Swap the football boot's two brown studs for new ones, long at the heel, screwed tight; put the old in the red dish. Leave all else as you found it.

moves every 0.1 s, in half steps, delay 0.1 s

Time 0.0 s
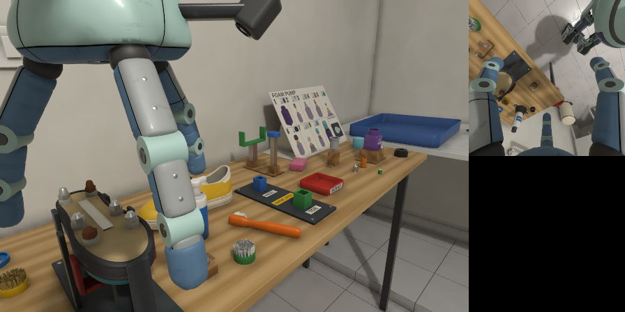C518 R483523294500600501461501408142t500418647i571541647m429541647e505446210

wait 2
B500497500
B501494500
B501491500
B501488500
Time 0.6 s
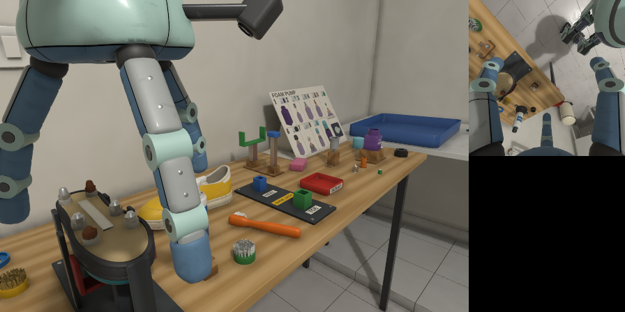C518 R483523295500600501461501408142t500418647i571541647m429541647e505446212

B502486500
B502483500
B503480500
B503478500
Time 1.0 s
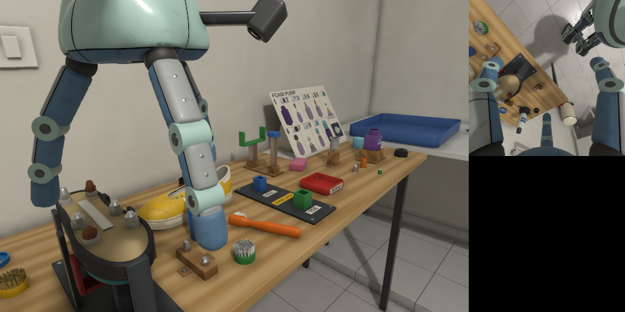C518 R485523303500600501461501408142t500418647i571541647m429541647e508446220

B503476501
B503474501
B503472500
B504469500
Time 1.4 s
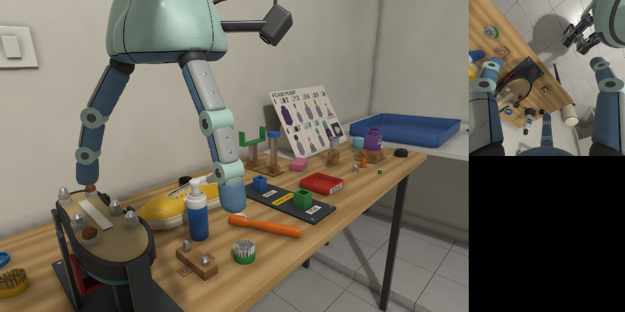C518 R488523312500600501461501408142t500418647i571541647m429541647e510446228

B504467500
B504466500
B504465500
B505464500
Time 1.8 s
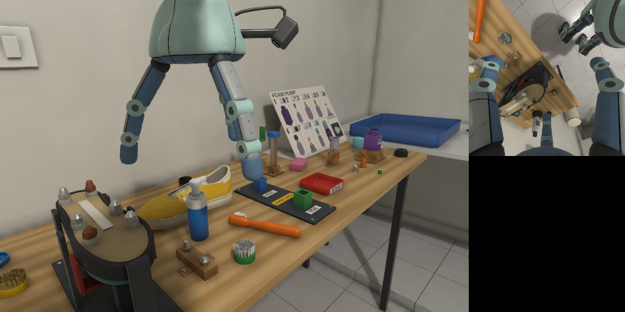C518 R492523327500600501461501408142t500418647i571541647m429541647e514446241

B505463501
B505462501
B505462500
B505460500
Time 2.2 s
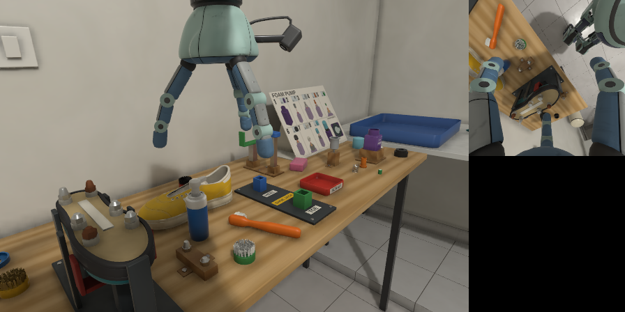C518 R497523342500600501461501408142t500418647i571541647m429541647e519446257

B504461500
B504460500
B505461500
B505462501
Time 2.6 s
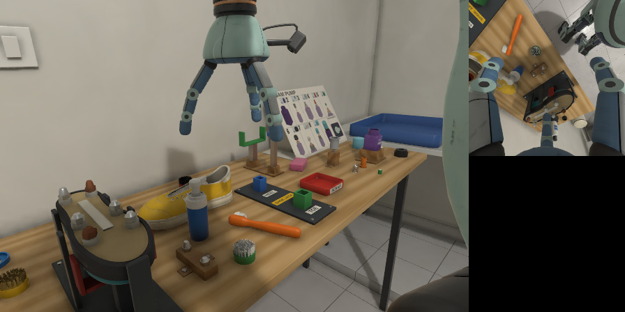C518 R502523360500600501461500408142t500418647i571541647m429541647e524446274

B505463501
B505463500
B504464500
B504465500
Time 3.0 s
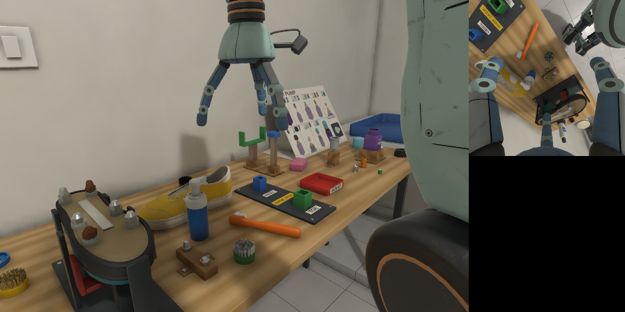C518 R506523375500600501461501408142t500418647i571541647m429541647e528446290

B504467500
B504469500
B504471501
B503472501
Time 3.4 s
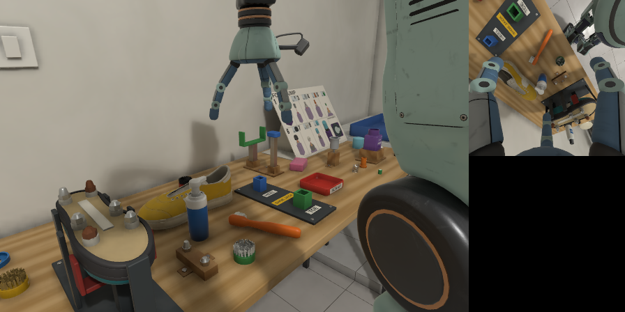C518 R510523389500600501461500408142t500418647i571541647m429541647e533446304

B503474500
B503477500
B503479500
B502482500
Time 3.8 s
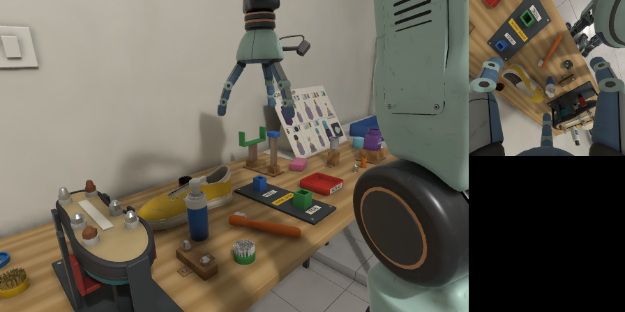C518 R513523400500600501461500408142t500418647i571541647m429541647e536446315

B502485500
B502487500
B501490500
B501493500
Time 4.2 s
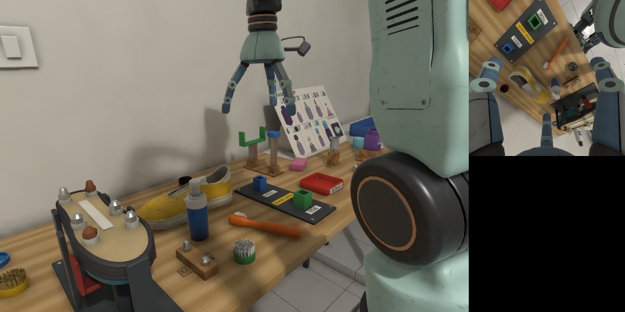C518 R515523407500600501461500408142t500418647i571541647m429541647e538446323

B501495500
hold
hold
hold
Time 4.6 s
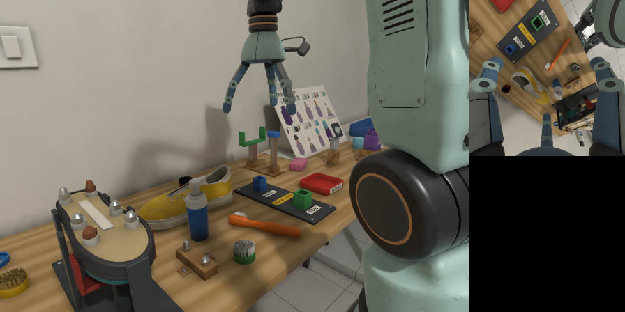C518 R516523408500600501461500408142t500418647i571541647m429541647e539446325

E502502
E519515
E547538
E574561
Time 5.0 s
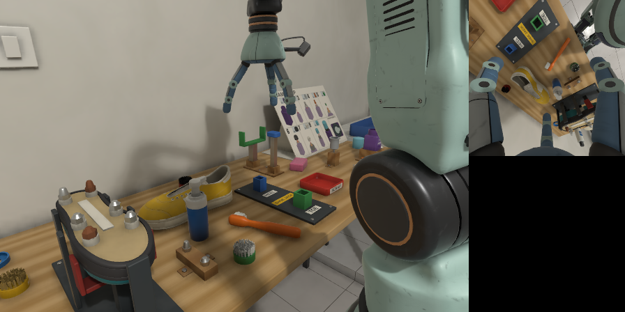C518 R516523408500600501461500408142t500418647i571541647m429541647e539446324

E587571
E577563
E549540
hold
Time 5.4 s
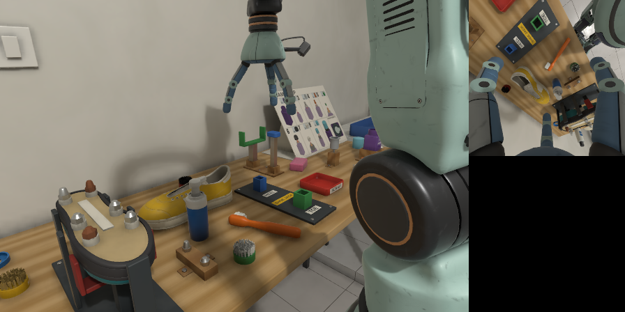C518 R516523408500600501461501408142t500418647i571541647m429541647e539446324

hold
hold
hold
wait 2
R494500492500506500500t500507500i494497500m506497500
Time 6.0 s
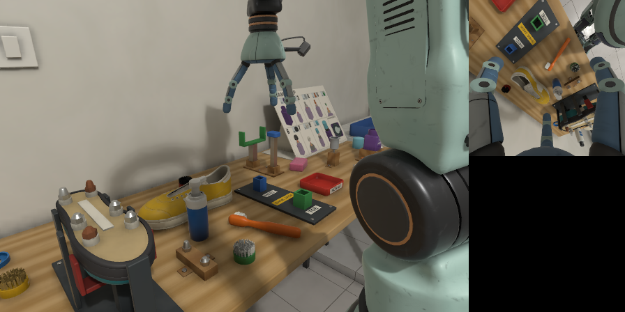C518 R516523408500600501461501408142t500418647i571541647m429541647e539446324

R483502480500516500500t500512500i490494500m510494500
R468502463500536500500t500511500i490494500m510494500
R455502447500554500500t500509499i491495499m509495499
R446504437500574500500t500506500i491495500m509495500
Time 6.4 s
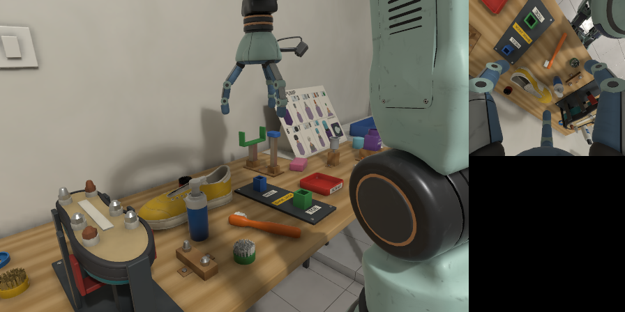C518 R512524404500600501448501414126t500429647i562535647m438535647e540446322

R456502450500564500500t500505500i490495500m510495500
R479500478499532502500t500506500i490494500m510494500
Rt500507500i490494500m510494500
Rt500508500i490494500m510494500
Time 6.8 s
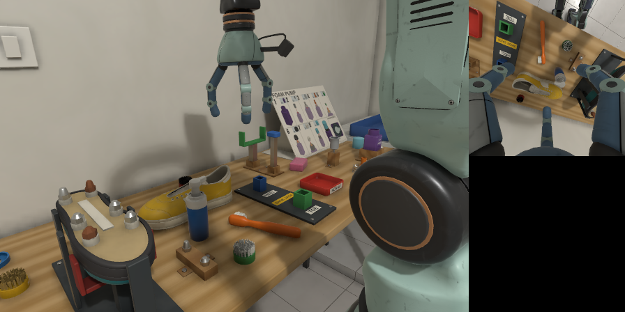C518 R503524394500600501419501442105t500436647i551530647m449530647e544445317

R500500500t500508500i490494500m510494500
Rt500508500i490494500m510494500
Rt500508500i490494500m510494500
Rt500508500i489494500m511494500
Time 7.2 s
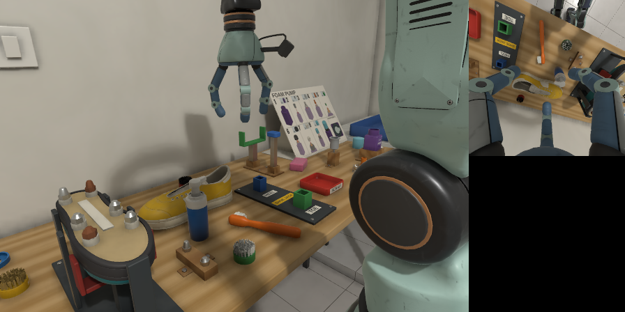C518 R503524394500600501419500442078t500447647i538522647m462522647e543445318

Rt500511500i489494500m511494500
Rt500512500i489494500m511494500
Rt500512500i489494500m511494500
Rt500512500i495497500m505497500
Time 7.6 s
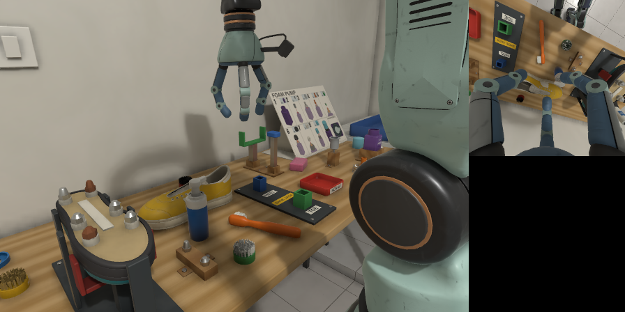C518 R503524394500600500419500442050t500460647i526515647m474515647e543445318

Rt500513500i495497500m505497500
Rt500512500
Rt500507497i488493495m512493495
Rt500504500i499499500m501499500
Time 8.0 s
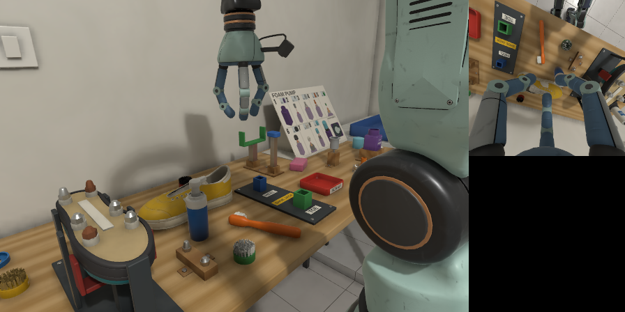C518 R503524394500600500419500442031t500475647i520512647m480512647e543445318

R491502498500506500500
R478504495500516500500m495503502
R456504487500534500500
R434506479500556500500
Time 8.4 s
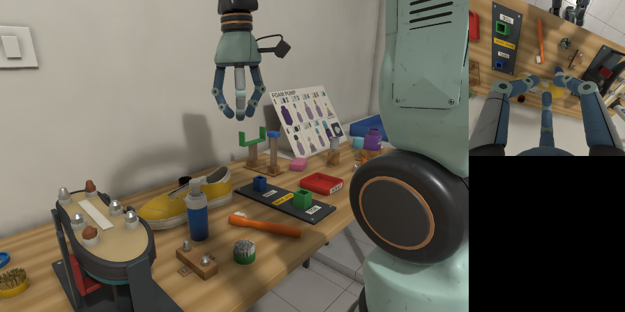C518 R501525393500600500416500446027t500477647i518510647m482511647e543445318

R423506467500578500500
R422506459500592500500
R429506451499600502500
R436506449500602503500
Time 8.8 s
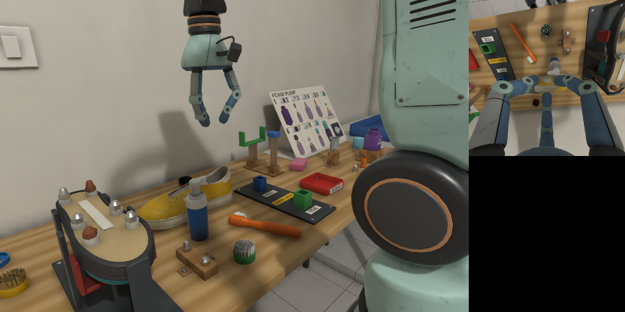C518 R485526387501600501400501498029t500477647i519511647m481511647e543445323

R447504448499600502500
R451504446499600502500
R455504445500602500500
R459502443500600500500
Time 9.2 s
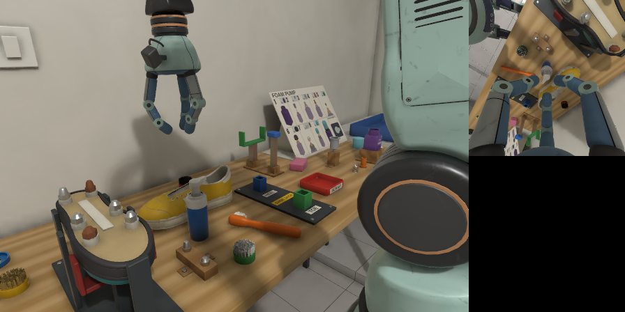C518 R473527375500600501426500568029t500477647i519511647m481511647e542445325

R463502441500600503500
R466502441500600503500
R466502438499600502500
R464502437499602502500
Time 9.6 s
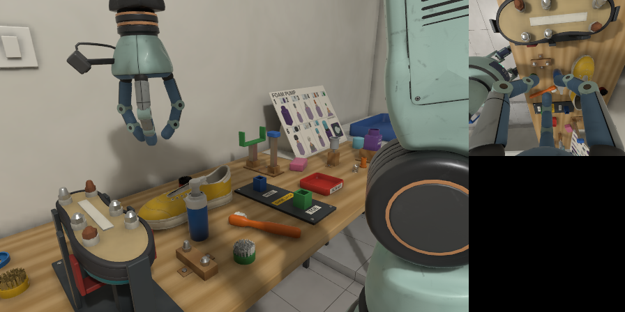C518 R464528362500600501493499600029t500477647i519511647m481511647e542445327

R464504434499600502500
R463506428500600500500
R462512424500598500500
R460516426499592502500
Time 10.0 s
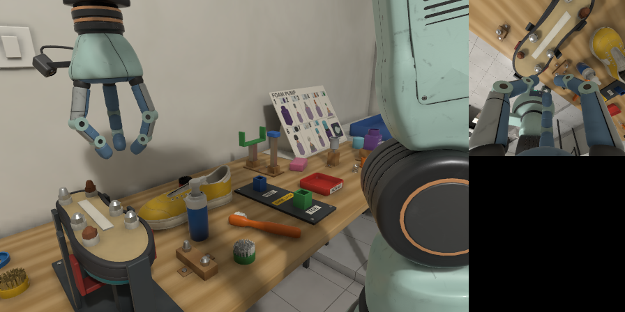C518 R456528347500600501564499577029t500477647i519511647m481511647e539446328

R465520435499576502500
R477522452500552500500
R486522473500532500500
R493520486499518502500
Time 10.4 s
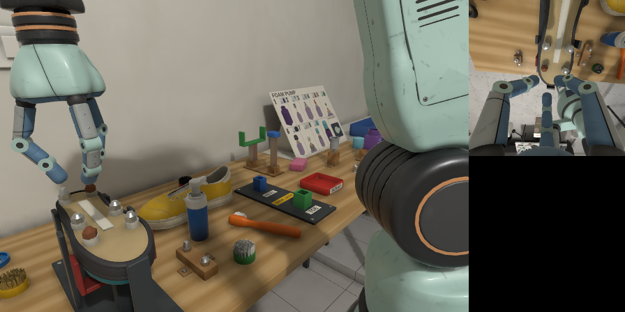C518 R448533332501600501596499529029t500477647i519511647m481511647e532447329

R498512496499510502500
hold
R500500500
hold
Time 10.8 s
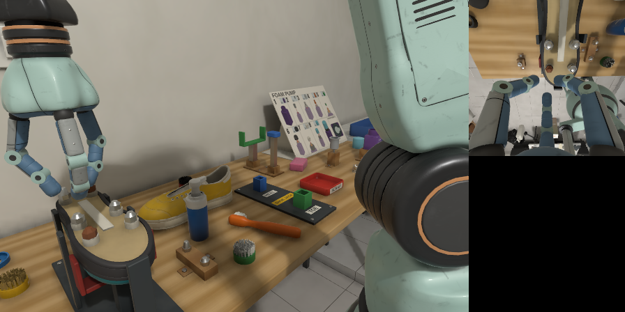C518 R448535331500600500597500522029t500477647i519511647m481511647e531447329

hold
R500508503
R502520504500498500500
R503540505500496500500
R503558505500496500500
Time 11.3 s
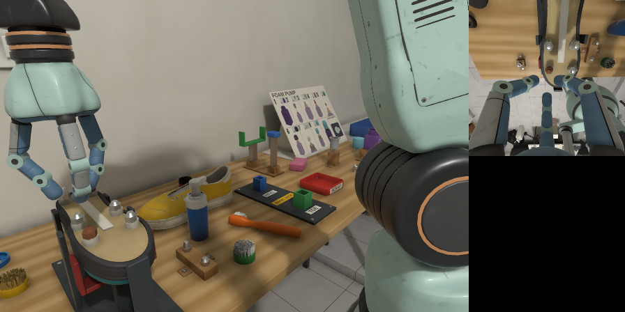C518 R448538331500600500597500523029t500477647i519511647m481511647e531448329

R502560504
R500552503500498500500
R500536500
R500524500
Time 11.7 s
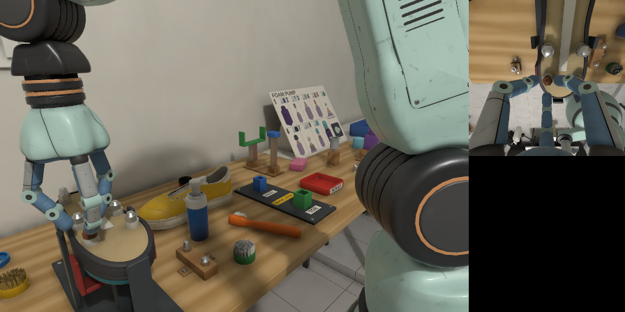C518 R448550332500600500597500525029t500477647i519511647m481511647e527449329

R500512500
R500504500
hold
hold
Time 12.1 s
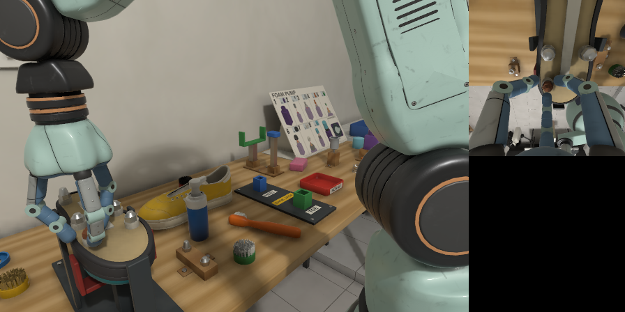C518 R448553332500600500597500525029t500477647i519511647m481511647e525449329

R500500500500498500500t500506500i495497500m505497500
R503500500500496500500
R503500500500496500500t500506500i495497500
R500498500500496500500t500506500i495497500m505497500
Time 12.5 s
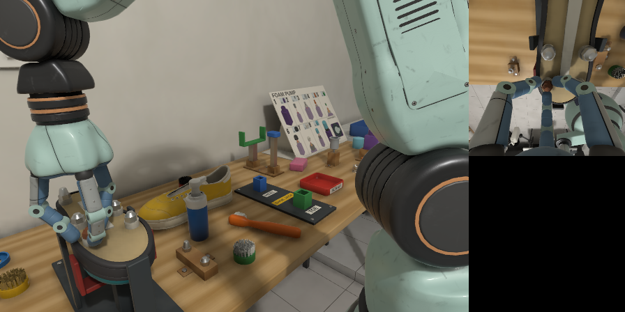C518 R449553332500600500596500527020t500482647i515509647m484509647e525449329

R500500500t500506500i495497500m505497500
Rt500506500i497498500m505497500
Rt500503498i495497497m504498498
R500500500500498500500t500509495i487492492m511493493
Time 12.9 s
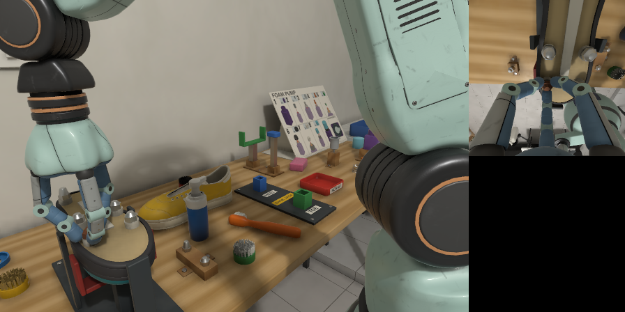C518 R449553332500600500596500528013t500486648i513508648m487508648e526449329

R500502500500494500500t500515491i480488486m518489487
R500500500500488500500t500512494i484491490m514492491
R500500500500476500500
R500500500500466500500m513494493
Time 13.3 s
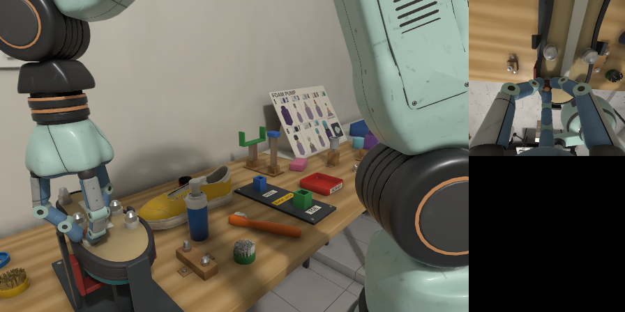C518 R449553332500600500594500535011t500487647i512507647m488506646e525449329

R500500500500458500500i486490491
R500500500500454500500t500512494i486488491m516494492
R501500498500452500500t500514493i485485489m519494490
R500500497500446500500t500515492i484483488m522494488
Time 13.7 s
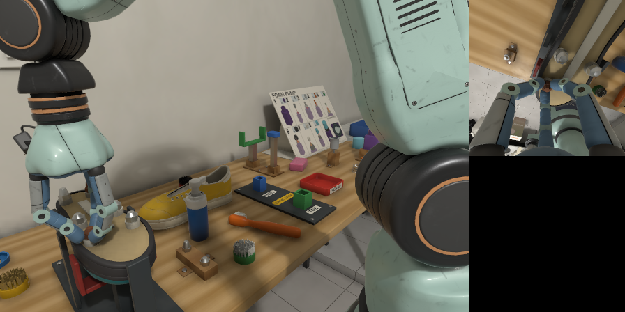C518 R449553332500600500578500563012t500487647i509510646m486504646e525449329

R498500499500434500500t500516491i485482487m524495487
R500500500499424502500i485481487
R500500500499412502500m524496487
R500500500500404500500t500511494i488488491m517497492
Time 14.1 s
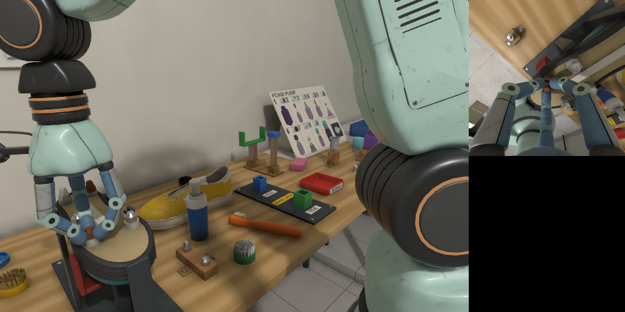C518 R449553332499600500535500594010t500487646i511506646m488507646e526449329

R500500500498400499500i488490492m515495493
R500500500498398499500t500513493i483490490m515492492
R500500500500398500500t500515492i480489488m516490490
R500500500500398500500t500516491i478488486m517489488
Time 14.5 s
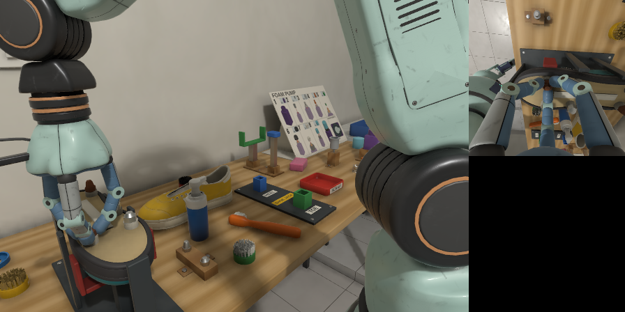C518 R449553332500600500461500592011t500487646i514505647m490508646e526449329

R500500500498398499500
R500500500498398499500
R500498500500400500500t500516491i478489487m517490489
R500500500500400500500
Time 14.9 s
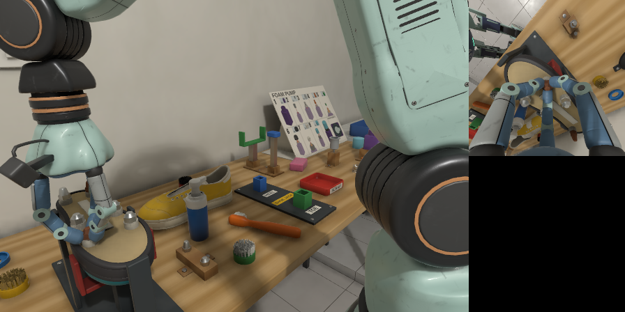C518 R449553332500600500405500530010t500487646i513505646m490507646e526449329

R498500499500398500500
R500498500500398500500
R500500500500398500500
R500500500498400499500
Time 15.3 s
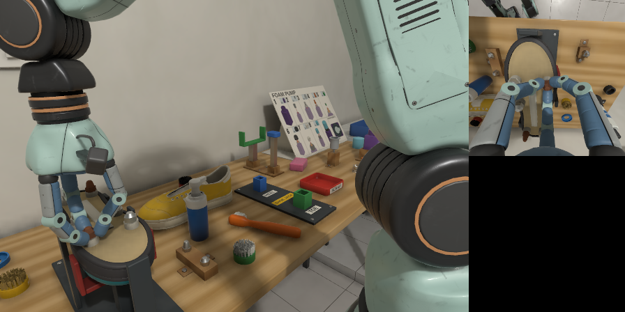C518 R449553332500600500407500464010t500487646i513506647m490507646e526449329

R500500500498398499500
R500500500500398500500
R500500497500398500500i478490487m517489489
R500500497500398500500
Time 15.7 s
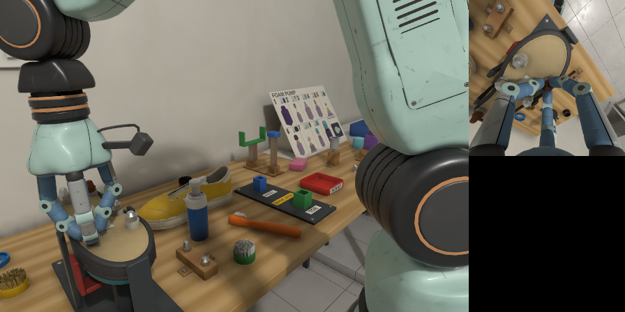C518 R449553332500600500458500409010t500487646i513506647m490507646e525449329

R500500500500398500500
R500500500499398502500
R500500500499398502500
R500500500500398500500
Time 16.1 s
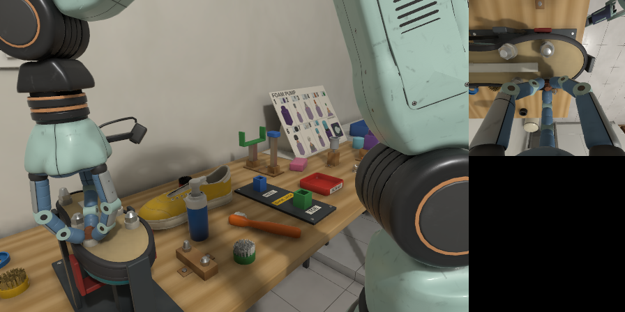C518 R449553332500600500533500406010t500487646i513506647m489507646e525449329

R500500500500400500500
R500500500500400500500
R500500500500416500500
R500500500500436500500
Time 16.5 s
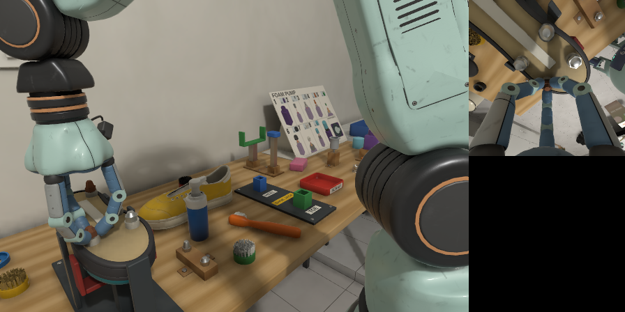C518 R449553332500600500589500454010t500487646i513506647m489507646e525449329

R500500500500464500500t501514492i481491489m515491491
Rt501512494i484493492m512492493
Rt501512494
Rt501512494
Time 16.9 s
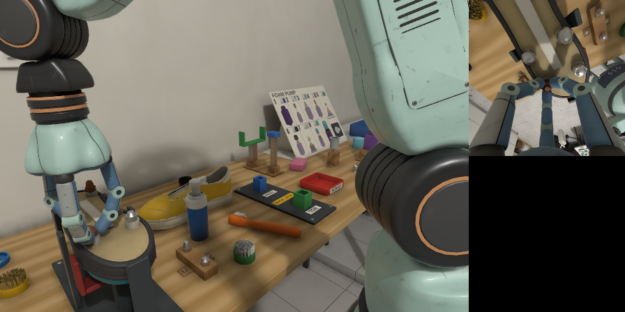C518 R449553332500600501597500474011t500487646i513507647m489507646e525449329

Rt500509496i488494494m509494495
R500500500499506502500t500503498i496498498m503498498
R500500500499514502500t500499500i501500500m499500500
R500500500500532500500t500497500i503502500m497501500
R500500500501552498500t500495500i504503500m496502500
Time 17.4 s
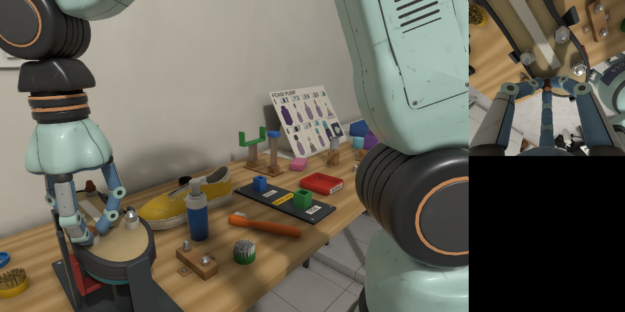C518 R449553332500600500593500462015t500485647i515507647m487508647e526449329

R500500500500576500500t500494500i504504500m495503500
R500500500500596500500
R500500500500604500500t500498500i501501500
R498500499500604500500m499500500
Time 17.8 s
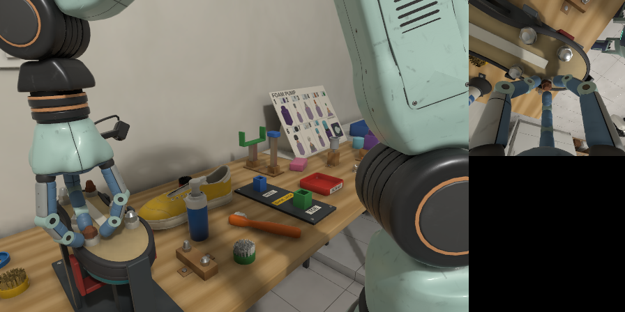C518 R449553332500600500549500413025t500479647i518510647m483510647e526449329

R500500500501606498500
R500500500501606498500
R500500500502604501500
R500500500502604501500
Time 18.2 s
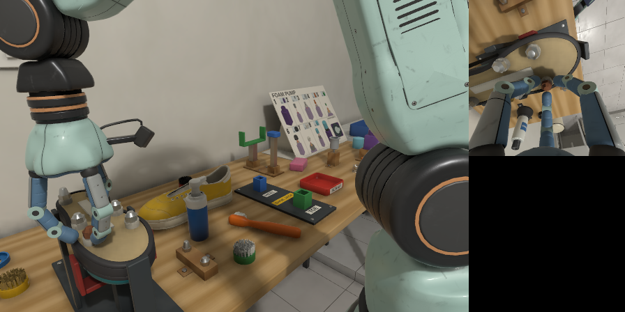C518 R449553332500600500482500402025t500479647i518510647m482510647e525449329

R500500500500606500500
R500500500500604500500
R500500500500604500500
R500500500500604500500
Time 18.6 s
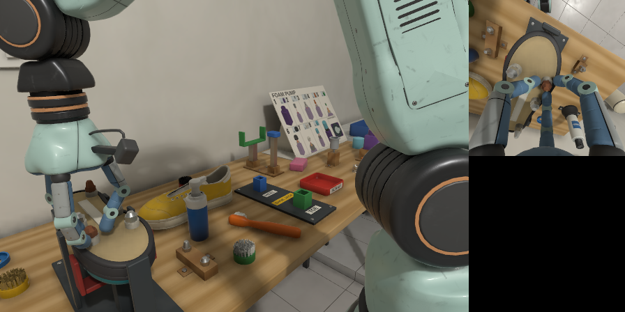C518 R449553332500600500412500453025t500479647i518510647m482510647e526449329

R500500500500606500500
R500500500500604500500
R500500500500604500500
R500500500500606500500
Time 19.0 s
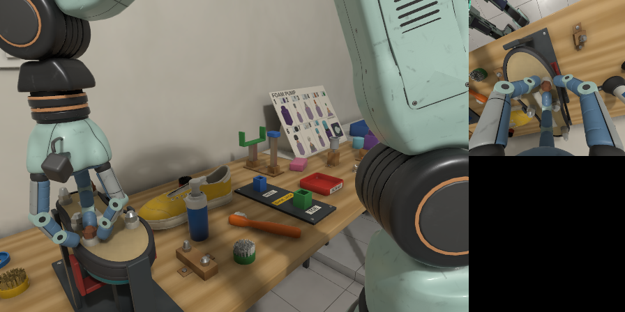C518 R449553332500600500402500520025t500479647i518510647m482510647e526449329

R500500500500606500500
R500500500500604500500
R500500500500606500500
R500500500501604498500
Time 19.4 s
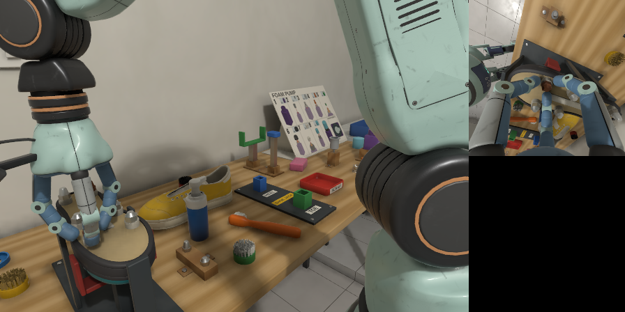C518 R449553332500600500447500585025t500479647i518510647m482510647e526449329

R500500500501604498500
R500500500502606501500
R500500500502604501500
R500500500500600500500
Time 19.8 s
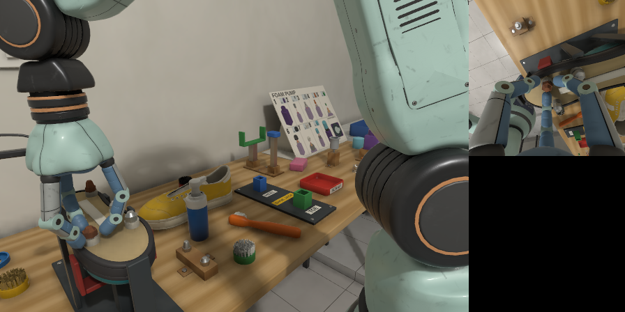C518 R449553332500600500533500594025t500479647i518510647m482510647e526449329

R500500500500586500500
R500500500500564500500
R500500500500536500500
hold
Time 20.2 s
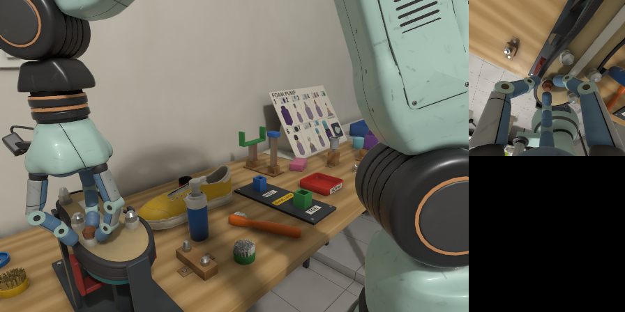C518 R449553332500600500573500569025t500479647i518510647m482510647e526449329

hold
R500500500500496500500t500505500i495497500m504498500
R502500501500492500500
R502500501500486500500t500505500i495497500m504498500
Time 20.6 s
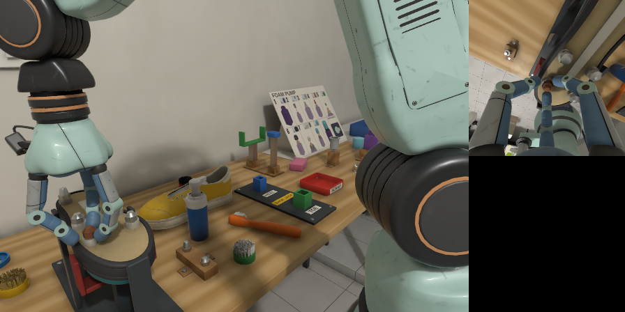C518 R449553332500600500573500569021t500482647i516509647m484509647e526449329

R500500500500478500500t500505500i494497500m504498500
R500500500500464500500t500505500i495497500m504498500
R500500500500446500500t500501500i499499499m502499500
R500500500500424500500t500506497i491494495m508496496
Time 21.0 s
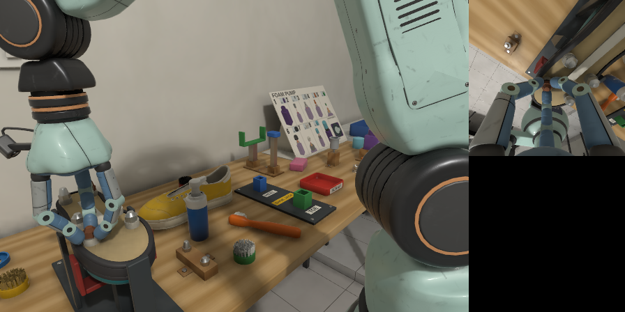C518 R449553332500600500555500583014t500486648i512508648m486508647e526449329

R500502500500406500500t500512493i484490489m515492490
R500500500500396500500t500517490i479487485m521489486
R500500500500396500500t500516491
R500500500500396500500
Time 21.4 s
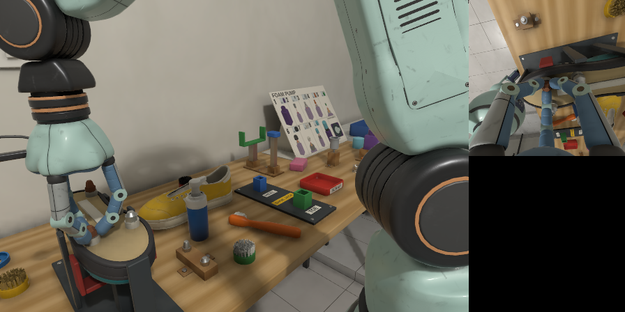C518 R449553332500600500488500599011t500487646i511507647m488507646e526449329

R500498500498396499500i481487487
R500498500498398499500
R500500500499398502500
R500500500499396502500
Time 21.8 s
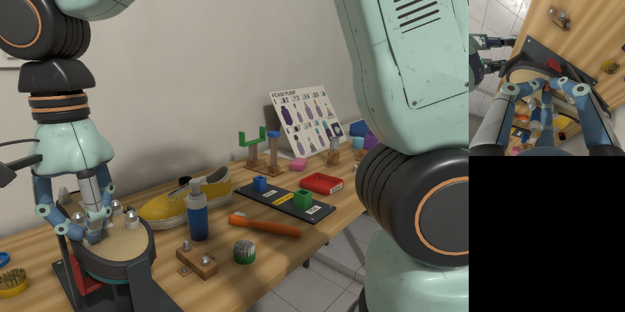C518 R449553332499600500416500554011t500487646i511507646m488507646e526449329

R500498500500394500500
R500498500501394498500
R500498500500396500500
R500500500498398499500
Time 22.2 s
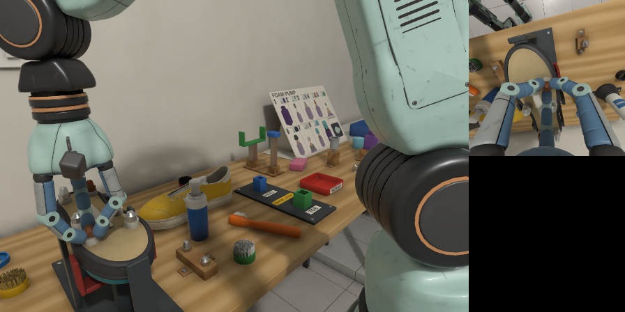C518 R449553332500600500403500477011t500487646i511507646m488507646e526449329

R500500500500398500500
R500498500500396500500
R500498500500396500500
R500500500500398500500
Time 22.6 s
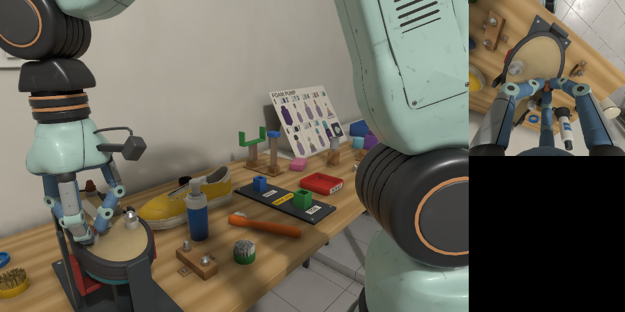C518 R449553332500600500439500421011t500487646i511507646m488507646e526449329

R500500500500396500500
R501498498500396500500
R501498498500396500500
R500498500500398500500
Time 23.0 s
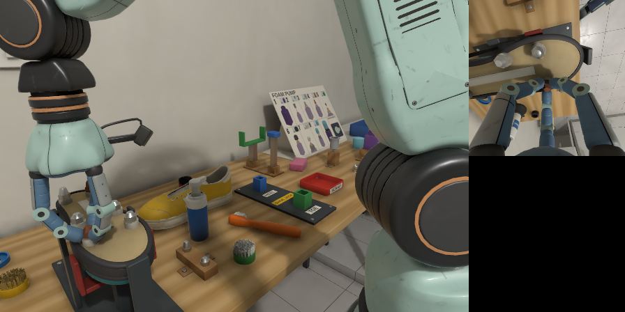C518 R449553332500600500523500403011t500487646i511507646m488507646e526449329

R500500500500398500500
R500500500500398500500
R500498500498400499500
R500498500498414499500
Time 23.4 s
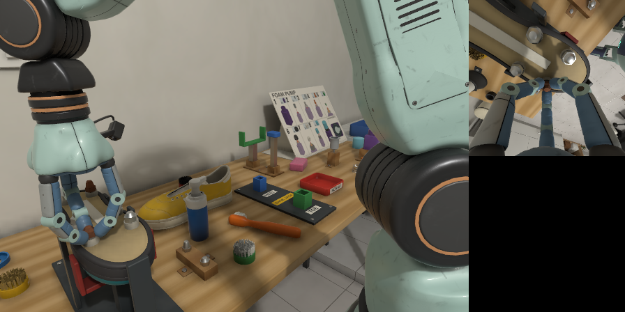C518 R449553332500600500579500439011t500487646i511507646m488507646e526449329

R500500500500434500500
R500500500500464500500
Rt500510495i487490492m514493492
hold
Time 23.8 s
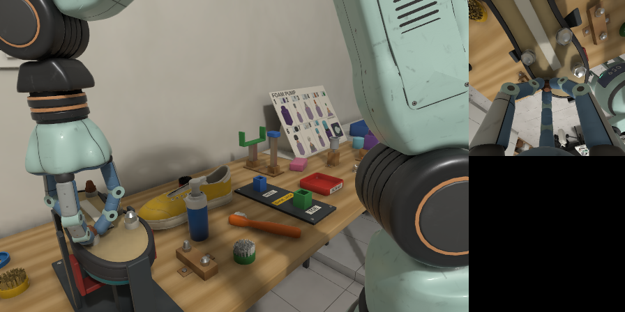C518 R449553332501600500597499475011t500487646i511507646m488507646e525449329

hold
R500498500502506501500t500506497i493495496m507496496
R500500500502514501500t500501500i499500500m500499500
R500500500500532500500t500498500i501501500m498501500
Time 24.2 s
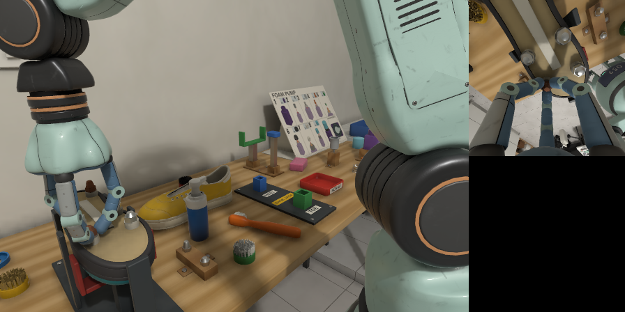C518 R449553332500600501596500472012t500486646i512507647m488507646e526449329

R500500500500552500500t500496500i503502500m496502500
R500500500500576500500t500495499i505504499m495503500
R500500500500596500500t500495500i506504499m495503500
R500500500500602500500t500497500i504502500m498501500
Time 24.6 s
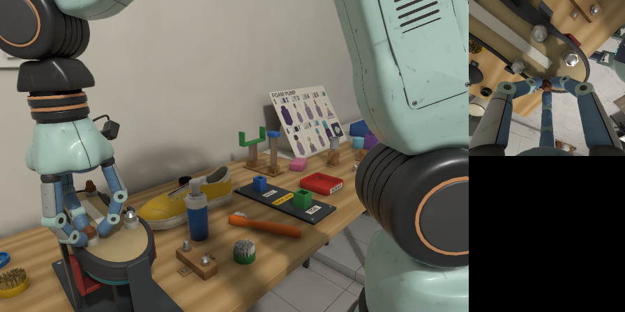C518 R449553332500600500573500431021t500482646i515509647m484510646e526449329

R500500500500604500500i502501500
R500500500500606500500
R500500500500606500500
R500500500501604498500
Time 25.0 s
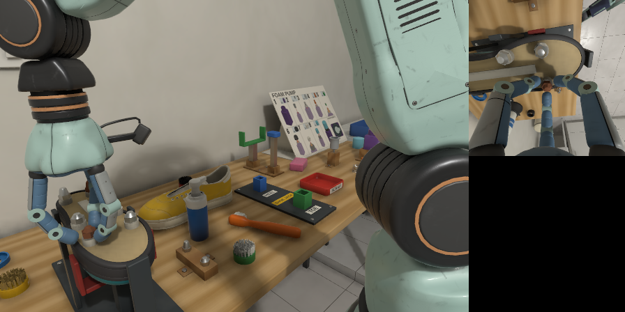C518 R449553332500600500492500400025t500480646i518511646m482510646e526449329

R500500500501606498500
R500500500500604500500
R500500500502602501500
R500500500502604501500
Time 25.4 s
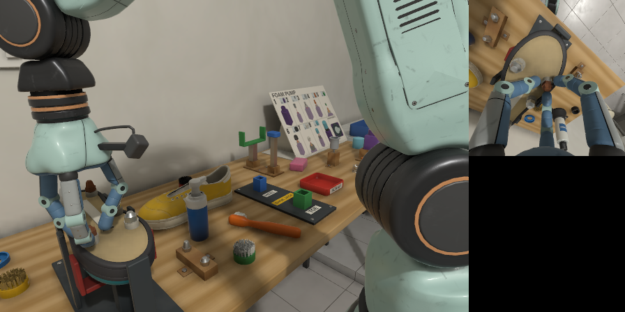C518 R449553332500600500429500429025t500480646i518511646m482510646e526449329

R500500500500606500500
R500500500500606500500
R500500500500604500500
R500500500500604500500
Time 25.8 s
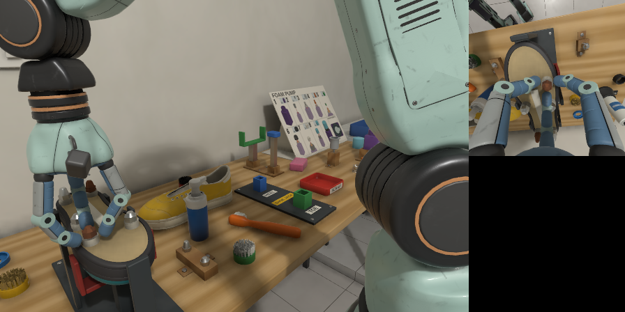C518 R449553332500600500400500501025t500480646i518511646m482510646e526449329

R500500500500604500500
R500500500500606500500
R500500500500604500500
R500500500500606500500
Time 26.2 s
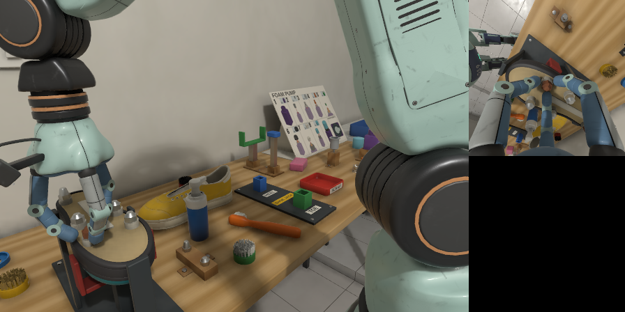C518 R449553332500600500438500579025t500480646i518511646m482510646e526449329

R500500500500606500500
R500500500500606500500
R500500500501604498500
R500500500501604498500
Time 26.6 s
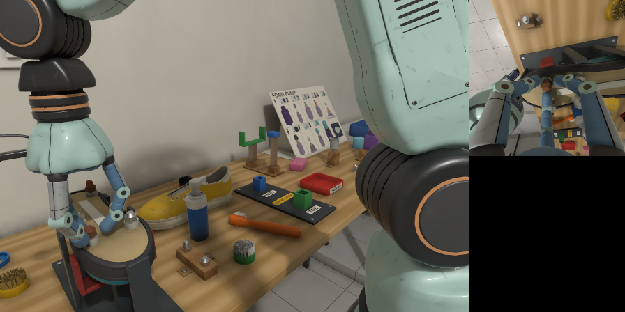C518 R449553332500600500513500599025t500480646i518511646m482510646e526449329

R500500500502602501500
R500500500502586501500
R500500500500566500500
R500500500500536500500
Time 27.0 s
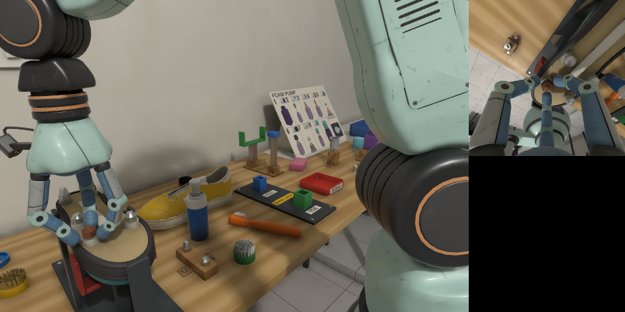C518 R449553332500600500567500575025t500480646i518511646m482510646e526449329

R500500500500512500500
hold
hold
R500500500500508500500t500505500i496498500m504498500
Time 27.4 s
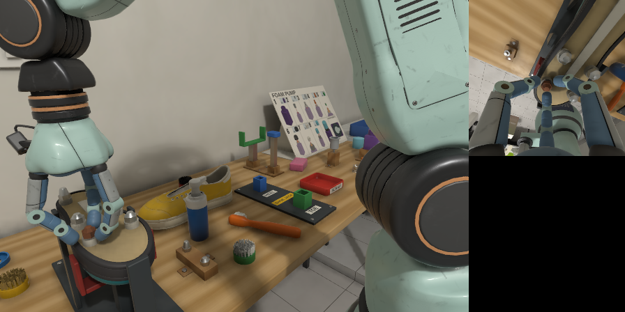C518 R449553332500600500574500567025t500480646i518511646m482510646e526449329

R500500500500514500500
R500500500500502500500t500505500i496498500
R500500500500484500500t500505500i496497500m504498500
R500500500500464500500t500505500i496497500m504498500
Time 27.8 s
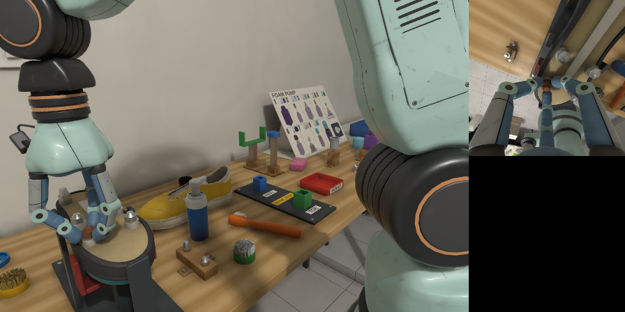C518 R449553332500600500576500565017t500484647i515509647m486508646e526449329

R500500500500446500500t500499500i496497500m504498500
R500500500500422500500t500503498i497498498m503498498
R500500500500404500500t500510495i489494493m511494493
R500500500500396500500t500516492i483490489m518490489
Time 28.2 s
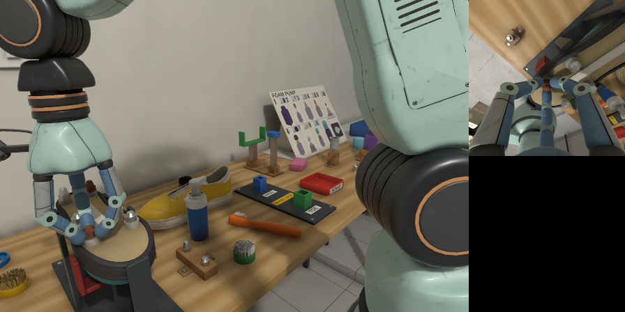C518 R449553332500600500527500596013t500486646i512507646m487507646e526449329

R500500500500394500500t500517491i481489487m520489487
R500500500500394500500
R500498500498394499500
R500498500498396499500i482489488
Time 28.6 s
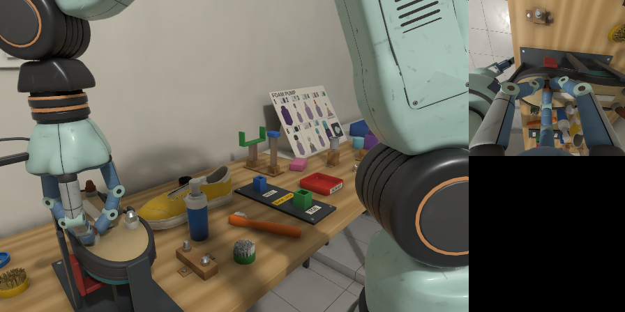C518 R449553332500600500458500591011t500487646i511507646m488507646e526449329

R500500500499396502500t500515492
R500500500499392502500
R500498500500392500500
R500498500500394500500
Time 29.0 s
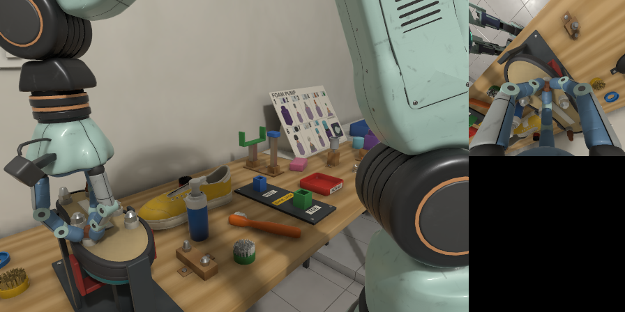C518 R449553332499600500405500532011t500487646i511507646m488507646e526449329

R500500500498396499500
R500500500498394499500
R500500500500394500500
R500498500500394500500
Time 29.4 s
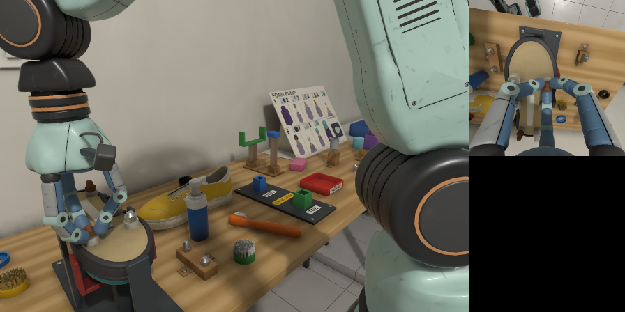C518 R449553332500600500416500445011t500487646i511507646m488507646e526449329

R500498500500396500500
R500500500500394500500
R500500500500394500500
R500498500500394500500
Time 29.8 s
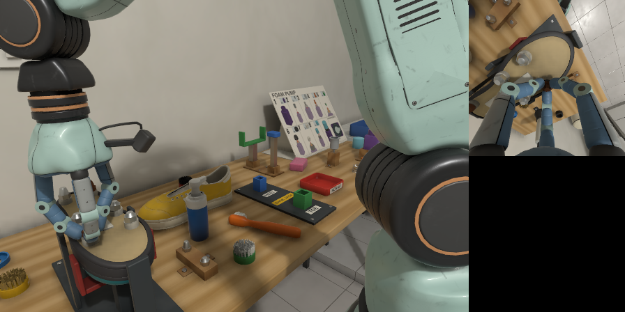C518 R449553332500600500470500404011t500487646i511507646m488507646e526449329

R500498500500392500500
R500498500500394500500
R500500500498394499500
R500498500498394499500
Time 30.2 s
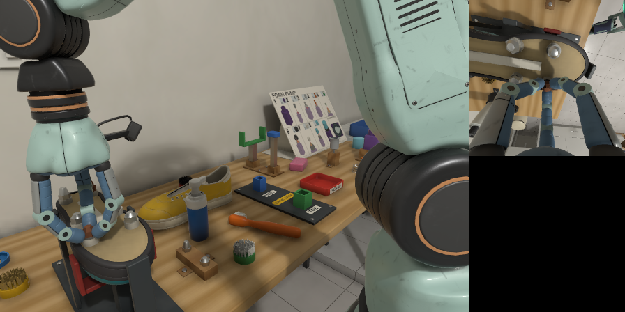C518 R449553332500600500549500413011t500487646i511507646m488507646e526449329

R500498500499398502500
R500498500499412502500
R501500498500434500500
R500500500500464500500
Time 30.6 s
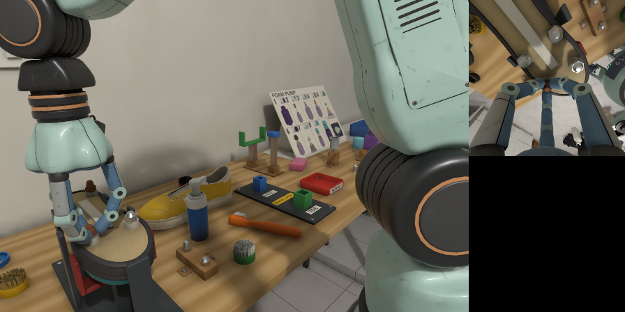C518 R449553332500600500593500464011t500487646i511507646m488507646e526449329

Rt500511495i488491493m513492492
R500498500
hold
Rt500508496i491494494m510494494
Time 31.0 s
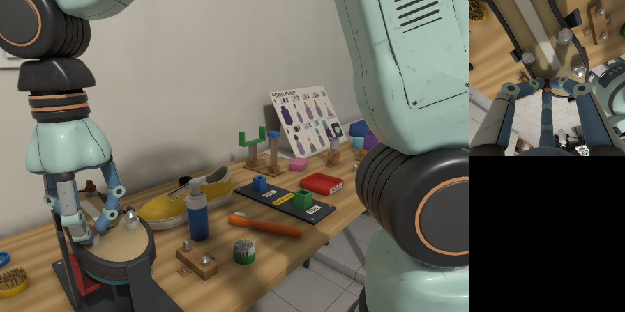C518 R449553332500600500597500474011t500487646i512507646m488507646e526449329

R500500500500504500500t500503498i497498498m504498498
R500500500500514500500t500499500i501501500m499501500
R500500500500532500500t500497500i502502500m497501500
R500500500500552500500t500495500i504503500m496502500
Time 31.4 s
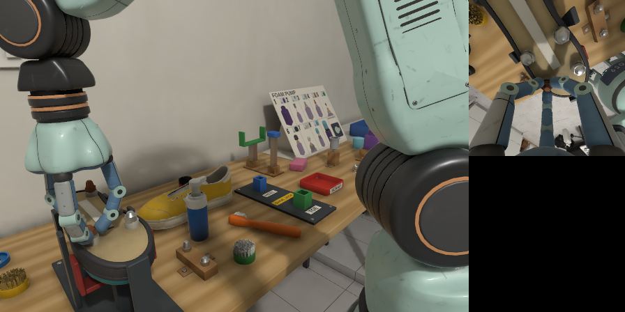C518 R449553332500600500594500467014t500485646i513507646m487508646e526449329

R500500500501578498500i503502500
R500500500501596498500t500497500
R500500500500604500500t500498500
R500500500500604500500i501501500m499500500
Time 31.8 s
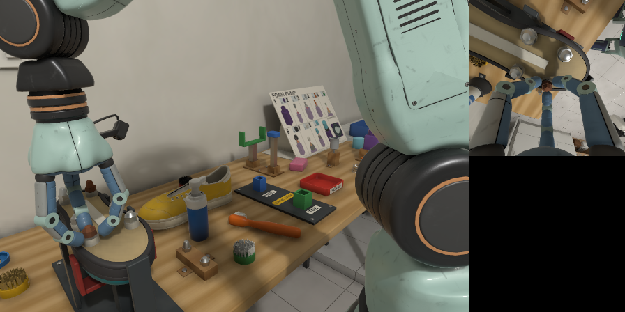C518 R449553332500600500557500418022t500481646i516509646m484510646e526449329

R500500500500604500500
R500500500500604500500
R500500500501606498500
R500500500501604498500
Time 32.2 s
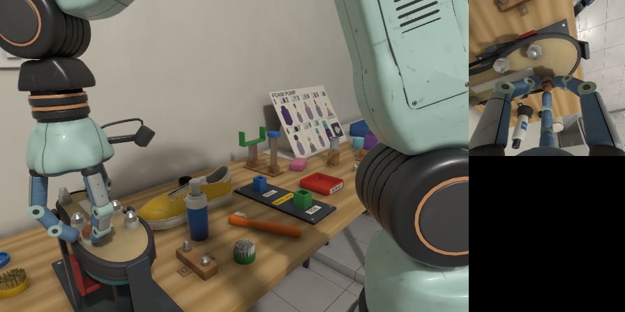C518 R449553332500600500481500402024t500480646i517510646m483510646e526449329

R498500499502604501500
R500500500502604501500
R500500500500604500500
R500500500500604500500
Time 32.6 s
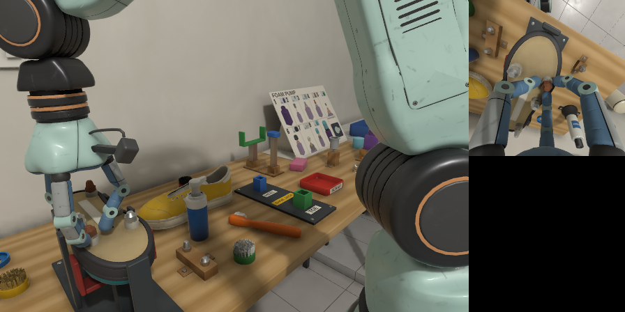C518 R449553332500600500417500445024t500480646i517510646m483510646e526449329

R500500500500604500500
R500500500500606500500
R500500500500606500500
R500500500500604500500
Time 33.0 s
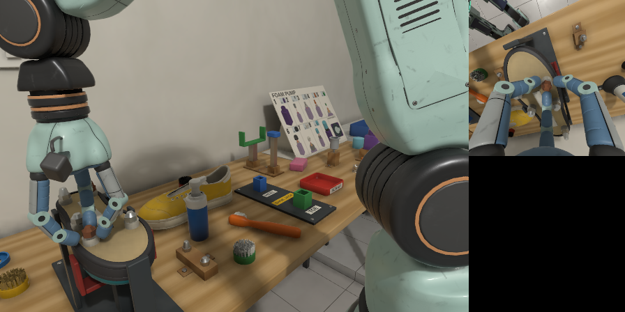C518 R449553332500600500405500531024t500480646i517510646m483510646e526449329

R500500500500604500500
R500500500500604500500
R500500500500604500500
R500500500501606498500
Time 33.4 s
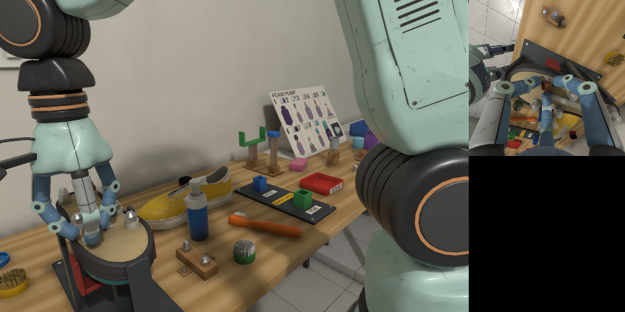C518 R449553332500600500455500589024t500480646i517510646m483510646e526449329

R500500500501606498500
R500500500502604501500
R500498500502604501500
R501498498500602500500
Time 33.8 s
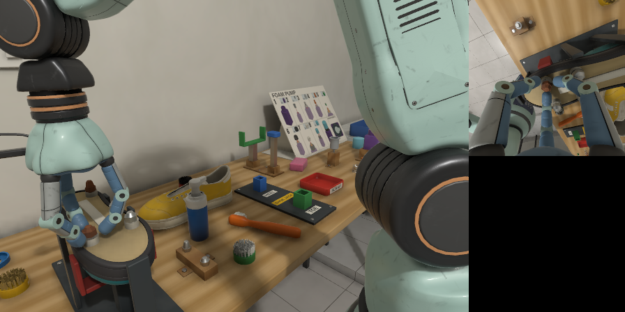C518 R449553332500600500523500597024t500480646i517510646m483510646e526449329

R500500500500588500500
R500500500500564500500
R500500500500536500500
hold
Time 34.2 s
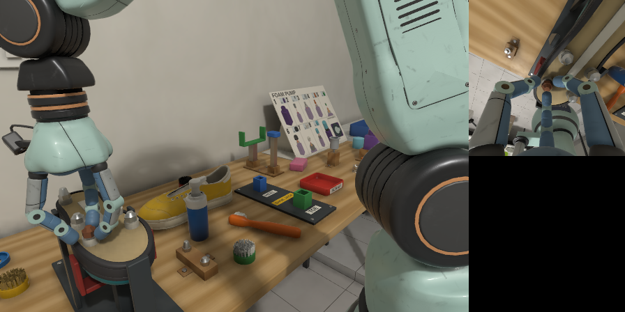C518 R449552332500600500574500567024t500480646i517510646m483510646e526449329

hold
R500500500500504500500t500505500i496498500m504498500
R500500500500506500500
R500500500500496500500i496498500
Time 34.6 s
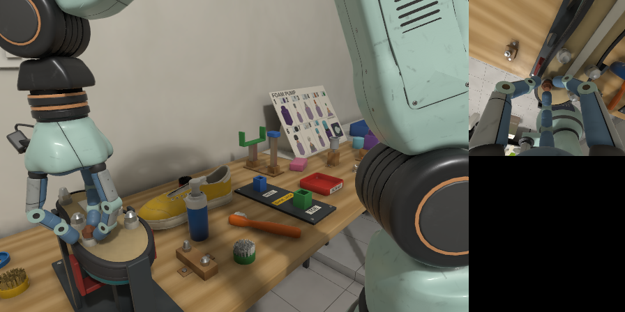C518 R449552332500600500576500565018t500483646i515509646m485509646e526449329

R500500500500484500500t500505500i496497500m504498500
R500500500500464500500t500505500i496497500m504498500
R500500500500444500500t500499500i498499500m499500500
R500502500500422500500t500505497i493495496m507496496
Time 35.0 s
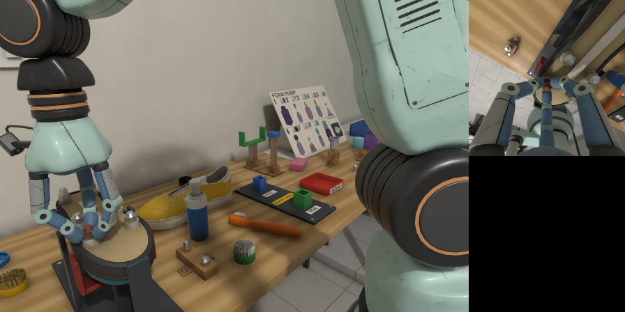C518 R449552332500600500562500579014t500486647i513508647m487507647e526449329

R500502500500404500500t500512494i486491491m515492491
R500500500500396500500t500517491i481488487m521489487
R500500500500394500500
R500500500500394500500t500515492m519490488
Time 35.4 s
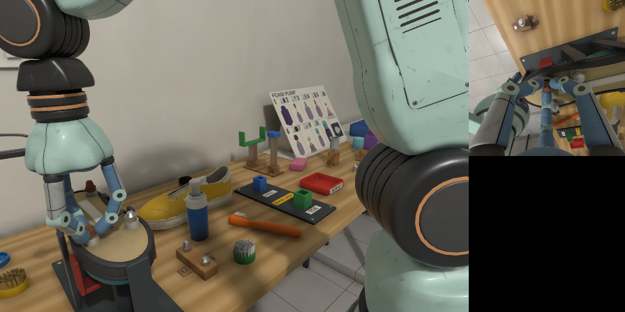C518 R449553332500600500484500599011t500487646i511507646m488506646e526449329

R500498500498396499500
R500498500498396499500
R500500500499396502500
R500500500499394502500
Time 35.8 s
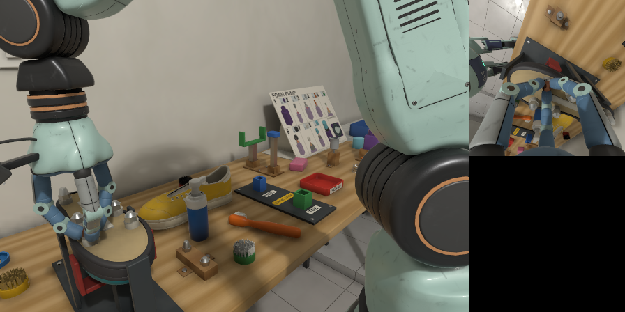C518 R449553332500600500425500566011t500487646i511507646m488507646e526449329

R500498500500394500500
R500500500500394500500
R500500500500394500500
R500498500500394500500
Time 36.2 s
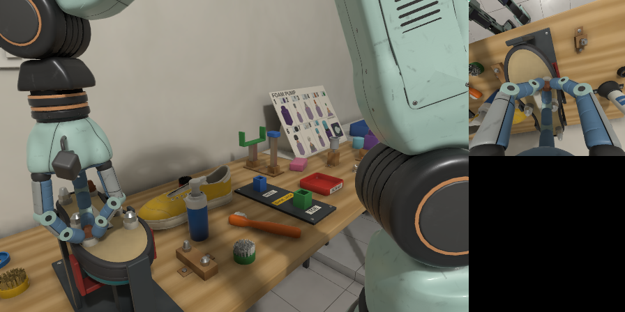C518 R449553332499600500400499492011t500487646i511507646m488507646e526449329

R500498500498394499500
R500500500498394499500
R500500500500396500500
R500498500500394500500
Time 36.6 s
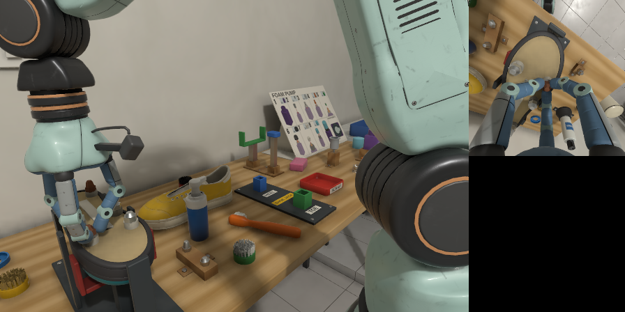C518 R449553332500600499436500423011t500487646i511507646m488507646e526449329

R500498500500394500500
R500500500500394500500
R500500500500394500500
R500500500500394500500
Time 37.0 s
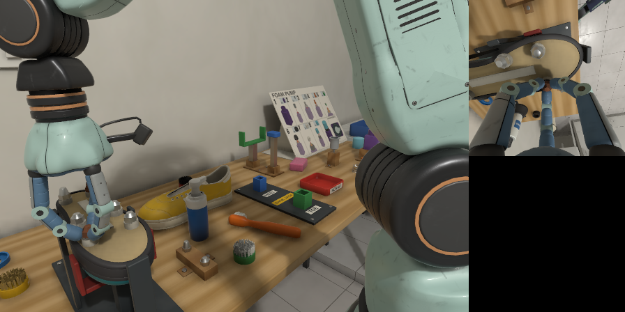C518 R449552332500600500511500401011t500487646i511507646m488507646e526449329

R500498500499394502500
R500498500499396502500
R500500500500398500500
R501500498500414500500
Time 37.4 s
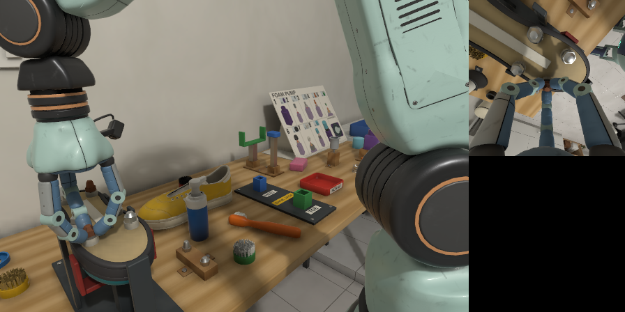C518 R449552332500600500584500446011t500487646i511507646m488507646e526449329

R501500498500434500500
R500498500500464500500
Ri483488488m519491488
R500500500
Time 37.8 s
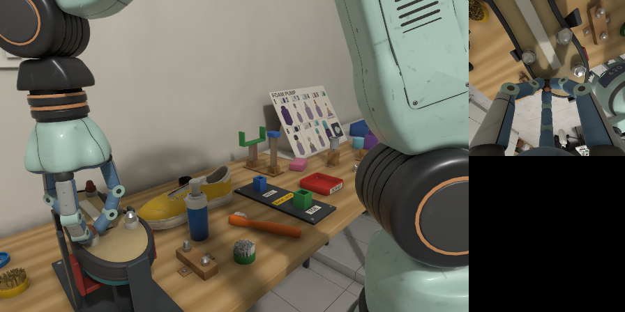C518 R449552332500600500597500475011t500487646i511507646m488507646e526449329

hold
Rt500511494i486491491m514493492
R500500500500506500500t500504498i495497497m505497497
R500500500500514500500t500499500i501501500m499500500
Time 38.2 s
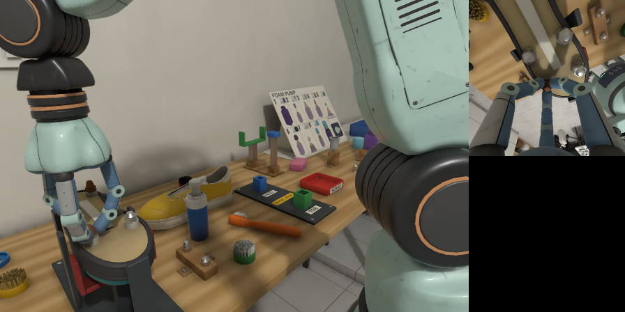C518 R449552332500600500596500473011t500487646i512507646m488507646e526449329

R500500500500532500500t500497500i502502500m497501500
R500500500500552500500t500495500i504503500m496502500
R500500500500576500500i503502500
R500500500501596498500
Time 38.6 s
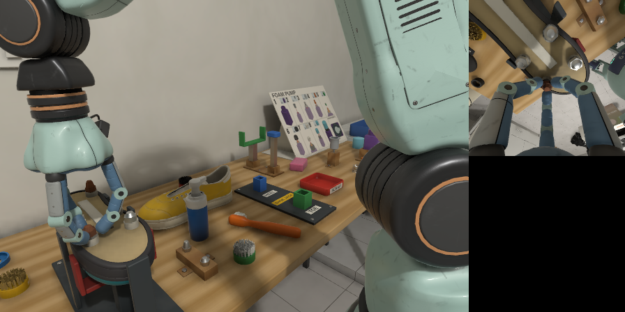C518 R449552332500600500584500446018t500483646i515509646m485509646e526449329

R500500500501604498500t500498500i502501500
R500500500500606500500m499501500
R500500500500606500500
R500500500500604500500
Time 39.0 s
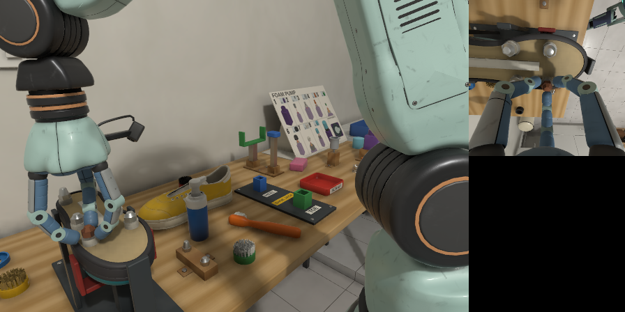C518 R449552332500600500521500402023t500480646i517510646m483510646e526449329

R500500500500606500500
R500500500500604500500m499500500
R500500500500604500500
R500500500501604498500
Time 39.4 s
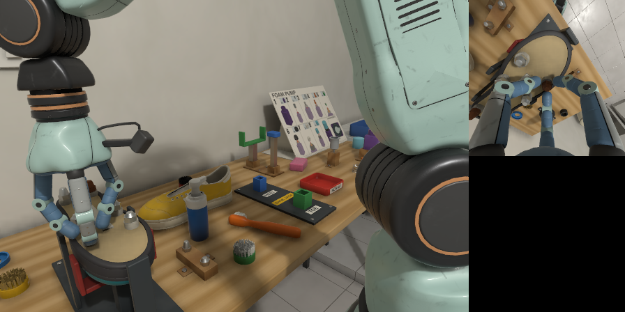C518 R449552332500600500445500416024t500480646i517510646m483510646e526449329

R500500500501606498500
R500500500502604501500
R500500500502606501500
R500500500500606500500
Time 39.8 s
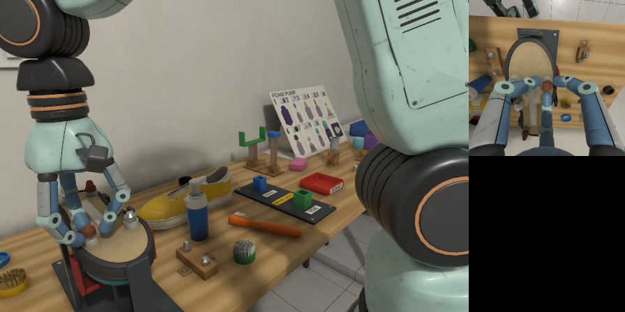C518 R449552332500600500400500491024t500480646i517510646m482510646e526449329

R500500500500604500500
R500500500500604500500
R500500500500604500500
R500500500500606500500
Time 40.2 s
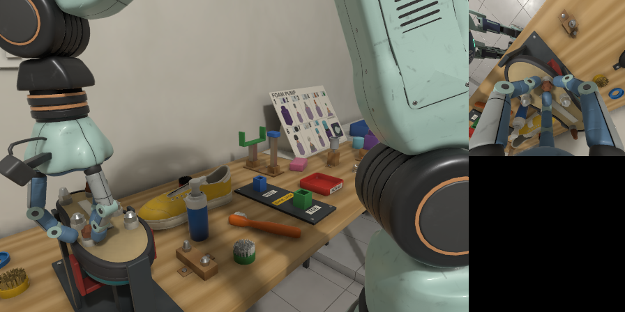C518 R449552332500600500418500557024t500480646i517510646m482510646e526449329

R500500500500606500500
R500500500500604500500
R500500500502604501500
R500500500503604500500
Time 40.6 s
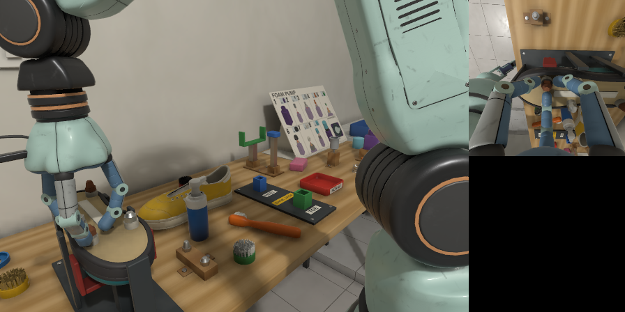C518 R449552332500600500484500599024t500480646i517510646m482510646e526449329

R500500500500604500500
R500500500500602500500
R500498500500586500500
R500500500500566500500
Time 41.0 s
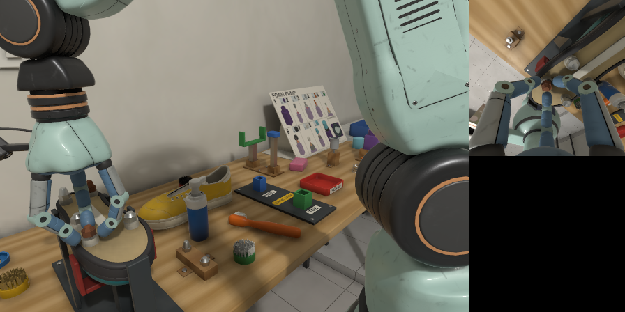C518 R449552332500600500562500578024t500480646i517510646m482510646e526449329

R500500500500536500500
hold
R500500500500502500500
hold
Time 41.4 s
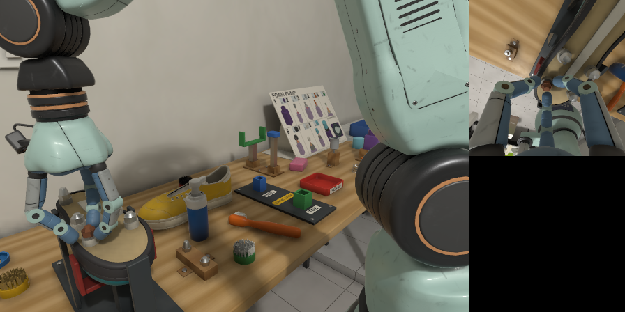C518 R449552332500600500574500567024t500480646i517510646m482510646e526449329

hold
R500500500500502500500t500504500i497498500m503498500
hold
R500500500500494500500t500504500i497498500
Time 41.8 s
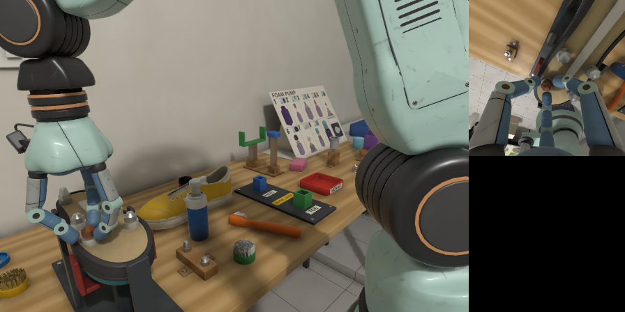C518 R449552332500600500575500566020t500483646i516509646m484509646e526449329

R500500500500482500500t500504500i496498500m503498500
R500500500500464500500t500504500i496498500m503498500
R500500500500446500500t500499500i496498500
R500500500500422500500t500501500i500499500m500501500
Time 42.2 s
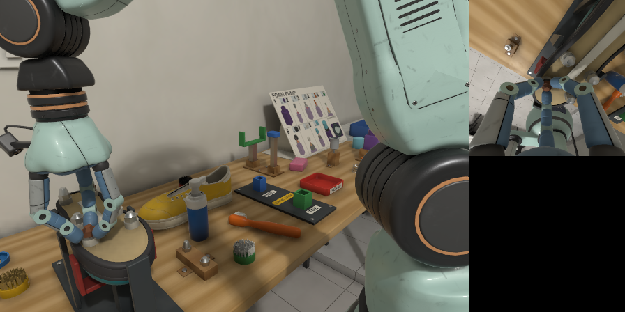C518 R449552332500600500560500580014t500485647i513508647m486508646e526449329

R500500500500402500500t500507497i493495496m508496496
R500500500500392500500t500514494i486491491m515493492
R500500500500392500500t500517491i481488487m520490488
R500500500500392500500
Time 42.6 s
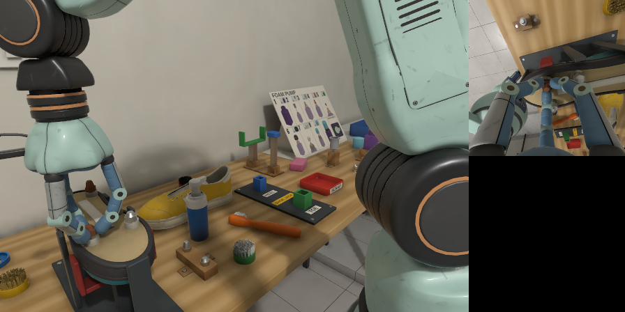C518 R449552332500600500491500600012t500487646i512507646m487507646e526449329

R500498500498392499500
R500498500498392499500t500514492
R500500500499392502500i482488488m518489488
R500500500499392502500
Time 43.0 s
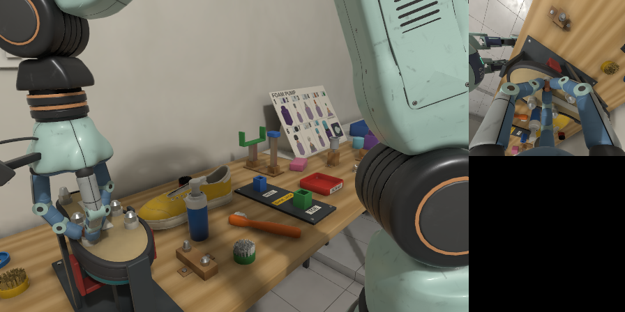C518 R449552332500600500421500561011t500487646i511507646m488507646e526449329

R500498500500392500500
R500498500500392500500
R500500500500394500500
R500500500500392500500
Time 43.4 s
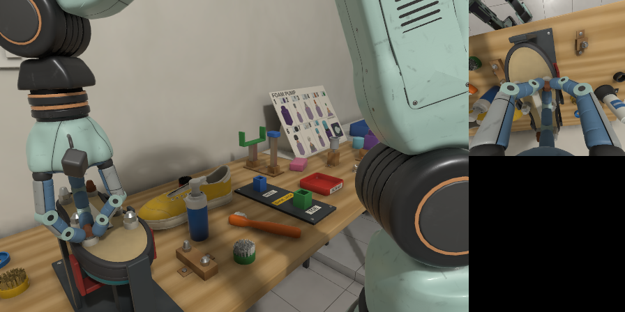C518 R449552332499600500401499483011t500487646i511507646m488507645e526449329

R500498500498392499500
R500498500498390499500
R500500500500394500500
R500500500502398501500
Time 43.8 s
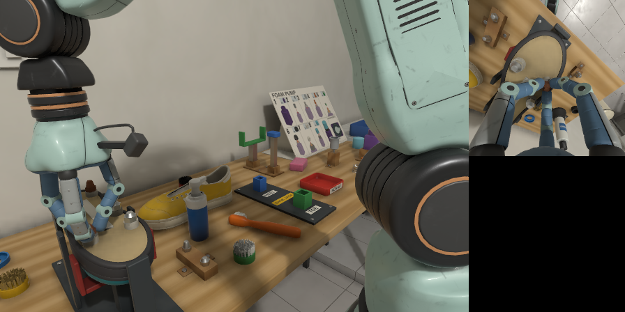C518 R449552332500600499445500416011t500487646i511507646m488507645e526449329

R500498500500406500500
R500498500500410500500
R500496500500418500500
R501494498500422500500m516489489
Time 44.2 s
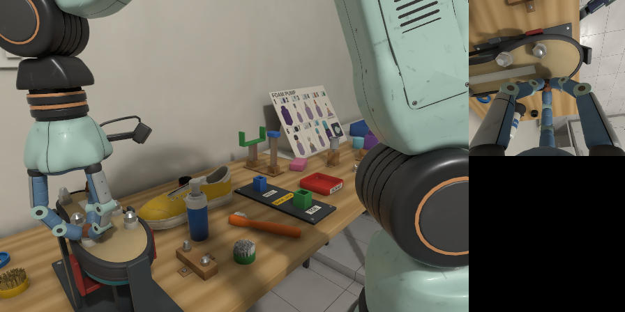C518 R449552332500600500520500402011t500487646i512507646m488507645e526449329

R500490500500426500500
R500488500500436500500
R500486500500448500500
R500488500500460500500
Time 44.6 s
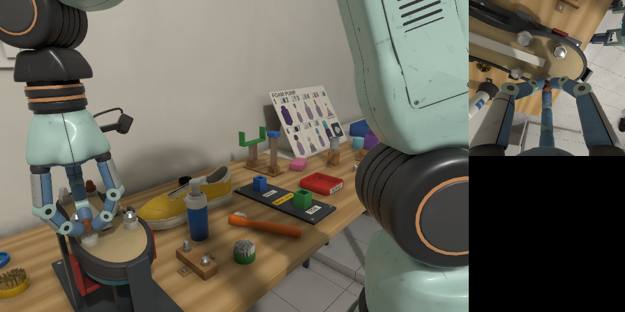C518 R449550332500600500560500420011t500487646i512507646m488507645e527449329

R500490500500474500500
R500494500500486500500
hold
hold
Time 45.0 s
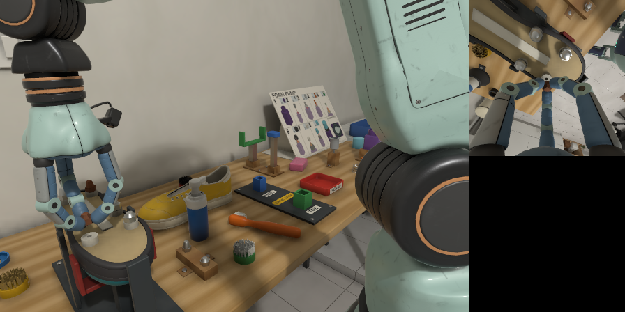C518 R449548332500600500573500432011t500487646i512507646m488507645e528448329

R502490501
R508480506500502500500
R525478523500508500500
R542482540498514499500
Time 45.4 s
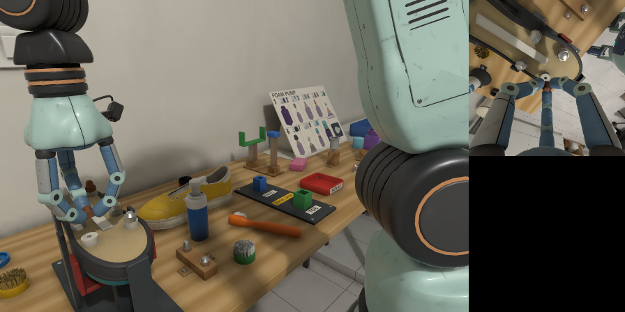C518 R450545333500600500572500431011t500487646i512507646m488507645e529448329

R561484558498520499500
R572488570500526500500
R577490574501530498500
R577492574501532498500
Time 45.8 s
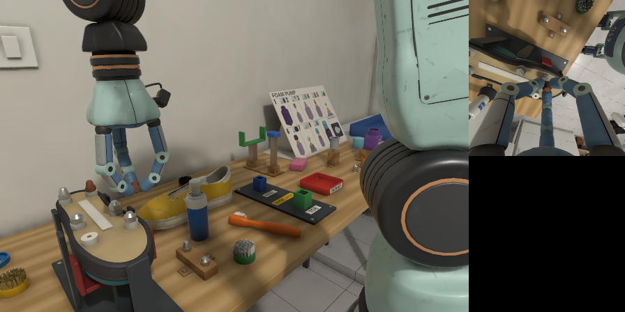C518 R464542347500600499559500420011t500487646i512507646m488507645e540446328

R578496575501536498500
R578498575501540498500
R577498574501540498500
R577498574501542498500
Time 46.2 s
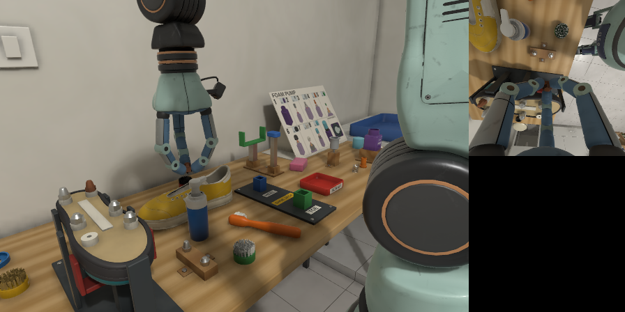C518 R483541365499600499531499405011t500487646i512507646m488507645e550445320

R578498575501544498500
R578498575503546497500t500515492i481490488m515488490
R570500569503544497500
R542500543501526498500
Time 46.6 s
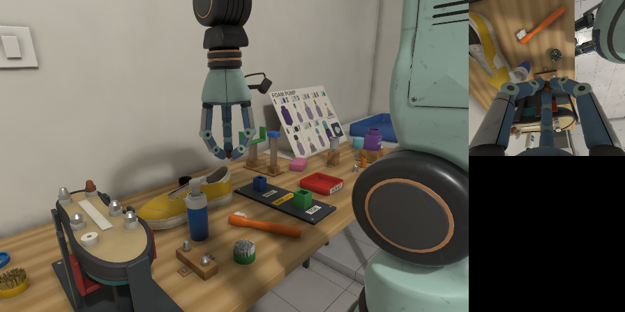C518 R498540379500600499502499400011t500487646i511507646m488506645e548445316

R513500516501508498500
hold
hold
R500500500501500498500
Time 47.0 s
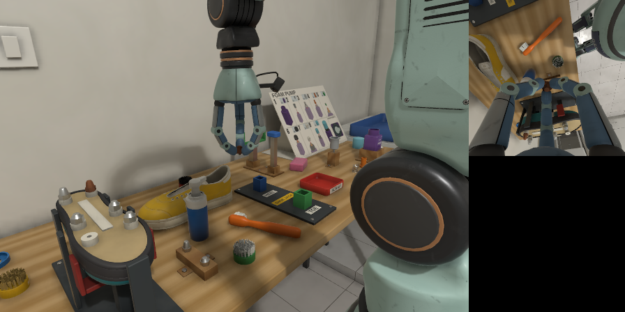C518 R501540383500600500495500400011t500487646i511507646m488506645e546445316

hold
hold
R498506509500504500500
R498514522500508500500
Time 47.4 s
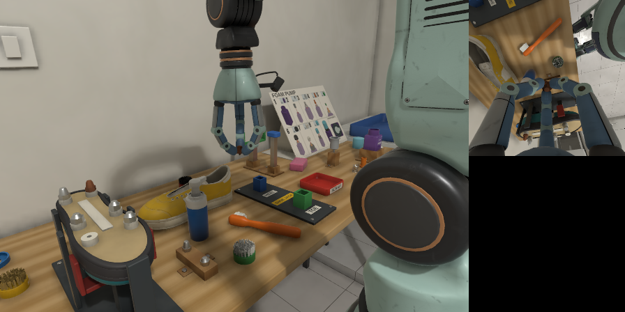C518 R501540383500600500494500400011t500487646i511507646m488506645e547445316

R500526541500514500500
R507534558500522500500
R522538570500532500500
R540540577502540501500
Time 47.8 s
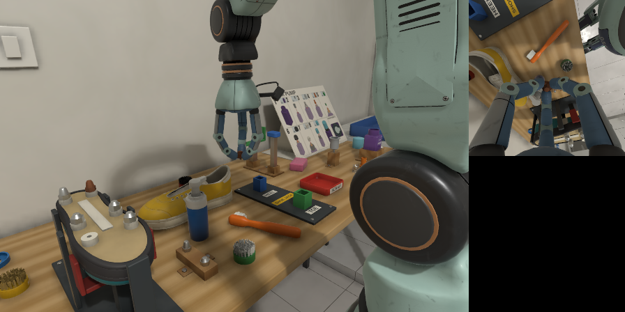C518 R502547393500600500481500402011t500487646i511507646m488506645e541445323

R552536575502546501500
R564530574501552498500i482488488m516490490
R570526569501554498500
R573522563503556500500
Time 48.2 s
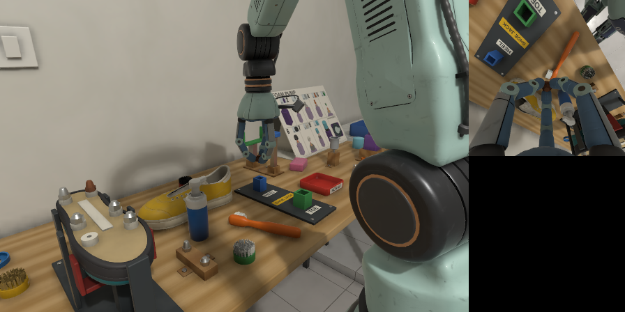C518 R517555412500600499443499418011t500487646i511507646m488507645e534448339

R577518561503558500500
R579518558501560498500
R579518558501560498500
R579518558501558498500
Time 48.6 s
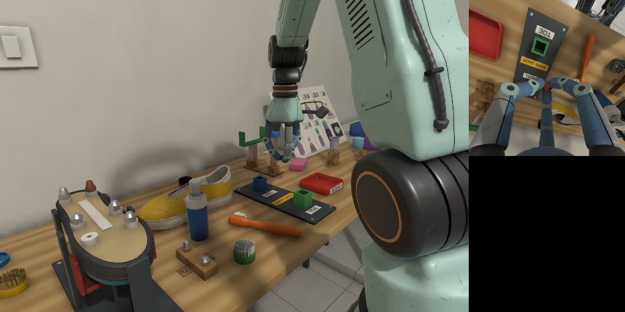C518 R532559423499600500415499447011t500487646i511507646m488507645e535450347

R581518559501558498500
R578520559501554498500
R578522559501552498500
R578524557501548498500
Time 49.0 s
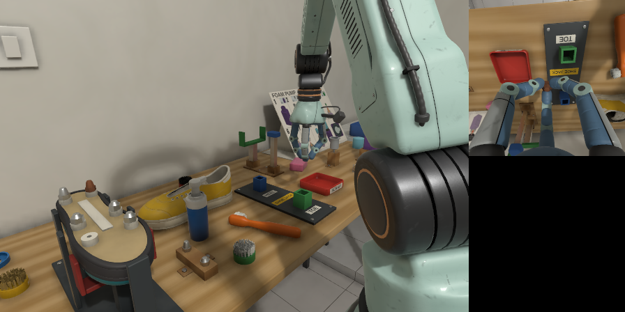C518 R550563436499600500401499487011t500487646i511507646m488507645e539454361

R573526553501542498500
R567528550500536500500
R552528538500524500500
R536528525501516498500
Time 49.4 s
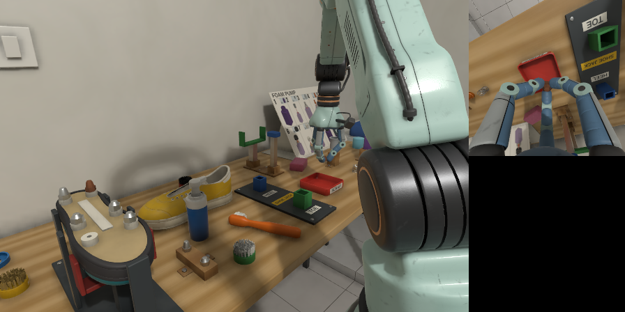C518 R565569448499600500401499517011t500487646i511507646m488507645e546461374

R520522514501510498500
R508516506501506498500
hold
R500502500
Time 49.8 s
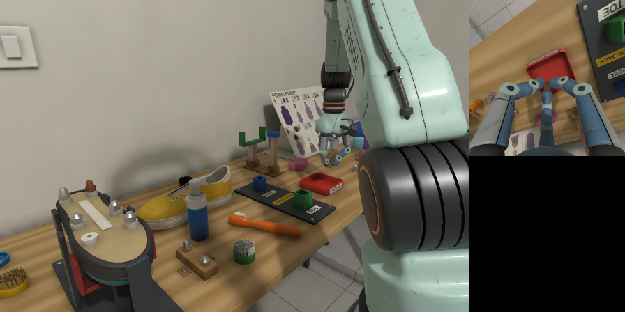C518 R569573450500600500403500524011t500487646i511507646m488507645e549464379

hold
hold
R501510506
R501522511
R503542515i482489488m515488490
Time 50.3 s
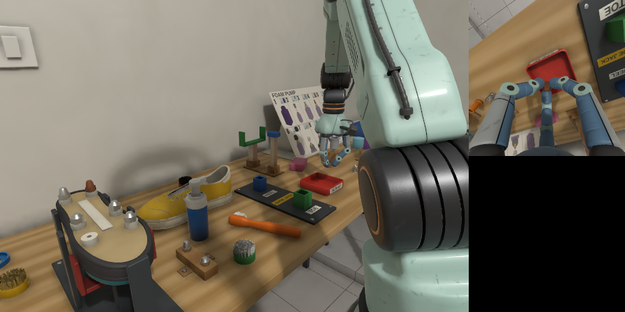C518 R569575451500600500403500524011t500487646i511507646m488507645e549466381

R504558517
R501560511
R499550504
R500534500
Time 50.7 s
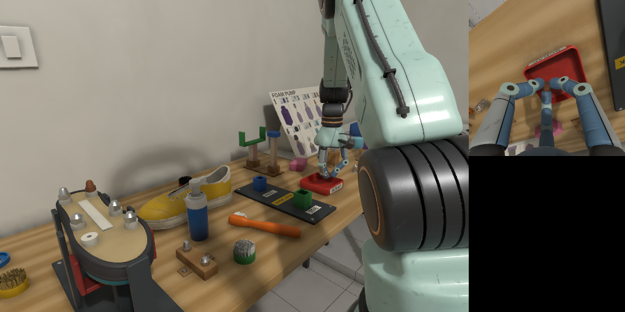C518 R570585454500600500403500524011t500487646i511507646m488506645e550471387

R501524498
hold
hold
R500504500
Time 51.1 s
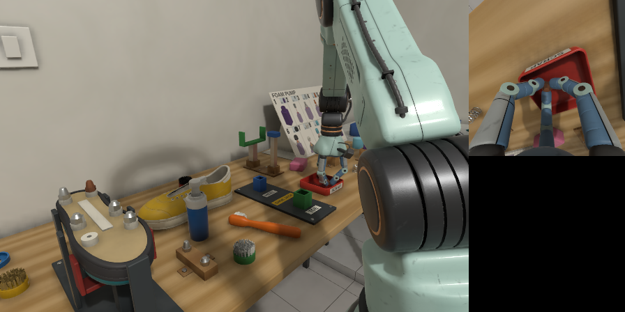C518 R570590454500600500403500524011t500487646i511507645m488506645e551473389

hold
Rt500512494i486492492m512492493
R500502500t500504498i495497498m504497498
R500500500t500499500i501500500m499500500
R500490500t500497500i503501500m497501500
R498476499t500496500i503502500m497502500
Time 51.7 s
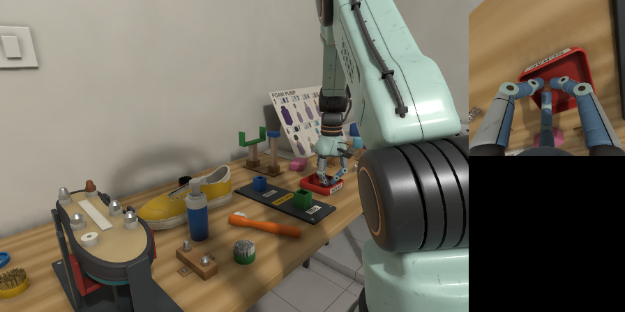C518 R570590454500600500403500524013t500486646i512507646m487507646e551473389

R494456492500498500500
R486440483500494500500m499501500
R467438465500490500500t500498500i502501500
R448446447500486500500m499501501
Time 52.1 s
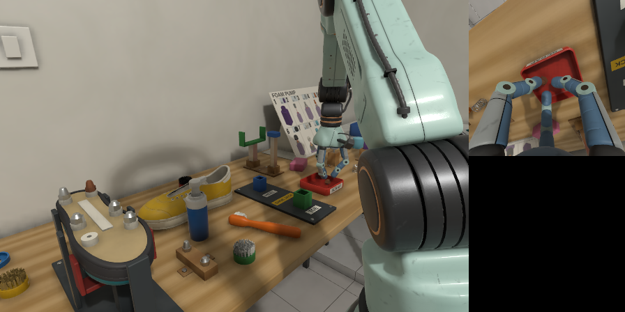C518 R568580451500600501402500521020t500482646i515509646m484508646e548465380

R438458433498482499500
R433470427497480500500i501501501
R430478424499478502500
R431484427499476502500
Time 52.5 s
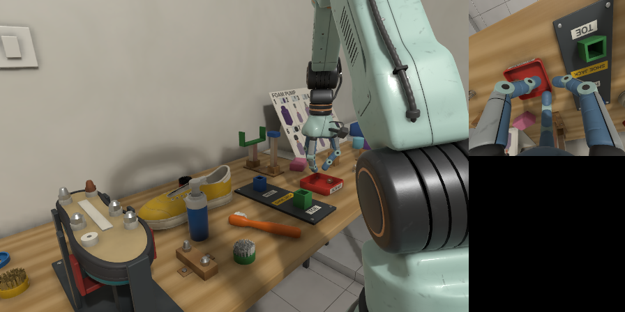C518 R555572438500600500400500509022t500480646i516510646m483509646e542458369

R429488426499476502500
R430492424499476502500
R430494424497474500500
R430496424497472500500
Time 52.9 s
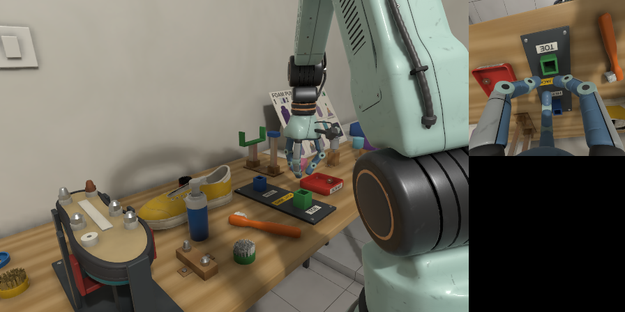C518 R540569422500600501400500491023t500480646i517510647m483509646e536452353

R430500424499472502500
R429500423499472502500
R429500426499474502500
R431502427499474502500
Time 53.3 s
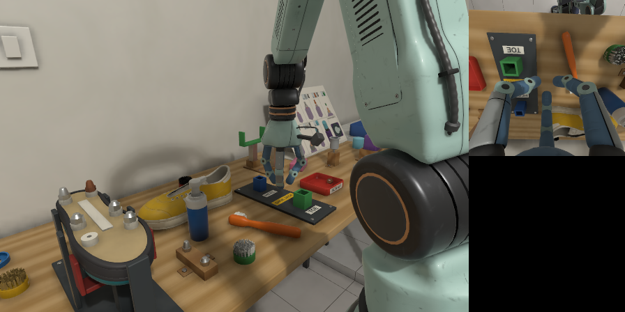C518 R524569405500600500405500470023t500480646i517510647m483509646e534448340

R429504426499472502500
R428504424499474502500
R431506427499476502500
R431508427499476502500
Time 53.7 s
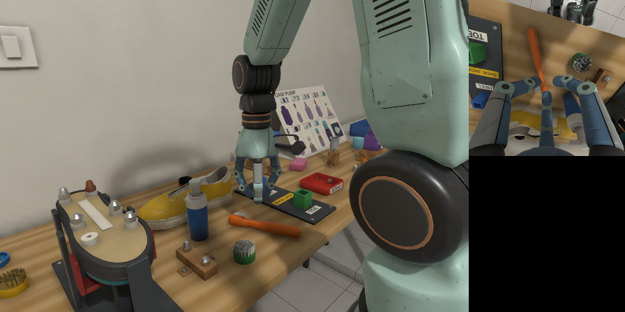C518 R508569388500600501413500451023t500480646i517510647m483509646e536447331

R429512426499478502500
R429516426499480502500
R432522431499482502500
R437528438497486500500
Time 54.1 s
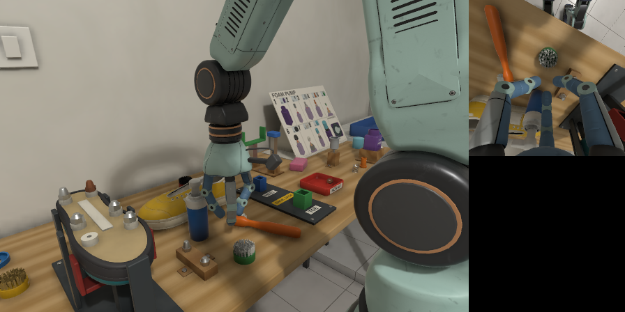C518 R493572372500600501422501437023t500480646i517510647m483509646e537446329

R451532452497490500500
R469532469499492502500
R484526484
R494518495
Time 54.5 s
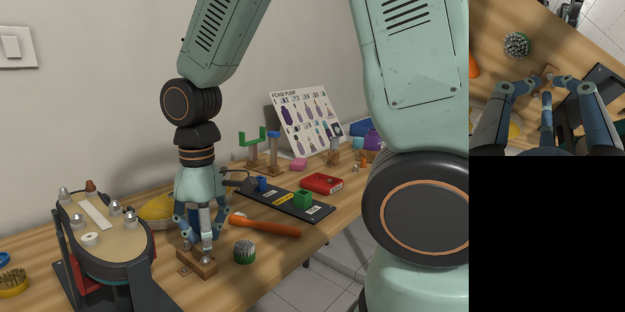C518 R483578361500600500428501431023t500480646i517510647m483509646e530448333

R497510500
hold
R500500500
hold
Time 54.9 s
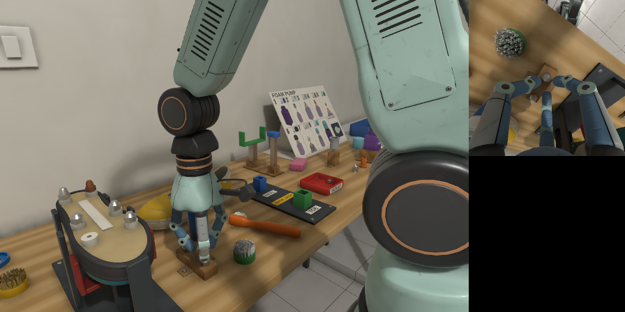C518 R482581360500600500428500430023t500480646i517510647m483509646e528449334

hold
R501506498500498500500
R503514500
R503520500
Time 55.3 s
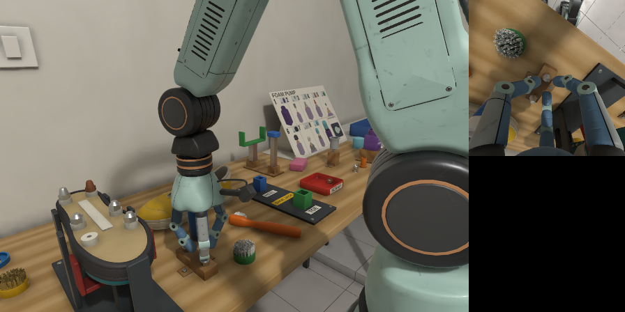C518 R482581360500600500429500430023t500480646i517510647m483509646e528449334

R503524500
R501520498
R501514498
hold
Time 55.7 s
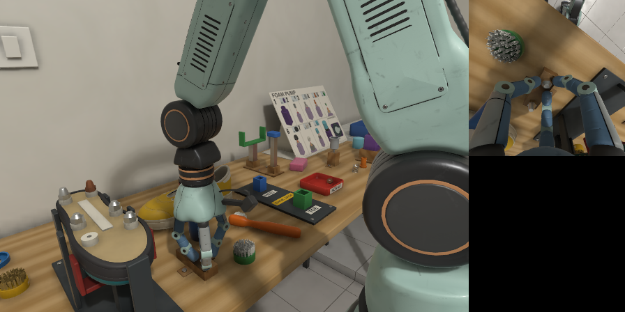C518 R483586360500600500429500430023t500480646i517510647m483509646e524450336

R500502500
Ri501500500
Rm499501500
Rt500504500i496497500m504498500
hold
Rt500504500
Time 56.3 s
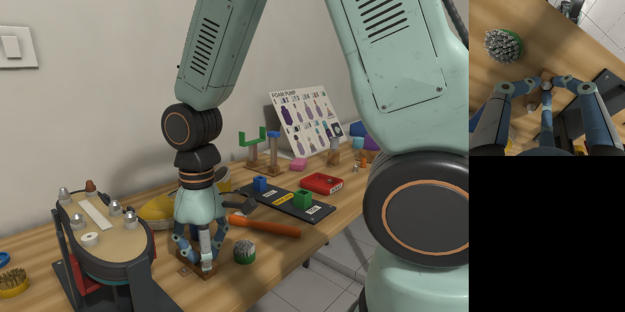C518 R483587360500600500429500430022t500481646i517510647m484509646e524451336

Rt500504500i495497500m504498500
Rt500504500i495497500m504498500
Rt500499500i499500500m502499500
Rt500503498i496497497m504498497
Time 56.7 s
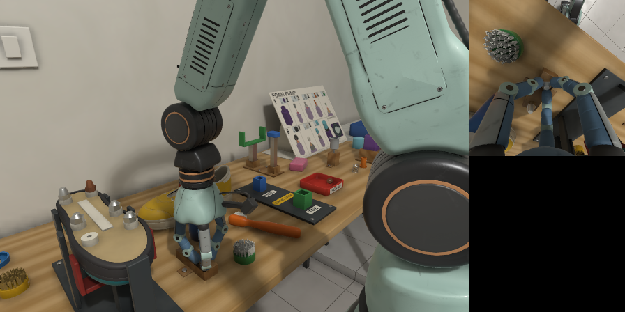C518 R483586360500600500429500430014t500485647i513507647m487507647e524450336

hold
hold
Ri496498498
R500498500m503498499
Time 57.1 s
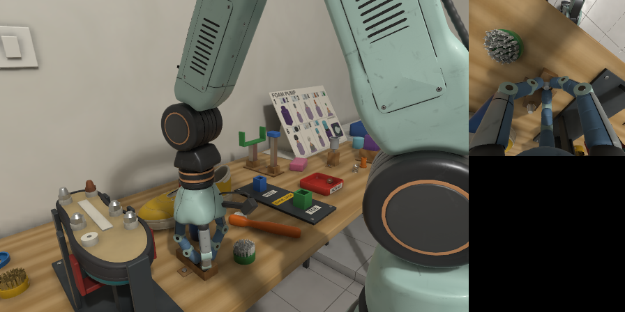C518 R483587360500600500429500430013t500485646i512507646m488507646e524451336

R500488500
R500476500500498500500
R500456500500492500500
R498436499500484500500
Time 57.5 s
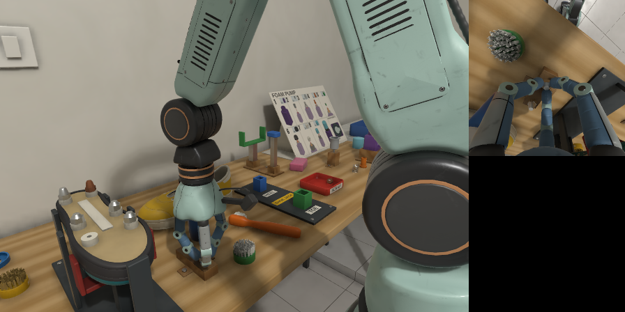C518 R483584360500600500429500429013t500485646i512507646m487507646e526450335

R494418495500472500500
R491408492500464500500
R485406487500458500500
R478408482498454499500
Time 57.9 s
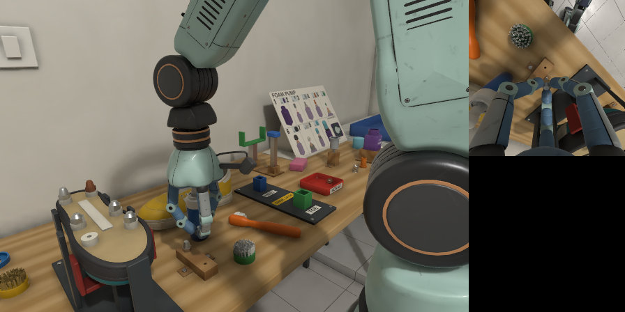C518 R481564359499600500447500415013t500485646i512507646m487507646e542445326

R469418477498454499500
R462430471500454500500
R453448463500456500500
R446464458498458499500
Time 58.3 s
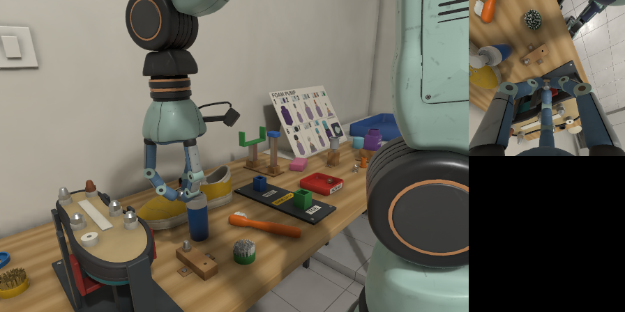C518 R474547353500600501480500402013t500485646i512507646m487507646e547445325

R439482452498460499500
R431494445499460502500
R429502444499462502500
R436504449499468502500
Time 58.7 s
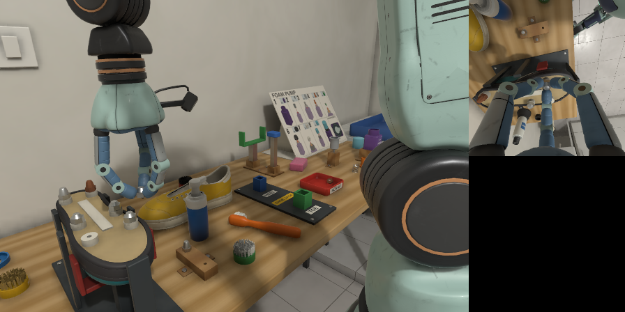C518 R462543343500600500508500400013t500485646i512507646m487507646e540446328

R448506457499476502500
R463506469497486500500
R477506481499492502500
R486506489
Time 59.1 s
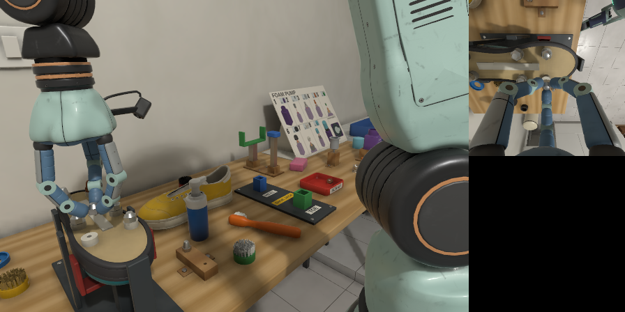C518 R450544333501600500526500403013t500485646i512507646m487507646e530448329

R494506495
Ri497497499m504498498
hold
hold
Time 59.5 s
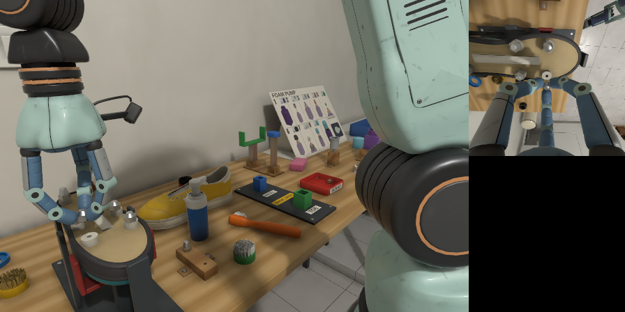C518 R448545332500600500528500404013t500485646i512507646m487507646e529448329

R500506500
R502514501
R502522501
R500524500
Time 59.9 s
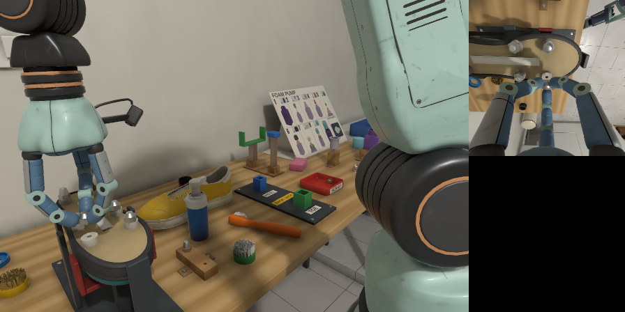C518 R448547332500600500528500404013t500485646i513507647m488507646e528448329

R500520500
R500514500
R501508498500506500500
R500504500500514500500i496498498
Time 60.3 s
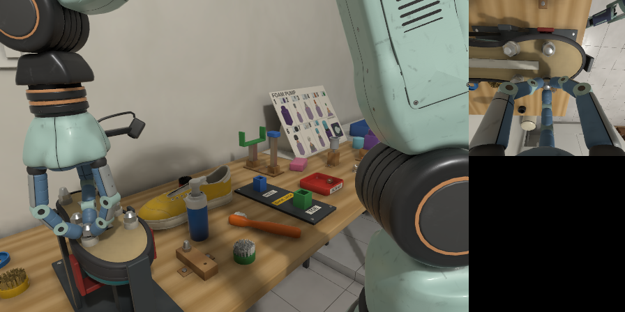C518 R448551332500600500527500404013t500485646i513507647m488507646e526449329

R500500500500534500500
R500500500500556500500m503497498
R500502500500580500500
R500502500500594500500
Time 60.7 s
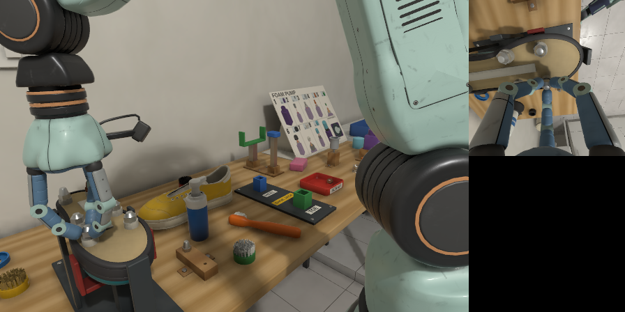C518 R448552332499600500494500400013t500485646i513506647m488507646e526449329

R500500500500600500500
R500500500500602500500
R502502501500602500500
R502502501500604500500
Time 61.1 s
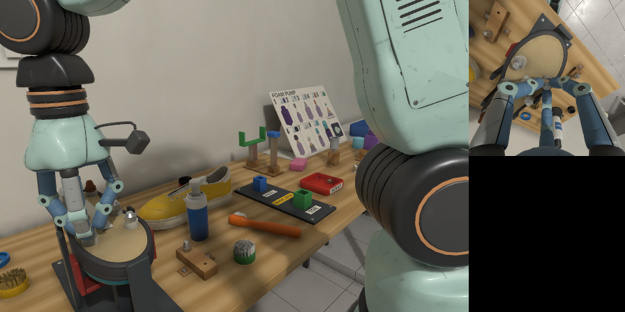C518 R448552332499600500434500425013t500485646i512507647m488507646e526449329

R500500500500602500500
R500500500500602500500
R500502500500602500500
R501502498500602500500
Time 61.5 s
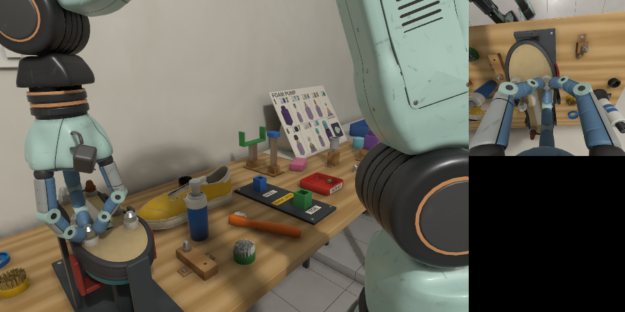C518 R448552332499600500400499503013t500485646i512507647m488507646e526449329

R501500498500602500500
R500500500500602500500
R500502500500600500500
R500502500500602500500
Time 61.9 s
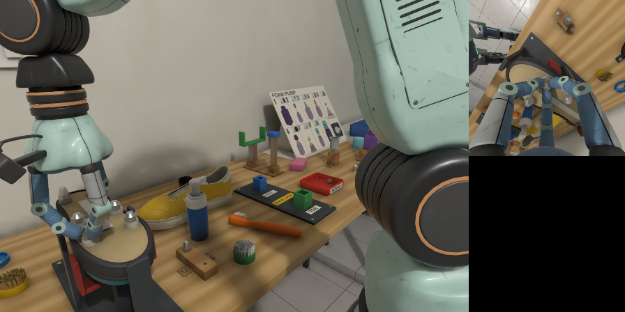C518 R448552332500600500424499565013t500486646i512507647m487507646e526449329

R501500498500604500500
R501500498500602500500
R500502500500602500500
R500502500500602500500
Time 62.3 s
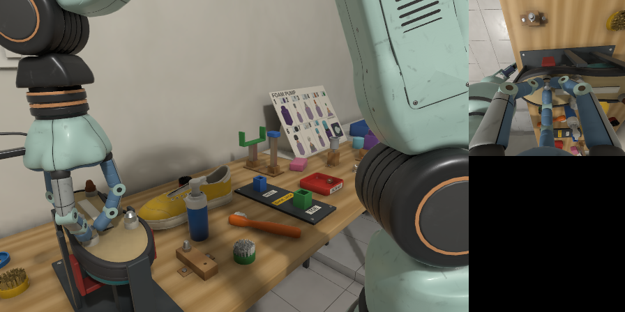C518 R449552332500600500491500600013t500486646i513507647m488507646e526449329

R500500500501602498500i495499498m503496499
R501500498501602498500
R501502498502602501500
R500502500502600501500
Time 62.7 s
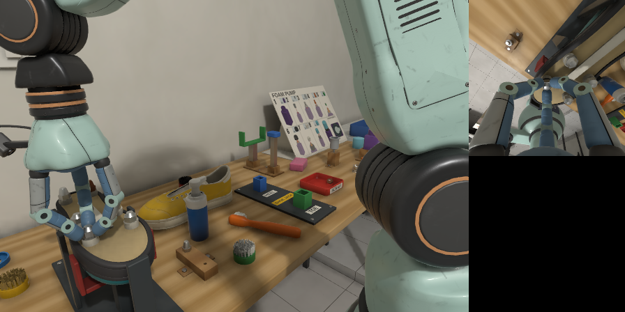C518 R449552332500600500571500570013t500486646i513507647m488507646e526449329

R500500500500584500500
R498500499500564500500
R498502499500536500500
R500502500
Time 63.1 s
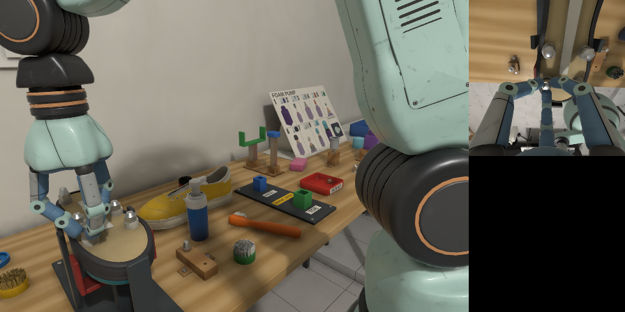C518 R449552332500600500597500524013t500485646i513507647m488507647e526449329

hold
hold
R500500500500494500500t500502499i496499498m502497498
R500500500500486500500t500501500i499500500m501499500
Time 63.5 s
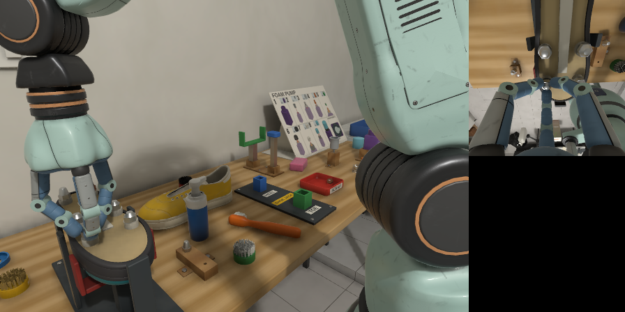C518 R449552332500600500598500519013t500485646i512507647m488507647e526449329

R500502500500468500500t500499500i501501500m499501500
R501502498500446500500t500497500i503502500m497502500
R501502498500422500500t500495500i504502500m496503500
R498500499500404500500
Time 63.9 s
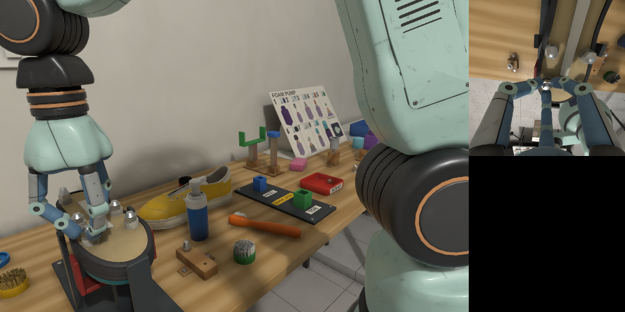C518 R449552332500600500587500549017t500483646i514509647m486508646e526449329

R497500500500396500500t500498500
R500500500500396500500i502500500
R500500500498396499500m499501500
R500500500498396499500
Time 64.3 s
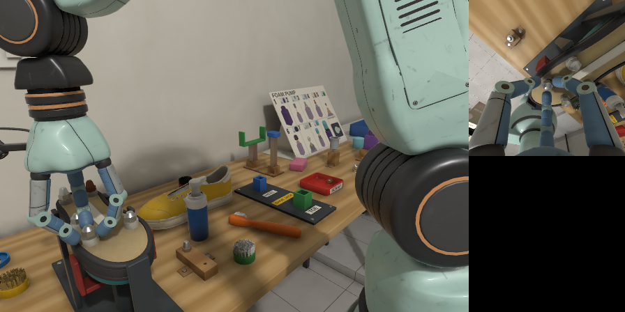C518 R449552332500600501527499596023t500480646i517510647m483510647e526449329

R499500502500396500500
R500500500499396502500t500499500
R500500500497394500500
R500500500500396500500
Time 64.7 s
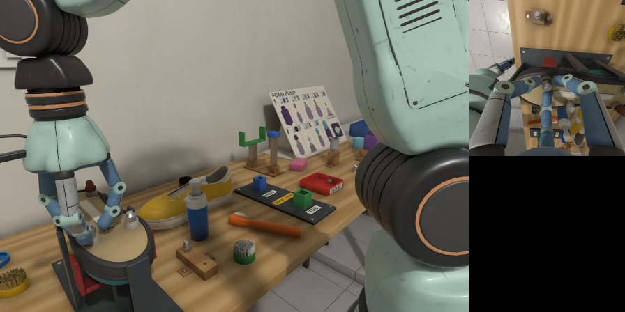C518 R448552332500600500459500591024t500480646i518510647m482510647e526449329

R500500500500396500500
R500500500500394500500
R500502500500396500500
R500502500500396500500
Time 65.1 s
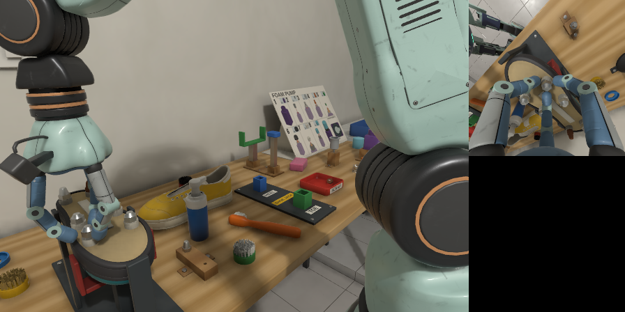C518 R448552332500600500406499534025t500479646i518510647m482510647e526449329

R500500500498396499500
R500500500498394499500
R500500500500394500500
R500500500500394500500
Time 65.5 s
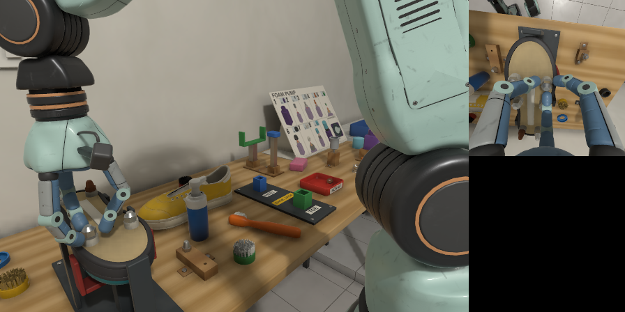C518 R448552332500600500414500448025t500479646i518510647m482510647e526449329

R498500499500394500500
R498500499500394500500
R500500500500396500500
R500500500500394500500
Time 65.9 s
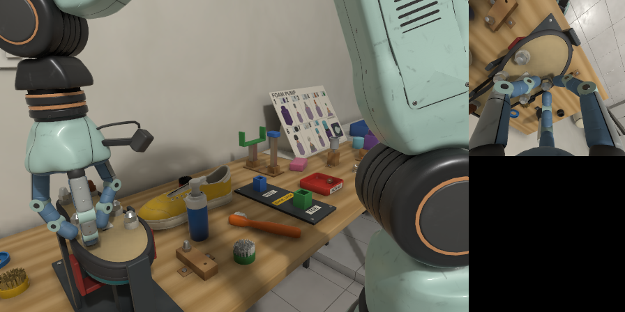C518 R448552332500600500468500405025t500479646i518510647m482510647e526449329

R500500500500396500500
R500500500498398499500
R500500500498414499500
R500500500499436502500
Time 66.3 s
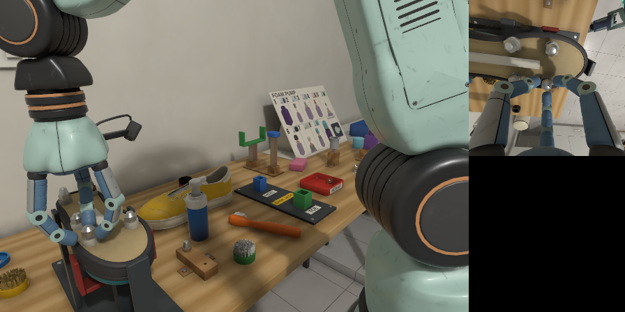C518 R448552332500600500545500411025t500479646i518510647m482510647e525449329

R500500500499464502500
hold
hold
R499500502500502500500t500504501i495497500m505497500
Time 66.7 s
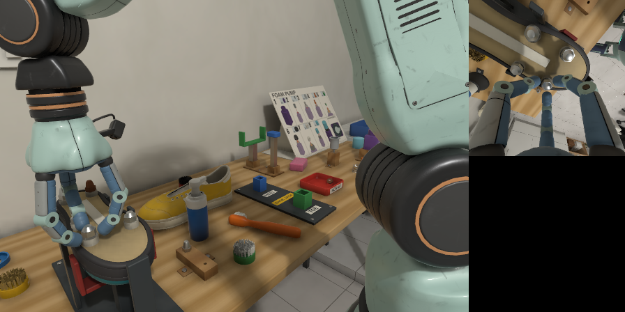C518 R448552332500600499570500428025t500479646i518510647m482510647e526449329

R500500503500506500500
R502502501500510500500t500505500
R500500500500516500500t500506500i495497500m505497500
R500500500500534500500t500506500i499500500m505497500
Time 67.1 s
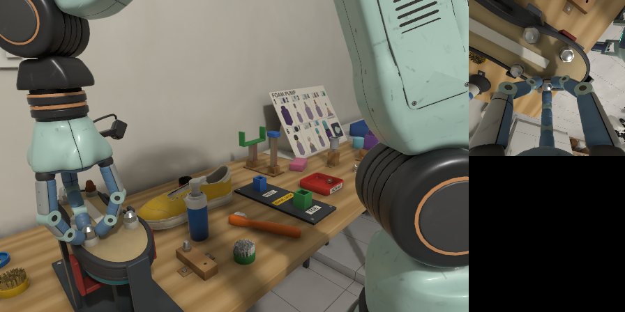C518 R448552332500600499566500425016t500484647i514507647m486508647e526449329

R500500500501554498500t500503500m501500500
R500500500501576498500t500506497i490495495m508495495
R500502500502596501500t500511493i482491490m515490490
R500502500502604501500t500515491i477488486m520487486
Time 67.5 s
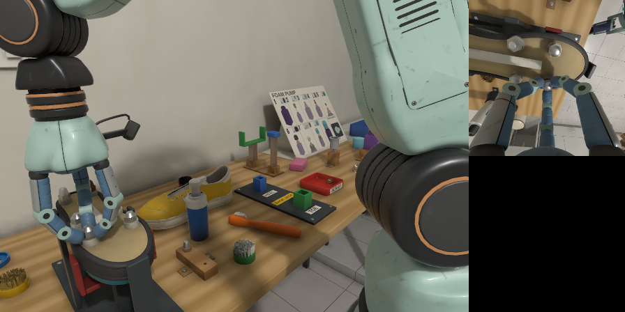C518 R448552332500600500533500406013t500486648i514507648m488508647e525449329

R500500500500604500500t500515491i478488485
R500500500500604500500i479489486
R500498500500604500500
R500498500500606500500
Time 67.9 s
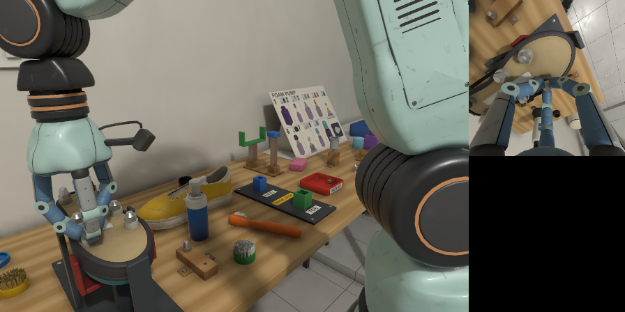C518 R448553332500600500448500415011t500487646i512506647m489507646e526449329

R500500500500604500500
R500500500500604500500
R500500500501604498500
R500498500501606498500
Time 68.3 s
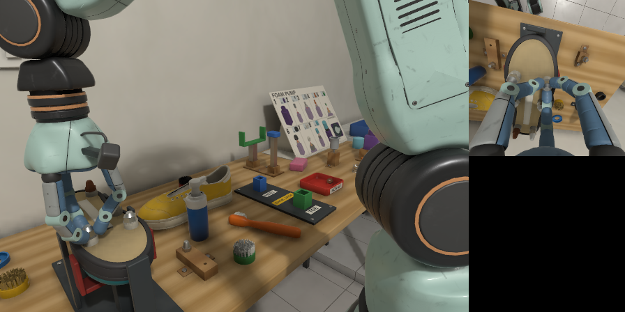C518 R448553332499600500405499467011t500487646i512506647m489506646e526449329

R500498500500606500500
R500500500502606501500
R500500500502604501500
R500498500500604500500
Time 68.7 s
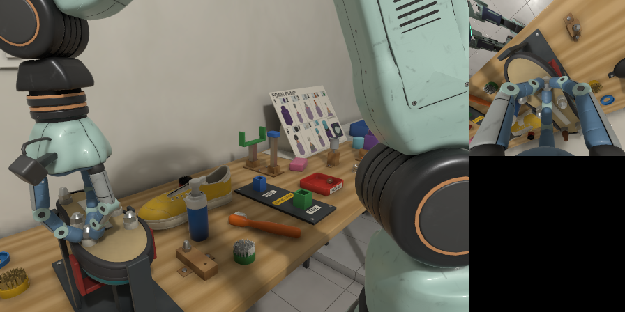C518 R448553332500600500411500545011t500487646i512506647m488506646e526449329

R500498500500604500500
R500500500500606500500
R500500500500604500500
R500500500500606500500
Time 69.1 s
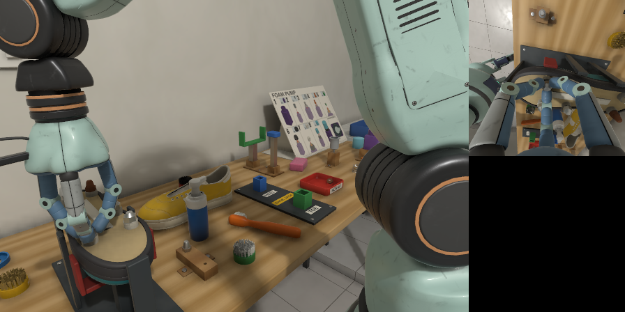C518 R448553332500600500469500595011t500487646i512506647m488506646e525449329

R500498500500604500500
R500498500502604501500
R500500500503606500500
R500500500501606498500
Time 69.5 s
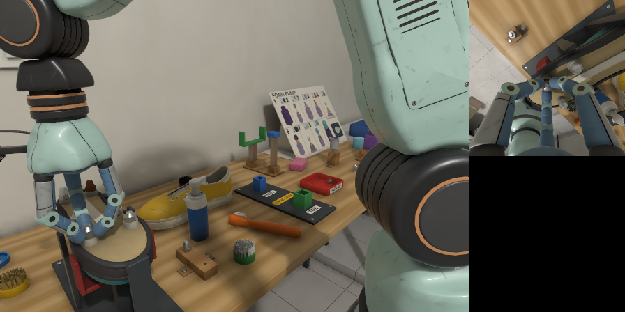C518 R448553332500600500546500589011t500487646i512506647m488506646e526449329

R500500500500602500500
R500498500500586500500
R500498500500564500500
R500500500500536500500
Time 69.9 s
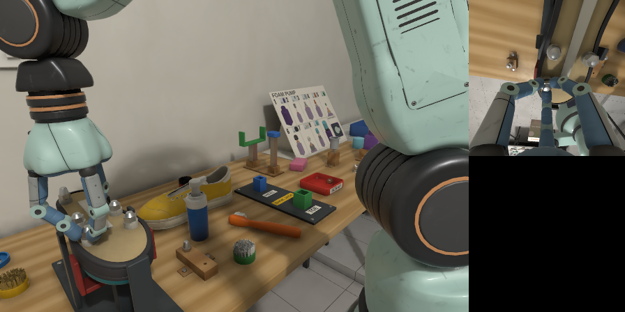C518 R448553332500600500594500534011t500487646i512506647m488506646e525449329

Rt500510495i485493492m514492492
hold
hold
R500500500500494500500t500506497i492496496m508496496
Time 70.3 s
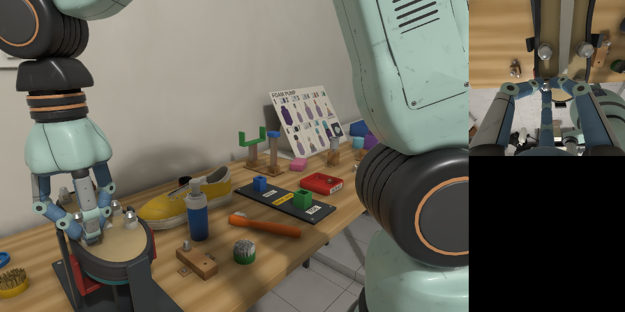C518 R448553332500600500598500519011t500486646i512506647m488506647e525449329

R500500500500486500500t500501500i499500500m501500500
R500500500500468500500t500498500i502501500m498501500
R500500500500446500500t500496500i504502500m497502500
R501500498500422500500t500494499i506503499m495504499
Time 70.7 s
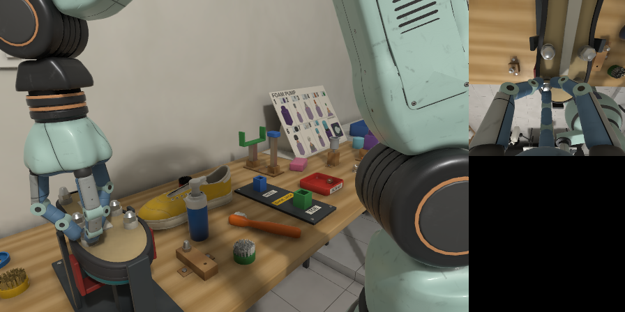C518 R448553332500600500595500531014t500485647i513508647m487507647e525449329

R501500498500406500500
R500500500500396500500t500497500i503502500
R499500502499394502500m499501500
R500500500497396500500
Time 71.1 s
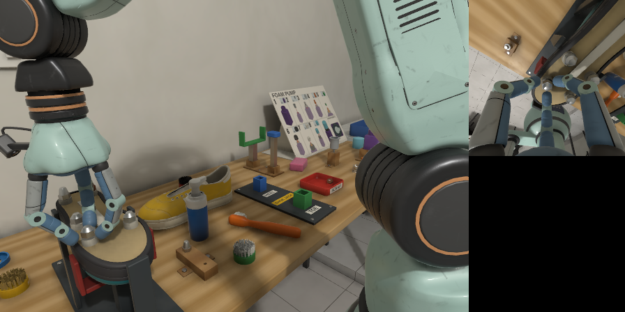C518 R448553332500600501545499589025t500479646i518510647m482510646e526449329

R500500500498396499500
R500500500500394500500i499500500
R500500500500396500500
R500500500500396500500
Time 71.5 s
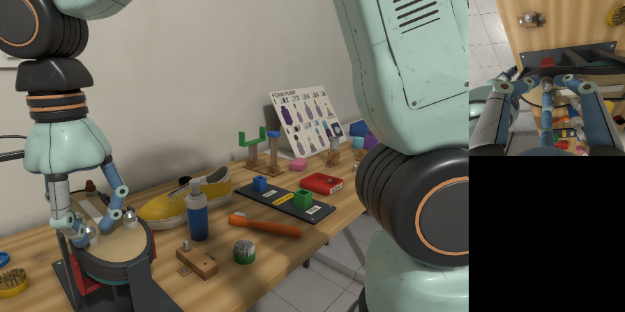C518 R448553332500600500478500597026t500479646i518511647m482510646e525449329

R500500500500394500500
R500500500500396500500
R500500500498396499500
R500500500498396499500
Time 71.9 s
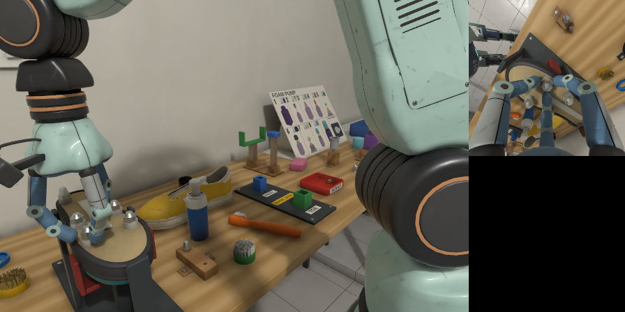C518 R448553332500600501415499552025t500479646i518510647m482510646e526449329

R500500500500396500500
R500500500500396500500
R500500500498396499500
R500500500498394499500
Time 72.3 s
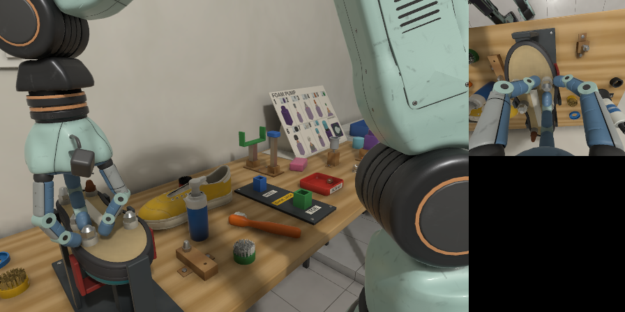C518 R448553332500600500403500476025t500479646i518510647m482510646e526449329

R500500500499394502500
R500500500499396502500
R500500500500396500500
R500500500500394500500
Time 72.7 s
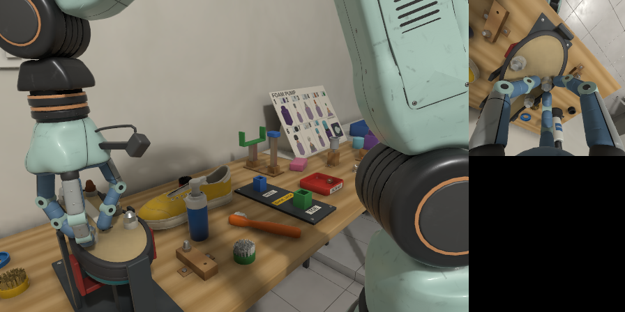C518 R448553332500600500459499409025t500479646i518510647m482510646e526449329

R500500500500394500500
R500500500500394500500
R500500500500400500500
R500500500500416500500
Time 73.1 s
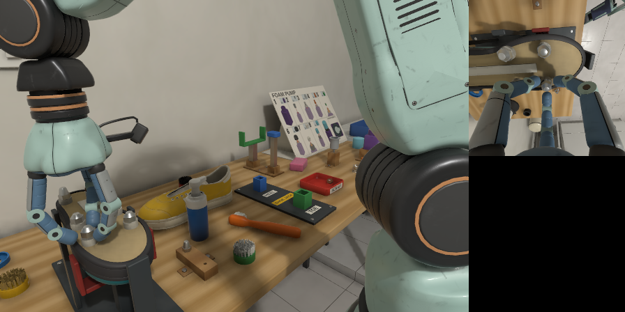C518 R448553332500600500536500407025t500479646i518510647m482510646e525449329

R500500500500434500500
R500500500500464500500
hold
hold
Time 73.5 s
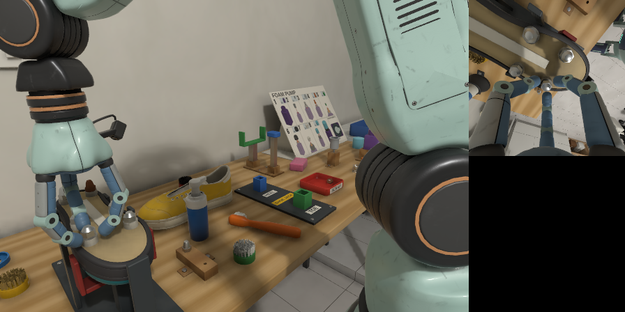C518 R448553332500600500569500428025t500479646i518510647m482510646e525449329

R500500500500492500500t500504500i496497500m504498500
R497500500500488500500
R497500500500500500500t500504500i495497500m504498500
R500500500500516500500t500504500i495497500m504498500
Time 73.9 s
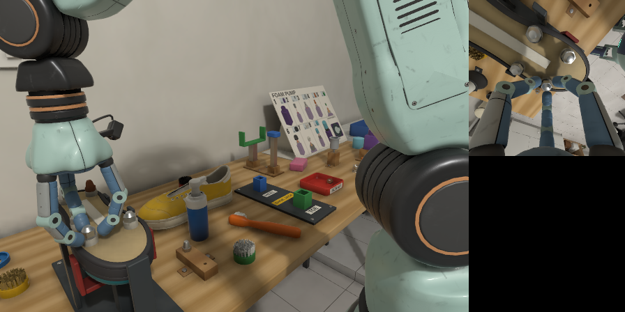C518 R448553332500600500573500432020t500482646i515509647m484509646e525449329

R500500500500536500500t500504500i497499500m504498500
R500500500500554500500t500504500i500500499m504497500
R500500500500578500500t500502499i494497497m503497498
R500500500500596500500t500507496i486493493m510493494
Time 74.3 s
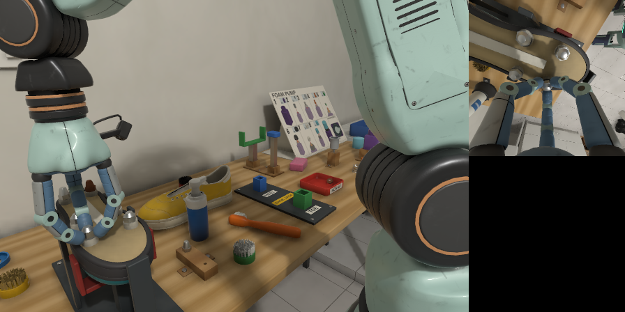C518 R448553332500600500553500415014t500485647i514507647m488508647e525449329

R500500500500604500500t500513493i480490488m516490489
R500500500500606500500t500515491i478489486m519489487
R500500500500606500500t500515492i479489487
R500498500501606498500
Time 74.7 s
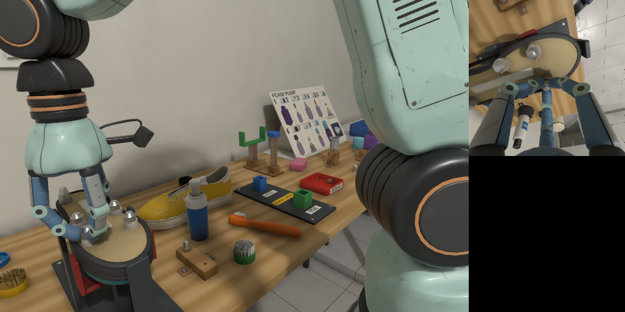C518 R448553332500600500480499402011t500486646i512506646m489507646e525449329

R500498500501606498500
R500500500502606501500
R500500500502606501500
R500498500500606500500
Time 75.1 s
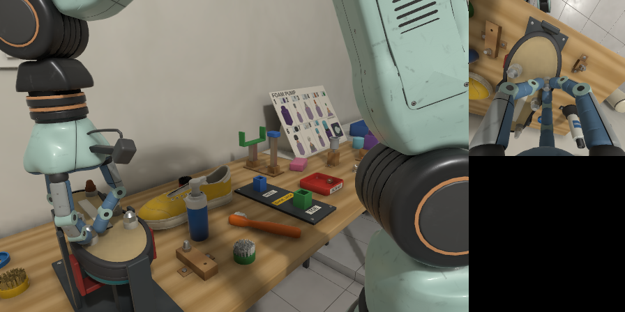C518 R448553332500600500416500446011t500486646i512506646m489507646e525449329

R500498500500608500500
R500498500500604500500
R500498500500604500500
R500500500500606500500
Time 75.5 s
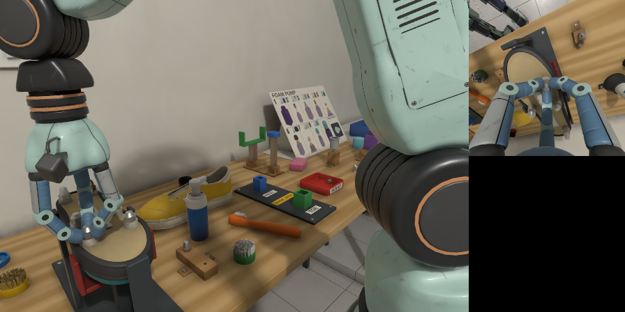C518 R448553332500600500405500532011t500486646i512506646m489507646e525449329

R500500500501608498500
R500498500501606498500
R500498500502604501500
R500500500502606501500
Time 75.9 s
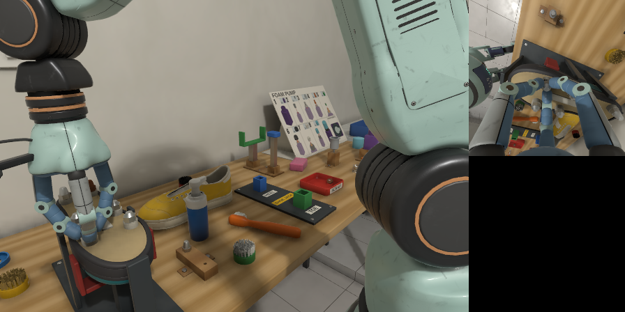C518 R448553333500600500458500591011t500486646i512506646m489507646e525449329

R500500500500606500500
R500498500500606500500
R500498500500606500500
R501498498500606500500
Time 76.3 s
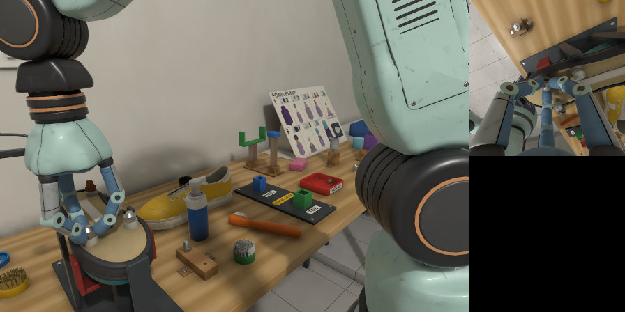C518 R448553333500600500527500596011t500486646i512506646m489507646e525449329

R498500499500608500500
R498500499501604498500
R500498500501588498500
R500498500502564501500
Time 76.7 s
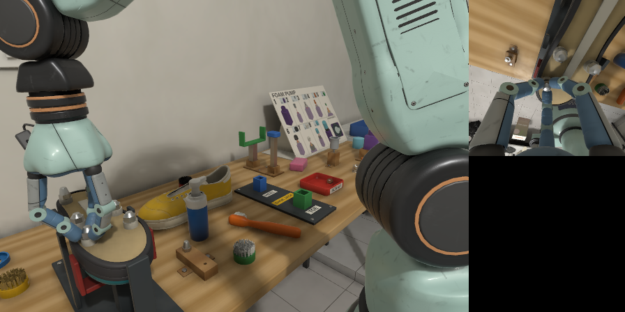C518 R448553333501600500591499541011t500486646i512506646m489507646e525449329

R500500500502536501500
R498500499500512500500t500509495i485493492m512492492
hold
R500498500
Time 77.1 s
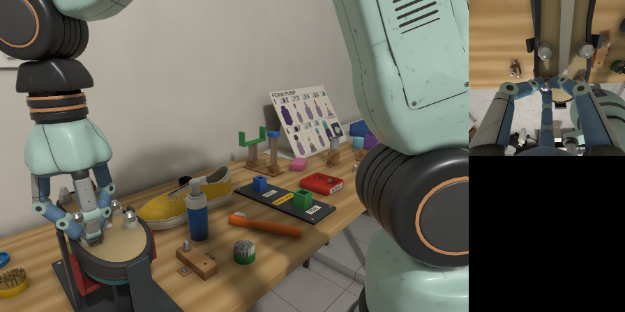C518 R448553333500600500598500519011t500486646i512506647m488507646e525449329

R501498498500498500500t500508497i488494494m511493494
R501498498500494500500t500503499i496498498m504498498
R500500500500486500500t500499500i501500500m499501500
R498500499500468500500t500497500i503501500m497502500
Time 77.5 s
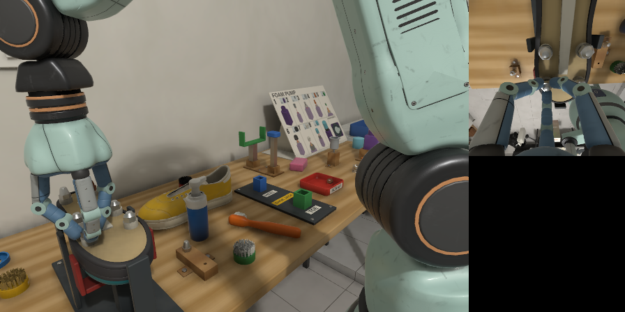C518 R448553332500600500597500522012t500486646i512507647m488507646e525449329

R500500500500448500500t500496500i504502500m497503500
R500500500500424500500
R500500500498404499500i503502500m498501500
R500500500498396499500t500499500
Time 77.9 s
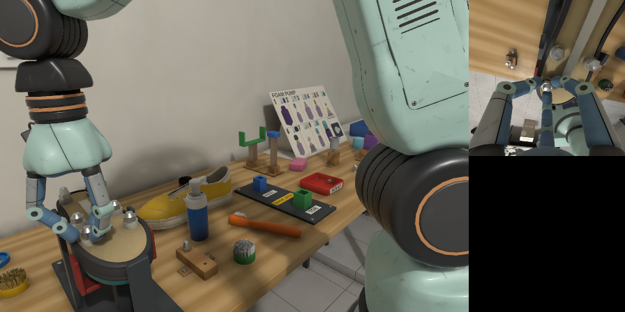C518 R448553332500600501577500564020t500482646i516509647m485510646e525449329

R500500500499396502500t500499500i502501500m498500500
R500500500499396502500t500499500
R500500500500396500500t500499500
R500500500500394500500
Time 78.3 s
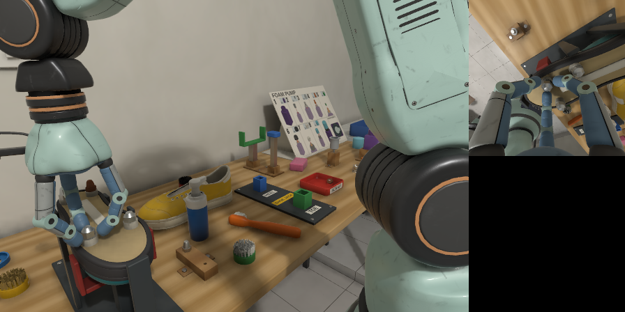C518 R448553332500600500509500600024t500481646i518510647m483510646e525449329

R500500500498394499500t500499500
R500500500498396499500
R500500500500394500500
R500500500500396500500
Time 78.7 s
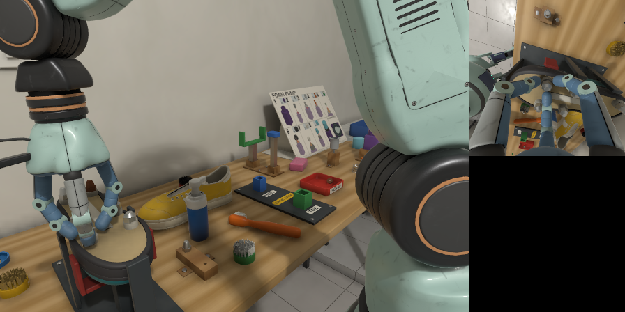C518 R448553332500600500442500581025t500480646i518510647m482510646e525449329

R500500500500394500500
R500500500500396500500
R500500500498394499500
R500500500498396499500
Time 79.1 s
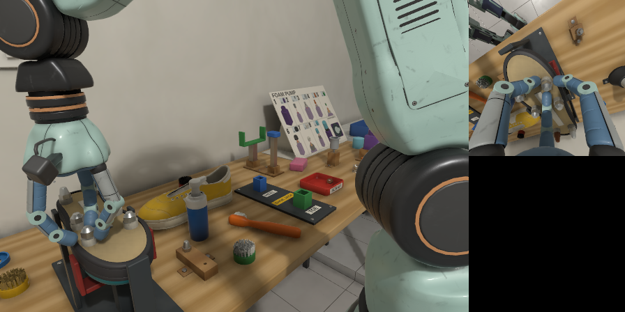C518 R448553332500600500401500515025t500480646i518510647m482510646e525449329

R500500500500396500500
R500500500500396500500
R500500500500396500500
R500500500500396500500
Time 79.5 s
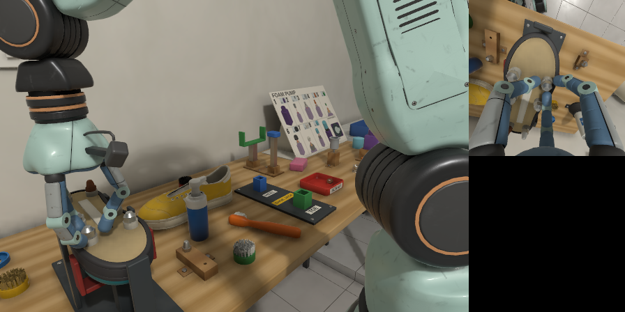C518 R448553332500600500427500432025t500480646i518510647m482510646e525449329

R500500500498394499500
R500500500498396499500
R500500500499396502500
R500500500499394502500
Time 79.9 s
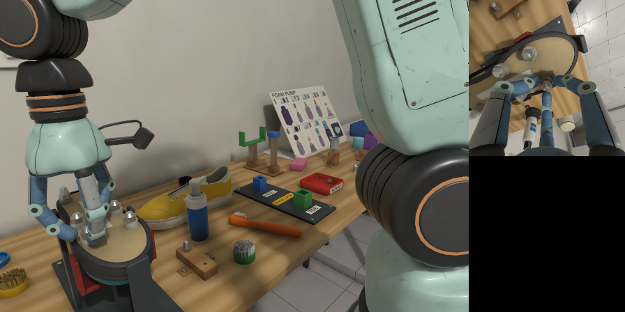C518 R448553332500600500498500400025t500480646i518510647m482510646e525449329

R500500500500398500500
R500500500500416500500
R500500500500436500500
R500500500500464500500
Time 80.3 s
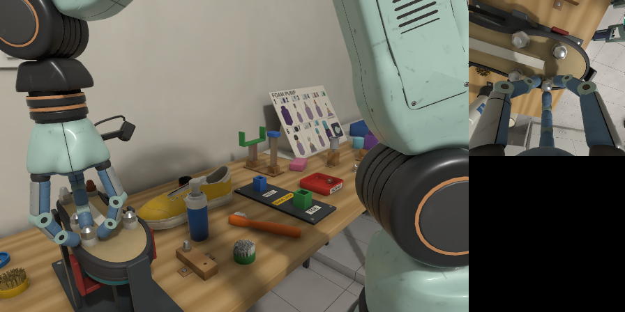C518 R448553332500600500557500418025t500480646i518510647m482510646e525449329

hold
hold
R500500500500494500500t500504500i495497499m504498500
R500500500500490500500
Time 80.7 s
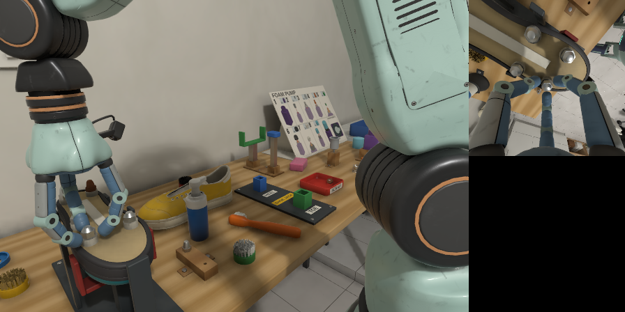C518 R448553332500600500570500429025t500480646i518510647m483510646e525449329

R500500500500500500500t500504500
R500500500500516500500t500504500i496498500m504498500
R500500500500536500500t500504500i499499500m504498500
R500500500500556500500t500504500i501501500m504498500
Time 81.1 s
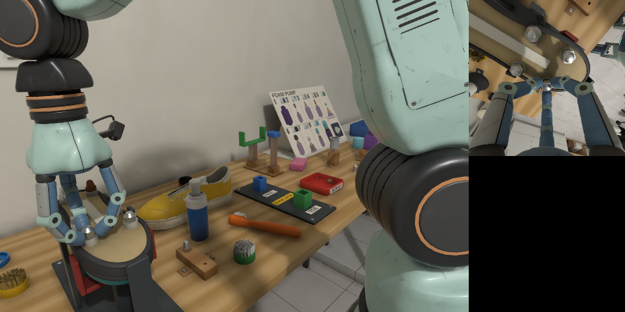C518 R448553332500600500566500425015t500485646i513507647m487508647e525449329

R500500500500578500500t500502499i495498498m503498498
R500500500500596500500t500508496i487494494m510493494
R500500500500604500500t500511493i482491490m514490490
R500500500501606498500t500513493i482491490m516490490
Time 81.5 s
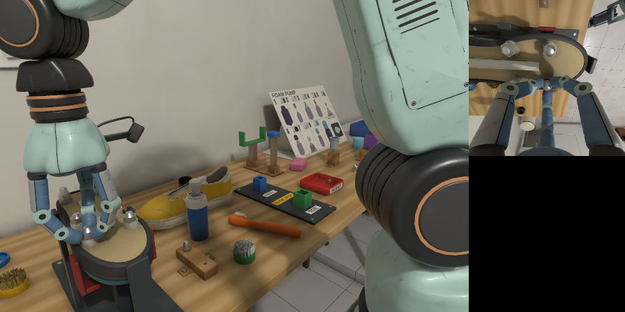C518 R448553332500600500519500402013t500486647i513507646m488508646e525449329

R500500500501604498500t500514492i481490488m517489488
R500500500500606500500i481490488m518489488
R500498500502606501500t500514492
R500498500502606501500
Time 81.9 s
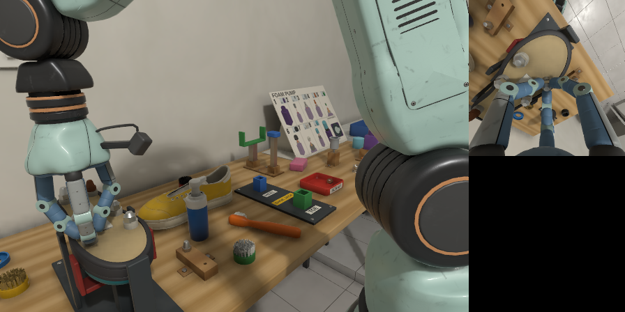C518 R448553332500600500443500418011t500486646i512506646m489507646e525449329

R500500500500606500500
R500500500500606500500
R500498500500606500500
R500498500500604500500
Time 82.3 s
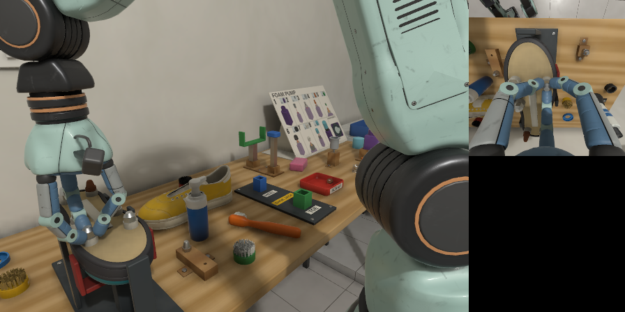C518 R448553332500600500401500485011t500486646i512506646m489506646e525449329

R500498500500606500500
R500500500500606500500
R500500500500606500500
R500498500501606498500
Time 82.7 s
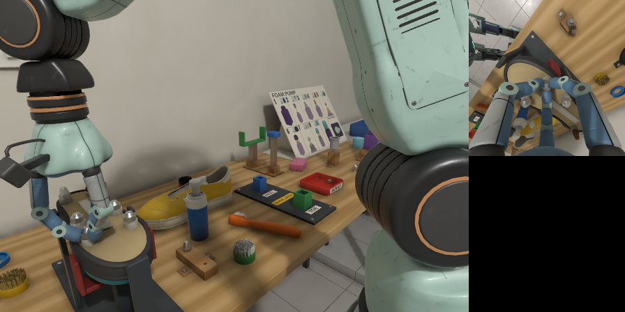C518 R448553333500600500420500560011t500486646i512506646m489506646e525449329

R498498499501606498500
R498500499500604500500
R500500500502604501500
R500498500502606501500
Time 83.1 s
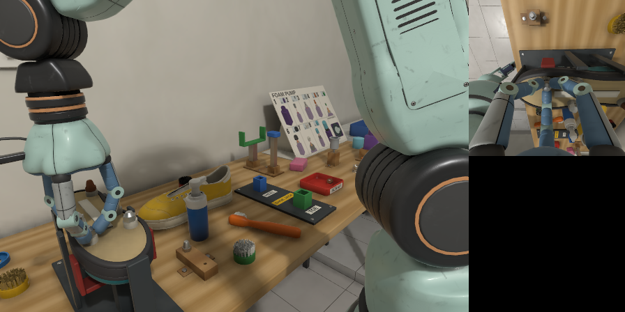C518 R448553333500600500497500600011t500486646i512507646m488507646e525449329

R500498500500608500500
R500498500500606500500
R498500499500604500500
R500500497500600500500
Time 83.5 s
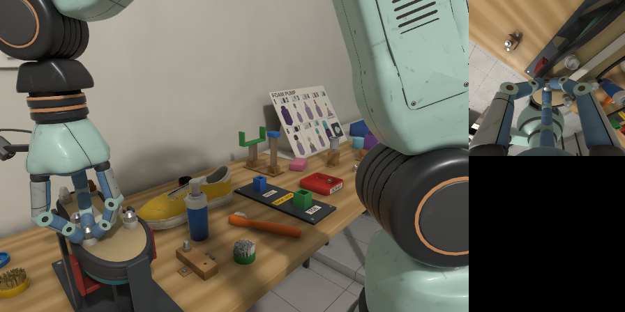C518 R448553333500600500570500571011t500486645i512507646m489507646e525449329

R501498498501586498500
R500498500501566498500
R498500499500536500500
hold
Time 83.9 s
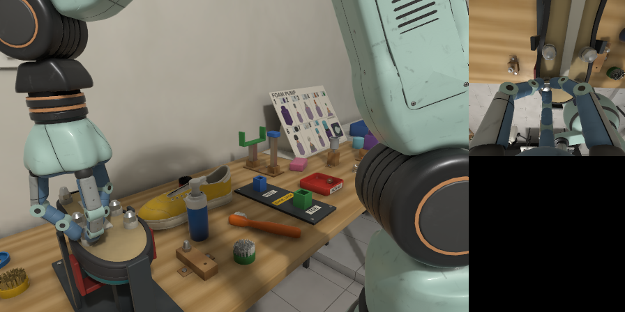C518 R448553332501600500598499521011t500487645i512507646m489507646e525449329

hold
R500498500500496500500t500511495i486491492m514492492
R500498500500488500500t500504499i495497498m505497498
R500498500500468500500t500499500i501501500m499501500
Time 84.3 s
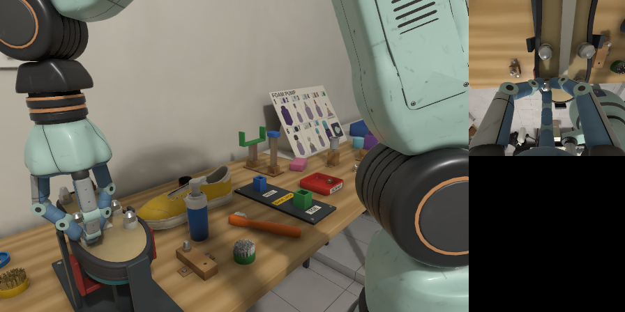C518 R448553332501600500598500521011t500486646i512507646m489507646e525449329

R500500500500446500500t500497500i503501500m498502500
R500500500500422500500t500496499i504502499m497502499
R500500500499402502500
R500500500499396502500t500499500
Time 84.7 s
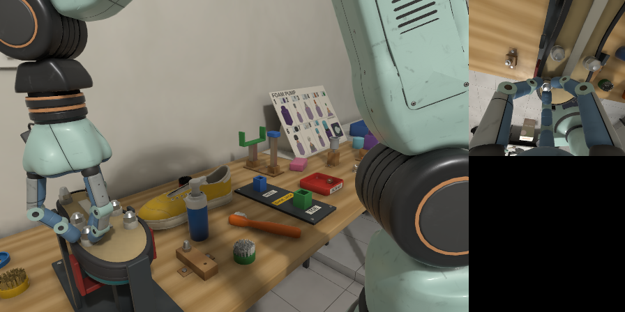C518 R448553332501600500582499557017t500483646i514508646m486508646e525449329

R500500500500396500500
R500500500500396500500m499501500
R500500500500396500500t500499501i501501501m498501501
R500500500498396499500t500498501
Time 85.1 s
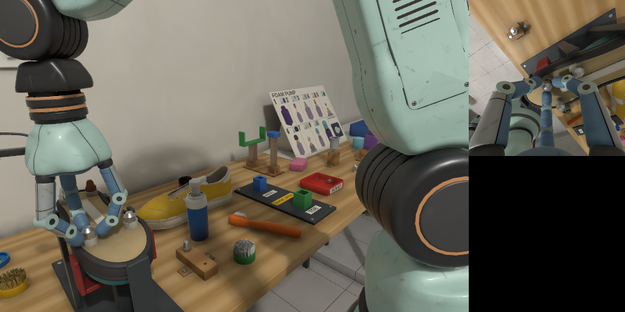C518 R448553332500600500517500598020t500482646i516509646m484509646e525449329

R500500500498396499500
R500500500500394500500t500498500i501500500
R500500500500396500500
R500500500500394500500
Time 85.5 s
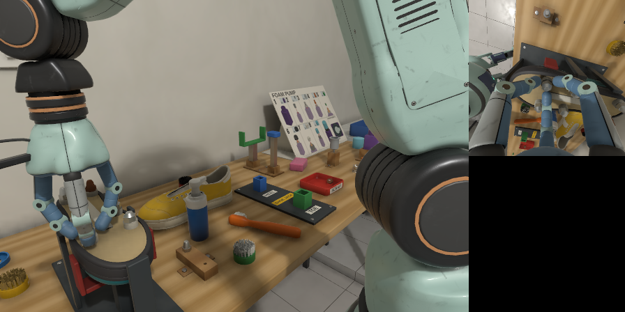C518 R448553332500600500434500575024t500480647i517510646m483510646e525449329

R500500500498394499500m499501500
R500500500498394499500
R500500500499394502500
R500500500499396502500
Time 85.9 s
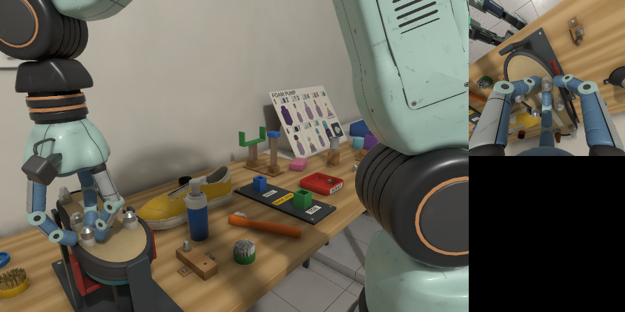C518 R448553332500600500400500505025t500479646i518510646m482510646e525449329

R500500500500396500500
R500500500500396500500
R500500500500396500500
R500500500500394500500
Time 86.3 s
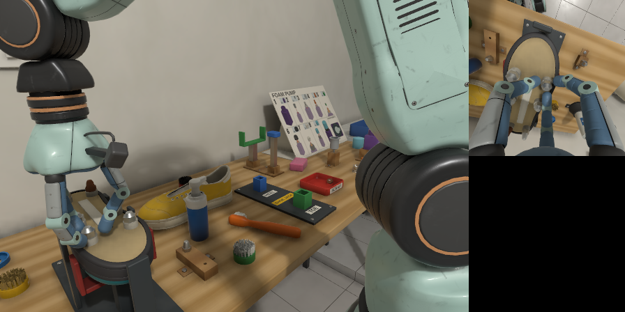C518 R448553332499600500420499440025t500479646i518510646m482510646e525449329

R500500500500396500500
R500500500500396500500
R500500500500394500500
R500500500500396500500
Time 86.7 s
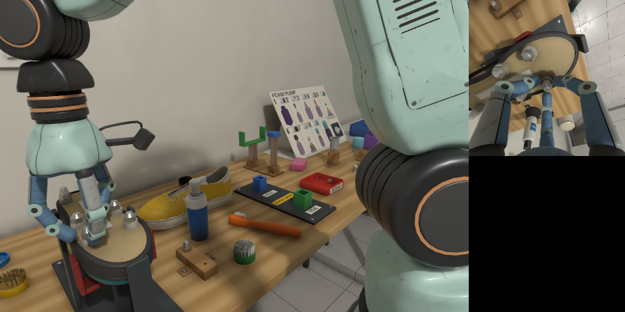C518 R448553332500600500487500401025t500479646i518510646m482510646e525449329

R500500500500400500500
R500500500500416500500
R500500500500434500500
R500500500500464500500
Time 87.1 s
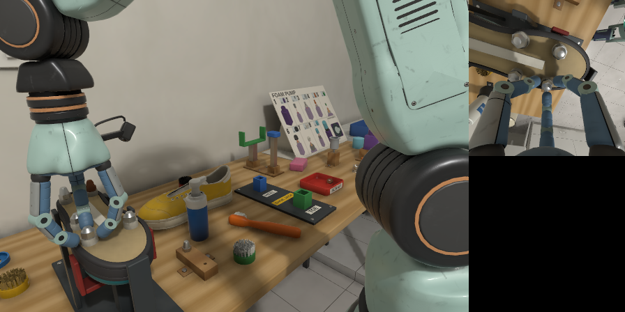C518 R448553332500600500557500418025t500479646i518510646m482510646e525449329

hold
hold
R500500500500486500500t500505500i496498500m504498500
R500500500500476500500
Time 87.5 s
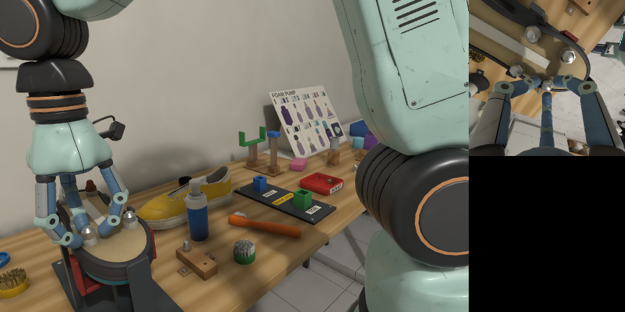C518 R448553332500600500570500428025t500479646i518510646m482510646e525449329

R500500500500484500500t500505500m504498500
R500500500500498500500t500505500i496498500m504497500
R500500500500508500500t500505500i496498500m504497500
R500500500500516500500t500499500m504497500
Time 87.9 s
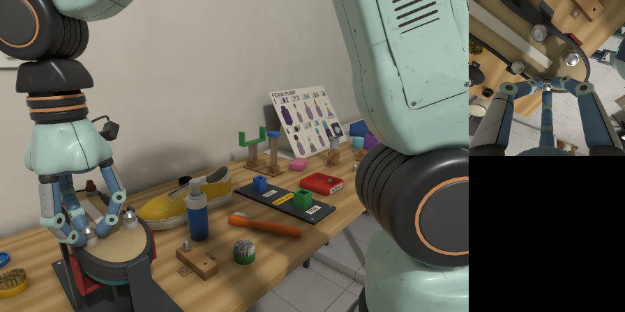C518 R448553332500600500577500436016t500485647i514508646m486508647e525449329

R500500500500534500500t500503498i497498498m503498498
R500500500500554500500t500510495i489494494m511494494
R500500500500580500500t500516492i482491489m517490489
R500500500500598500500t500517491i480490487m519488487
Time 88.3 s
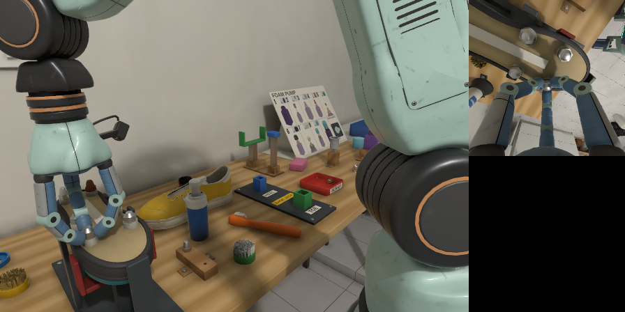C518 R448553332500600500559500419013t500486647i513507646m488507647e525449329

R500500500500604500500
R500498500500608500500
R500498500501608498500
R498500499501608498500
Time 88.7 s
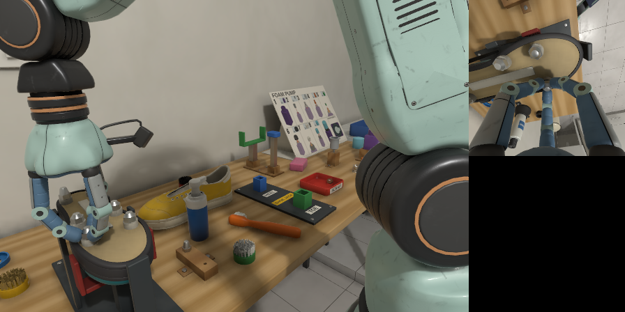C518 R448553333500600500485500401011t500487646i512507646m489507646e525449329

R498500499500606500500
R500498500502608501500
R500498500502608501500
R500500497500608500500
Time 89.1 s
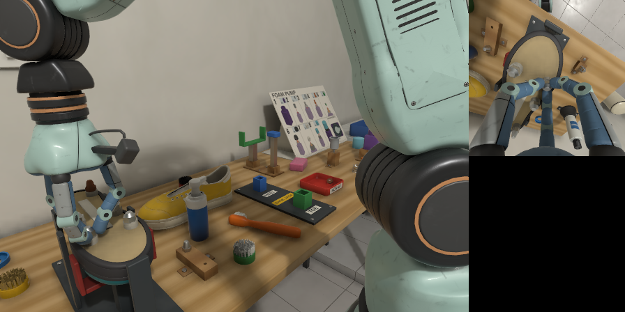C518 R448553333500600500412500452011t500487646i512507646m489507646e525449329

R498500499500606500500
R500498500500608500500
R500498500500608500500
R498498499500608500500
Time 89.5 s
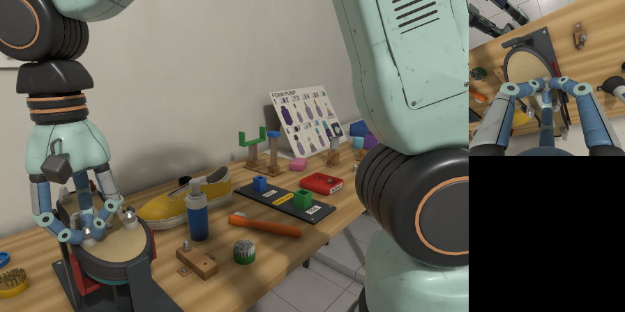C518 R448553333500600500402500520011t500487646i512507646m489507646e525449329

R498500499500608500500
R500500500502608501500
R500498500502606501500
R501498498500608500500
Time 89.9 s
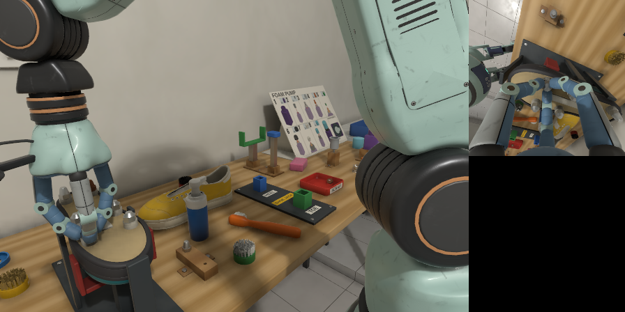C518 R448553333500600500457499590011t500487646i512507646m489507646e525449329

R500500500500606500500
R498500499500606500500
R500498500500596500500
R500498500500586500500t500515492m518487487
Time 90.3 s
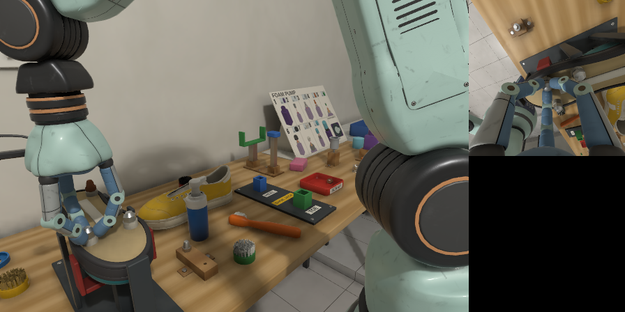C518 R448553332500600500535500594010t500487646i512507646m489507646e525449329

R500500500501576498500
R500500500501568498500
R500498500502558501500m516485488
R500498500502550501500i479493488m515484488
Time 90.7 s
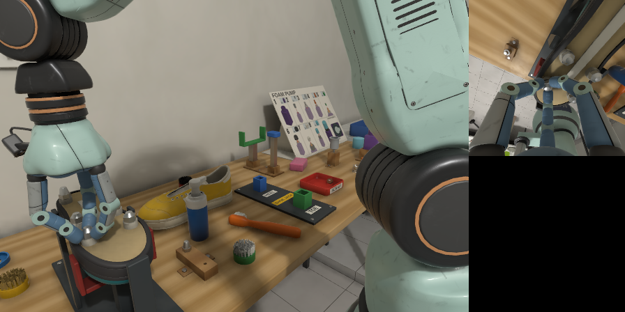C518 R448553332501600500576500565011t500487646i514505646m490509646e525449329

R500500500500542500500
R500500500500534500500i477495488m513483489
R500498500500520500500
Ri476496488m512482489
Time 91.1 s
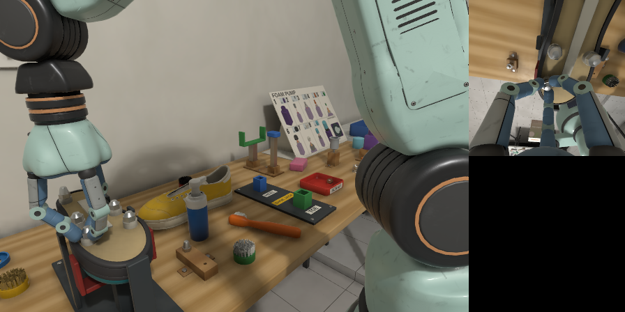C518 R448553332500600500593500538011t500487646i515504646m491509645e525449329

hold
Rt501515492i475497487m511481489
R502500501500498500500t501512494i483494491m511488492
R502500501500484500500t500504499i493499498m503495498
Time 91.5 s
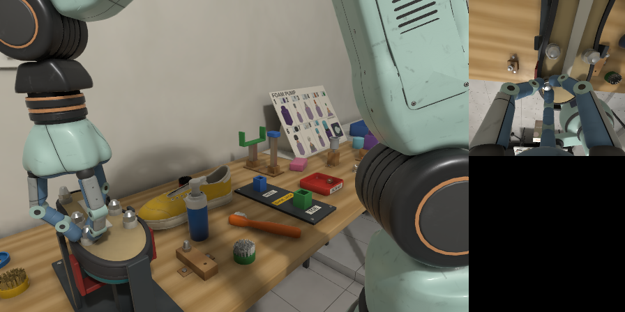C518 R448553332500600500593500537011t500487646i515504646m492509646e525449329

R500498500500470500500t500499500i501501500m499501500
R500500500500470500500t500497500i503502500m497502500
R500498500500476500500t500495499i504502499m496503499
R500490500498486499500t500493499i505505499m492502500
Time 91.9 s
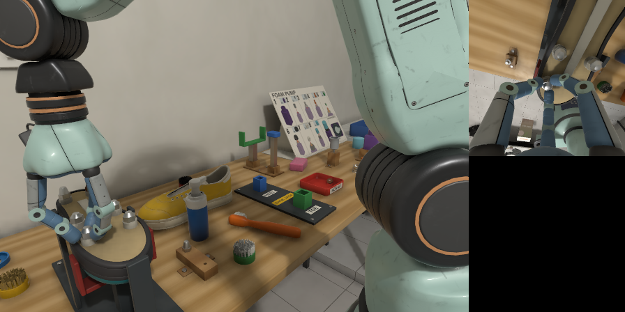C518 R448553332500600500585500553016t500484647i517505646m490511646e525449329

R499480502t500494500i502505500m493501501
R494470511500502500500m494500501
R487464525500506500500i499502501m497499501
R475472549500512500500
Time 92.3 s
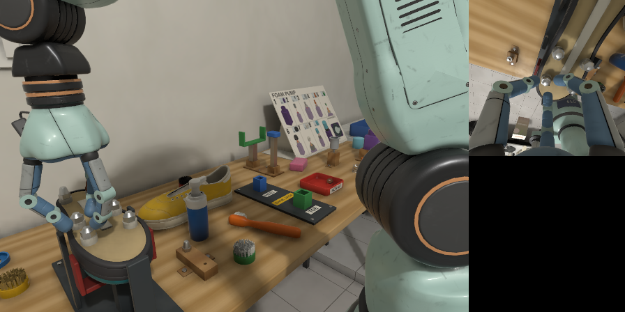C518 R447548334500600500583500556028t500478646i520510646m482512646e526449329

R465482570500518500500
R458488582500524500500
R455496585501526498500
R453502588503526500500
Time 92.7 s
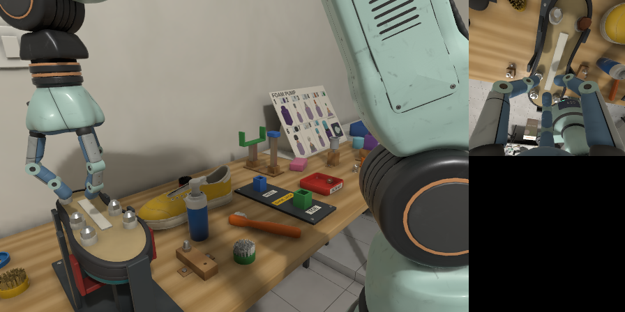C518 R439544350500600499590500543028t500478646i519511647m481511647e521451332

R455508585502524501500
R462514575502518501500
R470520561502514501500
R482528534
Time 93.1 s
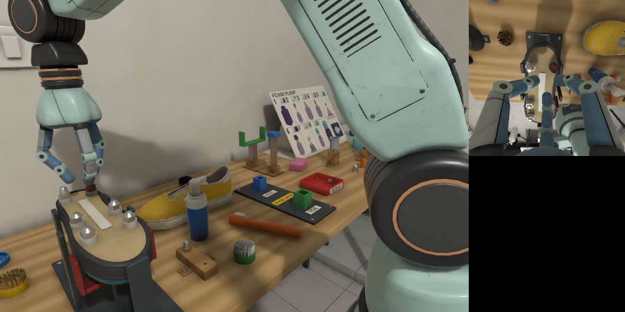C518 R430546367500600499596500528028t500478646i519511647m481511647e509457338

R491532514
R497526503
R500518500500502500500
R501510498
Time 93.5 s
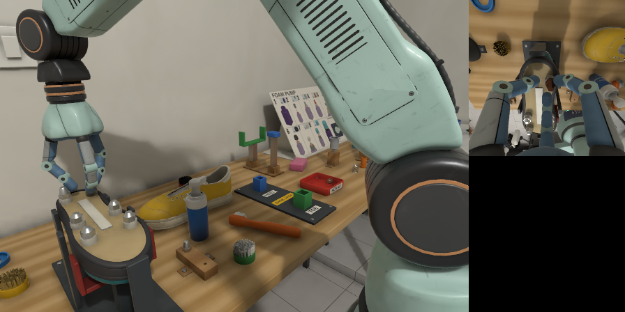C518 R428552371500600500597500526028t500478646i519511647m481511647e505460341

hold
hold
R500500500
R502500501t500504500i495498500m504497500
R503500505500498500500
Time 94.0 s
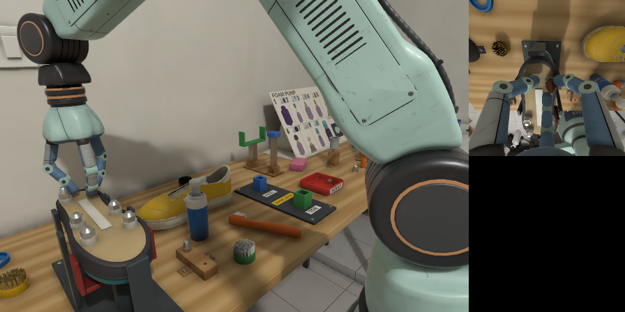C518 R429553370500600500597500525028t500478646i519511647m481511647e505460341

R505500509500496500500t500505500i495498500m505497500
R503500505500494500500t500505500i495497499m505497499
R502500501t500504500i495497500m505497500
R500500500500498500500t500504500i495497500m505497500
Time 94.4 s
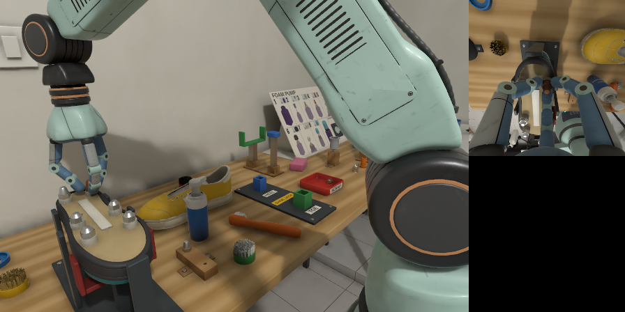C518 R430553372500600500596500528016t500484646i514508647m486508647e505460341

Rt500505500i500500499m500501500
Rt500505497i492496495m508496495
R500500500500498500500t500511494i485491490m516491490
R500500500500496500500t500515491i479488486m522487485
R500500500500492500500i480488487m521488486
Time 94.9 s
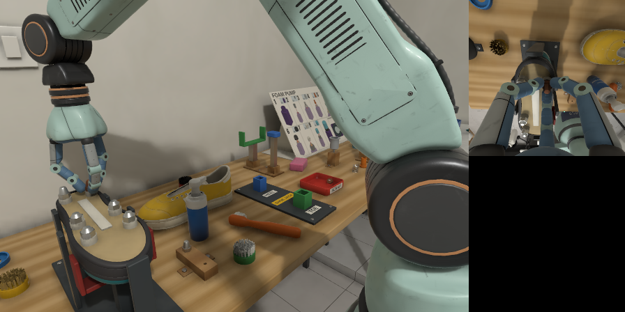C518 R430553372500600500596500529011t500486646i512507646m488507646e505460341

R500500500500478500500m520489487
R500498500500464500500i481489488m520490487
R500498500500458500500
R500500500500454500500
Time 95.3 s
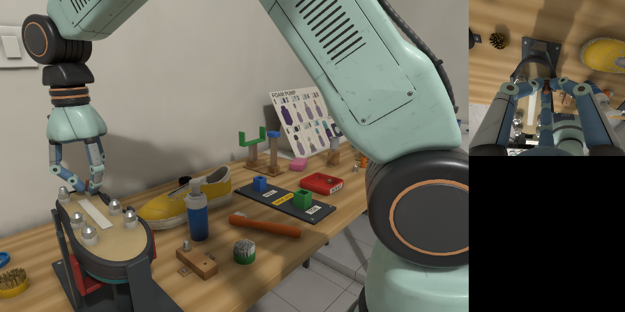C518 R429553372500600500590500544011t500487646i510508646m487505646e505460341

R500500500500450500500i484486489m523493487
R501500498500446500500
R503500500500436500500i488484489m525496486
R502500501500426500500
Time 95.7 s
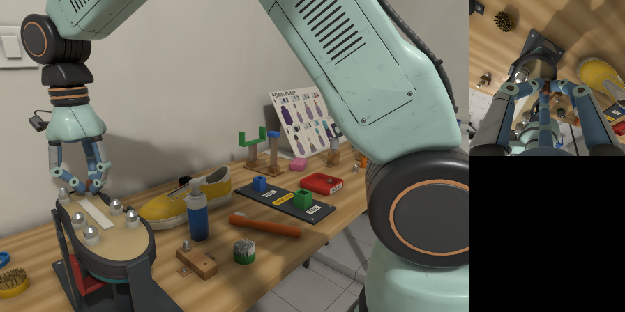C518 R429553372500600500568500574011t500487646i508509645m485503646e505460341

R500498500499412502500i488483489m526496486
R500498500499402502500i484486489m523493487
R500500500500396500500i481488488m520491488
R499500502500396500500i479491488m517489489
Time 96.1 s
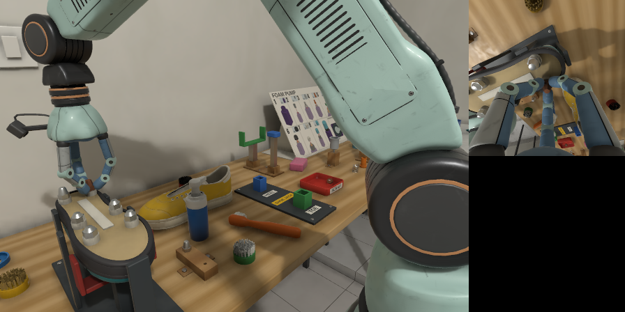C518 R430553372500600500510500599011t500487646i514504646m491508645e506460341

R500500500500396500500
R500500500500398500500
R500500500498398499500
R500500500498398499500i478491487m517488489
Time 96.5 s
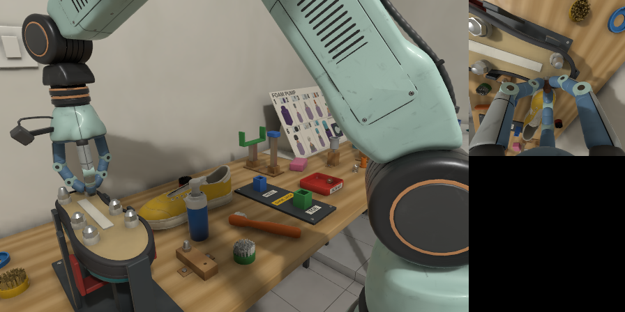C518 R429553372500600501437499577011t500487646i514505646m491508646e506460341

R500500500500396500500
R500500500500396500500
R500500500500396500500
R500500500500396500500
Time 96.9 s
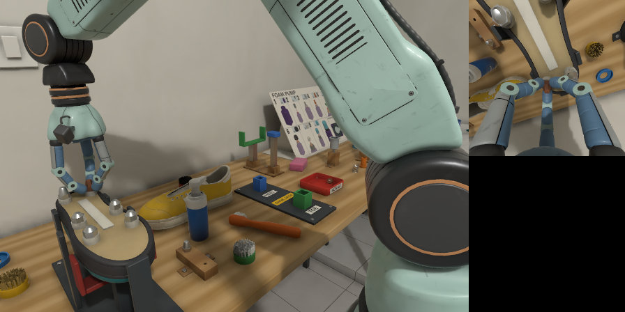C518 R429553372500600500401500511011t500487646i512506646m489507646e506460341

R500500500500398500500
R500500500498398499500
R500500500498398499500
R500500500500398500500
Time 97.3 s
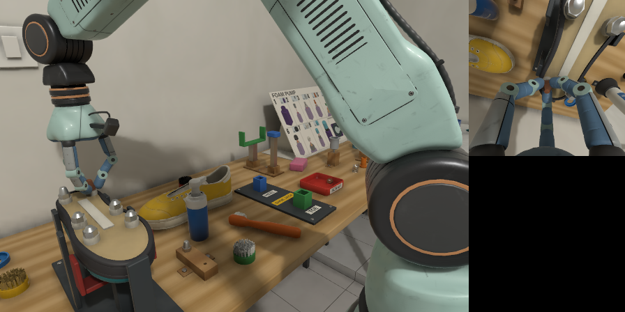C518 R429553372500600500422500437011t500487646i512506646m489507646e505460341

R501500498500398500500
R500500500500398500500
R500500500499398502500
R500500500499398502500
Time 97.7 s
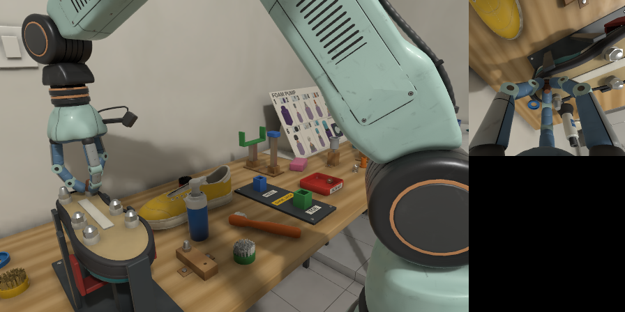C518 R429553372500600500489500401011t500487646i512506646m489507646e505460341

R500500500500398500500
R500500500500402500500
R500500500500416500500i480490487m519489487
R500500500500436500500
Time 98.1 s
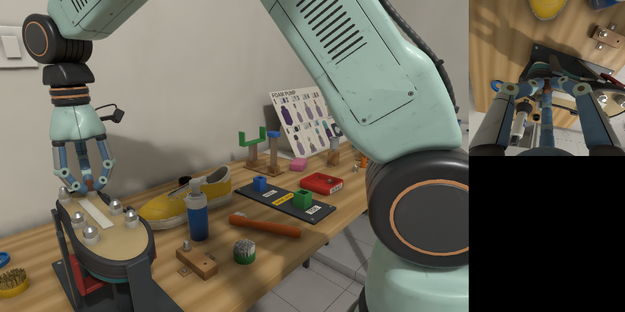C518 R429553372500600500561500421011t500487646i512506646m489507646e505460341

R500500500500466500500
hold
hold
R500500500500504500500t500511494i484493491m514491491
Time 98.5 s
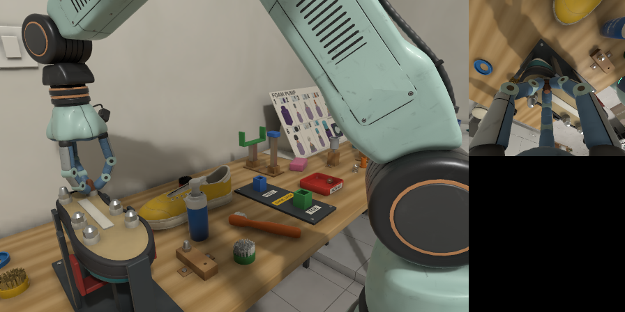C518 R430553372500600500582500443010t500487646i512506646m489506646e505460341

R500498500500512500500t500504498i494497497m505497497
R500492500500532500500t500499500i501501500m499500500
R500486500500554500500t500497500i503502500m498501500
R500488500500580500500t500495500i504502500m496502500
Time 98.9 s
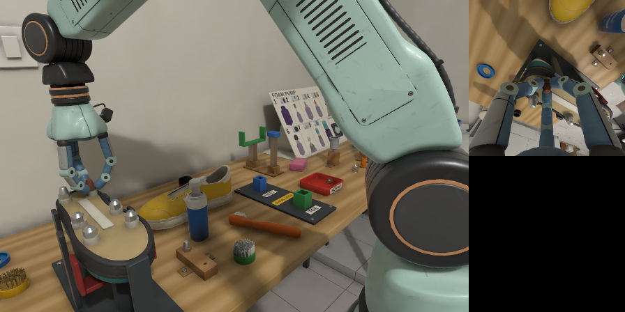C518 R429552372500600500575500433013t500486646i513507647m488507647e506460341

R500496500500596500500t500494500i504503500m495503500
R500500500501604498500t500496500
R500500500501606498500
R500500500500606500500
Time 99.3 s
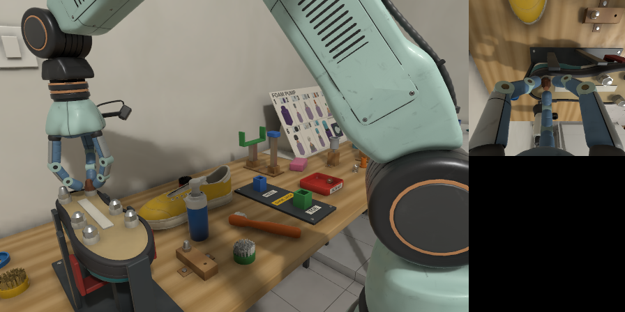C518 R430551372500600500505500400024t500480646i517510647m483510647e506460341

R500500500500606500500
R500500500500606500500
R500500500500606500500
R500500500501608498500
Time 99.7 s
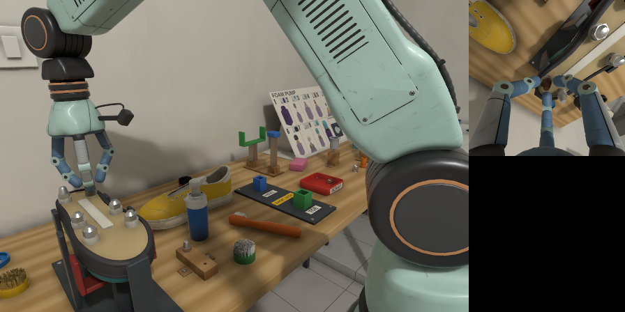C518 R429551372500600500431499427025t500480646i518510647m482511647e506459341

R500500500501606498500
R500500500500606500500
R500500500500608500500
R500500500500608500500
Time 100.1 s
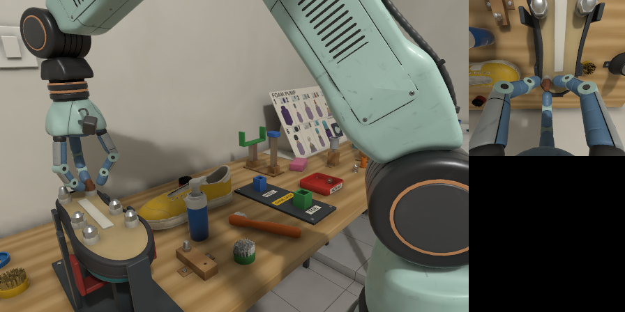C518 R429551372500600500400500499025t500480646i518510647m482511647e506459341

R500500500500608500500
R500500500500606500500
R500500500501606498500
R500500500501606498500
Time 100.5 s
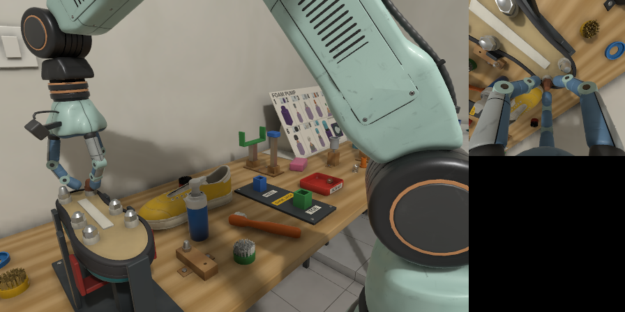C518 R429551372500600500424500565025t500480646i518510647m482511647e506459341

R500500500502608501500
R500500500502608501500
R500500500500608500500
R500500500500604500500
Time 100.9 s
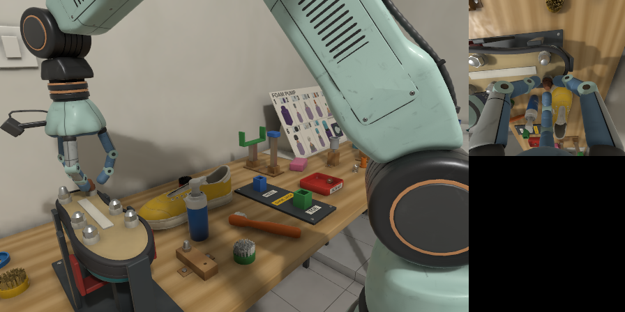C518 R429551372500600500495500600025t500480646i518510647m482511647e506459341

R500500500500604500500
R500500500500606500500
R500502500501602498500
R500508500501580498500
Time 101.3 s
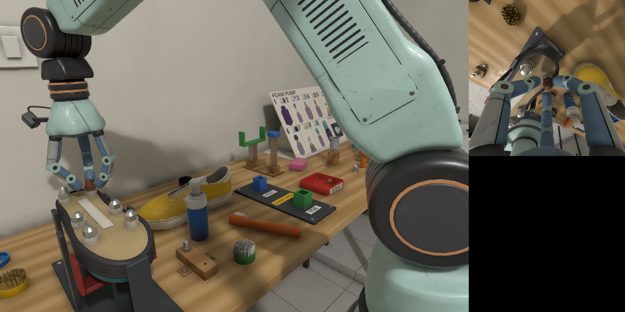C518 R429551372500600500568500573025t500480646i518510647m482511647e506460341

R500514500500552500500
R500510500500526500500
hold
hold
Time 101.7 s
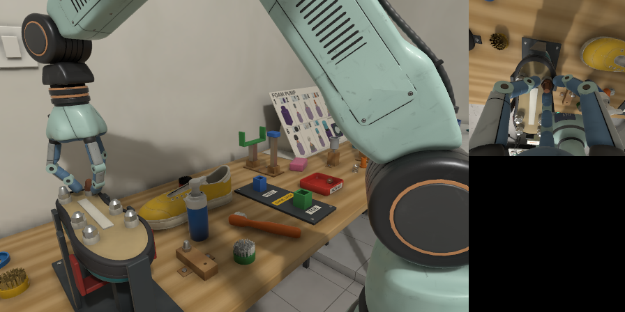C518 R429553372500600500593500537025t500480646i518510647m482511647e505460341

R500500500500508500500t500504501i495497500m505497500
R499500502500512500500
R499500502500502500500t500504501m505497500
R500500500500484500500t500506500i495497500m505497500
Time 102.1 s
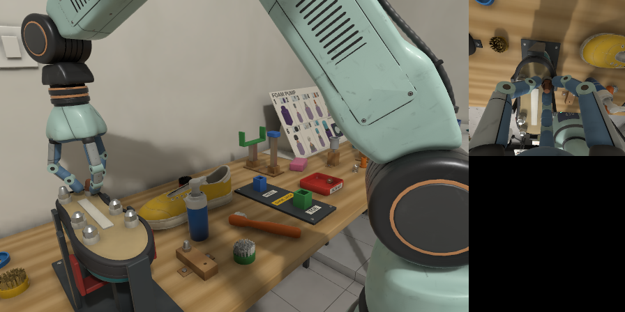C518 R429553372500600500594500533019t500482647i515509647m485509647e505460341

R500500500500464500500t500506500i495497500m505497500
R498500499500444500500t500502499i499499499m502499499
R500502500500422500500t500507496i491494494m509495494
R500502500499404502500t500512493i484490489m517491489
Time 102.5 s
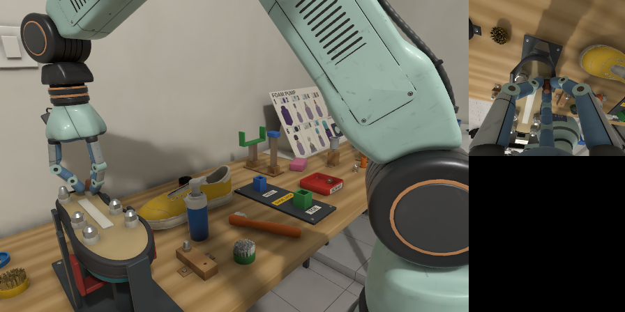C518 R429552372500600500583500555013t500486648i513508648m487507648e505460341

R500500500499396502500t500517491i479487486m522488486
R500500500500394500500i480488487m521489487
R500498500500394500500m520489487
R500498500500394500500
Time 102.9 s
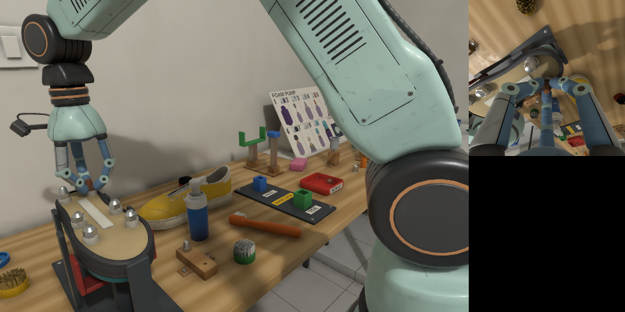C518 R429553372500600500512500599011t500487646i511507646m489506646e505460341

R500500500500394500500
R500500500498396499500
R500500500498396499500
R500498500499394502500
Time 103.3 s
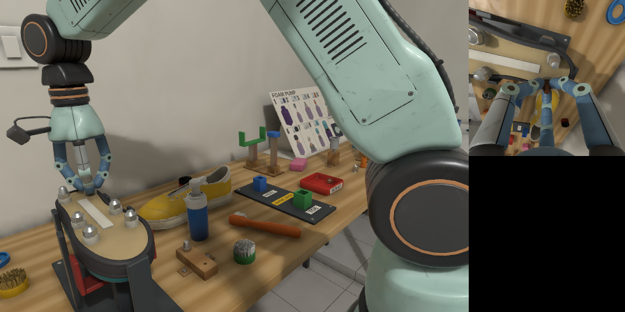C518 R429553372500600500445500583011t500487646i511507646m488507646e505460341

R501498498499394502500
R500500500500396500500
R500500500500394500500
R500498500500392500500
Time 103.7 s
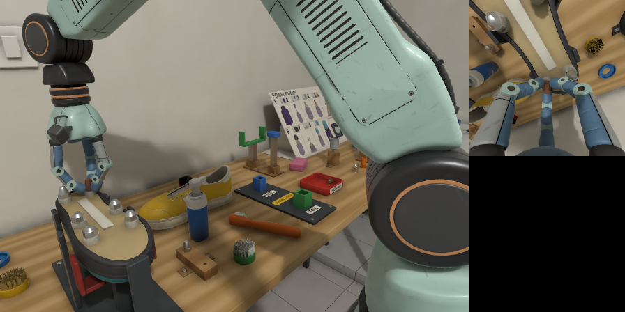C518 R429553372500600500402500519011t500487646i511507646m488506646e505460341

R500498500500394500500
R500500500500396500500
R500500500498396499500
R500500500498394499500
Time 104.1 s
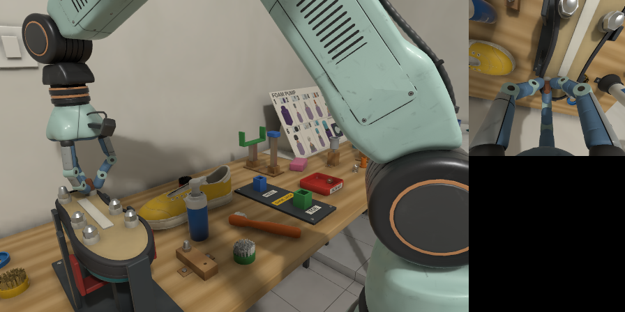C518 R429553372499600500419500442011t500487646i511507646m488506646e506460341

R500500500500394500500
R501498498500394500500
R501498498500394500500
R500500500499394502500
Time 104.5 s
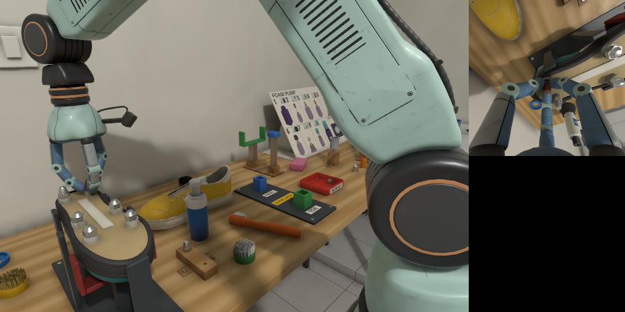C518 R429553372500600500486500401011t500487646i511507646m488506646e505460341

R500500500499394502500i481487487m520490487
R500500500500398500500
R500498500500414500500
R500498500500436500500
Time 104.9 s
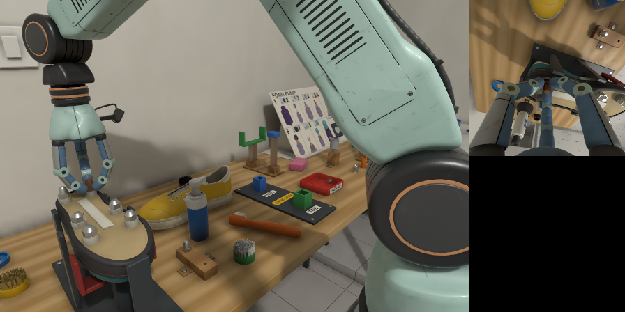C518 R429553372500600500561500421011t500487646i512507646m489507646e505460341

R500500500500464500500
R500500500500488500500
hold
hold
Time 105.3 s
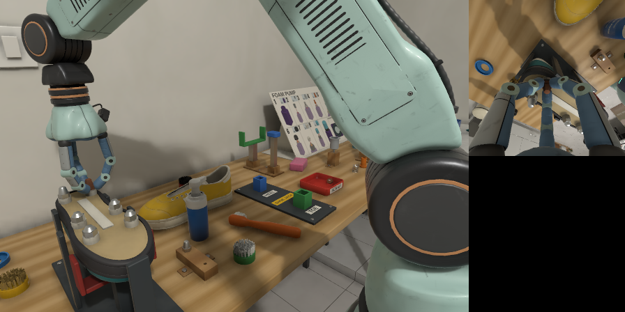C518 R429553372500600500582500443011t500487646i512507646m489507646e505460341

R501498498500506500500t500508496i490494494m510495494
R501498498500514500500t500501500i499500500m501500500
R500492500500530500500t500498500i502501500m498501500
R500488500500552500500t500496500i503502500m496502500
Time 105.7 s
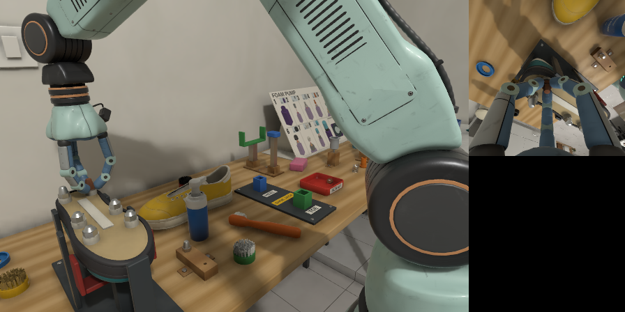C518 R429553372500600500579500439012t500486647i513507647m489507646e505460341

R500490500500578500500t500494499i504503499m494502499
R500496500500598500500m495502500
R500500500500604500500t500497500
R500500500501606498500
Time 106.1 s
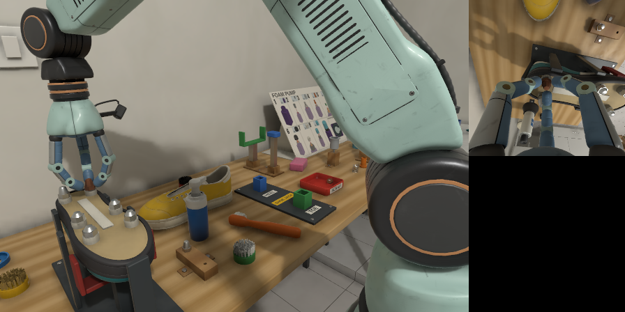C518 R429551372500600500535500406022t500480646i516509646m484510646e506460341

R500500500501606498500
R500500500500606500500
R500500500500606500500
R500500500500606500500
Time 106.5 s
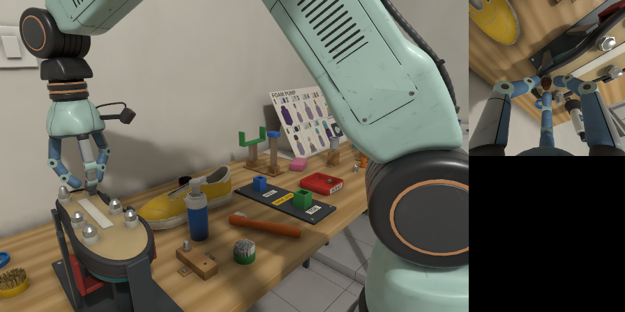C518 R429551372500600500456500410025t500479647i518510646m482510646e506460341

R500500500500606500500
R500500500500606500500
R500500500500608500500
R500500500500608500500
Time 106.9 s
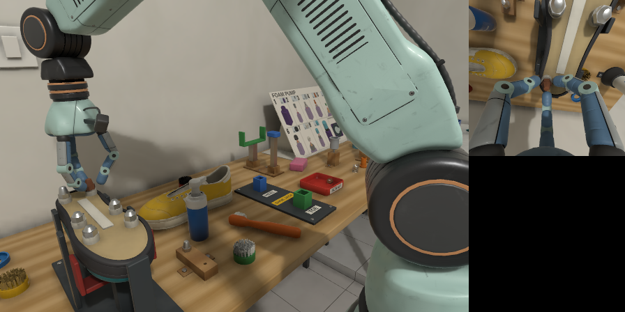C518 R429551372500600500405500469025t500479647i518510646m482510646e506460341

R500500500500606500500
R500500500500606500500
R500500500501608498500
R500500500501604498500
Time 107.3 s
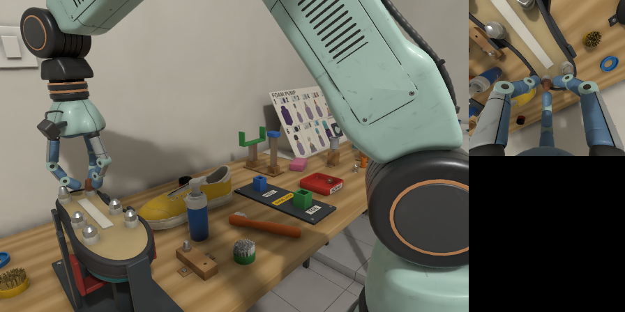C518 R429551372500600500418500557025t500479647i518510646m482510646e506460341

R500500500500606500500
R500500500502608501500
R500500500502606501500
R500500500500606500500
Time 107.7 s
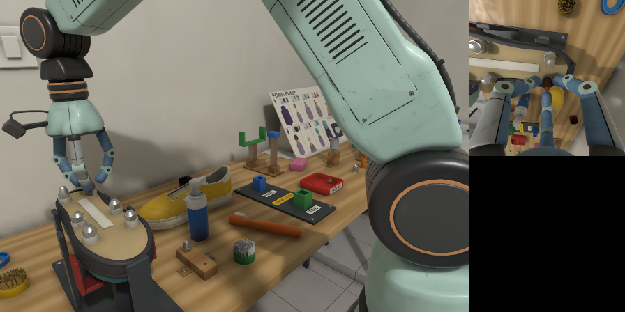C518 R429551372500600500475500597025t500479647i518510646m482510646e506460341

R500500500500606500500
R500500500500606500500
R500500500500606500500
R500502500501600498500
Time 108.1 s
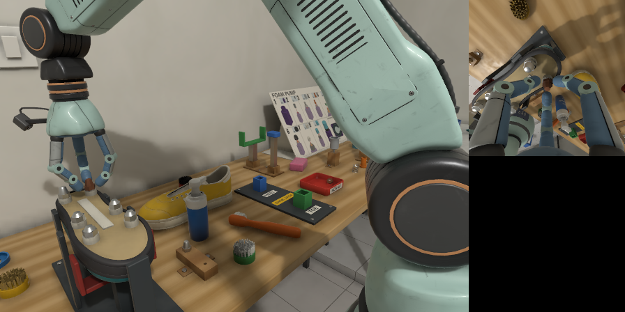C518 R429551372500600500561500579025t500479647i518510646m482510646e506460341

R500508500501580498500
R500512500500552500500
R500510500500526500500
hold
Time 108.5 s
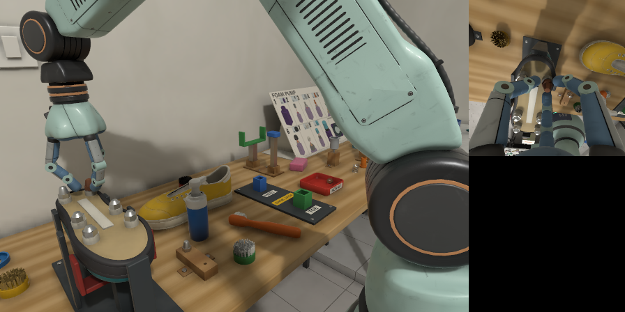C518 R429552372500600500591500540025t500479647i518510646m482510646e505460341

hold
hold
R500500500500498500500t500505500i497498500m504498500
R499500502500496500500
R499500502500492500500t500505500i497498500m504498500
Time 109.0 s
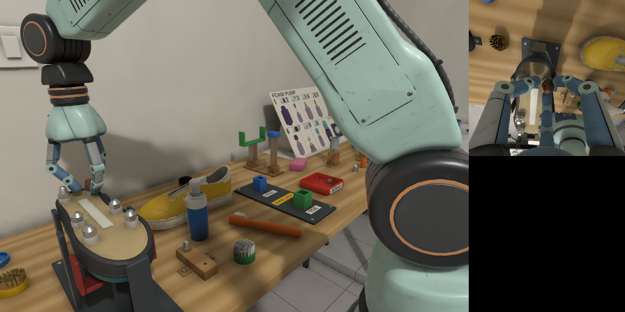C518 R429553372501600500593500538024t500480647i517510646m483510646e505460341

R500500500500486500500t500505500i496498500m504497500
R500500500500468500500t500505500m504497500
R500500500500446500500t500503500i496498500m504497500
R502500501500422500500t500503498i497498498m504498497
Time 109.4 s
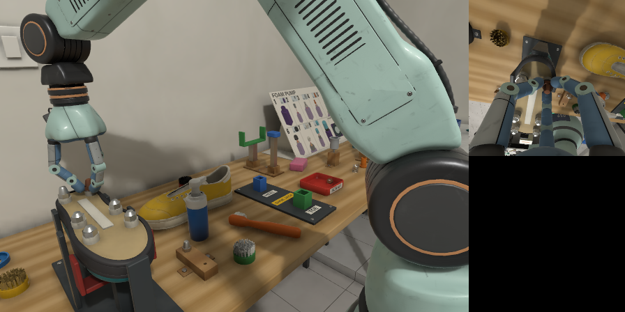C518 R429553372501600500587500550014t500486647i514508647m486507647e505460341

R502500501499404502500t500509495i490493494m512494493
R500500500499396502500t500515492i483490489m519490488
R500500500500396500500t500517491i482489488m521489487
R500498500500394500500
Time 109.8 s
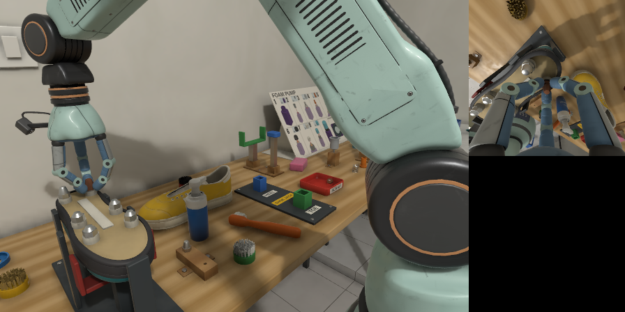C518 R429553372500600500537500593012t500487646i512507646m488507646e505460341

R499498502500394500500
R499498502500396500500
R499498502500394500500m519490488
R499498502497396500500
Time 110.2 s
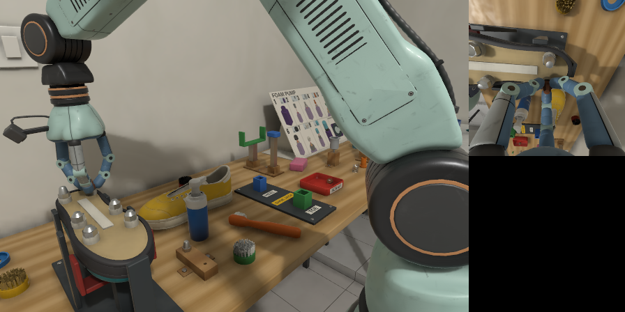C518 R429553372500600501450499586011t500487646i512507646m488506646e505460341

R499498502497396500500
R499500502500396500500
R500500500500396500500
R498498499500396500500
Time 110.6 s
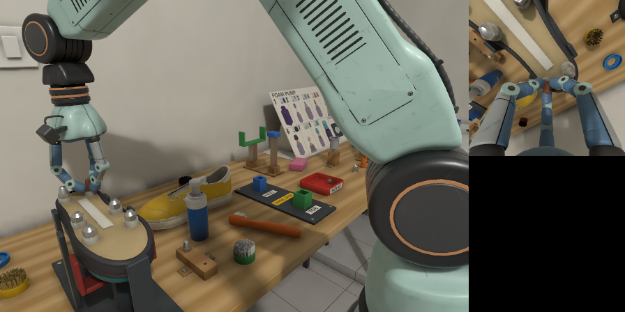C518 R429553372500600500406500534011t500487646i512506646m489507646e505460341

R500498500499396502500t500514492i484491490m517490489
R500498500499396502500t500516491i482490489m519489488
R500500500500396500500
R500500500500396500500
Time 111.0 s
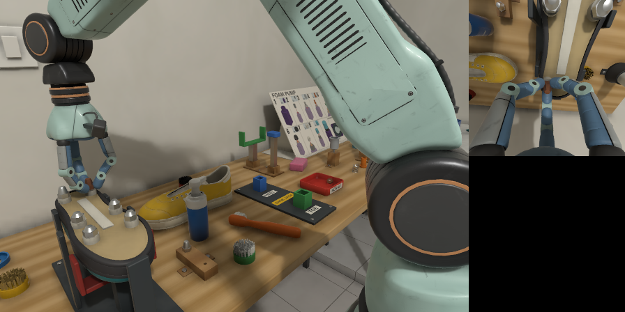C518 R429553372499600500414499448011t500487646i512507646m488507646e505460341

R500500500500396500500
R500498500500394500500
R500498500500396500500
R500500500500394500500
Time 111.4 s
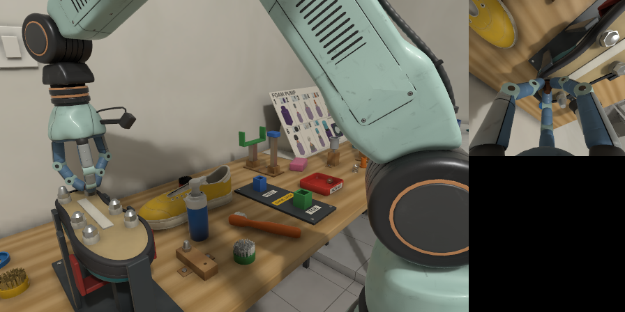C518 R429553372500600500467500406011t500487646i512507646m488507646e505460341

R500500500498396499500
R500500500498396499500
R500500500500400500500
R501498498500412500500
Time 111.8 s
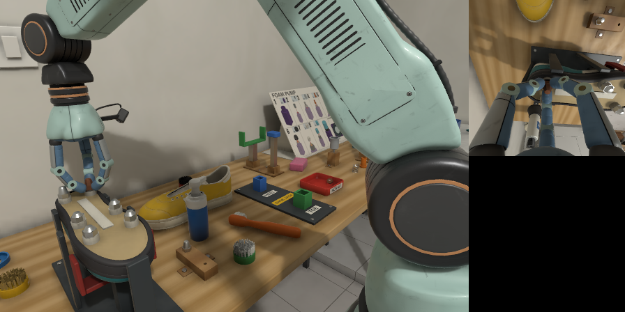C518 R429553372500600500544500410011t500488646i512507646m488507646e505460342

R501498498500434500500
R500500500499464502500
hold
hold
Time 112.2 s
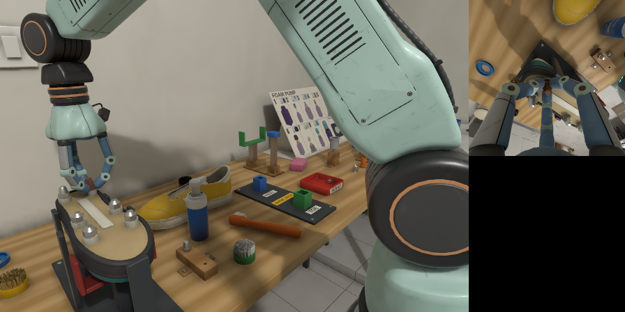C518 R429553372500600500582500442011t500488646i512507646m489507646e505460341

hold
R500498500500506500500t500508496i490494495m510494495
R500498500500514500500t500499500i499500500m501500500
R500492500501532498500t500498500i502501500m498501500
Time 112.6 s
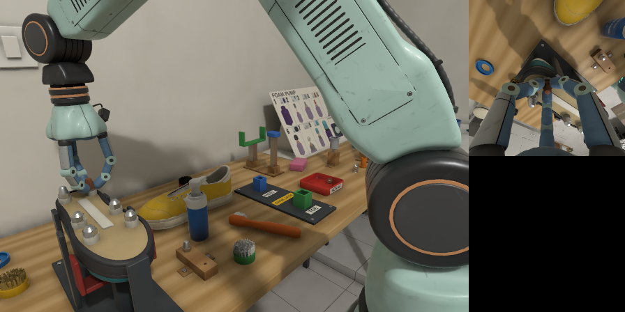C518 R429553372500600500581500441011t500487646i513507646m488507646e505460341

R500488500501552498500t500496500i503502500m496502500
R500490500500576500500t500494499i504503499m495502499
R500496500500598500500t500495500i503503500
R500500500500604500500m497501500
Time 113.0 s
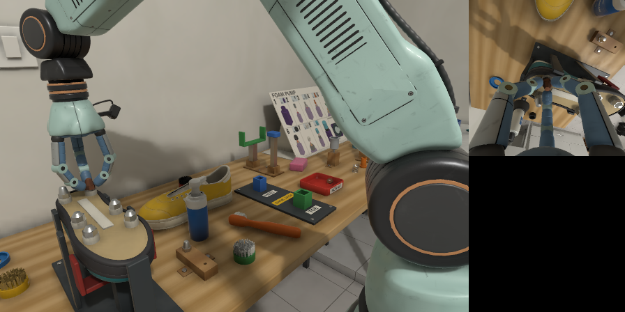C518 R429551372500600500552500415019t500483646i515508646m485509646e506460341

R500500500500606500500i501501501
R500500500500606500500
R500500500501604498500
R500500500501606498500
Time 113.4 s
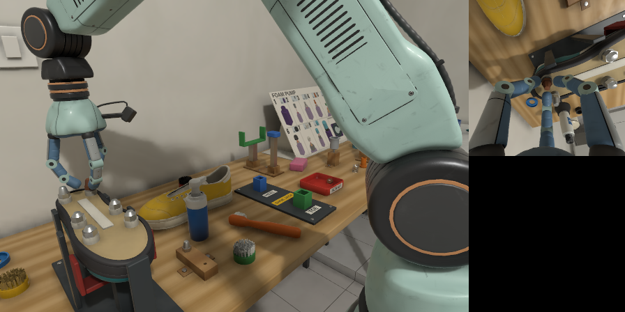C518 R429551372500600500465500406024t500480646i518511647m483510646e506460341

R500500500500606500500
R500500500500606500500
R500500500500604500500
R500500500500606500500
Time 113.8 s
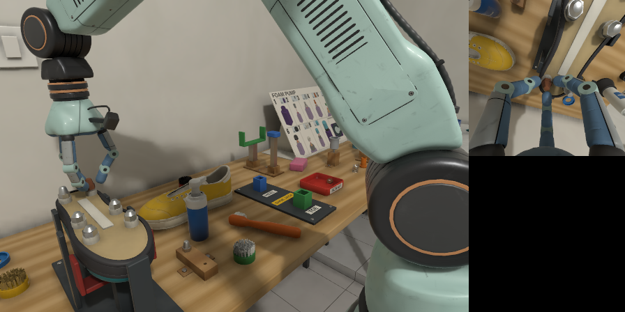C518 R429551372500600500408500460024t500480646i518511647m482510646e506460341

R500500500501606498500
R500500500501606498500
R500500500500608500500
R500500500502606501500
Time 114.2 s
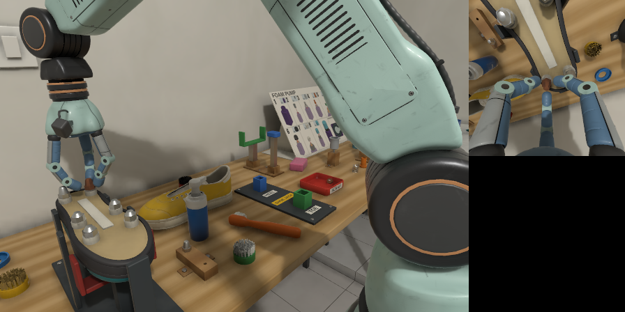C518 R429551372500600500405500530024t500480646i518511647m482510646e506460341

R500500500502606501500
R500500500500606500500
R500500500500608500500
R500500500500606500500
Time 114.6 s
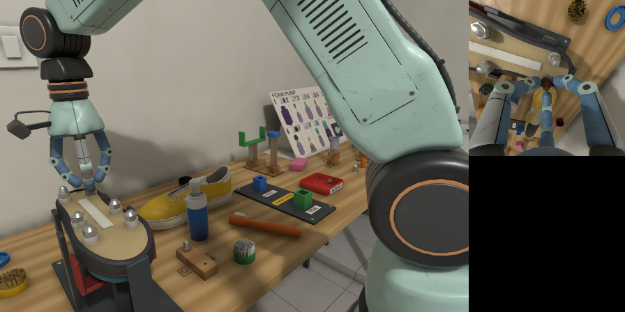C518 R429551372500600500465500594024t500480646i518511647m482510646e506460341

R500500500500606500500
R500500500500606500500
R500500500501608498500
R500500500501608498500
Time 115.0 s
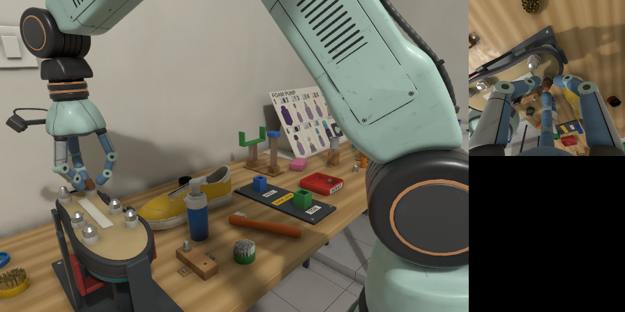C518 R429551372500600500533500594024t500480646i518511647m482510646e506460341

R500502500500602500500
R500506500502580501500
R500512500502552501500
R500510500500526500500
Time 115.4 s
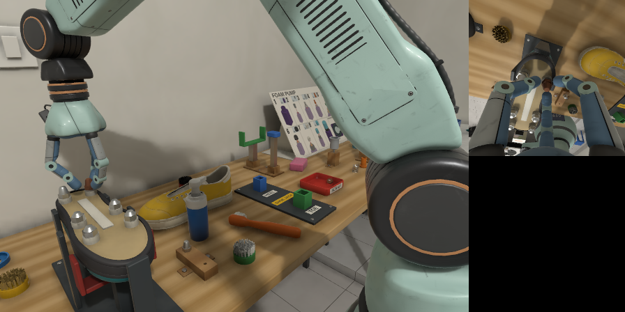C518 R429552372500600500590500544024t500480646i518511647m482510646e505460341

hold
hold
hold
R501500498500498500500t500504500i496497500m504498500
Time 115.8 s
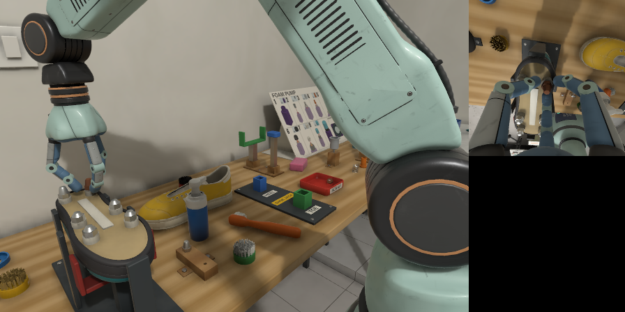C518 R429552372500600500593500537024t500480646i518511647m482510646e505460341

R500500500500496500500
R500500500500492500500t500504500i495497500
R500500500500486500500t500504500i495497500m504498500
R500500500500468500500t500504500i495497500m504498500
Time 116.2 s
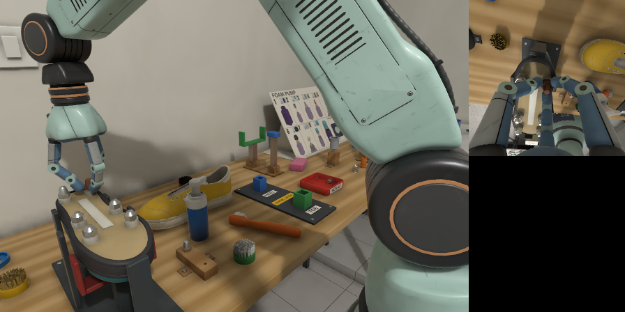C518 R429553372500600500591500542016t500484646i514508647m486508646e505460341

R500500500500446500500t500502500i499500499m504498500
R500500500500422500500t500505497i492495495m507496496
R500500500500404500500t500511494i485491490m514492491
R500500500500398500500t500516491i479487486m520489486
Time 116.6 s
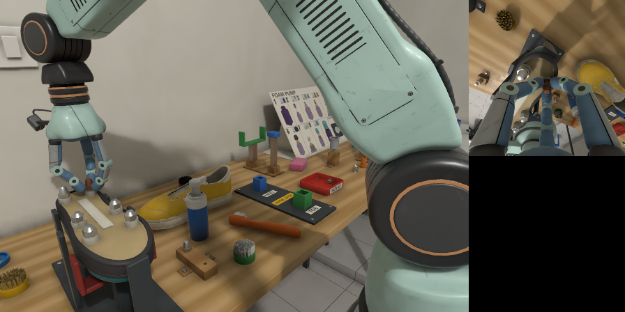C518 R429552372500600500562500579013t500486646i512507647m487507647e505460341

R500500500498396499500t500515492i480488487
R500498500498396499500m519490488
R500498500499398502500
R500498500499394502500i481489488
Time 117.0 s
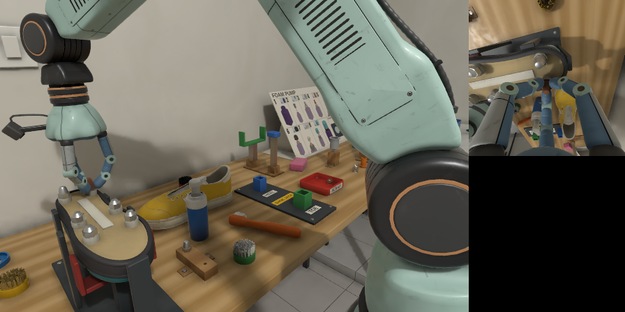C518 R429552372500600500478500598011t500486646i511507646m488506646e505460341

R500500500500394500500
R500500500500394500500
R500498500500398500500
R500498500500396500500
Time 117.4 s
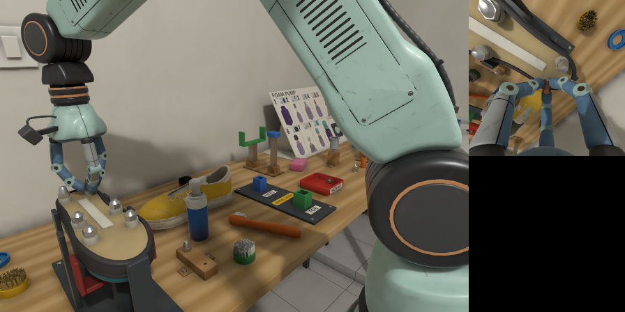C518 R429552372500600500415499552011t500486646i511507646m488506646e506460341

R500498500498396499500
R500498500498394499500
R500500500500396500500
R500500500499394502500
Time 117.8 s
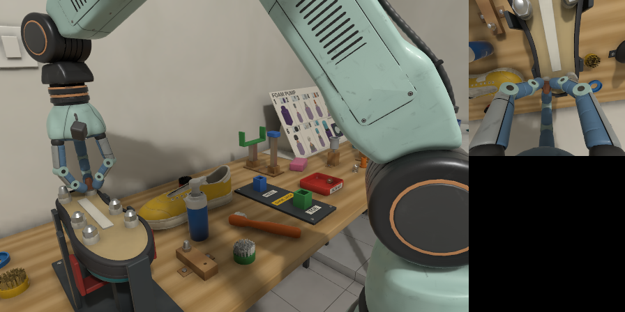C518 R429552372500600500401500485011t500486646i511507646m488506646e505460341

R499500502500396500500
R499500502500394500500i482488488m519491488
R500498500500394500500
R500498500500394500500
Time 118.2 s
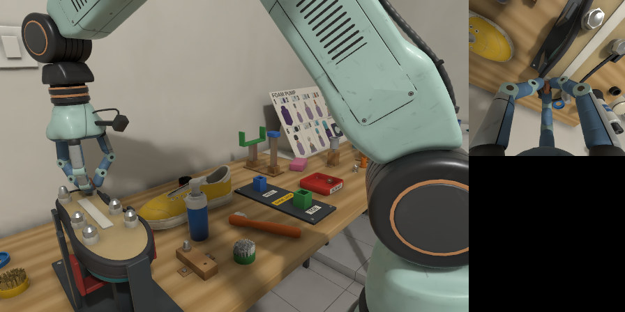C518 R429552372500600500441500419011t500486646i512506646m489507646e505460341

R500500500500396500500
R500500500498394499500
R499498502498396499500
R500498500499394502500
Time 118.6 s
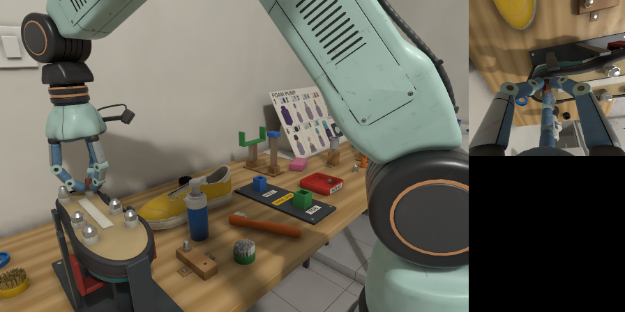C518 R429552372500600500517500401011t500486646i512506646m489507646e505460341

R500500500499398502500i480489487m517489488
R500500500500416500500
R500500500500436500500
R500498500500464500500
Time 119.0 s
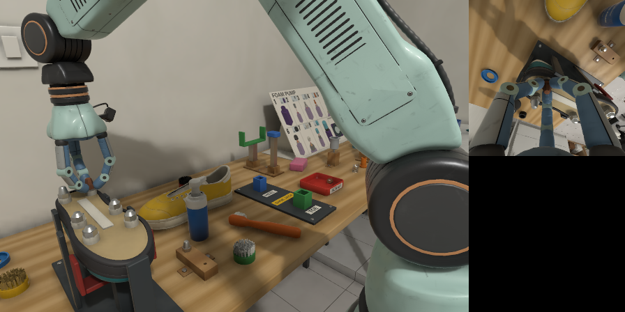C518 R429552372500600500576500435011t500487646i512506646m489507646e505460341

hold
hold
R500500500500506500500t500511494i485491491m514492492
R500498500500514500500t500504498i495497497m505497497
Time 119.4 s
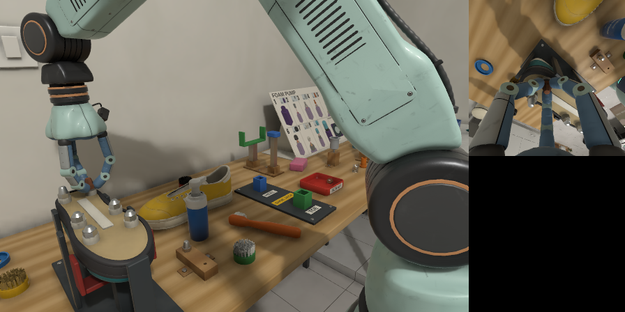C518 R429552372500600500582500442011t500487646i512506646m488507646e505460341

R500492500500532500500t500499500i501501500m499500500
R500488500500554500500t500497500i502502500m497501500
R500492500500578500500t500495500i503502500m496501500
R499496502500598500500
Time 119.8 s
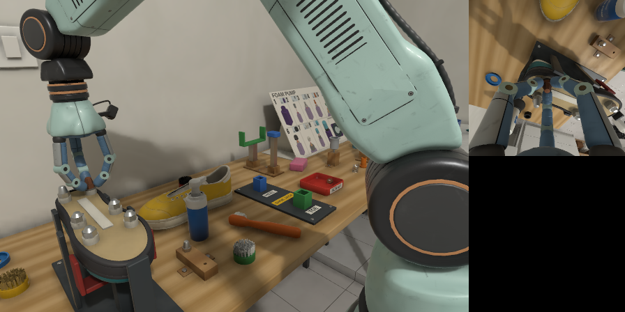C518 R429551372500600500552500415016t500484646i514508647m486508646e506460341

R499500502500604500500i504502500
R500500500500604500500t500498501m498501501
R500500500501608498500
R500500500501608498500i501501500
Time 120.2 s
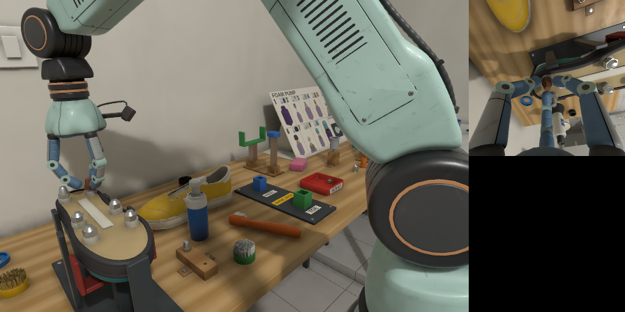C518 R429551372500600500485499401023t500480646i517509647m484509646e506460341

R500500500500604500500m499501500
R500500500500606500500
R500500500500606500500
R500500500501606498500
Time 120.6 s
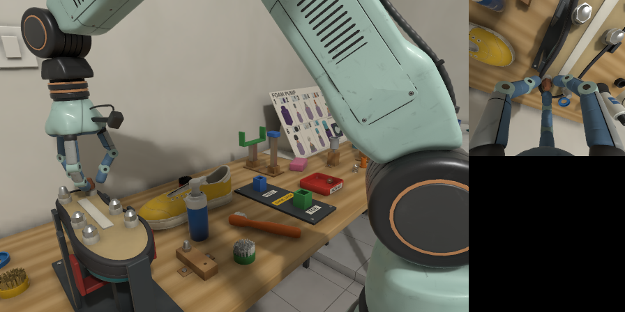C518 R429551372500600500413499451025t500480647i518510647m483510647e506460341

R500500500501608498500
R500500500500606500500
R500500500502608501500
R500500500502608501500
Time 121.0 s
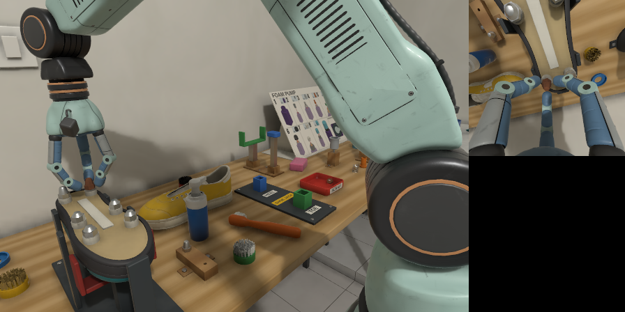C518 R429551372500600500402500520025t500480647i518510647m483510647e506460341

R501500498500606500500
R500500500500606500500
R500500500500606500500
R500500500500606500500
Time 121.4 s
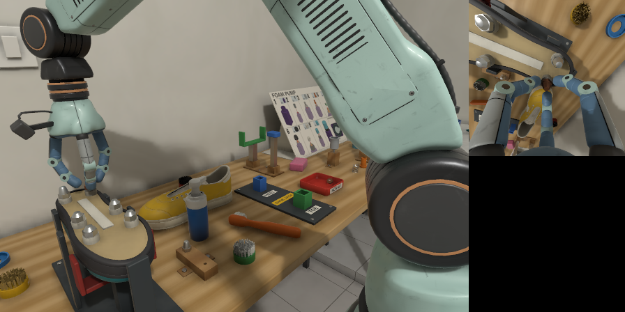C518 R429551372500600500447499585025t500480647i518510647m483510647e506460341

R500500500500606500500
R500500500500606500500
R500500500501606498500
R500500500501606498500
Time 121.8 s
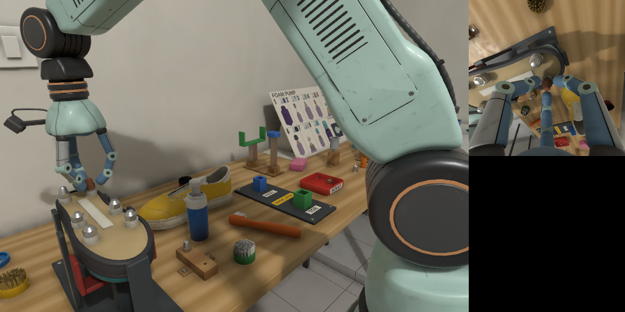C518 R429551372500600500534500594025t500480647i518510647m483510647e506460341

R500500500500606500500
R500502500500602500500
R500506500500580500500
R500510500502552501500
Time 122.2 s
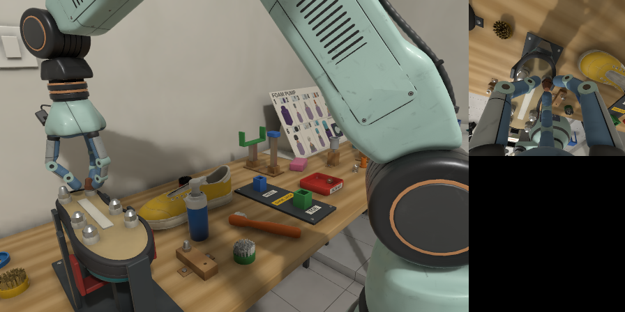C518 R429551372500600500585500553025t500480647i518510647m483510647e505460341

R500508500502526501500
hold
hold
R500500500500506500500t500506500i496498500m504497500
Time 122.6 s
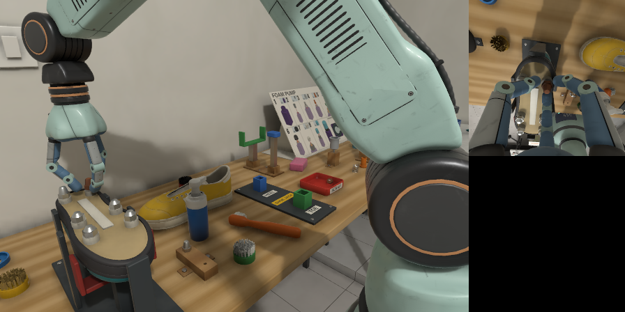C518 R429552372500600500593500537025t500480647i518510647m483510647e505460341

R500500500500510500500
R500500500500500500500t500506500i496498500m505497500
R500500500500484500500t500506500i495497500m505497500
R500500500498464499500t500501500m505497500
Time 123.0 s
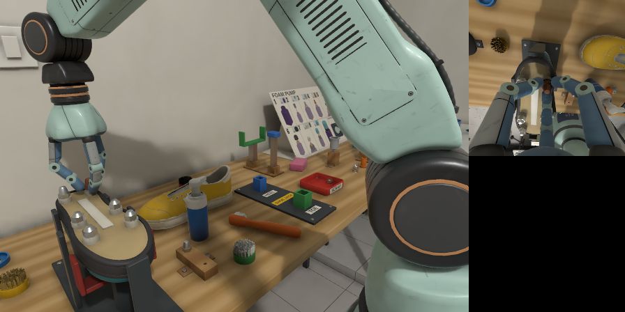C518 R429552372500600500593500536015t500485647i514508647m486508647e505460341

R500500500498444499500i498499500m501500499
R500500500500422500500t500508496i492495495m509495495
R500500500500402500500t500514493i485491491m516491490
R500500500500396500500t500519490i480488487m522488486
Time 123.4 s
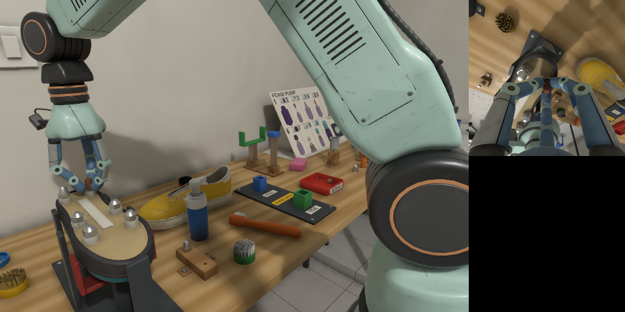C518 R429552372500600500565500576012t500486647i512507647m487507647e505460341

R500500500500394500500i481488487
R502500501499392502500t500517491
R502500501499392502500
R500500500500394500500
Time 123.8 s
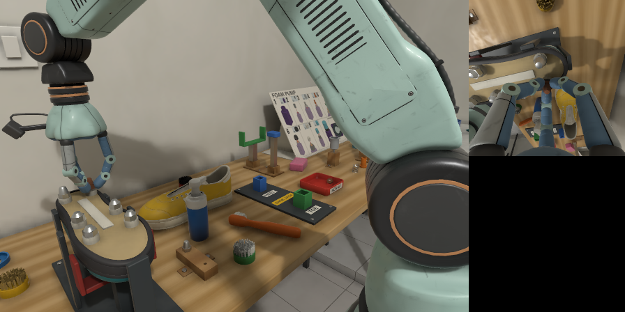C518 R429552372500600500479500598011t500487647i512507646m488506647e506460341

R500500500500394500500
R499500502500392500500
R499498502500392500500
R499500502500394500500
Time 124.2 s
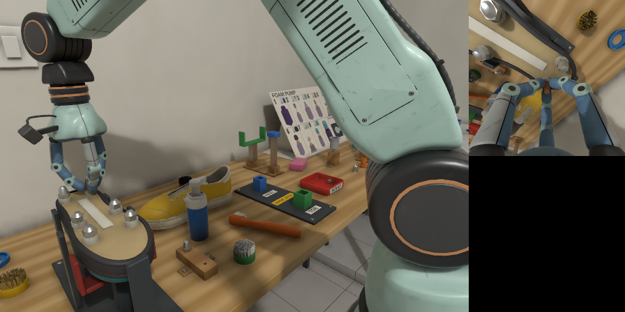C518 R429552372500600500415500552011t500487647i512507646m488506647e506460341

R499500502498392499500
R499498502498392499500
R500500500499394502500
R500500500499392502500
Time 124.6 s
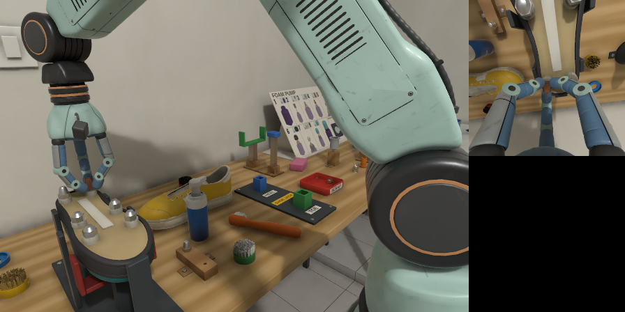C518 R429552372500600500401500485010t500487647i512507646m488506647e505460341

R498498499500392500500
R498500499500394500500
R500500500500392500500
R500500500500400500500
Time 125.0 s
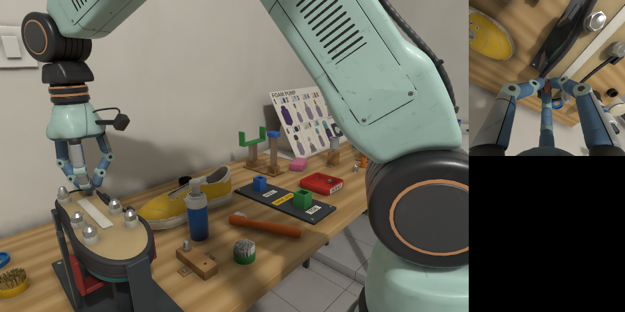C518 R429552372500600500452500412010t500487647i512507646m488506647e505460341

R500498500500404500500
R500498500498412499500
R500496500498418499500
R500494500500420500500
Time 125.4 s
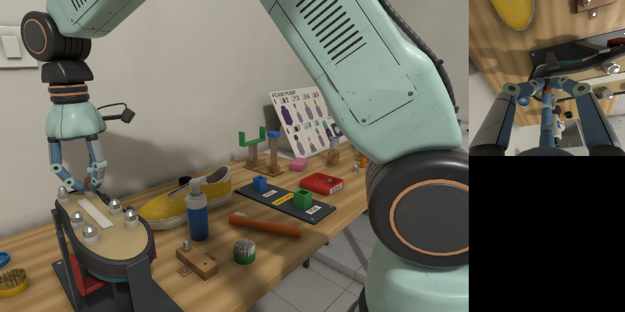C518 R429552372500600500511500401010t500487647i512507646m488507647e505460341

R500490500499426502500
R501488498499438502500
R500486500500448500500
R500486500500460500500
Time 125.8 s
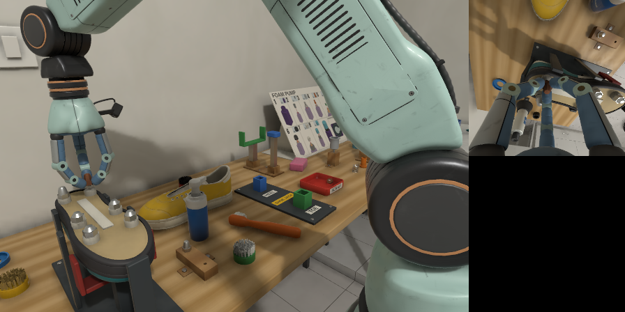C518 R429550372500600500559500419010t500487647i512507646m488507647e506460341

R500490500500474500500t500514492i484490490m517490489
R500494500500486500500t500512494i487492492m514491491
hold
hold
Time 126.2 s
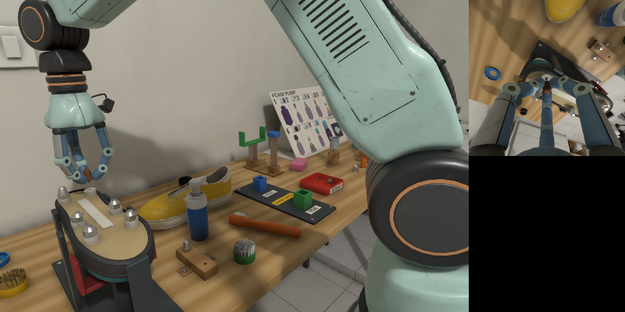C518 R429548372500600500572500431011t500487647i512507646m488507647e506459341

hold
R503492503
R511486506
R530486517500504500500
R550490531500510500500
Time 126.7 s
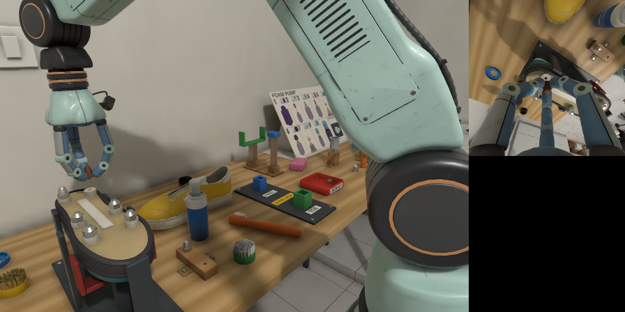C518 R430546373500600500572500430011t500487647i512507646m488507647e507459341

R571492543500514500500
R584494552500516500500
R592494555501520498500i485491491m515490491
R590496554501522498500t500513493i484491490m516490490
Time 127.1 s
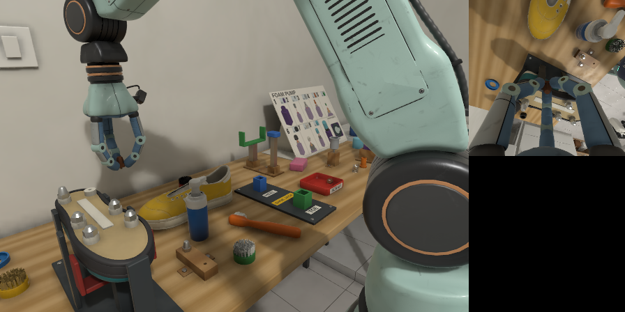C518 R445544382500600499565500424011t500487647i512507646m488507647e517454340

R590498554500524500500t500515492i482490489m518489489
R592498555501526498500t500517491i481489487m520488487
R589498556501526498500
R589498556500528497500
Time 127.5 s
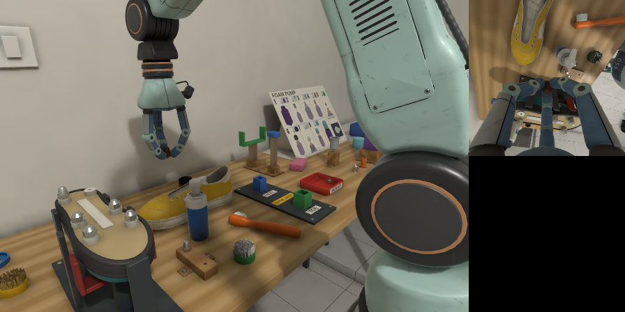C518 R468544395499600500548500412011t500488647i512507646m488507646e527450339

R590498554500530497500
R590500554501530498500
R589500556501530498500
R591500557501530498500
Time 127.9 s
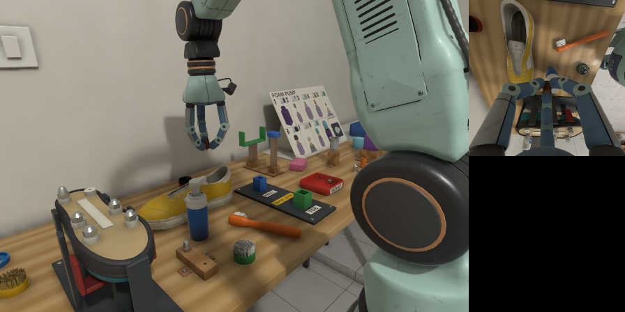C518 R485543406499600500529500404010t500488647i512507646m488507646e531449338

R589502556501532498500
R592502555500532497500
R589504556500532497500
R591506557501532498500
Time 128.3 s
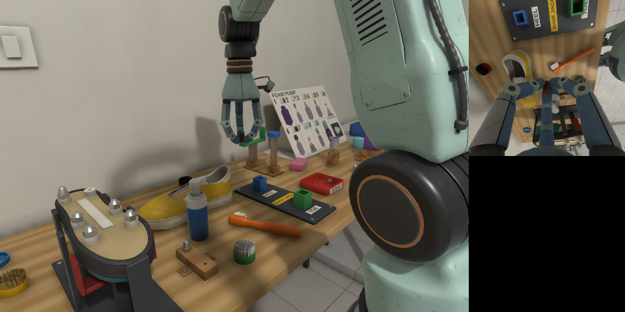C518 R505544418499600499506499400010t500488647i512507646m488507646e532449342

R589508556501530498500
R589512556501530498500
R589516556501530498500
R589520556501528498500
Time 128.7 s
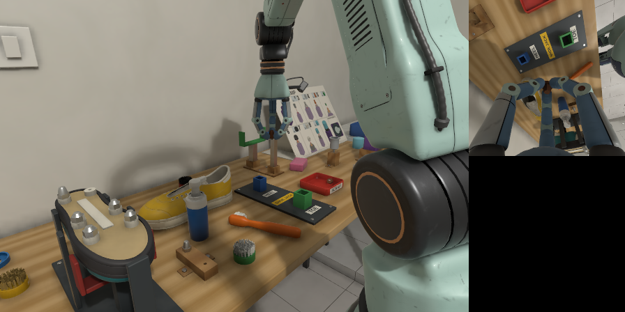C518 R525545430499600500482499402010t500488647i512507646m488507646e534451350

R588526554501526498500
R586532553501526498500m519487487
R580542551501524498500
R574550548501522498500
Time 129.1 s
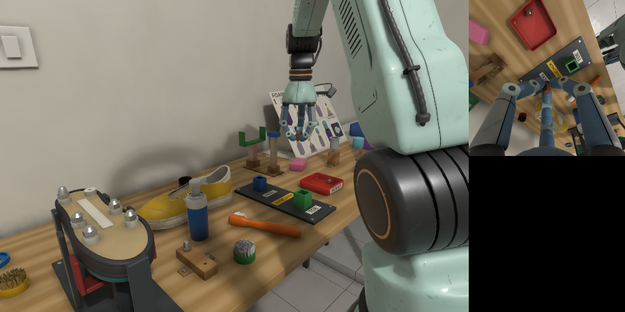C518 R545551442499600500462499408010t500488647i512507646m488507646e539455362

R565562541501520498500
R551572532501516498500
R533566520501512498500
R514552509500508500500
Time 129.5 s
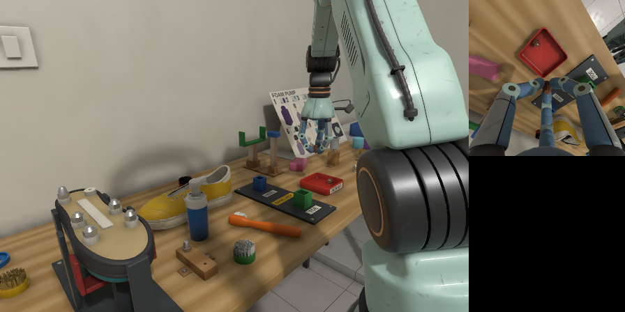C518 R560564451499600500448500414010t500487647i512507646m488506646e545462375

R506536502500504500500
R502520501501502498500
R500510500
hold
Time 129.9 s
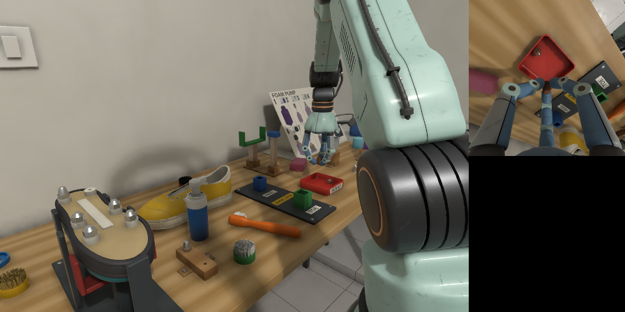C518 R562573453500600500445500417010t500487647i512507646m488506646e546465380

hold
hold
R500510500
R497524500
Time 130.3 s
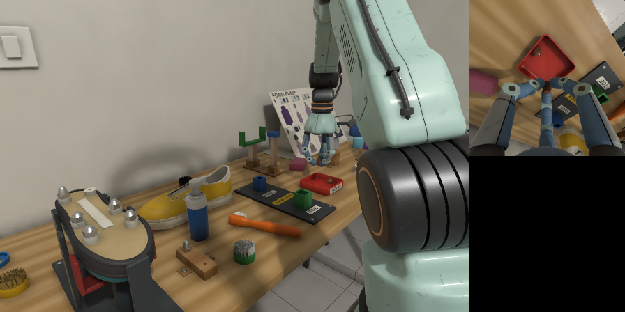C518 R562574453500600500445500417010t500487647i512507646m488506646e546465380

R497544500
R497560500
R499558502
R500548500
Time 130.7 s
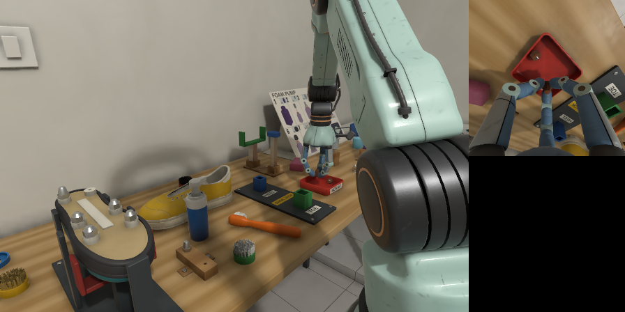C518 R562584453500600500445500417010t500487647i512507646m488506646e546468384

R500534500
R500522500
hold
hold
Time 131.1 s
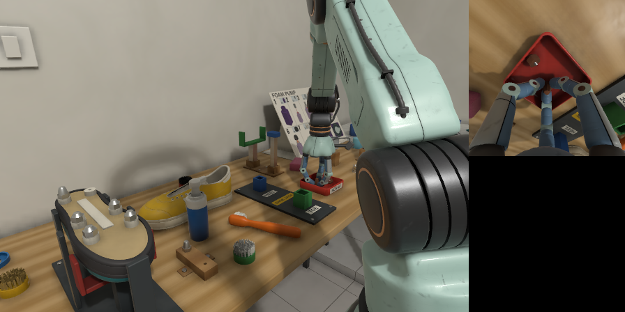C518 R562590453500600500445500417010t500487647i512507646m488506646e546472388

R500504500
hold
Rt500513494i486492492m515490491
Rt500504498i495497498m505497497
R500500500t500499500i501500500m499500500
R500490500t500497500i503501500m497501500
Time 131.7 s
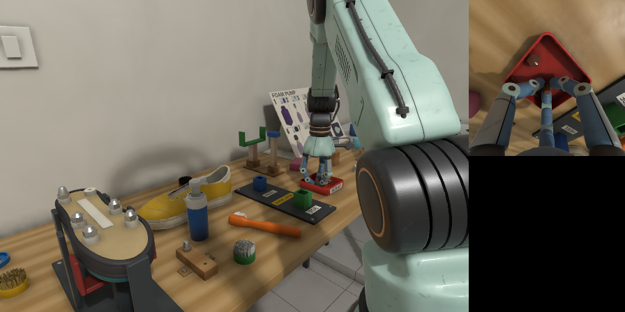C518 R562590453500600500445500417013t500486647i513507646m487507647e546472387

R501476498t500495500i504502500m496502500
R498450496t500493500i506504500m495504500
R494428495t500494499i504503500m496503500
R485412487500502500500t500497499m498502500
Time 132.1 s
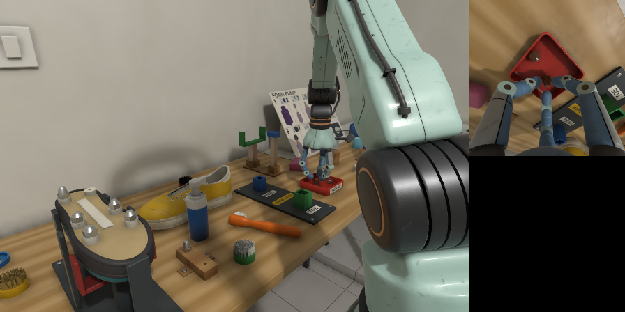C518 R561582452500600500445500417023t500480647i517510646m483509647e546469385

R477408478499504502500
R464410465499504502500
R455420457498504499500
R446432450498504499500
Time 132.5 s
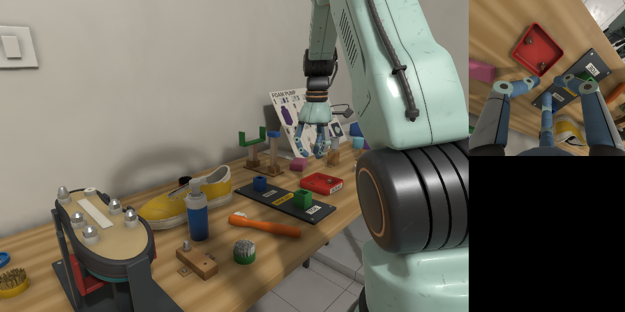C518 R555563447500600500443500418026t500479646i518511646m482510647e543460372

R438440443500504500500
R434450438499504502500
R431458435497506500500
R427466434497506500500
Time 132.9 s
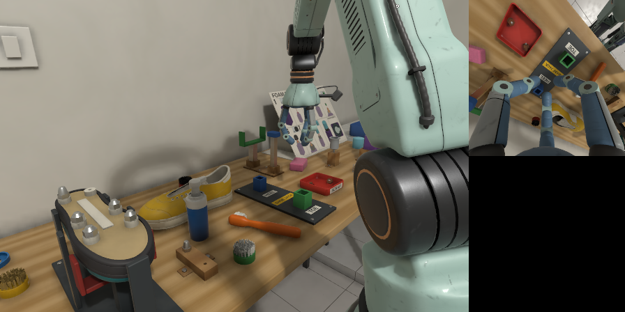C518 R539549432500600500439500421026t500479646i518511646m482510647e537451352

R426472433499506502500
R427478432499506502500
R427482432499506502500
R425486430499506502500
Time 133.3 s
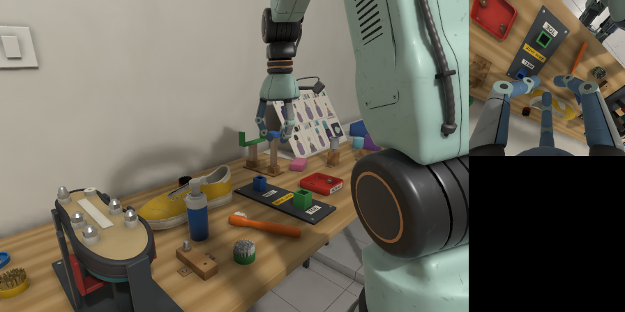C518 R522544417500600500435500424026t500479646i518511646m482510647e536448337

R425488430499506502500
R424490429499506502500
R424494432
R424496432500504500500
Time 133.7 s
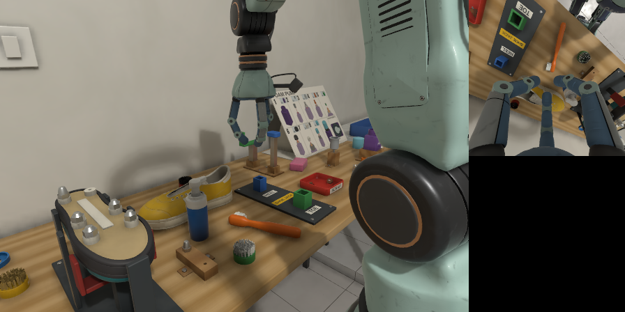C518 R508541403500600501433500426026t500479646i518511646m482510647e537446329

R422498431498506499500
R424504432499506502500
R426514433497506503500
R427530434499506502500
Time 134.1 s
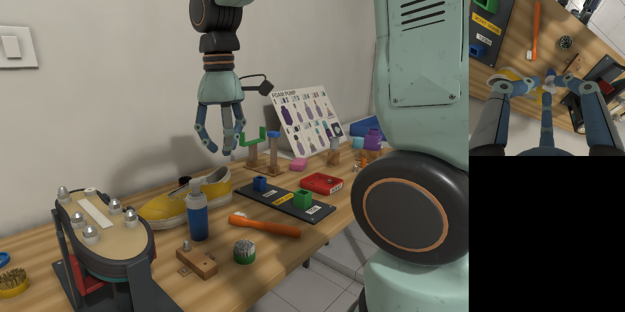C518 R491542388500600501430501429026t500479646i518511646m482510647e541445324

R432548438499504502500
R441566449499504502500
R452582460499504502500
R466594472499504502500
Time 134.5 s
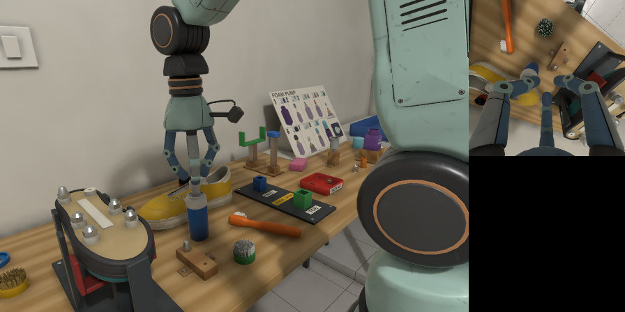C518 R476556374501600500427501432026t500479646i518511646m482510647e535447330

R475600480499504502500
R485600487499504502500
R492592494
R497572497
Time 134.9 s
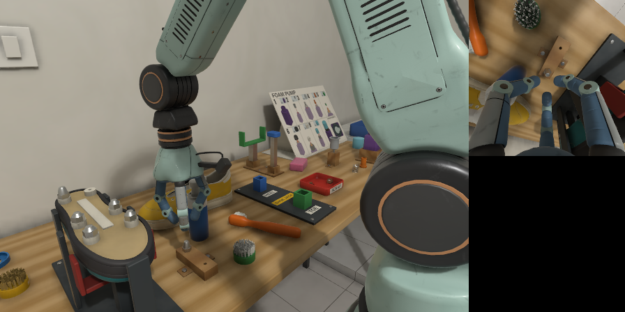C518 R473575371501600500425500434026t500479646i518511646m482510647e526450336

R500552500
R501534498
R501520498
R500510500
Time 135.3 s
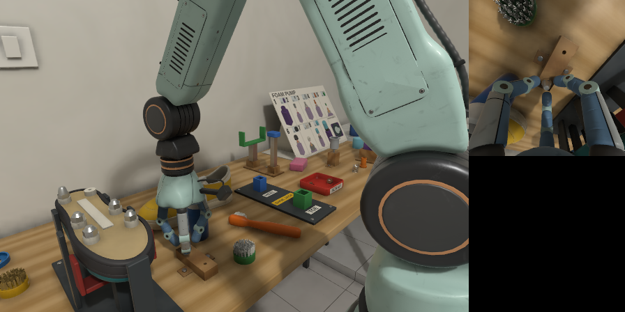C518 R473585371500600500425500434026t500479646i518511646m482510647e518454341

hold
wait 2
Rt500504501i497498501m504497500
R499500502
Rt500504500i496498500m504497500
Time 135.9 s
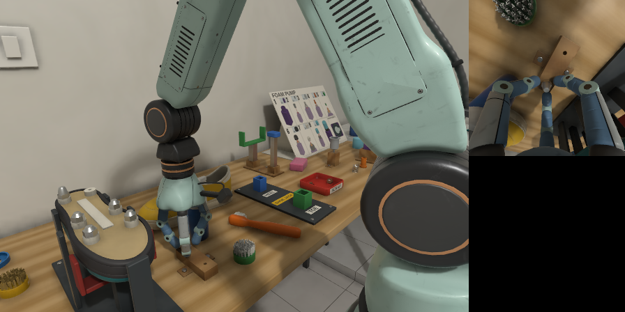C518 R473586371500600500425500434023t500480647i518510647m483510647e517454341

Rt500506500i495497500m505498500
Ri495497500m505498500
Rt500505500i495497500m505498500
Rt500501499i498499499m502499499
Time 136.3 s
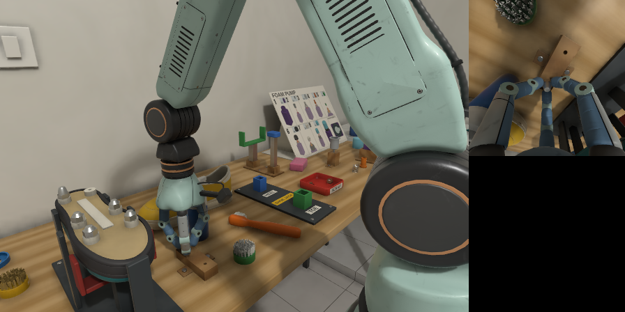C518 R472586371500600500425500434013t500486647i513508647m488507647e517454341

R500500500t500504497i494496496m506496496
Rt500506497i492495495m508495495
Ri493496496m507496496
hold
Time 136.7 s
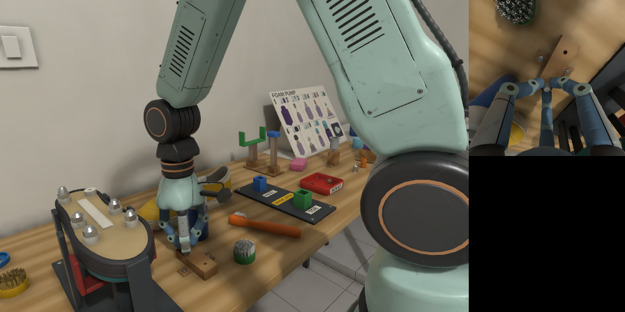C518 R472586371500600500425500434011t500486646i512507647m489506646e517454341

hold
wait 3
R500498500
R500490500
R500480500
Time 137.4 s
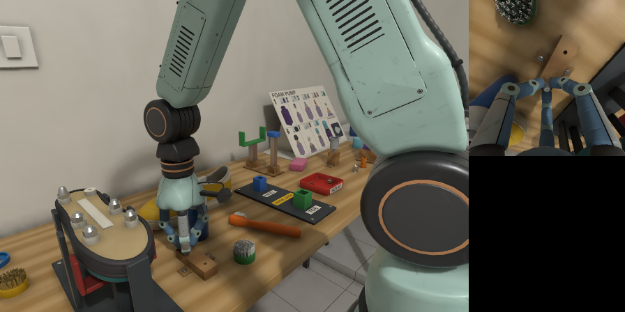C518 R472586371500600500425500434011t500487647i512507647m489506646e517454341

R500460500500496500500
R497434500500488500500
R493414499500480500500
R487402500500472500500
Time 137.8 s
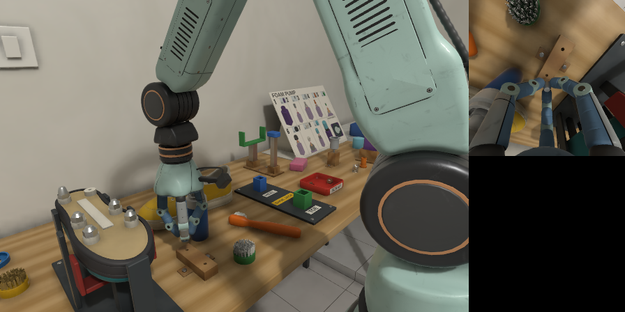C518 R472577371500600500428500431011t500487647i512507647m489506646e523451338

R477398502500466500500
R466402500500462500500
R453414500498462499500
R441432503498464499500
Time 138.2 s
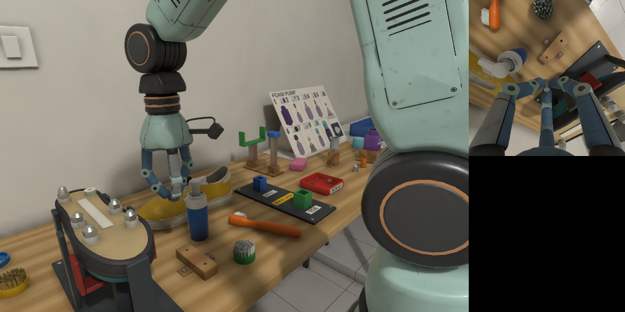C518 R467555371499600500447500415011t500487647i512507647m489506646e532448332

R428454503500466500500
R415474502500466500500
R407490503500466500500
R399500502500468500500
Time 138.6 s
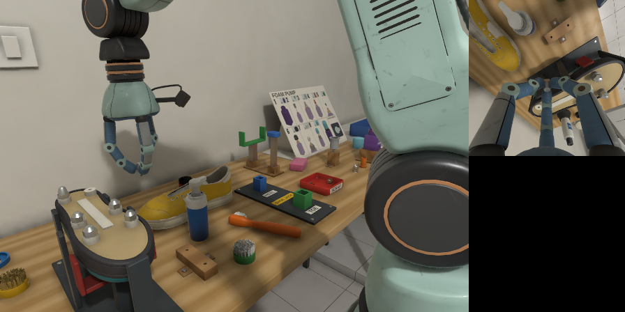C518 R452544371500600500471500404011t500487647i512507647m489506646e525450335

R411504501499476502500
R429506501499482502500
R453506500500490503500
R472508500500496503500
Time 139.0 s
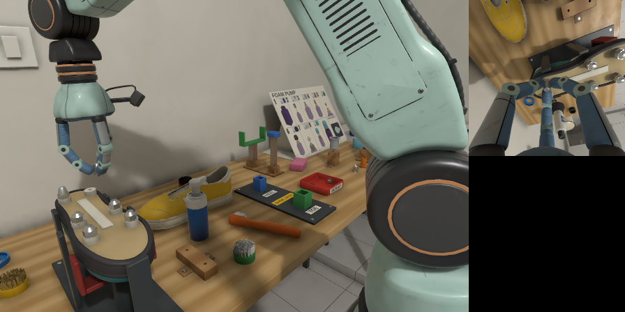C518 R432544372501600500492500400011t500487647i512507647m489506646e508458340

R484506500
R494504501500498500500
hold
hold
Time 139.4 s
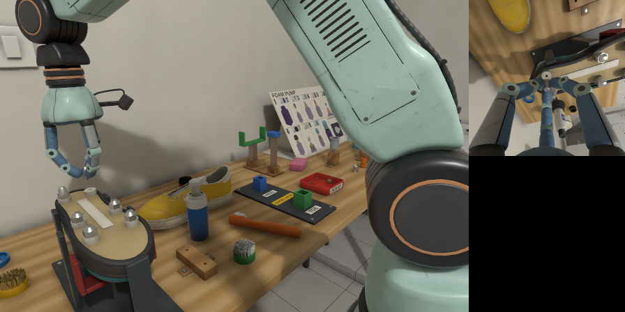C518 R429545372500600500493500400011t500487647i512507647m489506646e507459341

R500506500
R502514501
R502520501
R500522500
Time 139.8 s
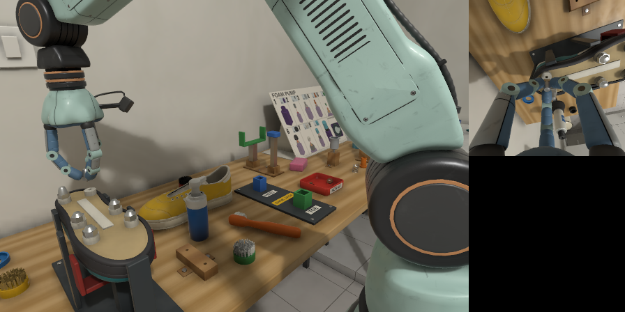C518 R429547372500600500493500400011t500487647i512507647m489506646e506459341

R500520500
R500514500500502500500
R500506500500506500500
R500502500500514500500
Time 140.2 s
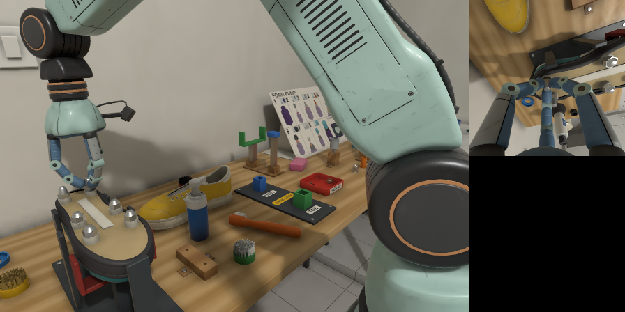C518 R429551372500600500493500400010t500487646i512507646m489506646e505460341

R500504500500534500500
R500504500500558500500
R500502500500580500500
R500502500500598500500
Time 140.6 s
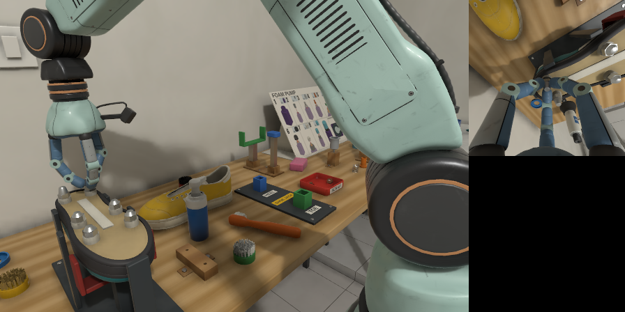C518 R429551372500600500468500405010t500487646i512506646m489506646e506460341

R500504500500604500500
R500504500501608498500m504496497
R500502500501608498500
R498502499500606500500
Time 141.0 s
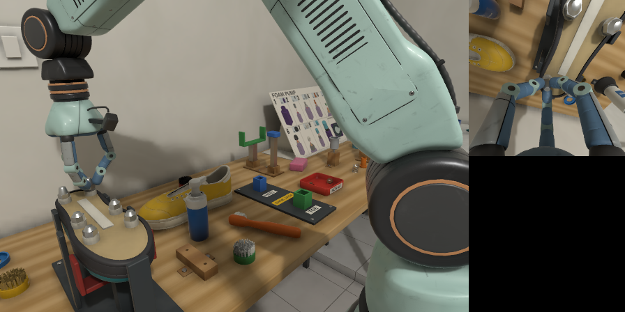C518 R429551372500600500407500463010t500487646i512506646m490506646e506460341

R500504500500604500500
R500504500500606500500
R500502500500608500500
R500502500500606500500
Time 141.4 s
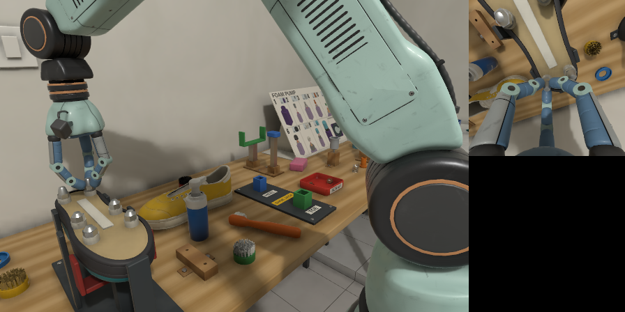C518 R429551372500600500405500531010t500487646i512506646m489506646e506460341

R500502500500604500500
R500502500500606500500
R500502500501606498500
R500502500501606498500
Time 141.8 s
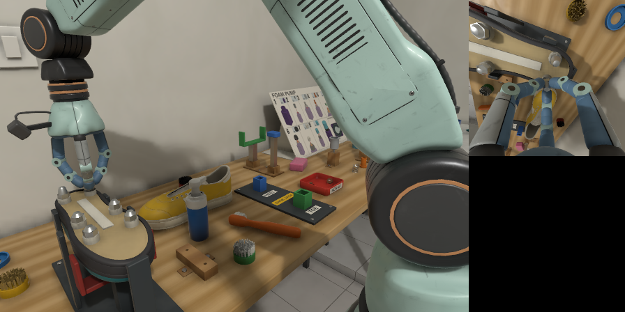C518 R429551372500600500456500590010t500487646i512506646m489506646e506460341

R499502502500606500500
R499502502500606500500
R499502502500606500500
R500502500503606500500
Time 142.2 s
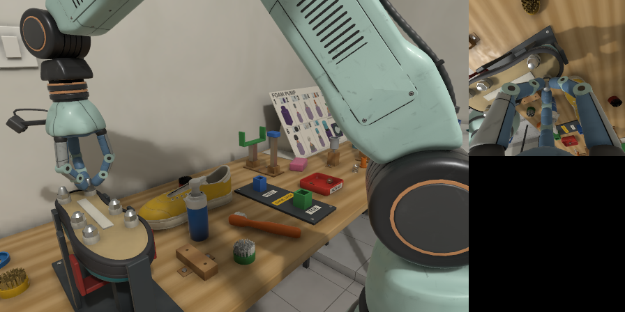C518 R429551372500600500534500594010t500487646i512506646m489506646e505460341

R500502500503604500500
R499502502500602500500
R499502502500584500500
R500502500500564500500t500506497i495498498m504496498
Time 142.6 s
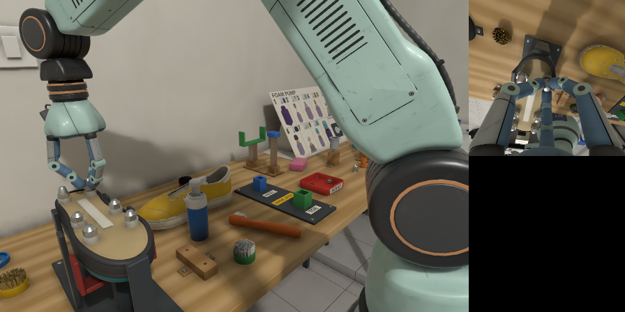C518 R429551372500600500594500534010t500487646i511506646m489506646e505460341

R500502500500536500500
hold
hold
R500502500500494500500t500504498i496498498m503496498
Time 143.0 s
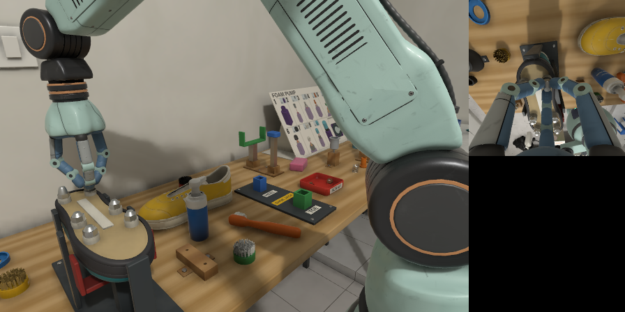C518 R429551372500600500599500512010t500488646i511507646m489506646e506460341

R500502500500486500500t500501499i499499499m501499499
R500500500500468500500t500499500i501500500m499501500
R500498500500446500500t500497500i503501500m497502500
R500498500500422500500t500495500i505502500m496503500
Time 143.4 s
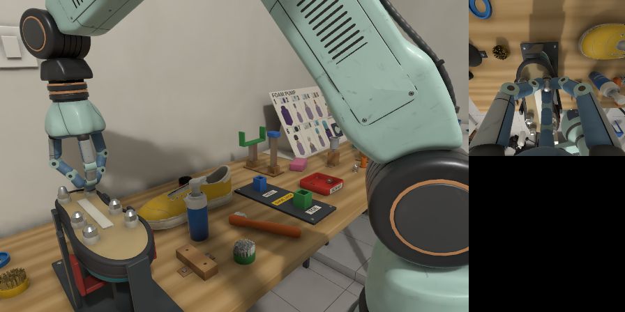C518 R429551372500600500597500524011t500487646i512507646m488506646e506460341

R500498500500406500500t500493500i506503500m495504500
R500500500500400500500t500495500i504502500m496502500
R500500500500400500500m498501501
R500500500498398499500
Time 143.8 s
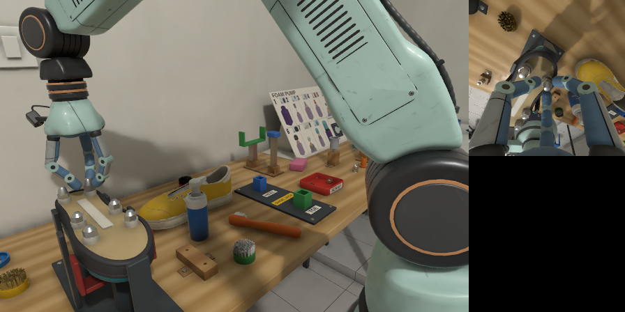C518 R429551372500600500554500584024t500480646i517510646m483510646e506460341

R500500500498398499500
R499500502499398502500
R500500500499398502500
R500500500500400500500
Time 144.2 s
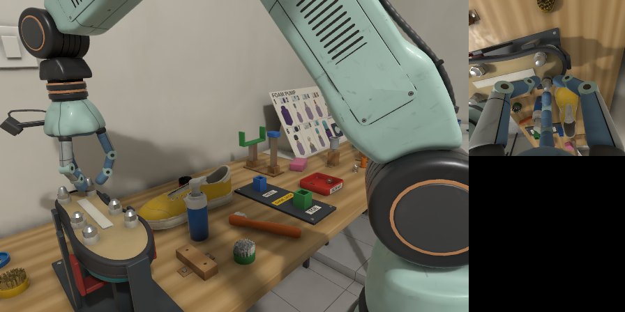C518 R429551372500600500480500598024t500480646i518510646m482510647e506460341

R500500500500400500500
R500500500500400500500
R500500500500400500500
R500500500500398500500
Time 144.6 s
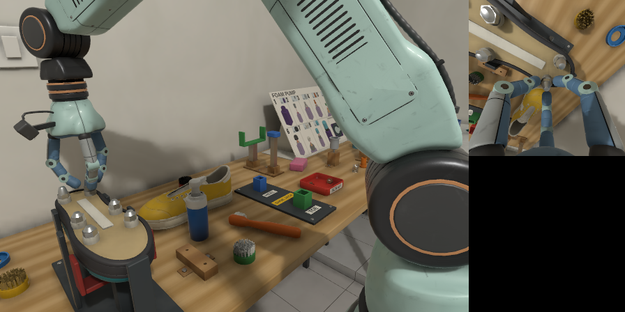C518 R429551372500600500424500565024t500480646i518510646m483510647e506460341

R500500500498400499500
R500500500498398499500
R500500500500400500500
R500500500499398502500
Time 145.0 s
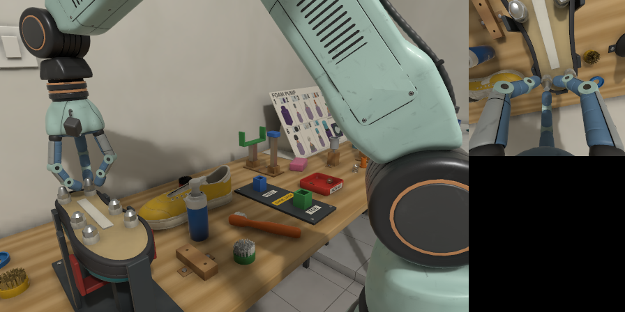C518 R429551372500600500400500494024t500480646i518510646m483510647e506460341

R500500500499398502500
R500500500500400500500
R500500500500398500500
R498500499500398500500
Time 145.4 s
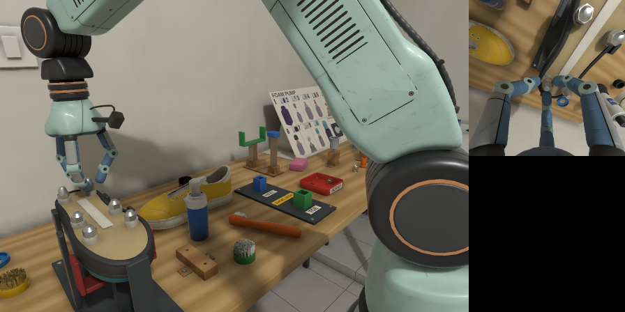C518 R429551372500600500433500426024t500480646i518510646m483510647e506460341

R500500500500398500500
R500500500500398500500
R500500500500400500500
R500500500500398500500
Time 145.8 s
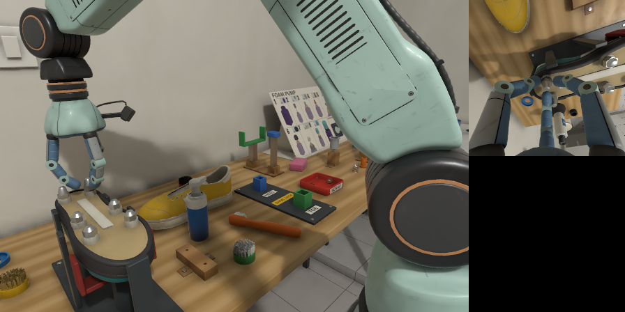C518 R429551372500600500503500400024t500480646i518510646m483510647e506460341

R500502500500406500500
R500506500500442500500
R500510500500476500500
R500508500
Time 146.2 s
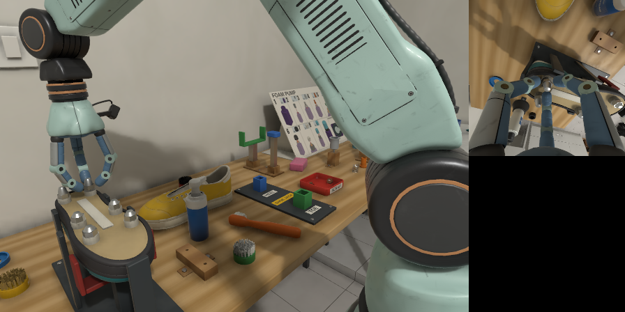C518 R429551372500600500562500422024t500480646i518510646m483510647e505460341

hold
hold
hold
R500500500500488500500t500504501i497498501m505497500
R500500500500480500500
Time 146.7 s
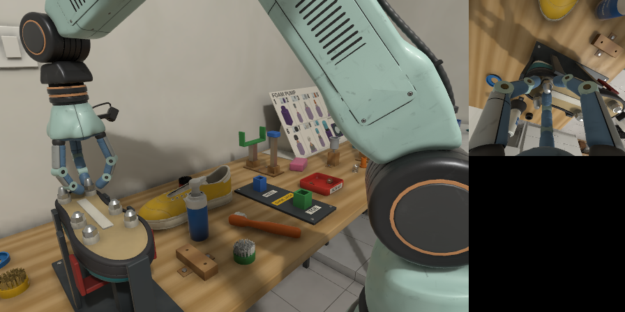C518 R429552372500600500564500423024t500480646i518510646m483510647e505460341

R500500500500494500500t500504500i496498500m505497499
R500500500500514500500t500506500i495497500m505497500
R500500500500536500500t500506500i495497500m503499500
R500500500500554500500t500505500i498499500m501500500
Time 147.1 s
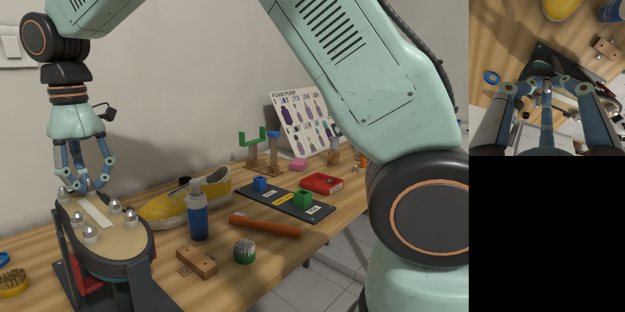C518 R429552372500600500564500423014t500485647i514508647m487507647e505460341

R500500500500578500500t500504497i494497496m506496496
R500502500500596500500t500510494i486493491m514491491
R501502498500604500500t500515490i479489486m520487486
R500500500500608500500t500516491m520487486
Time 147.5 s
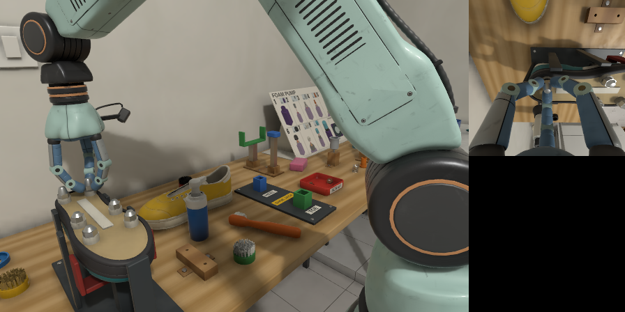C518 R429552372500600500506500400011t500486647i513507646m489507646e505460341

R500500500500606500500m520488487
R500500500500608500500t500515492
R500498500500606500500
R498498499501608498500m519488487
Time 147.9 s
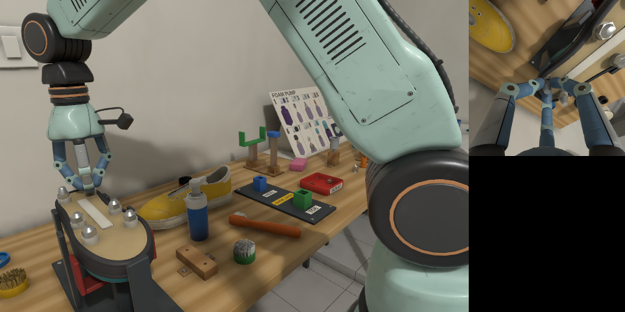C518 R429552372500600500440500420011t500487646i512506646m489507646e505460341

R498500499501608498500
R498500499500606500500
R500500500500608500500
R500500500500606500500
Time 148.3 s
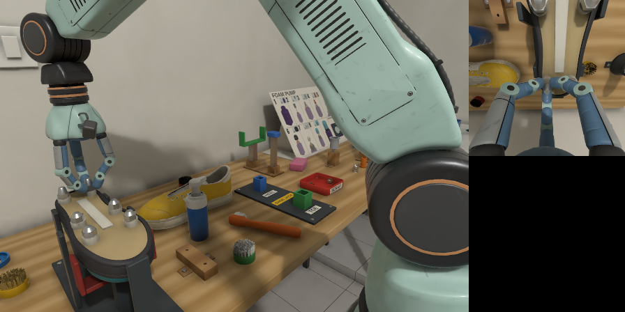C518 R429552372500600500400500498011t500487646i512506646m489506646e505460341

R498500499500606500500
R498500499500606500500
R498500499500606500500
R498500499501608498500
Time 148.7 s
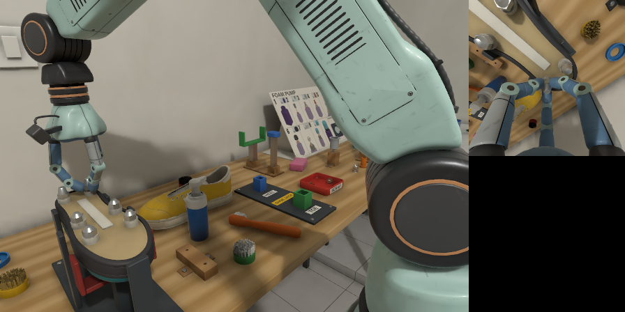C518 R429552372500600500423500564011t500487646i512506646m489506646e505460341

R498500499501606498500
R498500499502606501500
R500498500502608501500
R500498500500606500500
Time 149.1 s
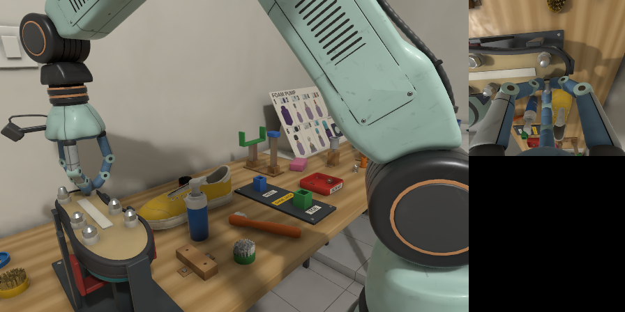C518 R429553372500600500494500600011t500487646i512507646m489506646e505460341

R497500500500606500500
R499500502500606500500
R500500500500606500500i481491488
R500500500501602498500
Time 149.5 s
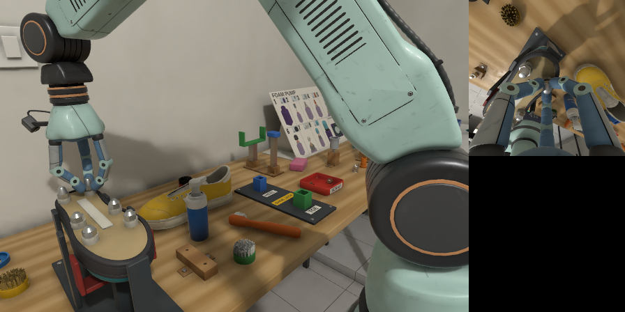C518 R429552372500600500568500573011t500487646i512507646m489506646e505460341

R500500500501588498500
R500500500500566500500
R500500500500536500500
hold
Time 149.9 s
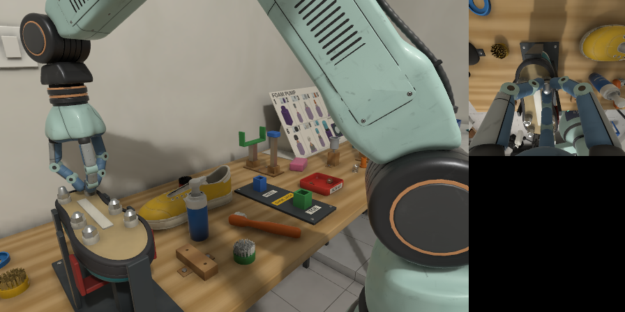C518 R429553372500600500599500514011t500487646i512507646m489506646e505460341

R500498500500502500500
hold
hold
R500500500500494500500t500512494i485493492m515490491
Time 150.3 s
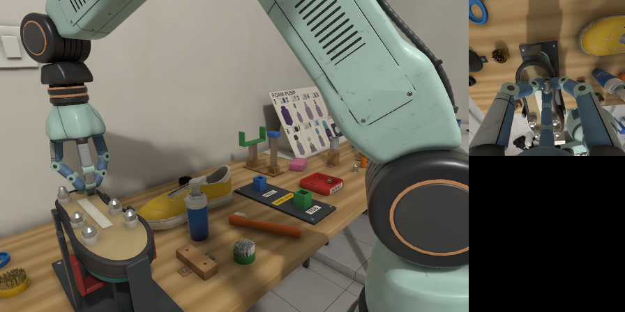C518 R429552372500600500599500512011t500487646i512507646m489506646e505460341

R500498500500486500500t500504498i495497497m505497497
R500492500500468500500t500499500i501500500m499501500
R500488500500448500500t500497500i503501500m498502500
R500490500500424500500t500495500i505502500m497503500
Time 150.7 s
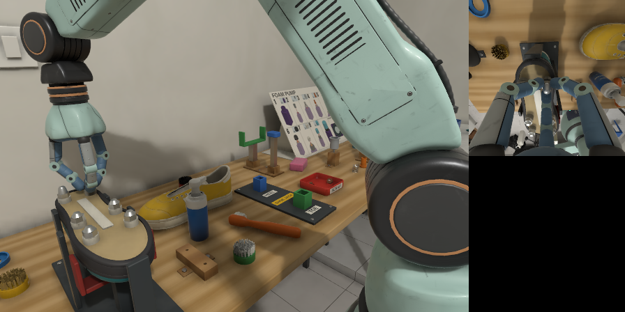C518 R429552372500600500595500530014t500485646i513508646m486507647e505460341

R499496502500408500500t500494500i505502500m496503499
R499500502499400502500t500496500
R500500500499400502500m498501500
R500500500500398500500
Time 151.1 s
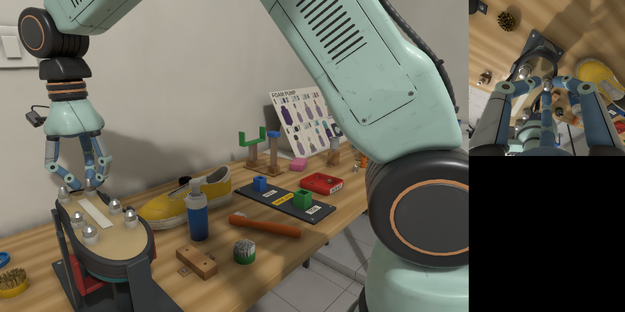C518 R429551372500600500562500578023t500480646i517510646m483510646e505460341

R500500500500398500500
R500500500500398500500
R500500500500398500500
R500500500498398499500
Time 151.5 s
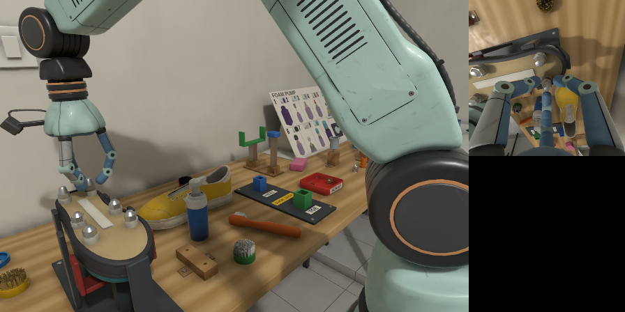C518 R429551372500600501490499600025t500480646i518510646m482510646e506460341

R500500500498400499500
R500500500499400502500
R500500500499400502500
R500500500500400500500
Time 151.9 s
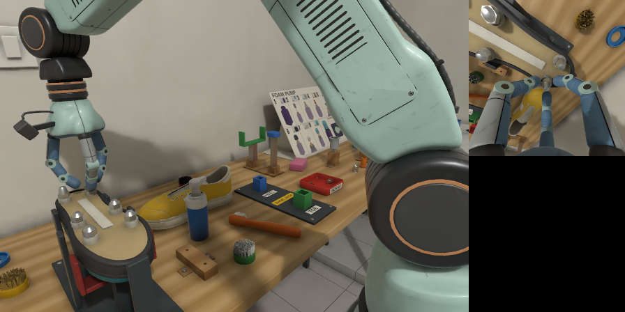C518 R429551372500600500423500564025t500480646i518510646m482510646e506460341

R500500500500398500500
R500500500500398500500
R500500500500398500500
R500500500500400500500
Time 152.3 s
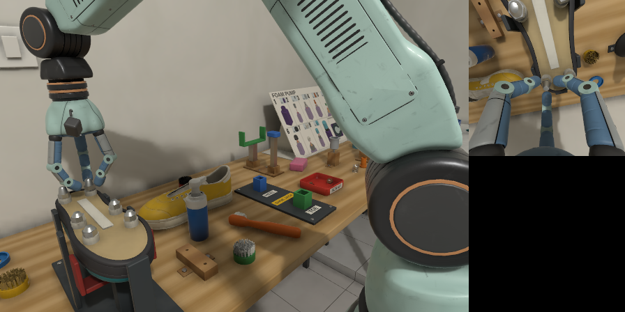C518 R429551372499600500400499493025t500480646i518510646m482510646e506460341

R500500500498400499500
R501500498498400499500
R500500500500398500500
R500500500500398500500
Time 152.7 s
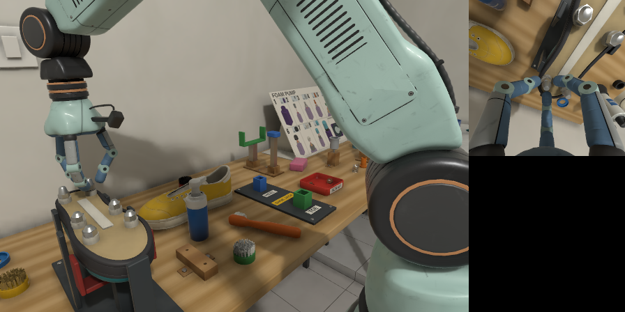C518 R429551372500600500433500426025t500480646i518510646m482510646e506460341

R500500500499400502500
R500500500499400502500
R500500500500400500500
R500500500500400500500
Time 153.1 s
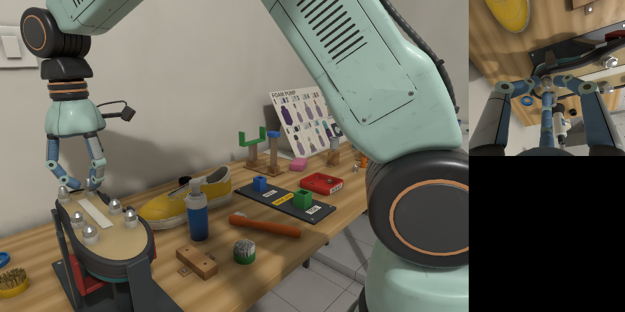C518 R429551372500600500514500401025t500480646i518510646m482510646e506460341

R500502500500406500500
R500508500500442500500
R500512500500476500500
R500508500
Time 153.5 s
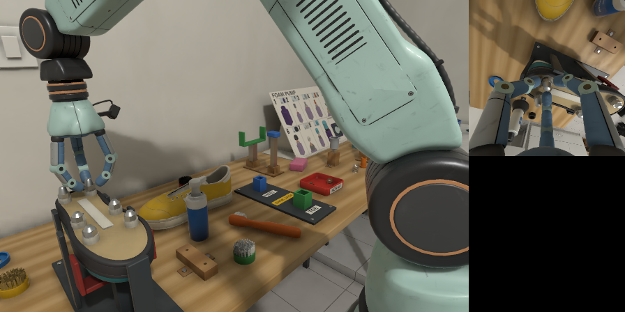C518 R429551372500600500562500422025t500480646i518510646m482510646e505460341

hold
hold
R500500500500492500500t500504500i496498500m504498500
R500500500500486500500
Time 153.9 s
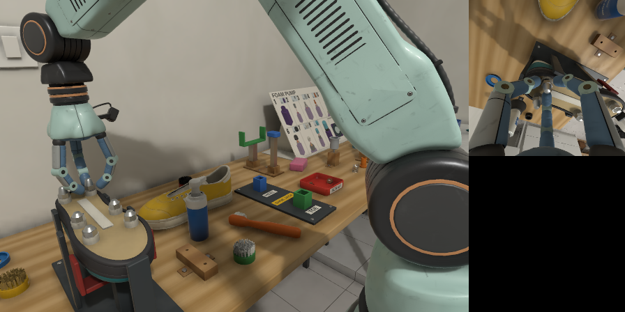C518 R429552372500600500565500424024t500480646i518510646m483510646e505460341

R500500500500498500500t500504500m504498500
R500500500500514500500t500504500i496498500m504498500
R500500500500536500500t500504500i496498500m504498500
R500500500500556500500t500504500m504498500
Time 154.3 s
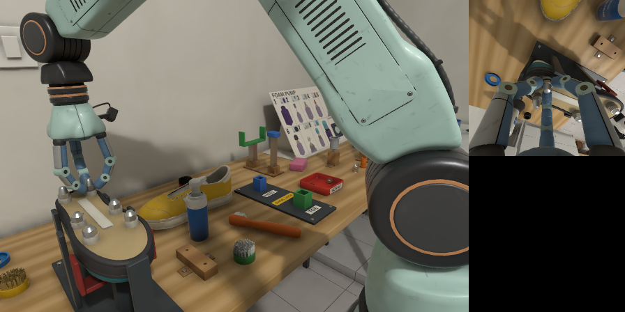C518 R429552372500600500565500424016t500484646i514508646m487508647e505460341

R500500500500578500500t500502499i496498498m504497498
R500502500500596500500t500508495i489494493m511493493
R500502500500604500500t500514492i481490488m518489488
R500500500500606500500t500516491i480490487m519488487
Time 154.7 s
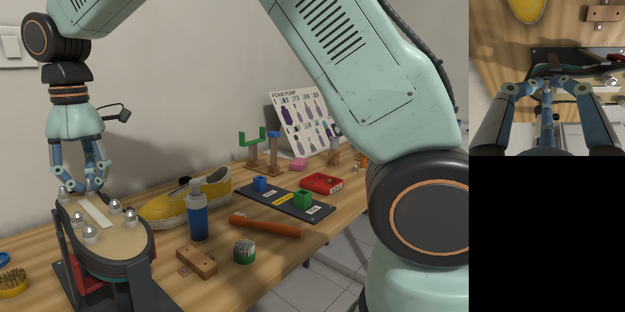C518 R429552372500600500514500401012t500486647i513507646m488507647e505460341

R500500500501606498500t500515492i481490488
R501500498501606498500
R501500498500606500500
R500500500500606500500
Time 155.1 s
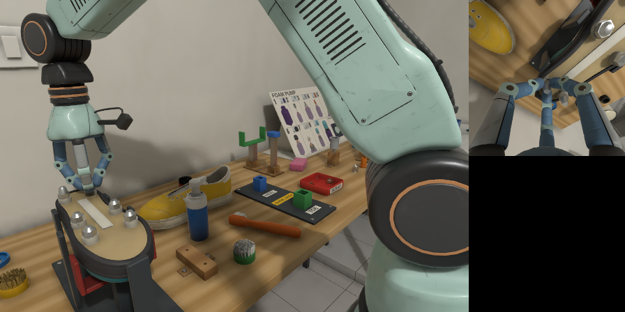C518 R429553372500600500438500421011t500486646i512507646m489506646e505460341

R500500500500604500500
R498500499500606500500
R498498499501606498500
R500498500501606498500
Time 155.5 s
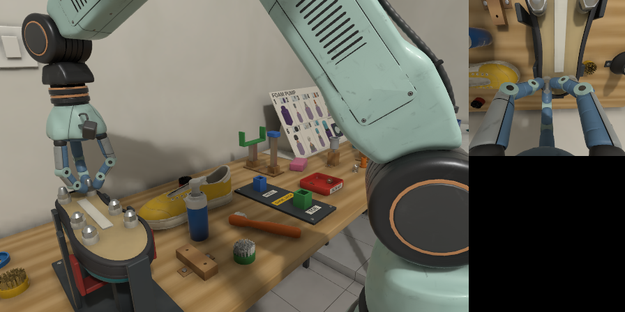C518 R429553372500600500400500490011t500486646i512506646m489506646e505460341

R500500500500606500500
R500500500500606500500
R498500499500604500500
R498500499502606501500
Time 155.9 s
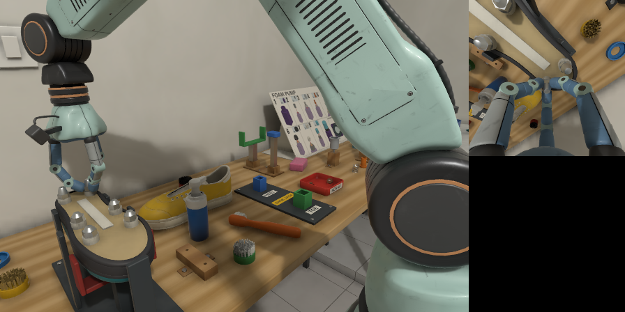C518 R429553372500600500431500572011t500486646i512506646m489506646e505460341

R500500500502608501500
R498500499500604500500
R498500499500606500500
R498500499500608500500
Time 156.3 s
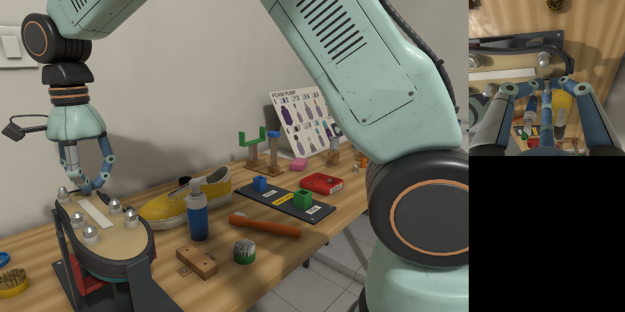C518 R429553372500600500493500600011t500486646i512507646m489506646e505460341

R498500499500606500500
R499500502501606498500
R499500502501604498500
R500500500500604500500
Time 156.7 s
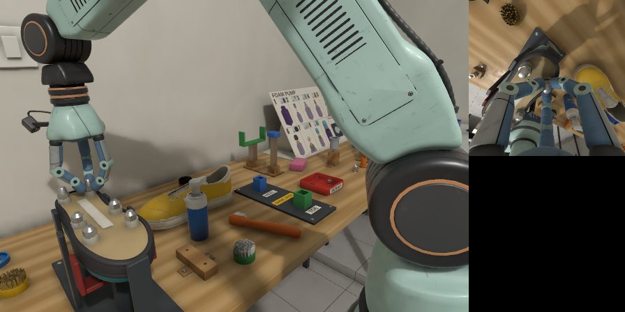C518 R429553372500600500567500574011t500486646i512507646m489506646e505460341

R500500500500588500500
R500500500500566500500
R500500500500536500500
hold
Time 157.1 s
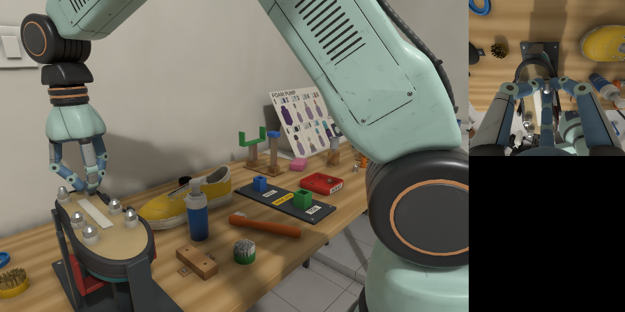C518 R429553372500600500598500518011t500486646i512507646m489506646e505460341

hold
R500498500500494500500t500511494i487492492m514492491
R500498500500486500500t500504499i495497498m505497498
R500492500500468500500t500499500i501500500m499501500
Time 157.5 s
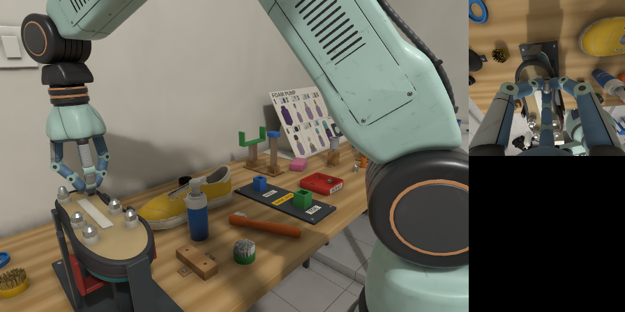C518 R429553372500600500599500515011t500486646i512507646m488506646e505460341

R500486500500448500500t500497500i503501500m498502500
R500490500500426500500t500496499i504502499m497502499
R500496500500408500500i503502500
R499500502500400500500t500497500m496502500
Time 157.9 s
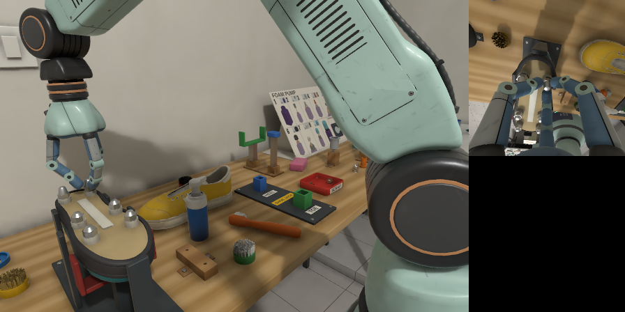C518 R429551372500600500587500550016t500484646i514508646m486508646e506460341

R499500502500398500500t500498501i502501501
R500500500499398502500m498502501
R500500500499398502500t500499501
R500500500500400500500
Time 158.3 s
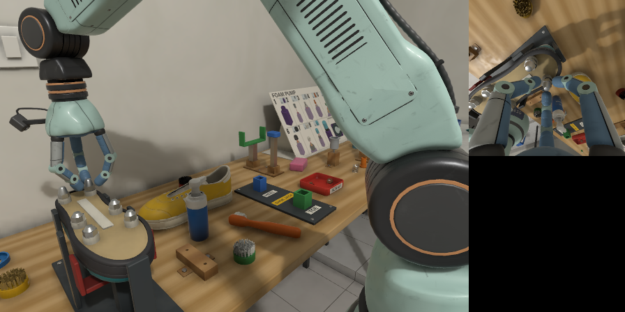C518 R429551372500600500528500596023t500480646i517510646m483509646e506460341

R500500500500398500500
R500500500498398499500
R500500500498398499500
R500500500500398500500
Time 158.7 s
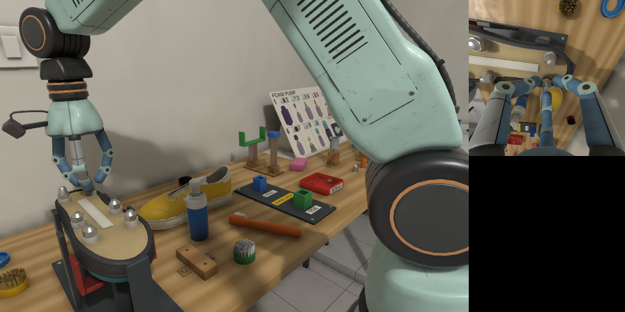C518 R429551372500600500445500584024t500480647i517510646m483510647e506460341

R500500500500398500500
R500500500500400500500
R500500500499400502500
R500500500499400502500
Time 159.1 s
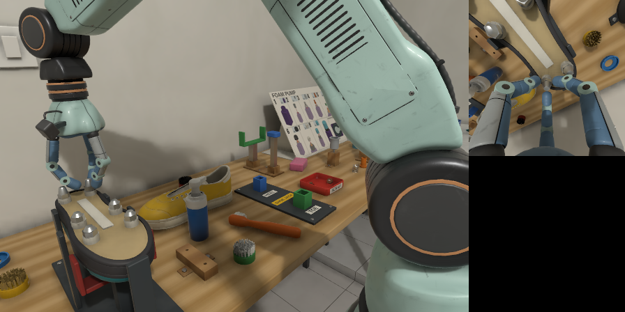C518 R429551372500600500405500531024t500480647i517510646m483510647e506460341

R500500500500398500500
R500500500500400500500
R500500500498400499500
R500500500500398500500
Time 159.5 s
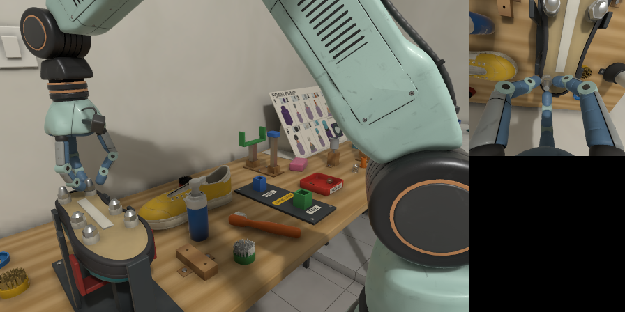C518 R429551372499600500410499456024t500480647i517510646m483510647e506460341

R500500500500400500500
R500500500500398500500
R500500500500400500500
R500500500500400500500
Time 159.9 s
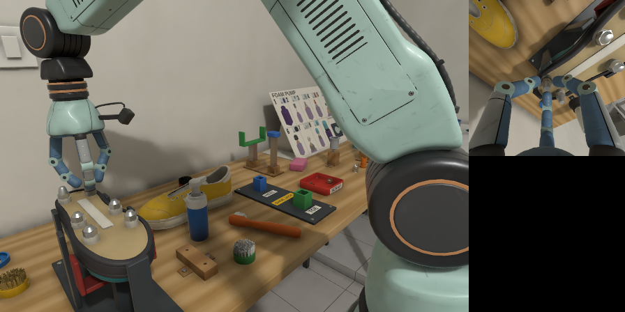C518 R429551372500600500466500406024t500480647i517510646m483510647e506460341

R500500500500400500500
R500500500500398500500
R500502500499406502500
R500508500499440502500
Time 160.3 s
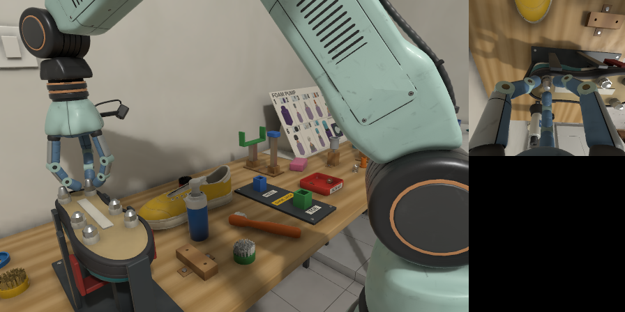C518 R429551372500600500541500409024t500480647i517510646m483510647e506460341

R500512500500476500500
R500510500
hold
hold
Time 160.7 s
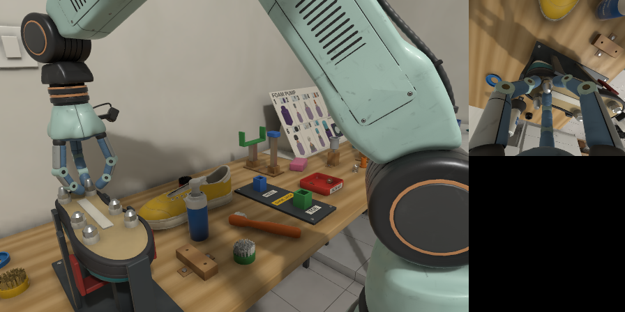C518 R429553372500600500565500424024t500480647i517510646m483510647e505460341

hold
R500500500500490500500t500506500i496498501m505497500
R500500500500480500500
R500500500500494500500t500506500i496498500
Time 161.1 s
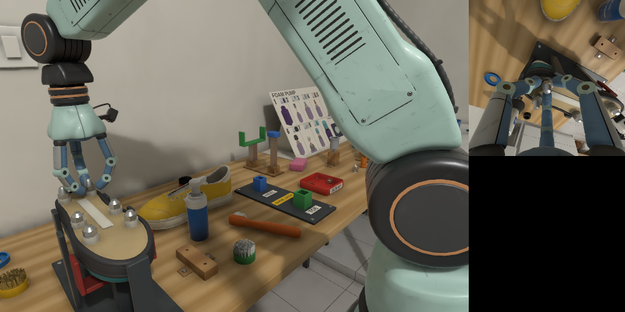C518 R429553372500600500570500429017t500484647i515509647m485509647e505460341

R500500500500514500500t500506500i494497500m505497500
R500500500500536500500t500501500m505497500
R501500498500556500500t500504498i495497497m505497497
R501500498500578500500t500510494i487493492m512492492
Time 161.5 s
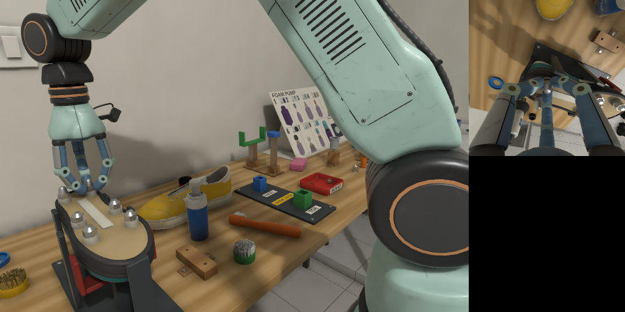C518 R429552372500600500555500417013t500486648i513507648m488508648e505460341

R500502500500596500500t500517491i481490487m518489487
R500500500500606500500t500518490i479489486m519488486
R500500500501606498500t500517491m519488487
R500498500501606498500t500516491
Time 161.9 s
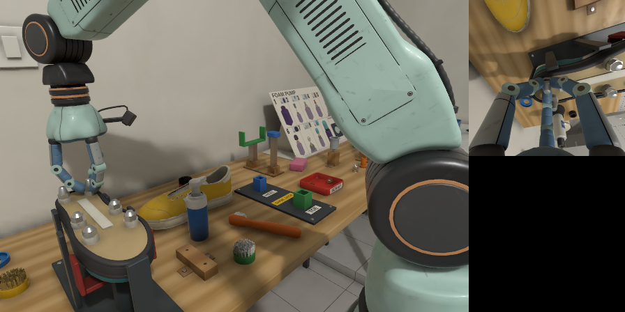C518 R429553372500600500486500401011t500487646i512506647m489507646e505460341

R500498500500606500500
R500500500500606500500
R500500500500608500500
R500500500500606500500
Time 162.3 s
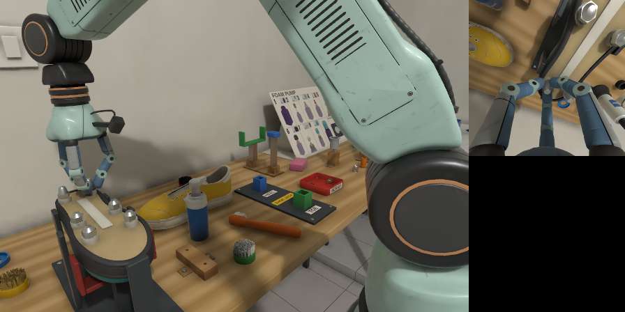C518 R429553372500600500419500442010t500487646i512506647m489507646e505460341

R500500500500606500500
R500500500500608500500
R500498500501608498500
R500498500501608498500
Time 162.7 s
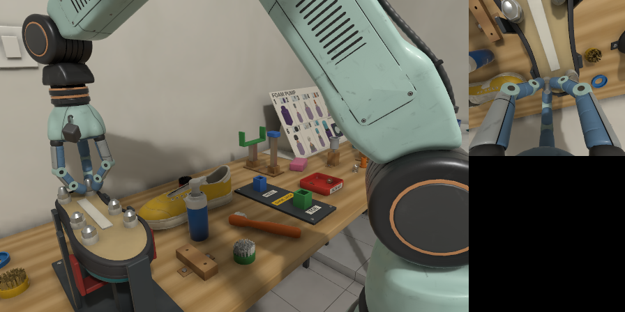C518 R429553372500600500404500529010t500487646i512506647m489507646e505460341

R500500500500606500500
R500500500500606500500
R500500500500606500500
R500500500502608501500
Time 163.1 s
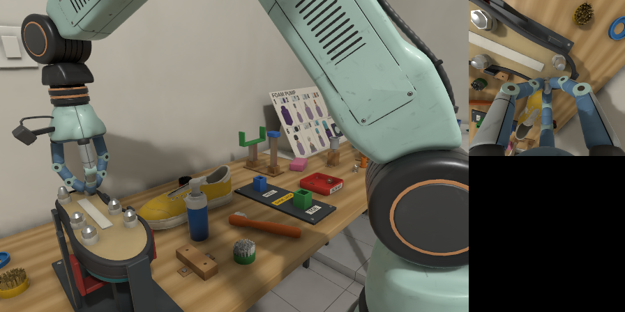C518 R429553372500600500445500584010t500487646i512506646m489507646e505460341

R500500500503608500500
R498498499500606500500i480490487m518488488
R498498499500608500500
R500500500500604500500
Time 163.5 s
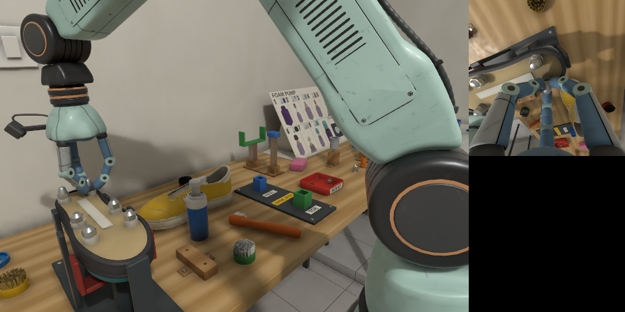C518 R429553372500600500524500597010t500487646i512506646m489507646e505460341

R500500500500606500500
R500500500500608500500
R500500500501604498500
R500500500501586498500
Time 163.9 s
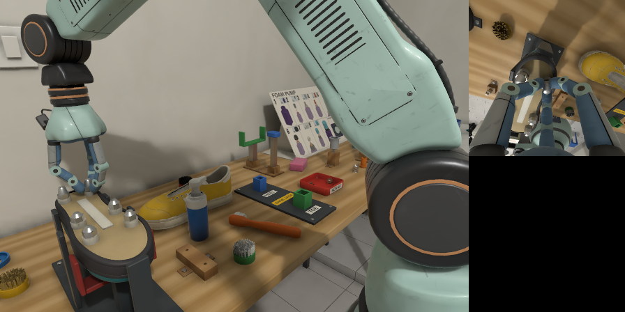C518 R429553372500600500587500550010t500487646i512506646m489507646e505460341

R500498500500564500500
R500498500500536500500
hold
R500500500
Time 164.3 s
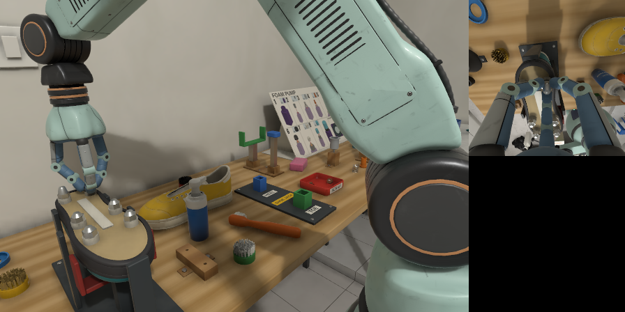C518 R429553372500600500599500512010t500487646i512507646m489507646e505460341

R500500500500500500500
hold
Rt500512494i485492491m514490491
R500500500500494500500t500504498i495497497m505496497
R500498500500486500500t500499500i501500500m499501500
R500490500500468500500t500497500i503501500m498502500
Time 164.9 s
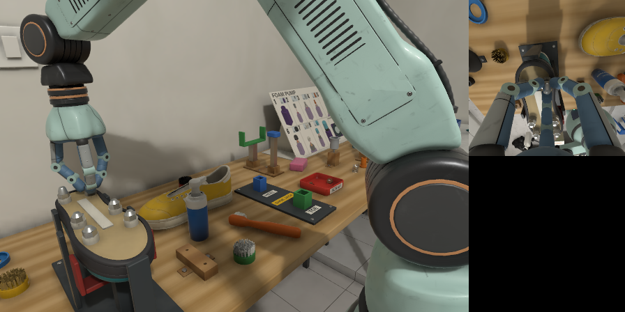C518 R429553372500600500599500514011t500487646i512507646m488507646e505460341

R500484500500448500500t500495500i504502500m496503500
R500488500499424502500t500494500i505503500m495503500
R500498500499408502500m496502500
R500500500500400500500t500498500i502502500
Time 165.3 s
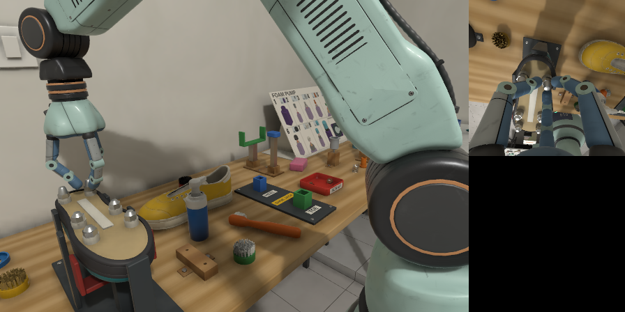C518 R429551372500600500581500558022t500481647i517509647m483510647e506460341

R500500500500400500500
R500500500500398500500
R500500500500400500500
R500500500498398499500
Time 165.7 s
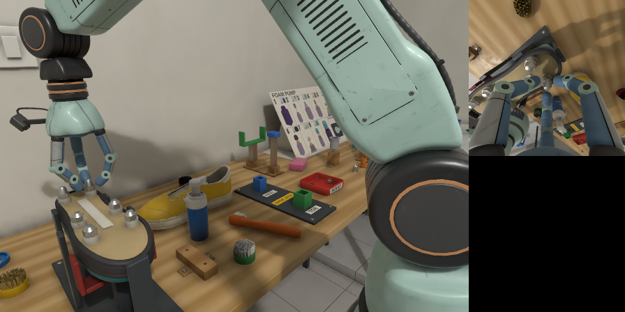C518 R429551372500600501518499598025t500479647i518511647m482510647e506460341

R500500500498400499500
R500500500500398500500
R500500500499398502500
R500500500499400502500
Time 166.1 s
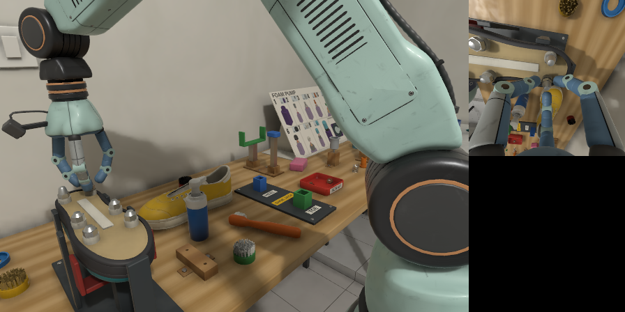C518 R429551372500600501453500588025t500479647i518511647m482510647e506460341

R500500500500400500500
R500500500500400500500
R500500500498398499500
R502500501498398499500
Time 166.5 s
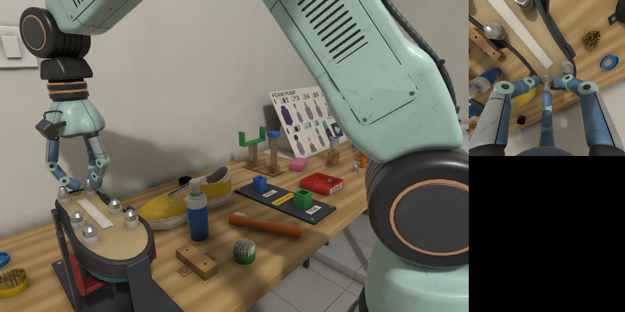C518 R429551372499600500405499531025t500479647i518511647m482510647e506460341

R500500500500400500500
R500500500500400500500
R500500500500398500500
R500500500499398502500
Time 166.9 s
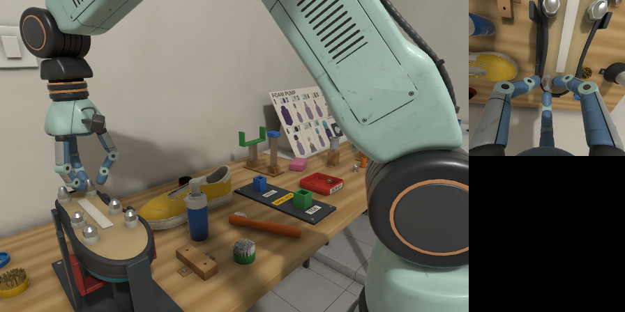C518 R429551372500600500410500457025t500479647i518511647m482510647e506460341

R500500500499398502500
R500500500500398500500
R500500500500398500500
R498500499500400500500
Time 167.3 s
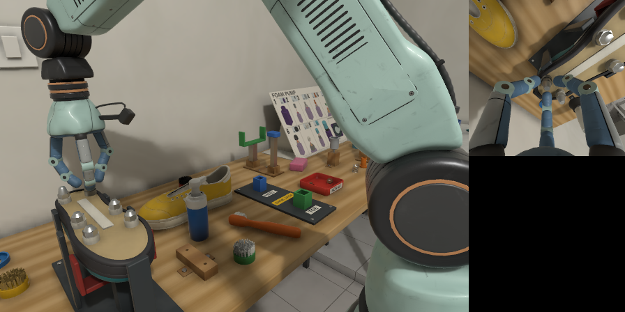C518 R429551372500600500475500403025t500479647i518511647m482510647e506460341

R500500500500398500500
R500500500500398500500
R500502500500406500500
R500508500500442500500
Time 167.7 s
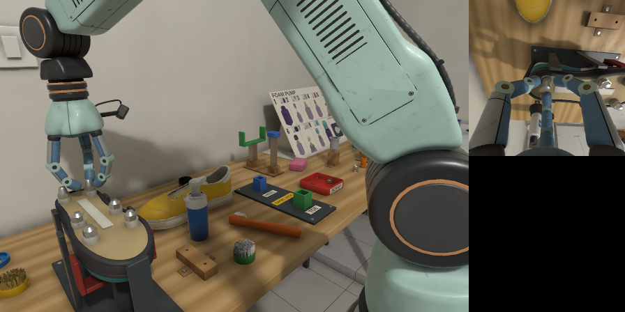C518 R429551372500600500542500409025t500479647i518511647m482510647e506460341

R500514500500476500500
R500510500
hold
hold
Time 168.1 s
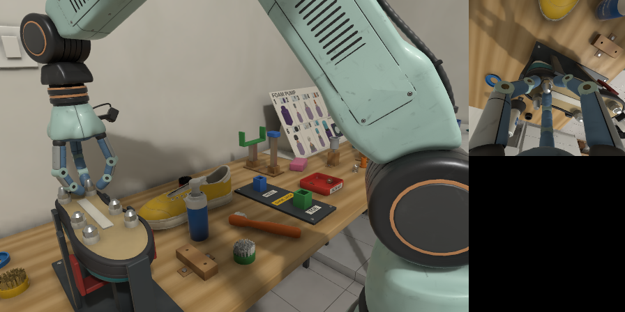C518 R429553372500600500565500424025t500479647i518511647m482510647e505460341

R500500500500498500500t500505500i496497500m504497500
R500500500500496500500
R500500500500500500500t500505500i496497500m504497500
R500500500500504500500t500505500i495497500m505498500
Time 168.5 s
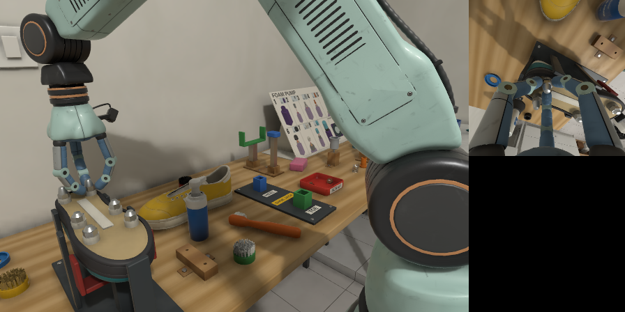C518 R429553372500600500566500424017t500484647i514508647m485508647e505460341

R500500500500508500500t500505500i495498500m505498500
R500500500500516500500t500500499i499500500m505498500
R500502500500534500500t500504498i494497497m505497497
R500502500500554500500t500511494i487492492m512492492
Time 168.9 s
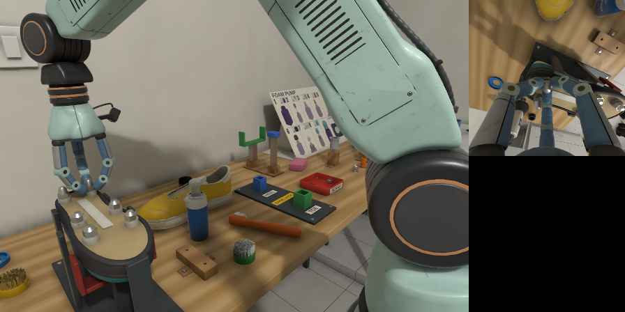C518 R429553372500600500558500418014t500485647i514507648m488508648e505460341

R500500500500576500500t500515492i481490488m517489488
R500500500500592500500t500512494i485492491m513491491
R500500500500598500500t500513493i483492490m514490490
R500500500500600500500i482491489m515490489
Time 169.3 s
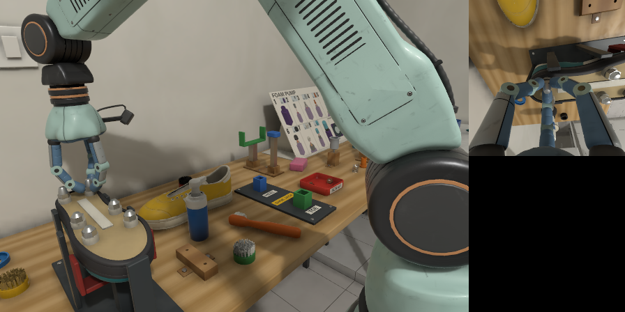C518 R429553372500600500501500400011t500487646i512506646m489507646e505460341

R500500500500600500500t500515492i481490488m517489488
R500498500501602498500t500516492i480489487m518488488
R500498500501600498500
R500500500500600500500
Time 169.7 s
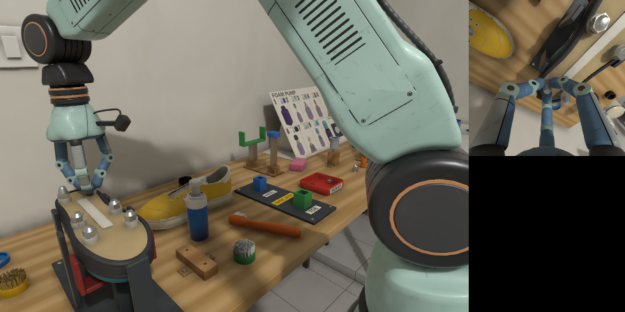C518 R429553372500600500431500427011t500487646i512506646m489507646e505460341

R500500500500600500500
R500500500500600500500
R500498500502600501500
R500498500500600500500
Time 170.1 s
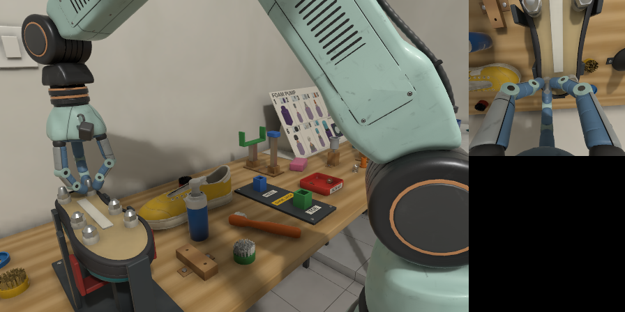C518 R429553372500600500400500495011t500487646i512506646m489507646e505460341

R500500500500598500500
R500500500501600498500
R500498500501602498500
R500500500500600500500
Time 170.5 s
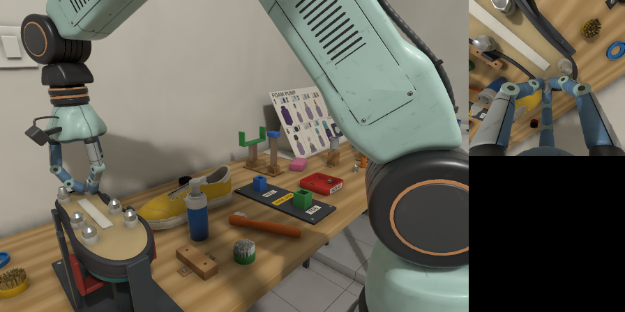C518 R429553372500600500424500565011t500487646i512506646m489507646e505460341

R500500500502600501500
R500500500500602500500
R500500500500600500500
R500500500500598500500
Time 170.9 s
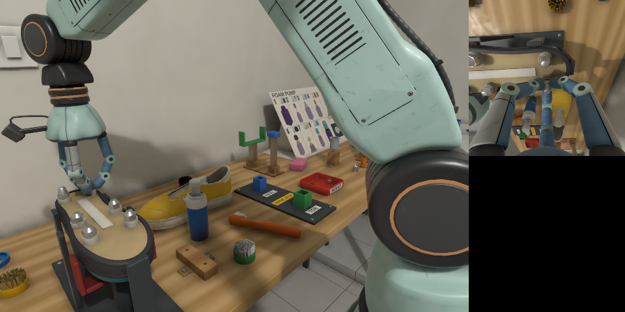C518 R429553372500600500500500600011t500487646i512506646m489507646e505460341

R500498500500598500500
R500498500501600498500
R500500500501594498500
R500500500500586500500
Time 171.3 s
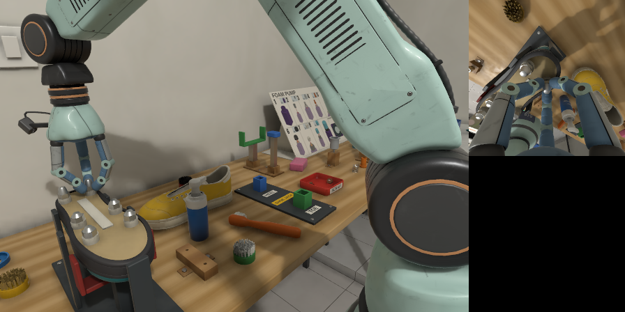C518 R429553372500600500560500580011t500487646i512506646m489507646e505460341

R500500500500576500500
R500498500500568500500i479491488m517486488
R499498502501560498500
R499500502501552498500
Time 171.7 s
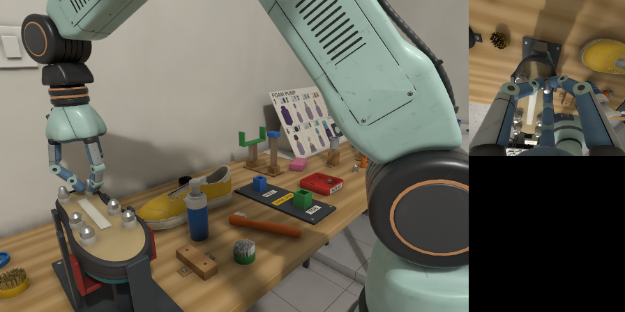C518 R429553372500600500593500536011t500487646i513504646m490508646e505460341

R499500502502544501500i477494488m515483488
R499498502502536501500
R499498502500520500500
Ri475495487m513481488
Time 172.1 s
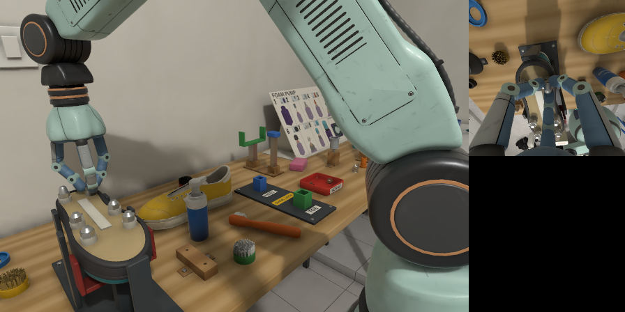C518 R429553372500600500600500506011t500487646i515504647m491510646e505460341

hold
Rt501515492i474497486m512479488
R499498502500496500500t501512494i482494490m512487491
R499498502500482500500t500504498i493499497m503494497
R500498503500470500500t500499500i501500500m499501500
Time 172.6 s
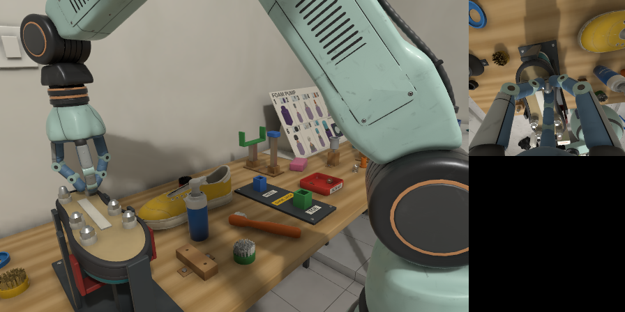C518 R429553372500600500600500507011t500487646i515504647m491510646e505460341

R500500503500468500500t500497500i503501500m497502500
R499498502500474500500t500495500i504502500m496503500
R499488502500486500500t500483500i514510500m484507500
R500474500t500477500i517513500m479509500
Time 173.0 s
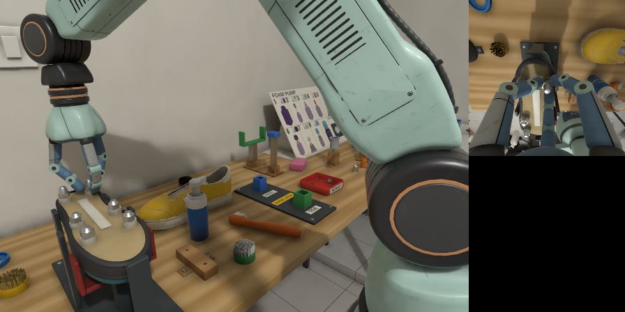C518 R429553372500600500596500528018t500484646i517505647m488512646e505460341

R502454501t500482500m482507500
R503436503i508507500m490503500
R508430509
R513434516i500502500
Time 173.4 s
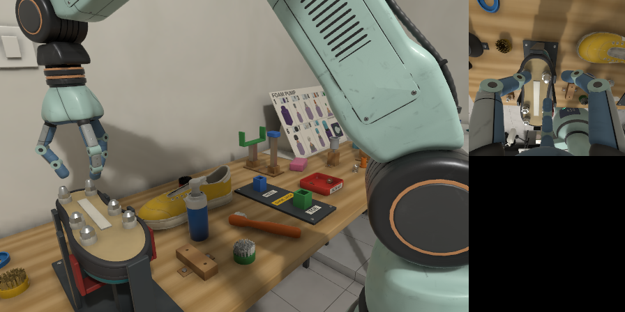C518 R430541373500600500595500530059t500462647i533518647m468519646e509458340

R520442527m499500500
R526448534
R529462534
R527472533
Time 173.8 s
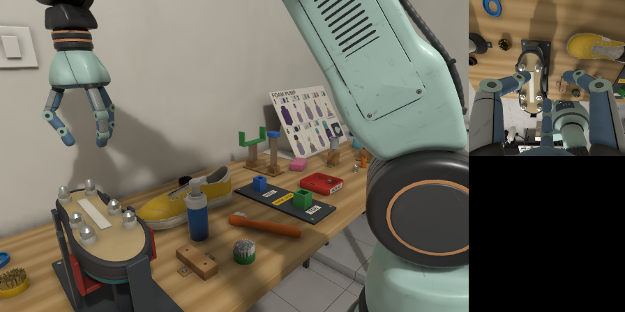C518 R434529379500600500595500530060t500462647i533519647m468519646e513456341

R520484527
R512492517
R506496508
hold
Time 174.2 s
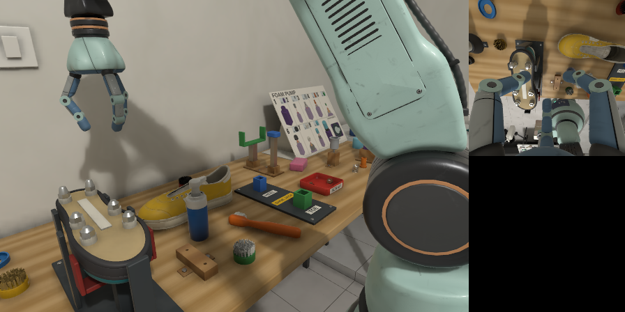C518 R438525383500600500595500530060t500462647i533519647m467519646e514455341

hold
R500502500
hold
hold
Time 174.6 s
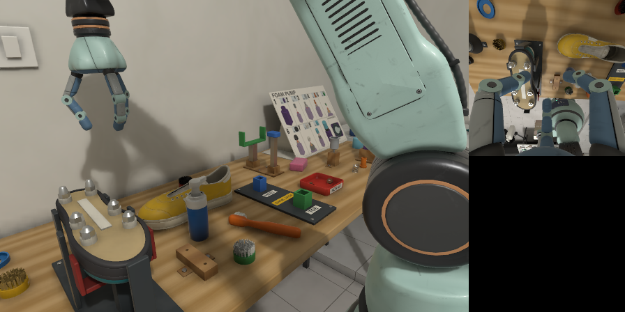C518 R438525384500600500595500530060t500462647i533519647m467519646e514455341

hold
hold
hold
hold
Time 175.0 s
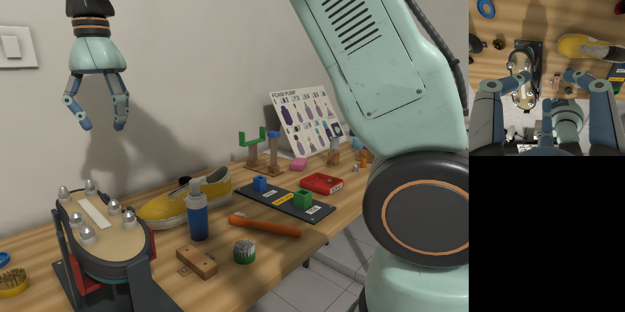C518 R438525384500600500595500530060t500462647i533519647m467519646e514455341

hold
hold
hold
hold
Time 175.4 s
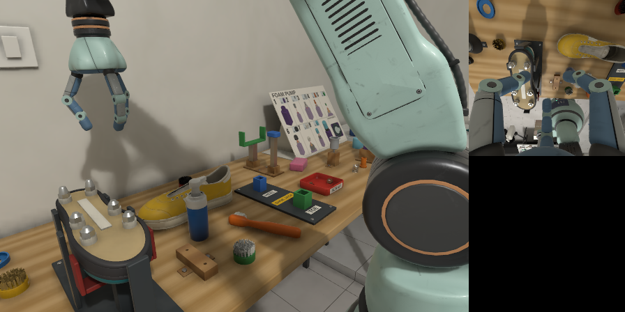C518 R438525384500600500595500530060t500462647i533519647m467519646e514455341

done
